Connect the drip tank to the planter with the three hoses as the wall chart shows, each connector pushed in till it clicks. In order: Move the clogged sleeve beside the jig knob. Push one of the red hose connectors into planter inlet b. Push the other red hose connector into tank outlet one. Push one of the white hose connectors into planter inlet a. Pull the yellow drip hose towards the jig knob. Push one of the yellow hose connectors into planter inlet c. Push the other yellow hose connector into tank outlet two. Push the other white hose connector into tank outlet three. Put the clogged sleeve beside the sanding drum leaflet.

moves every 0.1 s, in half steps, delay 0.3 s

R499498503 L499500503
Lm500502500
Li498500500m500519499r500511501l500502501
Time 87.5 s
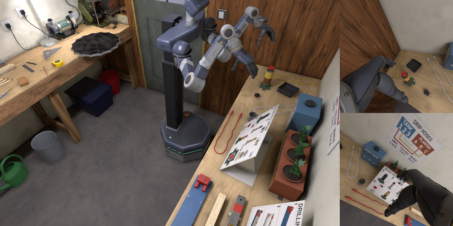C545 R593670496500600501586500449096t515488623i521606624m504606625r487607622l472604602e527680490 L659682597510597478405503469096t515512623i521394624m504394625r487393622l472396602e582691580

Li496500500m500544485r500542494l502524507
Li495500500m502556462r502564467l506554496
Lm502542456r503552448l507562468
Li498500500m502519468r502525456l504539454
Ll502512463
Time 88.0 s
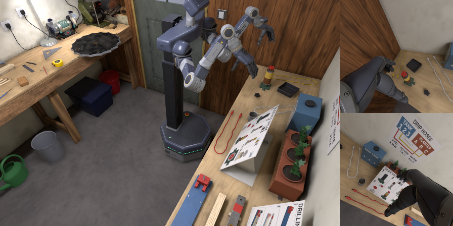C545 R593670496500600501586500449096t515488623i521606624m504606625r487607622l472604602e527680490 L659682597510597478405503469081t515512623i517394624m504438610r488436614l474422609e582691580

Lm500501494r500500495l500499483
Lt500499500i500501500m500500495r500499495l501499494
L497508499497502499500t500491501i499509501
L495524489494506499500t500487501i500512501
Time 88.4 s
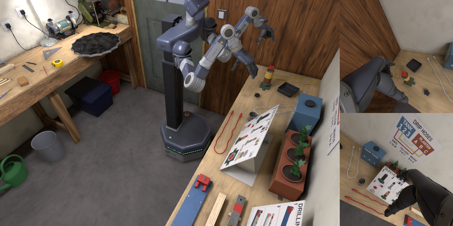C545 R593670496500600501586500449096t515488623i521606624m504606625r487607622l472604602e527680490 L659682597510597478405503469071t515512623i516395624m506457578r490461571l479461562e582691580

L493548476490510499500t500486500i500515496
L490572463488514501500t500488494i500514490
L489584457486516500500t500487486i501514483
L489586454483518499500t501489484i501511487e454558506
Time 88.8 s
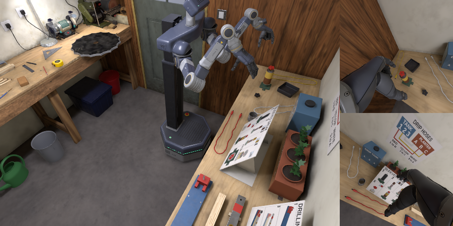C545 R593670496500600501586500449096t515488623i521606624m504606625r487607622l472604602e527680490 L658688594510596474404502473052t515500624i515408624m506457574r490460567l479461560e579695580

L488586453483518499500t501490488i501510493e454554511
L488588453483518499500t501488494i501510498e458558516
L489588454483518499500t501490498i501506500e463560520
L489588454483518499500t500496499i501505500e465558523
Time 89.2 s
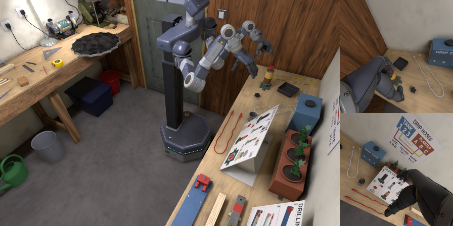C545 R593670496500600501586500449096t515488623i521606624m504606625r487607622l472604602e527680490 L656707582506592462401500486029t516485609i516425608m506457574r490460567l479461560e570708581

L488588453487518499500e467554527
L490588452493518500500t500501500e473552528
L490588452497518499500t500499500e478548529
L490588452499518498500t501497500e483544528
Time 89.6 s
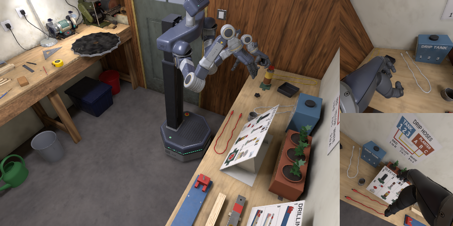C545 R593670496500600501586500449096t515488623i521606624m504606625r487607622l472604602e527680490 L654726571500587451400500500017t517477606i518432608m506457574r490460567l479461560e561721586

L487588451500518500500t500498500i500501500e487540528
L488588453500518500500t500497499i500505498m500500499r500500498l500500499e492538527
L490586452499518498500t500498500i500501500m500500501r500500499l500501500e496534527
L490586452499518498500t500496499i500503499m500500499r500500499e502530525
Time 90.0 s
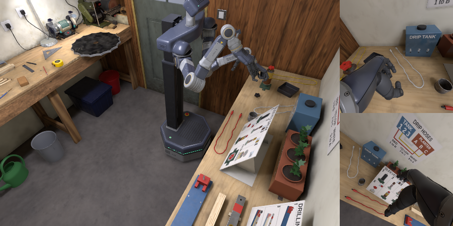C545 R593670496500600501586500449096t515488623i521606624m504606625r487607622l472604602e527680490 L651746560493587451401500514015t517475607i518433608m506457574r490460567l479461560e557731592

L489584454500516500500t500499500i499498500m500500501r500500501l500500501
L490576459498514501500i500498500
L491562468500510500500
L492546477
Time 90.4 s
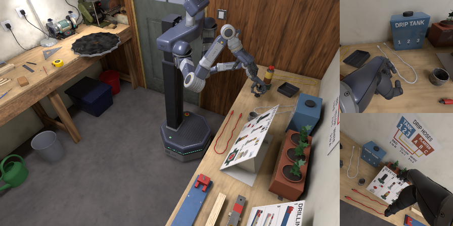C545 R593670496500600501586500449096t515488623i521606624m504606625r487607622l472604602e527680490 L649765548486587452404500527010t517472606i518435607m506457573r490460566l479461559e557737598

L494526487
L496510498
hold
hold
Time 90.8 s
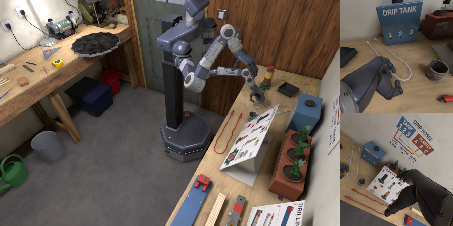C545 R593670496500600501586500449096t515488623i521606624m504606625r487607622l472604602e527680490 L647776543484587453405500532012t517472606i518433607m506457574r490460566l478461560e557740600

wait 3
L499496503
hold
hold
L498500501
L496508491
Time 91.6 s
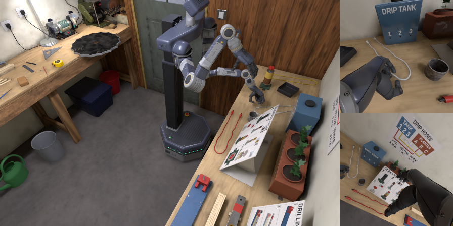C545 R593670496500600501586500449096t515488623i521606624m504606625r487607622l472604602e527680490 L647776543484587453405500532012t517472606i518433607m506457574r490460566l478461560e557740600

L492516481
L494520480
L495522484
L497522492e502500499
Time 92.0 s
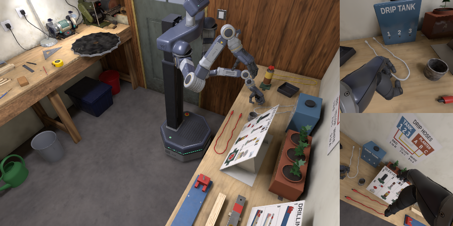C545 R593670496500600501586500449096t515488623i521606624m504606625r487607622l472604602e527680490 L647778540484587453405500532012t517472606i518433607m506457574r490460566l478461560e557740600

R499498506 L499522498e502500499
L498520501
L499518503
L499510503
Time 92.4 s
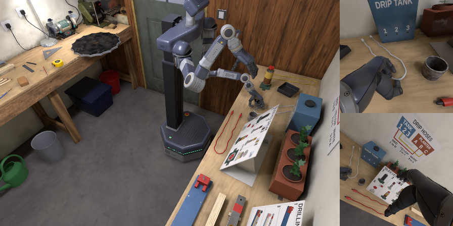C545 R593670496500600501586500449096t515488623i521606624m504606625r487607622l472604602e527680490 L646783537484587453405500532012t517472606i518433607m506457574r490460566l478461560e557740600

hold
hold
L499500503
L499502503
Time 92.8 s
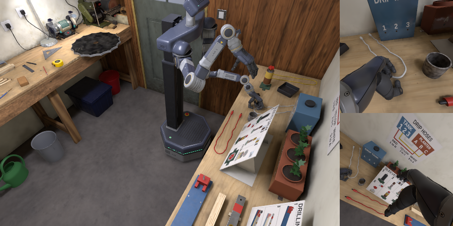C545 R593670496500600501586500449096t515488623i521606624m504606625r487607622l472604602e527680490 L646786538484587453405500532012t517472606i518433607m506457574r490460566l478461560e558741601

L499502503
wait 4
Lt500501501e507516514
Le515530531
Le520534537
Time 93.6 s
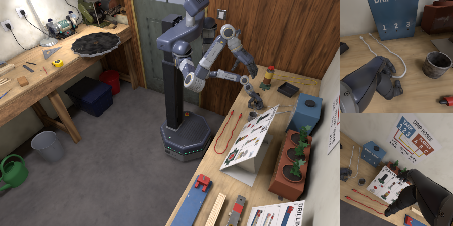C545 R593670496500600501586500449096t515488623i521606624m504606625r487607622l472604602e527680490 L646786538484587453405500532012t517472606i518433607m506457574r490460566l478461560e558741601

Le521532536
Le523528535
Le523526535
Le525524534
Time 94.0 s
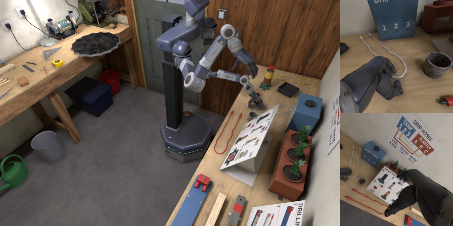C545 R593670496500600501586500449096t515488623i521606624m504606625r487607622l472604602e527680490 L646786538484587453405500532013t518473606i518433607m506457574r490460566l478461560e561748609

Lt499500500e524520532
L488498510e513520537
L471496522e495522544
L453496534e479526555
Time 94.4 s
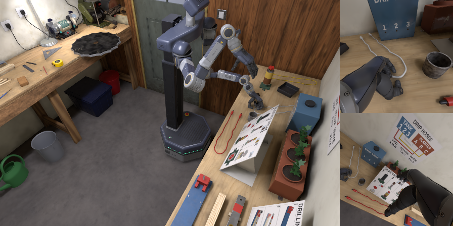C545 R593670496500600501586500449096t515488623i521606624m504606625r487607622l472604602e527680490 L646786538484587453405500532013t518473606i518433607m506457574r490460566l478461560e566753616

R498498504 L440496544e473528568
L437498549
L437498549
L437498549
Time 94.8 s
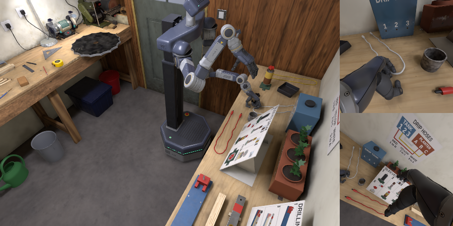C545 R593671496500600501586500449096t515488623i521606624m504606625r487607622l472604602e527680490 L639786543484587453405500531013t517473606i518433608m506457574r490460566l478461560e563759629

L437500549
L437500546
L439500545
L441500541
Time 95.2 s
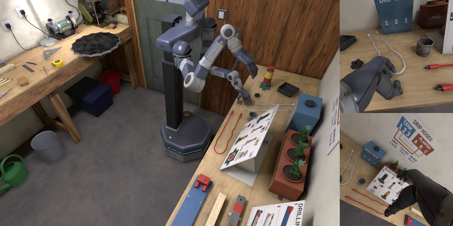C545 R593670496500600501586500449096t515488623i521606624m504606625r487607622l472604602e527680490 L624785553485587453405500531013t517473606i518433608m506457574r490460566l478461560e562763650

L445502536
L452500532
L460496526
L479480512
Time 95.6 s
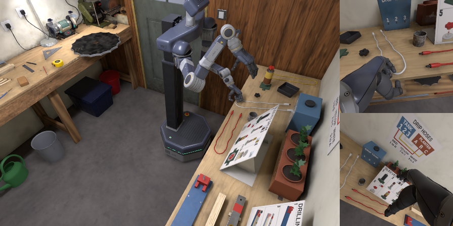C545 R593670496500600501586500449096t515488623i521606624m504606625r487607622l472604602e527680490 L611786562485587453405500531013t517473606i518433608m506457574r490460566l478461560e570762669

L499462496
L510454486
L508456487
L506470494
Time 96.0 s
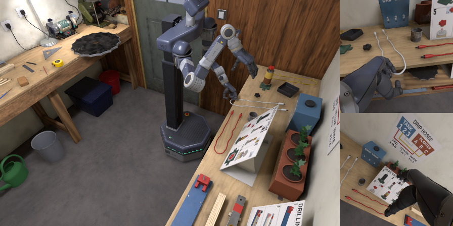C545 R593670496500600501586500449096t515488623i521606624m504606625r487607622l472604602e527680490 L605783566484587453405500531013t517473606i518433608m506457574r490460566l478461560e571761672

hold
hold
hold
hold
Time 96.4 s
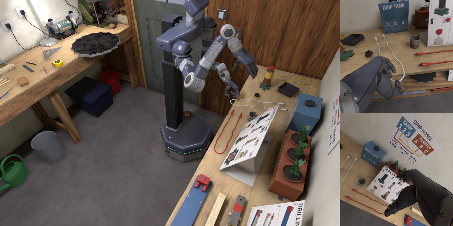C545 R593671496500600501586500449096t515488623i521606624m504606625r487607622l472604602e527680490 L606775563484587453405500532013t517473606i518433608m506457574r490460566l478461560e568763665

hold
hold
L498500501
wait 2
L501484509t500503500i499498500
L505468511t499511502i498489500
L513460498502498499500t497515508i497481511
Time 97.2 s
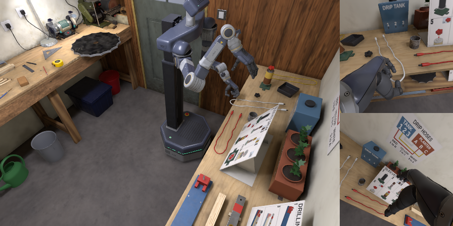C545 R593670496500600501586500449096t515488623i521606624m504606625r487607622l472604602e527680490 L606775563484587453405500532013t517473606i518433608m506457574r490460566l478461560e568763666

L523460477t498518515i498478518
L532466450503496498500t500516515
L539476429503494498500t501511509e455486367
L542478419503492498500
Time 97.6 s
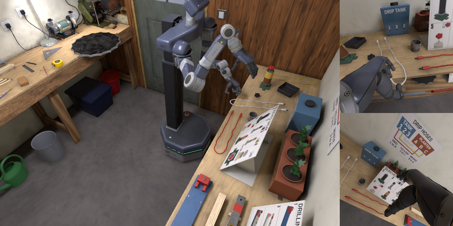C545 R593670496500600501586500449096t515488623i521606624m504606625r487607622l472604602e527680490 L610768562485587453405500531037t515487615i514414619m506457574r490460566l478461560e565764657

L540478419503492498500t501502501
L544478421503492498500t499501501
L546478421502492499500t499501500
L550478424502492499500
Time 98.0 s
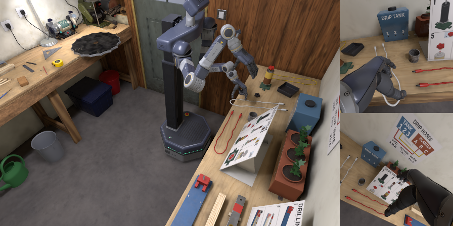C545 R593671496500600501586500449096t515488623i521606624m504606625r487607622l472604602e527680490 L619763545488589456403500526051t516498624i515408626m506457574r490460566l478461560e558758628

L551480425502492496500
L545488430502494496500
L534498439502494499500
L518514459
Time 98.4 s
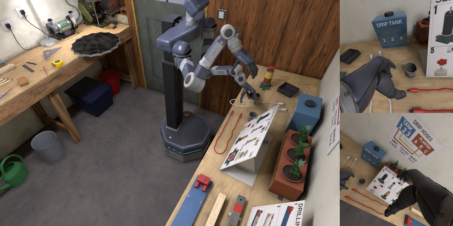C545 R593670496500600501586500449096t515488623i521606624m504606625r487607622l472604602e527680490 L630759528490590458402500521051t515499624i515408626m506457574r490460566l478461560e561748608

L505524478
L497520492
hold
hold
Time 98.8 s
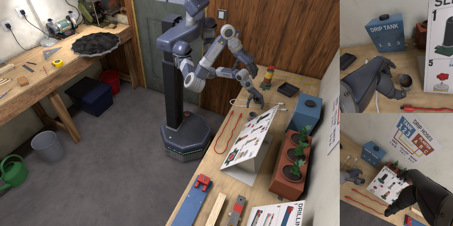C545 R593671496500600501586500449096t515488623i521606624m504606625r487607622l472604602e527680490 L635761517491591458402499519051t515499624i515408626m506457574r490460566l478461560e565742601

hold
hold
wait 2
L501498504
L501498504502500499500
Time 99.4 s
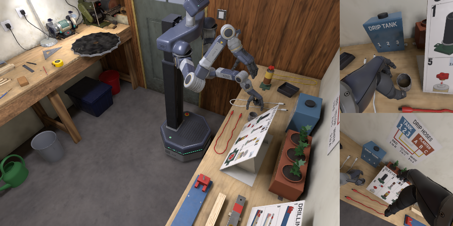C545 R593670496500600501586500449096t515488623i521606624m504606625r487607622l472604602e527680490 L635762517492590458402500518051t515499624i515408626m506457574r490460566l478461560e565742601

L501498504
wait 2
L496512493
L495528484
L496538486
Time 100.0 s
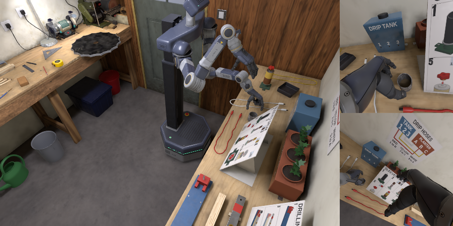C545 R593670496500600501586500449096t515488623i521606624m504606625r487607622l472604602e527680490 L635762517492591459402500518051t515499624i515408626m506457574r490460566l478461560e565742601

L497540492
L499538498
L499530503
L498518504
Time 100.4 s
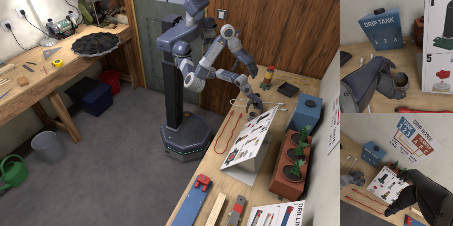C545 R593671496500600501586500449096t515488623i521606624m504606625r487607622l472604602e527680490 L634770514492591459402500518051t515499624i515408626m506457574r490460566l478461560e566743602

hold
hold
hold
hold
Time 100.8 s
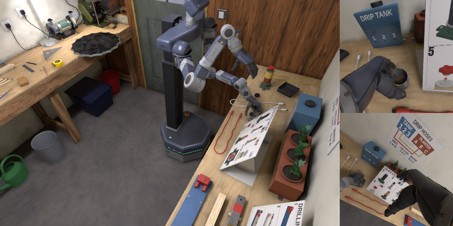C545 R593670496500600501586500449096t515488623i521606624m504606625r487607622l472604602e527680490 L634774514492591459402500518051t515499624i515408626m506457574r490460566l478461560e566744603

Lt500497499i500502499
Lt500494495i500503498
Lt500493493i500504496
Lt500496493i500505492
Lt500496492i500505492
Lt500495491i500504492
Lt500494491i500504492
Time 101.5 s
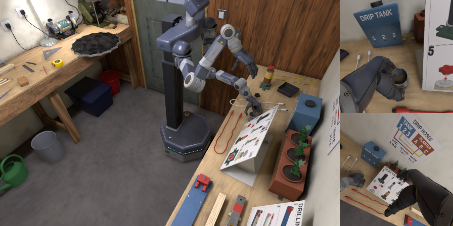C545 R593670496500600501586500449096t515488623i521606624m504606625r487607622l472604602e527680490 L634774514492591459402500518041t515491618i515414621m506457574r490460566l478461560e566744603

Lt501494494i501504493
Lt501495497i501505495
Lt500498500i500501500
Lt500498500i500503501m500500499r500500499l500500499
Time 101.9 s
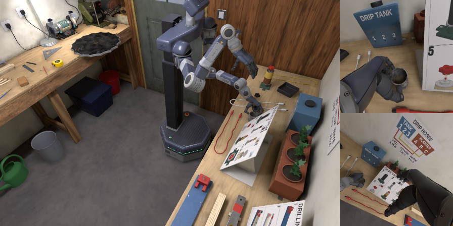C545 R593670496500600501586500449096t515488623i521606624m504606625r487607622l472604602e527680490 L634774514492591459402500518032t515485608i515420610m506457574r490460566l478461560e566744603

Lt500496500i501506501m500500497r500500497l501500497
Lt500494499i501508499
Lm500500497r500500497
Lm500500497r500500497l501500497
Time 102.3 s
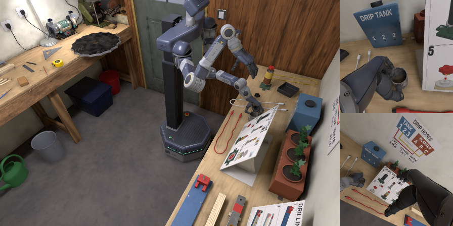C545 R593670496500600501586500449096t515488623i521606624m504606625r487607622l472604602e527680490 L634774514492591459402500518030t516484608i515420611m506457573r490460565l478461559e566744603

Lm500500497
Lm500500497r500500497
L499494503m500500497r500500497l500500498
L499480503e494492492
L501464509m500500497r500499497l500500498
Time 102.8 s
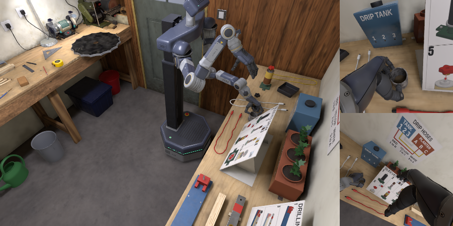C545 R593670496500600501586500449096t515488623i521606624m504606625r487607622l472604602e527680490 L634774514492591459402500518029t515484608i515421611m506457569r490460561l479461555e566744603

L507462536
L514468568
L519484590m500499498r500499499l500499499
L522494598
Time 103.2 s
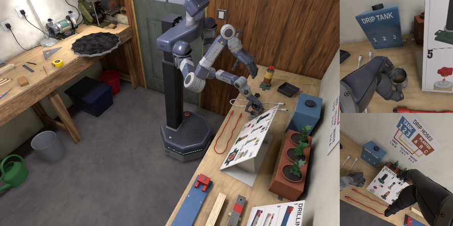C545 R593671496500600501586500449096t515488623i521606624m504606625r487607622l472604602e527680490 L635769515492591459402500518029t515484608i515421611m506457566r490460558l479461553e565744603

L521500601
L521500601m500499499r499499499l500499499
L523500600
L523498600e501522545
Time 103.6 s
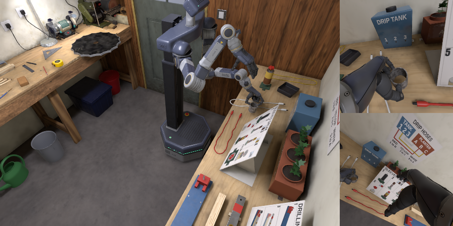C545 R593670496500600501586500449096t515488623i521606624m504606625r487607622l472604602e527680490 L639766535493591459402500518030t515484608i515421611m506456563r490459557l478460552e564752614

L522500603e501520545
L521500601
L521500601
L521498601
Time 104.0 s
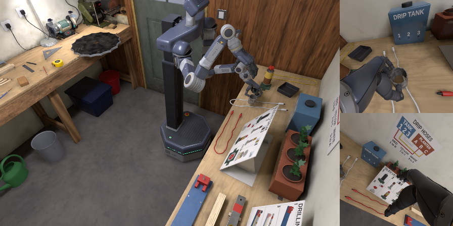C545 R593670496500600501586500449096t515488623i521606624m504606625r487607622l472604602e527680490 L643766557493591458402500518030t515484608i515421611m506455563r490458556l478459551e564758625

L523498600
L522500598
L518506593
L517512580
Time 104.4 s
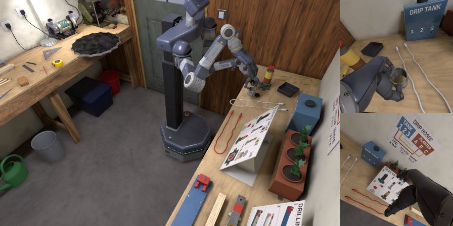C545 R593670496500600501586500449096t515488623i521606624m504606625r487607622l472604602e527680490 L648766579493591459402500518030t515484608i515421611m506455563r490458556l478459551e566761635

L510522548
L502532518
L499530503
L498522501
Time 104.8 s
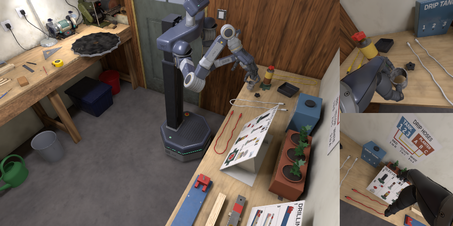C545 R593670496500600501586500449096t515488623i521606624m504606625r487607622l472604602e527680490 L652768597493591459402500518030t515484608i515421611m506455563r490458556l478459551e566763643

L498512501
hold
hold
hold
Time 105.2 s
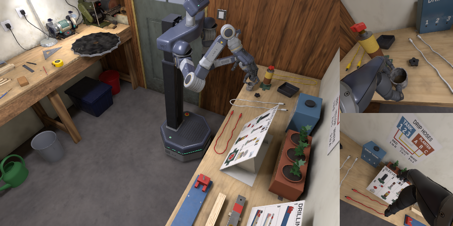C545 R593670496500600501586500449096t515488623i521606624m504606625r487607622l472604602e527680490 L652774598492591459402500519030t515484608i515421611m506455563r490458556l478459551e564763648

hold
L498498501
L497498499
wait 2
L499500503
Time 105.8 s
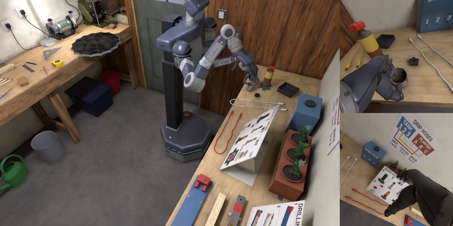C545 R593670496500600501586500449096t515488623i521606624m504606625r487607622l472604602e527680490 L652774597492591459402500518030t515484608i515421610m506455563r490458556l478459551e564763648

hold
Lt500497500i500503500
Lt499500500i500501500
Lt500502502i500499502
Lt500503505i500497505
Lt500503506i500498507
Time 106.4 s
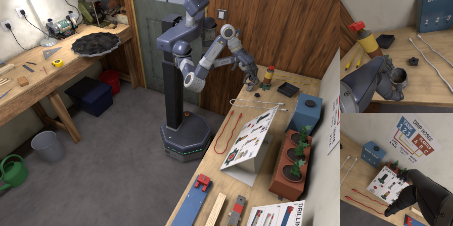C545 R593670496500600501586500449096t515488623i521606624m504606625r487607622l472604602e527680490 L652774597492591459402500518031t515484608i515421611m506455563r490458556l478459551e564763648

Lt500506510i500495510m500501503r500501502l500501501
Lt500510512i500493510m500501506l501503503
Lt499509509r500501506l501502505
Lt502506505i500495503m500500506r500501504
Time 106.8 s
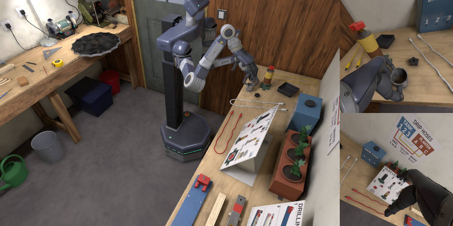C545 R593670496500600501586500449096t515488623i521606624m504606625r487607622l472604602e527680490 L652774597492591459402500518036t515487613i515418617m506455563r490458556l478459551e564763648

Lt501501501i500497500m500500506
Lt501502501r500500502l500500502
Lr500500502
Lt499502500m500500501
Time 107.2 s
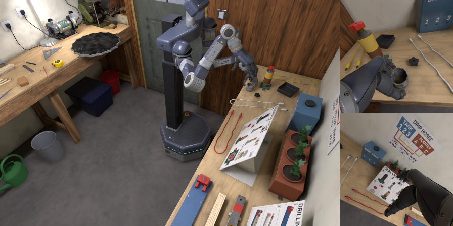C545 R593670496500600501586500449096t515488623i521606624m504606625r487607622l472604602e527680490 L652774597492591459402500518050t516497624i515409626m506456570r490460562l479461556e564763648

Lr500500502l501500502
Lr500500502
Lr500500502
L498492501
L498482501r500500501l500500501
L499466503
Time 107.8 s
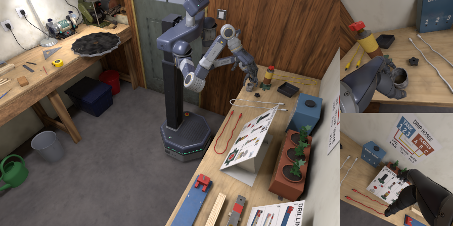C545 R593670496500600501586500449096t515488623i521606624m504606625r487607622l472604602e527680490 L652774597492591459402500518052t515499625i515408625m506456574r490460565l479461559e564763648

L499450503e513492443
L498450501e515490440
L498460501
L499474503
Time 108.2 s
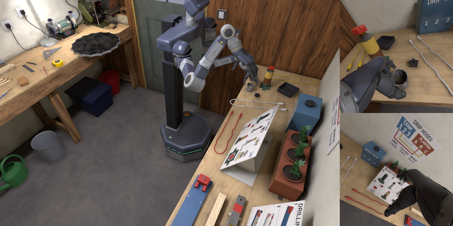C545 R593670496500600501586500449096t515488623i521606624m504606625r487607622l472604602e527680490 L652769597492591459402500518052t515499625i515408625m506456574r490460566l479461560e566762641

hold
L499498503
hold
hold
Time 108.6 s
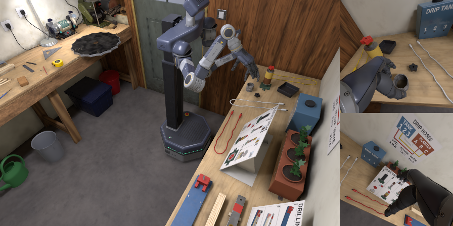C545 R593670496500600501586500449096t515488623i521606624m504606625r487607622l472604602e527680490 L651761597492591459402500518052t515499625i515408625m506456574r490460566l479461560e568761635

R499494503 L499496503
R499482503e500482500 L499482503e502482499
R498464504e500466500 L499464503e500464500
R498452504e503456501 L498452501e501454494
R498448504e504452502 L498448501e505454489
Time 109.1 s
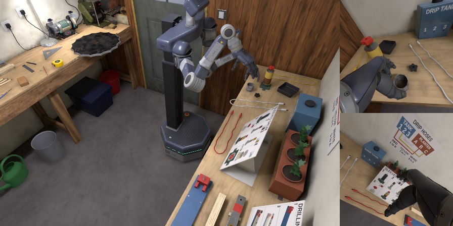C545 R594670496500600501586500449096t515488623i521606624m504606625r487607622l472604602e527678490 L652761597492591459402500519052t515499625i515408625m506456574r490460566l479461560e568760634

R499452503e503454501 L498452501e504456492
R499460503e500460500 L499460503e500460500
R499472503e499472498 L499474503e495464511
hold
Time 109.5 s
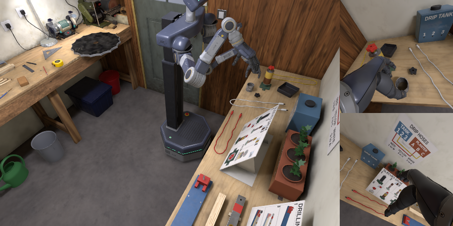C545 R593659496500600501586500449096t515488623i521606624m504606625r487607622l472604602e527668490 L652750597493591459402500518052t515499625i515408625m506456574r490460566l479461560e569750633

hold
hold
hold
hold
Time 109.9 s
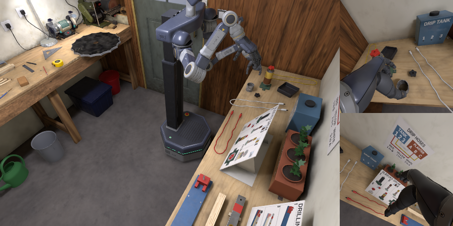C545 R593655496500600501586500449096t515488623i521606624m504606625r487607622l472604602e527664490 L652746597492591459402500519052t515499625i515408625m506456574r490460566l479461560e568745635

B500499500
B502494500
L498498501 B506484500
B509474500
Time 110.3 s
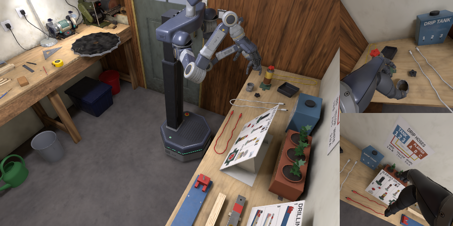C545 R594655496500600501586500449096t515488623i521606624m504606625r487607622l472604602e527664489 L652746597492591459402500519052t515499625i515408625m506456574r490460566l479461560e568746635

L496498491500500500500 B512465500
L494498492 B515457499
B517450499
B518445499
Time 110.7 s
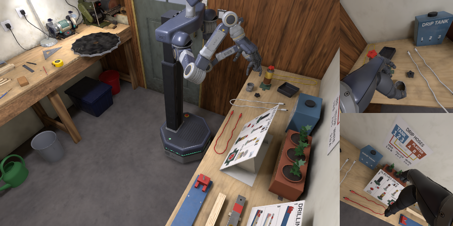C545 R592654489500600500586500449096t515488623i521606624m504606625r487607622l472604602e525664479 L650746590492591458402500518052t515499625i515408625m506456574r490460566l479461560e566745624

B519442500
B521440500
B521439499
B520440499
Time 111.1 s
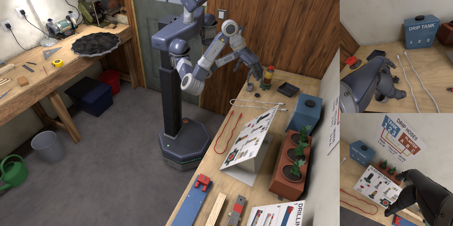C545 R587655464500600501586500449096t515488623i521606624m504606625r487607622l472604602e519664454 L645746565492591458402500519052t515499625i515408625m506456574r490460566l479461560e561746599

B519443499
B518447499
B516453500
B513461500
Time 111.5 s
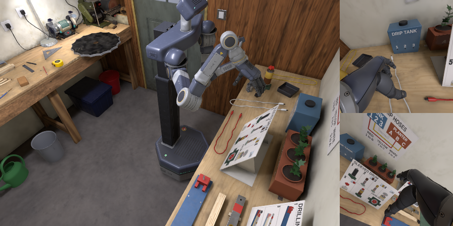C545 R581655436500600501586500449096t515488623i521606624m504606625r487607622l472604602e513664427 L639746537492591459402500519052t515499625i515408625m506456574r490460566l479461560e555746572

B511470500
B508478500
B504488500
hold
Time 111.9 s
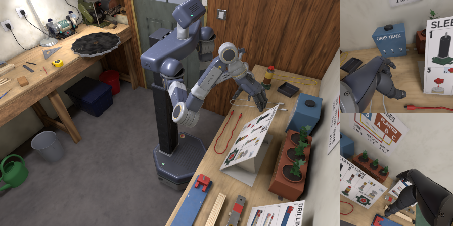C545 R576655416501600501586500449096t515488623i521606624m504606625r487607622l472604602e509664409 L635746517492591459402500519052t515499625i515408625m506456574r490460566l479461560e551746554

hold
hold
hold
hold
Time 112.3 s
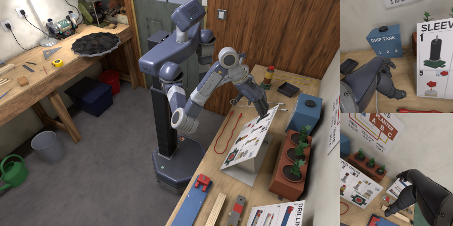C545 R575655412500600501586500449096t515488623i521606624m504606625r487607622l472604602e509664406 L634746513492591459402500519052t515499625i515408625m506456574r490460566l479461560e551746551

hold
hold
hold
hold
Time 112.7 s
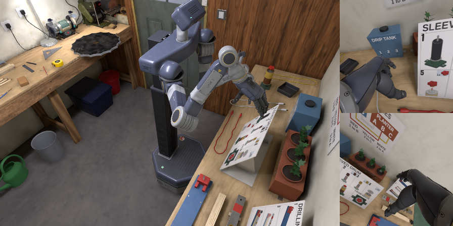C545 R575655412500600501586500449096t515488623i521606624m504606625r487607622l472604602e508664406 L634746513492591458402500519052t515499625i515408625m506456574r490460566l479461560e551746551

hold
R511514505504502502500t500507501i500493501m500492500r500493500l500495503e500500500
R524532508509502506500t500512501i500488501m500488500r500488500l500491505e496492501
R542550513517504511500t500512501i500487501m500488500r500488500e496490501
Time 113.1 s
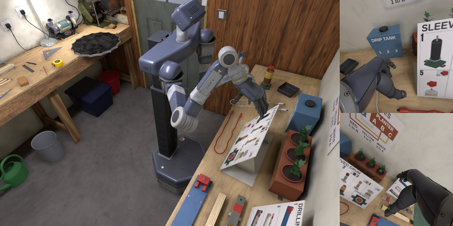C545 R575655412500600501586500449096t515488623i521606624m504606625r487607622l472604602e508664406 L634746513492591458402500519052t515499625i515408625m506456574r490460566l479461560e551746551

R556564515522506512500t500512500i500489500m500488500r500488500l501490504e504486502
R563574518523506513500t500512500i500489500m500488500r500488500l501490503e515488504
R564578520523506513500t500513500i500489500m500488500r500488500l500491502e531500506
R563578518523508513500t500511500i500489500m500489500r500489500l500493501
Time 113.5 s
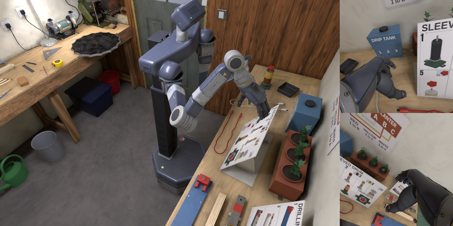C545 R582663414494599510584510447078t515500624i521593626m504594625r488595622l472596607e508662406 L634746513492591458402500519052t515499625i515408625m506456574r490460566l479461560e551745551

R564578517526508514500t500510500i500496500m500498500r500495500l500495500
R565580519526506514500t500501500i500498500m500497500r500498500l500498500
R564580520523506513500t500503500i500496500m500498500r500498500l500496500
R562578524521506513500t501517497i500488498m500492499e562528524
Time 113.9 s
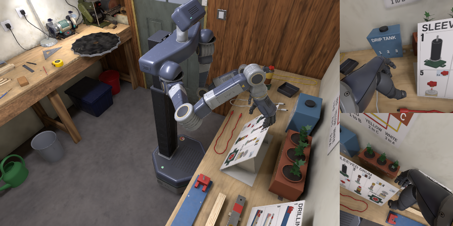C545 R596680419484594529579529447050t515514624i521579626m504580625r488580622l472585609e518665408 L634746513492591458402500519052t515499625i515408625m506456574r490460566l479461560e551746550

R562574528517506511500t500504500i500497500m500499500
R561568534511504505500t500497500i500503500m500499500
R560560539i500506501m500502500
R545544535
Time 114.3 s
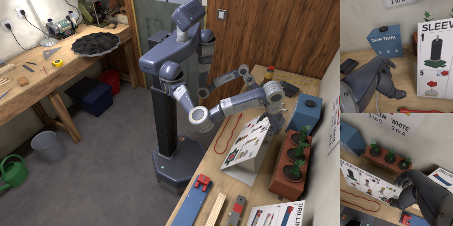C545 R610698424476585546573547450034t515525624i521571625m504575625r488578622l472580609e532672413 L634746513492591458402500519052t515499625i515408625m506456574r490460566l479461560e550745551

R529530526
R513514513
hold
hold
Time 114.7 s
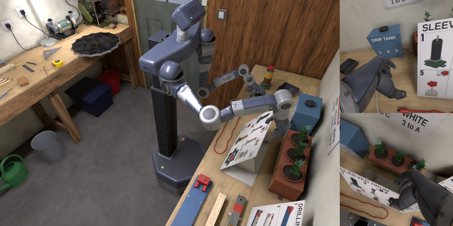C545 R622710431475583549571550451044t515517624i521577626m504577625r488578622l472580609e540677419 L634746513492591458402500519052t515499625i515408625m506456574r490460566l479461560e550745551

hold
hold
hold
R498496504
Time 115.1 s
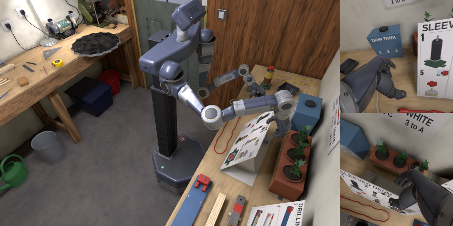C545 R623711432475584549571550451045t515517624i521577626m504577625r488578622l472580609e541677419 L634746513492591458402500519052t515499625i515408625m506456574r490460566l479461560e550745551

hold
R497498502
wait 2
R494510509t500505500i500494500m500496500r500495500l500496500
R491522518500498500500
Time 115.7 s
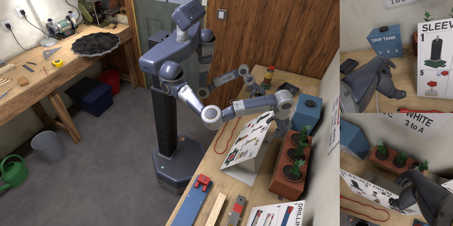C545 R623711432475584549571550451045t515517624i521577626m504577625r488578622l472580609e540677419 L634746513492591458402500519052t515499625i515408625m506456574r490460566l479461560e550745551

R487532523t500505500i500494500m500496500r500495500l500496500e488516493
R486536526t500504500m500496500r500496500l500496500e489522495
R486538526t500503499i500497499m500499500l500496500e491526497
R487536523t501515497i500491498m500496499
R487532521t500503500i500497500m500499500
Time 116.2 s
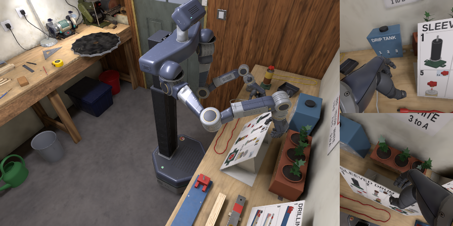C545 R621716436475584548572550451034t515522624i521570626m504573625r488572622l472576609e538681418 L634746513492591458402500519052t515499625i515408625m506456574r490460566l479461560e550745551

R489526517t501511498i500494499m500497500
R494514509t499493502i500505501m500500501
hold
hold
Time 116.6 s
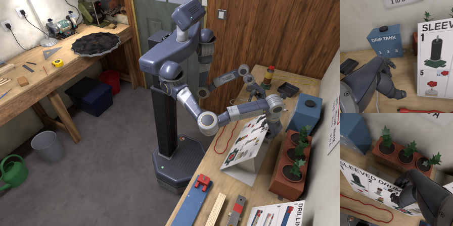C545 R618724440475584549572550451022t516531623i521565625m504570625r488570622l472572609e535686417 L634746513492591458402500519052t515499625i515408625m506456574r490460566l479461560e551746551

Rt500503500i500496500m500496500r500495500l500496500
Ri500495500m500495500l500495500
Ri500495500m500495500r500495500l500495500
Rt500504500i500495500m500495500r500495500l500494500
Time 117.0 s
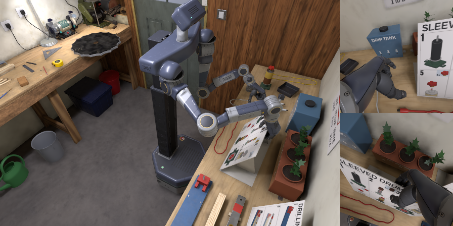C545 R618725441475584549572550451029t515525624i521569625m504570625r488570622l472572609e535687417 L634746513492591458402500519052t515499625i515408625m506456574r490460566l479461560e551746551

Ri500495500m500495500r500495500l500494500
Rt500503500i500495500m500495500r500495500l500494500
Rt500504500i500495500m500495500r500494500l500494500
Rt500504500i500495500m500495500r500494500l500494500
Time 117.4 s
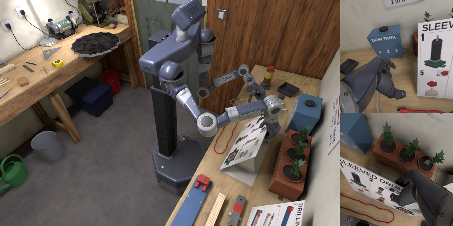C545 R618725441475584549572550451016t515531624i521562625m504563625r488563622l472565609e535687417 L634746513492591458402500519052t515499625i515408625m506456574r490460566l479461560e551746551

Rt500504500i500499500m500495500r500494500l500494500
Rt500504500i500501500m500494500r500494500l501495500
Rt500504500m500494500r500499499
Rt500504500r500500499
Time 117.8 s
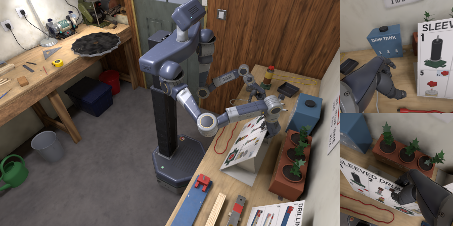C545 R618725441475584549572550451006t515536624i521556626m504557626r488556622l472557610e535687417 L634746513492591458402500519052t515499625i515408625m506456574r490460566l479461560e551746551

R498500504t500507497i500495498m500498498r500498499l500497500
Rt502522490i499487495m500494495r500497499
Rt505534481i499480491m501489493r501496498l500497499
Rt505535480i499482492m501488493r501495498l501497499
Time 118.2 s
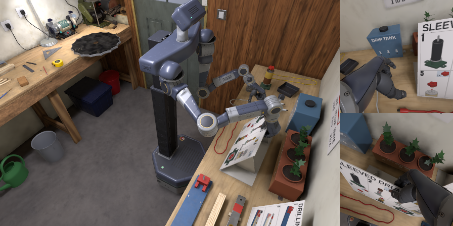C545 R618725441475584549572550451002t515538625i521558626m504553627r487554621l473554610e535687417 L634746513492591458402500519052t515499625i515408625m506456574r490460566l479461560e551746551

R498496501
hold
Ri502481491m501488493
Rr501496498
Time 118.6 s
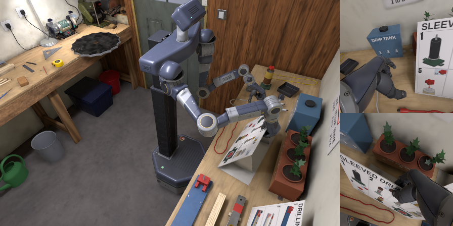C545 R618726441475584549572550452000t515542623i519554624m504553625r488553621l472551609e535687417 L634746513492591458402500519052t515499625i515408625m506456574r490460566l479461560e551746551

hold
R497496502 Lt500498500i500504497
R490488507 L498500508500492500500t501493495i501513483
R480478513 L499498517499484498500t500489488i501513483
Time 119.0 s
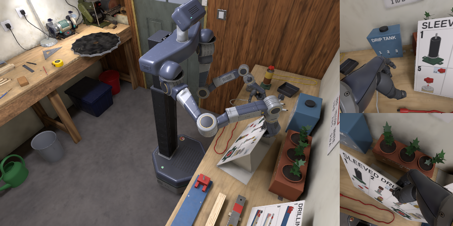C545 R618725441475584549572550452000t515542623i519554624m501553625r488552621l473550609e535687417 L634746513492591458402500519052t515499625i515408625m506456574r490460566l479461560e551746551

R467466519 L501498526497476499500t501488483i501510487
R459456525 L502498532497468499500t500490486i501510496
R455452526 L502496535496464498500t501489492i501510499
R454452521t504533481r500499500l500501500e478480486 L502496535496462498500t501490498i501505500
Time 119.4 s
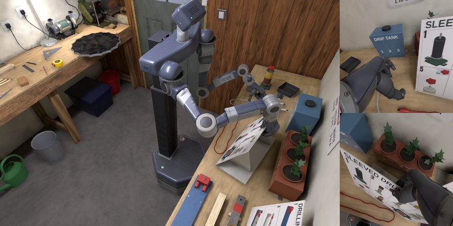C545 R615723443475584549572550451000t515542623i519554624m501553625r488551621l473550609e533686415 L634746515496590457401501511035t516489617i516422609m506456574r490460566l479461560e549746555

R452452508 L503498534497462499500t501496499i501504500
R451452492499502503500 L503498534497462499500t500499500i500502500
R449454464497508499500 L502498535497462499500
R448456441498514497500 L502498535497462499500t500497500
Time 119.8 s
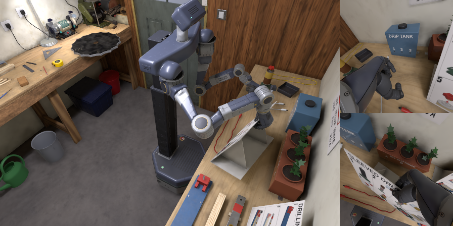C545 R605713447475584548572549451000t516542623i519554624m501552624r488550620l473550609e527683412 L636745522509589456401501483018t517477607i517431608m506456574r490460566l479461560e546748564

R449462424498516497500e442488481 L502498535496462498500
R453466411495516496500e440482482 L502498532496464498500t500498499i500503499r500500499l500499499e499500506
R455466407495516496500t503533482i500480490r500498499l500499500e443482487 L503498534497464499500t500498500i500501500r501500500l500499500e499502488
R455466407495514496500e448486491 L503500534496462501500t500499499i500502499r500500499e500502478
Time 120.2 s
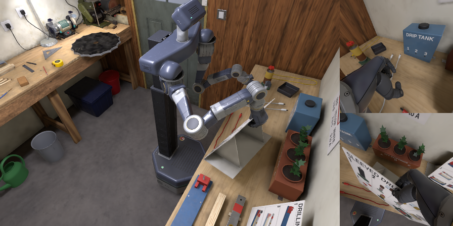C545 R595703437481585549569547445000t516542623i519554624m501552624r488551621l473551609e516681407 L637745530522588458410501456016t517476607i517433608m506456574r490460566l479461560e546748570

R452468410495516496500e450486493 L503498537497462499500t501499500i500499500r500500501
R447470413495516496500e446486495 L503498537499462498500
R437472417495516496500 L503498541500462500500
R429476422495518496500 L505498543500462500500
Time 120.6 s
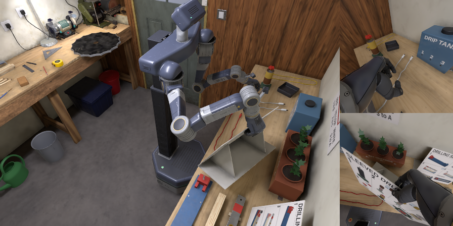C545 R586697416490588547563542435000t516541623i522554624m501552624r488551621l473550609e503677405 L638744537534587463427500432013t517473606i517434607m506456574r490460566l478461560e545748568

R422482430493518497500e421482505 L506498544500462500500
R414484437493518497500t501533481i497481491l500501500e413480510 L506498544500462500500
R407488447493520497500e421498515 L506498544500462500500
R404492454493518497500e424512520 L506498544500462500500
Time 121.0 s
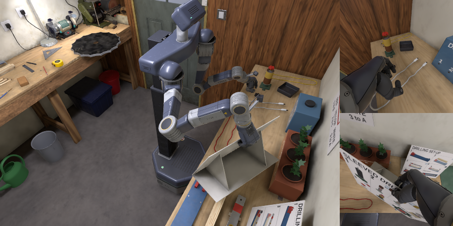C545 R572692397499589545556538426000t516541623i522554624m501552624r487551621l473550609e488675405 L640744546543586474449500414013t518473606i517433607m506456574r490460566l478460560e546747560

R401496460493518497500e425512524 L504500545500462500500
R399496464493518497500e422512531 L501500545500462500500
R397498468493518497500 L498500544500464500500
R395498472493518497500i497481490m504488494l500499500 L497500545500464500500
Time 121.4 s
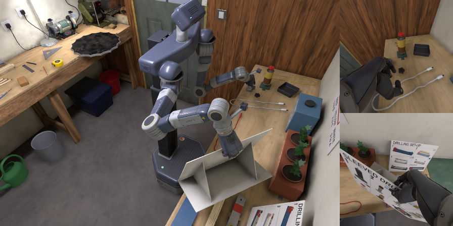C545 R552690384507591540545533417000t516541623i523553625m501552624r487551621l473551609e470676409 L641743556549586488476500403013t518473606i517433607m506456574r490460566l478460560e547745550

R393500477494518499500 L493502555500462500500
R394502482497518499500t500533481m502490495 L488502561500462500500
R394502489498518501500i500480490m497494498e443512545 L482504567500462500500
R392504493498518501500e451518545 L479506569500462500500
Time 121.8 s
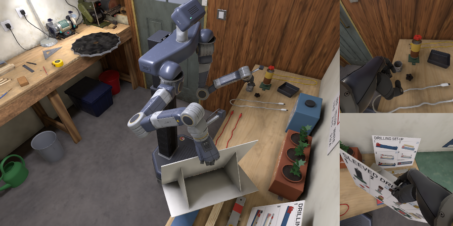C545 R530691376515593534534527410000t516541623i521554625m506552625r487551621l473550609e455681417 L641744566550587501504500400013t518473606i517433607m506456574r490460566l478460560e551743542

R391504496500518500500m499491496l500501500 L475506570500462500500
R392506500500518500500 L470506570500462500500
R393506502500518500500t502532482i500479489m501490494e467524544 L469506569500462500500
R396506502500518500500e491542526 L470508570500462500500
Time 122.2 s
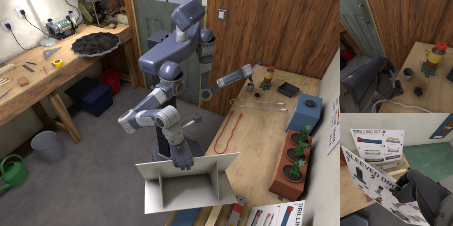C545 R506692373520593530521526406000t515542623i519554625m504553625r487551621l473550609e444685427 L636744581548587516532500405013t518473606i517433607m506456574r490460566l478460560e555741540

R406506503501516502500e508550509 L472508569500462500500
R422504502501514502500m499491496l500499500e512542504 L471508568501462502500
R443502502501510502500e510526501 L468510567501462502500
R463500503499506503500e507516500 L464514565500462500500
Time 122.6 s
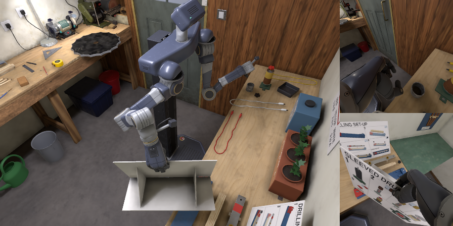C545 R483694372525593527508526404000t515541623i521554625m506552625r487551621l473551609e440694433 L629746596541587529558499419013t518473606i517433607m506456574r490460566l478460560e560740538

R482498502 L460516563500462500500
R495496503500500500500m501490495l500501500 L460516558500464500500
L457520555500464500500
L453522553500462500500
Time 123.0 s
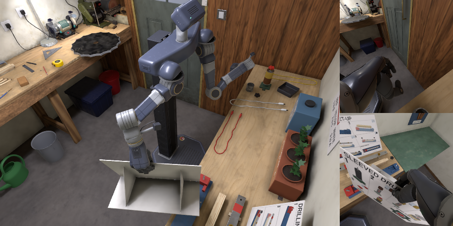C545 R472695372525593525501526403000t515541623i521554625m504552625r487551621l472550609e442698434 L621748610530587539579500439013t518473606i517433607m506456574r490460566l478460560e568738538

L452524551500462500500
L451524549500462500500
L450524551500462500500
L450524551500462500500e540490517
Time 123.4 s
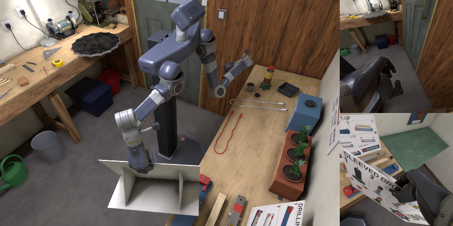C545 R472695372526593525501526403000t515541623i521554625m504552625r487551621l472551609e442698434 L611753622518587546593500464013t518473606i517433607m506456574r490460566l478460560e574738540

L451524549500464500500
L455524547500466500500
L463520539500472500500
L474514529500480500500
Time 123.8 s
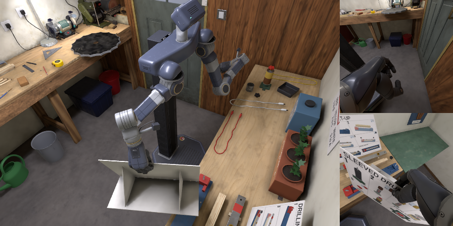C545 R472695372526593525501526403000t515541623i521554625m504552625r487551621l472551609e442698434 L599758633504587549600500492013t518473606i517433607m506456574r490460566l478460560e583736545

L487506516500490500500
hold
hold
hold
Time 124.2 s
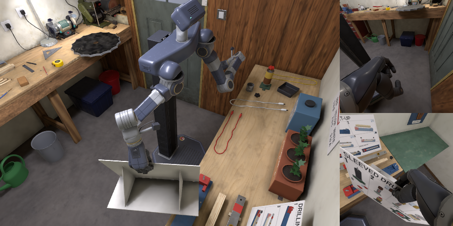C545 R472695372525593525501526403000t515541623i521554625m504552625r487551621l472551609e442698434 L592762640495587549599500511013t518473606i517433607m506456574r490460566l478460560e588734550

hold
R499496506 L499502503
L501502504
hold
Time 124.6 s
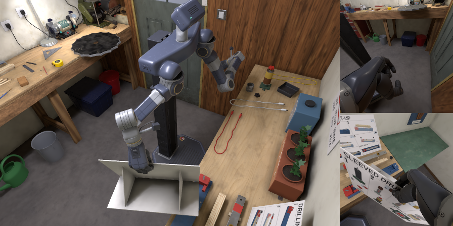C545 R472695371525593525501526403000t515541623i521554625m504552625r487551621l472551609e442698434 L592762640494587549599500511013t518473606i517433607m506456574r490460566l478460560e588734550

R501496504 L499502503
hold
hold
B501498497
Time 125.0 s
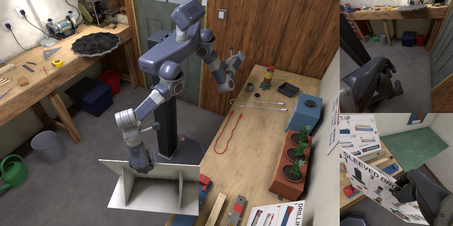C545 R472695372525593525501526403000t515541623i521554625m504552625r487551621l472551609e442698434 L592762640494587549599500511013t518473606i517433607m506456574r490460566l478460560e588734550

B502494488
B504487476
B506480464
R494502495 B508474453
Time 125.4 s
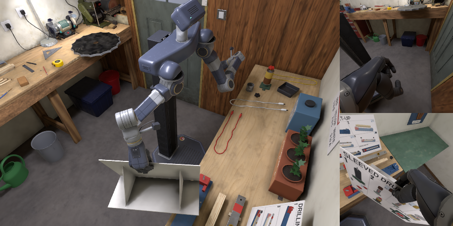C545 R471695372526593525500526403000t515541623i521554625m504552625r487551621l472551609e440698433 L593762639495587549599500510013t518473606i517433607m506456574r490460566l478460560e588734547

B510469443
B511465435
B511461430
B512459426
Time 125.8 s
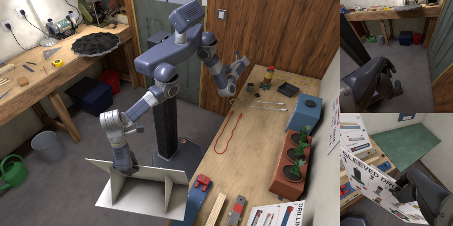C545 R449695368528593522489526404000t515541623i521554625m504552625r487551621l472551609e424698433 L602762618501587549600500498013t518473606i517433607m506456574r490460566l478460560e586734525

B512458424
B511459425
Rt501531483l501499500 B511461428
B511464433
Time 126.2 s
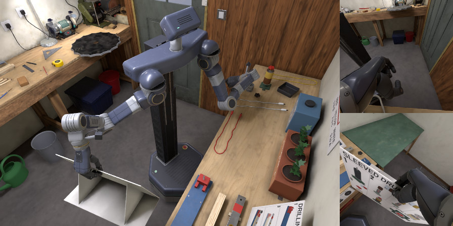C545 R409695367533593515468526409000t515541623i521554625m504552625r487551621l472551609e398698436 L613762578512587548597500476013t518473606i517433607m506456574r490460566l478460560e576734490

B510467440
B508472449
B507478459
B505484471
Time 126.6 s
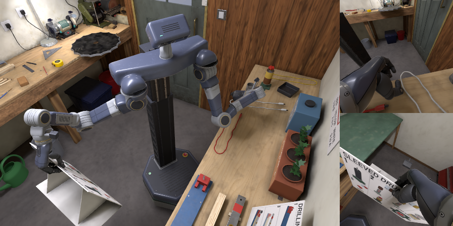C545 R369695374535593508449526418000t515541623i521554625m504552625r487551621l473550609e375698444 L614762537522587545590500456013t518473606i517433607m506456574r490460566l478460560e561734460

B503491483
hold
hold
hold
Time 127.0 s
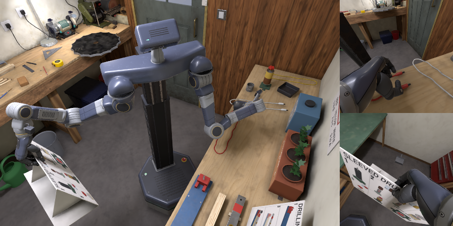C545 R349695382536593504440526424000t515541623i521554625m504552625r487551621l473550609e365698449 L611762516527587542584500446013t518473606i517433607m506456574r490460566l478460560e552734448

hold
hold
hold
hold
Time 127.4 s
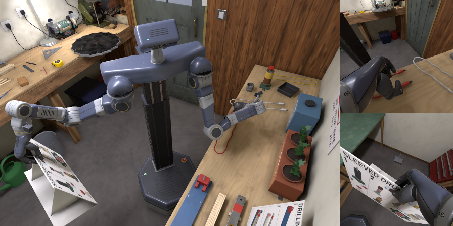C545 R350695383536593504440526424000t515541623i521554625m504552625r487551621l473550609e365698449 L612762516527587542584500446013t518473606i517433607m506456574r490460566l478460560e552734448

hold
L505516506500498500500
L505534506
Ri498478488m500491495 L507548511500496500500
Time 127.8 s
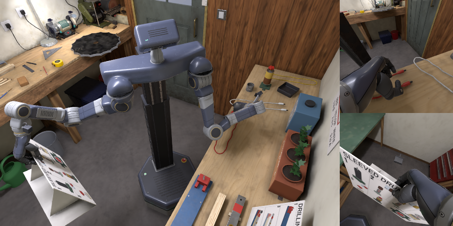C545 R349695382536593504440526424000t515541623i521554625m504552625r487551621l473550609e365698449 L611762515527587542584500446013t518473606i517433607m506456574r490460566l478460560e551734448

L510554514500496500500
L510548516
L510536516
L505518510
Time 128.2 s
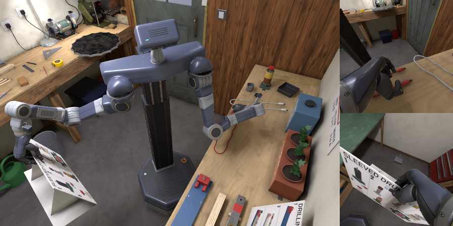C545 R349695382536593504440526424000t515541623i521553624m504552625r487551621l473550609e365698449 L612770517526587543585500448013t518473606i517433607m506456574r490460566l478460560e552735450

L503506505
hold
hold
hold
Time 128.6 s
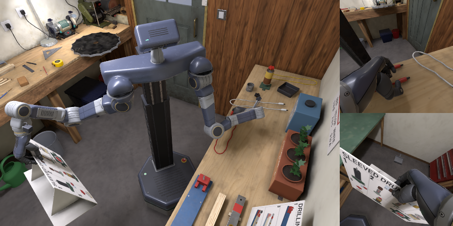C545 R349695382536593504440526424000t515541623i522553624m503552625r487551621l473550609e365698449 L613776519526587543586500448013t518473606i517433607m506456574r490460566l478460560e553736451

L506512508500498500500
L510524514
L511528512500498500500
L510526509498498499500
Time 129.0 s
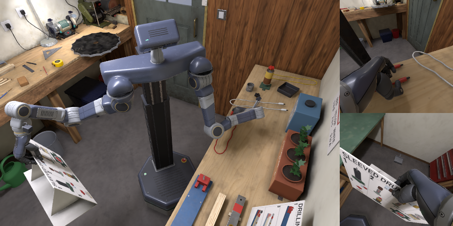C545 R349695382536593504440526424000t515541623i522553624m503552625r487551621l473550609e365698449 L614776519526587543586500448013t518473606i517433607m506456574r490460566l478460560e554736452

L506524508
L503522505
L503520505
L503518505
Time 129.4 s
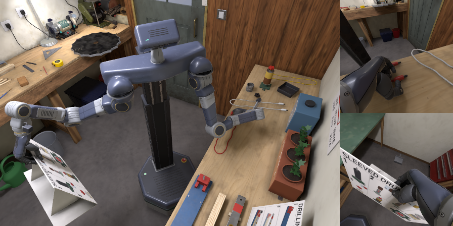C545 R349695382536593504440526424000t515541623i522553624m503552625r487551621l473550609e365698449 L615782521525587543587500450013t518473606i517433607m506456574r490460566l478460560e557736453

L501510504
hold
L501502503m500500501
hold
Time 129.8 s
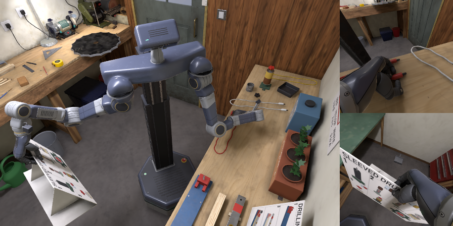C545 R349695382536593504440526424000t515541623i522553624m503552625r487551621l473550609e365698449 L616786522525587543587500450013t518473606i517433607m506456574r490460566l478460560e557736454

Lr500500499
L501504503
hold
Lm500501501
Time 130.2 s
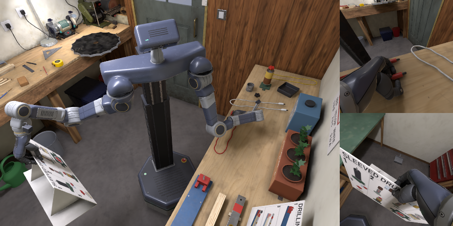C545 R349695382536593504440526424000t515541623i522553624m503552625r487551621l473550609e365698449 L616786522525587543587500450013t518473606i517433607m506456574r490460566l478460560e557736454

Lt499500501
Li500500501
hold
L501506503t499498500i500502500
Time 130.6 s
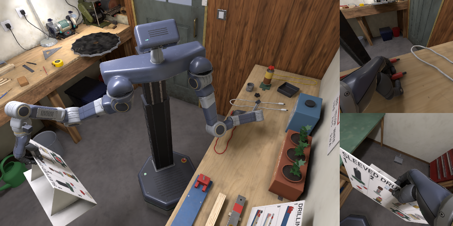C545 R349695382536593504440526424000t515541623i522553624m503552625r487551621l473550609e365698449 L616786522525587543587500450013t518473606i518433607m506457574r490460566l478460560e557736454

Lt499495500i500505500m500499500
hold
Lt500496500i501505500
Rt500530484m502490495 Li501505500
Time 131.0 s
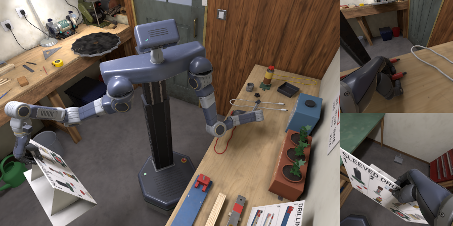C545 R349695382536593504440526424000t515541623i522553624m503552625r487551621l473550609e365698449 L616786522525587543587500450012t518472606i518434608m506457575r490460566l478460560e557736454

Li501505500
Lt499498500i500505500
Rm500492496 Lt500500499i500502499
Lt500493497i501507497m500500498r500500498l501500498
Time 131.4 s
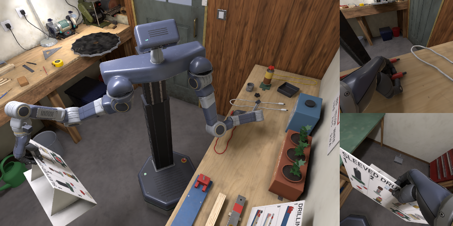C545 R349695382536593504440526424000t515541623i522553624m504552625r487551621l473550609e365698449 L616786521525587543587500450005t518468606i519440608m506456574r490460566l478460560e557736454

Lt501487494i502512493m500500497r500500497
Lt501485493i503514492m500500497l501500497
L501504503i503513493m500500497r500500497
Rm501491496 Lt501486493m500500497r500500497l500500498
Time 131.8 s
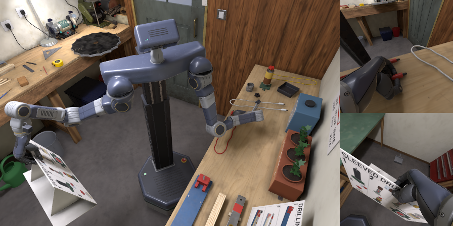C545 R349695382536593504440526424000t515541623i522553624m504552625r487551621l473550609e365698449 L616786522525587543587500450003t518467606i519442607m506456573r490460565l479460559e557736454

Lm500500497l500500498
Lm500500497r500500497l500500498
L501502503
L501490503m500500497r500499497l500499498
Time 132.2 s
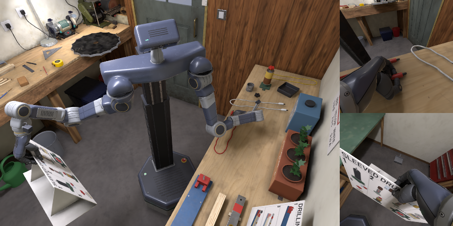C545 R349695382536593504440526424000t515541623i522553624m504552625r487551621l473550609e365698449 L616786522525587543587500450001t518466606i518443607m506456569r490460561l479460556e557736454

L504472501
Ri498478487m501491495 L515464486500508500500t501489495i502511494m500500497l500499498e501490484
L528464465499516502500t500494498i501507497m500499497r500499498l500499498
L540468445499526502500
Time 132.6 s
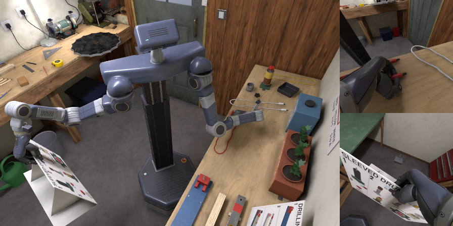C545 R349695382536593504440526424000t515541623i522553624m504552625r487551621l473550609e365698449 L616785522525587543587500450001t518466606i518442607m506456566r490460558l479460554e557736454

L552472433500534500500r499499499
L557474425500536500500r499498499
L553474422500536500500
L545478424497538501500
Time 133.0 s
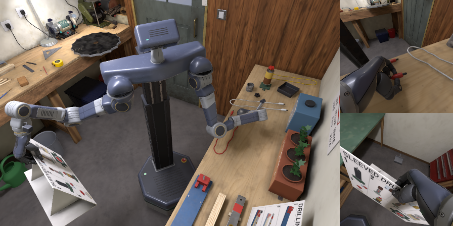C545 R349695382536593504440526424000t515541623i520553624m504552625r487551621l473550609e365698449 L623777512531587539578500438003t518467607i518442608m506455563r490459556l478458551e555734449

L536480425497538501500
L524484430500538500500e473500487
L514488433500538500500
L508490433499536502500
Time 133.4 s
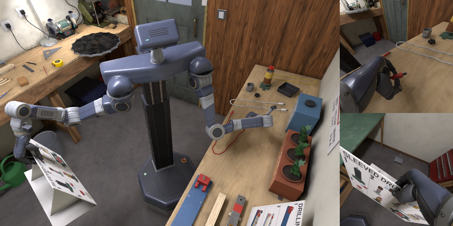C545 R349695382536593504440526424000t515541623i520553624m504552625r487551621l473550609e365698449 L634772495539587528557500418003t518467607i518442608m506455563r490457556l478458551e552733446

L506492435498536499500
L502494434498538499500
L498496432499538502500
L496498434499538502500
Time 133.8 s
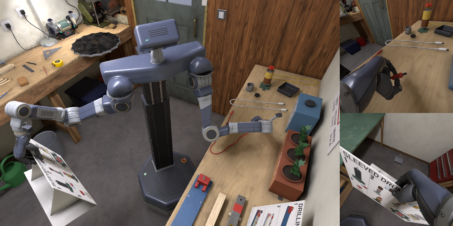C545 R349695382536593504440526424000t515541623i520553624m504552625r487551621l473550609e365698449 L638769478545588516532501405003t518467607i518442608m506455563r490457556l478458551e545735446

L492502437499536502500
L490504438500536500500
L487506440500538500500
L483508440497538501500
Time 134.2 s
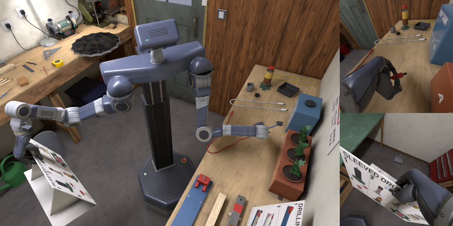C545 R349695382536593504440526424000t515541623i520553624m504552625r487551621l473550609e365698449 L637768463548588502504500400003t518467607i518442608m506455563r490457556l478458551e537737449

L481510440497536501500
L479512441499536502500e475510526
L478512443500536500500
L484512451500532500500
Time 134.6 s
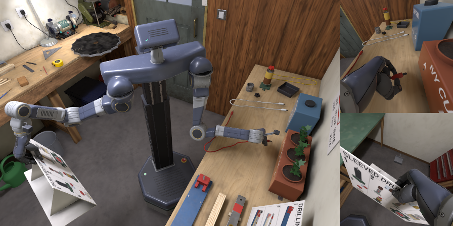C545 R349695382536593504440526424000t515541623i520553624m504552625r487551621l473550609e365698449 L634769448546588489476500403003t517467607i518442608m506455563r490457556l478458551e531741455

L493514462499526502500
L504518474499514502500
L512522483
L511516491
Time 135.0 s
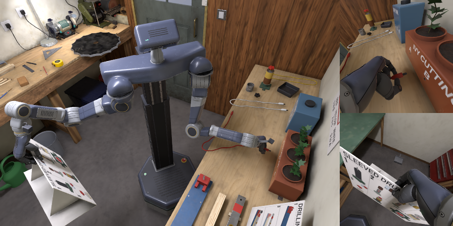C545 R349695382536593504440526424000t515541623i520553624m504552625r487551621l473550609e365698449 L630772436542588478452501412003t517467607i518442608m506455563r490457556l478458551e528743461

hold
hold
hold
hold
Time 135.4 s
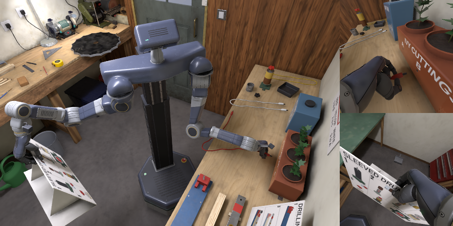C545 R349695382536593504440526424000t515541623i520553624m504552625r487551621l473550609e365698449 L631776432540588476449500414003t517467607i518442608m506455563r490457556l478458551e529742459

hold
hold
hold
L508500494
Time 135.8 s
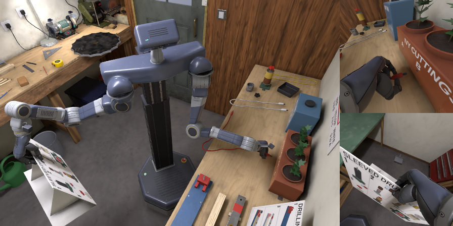C545 R349695382536593504440526424000t515541623i520553624m504552625r487551621l473550609e365698449 L631776432540588476449500414003t517467607i518442608m506455563r490457556l478458551e529742459

L516500488498498499500
L519500487499496497500
L518498489499496497500
L516498490
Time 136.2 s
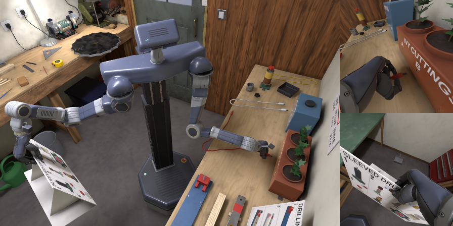C545 R349695382536593504440526424000t515541623i520553624m504552625r487551621l473550609e365698449 L632776431540588476449500414003t517467607i518442608m506455563r490457556l478458551e530741456

L513500493
Lt501493496
hold
hold
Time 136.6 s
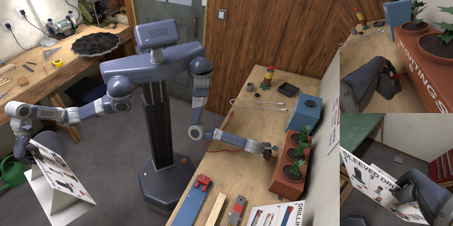C545 R349695382536593504440526424000t515541623i520553624m504552625r487551621l473550609e365698449 L636775428542588476451500413003t517467607i518442608m506455563r490457556l478458551e532739453

hold
hold
L504500501
L506498500
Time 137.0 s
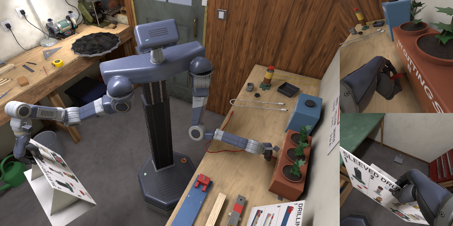C545 R349695382536593504440526424000t515541623i520553624m504552625r487551621l473550609e365698449 L636776428542588476451500413003t518467606i518442608m506455563r490457556l478458551e532739452

L509498499
L507500498
L507500498
L507500498
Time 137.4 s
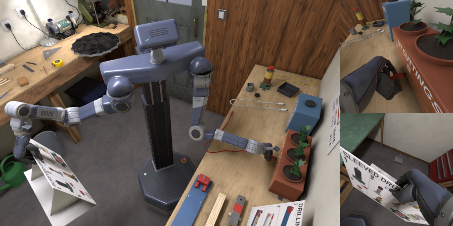C545 R349695382536593504440526424000t515541623i520553624m504552625r487551621l473550609e365698449 L637775427542588476451500413003t518467606i518442608m506455563r490457556l478458551e533739452

hold
L504500499498498499500
Rt500530485m500492496r500499500l499500500 L506500500498496499500
L507498498500496500500
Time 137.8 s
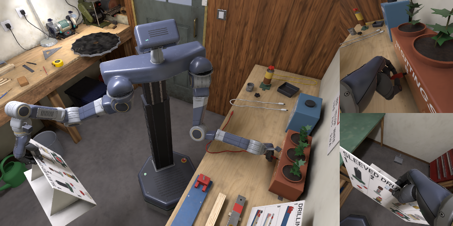C545 R349695382536593504440526424000t515541623i520553624m504552625r487551621l473550609e365698449 L638775427542588476451500413003t518467606i518442608m506455563r490457556l478458551e533738450

Lt502493496
Lt503491496i502509495
Lt502490495i502510494
Lt502489494i502511493
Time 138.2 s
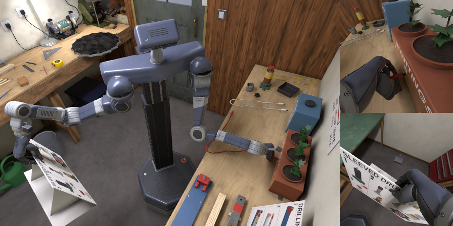C545 R349695382536593504440526424000t515541624i520553624m503552625r487551621l473550609e365698449 L639775426543587477453500412003t517466606i518442608m506455563r490457556l478458551e534737449

Lt503485492i503514491
L504500499500498500500t503481489i504518489
L507500498500494500500
L509500497500494500500i504518489
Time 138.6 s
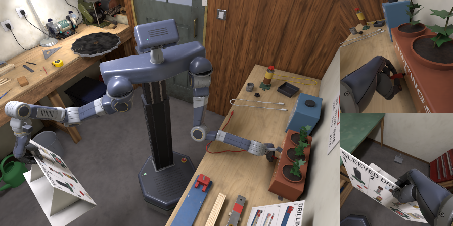C545 R349695382536593504440526424000t515541624i520553624m503552625r487551621l472550609e365698449 L639775426543587477453500412002t518466606i518442607m506455563r490457556l478458551e534738449

L510498495500494500500t504481489
L512498495498492499500
L512498495498492499500
L513498493500492500500
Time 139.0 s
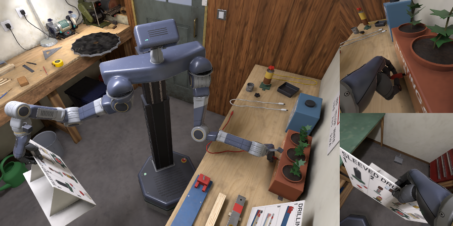C545 R349695382536593504440526424000t515541624i520553624m503552625r487551621l472550609e365698449 L639775426544587479456500410002t517466606i518443607m506455563r490457556l478458551e536736447

Rt501530484i499478488m502491495r500497499l500501500 L513498492500492500500
L516498490498494499500t504481489
L518498491498496499500
Ri498479489m500493496 L518498489
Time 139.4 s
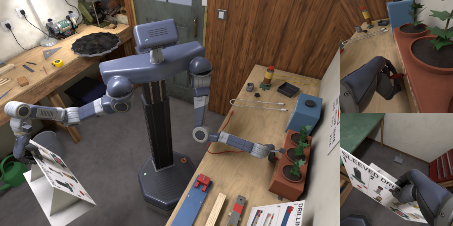C545 R349695382536593504440526424000t515541624i520553624m503552625r487551621l472550609e365698449 L640775425545588482463500407002t515466606i518443607m506455563r490457556l478458551e538734444

L518498489
L516498488
L516498488
L516498488
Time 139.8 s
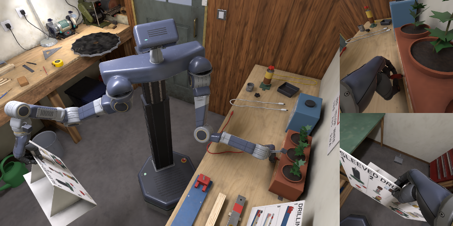C545 R349695383536593504440526424000t515541624i521553624m506552625r487551621l472551609e365698449 L641775425545588483466500406001t513465605i518442607m506455563r490457556l478458551e539733443

hold
hold
L508498496500510500500
L504500499500518500500
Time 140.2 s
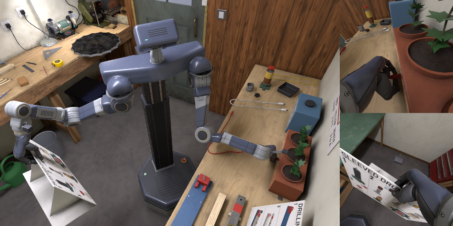C545 R349695383536593504440526424000t515541623i521553624m505552625r487551621l472551609e365698449 L642775424545588483466500406001t513465605i518442607m506455563r490457556l478458551e540733443

L503500503500522500500
Rr501496498l501499500 L501500504500520500500
L499500504500514500500
L496500505
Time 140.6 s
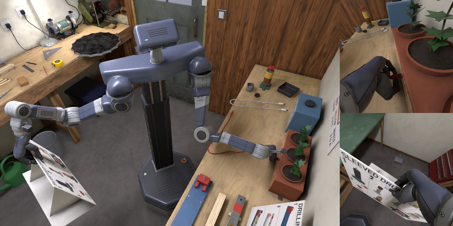C545 R349695382536593504440526424000t515541623i521553624m505552625r487551621l472551609e365698449 L642775425544587480458500409001t514465606i518443607m506455563r490457556l478458551e537736446

hold
Lt502484491i503515491l500500499
Li503516491
Lt502482490i503517490
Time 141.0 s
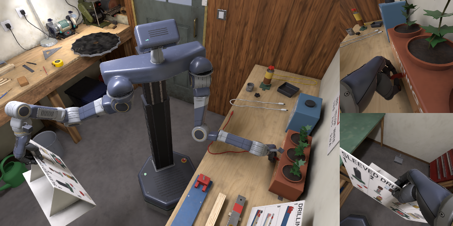C545 R350695382536593504440526424000t515541624i521553624m505552625r487550621l473550609e365698449 L641776425543587476451500413002t516466606i518443607m506455563r490457556l478458551e536737449

Lt501486492i502514492
Lt500495498i500505498
Lt500501500i499500500
Lt500502500i499498500
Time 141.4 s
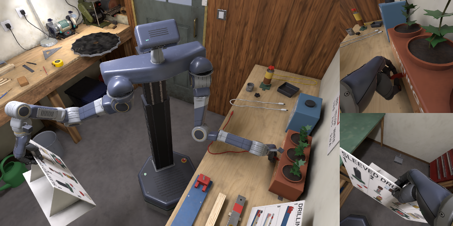C545 R349695382536593504440526424000t515541624i521553624m505552625r487550621l473550609e365698449 L641776425543587476451500413002t516466606i519443608m506455563r490457555l478458550e536737449

Lt500503499i500497499
Lt500504499i500496499
Lt500507501i499492499m500501505r500502504l501501503
Lt501503500i499494500m500501506r500501503l501503504
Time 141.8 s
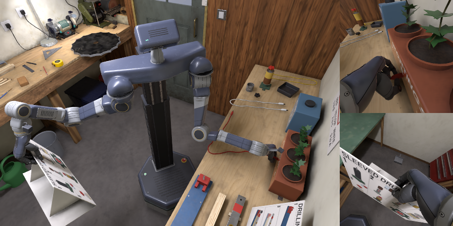C545 R349695382536593504440526424000t515541624i521553624m505552625r487551621l473550609e365698449 L641775425542587476451500413005t517468607i519440608m506455563r490457555l478458550e535737449

Li499497500m500500506r500502507l500501505
Lm500500506r500501504l500501503
Lm500500506
Lr500500502l501500502
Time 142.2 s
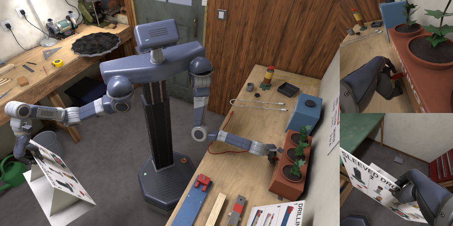C545 R349695382536593504440526424000t515541624i521553624m505552625r487551621l473550609e365698449 L641775425542587476451500413014t517474607i518433607m506456567r490458559l478460554e535737449

Lr500500502
Lr500500502
L499496502r500500502l500500502
L494482506r500500502e491498495
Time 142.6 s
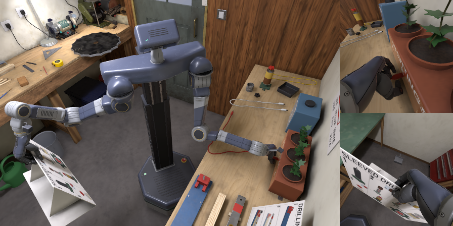C545 R349695382536593504440526424000t515541624i521553624m505552625r487551621l473550609e365698449 L641775425542587476451500413013t517473606i518434607m506456574r490459563l478461557e535737449

L486468512500498500500
L478462524500492500500l501500501
L474466538500486500500
L468476555500476500500
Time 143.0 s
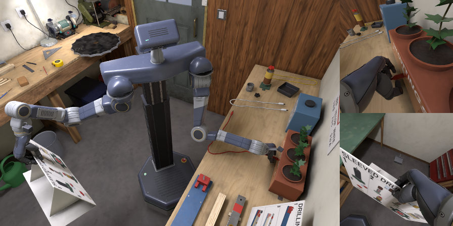C545 R349695382536593504440526424000t515541624i521553624m505552625r487551621l473550609e365698449 L639772426543587476451500413013t517473606i518434607m506456574r490459565l478461559e533737449

L466486569500466500500
L467494578500464500500
L471498581500462500500
Rt501530485m499493497r501495498l499500500 L473500582500462500500e491504510
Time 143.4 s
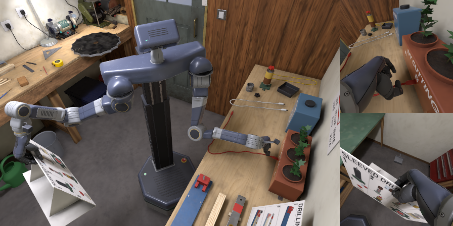C545 R349695382536593504440526424000t515541624i521553624m505552625r487551621l473550609e365698449 L632766437547587484467500406013t517473606i518434607m506456574r490459566l479461559e530739452

L473502582499462502500
L473502582499464502500
L473500582500464500500
L473500582500462500500
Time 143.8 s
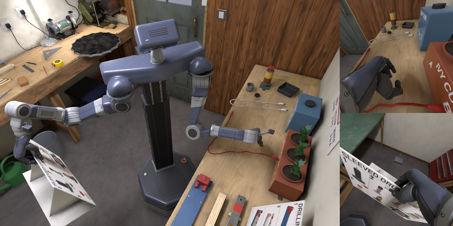C545 R349695382536593504440526424000t515541624i521553624m504552625r487550621l473550609e365698449 L625766455549587497495500400013t517473606i518434607m506456574r490459566l479461559e527741455

L473500582502462501500
L473500580502464501500
L471500579500464500500e502500501
L471502579500462500500
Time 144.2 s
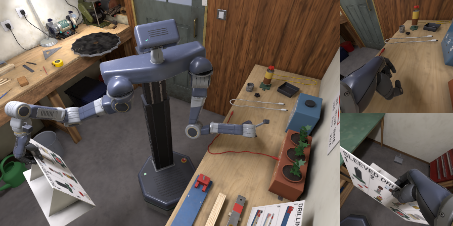C545 R349695382536593504440526424000t515541624i521553624m504552625r487550621l472550609e365698449 L618766473548587511523500403013t517473606i518434607m506456574r490459566l479461559e527742459

L472502577500462500500
L471500579500464500500
L471500579499464502500e512490474
L471500579499464502500e519486466
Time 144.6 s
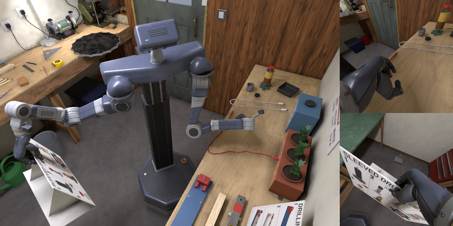C545 R349695382536593504440526424000t515541624i521553624m504552625r487550621l472550609e365698449 L611766490544587524549500413013t517473606i518434607m506456574r490459566l479461559e528742459

L471502579502464501500e525492481
L471506579502462501500
L472514575500464500500
L480528565500468500500
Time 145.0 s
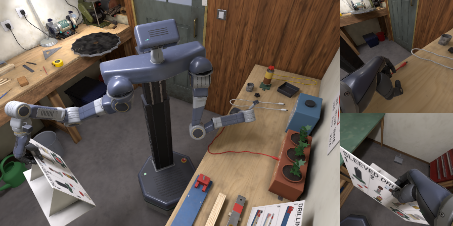C545 R349695382536593504440526424000t515541624i521553624m504552625r487550621l472550609e365698449 L604766507535587535571500429013t517473606i518434607m506456574r490459566l479461559e532741455

L487538555502474501500
L498542539500486500500
L505538525500496500500
L507522513
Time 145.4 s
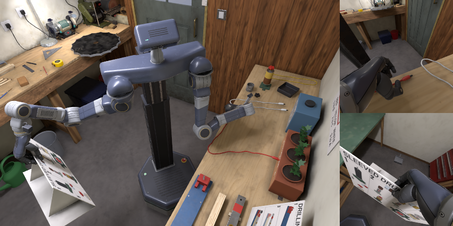C545 R349695382536593504440526424000t515541624i521553624m504552625r487550621l472550609e365698449 L598771522525587543586500449013t517473606i518434607m506456574r490459566l479461559e539741455

L503508505
hold
hold
hold
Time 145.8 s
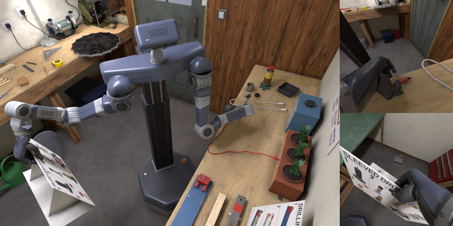C545 R349695382536593504440526424000t515541624i521553624m504552625r487550621l472550609e365698449 L599776525524587543587500450013t517473606i518434607m506456574r490459566l479461559e541741457

L510512509500498500500
L516522517
L514528517500498500500
L513528512
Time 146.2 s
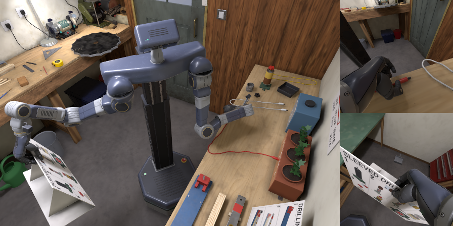C545 R349695382536593504440526424000t515541624i521553624m504552625r487550621l472550609e365698449 L600777526524587544587500451013t517473606i518434607m506456574r490459566l479461559e541741457

L508526509
Ri498478488r502495498l500501500 L504522508
L502520507
L503518505
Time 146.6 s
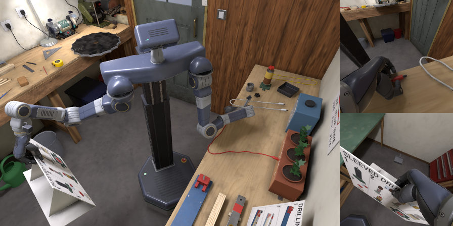C545 R349695382536593504440526424000t515541624i521553624m504552625r487550621l472550609e365698449 L602783528524586544587500451013t517473606i518434607m506456574r490459566l479461559e544741458

L503512503
hold
Lr500501500
hold
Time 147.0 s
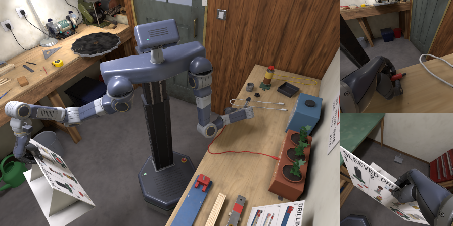C545 R349695382536593504440526424000t516541624i521553624m504552625r488550621l472551609e365698449 L602786529524586544587500451012t518472606i518434607m506456574r490459566l479461559e545741459

hold
L501504503r500500501
L501506503t499501501m500500501
hold
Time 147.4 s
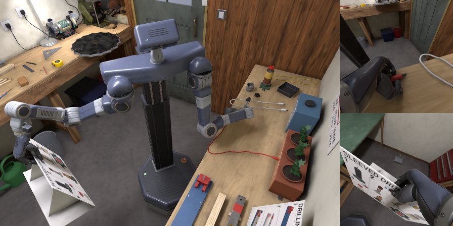C545 R349695382536593504440526424000t516541624i521553624m504552625r488550621l472551609e365698449 L602786529524586544587500451012t518472606i518434607m506456574r490460566l479461559e545741459

Lm499501501
Li499500501
hold
Lt499501501m500500501
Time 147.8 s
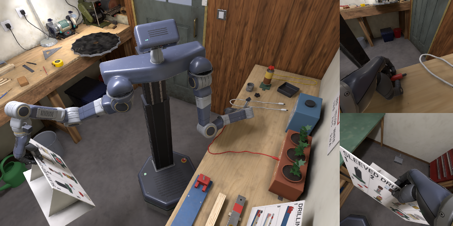C545 R349695382536593504440526424000t516541624i521553624m504552625r488550621l472551609e365698449 L602786529524586544587500451012t518473606i518434607m506456574r490460566l479461559e545741459

Li500499500
Lt500497501i501504500
Lt500495500i501505500m500499500
hold
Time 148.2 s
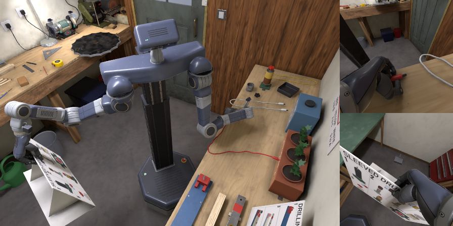C545 R349695382536593504440526424000t516541624i521553624m504552625r488550621l472551609e365698449 L602786529524586544587500451012t517473606i517434608m506457574r490460566l479461559e545741459

Lt499498500i500505500
Lt499502500i500505500
Li500505500
Li500505500
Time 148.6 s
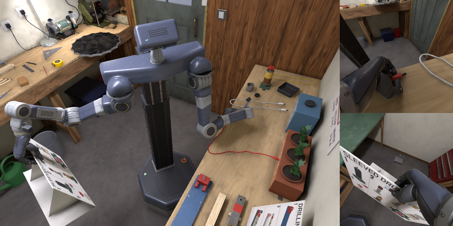C545 R349695382536593504440526424000t516541624i521553624m504552625r488550621l472551609e365698449 L602786529525586544587500451007t518470606i518439608m506456574r490460566l479461559e545741459

Li501505500
Li501505500
L502506501t500497499i501503498r500500499
Lt500490497i501507495m500500497r500500497l500500498
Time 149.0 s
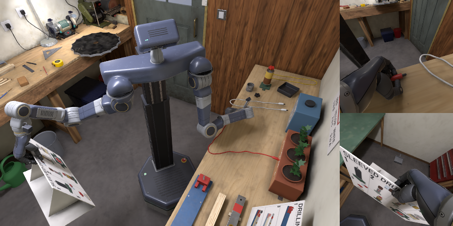C545 R349695382536593504440526424000t516541624i521553624m504552625r488550621l472551609e365698449 L602786529524586544587500451006t518472606i519444608m506456574r490460566l479461559e545741459

Lt501485494i502512492
Lt501485494i503513492r500500497l501500497
Lt501486493i503514492m500500497r500500497
Li503515492m500500497r500500497l501499498
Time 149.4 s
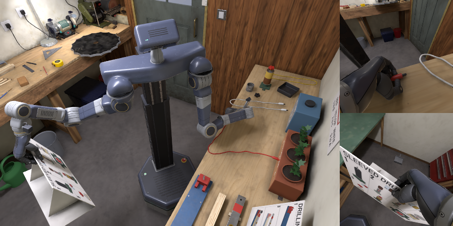C545 R349695382536593504440526424000t516541624i521553624m504552625r488550621l472551609e365698449 L602786529524586544587500451003t518468606i519444607m506456572r490460564l479461558e545741459

Lm500500497r500500497l500500498
Lm500500497r500500497l500500498
L501502503
L501488503497498501500i503515491m500500497r500499497l500499498
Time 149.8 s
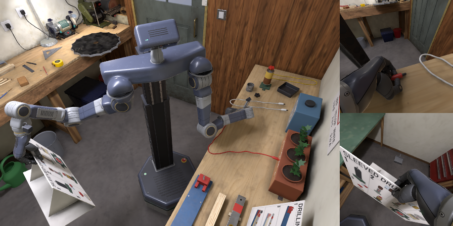C545 R349695382536593504440526424000t516541624i521553624m504552625r488550621l472551609e365698449 L602786529524586544587500451002t519467606i519444608m506456569r490460561l479460555e545741459

L506472502498500499500
L523464501500510500500t500491495i502512493m500500497l500499498
L542468500499520502500t500495497i502509495r500499498l500499498
L560472502499530502500i500509495m500499498
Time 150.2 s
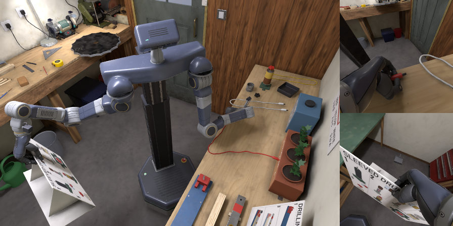C545 R349695382536593504440526424000t516541624i521553624m504552625r488550621l472551609e365698449 L603783529524587544587500452002t519467606i519444608m506456565r490460558l478459553e546741458

L573476500500536500500t501494496i497510494r500499499
L578478499500538500500t501493495i500511493r499498500
L578478499498538499500t501491495i502513493
L580480500498538499500t501489494i503514492
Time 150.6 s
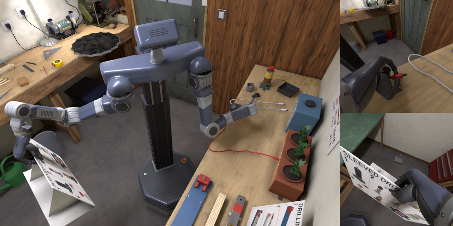C545 R349695382536593504440526424000t516541624i521553624m504552625r488550621l472551609e365698449 L615777528532587537576501435003t518467607i519443609m506455563r490459556l478458551e550740458

L580482500500538500500t501488493i499515490
L575486500500538500500t502487492i501516489e530488497
Rt500530484m501494497r501494497l500499500 L573488502500538500500r500500499
L572492504500538500500i503516490
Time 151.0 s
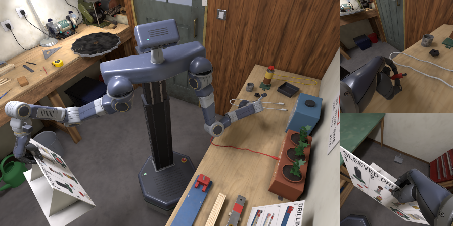C545 R349695382536593504440526424000t516541624i521553624m504552625r488550621l472551609e365698449 L633772528540588527554501416002t518467607i518444609m506455563r490457556l478458551e557738458

L572494506498538499500
L572496506498538499500
L572498504500538500500
L570498503500538500500
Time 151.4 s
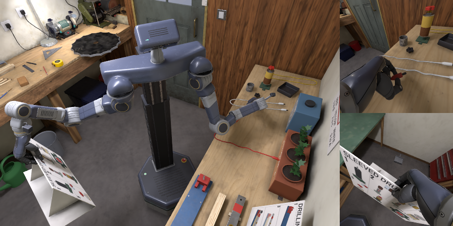C545 R349695382536593504440526424000t516541624i521553624m505552625r488549621l472550609e365698449 L649770528546588514528500404002t519467606i519444608m506455563r490457556l478458551e564736459

L568500502498538499500
L563502501498538499500
L554506500500538500500
L550508501500538500500
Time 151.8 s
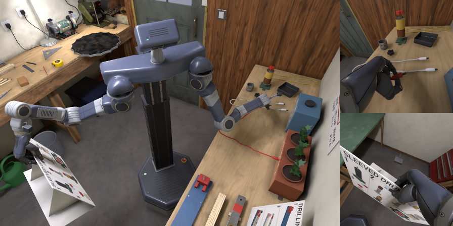C545 R350695382536593504440526424000t516541624i521553624m505552625r488549621l472550609e365698449 L664769528547588500500500400002t519467606i519444608m506455563r490457556l478458551e572733462

L549510498498538499500
L547512498498538499500
L545514497498536499500
L539514497498530499500
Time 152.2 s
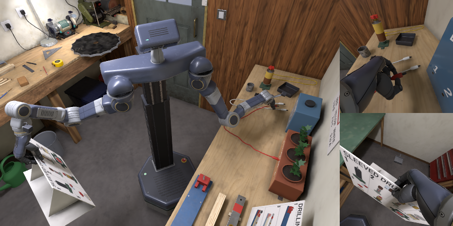C545 R350695382536593504440526424000t516541624i521553624m505552625r488549621l472550609e365698449 L676770527545588487471500404002t519467606i519444608m506455563r490457556l478458551e578731468

L531514495500524500500
L525518493
L519520491t500489494i503515491
L511516493t499494497i502511494
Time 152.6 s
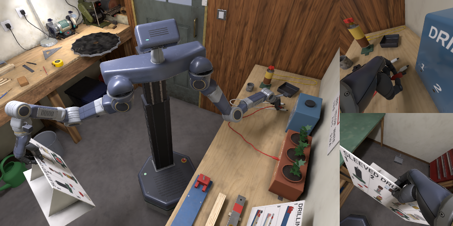C545 R350695382536593504440526424000t516541624i521553624m505552625r488549621l472550609e365698449 L684773526540589477450500413002t520467606i519444608m506455563r490457556l478458551e583728474

Lt499496497i502509495
hold
Lt499495497
hold
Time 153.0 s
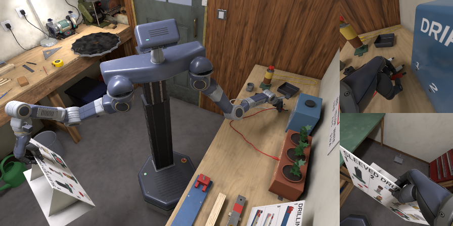C545 R350695382536593504440526424000t516541624i521553624m505552625r488549621l472550609e365698449 L687776525540589476449500414003t519467607i519443609m506455563r490457556l478458551e585727475

hold
hold
hold
hold
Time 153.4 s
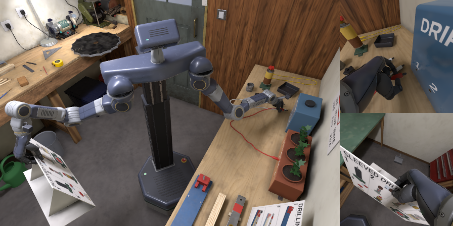C545 R350695382536593504440526424000t516541624i521553624m505552625r488549621l472550609e365698449 L687776525540589476449500414003t519467607i520443609m506455563r490457556l478458551e585727475

L499500502500502500500
hold
hold
hold
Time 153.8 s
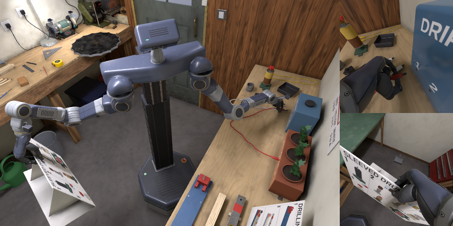C545 R350695382536593504440526424000t516541624i521553624m505552625r488549621l472550609e365698449 L687776525540589476449500414003t519467607i520443609m506455563r490457556l478458551e585727475

hold
L509500497
L518498491501502503500
L521496488503504505500
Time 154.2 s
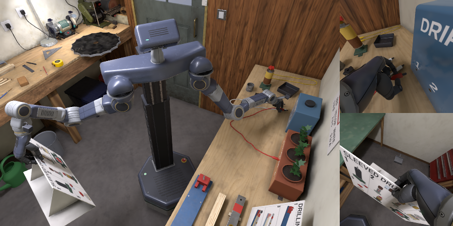C545 R350695382536593504440526424000t516541624i521553624m505552625r488549621l472550609e365698449 L687776525540589476448500414003t519467607i520443609m506455563r490457556l478458551e585727476

L518498489
L517498493
L512500495
hold
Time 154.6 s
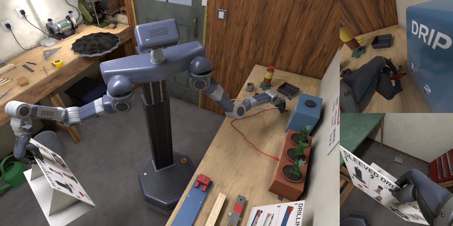C545 R350695382536593504440526424000t516541624i521553624m505552625r488549621l472550609e365698449 L691776522537590477447500415003t519467607i520443609m506455563r490457556l478458551e588724476

hold
L500500500
hold
Rt501530484i498479488m500495498l500501500
hold
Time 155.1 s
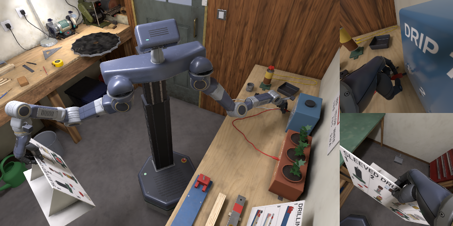C545 R350695382536593504440526424000t516541624i521553624m505552625r488549621l472550609e365698449 L692776521537590477447500415003t519467607i520443609m506455563r490457556l478458551e589723477

hold
hold
hold
L502500501501494503500
L504500499501490503500t501495497
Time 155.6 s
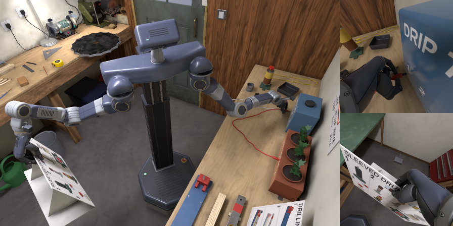C545 R350695382536593504440526424000t516541624i521553624m505552625r488549621l473551609e365698449 L692776521537590477447500415003t519467607i520443609m506455563r490457556l478458551e589723477

L507498498
L507500498500498500500
L506500500
L505500497
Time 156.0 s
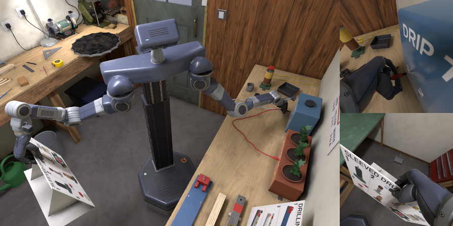C545 R350695382536593504440526424000t516541624i521553624m505552625r488549621l472551609e365698449 L693776521537590479451500413003t519467607i520443609m506455563r490457556l478458551e590722476

L505500497500498500500
L505498497
L504498499500496500500
L505498497500496500500t501493497i501511494
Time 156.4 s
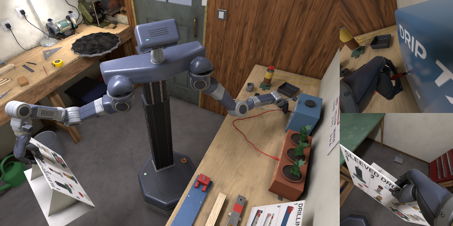C545 R350695382536593504440526424000t516541624i521553624m505552625r488549621l472551609e365698449 L694776520538590479451500413003t520467607i520443609m506455563r490457556l478458551e590722477

Lt501492496i501512493
Lt502490495i501514492
Lt501489494i500515490
Lt502487493i502516490
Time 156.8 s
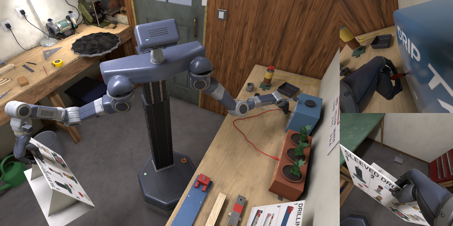C545 R349695382536593504440526424000t516541624i521553624m505552625r488549621l472551609e365698449 L695775520538590480454500411003t519467607i521444609m506455563r490457556l478458551e591721477

hold
L503502499500498500500t503482490i504519487
L505502497500496500500t503482489i504519486
L508500496500494500500t503481489
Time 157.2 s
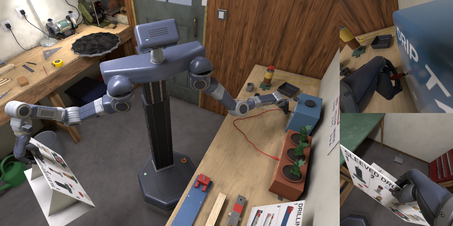C545 R349695382536593504440526424000t516541624i521553624m505552625r488549621l472551609e365698449 L695775520538590480454500411003t518467607i519444608m506455563r490457556l478458551e591721477

L508498494500494500500
L511498493500494500500
L513500492500492500500
L511500493500492500500
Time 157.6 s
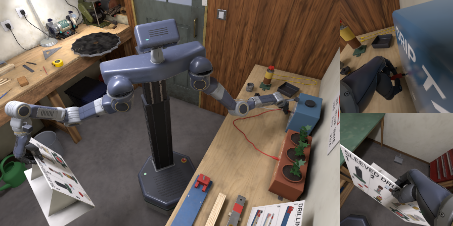C545 R349695382536593504440526424000t516541624i521553624m505552625r488549621l472551609e365698449 L695775519539590482457500410002t518467607i519444608m506455563r490457556l478458551e591721477

L511498491498492499500
L514498490498492499500
L516498488500494500500
L516498488
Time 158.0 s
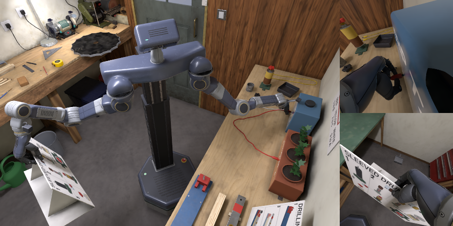C545 R349695382536593504440526424000t516541624i521553624m505552625r488549621l472551609e365698449 L696775519540590484462500407002t517467607i519444608m506455563r490457556l478458551e592720477

L519498487
L519500485
L519498485t505482489
L517498486
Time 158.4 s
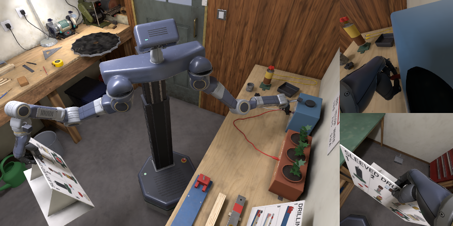C545 R349695383536593504440526424000t516541624i521553624m505552625r488549621l472551609e365698449 L697775519540590485466500406002t515467607i519444608m506455563r490457556l478458551e593718478

hold
hold
hold
L508500494501510498500
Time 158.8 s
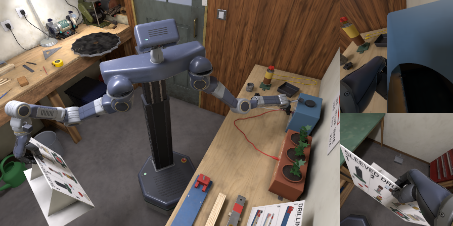C545 R349695383536593504440526424000t516541624i521553624m505552625r488549621l472551609e365698449 L698775518540590485466500406002t514466606i519444608m506455563r490457556l478458551e594718478

L504502499499518497500
L502502501499522497500
L501502503499522497500
L499502504
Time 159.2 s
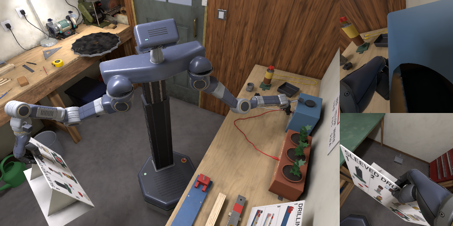C545 R349695383536593504440526424000t516541624i521553624m505552625r488549621l472551609e365698449 L698775518540590483462500407002t515466606i519444608m506455563r490457556l478458551e593719478

Ri498479489m500494497r500495497l500499500 L497500503
L497500503500502500500t502483490i504518489
Lt501488492i503514492m500499499r500499499
Ri497480489 Lt500492495i502510495l500499499
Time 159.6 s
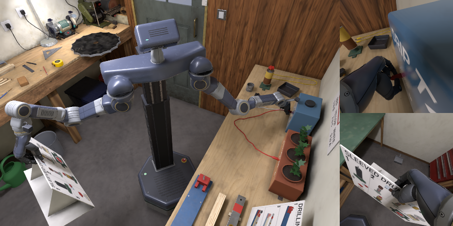C545 R349695383536593504440526424000t516541624i521553624m505552625r488549621l472551609e365698449 L697776518540589478452500412002t518467607i519444608m506455563r490457556l478458551e592720477

hold
Lt499490495i502512494
Lt500495497i501506497l500500501
Lt500500499i498501500l500501501
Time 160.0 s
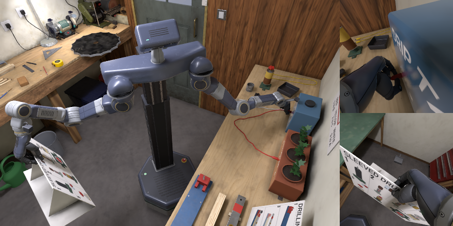C545 R350695382536593504440526424000t516541624i522553624m504552625r487549621l472550609e365698449 L697775518539589478451500413003t518467607i519444608m506454562r490457555l478458550e592720477

Lt499501499i496499499
Lt499503500i498498499
Lt499504499i499497499
Lt499507501i498491499m500501504r500501502l501501502
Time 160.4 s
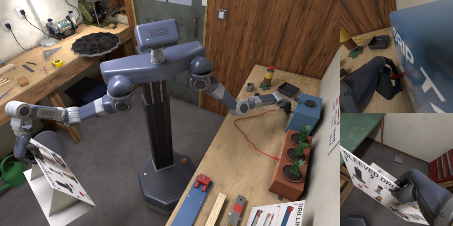C545 R350695382536593504440526424000t516541624i522553624m504552625r487549621l472550609e365698449 L697775519539589478451500413005t518468608i520443609m506454562r490457555l477458551e592720478

L499500502t500505500m500502507r500502506
Lt500501500i499494500m500500507r500502504l501502506
Lt500498499i500499500m500500506r500502506l501501503
Lm500500505r500500504
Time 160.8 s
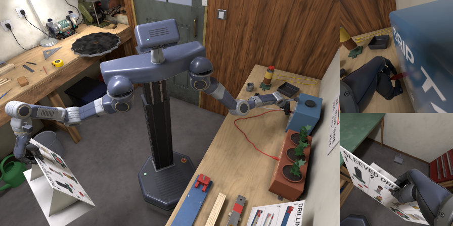C545 R350695382536593504440526424000t516541624i522553624m504552625r487549621l472550609e365698449 L697776519539589478451500413013t517474608i518437608m506455564r490457556l478459552e591721478

Lm500501504r500500504l501501503
Lm500500502r500500502
Lm500500502r500500502
Ll500500502
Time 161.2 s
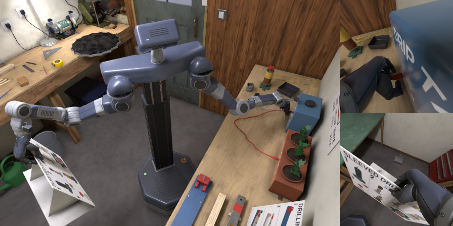C545 R350695382536593504440526424000t516541624i522553624m504552625r487549621l472550609e365698449 L697776519539589478451500413014t517473607i517433608m506456572r490459563l478460555e591721478

L497492503r500500502
L490478505r500501501e497500482
L486468517499498497500
L485464529499496497500
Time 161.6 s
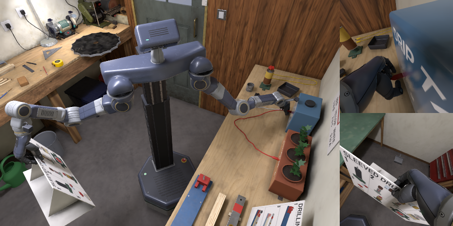C545 R350695382536593504440526424000t516541624i522553624m504552625r487549621l472550609e365698449 L697775519539589478451500413013t517473607i517433608m506456574r490459565l479461559e591721477

L485476550499492497500
L486494571497486497500
L488514574497484497500
L490530560499488497500
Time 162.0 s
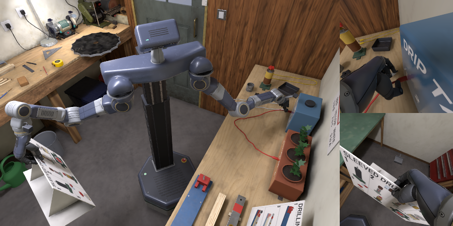C545 R350695382536593504440526424000t516541624i522553624m504552625r487549621l472550609e365698449 L694769523541589479453500412013t517473607i517433608m506456574r490460566l479461559e591721475

L498538535499492497500
L507536511499496497500
L511522499
hold
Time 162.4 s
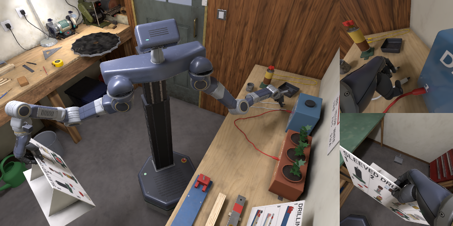C545 R350695383536593504440526424000t516541624i522553624m504552625r487549621l472550609e365698449 L691773537545587481462500407013t517473607i517433608m506456574r490460566l479461559e592721482

hold
hold
hold
hold
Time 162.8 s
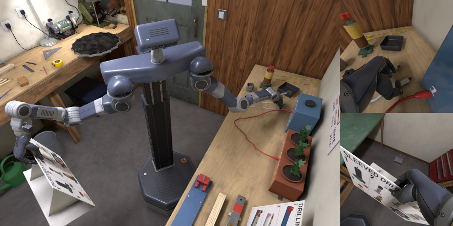C545 R350695382536593504440526424000t516541624i522553624m504552625r487549621l472550609e365698449 L693777537546587481463500407013t517473607i517433608m506456574r490460566l479461559e592721484

L500502500
L508512494
L514522488500502500500
L517526486
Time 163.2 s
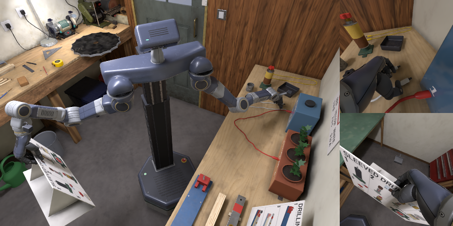C545 R350695382536593504440526424000t516541624i522553624m504552625r487549621l472550609e365698449 L693777537546587481463500407013t517473607i517433608m506456574r490460566l479461559e592721484

L514526490
L508524494
L505522497
L504520499
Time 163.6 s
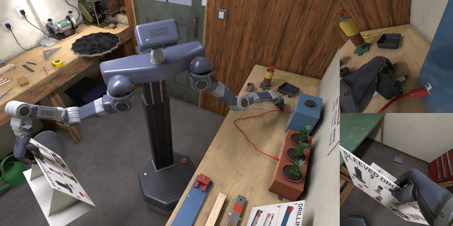C545 R350695382536593504440526424000t516541624i522553624m504552625r487549621l472550609e365698449 L696782534546587481462500407013t517473607i517433608m506456574r490460566l479461559e594719487

L502518501
L500512500
L498508499500502500500t500499500
hold
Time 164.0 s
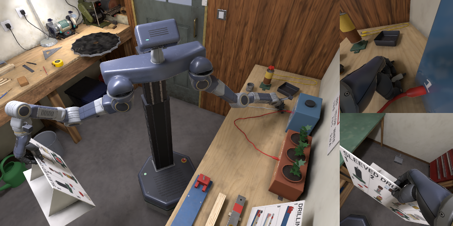C545 R350695382536593504440526424000t516541624i522553624m504552625r487549621l472550609e365698449 L697786534546587481462500407013t517473607i517433608m506456574r490460566l479461559e594718492

hold
Rt500530484i497479488l500501500 Lt499496500i500504500
Lt500495500
Li501505500
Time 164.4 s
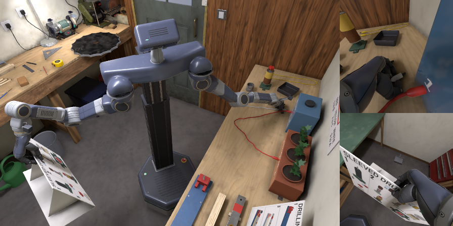C545 R349695382536593504440526424000t516541624i522553624m504552625r487549621l472550609e365698449 L697786534546587481461500408013t518473606i518434608m506456574r490460566l479461559e594718492

Li501505500
hold
Lt499498500i500505500
Lt499500499i500502499
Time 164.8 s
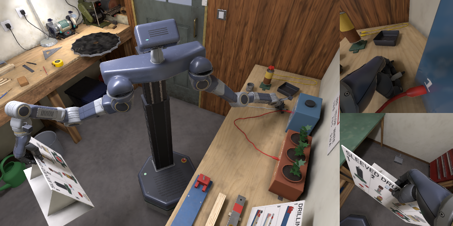C545 R349695382536593504440526424000t516541624i521553624m504552625r487549620l473551609e365698449 L697786534546587481461500408006t518469606i518438608m506456574r490460566l479461559e594718492

Lt500493497i501507497m500500498r500499498l500499498
Lt501487494i502512493m500500497r500500497l501500497
Lt501486494i502514493m500500497l501499497
Lt501486494i503513493m500500497r500500497l501499497
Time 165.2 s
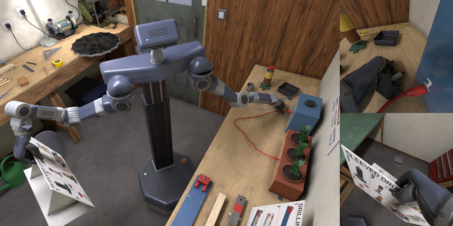C545 R349695382536593504440526424000t516541624i521553624m504552625r487549620l473551609e365698449 L697786534546587481461500408005t518468606i518441607m506456574r490460566l479461559e594718492

Li501514493m500500497r500500497
Li498514492m500500497l500500498
Lt502487494m500500497r500500497l500500498
hold
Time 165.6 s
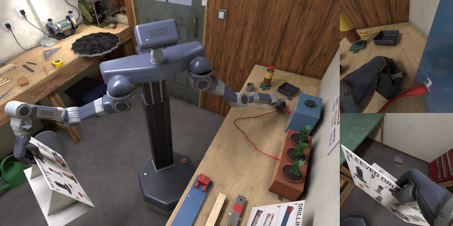C545 R349695382536593504440526424000t516541624i521553624m504552625r487549620l473551609e365698449 L697786534546587481461500408002t517466605i520442608m506456570r490460562l479460555e594718492

L497504501t502486493i502515491m500500497r500499497l500499498
L497488501
L497470501m500500497r500499498l500499498
L494448505t502488494i503514492
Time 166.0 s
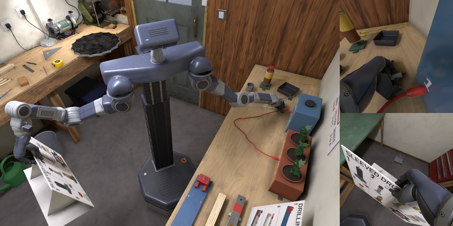C545 R349695382536593504440526424000t516541624i521553624m504552625r487549620l473551609e365698449 L697786534546587481461500408001t517465605i519442608m506456566r490460559l479460553e594718492

L486432504t501492497i502510495m500499498r500499498
L468426494501504503500t501494498i502509496l500499499e486510437
L453428477501510503500t501492497i502510495r499499499
L441446454500514500500t501490495i502512493r499499499
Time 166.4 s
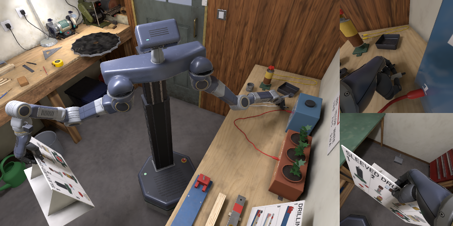C545 R350695382536593504440526424000t516541624i521553624m504552625r487549620l473551609e365698449 L696776534546587481462500408002t517466606i518442608m506456563r490459557l478459551e593719484

L434468437500516500500t502488494i502513492
L433484427499518502500t502487493i503514492r500499500
L434490423499520502500t502485493i503515491
L435496419499520502500
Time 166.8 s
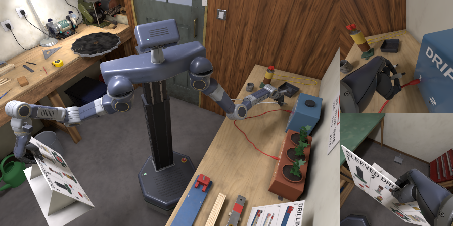C545 R350695382536593504440526424000t516541624i521553624m504552625r487549620l473551609e365698449 L684764525544587477453501412002t517466606i518442608m506455563r490458556l478458550e584726469

L438502418499518502500
L440504418499518502500t503486492
L442506417499520502500
L443510415499520502500
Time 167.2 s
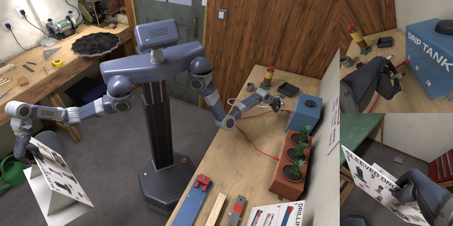C545 R350695382536593504440526424000t516541624i521553624m504552625r487549620l473551609e365698449 L669762506540587472441501419002t516466606i519442608m506455563r490457556l478458550e567736462

L445516414499516504500
L448522411499500504500
Rt499530485i499478488m500493497l500499500 L453526410499484502500
L455528409499476502500
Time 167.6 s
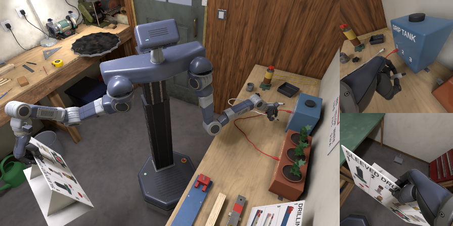C545 R349695382536593504440526424000t516541624i521553624m504552625r487549620l473551609e365698449 L657764487535588467431501428002t516466606i519442608m506455563r490457556l478458550e549743464

L458530412499476502500
L469530425500480500500
L482530442500484500500e488494477
L499528462499490502500t503487494i502513492e501490471
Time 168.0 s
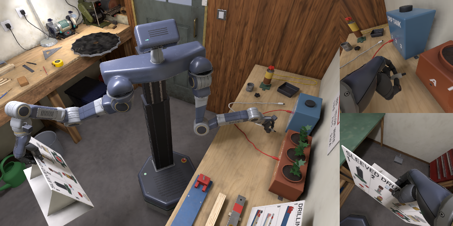C545 R349695382536593504440526424000t515540624i520553624m503551625r487549620l473550609e365698449 L647769467539588473442500419002t516466606i519442608m506455563r490457556l478458550e536745467

L510526480t503492496i501509495e507492477
L510516495t503494497i501507496
hold
L501500503
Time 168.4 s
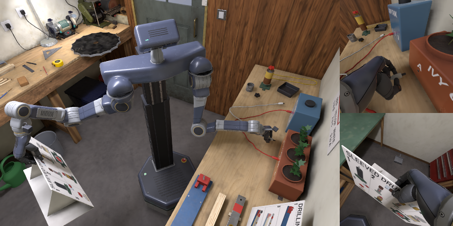C545 R349695382536593504440526424000t515540624i520553624m503551625r487549620l473550609e365698449 L646775457540588476449500414002t517466606i518442608m506455563r490457556l478458550e535744463

hold
hold
hold
hold
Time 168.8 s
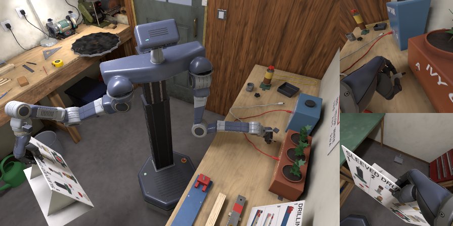C545 R349695382536593504440526424000t515540624i520553624m503551625r487549620l473550609e365698449 L646776457540588476449500414003t518466606i518442609m506455563r490457556l478458550e535744462

hold
hold
hold
hold
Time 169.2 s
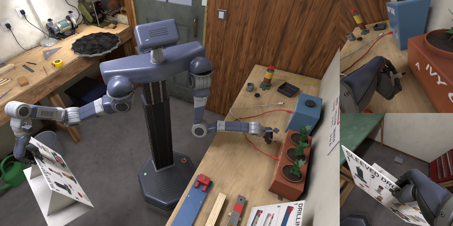C545 R349695382536593504440526424000t515540624i520553624m503551625r487549620l473550609e365698449 L646776457540588476449500414003t518466606i518442609m506455563r490457556l478458550e535744462

hold
hold
Rt499531483m501493496r501497498l500501500 L502500501
L508500496498502499500
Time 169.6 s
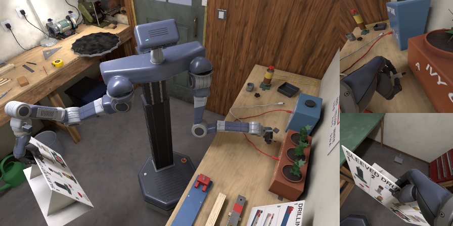C545 R349695382536593504440526424000t515540624i520553624m503551625r487549620l473550609e365698449 L646776457540588476449500414003t518466606i518442609m506455563r490457556l478458550e535744462

L514500494499504497500
L518500491499504497500
L516500490499504497500
L516498490t500494498
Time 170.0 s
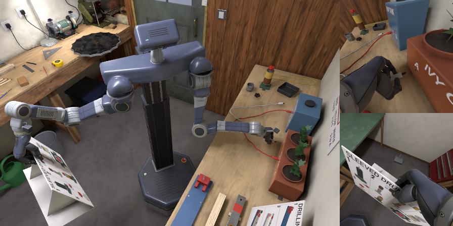C545 R349695382536593504440526424000t515541624i520553624m503552625r487549620l473551609e365698449 L648776456541588475447500415003t518466606i518442609m506455563r490457556l478458550e536743462

L515500492498502499500
L513500493498502499500
L509500497
hold
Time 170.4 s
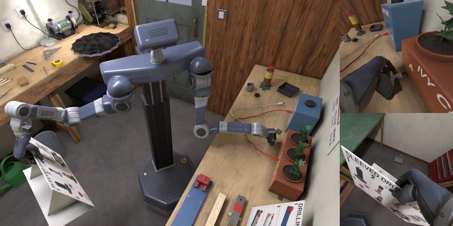C545 R349695382536593504440526424000t515541624i520553624m503552625r487549620l473551609e365698449 L651775454541587473445500416003t517466606i518442609m506455563r490457556l478458550e538742459

hold
L501500503
hold
hold
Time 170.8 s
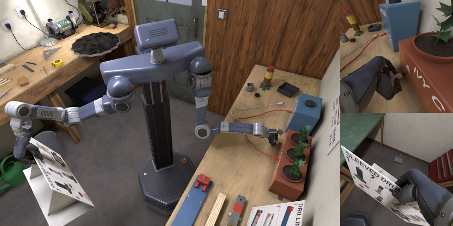C545 R349695382536593504440526424000t515541624i520553624m503552625r487549620l473551609e365698449 L652775453541587473445500417003t517466606i518442609m506455563r490457556l478458550e539742458

hold
Rt499530484i499477487r501497499l500499500
L503500503500498500500
L506500500500496500500
L507500498499496502500
L507502498
L507502498
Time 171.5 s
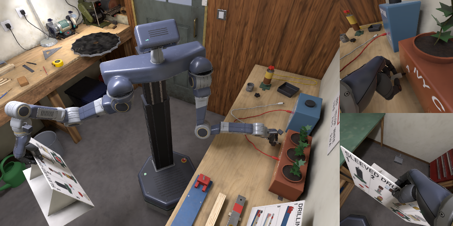C545 R349695382536593504440526424000t515541624i521553624m503552625r488550621l473550609e365698449 L652775453542587473446500416003t517466606i518442609m506455563r490457556l478458550e540741457

L506500500
L506500500500498500500
L504500499
L505500497500496500500
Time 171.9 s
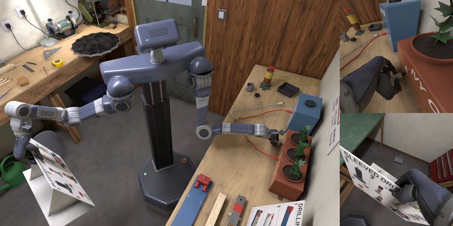C545 R349695382536593504440526424000t515541624i521553624m503552625r488550621l473550609e365698449 L654776452541587474447499415003t517466606i518442609m506455563r490457556l478458550e541741456

L505500497
L505498497500496500500t502492496i502509495
L504500499500498500500t502491496i502510495
L504500499t503489495i502511494
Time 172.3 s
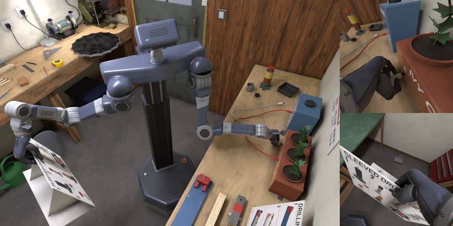C545 R349695382536593504440526424000t515541624i521553624m503552625r488550621l473550609e365698449 L655776452542587475449500414003t516466606i518442608m506455563r490457556l478458550e542740454

Lt503488494i502513493
Lt503487493i502514492
Lt503483491i503517489
L505500497500498500500t504481489i503519487
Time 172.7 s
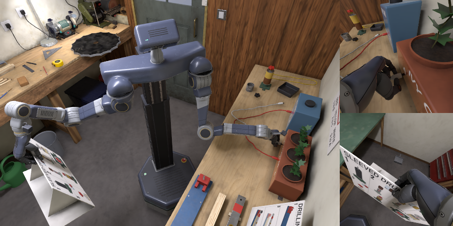C545 R349695382536593504440526424000t515541624i521553624m503552625r488550621l473550609e365698449 L655775452542587476450500413002t516466606i519442608m506455563r490457556l478458550e542740454

L506500494500496500500
L508498494500494500500
L511498493498494499500t505481489
L513498492498494499500
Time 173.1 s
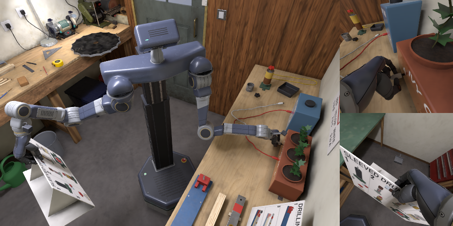C545 R349695382536593504440526424000t515541624i521553624m503552625r488550621l473550609e365698449 L655775451542587476451500413002t516465606i519442608m506455563r490457556l478458550e543739453

L511500493500494500500
L511498491501492498500
L514498490501492498500
L516498490498494499500
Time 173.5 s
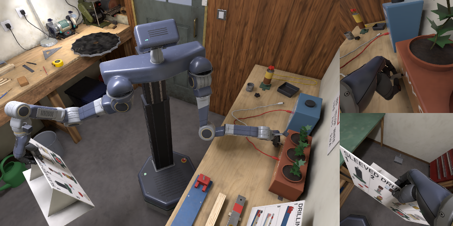C545 R349695382536593504440526424000t515541624i521553624m503552625r488550621l473550609e365698449 L656775451543587478456500410002t515465605i518442608m506455563r490457556l478458550e545738451

L516498488498496499500
L516498488
L518498489
L514500490
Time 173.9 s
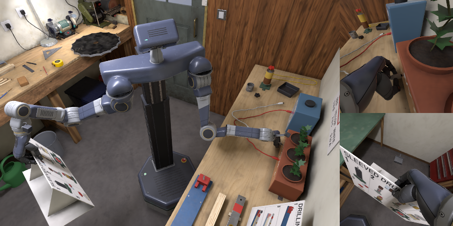C545 R349695383536593504440526424000t515541624i521553624m503552625r488550621l473550609e365698449 L656775450545587481461500408002t514465605i518442608m506455563r490457556l478458550e546736449

L514498490
hold
hold
hold
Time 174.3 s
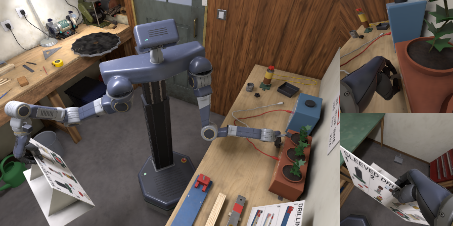C545 R349695383536593504440526424000t515541624i521553624m503552625r488550621l473550609e365698449 L657775450545587481462500408001t514465605i518442608m506455563r490457556l478458550e547736448

L510500495498510499500
L504502499498518499500
L501502503500522500500
L501500504500520500500
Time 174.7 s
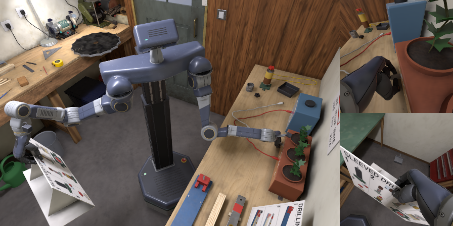C545 R349695383536593504440526424000t515541624i521553624m503552625r488550621l473550609e365698449 L657775450545587481461500408001t514465605i518442608m506455563r490457556l478458550e547736449

L499500504500512500500
L497500503t503481489
L497500503t502482490i504518489
Lt501485492i503515491
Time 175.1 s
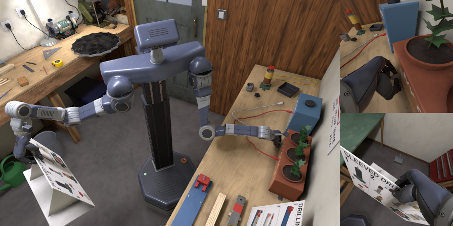C545 R350695382536593504440526424000t515541624i521553624m503552625r488550621l473550609e365698449 L657775450542587475448500414002t516466606i518442608m506455563r490457556l478458550e544739453

Lt502483490i504517489
Lt502482489i504519487
Lt502485492i503515491
Lt500495498i501506498
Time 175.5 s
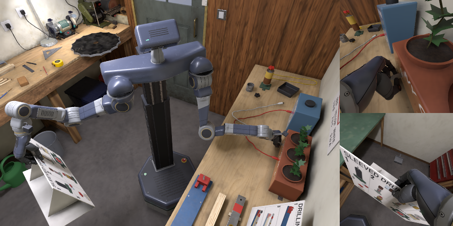C545 R350695382536593504440526424000t515541624i521553624m503552625r488550621l473550609e365698449 L657775450542587474448500415002t517465606i519442608m506455563r490457556l478458550e544739453

Lt500501500i500499500
Lt500502500i500498500
Lt500504500i500497499
L499502504t500504500i500496499
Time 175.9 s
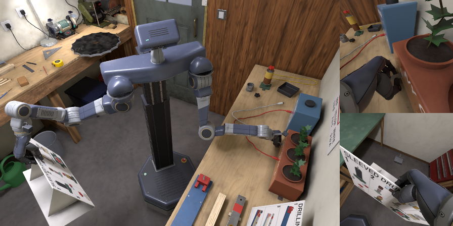C545 R350695382536593504440526424000t515541624i521553624m503552625r488550621l473550609e365698449 L657775450542587474448500415003t517466606i518442609m506455563r490457556l478458550e544739453

Lt500507501i499492499m500501505r500502504l500502503
Lt500503500i499494500m500502507r500501504l500501503
Li499497500m500501508r500502507l500501504
Lm500500506l501501502
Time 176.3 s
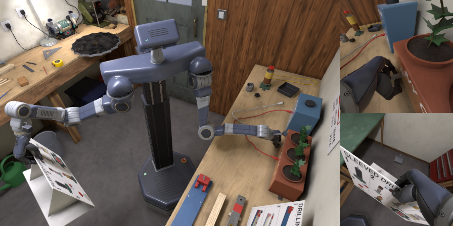C545 R349695382536593504440526424000t515541624i521553624m503552625r488550621l473550609e365698449 L656775450542587474448500415009t517470606i518438608m506455563r490457556l478458551e543739453

Lt501500500m500500504r500500504l501502504
Rt500530484i498478488l500501500 Lm500500503r500500502
Lr500500502l501501503
Ll500500502
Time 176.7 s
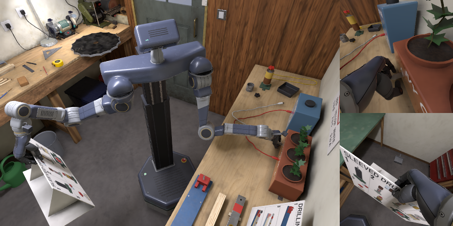C545 R349695382536593504440526424000t515541624i521553624m503552625r488550621l473550609e365698449 L656775450542587474448500415013t517473606i517433608m506456572r490459563l478460555e543739453

L501498503r500500502
L496486507l500500501
L489472509
L483460514
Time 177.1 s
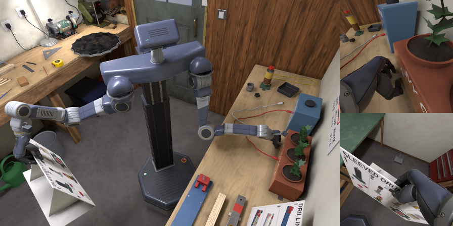C545 R349695382536593504440526424000t515541624i522553624m503552625r488550621l473551609e365698449 L656775450542587474448500415013t517473607i517433608m506457574r490459565l479461558e543739453

L480448517500502500500
L474436521500504500500
L469426524
L468420528500504500500e492498493
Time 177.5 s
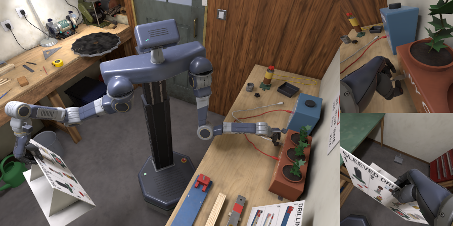C545 R349695382536593504440526424000t515541624i522553624m503552625r488550621l473551609e365698449 L653768452542587474447500415013t517473607i517433608m506457574r490459566l479461559e541740455

L468418530
L470420530498504499500
L473428527497504501500
L481444521499504502500
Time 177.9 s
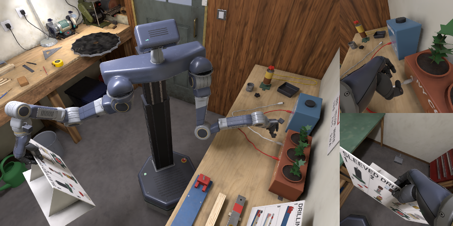C545 R349695382536593504440526424000t515541624i522553624m503552625r488550621l473551609e365698449 L646752457542587473445501416013t517473607i517433608m506457574r490459566l479461559e539740454

L487462515500502500500
L495482509
hold
L501500504
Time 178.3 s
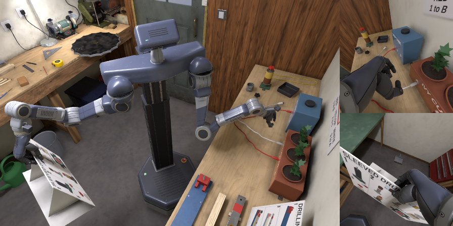C545 R349695382536593504440526424000t515541624i522553624m503552625r488550621l473551609e365698449 L640737462541587471443500418013t517473607i517433608m506457574r490459566l479461559e540739451

hold
hold
B498503500
B494508501
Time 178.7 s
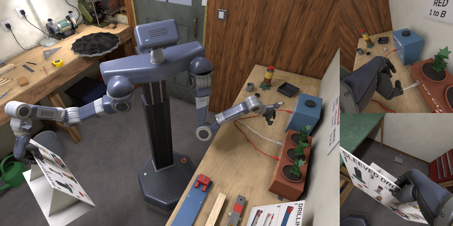C545 R349695382536593504440526424000t515541624i522553624m503552625r488550621l473551609e365698449 L640736462541587471443500418013t517473607i517433608m506457574r490459566l479461559e541739451

B490514502
L506502508 B487519503
B483525504
B479530505
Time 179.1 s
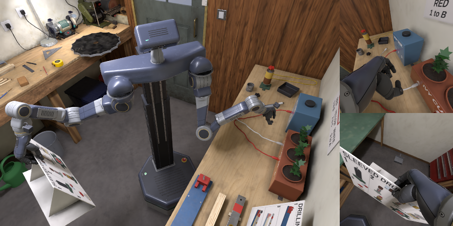C545 R351696384536593504440526424000t515540624i522553624m503552625r488550621l473551609e367698452 L641736464541587472443500418013t517473607i517433608m506457574r490459566l479461559e543739455

B476535505
B473539505
B469543506
B467546507
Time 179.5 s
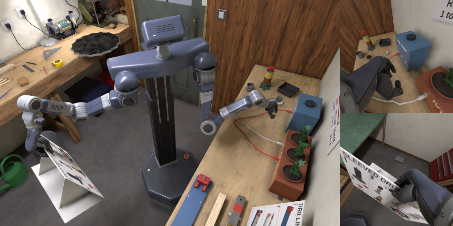C545 R361695394536593504441526423000t515540624i522553624m503552625r488550621l473551609e377698464 L650736479541587472444500417013t517473607i517433608m506457574r490459566l479461559e552738468

B465550508
B463553508
B461555508
B460556508
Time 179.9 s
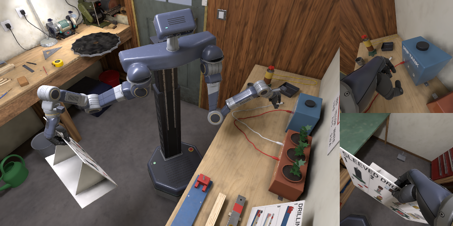C545 R376695412536593505443526422000t515540624i522553624m503552625r488550621l473551609e391698482 L663736502542587473446500416013t517473607i517433608m506457574r490459566l479461559e567738490

B459558509
B459559509
B459559508
B459558508
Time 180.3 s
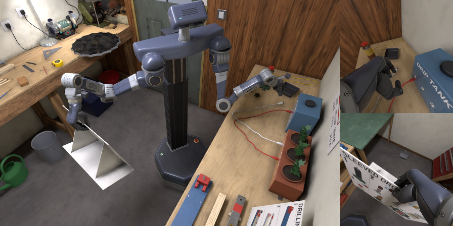C545 R395695434535593506445526421000t515540624i522553624m503552625r488550621l473551609e408698505 L680736531543587474448500415013t517473607i517433608m506457574r490459566l479461559e584739518

B459557509
B460555509
B462553508
Rt501530484m501492496l500499500 B464551507
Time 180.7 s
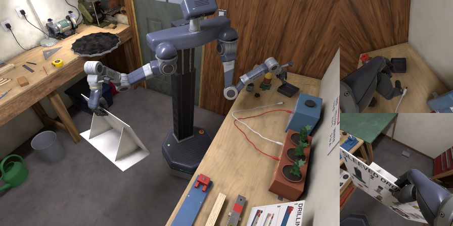C545 R414695458535593507447526419000t515540624i522553624m503552625r488550621l473551609e426698529 L697736563543587475450500413013t517473607i517433608m506457574r490459566l479461559e600739546

B466548507
B469545507
B472541506
B475536505
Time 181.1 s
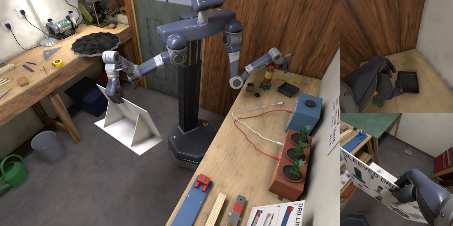C545 R431695480535593508449526418000t515540624i522553624m503552625r488550621l473550609e440698551 L711736592544587476452500412013t517473607i517433608m506457574r490459566l479461559e615739572

B478531505
B481526504
B485521503
B489516502
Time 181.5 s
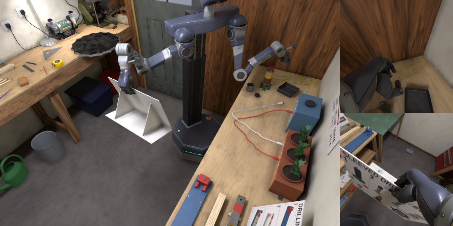C545 R443695497535593508450526417000t516540624i522553624m503552625r488550621l473550609e450698566 L721736613544587477454500411013t517473607i517433608m506457574r490459566l479461559e625738591

B493510501
B497505501
hold
hold
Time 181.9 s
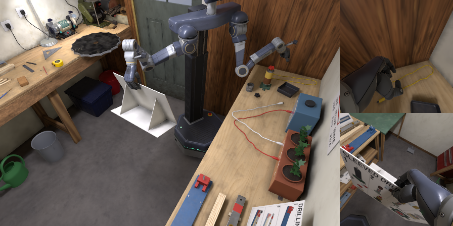C545 R449695505535593508451526417000t516540624i522553624m503552625r488550621l473550609e455698573 L726736624544587477455500411013t517473607i517433608m506457574r490459566l479461559e629739599

hold
hold
hold
L519506498
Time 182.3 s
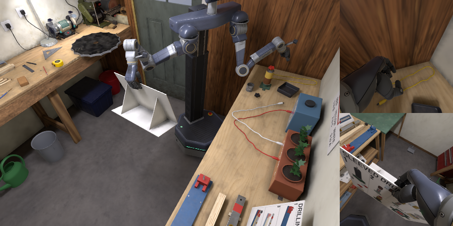C545 R449695505535593509451526417000t516540624i522553624m503552625r488550621l473550609e455698573 L726736624545587477455500411013t517473607i517433608m506457574r490459566l479461559e629739599

L539512487501500503500
L565518475
L583524468501498503500
L591530466503498504500
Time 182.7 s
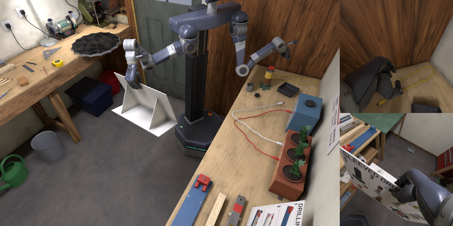C545 R449695505535593509451526417000t516540624i522553624m503552625r488550621l473550609e455698574 L728737624544587477455500411013t517473607i517433608m506457574r490459566l479461559e632737598

L591534466503498504500
L583546468501498503500
L576558470501498503500
L564572473503500504500
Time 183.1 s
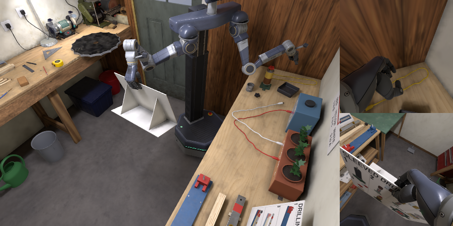C545 R449695505535593509451526417000t516540624i522553624m503552625r488550621l473550609e455698574 L746742616541589479455500411013t517473607i517433608m506457574r490459566l479461559e644730592

L552578478501500503500
L536566484501500503500
L522546491
L511524496
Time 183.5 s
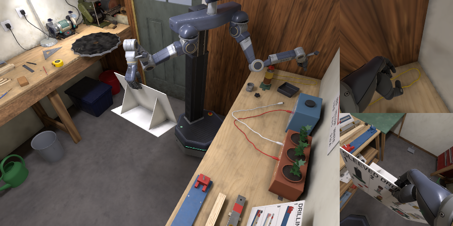C545 R449695505535593509451526417000t516540624i522553624m503552625r488550621l473550609e455698574 L762756610538590481456500410013t517473607i517433608m506457574r490459566l479461559e653725594

L504508502
hold
hold
hold
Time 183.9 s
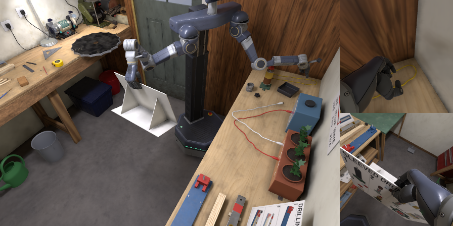C545 R449695505535593509451526417000t516540624i522553624m503552625r488550621l473550609e455698574 L766764608538591481456500410013t517473607i517433608m506457574r490459566l479461559e656725595

Le499482478
Le499466460
Le503460457
Le505458461
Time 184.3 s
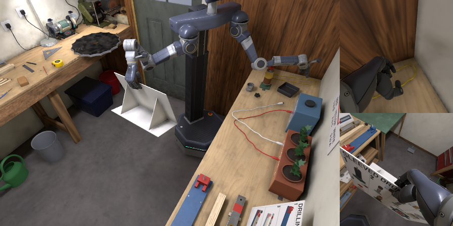C545 R449695505535593509451526417000t516540624i522553624m503552625r488550621l473550609e455698574 L766764608538591481456500410013t517473607i517433608m506457574r490459566l479461559e656723594

Le505456465
Le508454468
Le509452471
Le512450475
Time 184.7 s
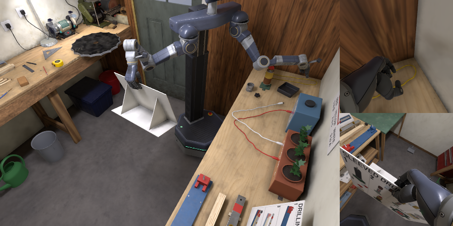C545 R449695505535593509451526417000t516540624i522553624m503552625r488550621l473550609e455698574 L766764608538591481456500410013t517473607i517433608m506457574r490459566l479461559e657714585

Le514450480
Le517448484
Le519448489
Le519452493
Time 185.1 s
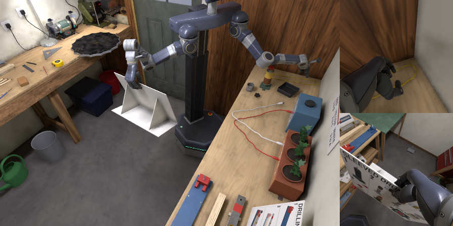C545 R449695505535593509451526417000t516540624i522553624m503552625r488550621l473550609e455698574 L766764608538591481456500410013t517473607i517433608m506457574r490459566l479461559e659703579

Le521454497
Le518456500
Le521458503
Le515466505
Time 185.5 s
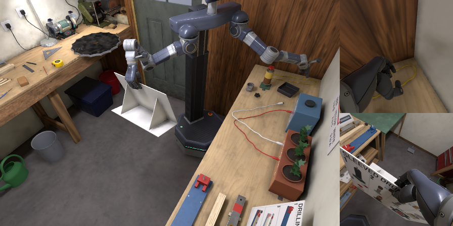C545 R449695505535593509451526417000t516540624i522553624m503552625r488550621l473550609e455698574 L766765608538591481456500410013t517473607i517433608m506457574r490459566l479461559e663692577

hold
hold
hold
hold
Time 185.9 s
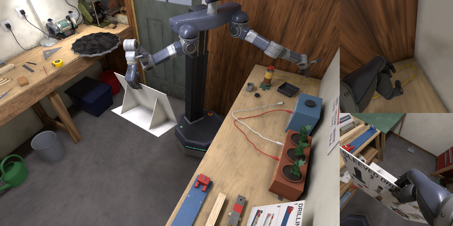C545 R449695505535593509451526417000t516540624i522553624m503552625r488550621l473550609e455698574 L766764608538591481456500410013t517473607i517433608m506457574r490459566l479461559e666685578

L504516500500498500500
L510536498500494500500
L515556496500492500500e516554527
L518564495500492500500e518558537
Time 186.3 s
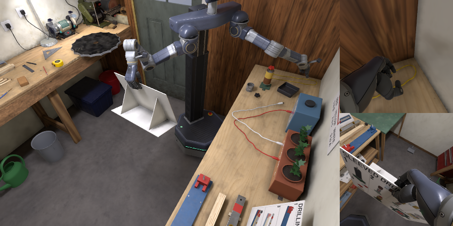C545 R449695505535593509451526417000t516540624i522553624m503552625r488550621l473550609e455698574 L766765608538591481456500410013t517473607i517433608m506457574r490459566l479461559e666686578

L514560498498494499500
Ri498478487m501491495r500496498l500501500 L510548498498496499500
L504534500
L502526501
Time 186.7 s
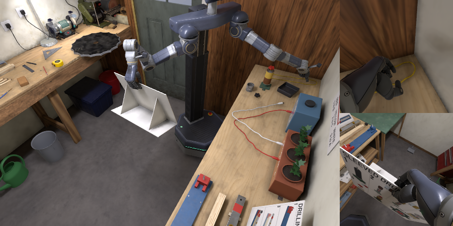C545 R449695505535593509451526417000t516540624i522553624m503552625r488550621l473550609e455698574 L770777607539591484461500408013t517473607i517433608m506457574r490459566l479461559e669699586

L499522502
L499520502
L500512500499500502500
L501504503
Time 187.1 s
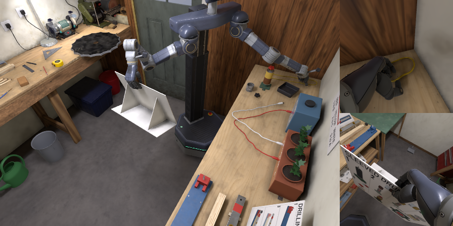C545 R449695505535593509451526417000t515540624i520553624m503551625r487549620l473551609e455698574 L771784606539591484463500407013t517473607i517433608m506457574r490459566l479461559e670704590

hold
hold
Rr501498499l500499500 Lt500495500i501505500
hold
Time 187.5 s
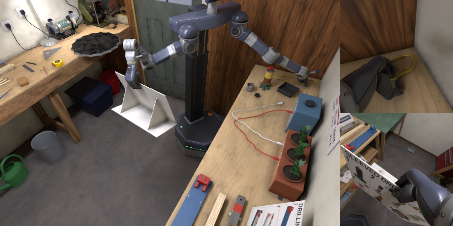C545 R449695505535593509451526417000t515540624i520553624m503551625r487549620l473551609e455698574 L770786606539591484463500407013t518473606i517433608m506457574r490459566l479461559e671705592

hold
Li500505500
hold
Lt499498500i500504500
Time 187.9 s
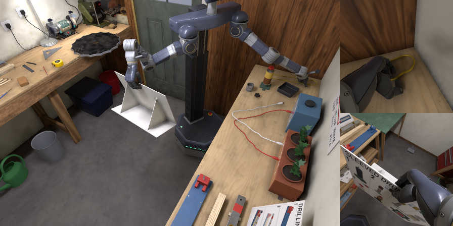C545 R449695505535593509451526417000t515540624i520553624m503551625r487549621l473550609e455698574 L770786606539591484463499407008t518470606i518437607m506457574r490459566l479461559e671705592

Lt499497500i500504500
Li500504500
Lt500497500i501504500
Lt500497500i501504500
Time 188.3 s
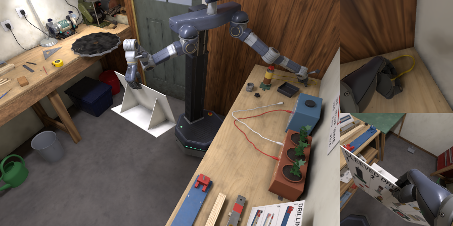C545 R449695505535593509451526417000t515540624i520553624m503551625r488549621l473550609e455698574 L770786606539591484463499407003t518467606i518441607m506457574r490459566l479461559e671705592

Lt500497500i501504500
Lt499497500i500504500
Li500504500
Lt499496500i500505499
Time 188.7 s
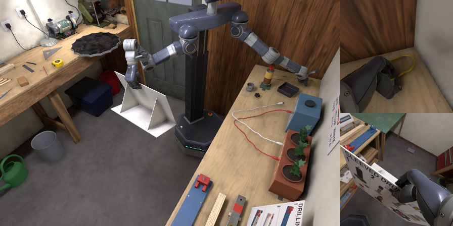C545 R449695505535593509451526417000t515540624i520553624m503551625r488549621l473550609e455698574 L770786606539591484463499407000t518464606i519446608m506456574r490459566l479461559e671705592

Lt500495500i500501500
Lt500498499i500502499r500500499
Lt500495497i501505497m500500498r500500497l500499498
Lm500500497l501500497
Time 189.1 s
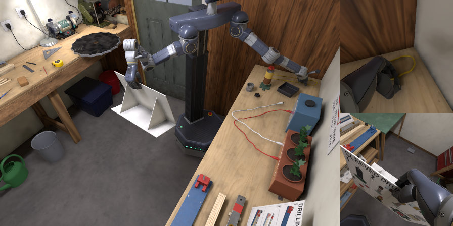C545 R449695505535593509451526417000t515540624i520553624m503551625r488549621l473550609e455698574 L770786606539591484463500407000t518464607i519447609m506457574r490459566l479461559e671705592

Lm500500497r500500497l501499497
Lm500500497r500500497l501499498
Lm500500497r500500497l500500498
Lm500500497r500500497l500500498
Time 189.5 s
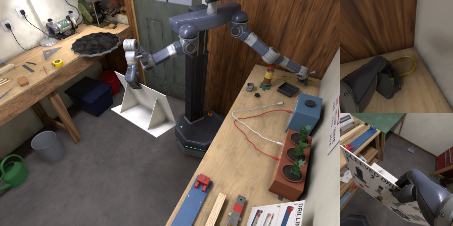C545 R449695505535593509451526417000t515540624i520553624m503551625r488549621l473550609e455698574 L770786606539591484463499407000t518463606i519448608m506456571r490459563l479461556e671705592

Lm500500497r500500497l500500498
Rt500530484l500501500 Lm500500497l500499498e494514504
Lm500500497r500499498e489524506
Lm500499498l500499499e489526506
Le489524508
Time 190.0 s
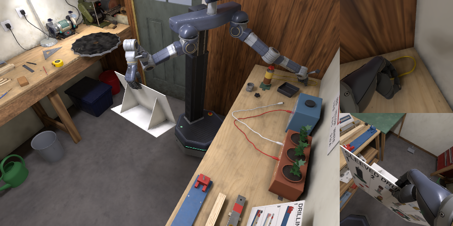C545 R449695505535593509451526417000t515540624i520553624m503551625r488549621l473550609e455698574 L770786606539591484463499407000t518463606i519448608m506456567r490459559l479460554e670706592

Lr499499499e490524511
Le492524512
Le491524514
Le493524514
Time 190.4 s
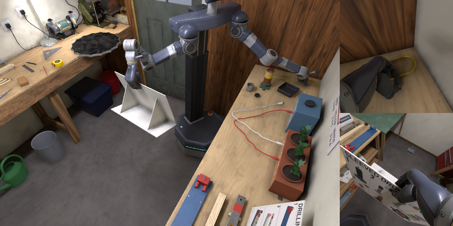C545 R449695505535593509451526417000t515540624i520553624m503551625r488549621l473551609e455698574 L770786606539591484463500407000t518463606i519448608m507455565r490459558l478459552e668711593

Le494522517
Le494522517
Le495520520
Le497520521
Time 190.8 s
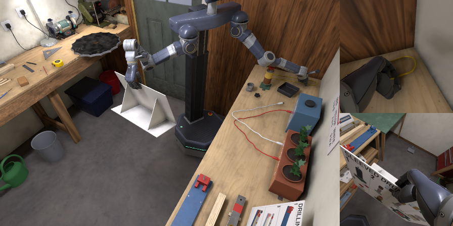C545 R449695505535593509451526417000t515540624i520553624m503551625r488549621l473551609e455698574 L770786606539591484463500407000t518463606i519448608m507455565r489458558l478459552e666716596

L500500504500500500500e496518518
L497490505e487514505
L493476506499500497500e479510488
L490458506t500496498
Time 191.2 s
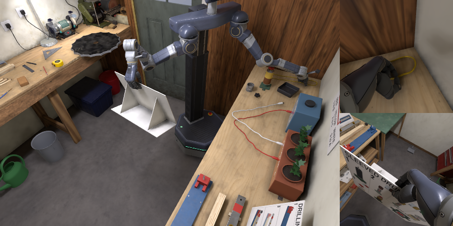C545 R449695505535593509451526417000t515540624i520553624m503551625r488549621l473551609e455698574 L770786606539591484463500407000t518463606i519448608m507455565r489458558l478459552e665720600

L486446511499500497500t500497499i500503498m500500501r500500501l501500501
L481432513m500501502
L476422513499500497500r500501502l500501502
L473412516497500496500m500500502
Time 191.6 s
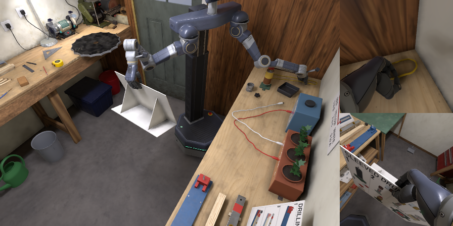C545 R449695505535593509451526417000t515540624i520553624m503551625r488549621l473551609e455698574 L769780607540590484463500407000t518463606i519448608m507455565r489458558l478459552e659722596

L472406518497500496500
L472404518499502497500i501504498m500500501
L472402518499502497500e485484471
L471402519499502497500t501496498m500500499r500499499l501499499
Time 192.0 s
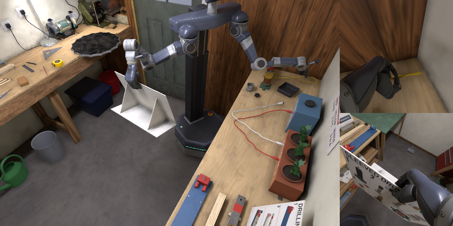C545 R449695505535593509451526417000t515540624i520553624m503551625r488549621l473551609e455698574 L763762610543589483463500407000t517463607i519448608m507456567r490459560l478460554e652723590

L471402519498504499500i501505497m500500498
L471402519498504499500r500499498
L474402519499504497500t500495498m500500498l500500499
L474402517499504497500t500496498
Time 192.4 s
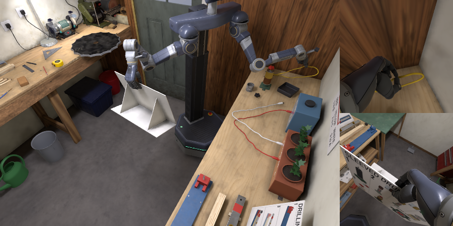C545 R449695505535593509451526417000t515540624i520553624m503551625r488549621l473551609e455698574 L756740613544588481461500408000t518463607i519448608m507456567r490458559l478459554e649719584

L475402515499506497500t500495498e514456476
Rt499531484r500499499l500499500 L476402513498506499500t500496498
L477402511498506499500i500504498m500500501
L480400510499506497500t500497498i500503498m500500502r500500501l501500501
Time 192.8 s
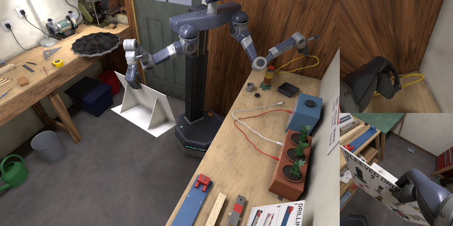C545 R449695505535593509451526417000t515540624i520553624m503551625r488549621l473551609e455698574 L750718616545587479458500409000t518463607i519448608m507456565r490458558l478459553e652712580

L480400510499506497500
L480400510498506499500m500500502r500501502l501501502
L482404509498506499500
L485416508500506500500e516438490
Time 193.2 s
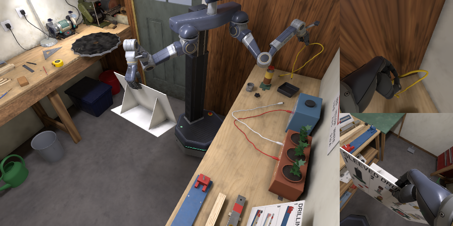C545 R449695505535593509451526417000t515540624i520553624m503551625r487550621l473550609e455698574 L745696617546586476454500411000t518463607i519448608m507456566r490458558l478459553e657700576

L488432507500504500500
L490452506498504499500m500500501
L495468506t500497499
L498484504
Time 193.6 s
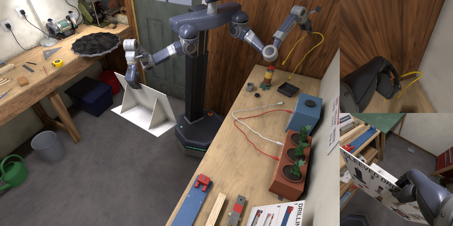C545 R449695505535593509451526417000t515540624i520553624m503551625r487550620l473550609e455698574 L741676619545585474450500414000t517463606i519448608m507456567r490459560l479460555e661686575

hold
hold
hold
hold
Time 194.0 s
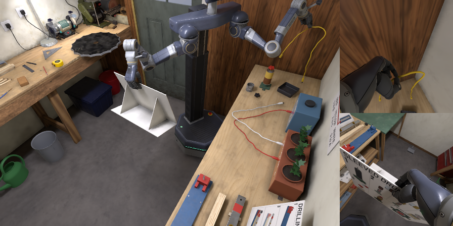C545 R449695505535593509451526417000t515540624i520553624m503551625r487550620l473550609e455698574 L739670619545585472449499414000t517464607i519448608m507456568r490459560l479460555e662683575

hold
hold
hold
hold
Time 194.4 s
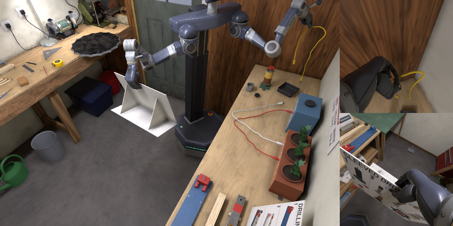C545 R449695505535593509451526417000t515540624i520553624m503551625r487550620l473550609e455698574 L740671619545585472449499414000t517463607i519448608m507456568r490459560l479460555e662683575

hold
hold
hold
hold
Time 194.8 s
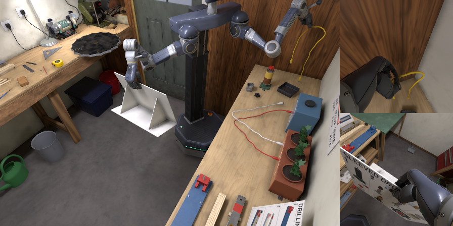C545 R449695505535593509451526417000t515540624i520553624m503551625r487550620l473550609e455698574 L740671619545585472449499414000t517463607i519448608m507456568r490459560l479460555e662683575

hold
hold
hold
hold
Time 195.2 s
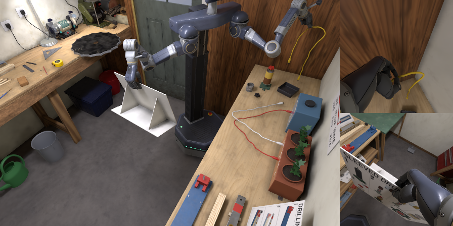C545 R449695505535593509451526417000t515540624i520553624m503551625r487550620l473550609e455698574 L740671619545585472449499414000t517463607i519448608m507456568r490459560l479460555e662683575

hold
hold
hold
hold
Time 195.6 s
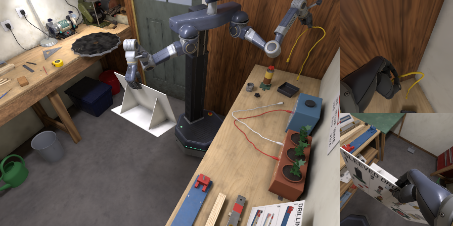C545 R449695505535593509451526417000t515540624i520553624m503551625r487550620l473550609e455698574 L740671619545585472449499414000t517463607i519448608m507456568r490459560l479460555e662683575

hold
hold
hold
hold
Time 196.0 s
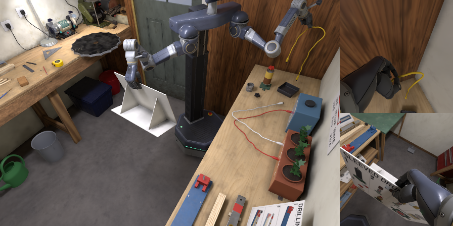C545 R449695505535593509451526417000t515540624i520553624m503551625r487550620l473550609e455698574 L740671619545585472449499414000t517463607i519448608m507456568r490459560l479460555e662683575

hold
hold
hold
hold
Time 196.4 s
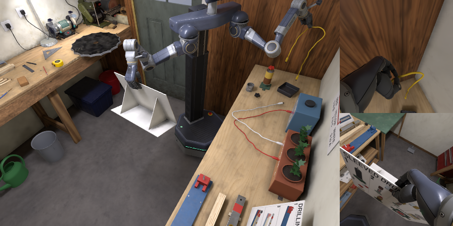C545 R449695505535593509451526417000t515540624i520553624m503551625r487550620l473550609e455698574 L740671619545585472449499414000t517463607i519448608m507456568r490459560l479460555e662683575

hold
hold
hold
hold
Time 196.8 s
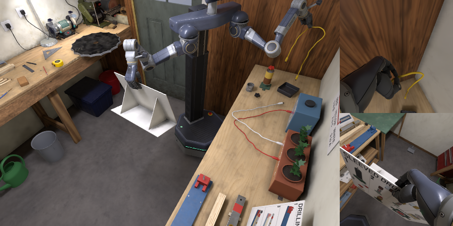C545 R449695505535593509451526417000t515540624i520553624m503551625r487550620l473550609e455698574 L740671619545585472449499414000t517463607i519448608m507456568r490459560l479460555e662683575

Ri499478488r500499500l500501500
hold
L498496504498502499500
L496490500499504497500
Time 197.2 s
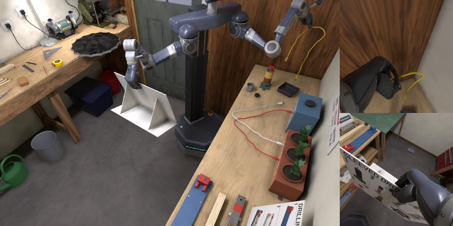C545 R449695505535593509451526417000t515540624i520553624m503551625r487550621l473550609e455698574 L740671619545585472449499414000t517463607i519448608m507456568r490459560l479460555e662683575

L492480498498508495500
L486470496494512493500
L483466490493516492500
L476466480494520490500
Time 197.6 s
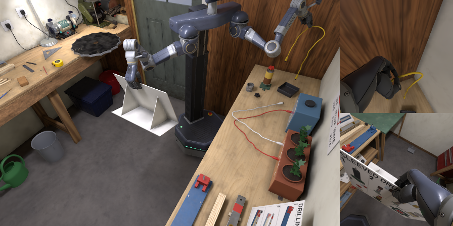C545 R449695505535593509451526417000t515540624i521552624m503552625r487551621l473551609e455698574 L739668618546584470446500416000t517463607i519448608m507456568r490459560l479460555e662682574

L471470468494526493500
L467480453496532498500
Rt500531484i498479489r501497499l500499500 L465488444498536499500
L461492437498536499500
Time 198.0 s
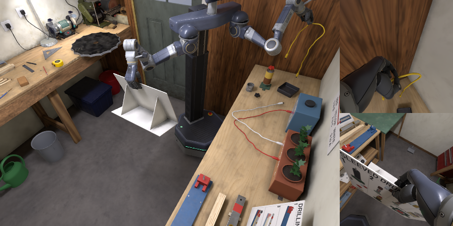C545 R449695505535593509451526417000t515540624i521552624m503552625r487551621l473551609e455698574 L733661612546579459433500425000t517463607i519448608m507456568r490459560l479460555e659677572

L457494436500538500500e459482479
L456496435499538502500e442466473
L454496434499538502500e437462475
L450496432500536500500e427462477
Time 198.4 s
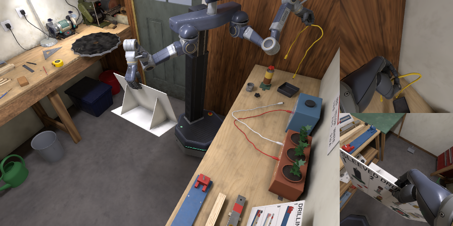C545 R449695505535593509451526417000t515540624i521553624m503552625r487551621l473550609e455698574 L724659598533579448416500446000t517463607i519448608m507456568r490459560l479460555e652673568

L446498431500534500500e425470480
L443500429500532500500e417476483
L439502427499532502500e422486488
L437502428499530502500e425496491
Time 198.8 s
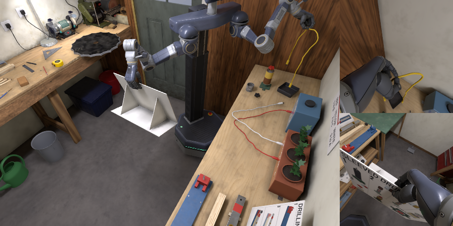C545 R449695505535593509451526417000t515540624i521553624m503552625r487551621l473550609e455698574 L713658581518579441404500471000t517463607i519448608m507456568r490459560l479460555e637666562

L438502431500528500500e419490497
L436502430498530499500e420490502
L436504430498530499500e434502504
Ri498479488r500496498l500501500 L438506429499530502500e445512503
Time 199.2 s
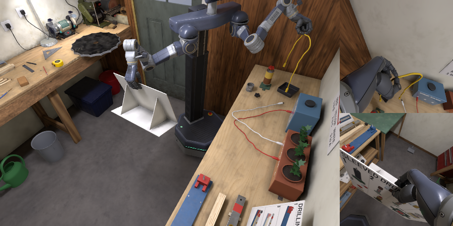C545 R449695505535593509451526417000t515540624i521553624m503552625r487551621l473550609e455698574 L698659564504579439400500494000t517463607i519448608m507456568r490459560l479460555e619663560

L442506426499530502500e451510506
L445506423500528500500
L452508424500526500500
Rr501498499l500499500 L457508427500520500500
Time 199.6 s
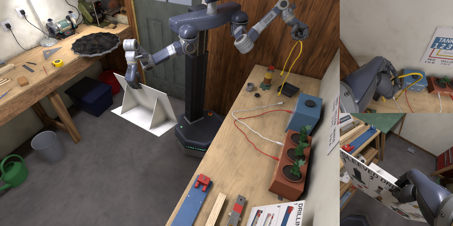C545 R449695505535593509451526417000t515540624i521552624m503552625r487550621l473551609e455698574 L684660547489579439401500517000t517463607i519448608m507456568r490459560l479460555e606664561

L461510428500516500500
L465512428500514500500
L469512426500514500500e480510506
L471514425501514498500e480508506
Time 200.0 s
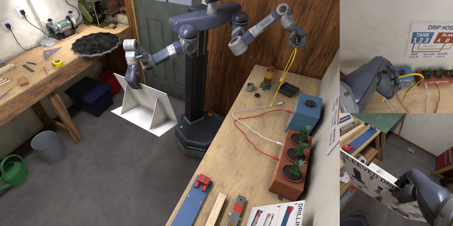C545 R449695505535593509451526417000t515540624i521552624m503552625r487551621l473550609e455698574 L673662530480579442405500532000t517464607i519448608m507456568r490459560l479460555e599668562

L473514425501514498500e492508503
L475516426500514500500
L476516425500514500500i501504498
L476516425500514500500t501496498m500500499
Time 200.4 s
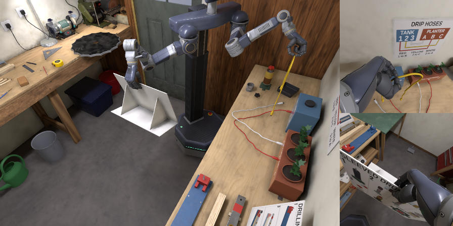C545 R449695505535593509451526417000t515540624i521552624m503552625r487551621l473550609e455698574 L667666513475580446410500543000t517464607i519448608m507456568r490459560l479460555e595671563

Rt501531484r501496498l500501500 L477524432501516498500t501495498r500499499l500499499
L481532442501516498500i501505497m500499498r500499498
L486538456501518498500m500499498l500499498
L489546468501522498500
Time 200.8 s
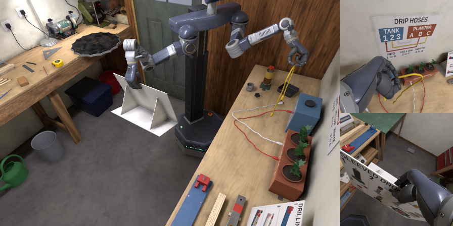C545 R449695505535593509451526417000t515540624i522552624m503552625r487551621l473550609e455698574 L661670495469581450415500553000t518464607i519448608m507456567r490459560l479460554e597673562

L490552480501524498500m500500499r500500499e507516499
L486556491501526498500t500496498i500504498
Rl500499499 L485550499501526498500i500503498m500501501r500500501l500500501
L484540506501528498500m500501502
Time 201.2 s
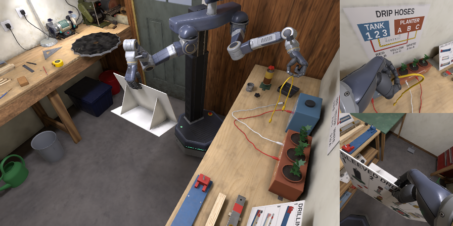C545 R449695505535593509451526417000t515540624i522552624m503552625r487550621l473551609e455698574 L658681487462582457425500566000t518463607i520448608m507455565r490458558l478459553e600676562

L481532513501532498500r500500502l501501502
L478530518499534497500
L474530523498536499500
L472530527500538500500m500500501
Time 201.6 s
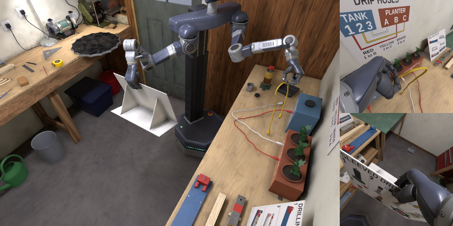C545 R449695505535593509451526417000t515540624i522552624m503552625r487550621l473550608e455698574 L653690488455583467441500581000t517463607i519448608m507456567r490458559l478459554e601680561

L471530528501538498500e504506500
L468530529501538498500
L467528529500538500500
L469532528500538500500
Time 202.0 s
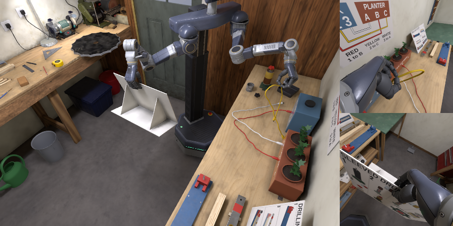C545 R449695505535593509451526417000t515540624i522552624m503552625r487550621l473550608e455698574 L647698493449584481466501594000t517463607i519448608m507457568r490458560l479460555e603683561

L469534528501538498500
L467536529501538498500
L464540529501536498500
L460548534501532498500
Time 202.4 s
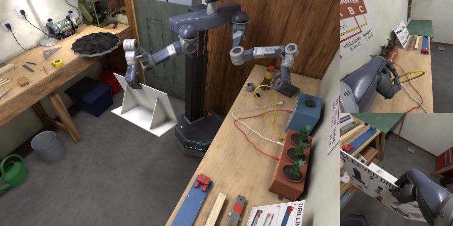C545 R449695505535593509451526417000t515540624i522552624m503552625r487550621l473550608e455698574 L639705499447585496494501600000t517463607i519448608m507457568r490458560l479460555e604686562

L454558540501528498500e473534514
L451568543499526497500e464540521
L449574542497524496500e463548527
L451576543497522496500e462552533
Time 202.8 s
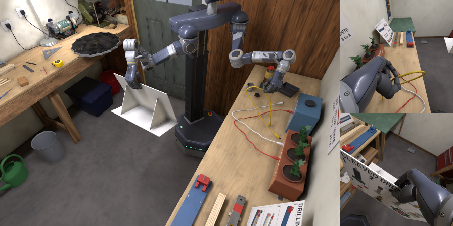C545 R449695505535593509451526417000t515540624i522552624m503552625r487550621l473550608e455698574 L630716506449585510519500598000t517463607i519448608m507457568r490458560l479460555e601693564

L451578543500522496500e466552535
L452578541500522496500e470550537
L455580539497520496500e472548540
L461580537497518496500e476546542
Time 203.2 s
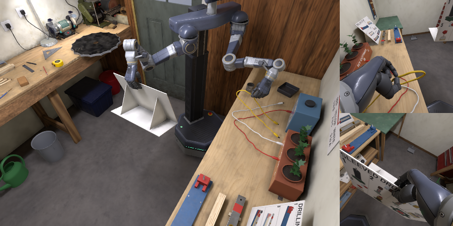C545 R449695505535593509451526417000t515540624i522552624m503552625r487550621l473550608e455698574 L618733515454587517536501593000t517463607i519448608m507457568r490458560l479460555e593704571

L467578533499512497500e479540539
L475572526499508497500
L480562519499506497500
L484552515499504497500
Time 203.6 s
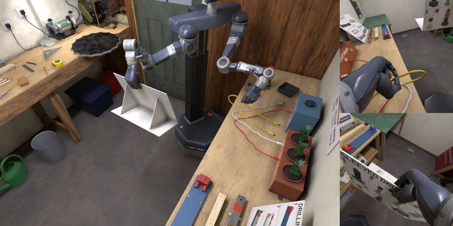C545 R449695505535593509451526417000t515540624i522552624m503552625r487550621l473550608e455698574 L609751522459589522548501588000t517463607i519448608m507457568r490458560l479460555e587714579

L490540513
L493528510498502499500
L497516507
hold
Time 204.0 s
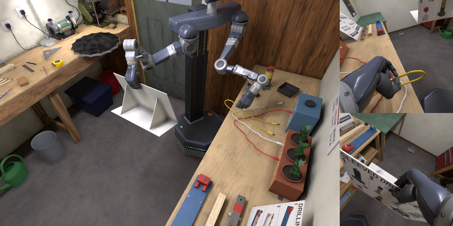C545 R449695505535593509451526417000t515540624i522552624m503552625r487550621l473550608e455698574 L606763525461589523551500586000t517463607i519448608m507457568r490458560l479460555e586720585

hold
hold
hold
hold
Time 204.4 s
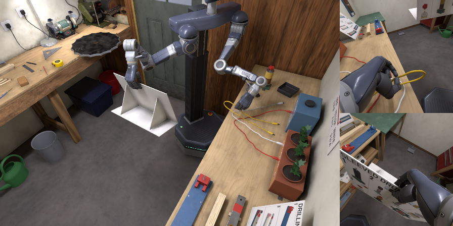C545 R449695505535593509451526417000t515540624i522552624m503552625r487550621l473550608e455698574 L605765526462590522551500586000t517463607i519448608m507457568r490458560l479460555e585721586

L501496503
hold
hold
hold
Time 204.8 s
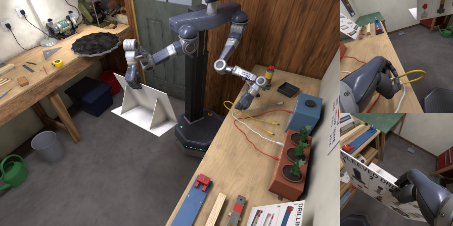C545 R449695505535593509451526417000t515540624i522552624m503552625r487550621l473550608e455698574 L605765526462590522551500586000t517463607i519448608m507457568r490458560l479460555e585721586

Ri498478488r501496498 L501508507
L502520514
L502532523e496512514
L506538529498500499500
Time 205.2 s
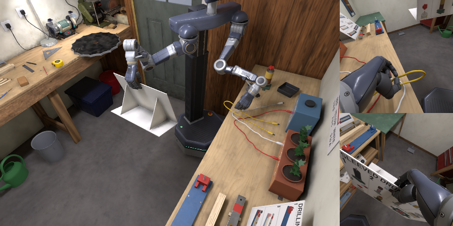C545 R449695505535593509451526417000t515540624i521552624m503552625r487550621l473550608e455698574 L605766526462590522551500586000t517463607i519448608m507457568r490458560l479460555e585721587

L510540536499500497500
L513538539499500497500
L517536539498502499500
L519532540498506499500
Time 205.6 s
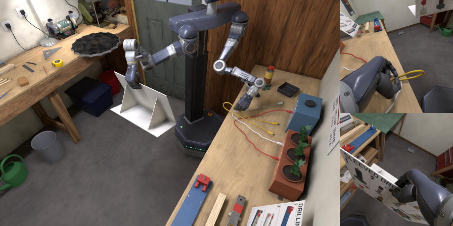C545 R449695505535593509451526417000t515540624i520553624m503551625r487550620l473550608e455698574 L606774532463590522551500586000t517463607i519448608m507457568r490458560l479460555e585725591

L516524532
L511514523500504500500
L507506512
hold
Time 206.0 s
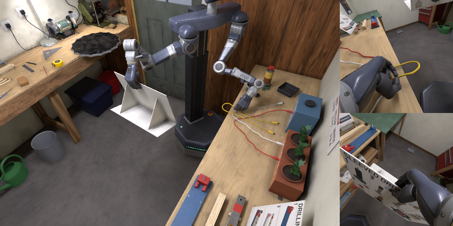C545 R449695505535593509451526417000t515540624i520553624m503551625r487550620l473550608e455698574 L610781539464591522553501585000t517463607i519448608m507457568r490458560l479460555e586729596

hold
hold
Lt500498498i500502498m500500501r500501501l500500501
Lt500502499i499495499m499500502r500501503l500500502
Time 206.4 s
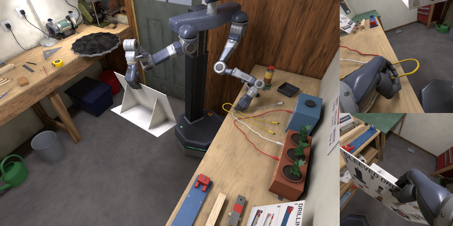C545 R449695505535593509451526417000t515540624i520553624m503551625r487550620l473550608e455698574 L610782541464591523554500584000t517463607i519448608m507457568r490458560l479460555e587730596

Lt500508500i499488500m499500505r500501505l500501504
Lt500510501i498486500m500500505r500501505l500501504
Lt500508502i499490500m500501503r500501503
Lt500503500m500500502
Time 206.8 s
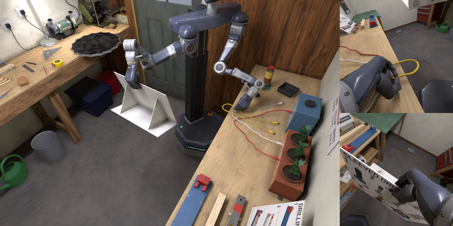C545 R449695505535593509451526417000t515540624i520553624m503551625r487550620l473550608e455698574 L610782541464591523554500584000t517465606i519443608m506457570r490459563l479460557e587730596

hold
hold
hold
hold
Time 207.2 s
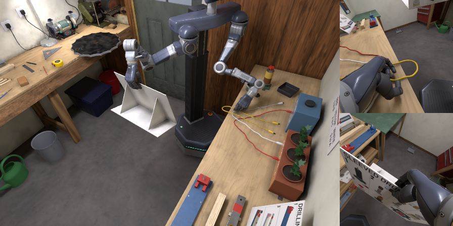C545 R449695505535593509451526417000t515540624i520553624m503551625r487550620l473550608e455698574 L610782541464591523554500584012t517473607i518433608m506457574r490460566l478461559e587730596

hold
hold
hold
hold
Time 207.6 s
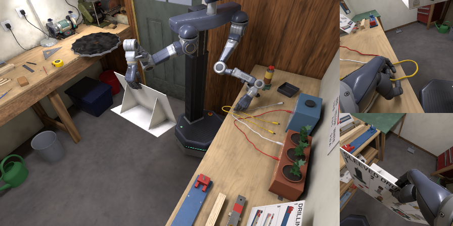C545 R449695505535593509451526417000t515540624i520553624m503551625r487550620l473550608e455698574 L610782541464591523554500584012t517472607i518433608m506457574r490460566l478461559e587730596

L500490504
L500474504e492490494
L502460501500496500500e487484490
L504452500500492500500
L509446500500484500500
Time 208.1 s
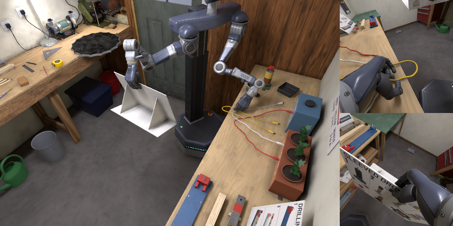C545 R449695505535593509451526417000t515540624i520553624m503551625r487550620l473550608e455698574 L610779541464591523555500584012t517472607i518433608m506457574r490460566l478461559e586729596

L512440497500474500500
L514436498500466500500
L515434496500464500500e471472491
Ri499478487m502492496r501498499 L512442497500468500500e475470488
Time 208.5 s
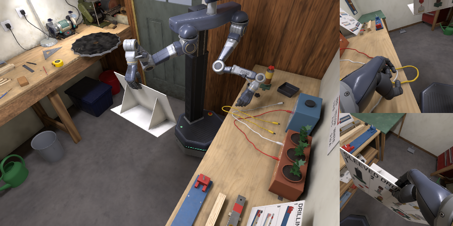C545 R449695505535593509451526417000t515540624i520553624m503551625r487550620l473550608e455698574 L612767540462591518543500590012t517472607i518433608m506457574r490460566l478461559e583726594

L512458499500476500500
L506476501500486500500
Rm500494497 L504490502
hold
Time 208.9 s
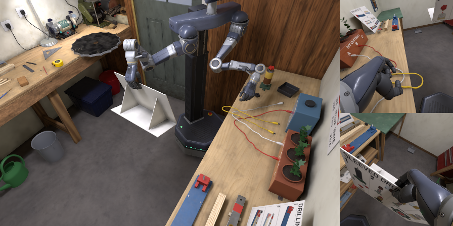C545 R449695505535593509451526417000t515540624i521552624m505552625r488550621l473550608e455698574 L614755539459591508521500598012t517472607i518433608m506457574r490460566l478461559e577721593

hold
hold
B501499499
B505494498
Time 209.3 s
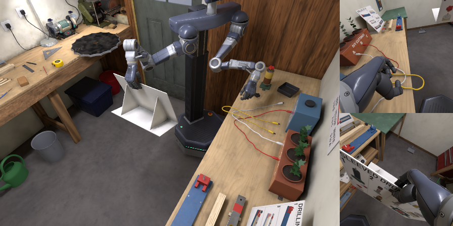C545 R449695505535593509451526417000t515540624i521552624m505552625r488551621l473550608e455698574 L615754538459591508519500598012t517472607i518433608m506457574r490460566l478461559e577720592

B510488496
B514482493
B519476490
B524470488
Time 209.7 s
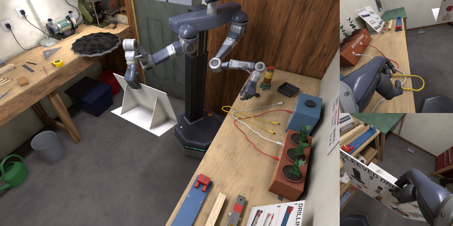C545 R447695504535593508451525417000t515540624i521552624m505552625r488551621l473550608e454698571 L613754536459591508519501598012t517472607i518433608m506457574r490460566l478461559e576720589

B528466486
B531461484
B534457482
B537453481
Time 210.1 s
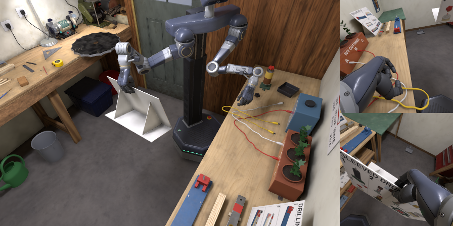C545 R436695492535593507448526419000t515540624i521552624m505552625r488551621l473550608e445698560 L603754519459591509523500597012t517472607i518433608m506457574r490460566l478461559e568720574

B539450480
B541447479
B542446478
L501498503 B543445478
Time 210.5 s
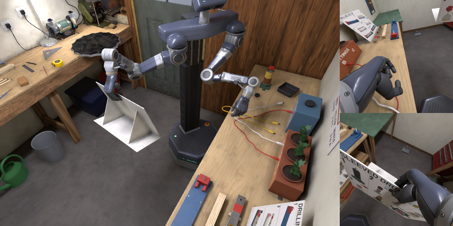C545 R418695476536593505443526422000t515540624i521552624m505552625r488551621l473550608e431698544 L586754493460591512529500596012t517472607i518433608m506457574r490460566l478461559e554720550

B544445478
B543445478
B542446478
Rt501531484m500493497r500496498 B541448479
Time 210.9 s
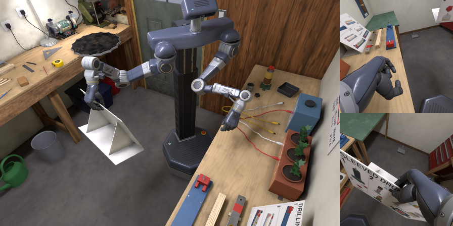C545 R395695458536593503438526426000t515540624i521552624m505552625r488551621l473550608e413698525 L564754464461591514535500594012t517472607i518433608m506457574r490460566l478461559e536720523

B539451480
B536454481
L503498505500500502500 B533458483
L503498505 B530462485
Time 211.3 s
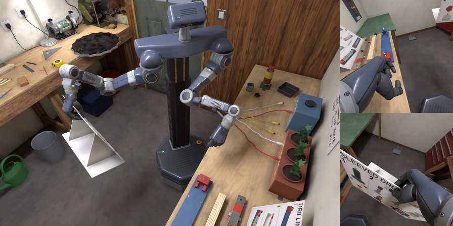C545 R373695443536593500433526430000t515540624i521552624m504552625r487550621l473550608e395698508 L541754437462591517541500591012t517472607i518433608m506457574r490460566l478461559e517720498

B526467487
B522473488
B517478491
B513484493
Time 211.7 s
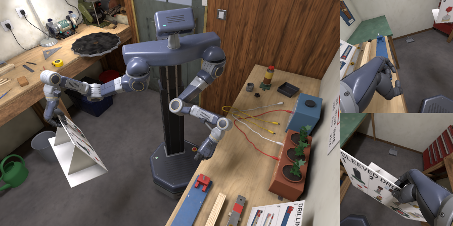C545 R355695432536593499430526433000t515540624i521552624m504552625r487550621l473550608e380698497 L523754419462591519545500589012t517472607i518433608m506457574r490460566l478461559e502720481

B508490496
hold
hold
hold
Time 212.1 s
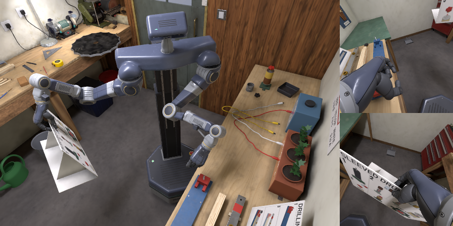C545 R347695428536593498429526435000t515540624i521552624m504552625r487550621l473550608e374698492 L515754411462591520547500588012t517472607i518433608m506457574r490460566l478461559e496720473

hold
hold
hold
hold
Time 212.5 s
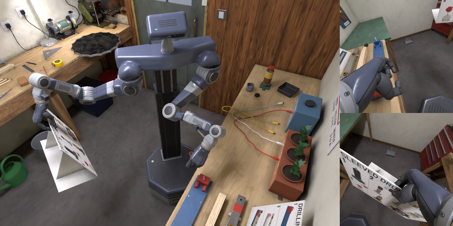C545 R348695429536593498429526435000t515540624i521552624m504552625r487550621l473550608e374698492 L516754411462591520547501588012t517472607i518433608m506457574r490460566l478461559e496720473

hold
hold
L513500508501494504500
L522502513503488506500
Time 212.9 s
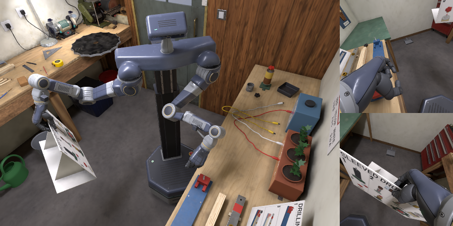C545 R347695428536593498429526435000t515540624i521552624m504552625r487550621l473550608e374698492 L515754411462591520547500588012t517472607i518433608m506457574r490460566l478461559e495720473

L537504521505480509500
L550506529505472511500
L558506534503466508500
L562506537502464502500e496496501
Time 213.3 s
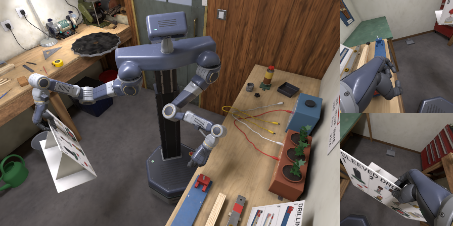C545 R347695428536593498429526435000t515540624i521552624m504552625r487550621l473550608e374698492 L519755413457588518539500592012t517472607i518433608m506457574r490460566l478461559e496720473

L564508537500464500500e496494499
L562508535500464500500
L562508537502464500500
L564506537502464500500
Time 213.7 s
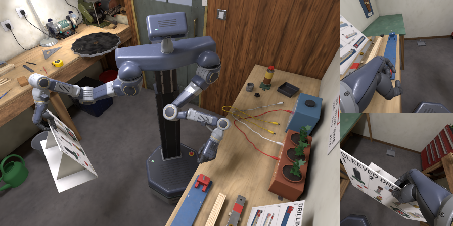C545 R347695428536593498429526435000t515540624i521552624m504552625r487550621l473550608e373698492 L532756420450586506513501599012t517472607i518433608m506457574r490460566l478461559e496720473

L564506537500464500500
L562508537500466500500
L562508537500466500500
L562508537500464500500
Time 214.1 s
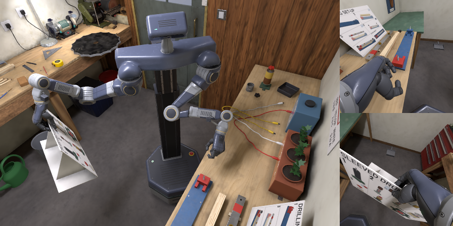C545 R347695428536593498429526435000t515540624i521552624m504552625r487550621l473550608e374698492 L545758428450586492485500599012t517472607i518433608m506457574r490460566l478461559e496720471

Rt502531483i498479488m500492496 L562508537500464500500
L562506537500464500500
L562506537500464498500e521496469
L562508537502464498500e522496469
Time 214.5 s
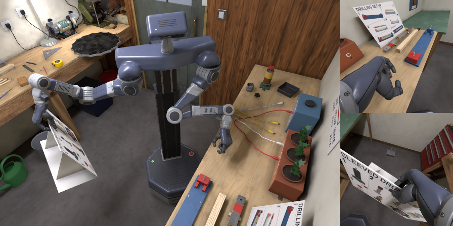C545 R347695428536593498429526435000t515540624i521552624m504552625r487550621l473550608e374698492 L559759435454586479459500591012t517472607i518433608m506457574r490460566l478461559e500720466

L560508535502464500500
L560506535500464500500
L562506537500464500500
L562506537500464500500
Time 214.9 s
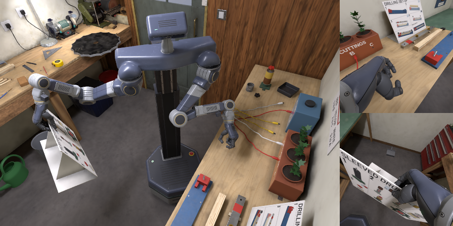C545 R347695428536593498429526435000t515540623i521552624m503552625r487550621l473550608e373698492 L572761442461587468436500577012t517472607i518433608m506457574r490460566l478461559e505720460

L562504537500464500500
Rt502531484m502491495 L560504537500464500500
L560504537500464500500
L560502537500462500500
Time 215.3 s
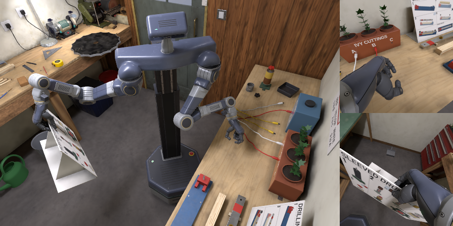C545 R347695428536593498429526435000t515540623i521552624m503552625r487550621l473550608e373698492 L585762450471586459417500556012t517472607i518433608m506457574r490460566l478461559e512721455

Rm499494497 L562500537500462500500
L560500535500464500500
L560500535500464498500
Rm500492496 L560500537500464498500
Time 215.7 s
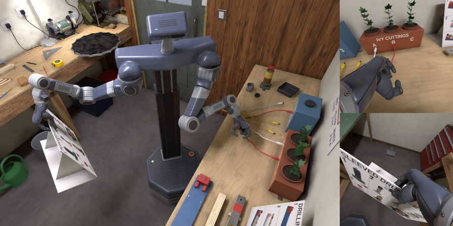C545 R347695428536593498429526435000t516540624i521552624m506552625r487550621l473550608e373698492 L599763457484586452405499531012t517472607i518433608m506457574r490460566l478461559e520722451

L560502537500464500500
L562502537500464500500
L562500535500462500500
L560500535500462500500
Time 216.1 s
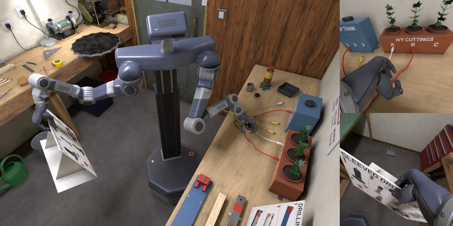C545 R347695428536593498429526435000t516540624i521552624m503552625r487550621l473550608e373698492 L612763465497586450400499504012t517472607i518433608m506457574r490460566l478461559e527723449

L560500535502464498500
L560502535502464498500
L560502535500464500500
L560500533500464500500
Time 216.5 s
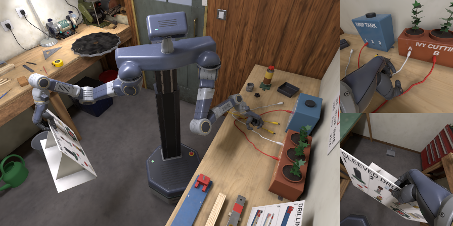C545 R347695428536593498429526435000t516540624i521552624m503552625r487550621l473550608e373698492 L626763472511587451403500476012t517472607i518433608m506457574r490460566l478461559e535721445

L560502533500462500500
L558506532500462500500e552460471
L554516532500464498500e552460475
L551528527502464498500e547462480
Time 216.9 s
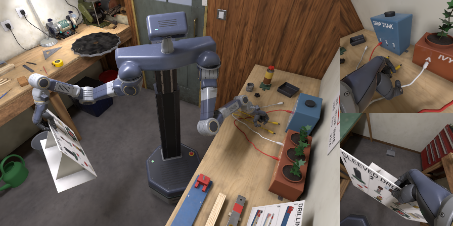C545 R347695428536593498429526435000t516540624i521552624m503552625r487550621l473550608e373698492 L639763480524587456413499451012t517472607i518433608m506457574r490460566l478461559e546717440

L542538520502468500500
L535544513500474500500
L526544504500484500500
Rt500531483m501491495 L519538495
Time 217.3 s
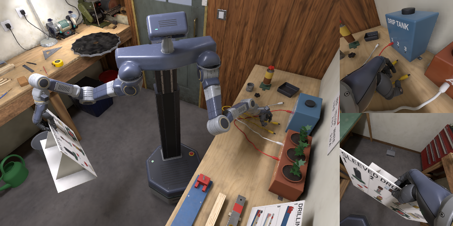C545 R347695428536593498429526435000t516540624i521552624m503552625r487550621l473550608e374698492 L650769486535587464429500430012t517472607i518433608m506457574r490460566l478461559e557709436

L509524495
hold
hold
hold
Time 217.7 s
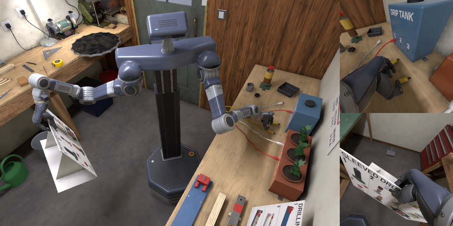C545 R347695428536593498429526435000t515540623i521552624m503551625r487550621l473550608e374698492 L654776486537587467434500425012t517472607i518433608m506457574r490460566l478461559e561709437

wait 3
L502502500
L504504503
hold
hold
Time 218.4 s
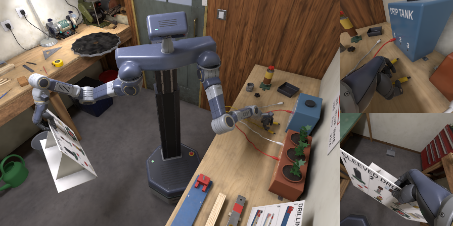C545 R347695428536593498429526435000t515540623i521552624m503551625r487550620l473550608e374698492 L654776485537587467434500425012t517472607i518433608m506457574r490460566l478461559e560709437

hold
L507512495
L514524490500502500500
L516528490500504500500
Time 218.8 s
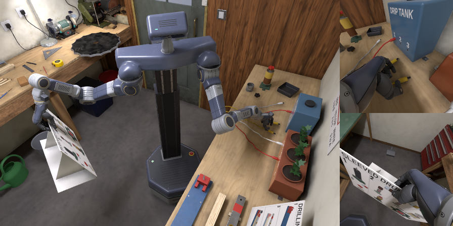C545 R347695428536593498429526435000t515540623i521552624m503551625r487550620l473550608e374698492 L654777486537587467434500425012t517472607i518433608m506457574r490460566l478461559e561709437

L513526492
L509524495
L506522497
L504520501
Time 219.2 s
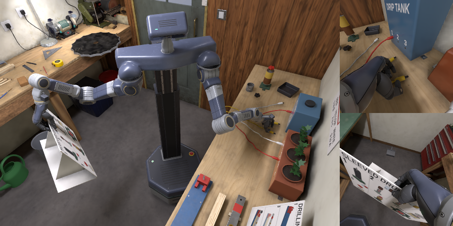C545 R347695428536593498429526435000t515540623i521552624m503551625r487550620l473550608e374698492 L657781483537587466432500426012t517472607i518433608m506457574r490460566l478461559e562712439

L502518502
L502512500
hold
hold
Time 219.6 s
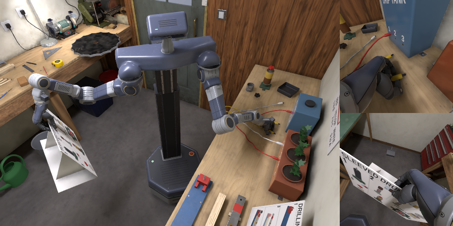C545 R347695428536593498429526435000t515540623i521552624m503551625r487550620l473550608e374698492 L658786483537587466433500426012t517472607i518433608m506457574r490460566l478461559e562714440

hold
Lt499495500i500505500
hold
hold
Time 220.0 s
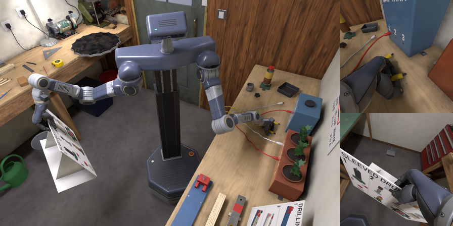C545 R347695428536593498429526435000t515540623i521552624m503551625r487550620l473550608e374698492 L658786483537587466433500426012t518472606i518433607m506457574r490460566l478461559e562714440

Lt499502500i500504500
Li500504500
Li500504500
R502496502 Li500504501
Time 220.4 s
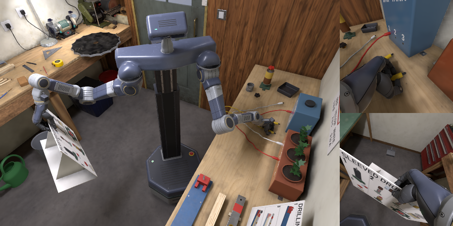C545 R347695428536593498429526435000t515540623i521552624m503551625r487550620l473550608e374698492 L658786482537587466433500426007t518469606i518437607m506457574r490460566l478461559e562714440

Li500504501
Li500504501
Li501505500
R504496503 Lt500498500i500502499
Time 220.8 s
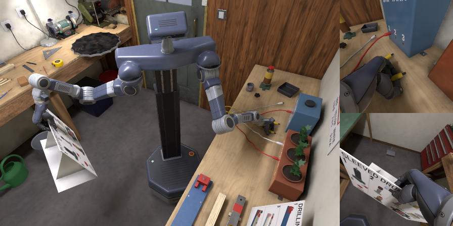C545 R347695428536593498429526435000t515540623i521552624m503551625r487550620l473550608e374698492 L658786483537587467433500426007t518471606i518442607m506457574r490460566l478461559e562714440

Lt500492498i501507496m500500498r500499498l500500498
Lt501486495i502511493m500500497r500500497l501500497
Lt501485494i503514492m500500497
Lm500500497r500500497l501499497
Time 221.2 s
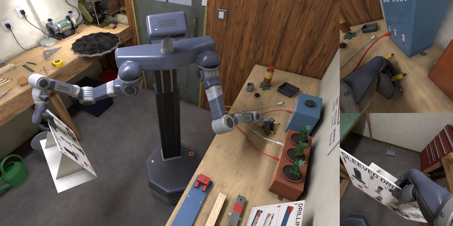C545 R347695428536593498429526435000t515540623i521552624m503551625r487550620l473550608e374698492 L658786483537587466433500426005t518471606i519444608m506457574r490460566l478461559e562714440

Lt501486493i502516491m500500497r500500497
Lm500500497l501499498
Lm500500497r500500497l500500498
hold
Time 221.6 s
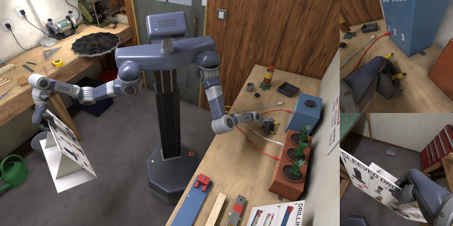C545 R347695428536593498429526435000t515540623i521552624m503551625r487550620l473550608e374698492 L658786482537587466433500426002t518467606i519444608m506457570r490460562l479461556e562714440

L502498502m500500497r500499497l500500498
L502480502
L497456504t501489494i503514491m500500497r500499498l500499498
L487438506t501494496i502511494m500499498
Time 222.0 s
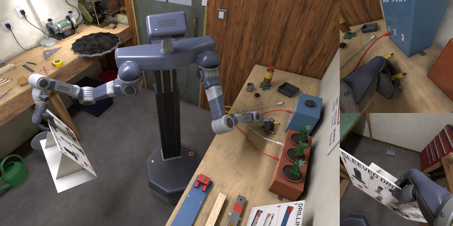C545 R347695428536593498429526435000t515540623i521552624m503551625r487550620l473550608e374698492 L658786482537587466433500426001t518467606i519443608m506457567r490460559l479460553e562714440

L470430500500504502500t500496497i502509495r499499499
Rt500531484i498478488m502490495r501496498 L449428487500508502500m500499499r499499499l500499499
L433440473500510500500t500495497i502510494m500499499e431462474
L421464455500514500500t500493496i502512493r500498499
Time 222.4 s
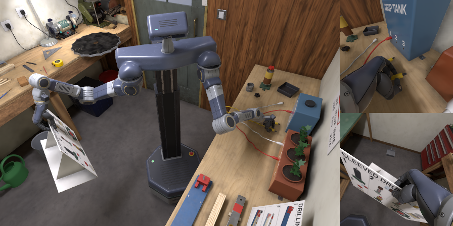C545 R347695428536593498429526435000t515540623i521552624m503551625r487550620l473550608e374698492 L656776483537587466432500426002t518467606i518443609m506456563r490459557l479459551e560707436

Rm501492496 L417482442502516502500t500492495i502513492
L420488436500516502500t501490494i503514491
L425492429500512502500t501489494i502516490
L430496424t502487493i502517489
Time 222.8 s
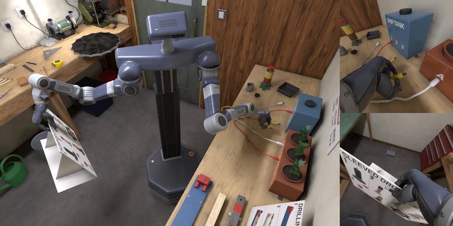C545 R347695428536593498429526435000t515540623i521552624m504551625r487550620l473550608e373698492 L640765475533587464426500433003t518467606i519443609m506455562r490457556l478458551e541700432

L437502417500498502500
L444508411500494502500t501491495i502513493
L448510408502492500500t501495497i502509495
L452510407502492500500
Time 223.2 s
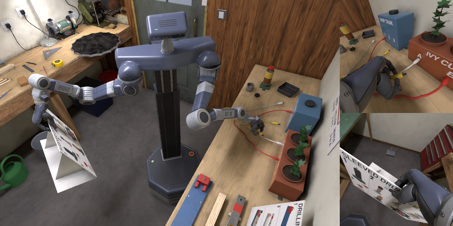C545 R347695428536593498429526435000t515540623i521552624m505551625r487550620l473550608e373698492 L624763458530587462422500437002t518467606i518444609m506455562r490457556l478458550e523685431

L459512403500490502500
L469516401500486502500
L486520399500478500500e548480488
L506524400500470500500e544518486
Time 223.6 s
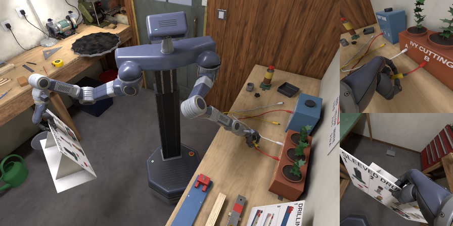C545 R347695428536593498429526435000t515540623i521552624m505551625r487550620l473550608e374698492 L612765437532588465426500433003t518467607i519443609m506455562r490457556l478458550e524665431

L516528415502468502500e542542486
L519526432500474502500i501510494e534554489
L520524454500484502500t501493496i502511493e523552493
Re499498496 L522524475t501491495i502513492e514548498
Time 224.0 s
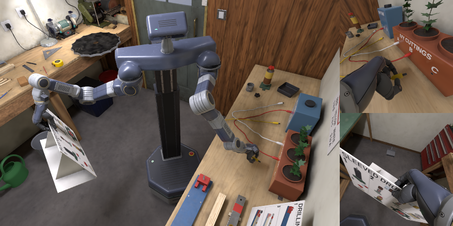C545 R347695428536593498429526435000t515540623i521552624m505551625r487550620l473550608e374698492 L611770415538588471440500420003t518467607i519443609m506455562r490457556l478458550e534666428

L517518490t501492495i502512493e510536497
L508508497498500500500t501495497i498509495
hold
hold
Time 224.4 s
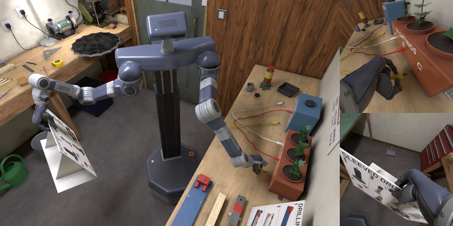C545 R347695428536593498429526435000t515540623i521552624m505551625r487550620l473550608e373698492 L615775406540589476448500414003t517467607i523444609m506455562r490457556l478458550e538676427

hold
hold
hold
hold
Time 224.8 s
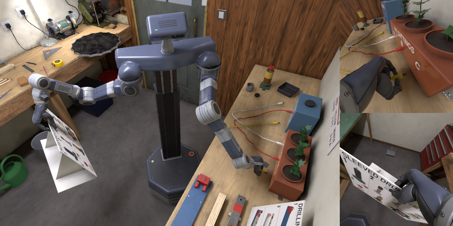C545 R347695428536593498429526435000t515540623i521552624m505551625r487550620l473550608e373698492 L616776406540588476448500414003t518467607i518443609m506455562r490457556l478458550e538676427

hold
hold
hold
hold
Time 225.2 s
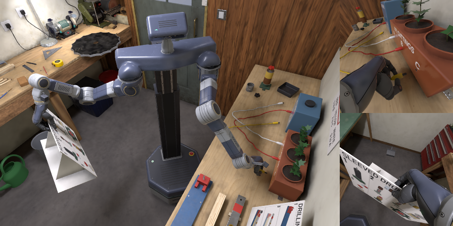C545 R347695428536593498429526435000t515540623i521552624m505551625r487550620l473550608e373698492 L616776406540588475448500414003t518467607i518443609m506455562r490457556l478458550e538676427

hold
hold
hold
hold
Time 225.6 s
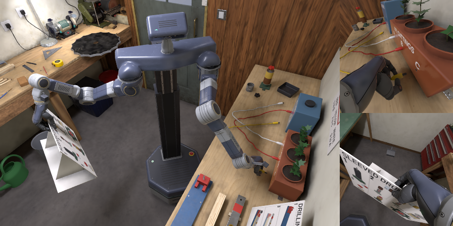C545 R347695428536593498429526435000t515540623i521552624m505551625r487550620l473550608e373698492 L616776406540588475448500414003t518467607i518443609m506455562r490457556l478458550e538676427

L506500499502494502500
L511498495503490505500e518510499
L515498492503486506500e522516499
Rt501531483m500493496 L517498490505482509500e530522500
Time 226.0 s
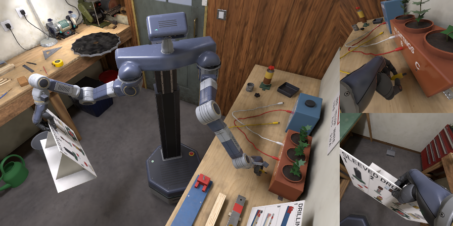C545 R347695428536593498429526435000t515540623i521552624m505551625r487550620l473550608e373698492 L616776405540589477450500413003t518467607i518443609m506455562r490457556l478458550e539676427

L515498492505484507500e528520502
L511500495501490504500e522518499
L511500495500496502500e512510502
L510498497e508514499
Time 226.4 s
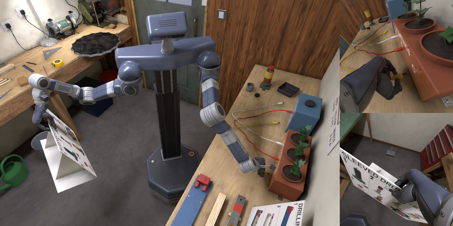C545 R347695428536593498429526435000t515540623i521552624m505552625r487550620l473550608e374698492 L619776404538591484460501408003t518467607i518443609m506455562r490457556l478458550e545680427

L506500499
L502500500
hold
hold
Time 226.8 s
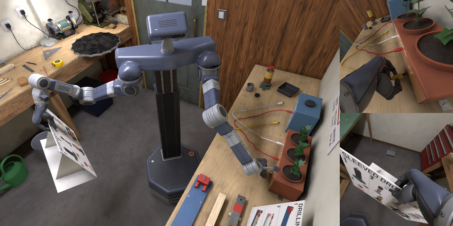C545 R347695428536593498429526435000t515540623i521552624m505552625r487550620l473550608e374698492 L620776402537592485462500408003t518467607i518443609m506455562r490457556l478458550e546682427

hold
hold
L502498502
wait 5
L502500502500506500500
L502498502500512500500e480502501
L502498502500514500500
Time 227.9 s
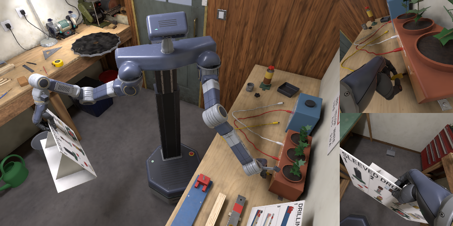C545 R347695428536593498429526435000t515540623i521552624m505552625r487550620l473550608e374698492 L621776402537592485462500408003t518467607i518443609m506455562r490457556l478458550e546682427

L501500504500514500500
hold
L504500503
hold
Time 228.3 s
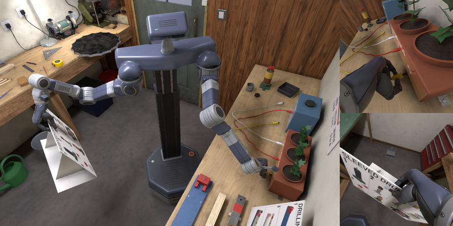C545 R347695428536593498429526435000t515540623i521552624m505552625r487550620l473550608e374698492 L621775402536592481453501412003t518467607i518443609m506455562r490457556l478458550e542682427

hold
hold
hold
hold
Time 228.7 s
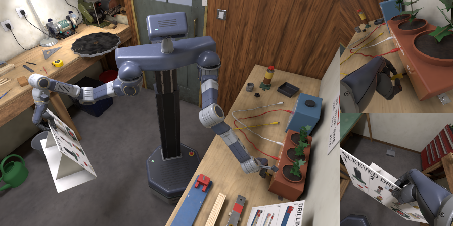C545 R347695428536593498429526435000t515540623i521552624m505552625r487550620l473550608e374698492 L621776402536592481452501412003t518467607i518443609m506455562r490457556l478458550e542682427

hold
L504500501500502500500e496508501
L508500499e491512505
L508500499498502500500e496512501
L506500499e498510502
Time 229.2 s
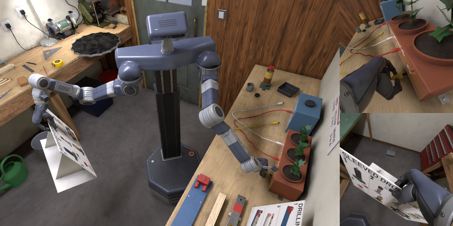C545 R347695428536593498429526435000t515540623i521552624m505552625r487550620l473550608e374698492 L621776402536592481452501412003t518467607i518443609m506455562r490457556l478458550e542682427

L506500499e504506501
L506498499e506506499
L506498499
L506498499500498500500
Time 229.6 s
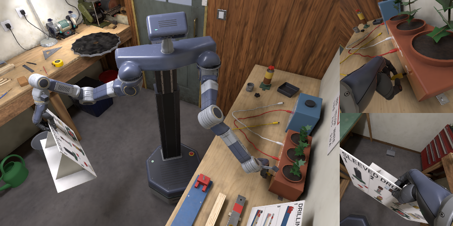C545 R347695428536593498429526435000t515540623i521552624m505552625r487550620l473550608e374698492 L622776402536591480451500413003t518467607i518443609m506455562r490457556l478458550e541684427

Lt500494496i502511494
Lt501492496i503512493
Lt501491495i503513492
Lt501489494i503515491
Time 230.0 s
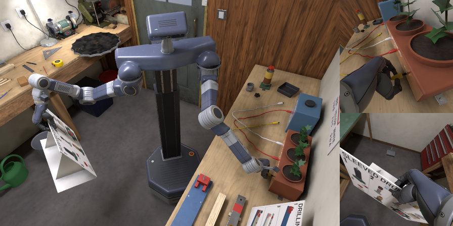C545 R347695428536593498429526435000t515540623i521552624m505552625r487550620l473550608e374698492 L623775401536591481452500412003t518467607i518443609m506455562r490457556l478458550e542685428

Lt502488493i502516490
Lt502487492i504516489
hold
L502500502t502487493
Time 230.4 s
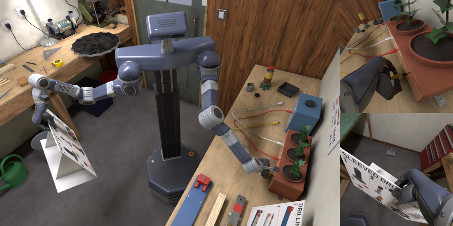C545 R347695428536593498429526435000t515540623i521552624m505552625r487550620l473550608e374698492 L623776401536591481452500412002t517467607i518443609m506455562r490457556l478458550e542685428

L495500505500502502500
L491500509t502488493i503515490
L491498509500502500500t501493496i502511494
L491498509t501496497i502509495
L493500507
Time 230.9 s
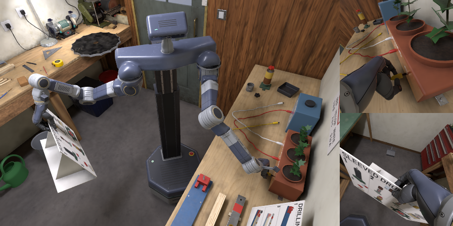C545 R347695428536593498429526435000t515540623i521552624m505552625r487550620l473550608e374698492 L622776402535592480451500413002t517467607i518444609m506455562r490457556l478458550e541684427

L497500506
hold
L502500502
hold
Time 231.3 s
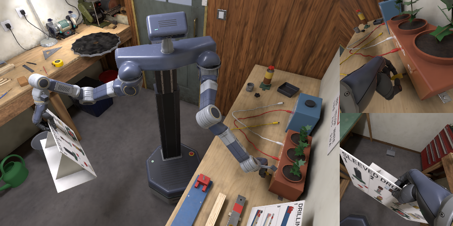C545 R347695428536593498429526435000t515540623i521552624m505552625r487550620l473550608e374698492 L620776403535591480450500413003t518467607i519443609m506455562r490457556l478458550e538684428

hold
L504500501500496500500
L508502499500494500500
L508504499500494500500
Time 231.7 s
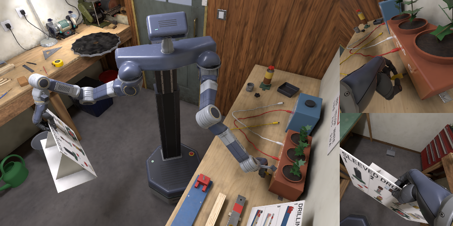C545 R347695428536593498429526435000t515540623i521552624m505552625r487550620l473550608e374698492 L620776403535591480450500413003t518467607i519443609m506455562r490457556l478458550e538684428

hold
hold
hold
hold
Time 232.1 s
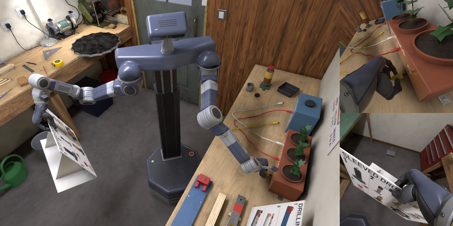C545 R347695428536593498429526435000t515540623i521552624m505552625r487550620l473550608e374698492 L621776402536591482454501411003t518467607i519443609m506455562r490457556l478458550e541685428

L502498502
Rt502531484i499477487m500492496
L506500501
L508500499
L508498499
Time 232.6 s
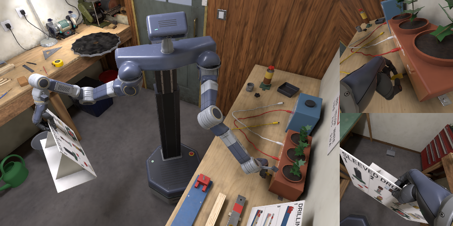C545 R347695428536593498429526435000t515540623i521552624m505552625r487550620l473550608e374698492 L621776402536591482454501411003t518467607i519443609m506455562r490457556l478458550e541685428

L506498499
L506500499
L506500499
L508500499500498500500
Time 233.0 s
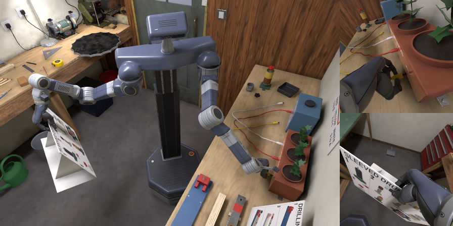C545 R347695428536593498429526435000t515540623i520553624m504551625r487549620l473550608e374698492 L622776402536591482454501411003t518467607i519443609m506455562r490457556l478458550e542685428

L508498499t501495497i501510494
Lt502493496i502511493
Lt502492495i502513492
L506500499t502490494i502514491
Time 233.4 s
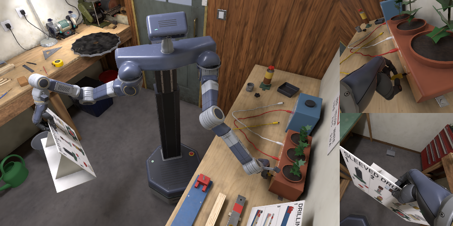C545 R347695428536593498429526435000t515540623i520553624m504551625r487549620l473550608e374698492 L623776401536592482454501411003t517467606i519443609m506455562r490457556l478458550e543686428

Lt503488494i499516490
Lt504487493i501517489
Li502516490
hold
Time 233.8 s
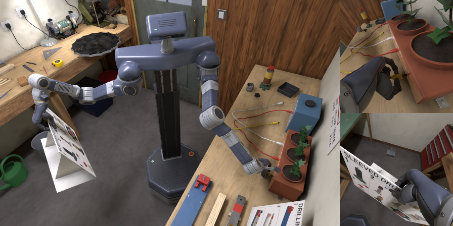C545 R347695428536593498429526435000t515540623i520553624m504551625r487549620l473550608e374698492 L623776401536591482455501411002t516467607i520443609m506455562r490457556l478458550e543686428

L504500503
L499500506
L495500509
L491500509500502502500t503488493i503515491
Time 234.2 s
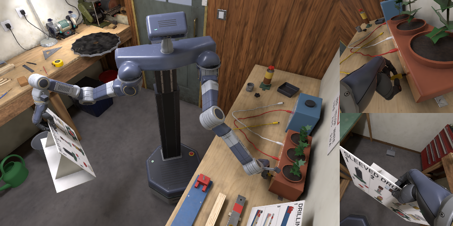C545 R347695428536593498429526435000t515540623i520553624m504551625r487549620l473550608e374698492 L623776401536591482454501411002t516467607i519444608m506455562r490457556l478458550e543686428

L491498507t502492496i502511494
Rt501531484r501498499 L491498507t501495497i501508496
L493500507t501495497
Li499509495
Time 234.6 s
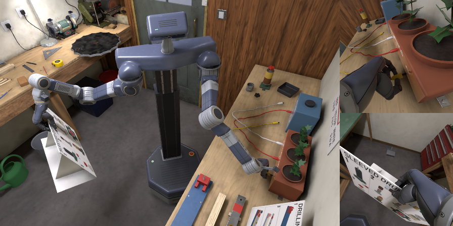C545 R347695428536593498429526435000t515540623i520553624m504551625r487549620l473550608e374698492 L622776402536592482453500411002t518467607i518444608m506455562r490457556l478458550e541685428

hold
hold
hold
L502496500500502500500
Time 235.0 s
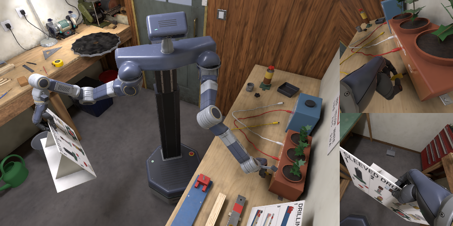C545 R347695428536593498429526435000t515540623i520552624m504551625r488550620l473550608e374698492 L620776403536592482453500412003t519467607i518443609m506455562r490457556l478458550e540685428

L504492499500506500500
hold
hold
hold
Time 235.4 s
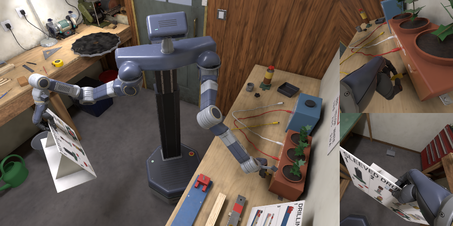C545 R347695428536593498429526435000t515540623i520552624m504551625r488550620l473550608e374698492 L620776403535592481452501412003t519467607i518443609m506455562r490457556l478458550e539684428

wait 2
L506500501500506500500
L508500499500510500500
L508498497
L508498497
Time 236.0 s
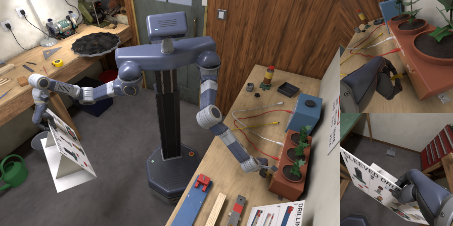C545 R347695428536593498429526435000t515540623i520552624m504552625r488550620l473550608e374698492 L621775402535592481451501413003t519467607i518443609m506455562r490457556l478458550e539684428

L508500499
L506500501
L506498501
L506498499498498500500
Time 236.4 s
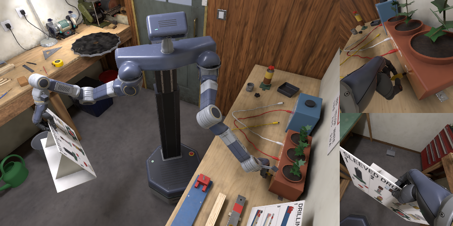C545 R347695428536593498429526435000t515540623i520552624m504551625r488550620l473550608e374698492 L622775401534592479447501415003t519467607i518443609m506455562r490457556l478458550e540684428

hold
hold
hold
L506500499500496500500t500493496i502511493
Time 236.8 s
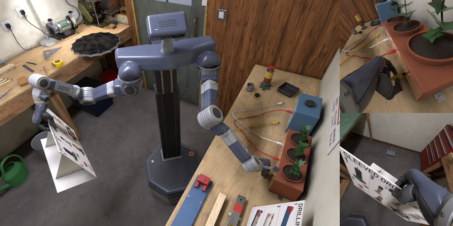C545 R347695428536593498429526435000t515540623i520552624m504551625r488550620l473550608e374698492 L623775401535591479448500415003t519467607i518443609m506455562r490457556l478458550e541684427

L508500497500492500500
L510498497500492500500t500492495i503512492
L513498496500492500500t501490494i503514491
L513498494500492500500t502488493i504516490
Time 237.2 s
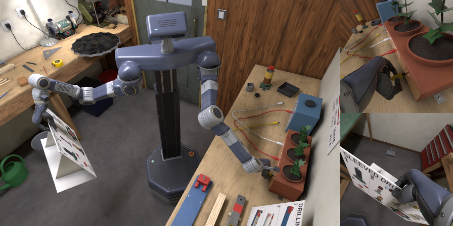C545 R347695428536593498429526435000t515540623i520552624m504552625r488550620l473550608e374698492 L623775401535591480451501413003t518467607i518443609m506455562r490457556l478458550e542685428

L513498494500492502500t503486492i504517488
L513498496500492502500t503484491i504519487
L515498494498492500500t504482489i505521485
L517498494498494500500
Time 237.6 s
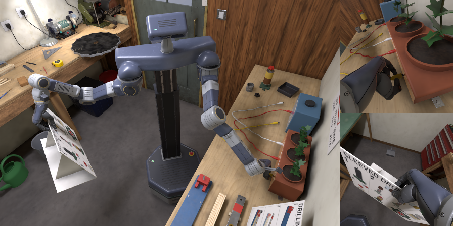C545 R347695428536593498429526435000t515540623i520552624m504552625r488550620l473550608e374698492 L625775400536592483456501410002t516467606i518443609m506455562r490457556l478458550e546686428

L517498492500496500500
L519498491
Ri499477487r500499500 L521498491498498500500
hold
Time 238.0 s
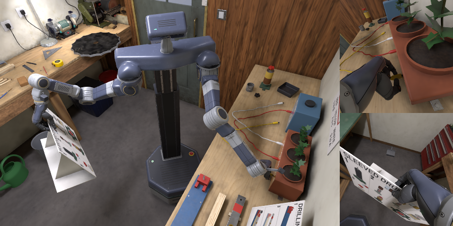C545 R347696428536593498429526435000t515540623i520552624m504551625r488550620l473550608e373698492 L625775399537592485460501408002t515466606i518443609m506455562r490457556l478458550e549688428

L521498491
Ri498478487r501497499
hold
hold
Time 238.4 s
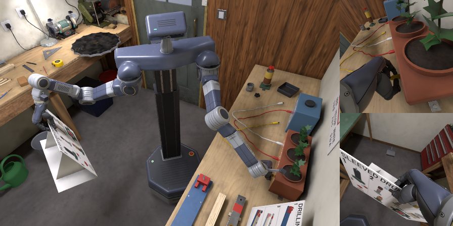C545 R347695428536593498429526435000t515540623i521552624m504552625r487551621l473550608e373698492 L626775399537592485462500408002t514466606i518443609m506455562r490457556l478458550e551688428

L517494494
L517492494
L517492492
L516492490
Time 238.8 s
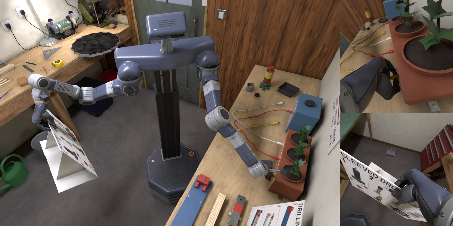C545 R347695428536593498429526435000t515540623i521552624m504552625r488550621l473550608e374698492 L626775399537592485461500408002t514466606i518443609m506455562r490457556l478458550e551688428

L516494490
L514496490
L516498490
L515500492
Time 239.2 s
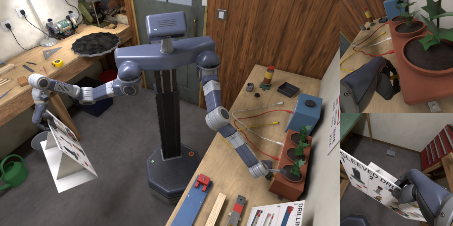C545 R347695428536593498429526435000t515540623i521552624m504552625r488550621l473550608e374698492 L626775399537592485462500408002t514466606i518443609m506455562r490457556l478458550e551689428

L517500494
L519500495
L519498497
L519496497
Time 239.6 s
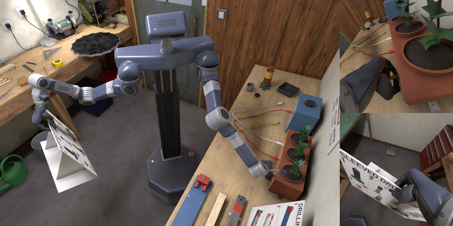C545 R347696428536593498429526435000t515540623i521552624m504552625r488551621l473550608e374698492 L626775399537592485462500408002t514466606i518443609m506455562r490457556l478458550e551689428

hold
L517496492
hold
Ri498479488r500496498
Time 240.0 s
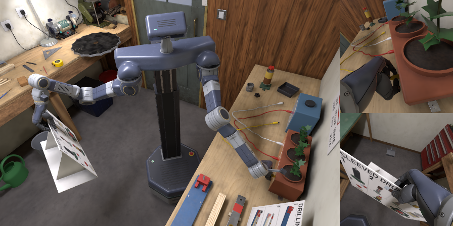C545 R347696428536593498429526435000t515540623i521552624m504552625r488551621l473550608e374698492 L626775399537592485461500408002t514466606i518443609m506455562r490457556l478458550e551688428

hold
hold
L510498497498510498500
L506500503498518498500
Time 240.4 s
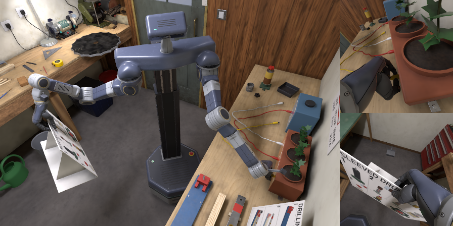C545 R347695428536593498429526435000t515540623i521552624m504552625r487550621l473550608e374698492 L626775399537592485462500408002t514466606i518443609m506455562r490457556l478458550e551689428

L503500505498522498500
L499500506498520498500t504482489i505520486
L497498506500512498500
L497498506500504500500
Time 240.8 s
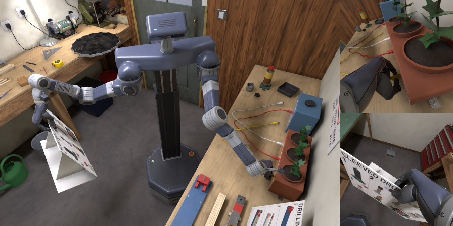C545 R347695428536593498429526435000t515540623i521552624m504552625r487550621l473550608e374698492 L626775399537591480452500412002t516466607i518444609m506455562r490457556l478458550e545687428

Lt501484490i504519488
Lt502482488i505520486
hold
L497500504
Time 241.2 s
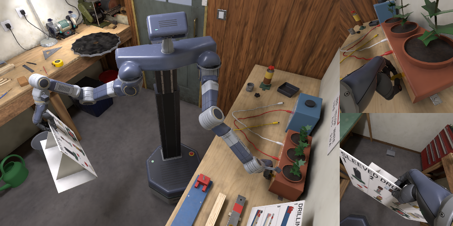C545 R348695428536593498429526435000t515540623i521552624m504552625r487550621l473550608e374698492 L626775399536591478447500415002t517466607i518444609m506455562r490457556l478458550e542686428

Lt501486492i504516490
Lt500495497i501506497
Lt500501500i500499500
Lt500502500i500498500
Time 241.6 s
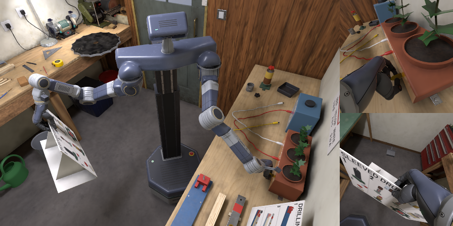C545 R347695428536593498429526435000t515540623i521552624m504552625r487550621l473550608e374698492 L626775399536591478447500415002t518466607i518444609m506455562r490457556l478458550e542686428

Lt500504501i500497500
Lt500505501i500497500
Lt499508499i499490498m500501505r500502504l500501503
Lt500503499i499492498m500502507r500501503
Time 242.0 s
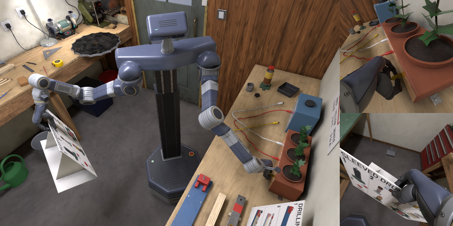C545 R347695428536593498429526435000t515540623i521552624m504552625r487550621l473550608e374698492 L625775400536591478447500415006t518469607i518441609m506455562r490457556l478458550e542686428

Lt500500499i499495499m500502508r500502507l501502506
Lm500500506r500501504l500501503
Li500501500m500500505r500500504
Lr500500502l500500502
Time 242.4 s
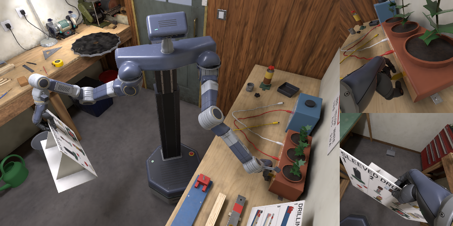C545 R347695428536593498429526435000t515540623i521552624m504552625r487550621l473550608e374698492 L625775400536591478447500415014t517474607i517432607m506457569r490458560l478460554e542686428

Lm500500502r500500502
Lr500500502
L499496504r500500502l501500502
L495482507r500501501
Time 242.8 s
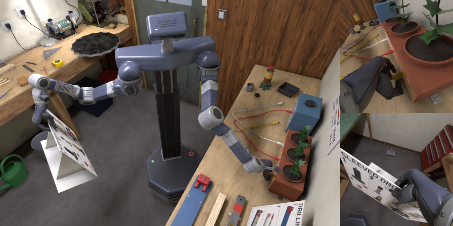C545 R347695428536593498429526435000t515540623i521552624m504552625r487550621l473550608e374698492 L625775400536591478447500415013t518473607i517433608m506457574r490459564l478460557e542686428

L486468512498500500500r500501501
L469464522498498500500
L451466536498494500500
L435476550498488498500
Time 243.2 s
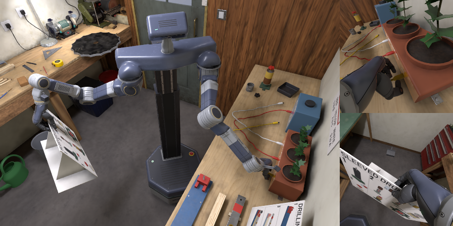C545 R347695428536593498429526435000t515540623i521552624m504552625r487550621l473550608e374698492 L624772401536590477447500415013t518473607i517433608m506457574r490460566l479461559e538682427

L433488563500484498500
L464494582500480498500
L503496595500480498500
L533500597500482500500
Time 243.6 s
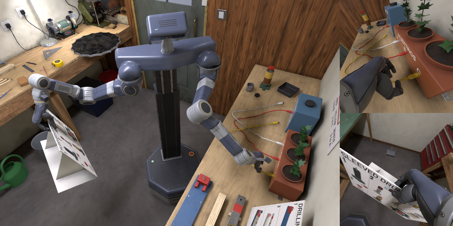C545 R347695428536593498429526435000t515540623i521552624m504552625r487550621l473550608e374698492 L610766411539590479454500411013t518473607i517433608m506457574r490460566l479461559e524676430

L550500594500484500500
L556500591500484500500
L556500589500484498500
L556500591500484498500
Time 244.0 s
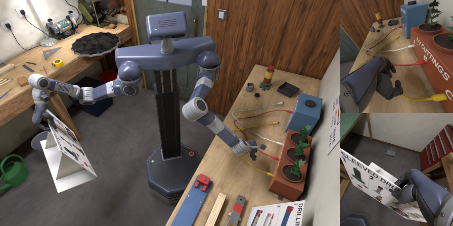C545 R347695428536593498429526435000t515540623i521552624m504552625r487550621l473550608e374698492 L615766431543589485467500406013t518473607i517433608m506457574r490460566l479461559e525673430

L556500591500484498500
L556500591498484498500
L556500591498484498500
L556500591500484500500
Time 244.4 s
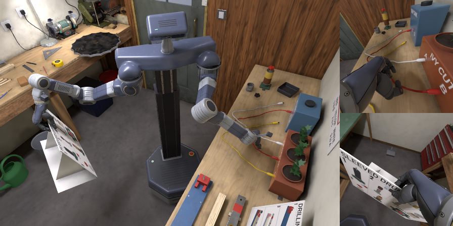C545 R347695428536593498429526435000t515540623i521552624m504552625r487550621l473550608e374698492 L627766451545589490478500402013t518473607i517433608m506457574r490460566l479461559e537674427

Rt502531484r501495498 L556500591500486500500
L554500590500486498500
L554500590500484498500
L556500589500484498500
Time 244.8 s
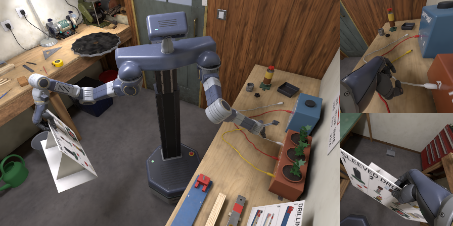C545 R347695428536593498429526435000t515540623i521552624m504552625r487550621l473550608e374698492 L639766471547588495490500401013t518473607i517433608m506457574r490460566l479461559e554674427

L556500591500484498500
L556502589500484498500
L557506583500486498500
L558526550500486498500
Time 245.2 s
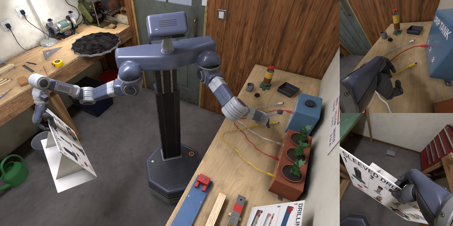C545 R347695428536593498429526435000t516540624i521552624m504551625r487549621l473550608e374698492 L650766491548588501502500400013t518473607i517433608m506457574r490460566l479461559e573676431

L554544516500488498500
L541548498500492498500
L524540499
L512522502
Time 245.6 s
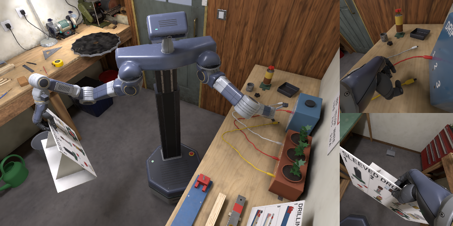C545 R347695428536593498429526435000t516540624i521552624m504551625r487549621l473550608e374698492 L662771502549587506512500401013t518473607i517433608m506457574r490460566l479461559e587683438

hold
hold
hold
hold
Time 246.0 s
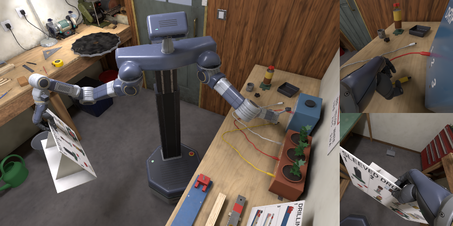C545 R347695428536593498429526435000t516540624i521552624m504551625r487549621l473550608e374698492 L666777502549587507513500401013t518473607i517433608m506457574r490460566l479461559e588689441

L512512502
L522524503500502500500
L522528505
L518526504
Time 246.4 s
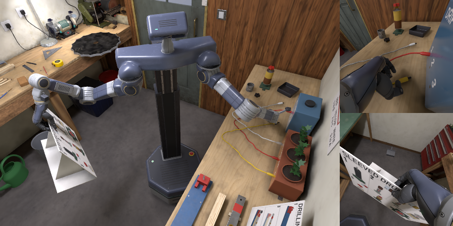C545 R347695428536593498429526435000t516540624i521552624m504551625r487549621l473550608e374698492 L667777502549587507513500401013t518473607i517433608m506457574r490460566l479461559e589690441

L512524502
L506522501
L504520503
L504518503
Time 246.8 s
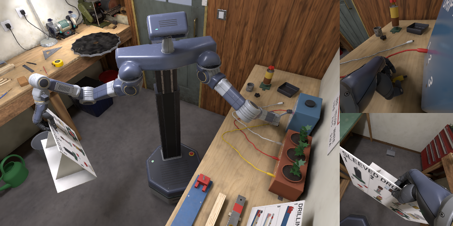C545 R347695428536593498429526435000t516540624i521552624m504551625r487549621l473550608e374698492 L670783502549587507513500401013t518473607i517433608m506457574r490460566l479461559e591695445

L504512501
hold
hold
Lt499500500
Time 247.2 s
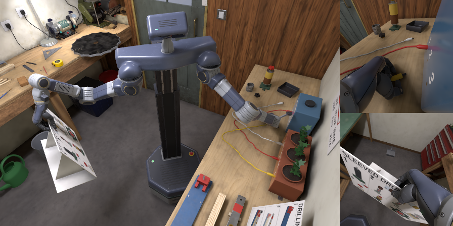C545 R347695428536593498429526435000t516540624i521552624m504551625r487549621l473550608e374698492 L671786502550587506513500401012t518472606i517433607m506457574r490460566l479461559e591698446

Lt499496500i500504500
hold
Lt500496500i501504500
Lt499501500i500504500
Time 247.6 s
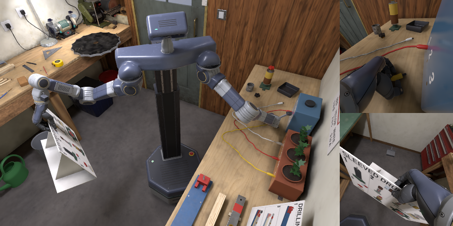C545 R347695428536593498429526435000t516540624i521552624m504551625r487549621l473550608e374698492 L671786502550587506513500401012t518472606i517434607m506457574r490460566l479461559e591698446

Lt499502500i500504500
Li500504501
Li500504501
Li500504501
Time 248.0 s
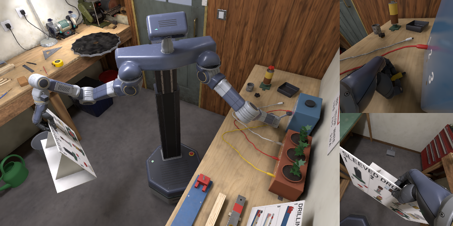C545 R347695428536593498429526435000t516540624i521552624m504551625r487549621l473550608e374698492 L671786502549587506513500401008t518471606i518439607m506457574r490460566l479461559e591698446

Rt501531484m500493496r501495497 L500506500i501505500
Li501505500
Li500503500
Lt500495499i501504498m500500499r500500499
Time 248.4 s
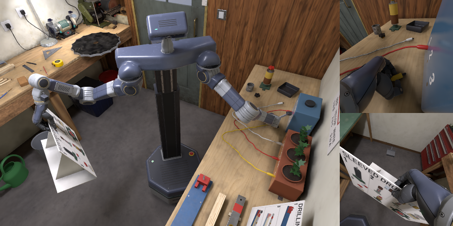C545 R347695428536593498429526435000t516540624i521552624m504551625r487549621l473550608e374698491 L671786503549587507513500401007t518472606i518443608m506457574r490460566l479461559e591698446

Lt501488496i502509494m500500497r500500497l500500497
Lt501484494i503513491
Lt501485493i502514491m500500497r500500497
Li502516491m500500497r500500497l501499498
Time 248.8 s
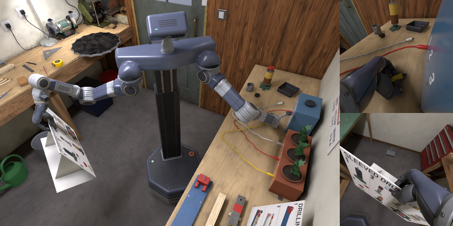C545 R347695428536593498429526435000t516540624i521552624m503551625r487549620l473550608e374698492 L671786502549587506513500401003t518469606i520445608m506457573r490460565l479460559e591698446

Lm500500497r500500497l501499498
Lm500500497r500500497l501499498
Lm500500497r500500497l500500498
Rm501494497r501496498 L499504504
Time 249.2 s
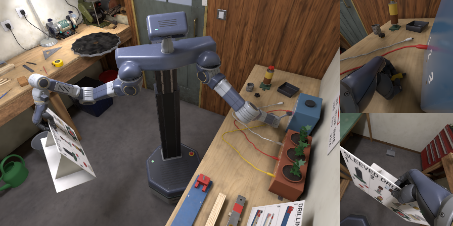C545 R347695428536593498429526435000t516540624i521552624m503551625r487549620l473550608e374698492 L671786502550587506512500401002t518467606i518444608m506457569r490460561l479460555e591698446

L499490504m500500497r500499497l500500498
L501476504498502502500
L503466506500508502500t501489494i503515491m500499497l500499498
L503466508500514502500t500494496i502511494r499499499
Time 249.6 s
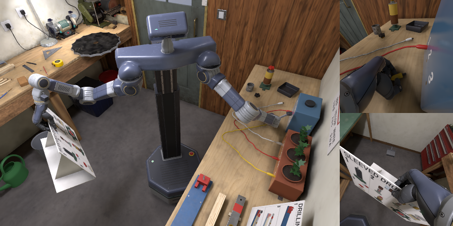C545 R347695428536593498429526435000t516540624i521552624m504551625r487549620l473550608e374698492 L671785502549587507513500401002t518467606i518444609m507457566r490460558l479460553e591697446

L505472511500522500500t500496497i502509495
L508474517500530500500m500499499r499499499
L509478521500534502500r500498499
L511484524500534502500
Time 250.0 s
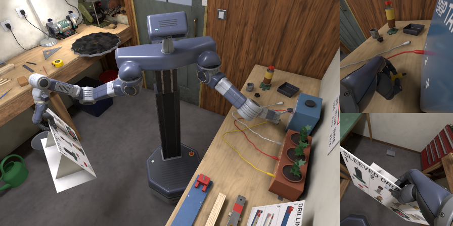C545 R347695428536593498429526435000t516540624i521552624m504551625r487549620l473550608e374698492 L672778503549587501502500400002t518467606i518443609m507456563r490458556l478459551e592690444

L513492526500534500500
L514496528500534500500
L514494528500534502500
L515492526500534502500
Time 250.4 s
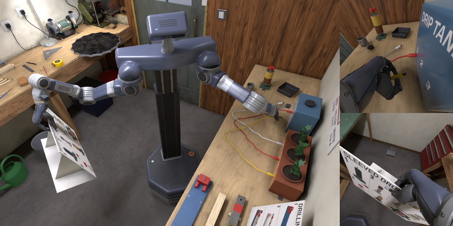C545 R347695428536593498429526435000t516540624i521552624m504551625r487549620l473550608e374698492 L674775508547588489476500403003t518467606i519443609m507455562r490457556l478459551e600680449

L513494520500530500500
L512500514500522500500
L516508502
L517516494
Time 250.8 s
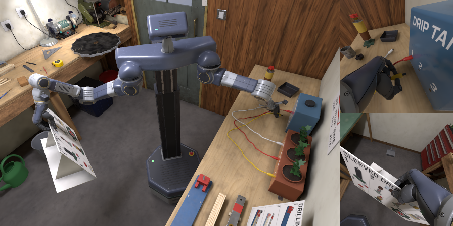C545 R347695428536593498429526435000t516540624i521552624m504551625r487549620l473550608e374698492 L676774512542588478453500412003t518467606i519443609m507455562r490457556l478459551e611672462

L508514497500500502500
hold
hold
L502500502
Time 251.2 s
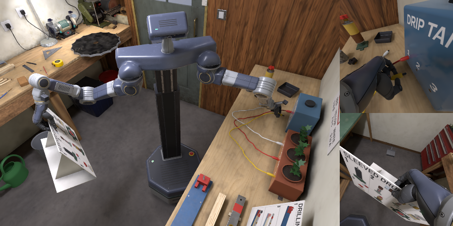C545 R347695428536593498429526435000t516540624i521552624m504551625r487549620l473550608e374698491 L679776512540588476449500414003t519467606i519443609m507455562r490457556l478459551e612674464

hold
hold
L500500502
hold
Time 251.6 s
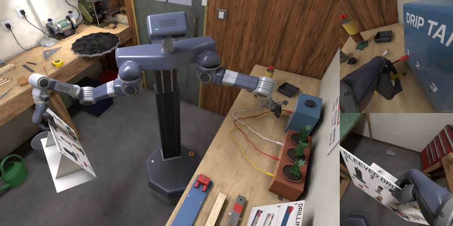C545 R347695428536593498429526435000t516540624i521552624m504551625r487549620l473550608e374698492 L679776512540589476449500414003t519467606i519443609m507455562r490457556l478459551e612674465

hold
hold
hold
hold
hold
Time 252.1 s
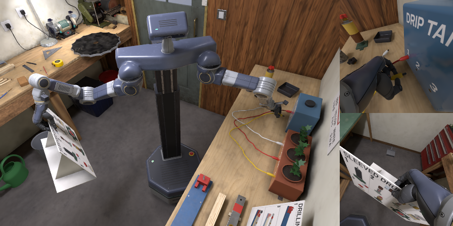C545 R347695428536593498429526435000t516540624i521552624m504551625r487549620l473550608e374698491 L679776512540589476449500414003t519467606i519443609m507455562r490457556l478459551e612674465

Rt500531484r501497498
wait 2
L508500497498502498500
L517498490497504495500
L520498489497504494500
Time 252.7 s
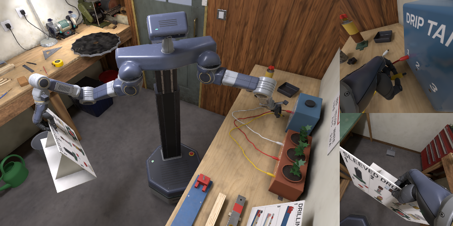C545 R347695428536593498429526435000t515540624i521552624m504551625r488549620l473550608e374698492 L679776512540589476449500414003t519467606i519443609m507455562r490457556l478459551e612674465

L517498490497504495500
L516498490
L513498494t499496498i501510494e497510494
Le495512491
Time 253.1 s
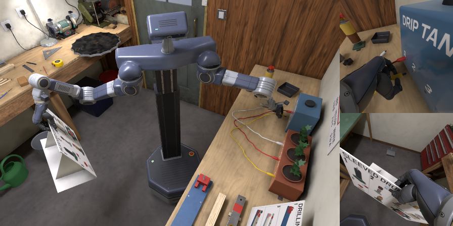C545 R347695428536593498429526435000t515540623i521552624m504551625r488549620l473550608e374698492 L682776510542587474447500415003t519467606i519443609m507455562r490457556l478459551e613675465

L502500500
L502498502
hold
hold
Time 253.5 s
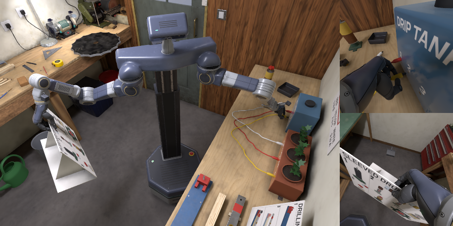C545 R348695428536593498429526435000t515540623i521552624m504551625r488549620l473550608e373698491 L685775508542586473446500416003t518467607i518443609m507455562r490457556l478459551e612676464

hold
hold
hold
L504500501500504500500
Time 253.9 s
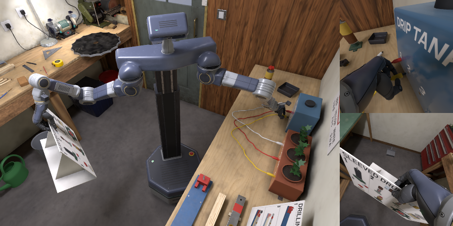C545 R347695428536593498429526435000t515540623i521552624m504551625r488549620l473550608e373698491 L685776508542586473446500416003t518467607i518443609m507455562r490457556l478459551e612676464

L508500499500506500500
L508500499
Rr501497499 L506500499500502500500
L504500499
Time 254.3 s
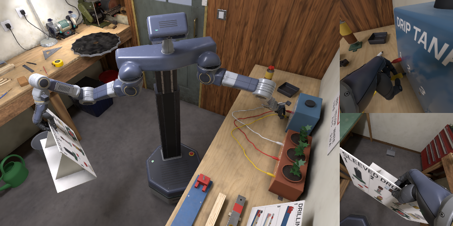C545 R347695428536593498429526435000t515540623i521552624m504551625r488549620l473550608e373698491 L685776508542586472445500417003t518467607i518443609m507455562r490457556l478459551e613676465

L504500499
L506500499
L506500499498498500500
L504498499498496500500
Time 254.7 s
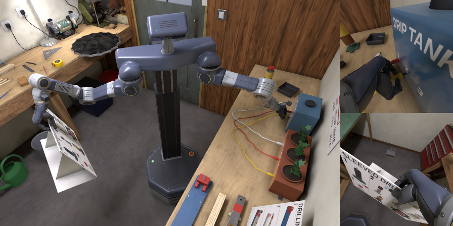C545 R347695428536593498429526435000t515540623i521552624m504551625r488550621l473550608e373698491 L686776507542586472444500417003t518468607i518443609m507455562r490457556l478459551e613676465

L505498497500496500500
Lt500493496i502511494
Lt501492495i503512492
Lt501490494i503513491
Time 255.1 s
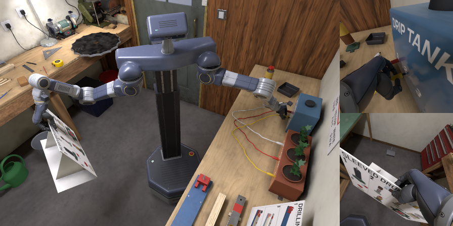C545 R347695428536593498429526435000t515540623i521552624m504551625r488550621l473550608e373698491 L687775507542586472445500416003t518467607i518443609m507455562r490457556l478459551e612676465

Lt501489494i503515491
Lt502485491i504518488
L504500499500498500500t502483490i505520486
L507500495500496500500t502482489i504521485
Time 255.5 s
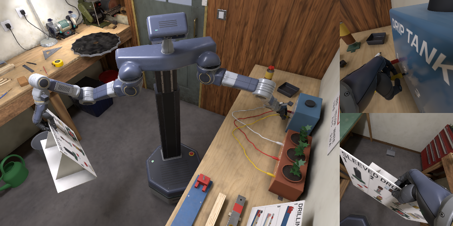C545 R347695428536593498429526435000t515540623i521552624m504551625r488550621l473550608e373698491 L687775507542586473446500416003t518467607i518444608m507455562r490457556l478459551e612676464

L509500493498494500500
L511498491498494500500
L512498489500494498500
L514498488500494498500
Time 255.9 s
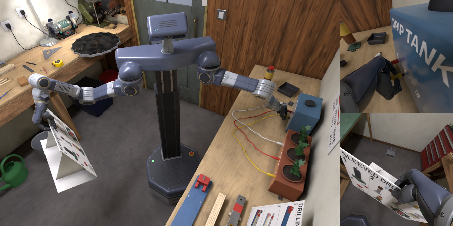C545 R347695428536593498429526435000t515540623i521552624m504551625r488550621l473550608e373698491 L688775507543587474448500415002t517467606i519444609m507455562r490457556l478459551e612677463

L512500489500492500500
L514498488498494500500
L516498488498494500500
L518498486
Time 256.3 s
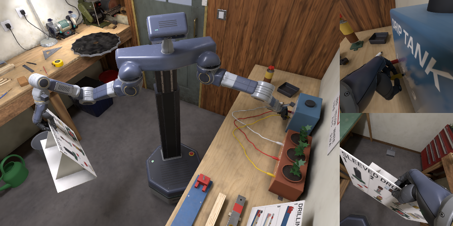C545 R347695428536593498429526435000t515540623i521552624m504551625r488550621l473550608e373698491 L688775506544586476453500412002t516466606i519443609m507455562r490457556l478459551e610678461

L518498484500498498500
L520498485
L523498483
L523498483
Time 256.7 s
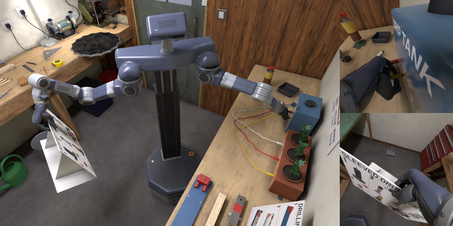C545 R347695428536593498429526435000t515540623i521552624m504551625r488550621l473550608e373698491 L689775506545587478457500410002t515466606i519443609m507455562r490457556l478459551e609680460

Lt506483490
hold
hold
hold
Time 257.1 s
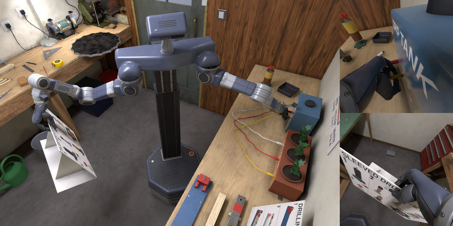C545 R347695428536593498429526435000t515540623i521552624m504552625r488550621l473550608e373698491 L690775505546586479458500409002t515466606i519443609m507455562r490457556l478459551e609680460

L511500495498512500500t505483489i504520486
L506502501498520500500
L502502502498522498500
L499502504500520500500
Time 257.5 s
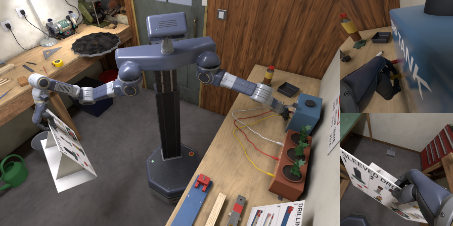C545 R347695428536593498429526435000t515540623i521552624m504552625r488550621l473550608e373698491 L690775505545587479457500410002t515466606i519443609m507455562r490457556l478459551e610679461

L497502504500514500500e515486524
L495502505
hold
L495502503500500502500
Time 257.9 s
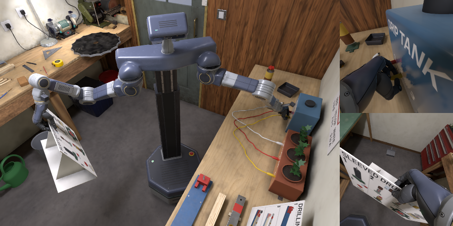C545 R347695428536593498429526435000t515540623i521552624m504551625r488550621l473550608e373698491 L690775505542586472444500417002t518466606i519443609m507455562r490457556l478459551e613676466

hold
hold
Lt499487492i503516490
Lt500495498i501506497
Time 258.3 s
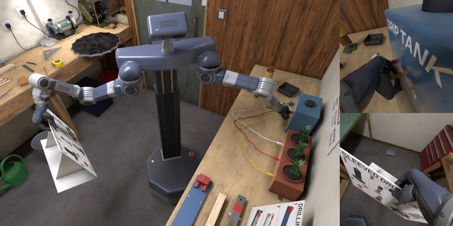C545 R348695428536593498428526435000t515540623i521552624m504551625r488550621l473550608e373698491 L689775505542586471443500418002t519466606i519443609m507455562r490457556l478459551e613675466

Lt500501500i500499500
Lt500502500i499498500
Lt500504500i500497499
Lt500504500i500497499
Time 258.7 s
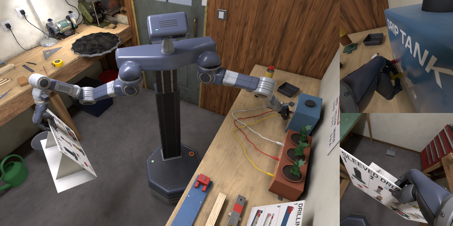C545 R348695428536593498429526435000t515540623i521552624m504551625r488550621l473550608e373698491 L689775505542586471443500418003t519467607i519443609m507455562r490457556l478459551e613675467

Lt499508501i499491499m500501505r500502504l500500503
L502498502t499505500i499493500m500502507l500501503
Lt499500499i499496499m500502508r500502507l501502506
Lm500500506r500500504l500501504
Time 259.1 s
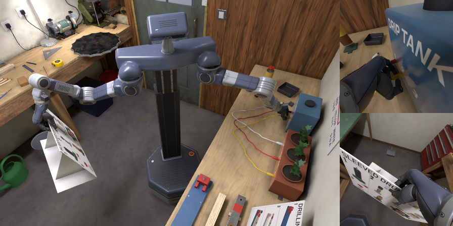C545 R347695428536593498429526435000t515540623i521552624m504551625r488550621l473550608e373698491 L689776506541586471443500418009t519471607i518439608m507455562r490457556l478459551e613675467

Lm500500505r500500502l500500503
Lr500500502l500500502
Lr500500502
hold
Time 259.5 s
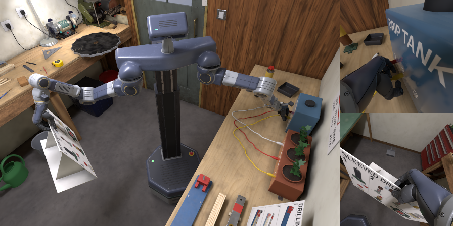C545 R347695428536593498429526435000t515540623i521552624m504552625r488550621l473550608e373698491 L689776506542586471443500418013t518473606i517433607m507457572r490459562l478460557e613675467

L500498502r500500502l500500501
L493484505
L488470511r500501501
L481466520500496500500r500501501l501501501
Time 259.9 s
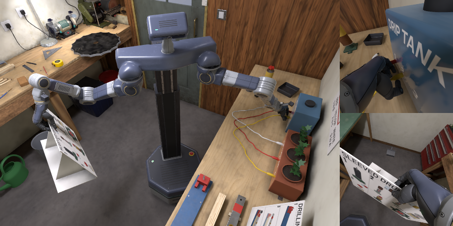C545 R347695428536593498429526435000t515540623i521552624m504552625r488550621l473550608e373698491 L689775506542586471443500418012t518472606i517433607m507457574r490459564l478460558e613675467

L476466531500488500500
L470474544500478500500
L470482554500470500500
L480490560500468500500
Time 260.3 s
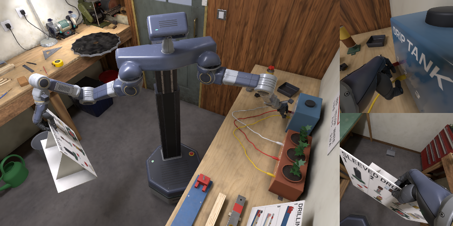C545 R347695428536593498429526435000t515540623i521552624m504552625r488550621l473550608e373698491 L686769509542586472446500416012t518472606i517433607m507457574r490460566l479461559e613668466

L493496566500466502500
L505500569500466502500
L515500569500466500500
L519504567500466500500
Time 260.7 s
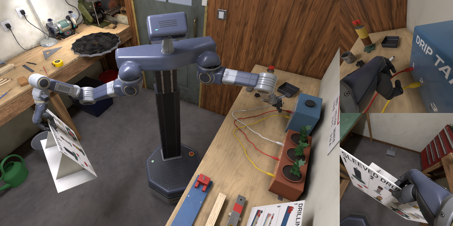C545 R347695428536593498429526435000t515540623i521552624m504551625r488550621l473550608e373698491 L680766521547586482465500406012t518472606i517433607m507457574r490460566l479461560e612668465

L521508566500466500500
L525514564502466500500
L528522560502466500500
L527528550500472500500
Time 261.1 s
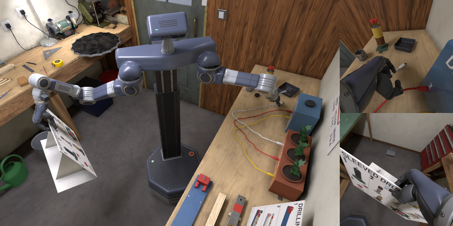C545 R347695428536593498429526435000t515540623i521552624m504551625r488550621l473550608e373698491 L683766536550586495491499400012t518472606i517433607m507457574r490460566l479461560e615674470

L527532538500478500500
L523534523500488500500
L519534509500496500500
L510520503
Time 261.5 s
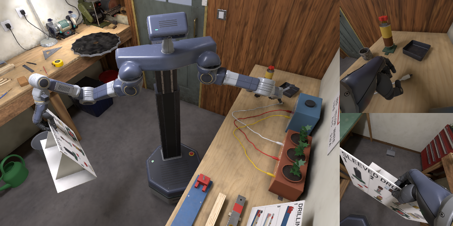C545 R348695428536593498429526435000t515540623i521552624m504551625r488550621l473550608e373698491 L689771548550587507514500401012t518472606i517433607m507457574r490460566l479461560e617686479

L502506502
hold
hold
hold
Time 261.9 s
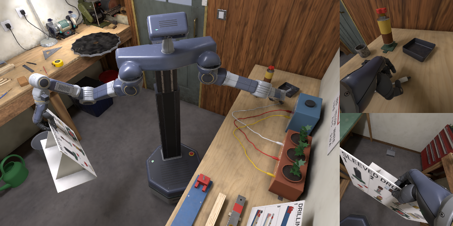C545 R348695428536593498429526435000t515540623i521552624m504552625r488550621l473550608e373698491 L692777550549587509518500402012t518472606i517433607m507457574r490460566l479461560e617691483

hold
L510512501
L520524503
L518528502
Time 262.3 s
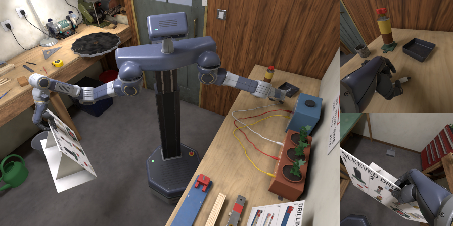C545 R347695428536593498429526435000t515540623i521552624m504552625r488550621l473550608e373698491 L692777550549587509517500402012t518472606i517433607m507457574r490460566l479461560e617691483

L516526502
L512524502
L506522503
L504520503
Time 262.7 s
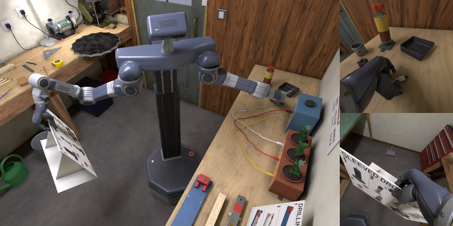C545 R348695428536593498429526435000t515540623i521552624m504552625r488550621l473550608e373698491 L696781550549587509517500402012t518472606i517433607m507457574r490460566l479461560e617698489

Rt501531484r500497498 L502518502
L500510502
L500506500
Lt499500501i500500501m499499501
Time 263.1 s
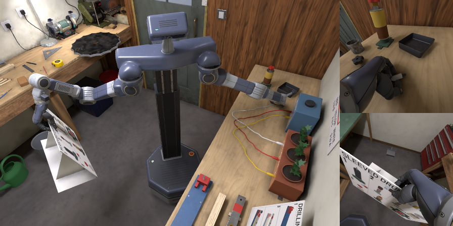C545 R347695428536593498429526435000t515540623i521552624m504552625r488550621l473550608e373698491 L697786551549587509517500402012t518472606i517433607m507457573r490460566l479461560e616702493

Rr500498499 Lm499499502
hold
Li500499501
Lt498501501
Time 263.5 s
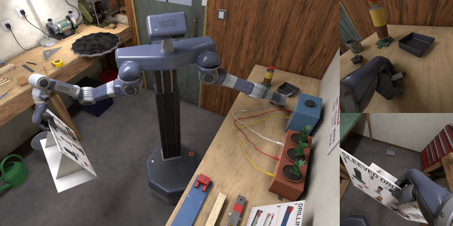C545 R347695428536593498429526435000t515540623i521552624m504551625r487550620l473550608e373698491 L697786551549586509517500402012t518472606i517434607m506457573r490460566l479461560e616702493

hold
Lt499496500i500504500
Lt499495500i500505500m501500500
hold
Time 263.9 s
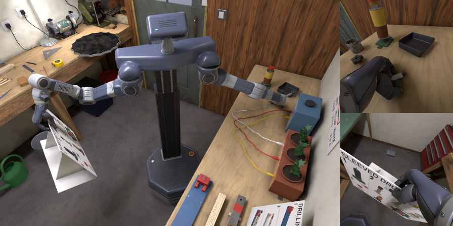C545 R347695428536593498429526435000t515540623i521552624m504552625r487550620l473550608e373698491 L697786551549586509517500402012t518472606i518434608m506456574r490460566l479461560e616702493

Li501505500
Lt500503500i501505500
Li500505500
Lt499503500i500505500
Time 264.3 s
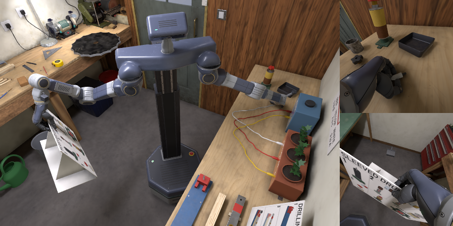C545 R347695428536593498429526435000t515540623i521552624m504552625r487550620l473550608e373698491 L697786551549586509517500402007t518469606i518438608m507456574r490460566l479461560e616702493

Li500505500
Lt499498500i500502499
Lt500491497i501507496m500500497r500500498l500499498
Lt501485495i502511493r500500497l501500497
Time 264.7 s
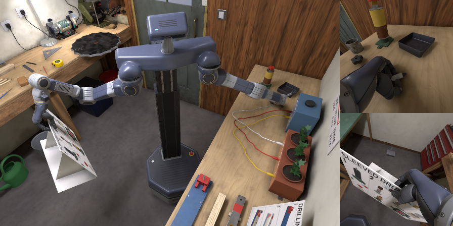C545 R347695428536593498429526435000t515540623i521552624m504552625r487550620l473550608e373698491 L697786551549586509517500402006t518471606i518443608m507456574r490460566l479461560e616702493

Lt501485493i503513492m500500497
Lt501486494i502514492m500500497r500500497l501500497
Lt501486493m500500497r500500497
Lm500500497l500500497
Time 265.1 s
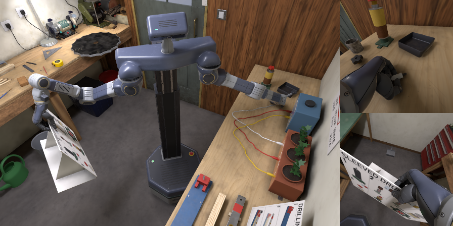C545 R347695428536593498429526435000t515540623i521552624m504552625r487550620l473550608e373698491 L697786551549586509517500402003t518467606i521444608m507456572r490460564l479461558e616702493

Lm500500497r500500497l500500498
hold
L500504502m500500497r500499497l500499498
L500488502
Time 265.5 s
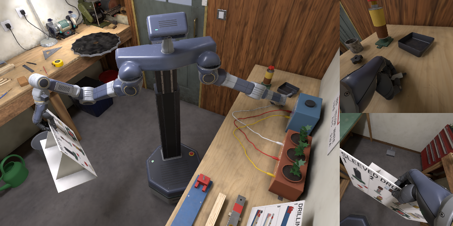C545 R347695428536593498429526435000t515540623i521552624m504552625r487550620l473550608e373698491 L697786550550586509517500401002t518466606i519443608m507456567r490460560l479461554e616702493

L498468502498502502500m500500497l500499498
L490446499500506502500t501489494i503514492r499499498
L477436491500512500500t500493497i502510495m500499498l500499499
L463430477500520500500t500494497i502509495
L451432461500526502500t500493496i502510494r500498499l500499499
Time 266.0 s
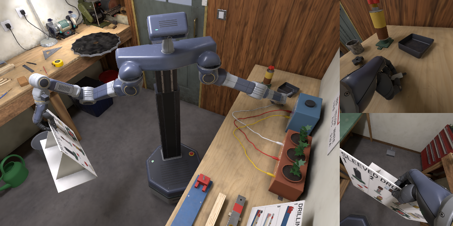C545 R348695428536593498429526435000t515540623i521552624m504552625r487550620l473550608e373698491 L697782551549587508516500401002t518466606i519443608m507456564r491459558l479460552e617695487

L446450440500530502500t501491495i502512493
L444470426500534502500t501490494i503513492
L446482420500536502500t501488494i503515491
L449490416500536502500t501487493i504516490
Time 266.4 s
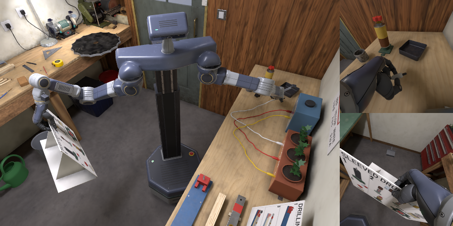C545 R348695428536593498429526435000t515540623i521552624m504552625r487550620l473550608e373698491 L688767543549587500500500400002t518466606i518443609m507455563r490458556l478459551e616675473

L452498413500534502500
L454506411500534502500
L460518412500532502500t501489494i503514491
L469530419500530502500t501490495i503513492
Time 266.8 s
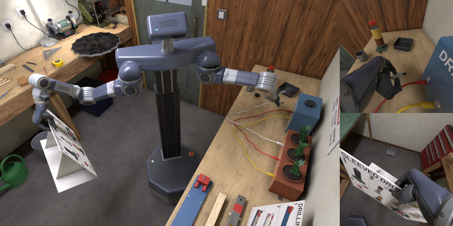C545 R347695428536593498429526435000t515540623i521552624m504552625r487550620l473550608e373698491 L677763524547588487473500404002t518466606i518443608m507455563r490457556l478458550e610664462

L484542437500520502500t500495497i502509495
L502546460500510502500
L513540478
L516530488t500495498
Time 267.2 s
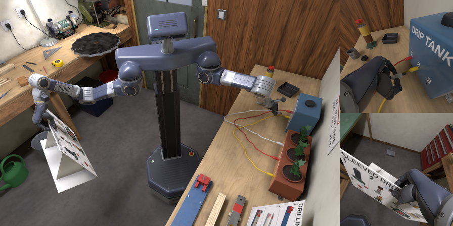C545 R347695428536593498429526435000t515540623i521552624m504552625r487550620l473550608e373698491 L669768504541588477451500413002t518466606i518443608m507455563r490457556l478458550e604668452

L511516495
hold
hold
hold
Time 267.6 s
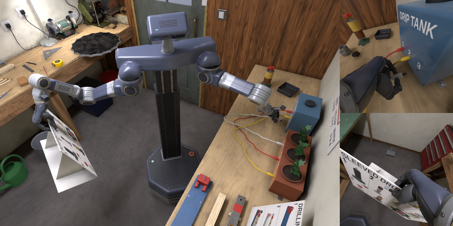C545 R347695428536593498429526435000t515540623i521552624m504552625r487550620l473550608e373698491 L671776499540588476449500414003t518467606i519443609m507455563r490457556l478458550e602675451

hold
hold
hold
hold
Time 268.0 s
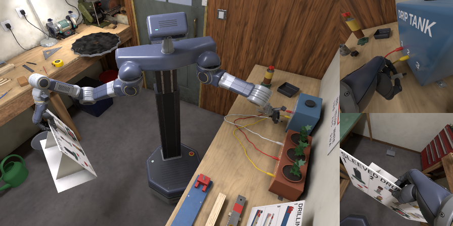C545 R347695428536593498429526435000t515540623i521552624m504552625r487550620l473550608e373698491 L671776499540588476449500414003t518467607i519443609m507455563r490457556l478458550e602675451

L508500497
L516498490500498500500
L520498487500496500500
L520498487500496500500
L515500492
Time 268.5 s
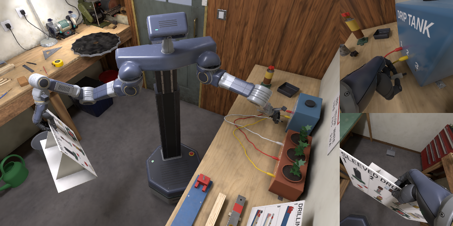C545 R347695428536593498429526435000t515540623i521552624m504552625r487550620l473550608e373698491 L673776498540588476450500414003t518467607i519443609m507455563r490457556l478458550e602675451

L511500495
L506500499
hold
L502500502
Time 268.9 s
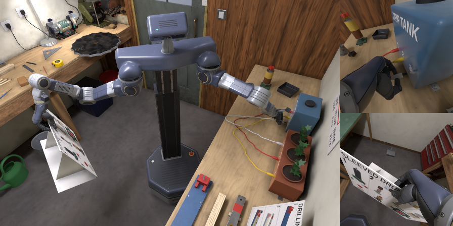C545 R347695428536593498429526435000t515540623i521552624m504552625r487550620l473550608e373698491 L676776496541588477451500413003t518467607i519443609m507455563r490457556l478458550e602676450

hold
hold
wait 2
L502500500
L506500499500498500500
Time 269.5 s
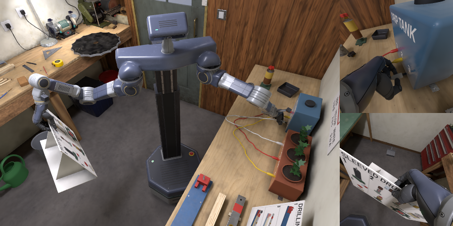C545 R347695428536593498429526435000t515540623i521552624m504552625r487550620l473550608e373698491 L677776495541588477451500413003t518467607i519443609m507455563r490457556l478458550e602676450

L506500497
L506500497
L506500499
L506500499
L506500499500498500500
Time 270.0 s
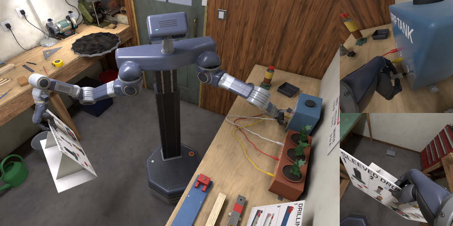C545 R347695428536593498429526435000t515540623i521552624m504552625r487550620l473550608e373698491 L678776495541588478452500412003t518467607i519443609m507455563r490457556l478458550e601677450

L504500499
L504500499500496500500
L505498497
L504500499500498500500t501494497
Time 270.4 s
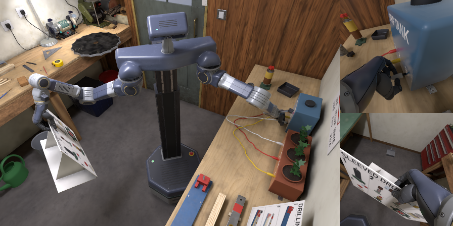C545 R347695428536593498429526435000t515540623i521552624m504552625r487550620l473550608e373698491 L679776494541588478453500412003t518467607i519443609m507455563r490457556l478458550e601677450

L504500499t502492496i502511493
Lt502491495i502512492
Lt502490494i502514491
Lt502488494i501515491
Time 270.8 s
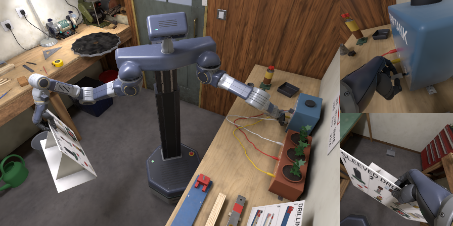C545 R347695428536593498429526435000t515540623i521552624m504552625r487550620l473550608e373698491 L679776494542589479455500411003t517467607i519443609m507455563r490457556l478458550e600678449

L504498499498498500500t502483491i502519487
L506498499498496500500t503482490
L508500497500496500500i504519487
L511500495500494500500
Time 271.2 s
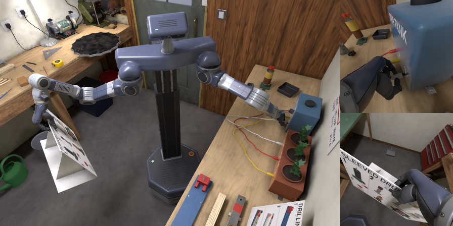C545 R347695428536593498429526435000t515540623i521552624m504552625r487550620l473550608e373698491 L679776494542588479455500411002t518467606i518443608m507455563r490457556l478458550e600678449

L511498491500494500500
Rt500531483m501493496 L514498490500494500500
L513500492500492500500
L514498490498492500500
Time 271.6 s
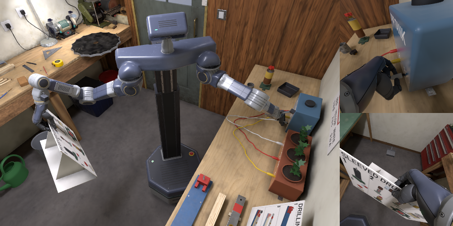C545 R347695428536593498429526435000t515540623i521552624m504552625r487550620l473550608e373698491 L680775493542589481459500409002t517466606i519443608m507455563r490457556l478458550e599679448

L516498490498494500500
L518498488498494500500
L520498487e494512497
L522498487e492508497
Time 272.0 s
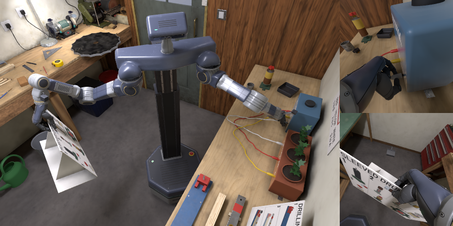C545 R347695428536593498429526435000t515540623i521552624m504552625r487550620l473550608e373698491 L680775493543589484465500406002t516466606i519443608m507455563r490457556l478458550e598681447

L522498485e498506500
L522498485e504502503
Le500502500
L520498485
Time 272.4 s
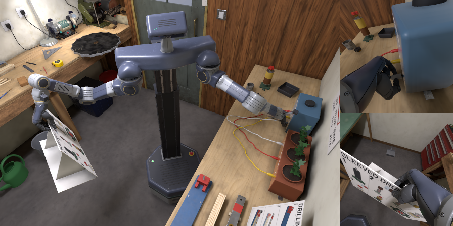C545 R347695428536593498429526435000t515540623i521552624m504552625r487550620l473550608e374698492 L681775493543589485467500406002t515466606i519443608m507455563r490457556l478458550e597683447

hold
Lt505482489
hold
hold
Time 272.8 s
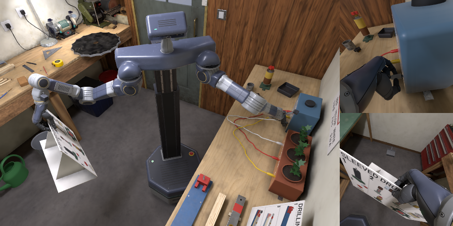C545 R347695428536593498429526435000t515540623i521552624m504552625r487550620l473550608e373698491 L682775492543589485467500406002t515466606i519443608m507455563r490457556l478458550e597683447

L509498495500510498500
L504500501500520498500
L501502504498522500500
L499502504498520500500
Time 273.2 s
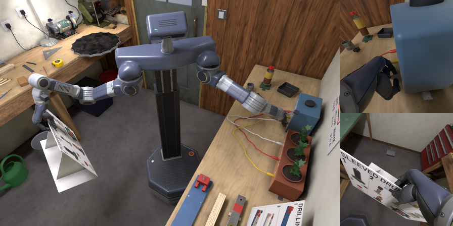C545 R347695428536593498429526435000t515540623i521552624m504552625r487550620l473550608e374698491 L682775492543589484465500406001t514466606i519443608m507455563r490457556l478458550e597683447

L495500505500512500500
L493500505t503486492i503516491
Li503516490
Lt502484490i504518488
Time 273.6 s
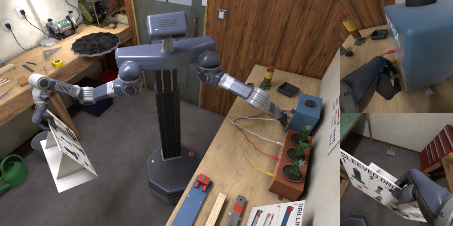C545 R348695428536593498429526435000t515540623i521552624m504552625r487550620l473550608e374698492 L682776493541588478453500412002t517466606i519443608m507455563r490457556l478458550e601678450

Lt501482488i504520486
hold
Lt501486493i503515491
Lt501495497i501506497
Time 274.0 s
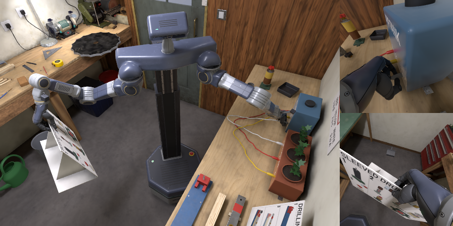C545 R348695428536593498429526435000t515540623i521552624m504552625r487550620l473550608e374698492 L681776492541588478452500412002t518466606i518443608m507455563r490457556l478458550e602678450

Lt500501500i499500500
Lt500502500i499498500
Lt500504500i500497499
Lt500504500i500497499
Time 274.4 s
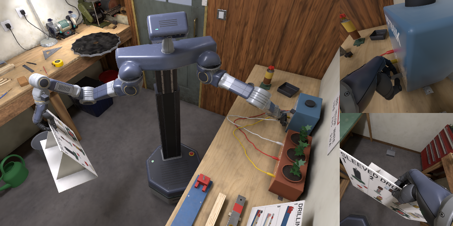C545 R347695428536593498429526435000t515540623i521552624m504552625r487550620l473550608e374698492 L681775493541588478452500412003t518467607i519442609m507455563r490457556l478458550e601677450

Lt499508500i499491499m500501505r500502504l500501503
Lt499504500i499493500m500501506r500501504
Lt499501500i499496500m500500506r500502507l501502506
Lt500498499m499500506l500501503
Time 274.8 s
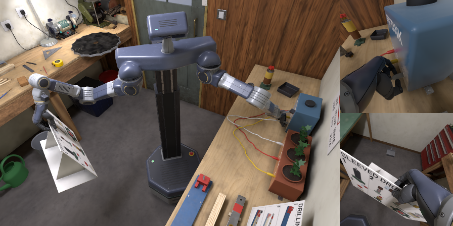C545 R347695428536593498429526435000t515540623i521552624m504552625r487550620l473550608e374698492 L681776493541589478453500412011t518472607i518437608m507455564r490458556l478459551e601677450

Lm499500505r500500504
Lm500501504r500500502l500500502
Lm500500502r500500502
Lr500500502
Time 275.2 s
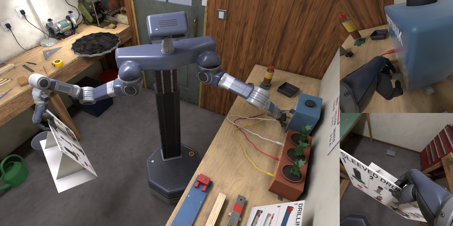C545 R347695428536593498429526435000t515540623i521552624m504552625r487550620l473550608e373698492 L681776493541588478453500412014t517473606i517433608m506456572r490460563l478460556e601677450

L499498504m500500501r500500502l500500502
L495486505
L488470511l501500501
L478460515500502502500l501500501
L469454522
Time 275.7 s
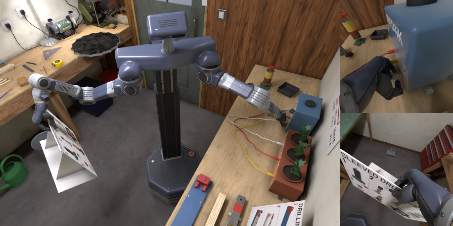C545 R347695428536593498429526435000t515540623i521552624m504552625r487550620l473550608e374698492 L680775493541588478453500412013t517473606i517433608m506456574r490459566l478461558e602676450

L455450530
L447450535
L455462530502500502500
L471474522
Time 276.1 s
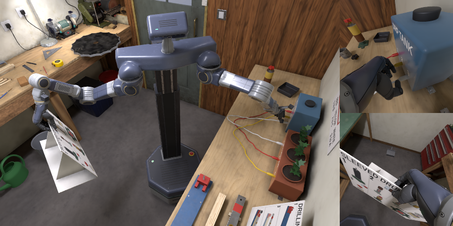C545 R347695428536593498429526435000t515540623i521552624m504552625r487550620l473550608e374698492 L675766497540589478452500412013t517473606i517433608m506457574r490459566l479461560e602663452

L486488512
hold
hold
hold
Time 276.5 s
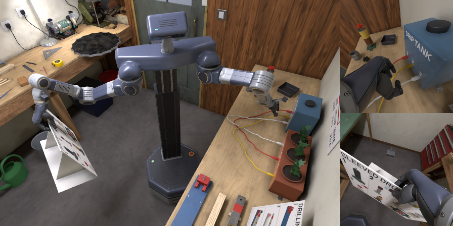C545 R347695428536593498429526435000t515540623i521552624m504552625r487550620l473550608e374698492 L666758502540589478452500412013t517473606i517433608m506457574r490459566l479461560e601655453

L500500502
hold
R501498496 L496500497500504500500
R504502484500498502500 L491498491500510500500
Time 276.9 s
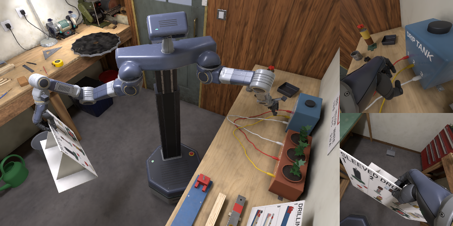C545 R347695428536593498429526435000t515540623i521552624m504552625r487550620l473550608e374698492 L666758502539589478452500412013t517473606i517433608m506457574r490459566l479461560e601655453

R507508467 L484496482498518500500e494492497
R509514449497496504500 L476496470500528500500
R512518431495494505500t501531484m500493497r501497499 L469494463500534500500e487494490
R518522416495494505500 L467494461498536500500e486498486
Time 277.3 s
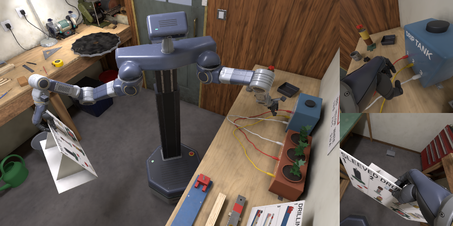C545 R348696425535594498429525434000t515540623i521552624m504552625r487550620l473550608e373698489 L664758500538589476447500415013t517473606i517433608m506457574r490459566l479461560e601654453

R525524409495492505500 L467494461498536500500e483506479
R535524408497488506500 L465496461500536500500e481512479
R544524413497486506500 L467496461500536500500e477518475
R554522417495484505500 L469494461498538500500e476526472
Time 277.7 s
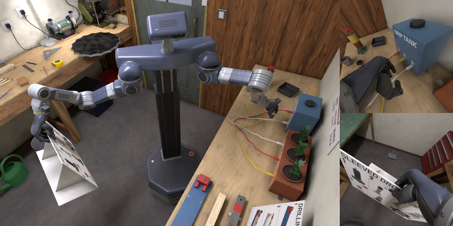C545 R351701409532595497431521431000t515540623i521552624m504552625r487550621l473550608e374700480 L657756491531589467428500431013t517473606i517433608m506457574r490459566l479461560e597653449

R565518426497482504500 L469494461498538502500e474530472
R579514436500480502500 L467496461500536502500e470532472
R590510450500480502500 L467496461500536500500e470530472
R596508465500478500500 L469494461498536500500e469534474
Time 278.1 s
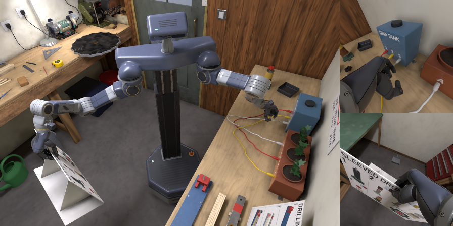C545 R361707389529596499439518423000t515540623i521552624m504552625r487550621l473550608e376702469 L649755482521589460411500454013t517473606i517433608m506457574r490459566l479461560e592658443

R602502480500476498500 L469494461498536500500e472532480
R604498494502476498500 L469494461498536500500e478520485
R604496506504476499500 L469494459500536500500e483508492
R605494515505476497500e507498479 L469494459500538500500e487502492
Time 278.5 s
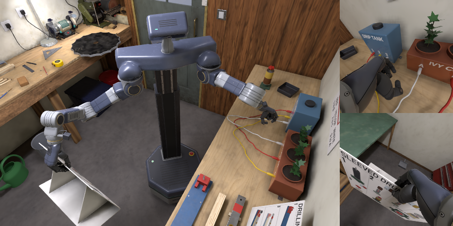C545 R381710379528596504452518414000t515540623i521552624m504552625r487551621l473550608e379704461 L642754472509589456402500480013t517473606i517433608m506457574r490459566l479461560e585665437

R602492522506478497500e493480491 L467494459498538500500e487502492
R599488530506478497500e482462498 L467494459498536502500e485502492
R596488537506480497500e482456500 L469494459500536502500e481502491
R595488541507480495500e487456494 L469494459500536500500e481502491
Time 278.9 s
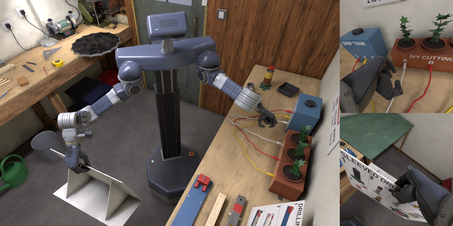C545 R404710381528595512469521407000t515540623i521552624m504552625r487551621l473550608e380703457 L634753462497589455400500508013t517473606i517433608m506457574r490459566l479461560e581667435

R595488545507480495500e487452490 L467494459498538500500e483502490
R592486549508482497500e492458483 L468494457498538500500e479500493
R590484553508482497500e495452479 L468494457500536500500e475498490
R587486556508482497500e502458472 L468494457500536500500
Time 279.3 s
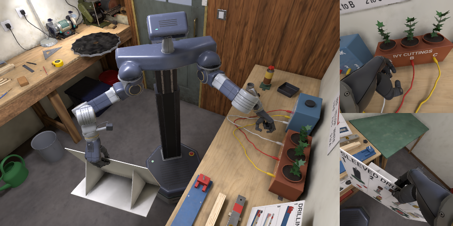C545 R426708389527594521484526405000t515540623i521552624m504552625r487550621l473550608e376694457 L626751453484589458406500535013t517473606i517433608m506457574r490459566l479461560e577667433

R585486560508482497500e507468467 L468494457500536500500
R582486564510484497500e507454467 L468492457498536502500
R580486566510486499500e511446461 L467492459498536502500
R577488569510486499500e518464454 L467494459500536500500
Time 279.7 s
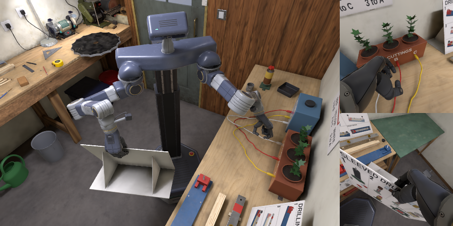C545 R445705402524592531498532405000t515540623i521552624m504552625r487551621l473550608e376685451 L619750443473589464420500560013t517473606i517433608m506457574r490459566l479461560e572667431

R567490568510488499500e527474451 L473494464500530500500
R552492564510490501500e526474457 L480494473500522500500
R537494552508494503500 L486496486498514500500
R525494538506496503500 L494498497
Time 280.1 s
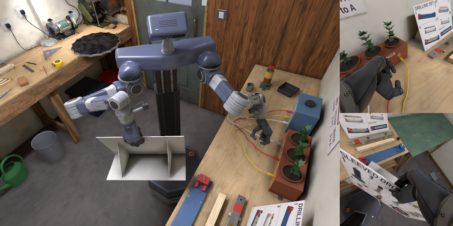C545 R462703417521589540508539408000t515540623i521552624m504552625r487551621l473550608e380676442 L611749434464589472439500579013t517473606i517433608m506457574r490459566l479461560e567667429

R515494524
R507498511
hold
hold
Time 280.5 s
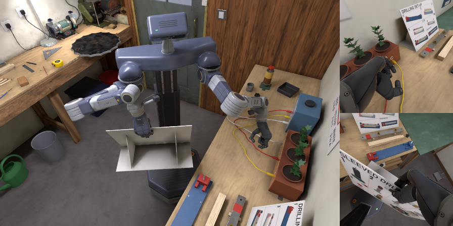C545 R469702427517588545511543411000t515540623i521552624m504552625r487551621l473550608e384672436 L609748431462589475446500584013t517473606i517433608m506457574r490459566l479461560e565667429

R500496500502500500500
hold
R500498502
hold
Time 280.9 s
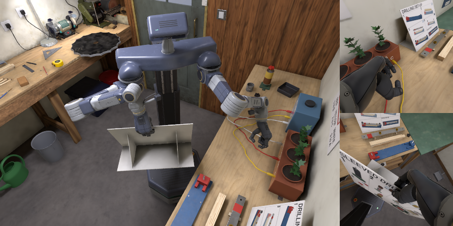C545 R470703427517588545511544411000t515540623i521552624m504552625r487551621l473550608e384672436 L609748431462589475446500584013t517473606i517433608m506457574r490459566l479461560e565667429

hold
R498500502m501492496r501496498
hold
hold
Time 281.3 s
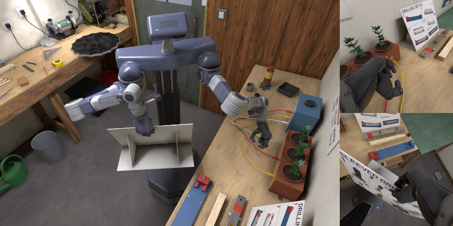C545 R470703427517587546511544411000t515540624i521552624m504552625r487551621l473550608e384672436 L609748431462589475446500584013t517473606i517433608m506457574r490459566l479461560e565667429

hold
B500500502
B499501509
B498503519
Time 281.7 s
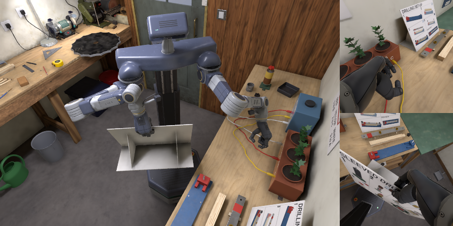C545 R469703427517587546511544411000t515540624i521552624m504552625r488551621l473550608e384673436 L609748431462589475446500584013t517473606i517433608m506457574r490459566l479461560e565667429

B498505529
B497506538
B496508547
L502500502 B496509555
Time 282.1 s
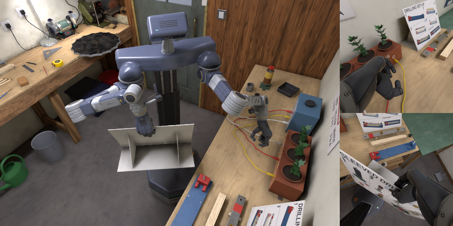C545 R473703427515587546515544412000t515540624i521552624m504552625r488550621l473550608e389673431 L613748436463589474442500582013t517473606i517433608m506457574r490459566l479461560e571667434

B495510562
B494510568
B494511573
B494512576
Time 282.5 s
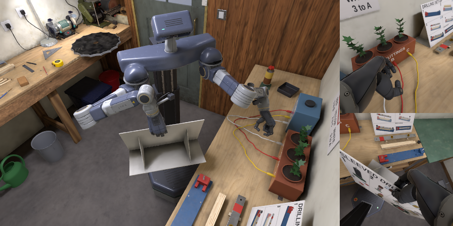C545 R489703428508587548528544415000t515540624i521552624m504552625r488550621l473550608e407673418 L626748458467589468431500572013t517473606i517433608m506457574r490459566l479461560e586667450

B493512578
B493512579
B493512579
Rt502531484 B494512577
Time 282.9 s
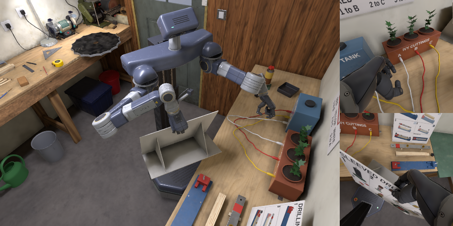C545 R513703433497587548546544423000t515540624i521552624m504552625r488550621l473550608e435673405 L639748493475589462416500555013t517473606i517433608m506457574r490459566l479461560e601667478

B494511574
B494511570
B494510565
B495509559
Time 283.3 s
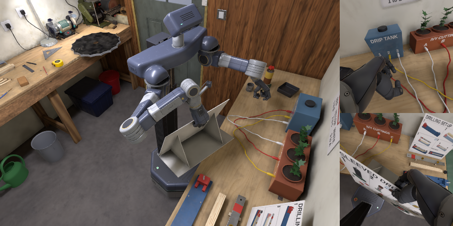C545 R535703445485587546563544436000t515540624i521552624m504552625r488550621l473550608e466673399 L643748533485589457406500533013t517473606i517433608m506457574r490459566l479461560e611667508

B496508551
B497507543
B498505534
B498504524
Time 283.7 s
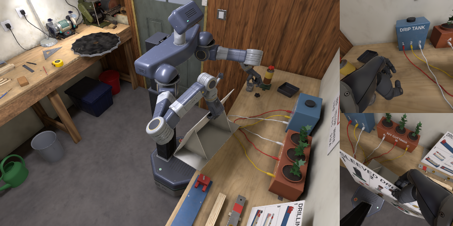C545 R551703457477587542574544450000t515540624i521552624m504552625r488550621l473550608e490673399 L640749565494589455401500514013t517473606i517433608m506457574r490459566l479461560e613667533

B499502514
hold
hold
hold
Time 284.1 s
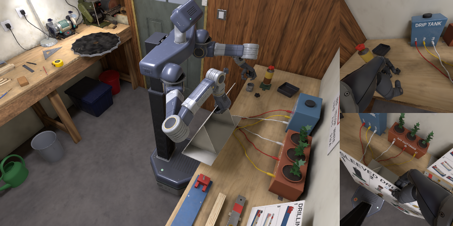C545 R558703465473587540579544457000t515540624i521552624m504552625r488550621l473550608e500673401 L637749580498589454400500505013t517473606i517433608m506457574r490459566l479461560e612667544

hold
hold
hold
R499498498 B499500501
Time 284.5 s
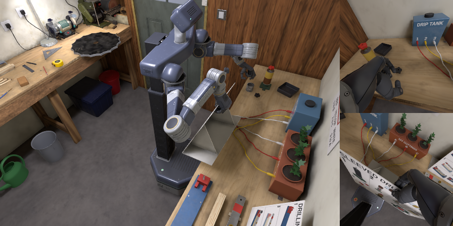C545 R558703464473587540579544457000t515540624i521552624m504552625r488550621l473550608e500673401 L636748580498589454400500505013t517473606i517433608m506457574r490459566l479461560e612667544

R501498493i498480489m500492495 B497501502
R501498488500502500500 B495503503
R502496486 B493504505
R504496482500502500500 B490505506
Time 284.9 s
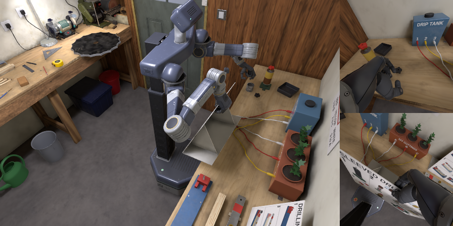C545 R558703464472587540579544457000t515540624i521552624m504552625r488550621l473550608e500673401 L636749581498589454400500505013t517473606i517433608m506457574r490459566l479461560e612667544

R506498477500504500500 B489506507
R504498473 B488507508
R506498472498504501500 B487507509
R508498471 B487507509
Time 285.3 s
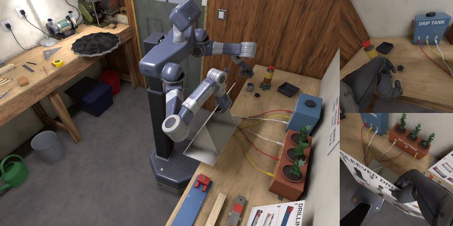C545 R558703464473587540579544457000t515540624i521552624m504552625r488550621l473550608e497675404 L633749586499589455400500503013t517473606i517433608m506457574r490459566l479461560e609667550

R507498472500504500500 B488506508
R505498473 B488506507
R504498476500502500500 B489506507
R502498481500502500500 B491505506
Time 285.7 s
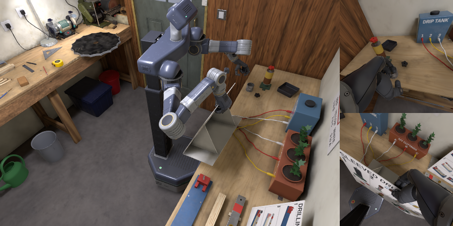C545 R558703464472588540579544457000t515540624i522552624m504552625r488550621l473550608e494676409 L627748594500589454400500500013t517473606i517433608m506457574r490459566l479461560e604667558

R503498488 B494503504
R503498492500502500500 B496502503
hold
R499498498
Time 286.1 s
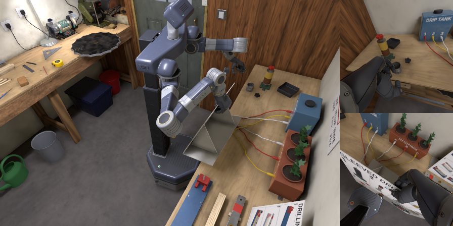C545 R557703465472587540579544457000t515540624i522552624m504552625r488550621l473550608e492677413 L623748601501589454400500498013t517473606i517433608m506457574r490459566l479461560e601667563

hold
hold
R496496502
hold
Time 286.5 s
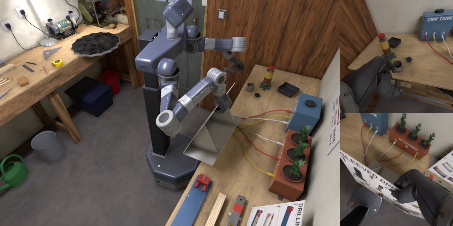C545 R558703465473587540579545457000t515540624i522552624m504552625r488550621l473550608e491677413 L623749602501589454400500498013t517473606i517433608m506457574r490459566l479461560e601667564

hold
hold
Le498516490
Le493554470
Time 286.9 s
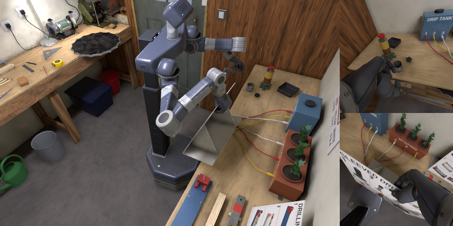C545 R557703464473587540579544457000t515540624i522552624m504552625r488550621l473550608e491677413 L622748602501589454400500498013t517473606i517433608m506457574r490459566l479461560e601667564

Le485584461
Le479590463
L498500501e474592472
Le469596479
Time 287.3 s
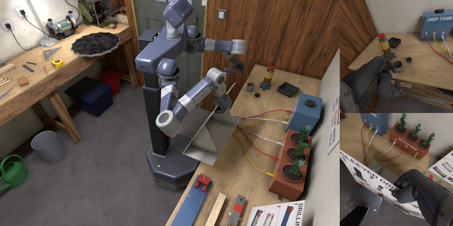C545 R558703464473587540579544457000t515540624i522552624m504552625r488550621l473550608e491677413 L622748602501589455400500498013t517473606i517433608m506457574r490459566l479461560e599677558

Le465592485
Le462588493
Le459586501
Le455584507
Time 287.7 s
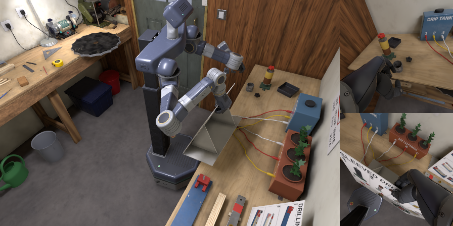C545 R558703464473587540579544457000t515540624i522552624m504552625r488550621l473550608e491677413 L622748602501589455400500498013t517473606i517433608m506457574r490459566l479461560e593697553

Rt503532484m501493497 Le453580512
Le452574519
Le450570525
Le448566530
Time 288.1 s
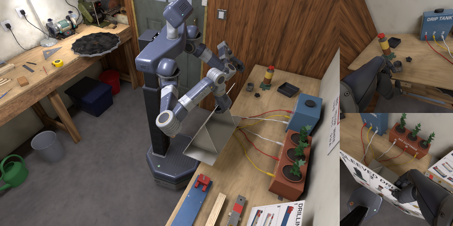C545 R558703464473587540579544457000t515540624i522552624m504552625r488550621l473550608e491677413 L622748602501589455400500498013t517473606i517433608m506457574r490459566l479461560e583716555

Le448562536
Le448556541
Le447550543
Le448544545
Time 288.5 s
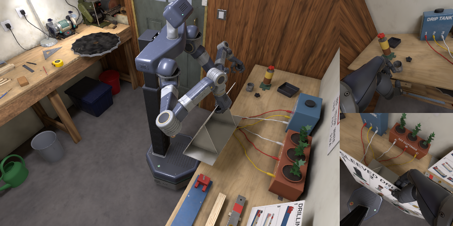C545 R558703464473587540579544457000t516540624i522552624m504552625r488550621l473550608e491677413 L622748602501589455400500498013t517473606i517433608m506457574r490459566l479461560e572730561

Le452538545
Le470522531
hold
hold
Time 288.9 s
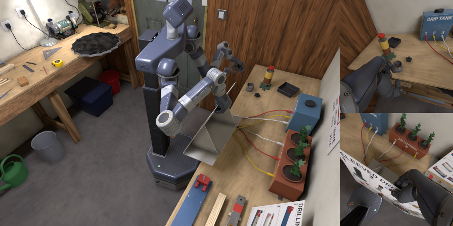C545 R558703464473587540579544457000t516540624i522552624m504552625r488550621l473550608e491677413 L622748602501589455400500498013t517473606i517433608m506457574r490459566l479461560e561740571

L496500500
L484502488501504502500
L466502473503508503500
L446504456505514506500
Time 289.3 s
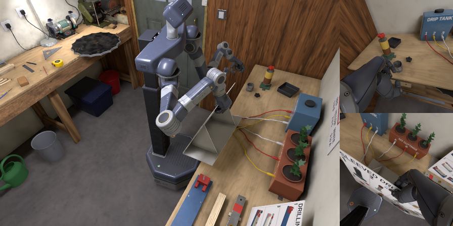C545 R558703464473587540579544457000t516540624i522552624m504552625r488550621l473550608e491677413 L622748602501589454400500498013t517473606i517433608m506457574r490459566l479461560e559741572

L427506440507518510500
L420508433507520510500
R496500502 L419508431507522510500
R494508505 L419508431507522510500
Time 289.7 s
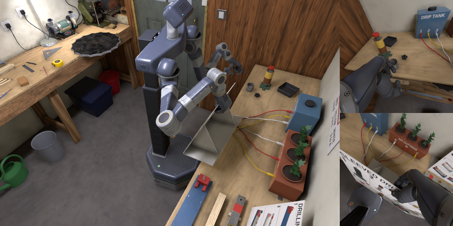C545 R558703464473587540579544457000t516540624i522552624m504552625r488550621l473550608e491677413 L614749594494590457400496506013t517473606i517433608m506457574r490459566l479461560e546746572

R488522508500498500500 L420508433507522510500
R482536513500496500500e469490503 L417508432507522510500
R476548515498494501500 L416508430505522511500
R473552514498494501500 L418510429505520511500
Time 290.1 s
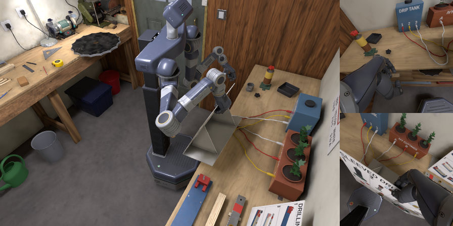C545 R557705465473587540579544457000t516540624i522552624m504552625r488550621l473550608e490679413 L596751578481592466403488521013t517473606i517433608m506457574r490459566l479461560e520748590

R475550513500496500500 L420510428507520510500
R483540510 L418508429507522510500
R490528507498498501500 L419508431507522510500
R494518505 L419510431508520512500e526498530
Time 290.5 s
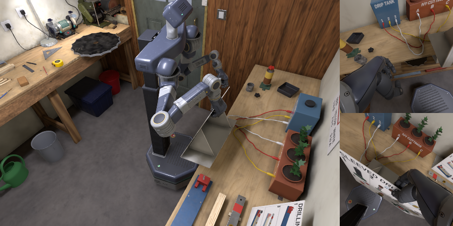C545 R552715467470587539580545460000t516540624i522552624m504552625r488550621l473550608e483682414 L578753563469592475409479536013t517473606i517433608m506457574r490459566l479461560e508742607

R495514504 L421510430508520512500e541506514
R496514502 L422512428507522510500e547516492
R498516501 L427514425507522510500e547522473
R498516501 L437516432504518509500e542518466
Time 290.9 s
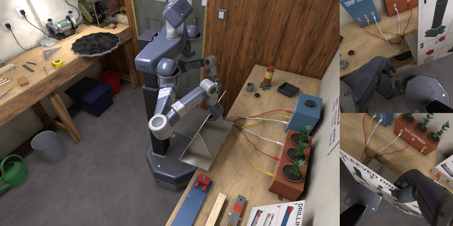C545 R550722468470588538581545461000t516540624i522552624m504552625r488550621l473550608e482685415 L560755547458590486418469548013t517473606i517433608m506457574r490459566l479461560e513741614

R498512501 L447516440502512505500
R497506503 L457518447
L462518449
L466520449
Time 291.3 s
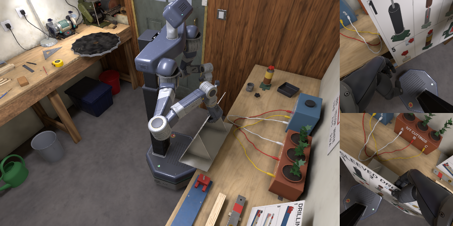C545 R550726468470588538581545461000t516540624i522552624m504552625r488550621l473550608e481688415 L545759532451587497428461558013t517473606i517433608m506457574r490459566l479461560e522745607

L468522448
L470524448
L472526447
L472526447
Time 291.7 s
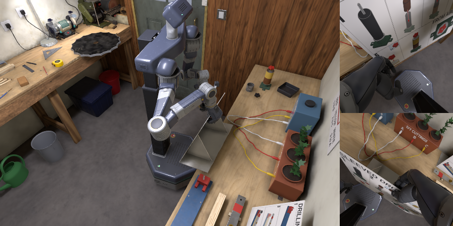C545 R549726468470588538581544461000t516540624i522552624m504552625r488550621l473550608e480688415 L537763520450587498429461558013t517473606i517433608m506457574r490459566l479461560e526747602

L475524448
L477520453
L482516464
L489510481
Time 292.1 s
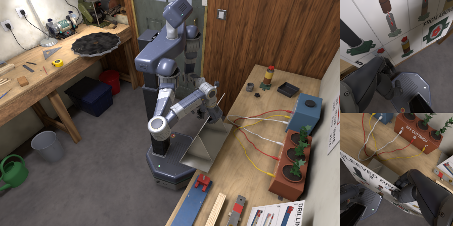C545 R549726468470588538581544461000t516540624i522552624m504552625r488550621l473550608e480688415 L531769507450587498429461558013t517473606i517433608m506457574r490459566l479461560e528748593

hold
Rt502533483i498481490m500492496
hold
hold
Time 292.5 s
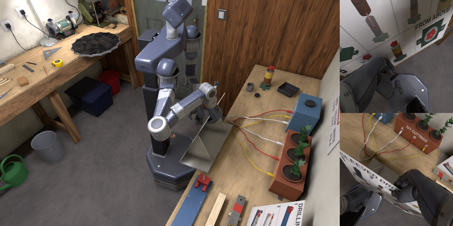C545 R549726468470588538581544461000t516540624i522552624m504552625r488550621l473550608e481688415 L528772500450587498429461558013t517473606i517433608m506457574r490459566l479461560e529749590

hold
R500500500
R505500498
R513500494
R519500489e511492495 L500500500
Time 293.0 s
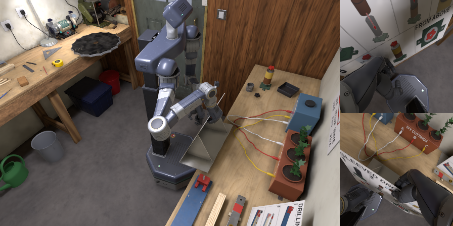C545 R549726468470588538581544461000t515540624i520552624m503552625r488550621l473550608e480688415 L528772500450587497429461558013t517473606i517433608m506457574r490459566l479461560e529749590

R524500485 L504502498
R526502484 L507504497
R526504484 L507504497
R522504486 L509506496
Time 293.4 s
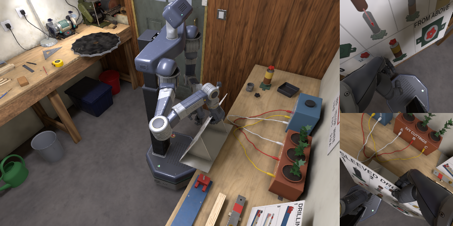C545 R554726466470588538581544461000t515540624i520552624m503551625r488550621l473550608e483686415 L528772500450587497429461558013t517473606i517433608m506457574r490459566l479461560e529749589

R518504487 L509506496
R516504491 L509506496
R512502492 L511506495
R510502493 L513504494
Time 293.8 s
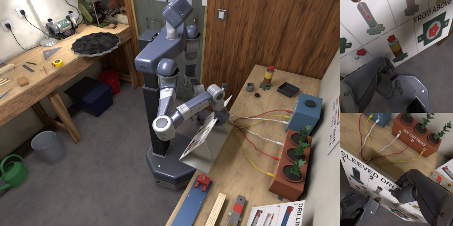C545 R559726462470587538581545461000t515540624i520552624m503551625r488550621l473550608e487686414 L531774499450587497429461558013t517473606i517433608m506457574r490459566l479461560e529749589

R512502492 L512502492
R514502492 L512500492
R514502492 L513500494
R509502496 L507500497501500502500
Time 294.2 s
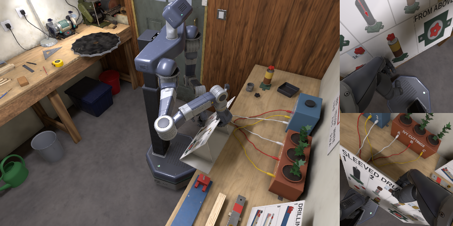C545 R562726461470587538581545461000t515540624i520552624m503551625r488550621l473550608e489686414 L533774497451587497429461559012t517473606i517434608m506457574r490459566l479461560e529749587

hold
hold
L499500503
hold
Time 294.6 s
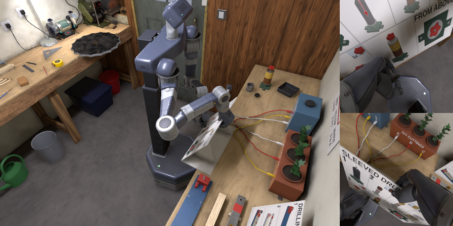C545 R564726459470587538581545461000t515540624i520552624m503551625r488550620l473550608e490686414 L535775496450587497429461558013t517473606i517434608m506457574r490459566l479461560e530749586

Li500499499
R501502502
R506502499 L504500500
R513502494 L511500495i500499500
R520500491e510496498 L518498492
R524500489e514492498 L520498491i500500501
R525500491e517496499 L523500492
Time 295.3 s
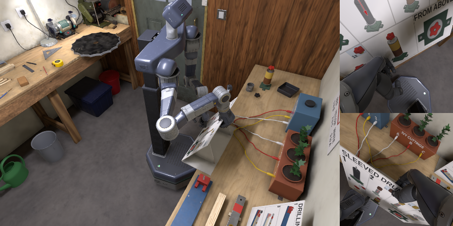C545 R565726459470587538581545461000t515540624i520552624m503551625r488550620l473550608e491686414 L536775496450587497429461558013t517473606i517433607m506457574r490459566l479461560e530749585

R523500492e517498499 L523500492
R523500492e517496499 L522500490
R525500491 L522498490
R524500489t502532482i499480489r500497499l501500500 L525498491
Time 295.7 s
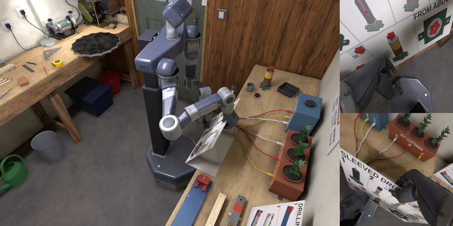C545 R570726456470587538581545461000t515540624i520552624m503551625r488550621l473550608e494685414 L541775494450586498429461558013t517473606i517433608m506457574r490459566l479461560e530749582

R524500489 L524500489
R525500491 L522500490
R523500492 L522500490
R523500492 L523500492
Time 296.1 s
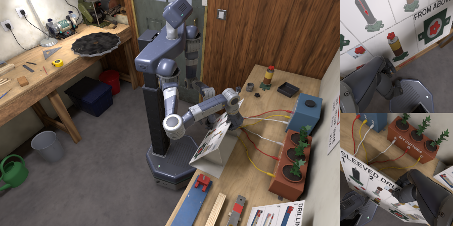C545 R575726454470587538581545461000t515540624i521552624m503551625r487550621l473550608e499684414 L546775491450586498429460558013t517473606i517433608m506457574r490459566l479461560e531749578

R522500490 L523498492
R518500492 L518498492
R514500496 L513500494
R506500499 L506500499
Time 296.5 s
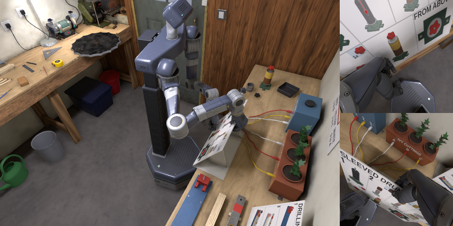C545 R581726451470587538581545461000t515540623i521552624m503551625r487550621l474550608e503684414 L551775489450586498429461558013t517473606i517433608m506457574r490459566l479461560e533748575

hold
Li499500499
hold
R501500502
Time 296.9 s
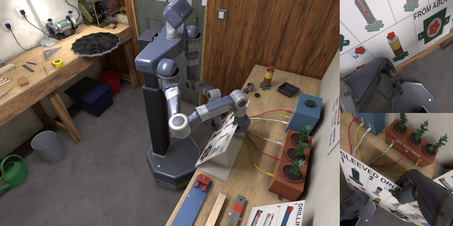C545 R582726450470588538581545461000t515540623i521552624m503551625r487550621l474550608e504684415 L553775488450587498429461558013t517473606i517433608m506457574r490459566l479461560e533748574

R504500500 L504500500
R510500498 L510500498i500500501
R518500496e512496501 L517498495
R522500495e516490502 L522498495
R524500494 L524500494
R524500494 L524500494
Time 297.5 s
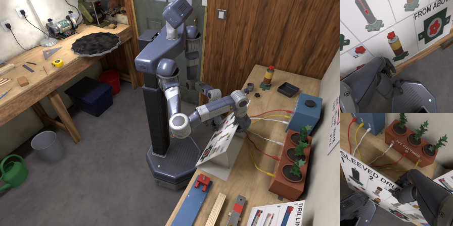C545 R584726450470588538581545461000t515540623i521552624m503551625r487550621l474550608e506684415 L554775487450587497429461558013t517473606i517433608m506457574r490459566l479461560e534747572

R524500494 L524500494500502500500
R524500494t501532483i498481490 L524500494
R524500494500502500500 L524500494
R522500495 L524498494
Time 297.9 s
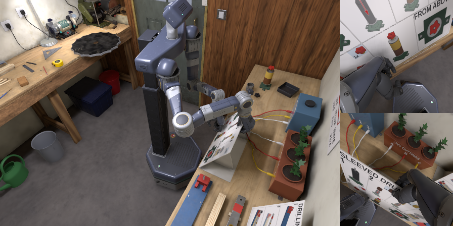C545 R589726448469587538581545461000t515540623i521552624m503551625r487550621l474550608e510683416 L560775486450586498429460558013t517473606i517433608m506457574r490459566l479461560e536747569

R521500493 L524498494
R524500494499502498500 L524500494
R524500494 L524500494i499500499
R524500494 L524498494
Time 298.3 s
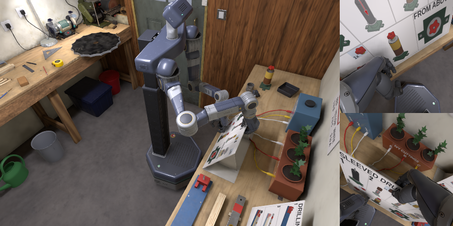C545 R594726446470587538580545461000t515540623i521552624m503551625r487550621l474550608e514682417 L565774484450586498430460559013t517473606i517434608m506457574r490459566l479461560e538746566

R524500494 L524500494
R522500495 L524500494500502500500i499499500
R518500496 L518500496e502494484
R512500497 L513498499
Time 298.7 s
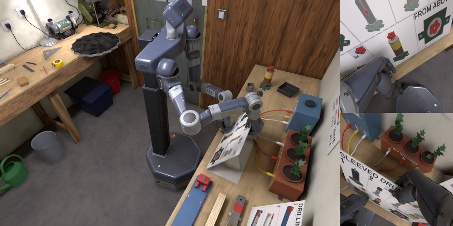C545 R599726445470587538580545460000t515540623i521552624m503551625r487550621l474550608e518682418 L570774482450586498430460559012t517473606i517434607m506457574r490459566l479461560e540744563

R506500499
L503500501
hold
hold
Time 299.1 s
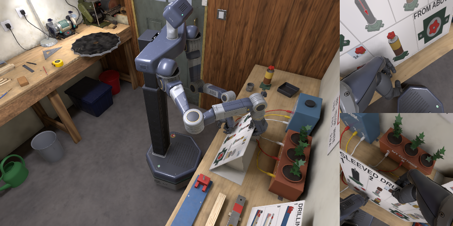C545 R603726443470587538580545460000t515540623i521552624m503551625r487550621l474550608e520682419 L574774481450586499430460560013t517473606i517434607m506457574r490459566l479461560e540743561

R505500502500502500500 L505500502
R511500500e508494503 L511500500i499499501
R517500499e513492505 L519498498
R523500497e521492508 L525498498500502500500
R524500496500502500500 L527500497
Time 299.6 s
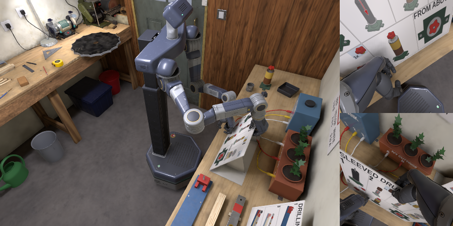C545 R604726443471587539580545460000t515540623i521552624m503551625r487550621l474550608e521681419 L575775481450587499430461560013t517473606i517434607m506457574r490459566l479461560e541743560

R524500496 L527500497
R525500498 L527498497
R524500496497502499500 L524500496500502500500i499499499
R521500497 L521500497
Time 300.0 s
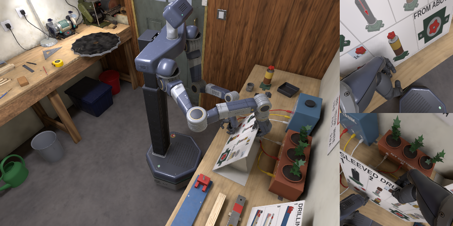C545 R608726442471587539580545459000t515540623i521552624m503551625r487550621l474550608e526680421 L580775480450587499431461560013t517473606i517433608m506457574r490459566l479461560e544742557

R514500498500502500500 L515500500
hold
L503498501
hold
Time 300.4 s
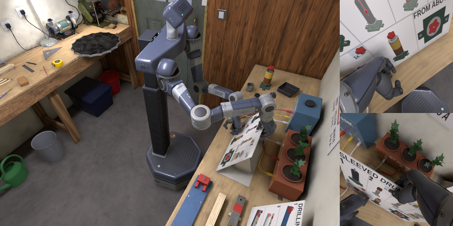C545 R613726441471588539579544459000t515540623i521552624m503551625r487550621l474550608e530679423 L585775479450587500431461561013t517473606i517433608m506457574r490459566l479461560e546740555

Li499500500
Rt501525489i498486493m501495497
Rt500509497i499495498m500498499r500499500
Rt500499500i501501500m500501500r500501500l500501500
R499500503t501498500i503502500m500502500r500502500l500502500
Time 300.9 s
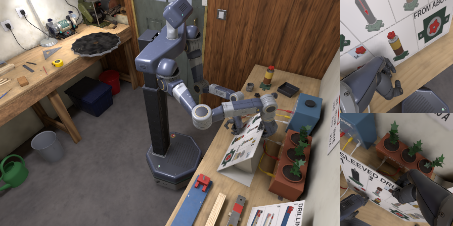C545 R614726440471587539579545458000t515540623i520552624m503552625r487550621l473550608e530680423 L586774479450587500431461561013t517473606i517433607m506457574r490459566l479461560e546740555

Rt500497500i501503500m500503500r500504500l500504500
Rt500497500i501504500m500504500r500505500l500505500
Rt500488500i501513501m500513500r500511500l499513501
Rt500486500i500516501m500516500r500514500l499518501
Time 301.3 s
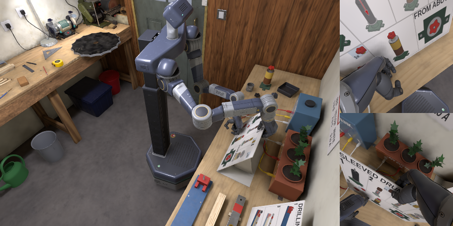C545 R614726440471587539579545458002t515537624i521554624m503554625r487553621l473552608e530680423 L586774479450587500431461561013t517473606i517434608m506457574r490459566l479461560e546740555

Rm500514500r501512500l499512501
Rr500510500l500510500
Rm501503500
Rl500504500
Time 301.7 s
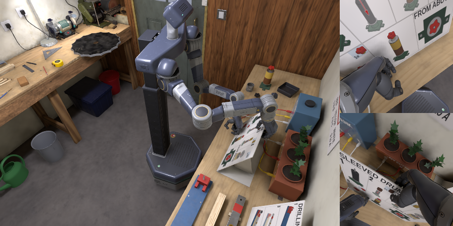C545 R614726440471587539579545458030t515524624i521570625m503569625r487566621l472569609e530680423 L586774479450587500431461561013t517473606i517433608m506457574r490459566l479461560e546740555

hold
Rl500501500 Li499500501
hold
hold
hold
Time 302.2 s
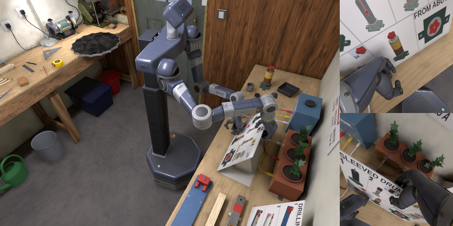C545 R614726440471587539579545458035t515522624i521572625m504572625r487572621l472574609e530680423 L586774479450587500431461561013t517473606i517433609m506457574r490459566l479461560e546740555

L495500504i500500499
L492500506
L488500508
L488498508
L492498508
L494500507
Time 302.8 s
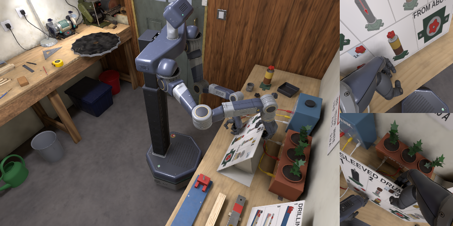C545 R614726440471587539579545458035t515522624i521572625m504572625r487572621l472574609e530680423 L584775480450587500431461561013t517473606i517433608m506457574r490459566l479461560e546741556

hold
hold
hold
hold
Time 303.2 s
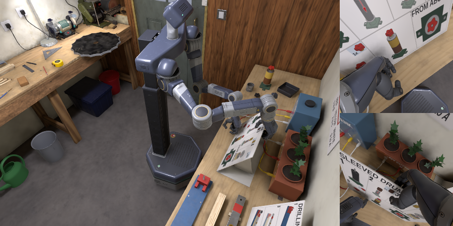C545 R614726440471587539579545458035t515522624i521572625m504572625r487572621l472574609e530680423 L583775480450587500431460561013t517473606i517433608m506457574r490459566l479461560e545741557

hold
R500496504
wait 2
R497498503
hold
R499496503 L497496503t500504500i500496500
R505482498 L491486515497498499500t498510501i498487501
R513468494 L483474530497496499500t497515510i498480514
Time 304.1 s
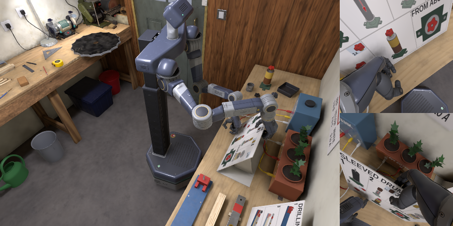C545 R614726441471587539579545458035t515522624i521572625m504572625r487572621l472574609e530679423 L583775480450587500431460561013t517473606i517433608m506457574r490459566l479461560e545741557

R518454492 L477460552497494497500t498518517i498479518
R520446487 L481450570496492495500t500517516
R511442484499500498500 L504458583496492495500t503511508
R493442484497500497500e497464499 L530472592496490495500t501505502
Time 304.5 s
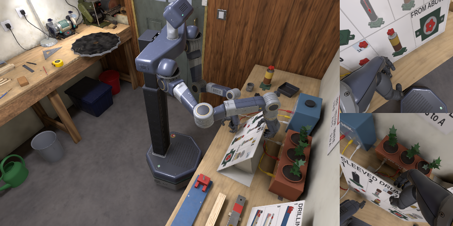C545 R617720439471587539579545458035t515522624i521572625m504572625r487572621l472574609e533676425 L580769486451587497429463560038t515487616i515412621m506457574r490459566l479461560e542744562

R461442482494500492500 L548480593495490494500
R431446483492500488500 L553484590495490494500t498501500i500500499
R413452477492500488500 L552488588496490495500
R409458473492500488500 L552488588495490494500
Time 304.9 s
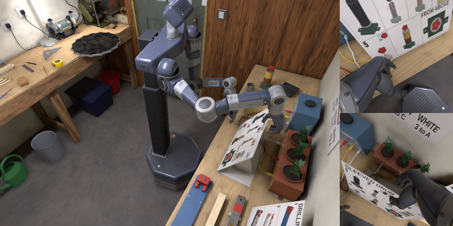C545 R615707435474589537580541457035t515522624i521572625m504572625r487572621l472574609e530669424 L585762505456589489423469555051t516498624i515408626m506457574r490459566l479461560e538746572

R409468468492500488500e402500471 L555488589495488494500
R410476466492500488500e396502478 L555486589495488494500
R409478464492500488500 L555486589498490495500
R409478462492500488500 L552486588497490493500
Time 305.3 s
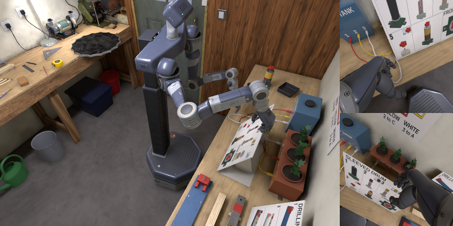C545 R596699428483594531584530455035t515522624i521572625m504572625r487572621l472574609e509669415 L597760524462591482417475550052t515499624i515408625m506457574r490459566l479461560e537747576

R409478462492500488500 L552488588495490494500
R409478464493498490500 L554488587495490494500
R412478465493498490500e414514514 L555488589495490494500
R417480467493500490500e419516519 L555488589495488494500
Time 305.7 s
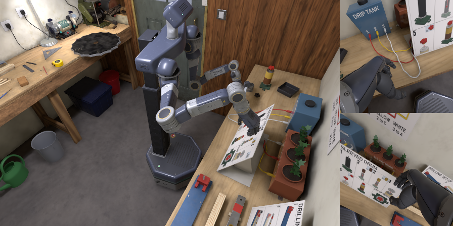C545 R577694418493596525586519453035t515522624i521572625m504572625r487572621l472574609e486672413 L609757543468592476412480544052t515499624i515408625m506457574r490459566l479461560e540747576

R435484472494500492500e436516518 L554490587495488494500
R455488483496500495500 L555494585495490494500e552488494
R479492492 L555500580495490494500e548480499
R494496501500500500500 L555506574497490493500
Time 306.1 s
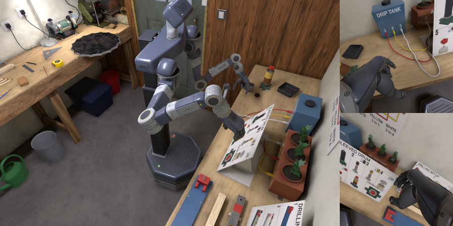C545 R560690410501598521588509453035t515522624i521572625m504572625r487572621l472574609e469676417 L622754562475592470408486537052t515499624i515408625m506457574r490459566l479461560e549746575

L552514569498490495500
L553514566495490494500
L553516564495490494500
L553516564497488493500
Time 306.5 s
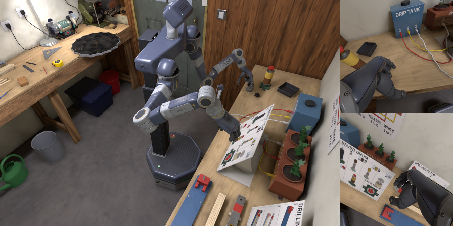C545 R558690409502598520588508452035t515522624i521572625m504572625r487572621l472574609e466676418 L634756578481592465405492530052t515499624i515408625m506457574r490459566l479461560e559742576

L553516564497488493500
L552516562495490494500
L542514551498492495500
L530510537498494496500
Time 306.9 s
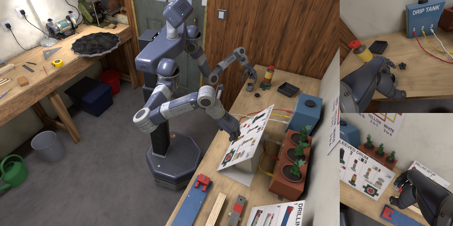C545 R558689409502598520588508452035t515522624i521572625m504572625r487572621l472574609e466676418 L646759592488591461403497523052t515499624i515408625m506457574r490459566l479461560e568738580

R498500501 L513504520
hold
hold
L498498501
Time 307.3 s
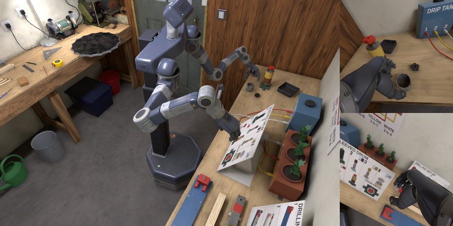C545 R558689409502598520588508452035t515522624i521572625m504572625r487572621l472574609e466676418 L653762601491590458402500519052t515499624i515408625m506457574r490459566l479461560e574734584

hold
hold
L495514489
L491528480
L491538480
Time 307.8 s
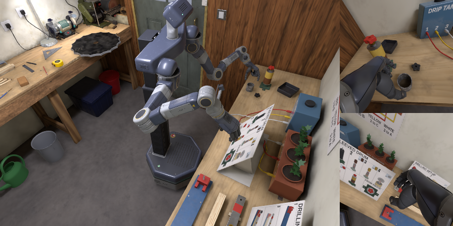C545 R558690409502598520588508452035t515522624i521572625m504572625r487572621l472574609e466676418 L653762601492591459402500519052t515499624i515408625m506457574r490459566l479461560e574734584

L494540487
L495540494
L497534499
L498520501
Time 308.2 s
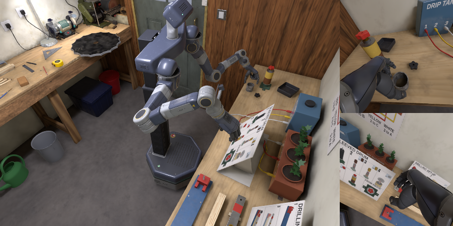C545 R558690409502598520588508452035t515522624i521572625m504572625r487572621l472574609e466676418 L652769597492591459402500519052t515499624i515408625m506457574r490459566l479461560e570737582

L499506503
hold
hold
Lt500497500i500504497
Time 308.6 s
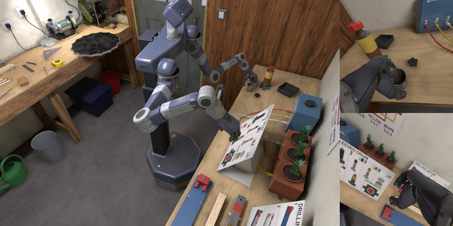C545 R558690409502598520588508452035t515522624i521572625m504572625r487572621l472574609e466676418 L652774596492591458402500519052t515499624i515408625m506457574r490459566l479461560e568738582

Lt500494495i500507493
Lt500493493i500506493
Lt500495493i500504493
Lt500496493i500504493
Lt500495491i500505493
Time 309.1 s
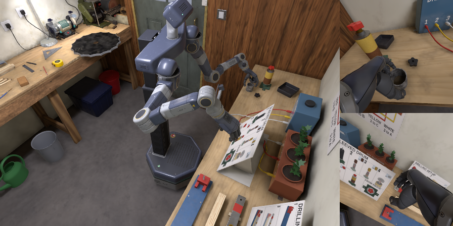C545 R558690409502598520588508452035t515522624i521572625m504572625r487572621l472574609e466676418 L652774596492591459402500519042t515493620i515415619m506457574r490459566l479461560e568738582

Lt501495492i501504493
Lt501495493i501504495
Lt500500501i500500501
Lt499498502i500503502m500500499r500500498l500500499
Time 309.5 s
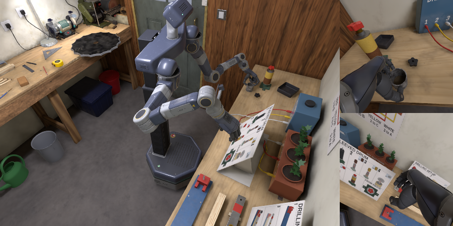C545 R558690409502598520588508452035t515522624i521572625m504572625r487572621l472574609e466676418 L652774596492591459402500519034t515487610i515420610m506457574r490459566l479461560e568738582

Lt499496502i500506501m500500497r500500497l500500497
Lt500493500i501507499
Lm500500497r500500497
Li501506498m500500497r500500497l501499498
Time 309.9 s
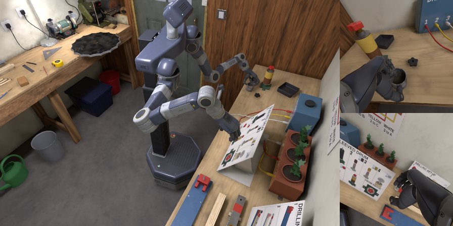C545 R558690409502598520588508452035t515522624i521572625m504572625r487572621l472574609e466676418 L652774596492591459402500519032t515486611i515421611m506456573r490459565l479461559e568738582

Lm500500497l501499498
Lm500500497r500500497l501499498
Lm500500497r500500497l500500498
L498496501
L498478501t501493499m500500497r500499497l500500498
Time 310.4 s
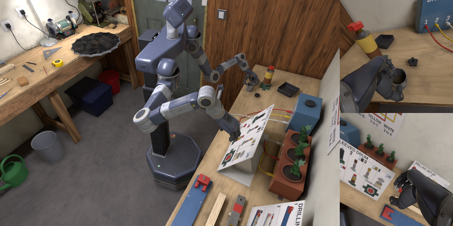C545 R558690409502598520588508452035t515522624i521572625m504572625r487572621l472574609e466676418 L652774596492591459402500519031t515486611i516422610m506456569r490460561l479460555e568738582

L497458497
L490446474
L481446447m500499498r499499499l500499498
L470466423
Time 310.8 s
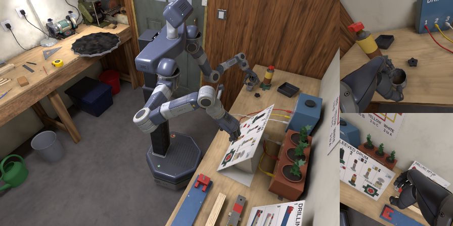C545 R558690409502598520588508452035t515522624i521572625m504572625r487572621l472574609e466676418 L652771596492591459402500519031t515486611i516422610m506456565r490459558l479460553e569737582

L465486406e446524463
L464498400r500499499
L464500400
L462500401
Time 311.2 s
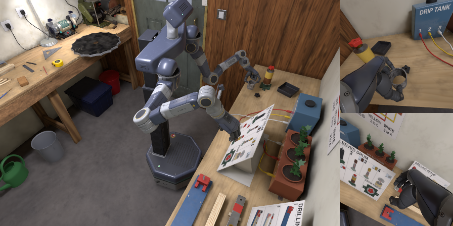C545 R558690409501598520588508452035t515522624i521572625m504572625r487572621l472574609e466676418 L647762583492591459402500519032t515485611i516422610m506455563r490458557l478459551e561741576

L462500401
L464500400
L464500400
L464500400
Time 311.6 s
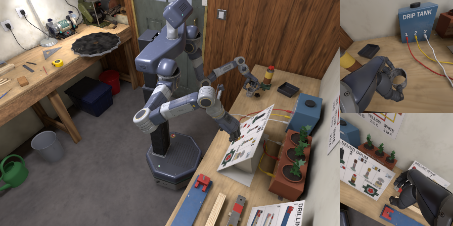C545 R558690409502598520588508452035t515522624i521572625m504572625r487572621l472574609e466676418 L640762560492591459402500519032t515485611i516422610m506455563r490457556l478458551e548746573

L464500400
L462498401
L463500403
L466504404499500498500
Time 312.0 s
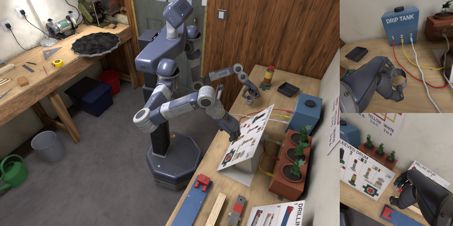C545 R558690409502598520588508452035t515522624i521572625m504572625r487572621l472574609e466676418 L632762537492591459402500519032t515485611i516422610m506455563r490457556l478458551e540747574

L467510412
L478524446
L492536482
L498526501
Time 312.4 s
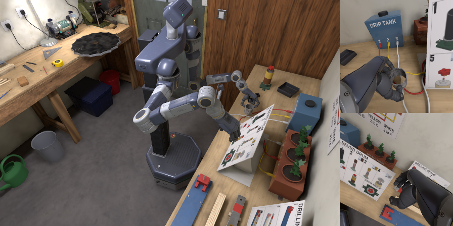C545 R558690409502598520588508452035t515522624i521572625m504572625r487572621l472574609e466676418 L625763515492591459402500519032t515485611i516422610m506455563r490457556l478458551e538747573

L499510503
hold
L499498503
hold
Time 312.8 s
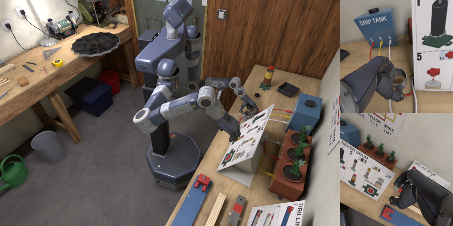C545 R558690409502598520588508452035t515522624i521572625m504572625r487572621l472574609e466676418 L623769510492591458402500519032t515485611i516422610m506455563r490457556l478458551e536748574

hold
L499510503
L501520502
L503524503
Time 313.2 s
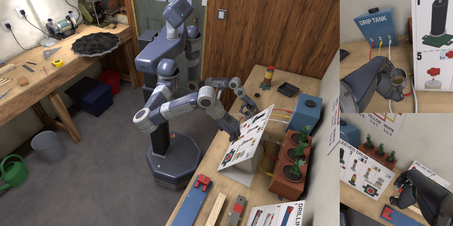C545 R558690409502598520588508452035t515522624i521572625m504572625r487572621l472574609e466676418 L623769510492591459402500519032t515485611i516422610m506455563r490457556l478458551e536748574

L506520504
L509510505
L513502505
L516498506
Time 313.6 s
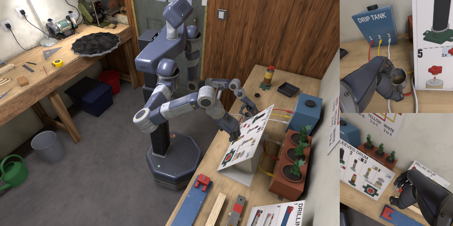C545 R558690409502598520588508452035t515522624i521572625m504572625r487572621l472574609e466676418 L624773510492591459402500519032t515485611i516422610m506455563r490457556l478458551e536748574

L514500507
L511500506
L509502505
hold
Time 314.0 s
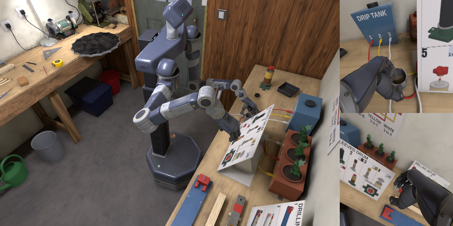C545 R558690409502598520588508452035t515522624i521572625m504572625r487572621l472574609e466676418 L627774511492591459402500519032t515485611i516422610m506455563r490457556l478458551e538747573

L501500502
hold
hold
hold
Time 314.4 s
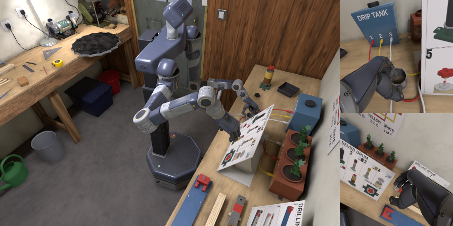C545 R558690409502598520588508452035t515522624i521572625m504572625r487572621l472574609e466676418 L629775511492591458402500519032t516485611i516422610m506455563r490457556l478458551e539747572

Lt501497500i500503500
Lt500500501i500501500
Lt500501502i500499503
Lt499503505i500497505
Lt499503506i500496507
Lt499506509i500493511m500501503r500501502l500501501
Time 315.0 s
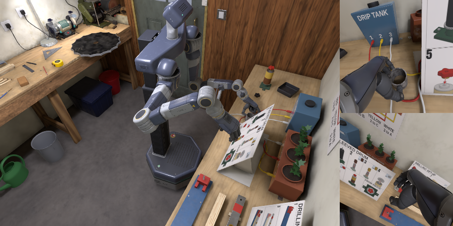C545 R558690409502598520588508452035t515522624i521572625m504572625r487572621l472574609e466676418 L629774511492591458402500519033t516487612i515421611m506455563r490457556l478458551e539747572

Lt501509509i500490510m500500506r500503503l500502505
Li500492506m500502507r500502506l500501504
Lt502505503m500500506r500501504l500501503
Lt501503500i500498500m500500505r500500503l501501504
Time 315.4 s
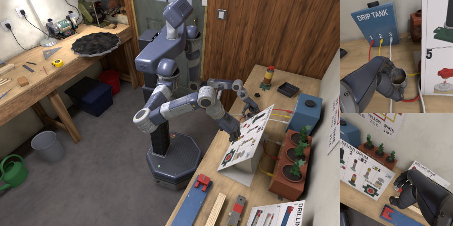C545 R558690409502598520588508452035t515522624i521572625m504572625r487572621l472574609e466676418 L629775511492591458402500519045t515494622i515412624m506456566r490459558l478460552e539747572

Lt500502500r500500502l501501504
Lt499501500m500500502r500500502l501500504
Lm500500501r500500502
Lt499500500m500500501r500500502
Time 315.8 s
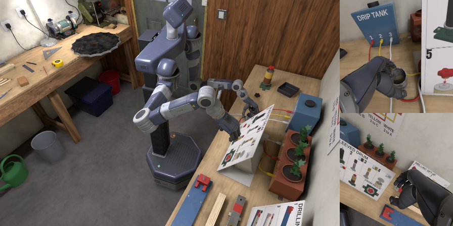C545 R558690409502598520588508452035t515522624i521572625m504572625r487572621l472574609e466676418 L629775511492591458402500519052t516499624i515407625m506456573r490460562l479461557e539747572

Lr500500502
hold
Lr500500501
hold
L499488503
L499468503
L499444503e510494478
L499422503
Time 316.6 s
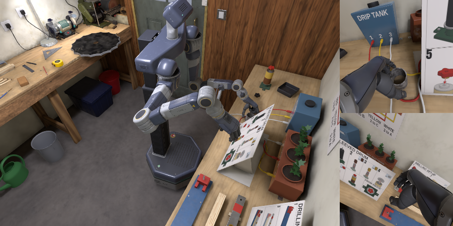C545 R558690409502598520588508452035t515522624i521572625m504572625r487572621l472574609e466676418 L629774511492591459402500519053t515499625i515407625m506456574r490460566l479461560e539747572

L497408503
L495400504
L492394506
L491392509
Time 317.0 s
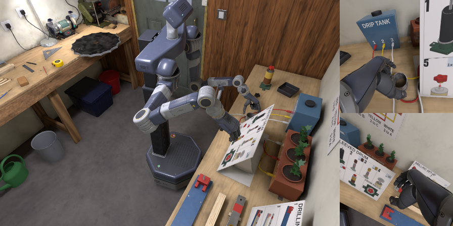C545 R558690409502598520588508452035t515522624i521572625m504572625r487572621l472574609e466676418 L629761511493591458402501519053t515500625i515407625m506456574r490460566l479461560e542745567

L492392508
L492390508
L491390509
L491392509
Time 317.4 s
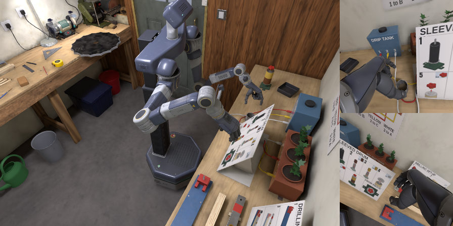C545 R558690409502598520588508452035t515522624i521572625m504572625r487572621l472574609e466676418 L627738512493591458402501519053t515500624i515407625m506456574r490460566l479461560e550741559

L492408508
L494430505
L495458504
L497482503
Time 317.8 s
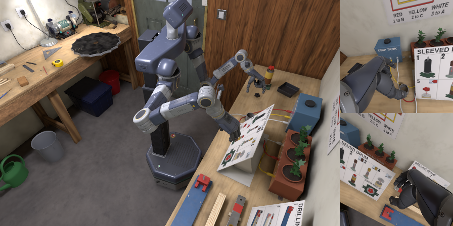C545 R558690409502598520588508452035t515522624i521572625m504572625r487572621l472574609e466676418 L626714514493591458402501519053t515500624i515407625m506456574r490460566l479461560e562731549

hold
hold
hold
hold
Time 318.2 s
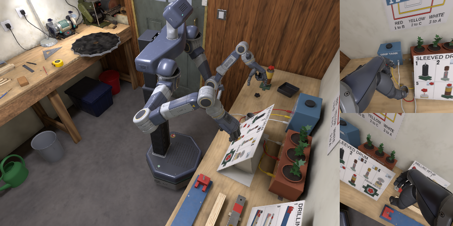C545 R558690409502598520588508452035t515522624i521572625m504572625r487572621l472574609e466676418 L625707514493591459402501519053t515500624i515407625m506456574r490460566l479461560e565727547

hold
hold
hold
hold
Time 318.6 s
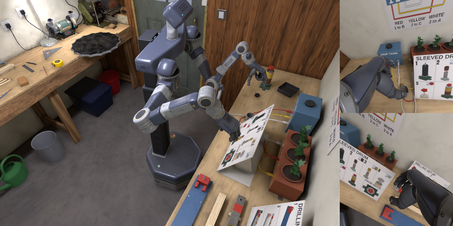C545 R558690409502598520588508452035t515522624i521572625m504572625r487572621l472574609e466676418 L625707514492591459402500519053t515500624i515407625m506456574r490460566l479461560e565727547

hold
hold
hold
hold
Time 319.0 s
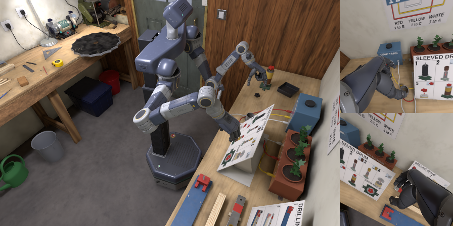C545 R558690409502598520588508452035t515522624i521572625m504572625r487572621l472574609e466676418 L625707514492591459402500519053t515500624i515407625m506456574r490460566l479461560e565727547

done
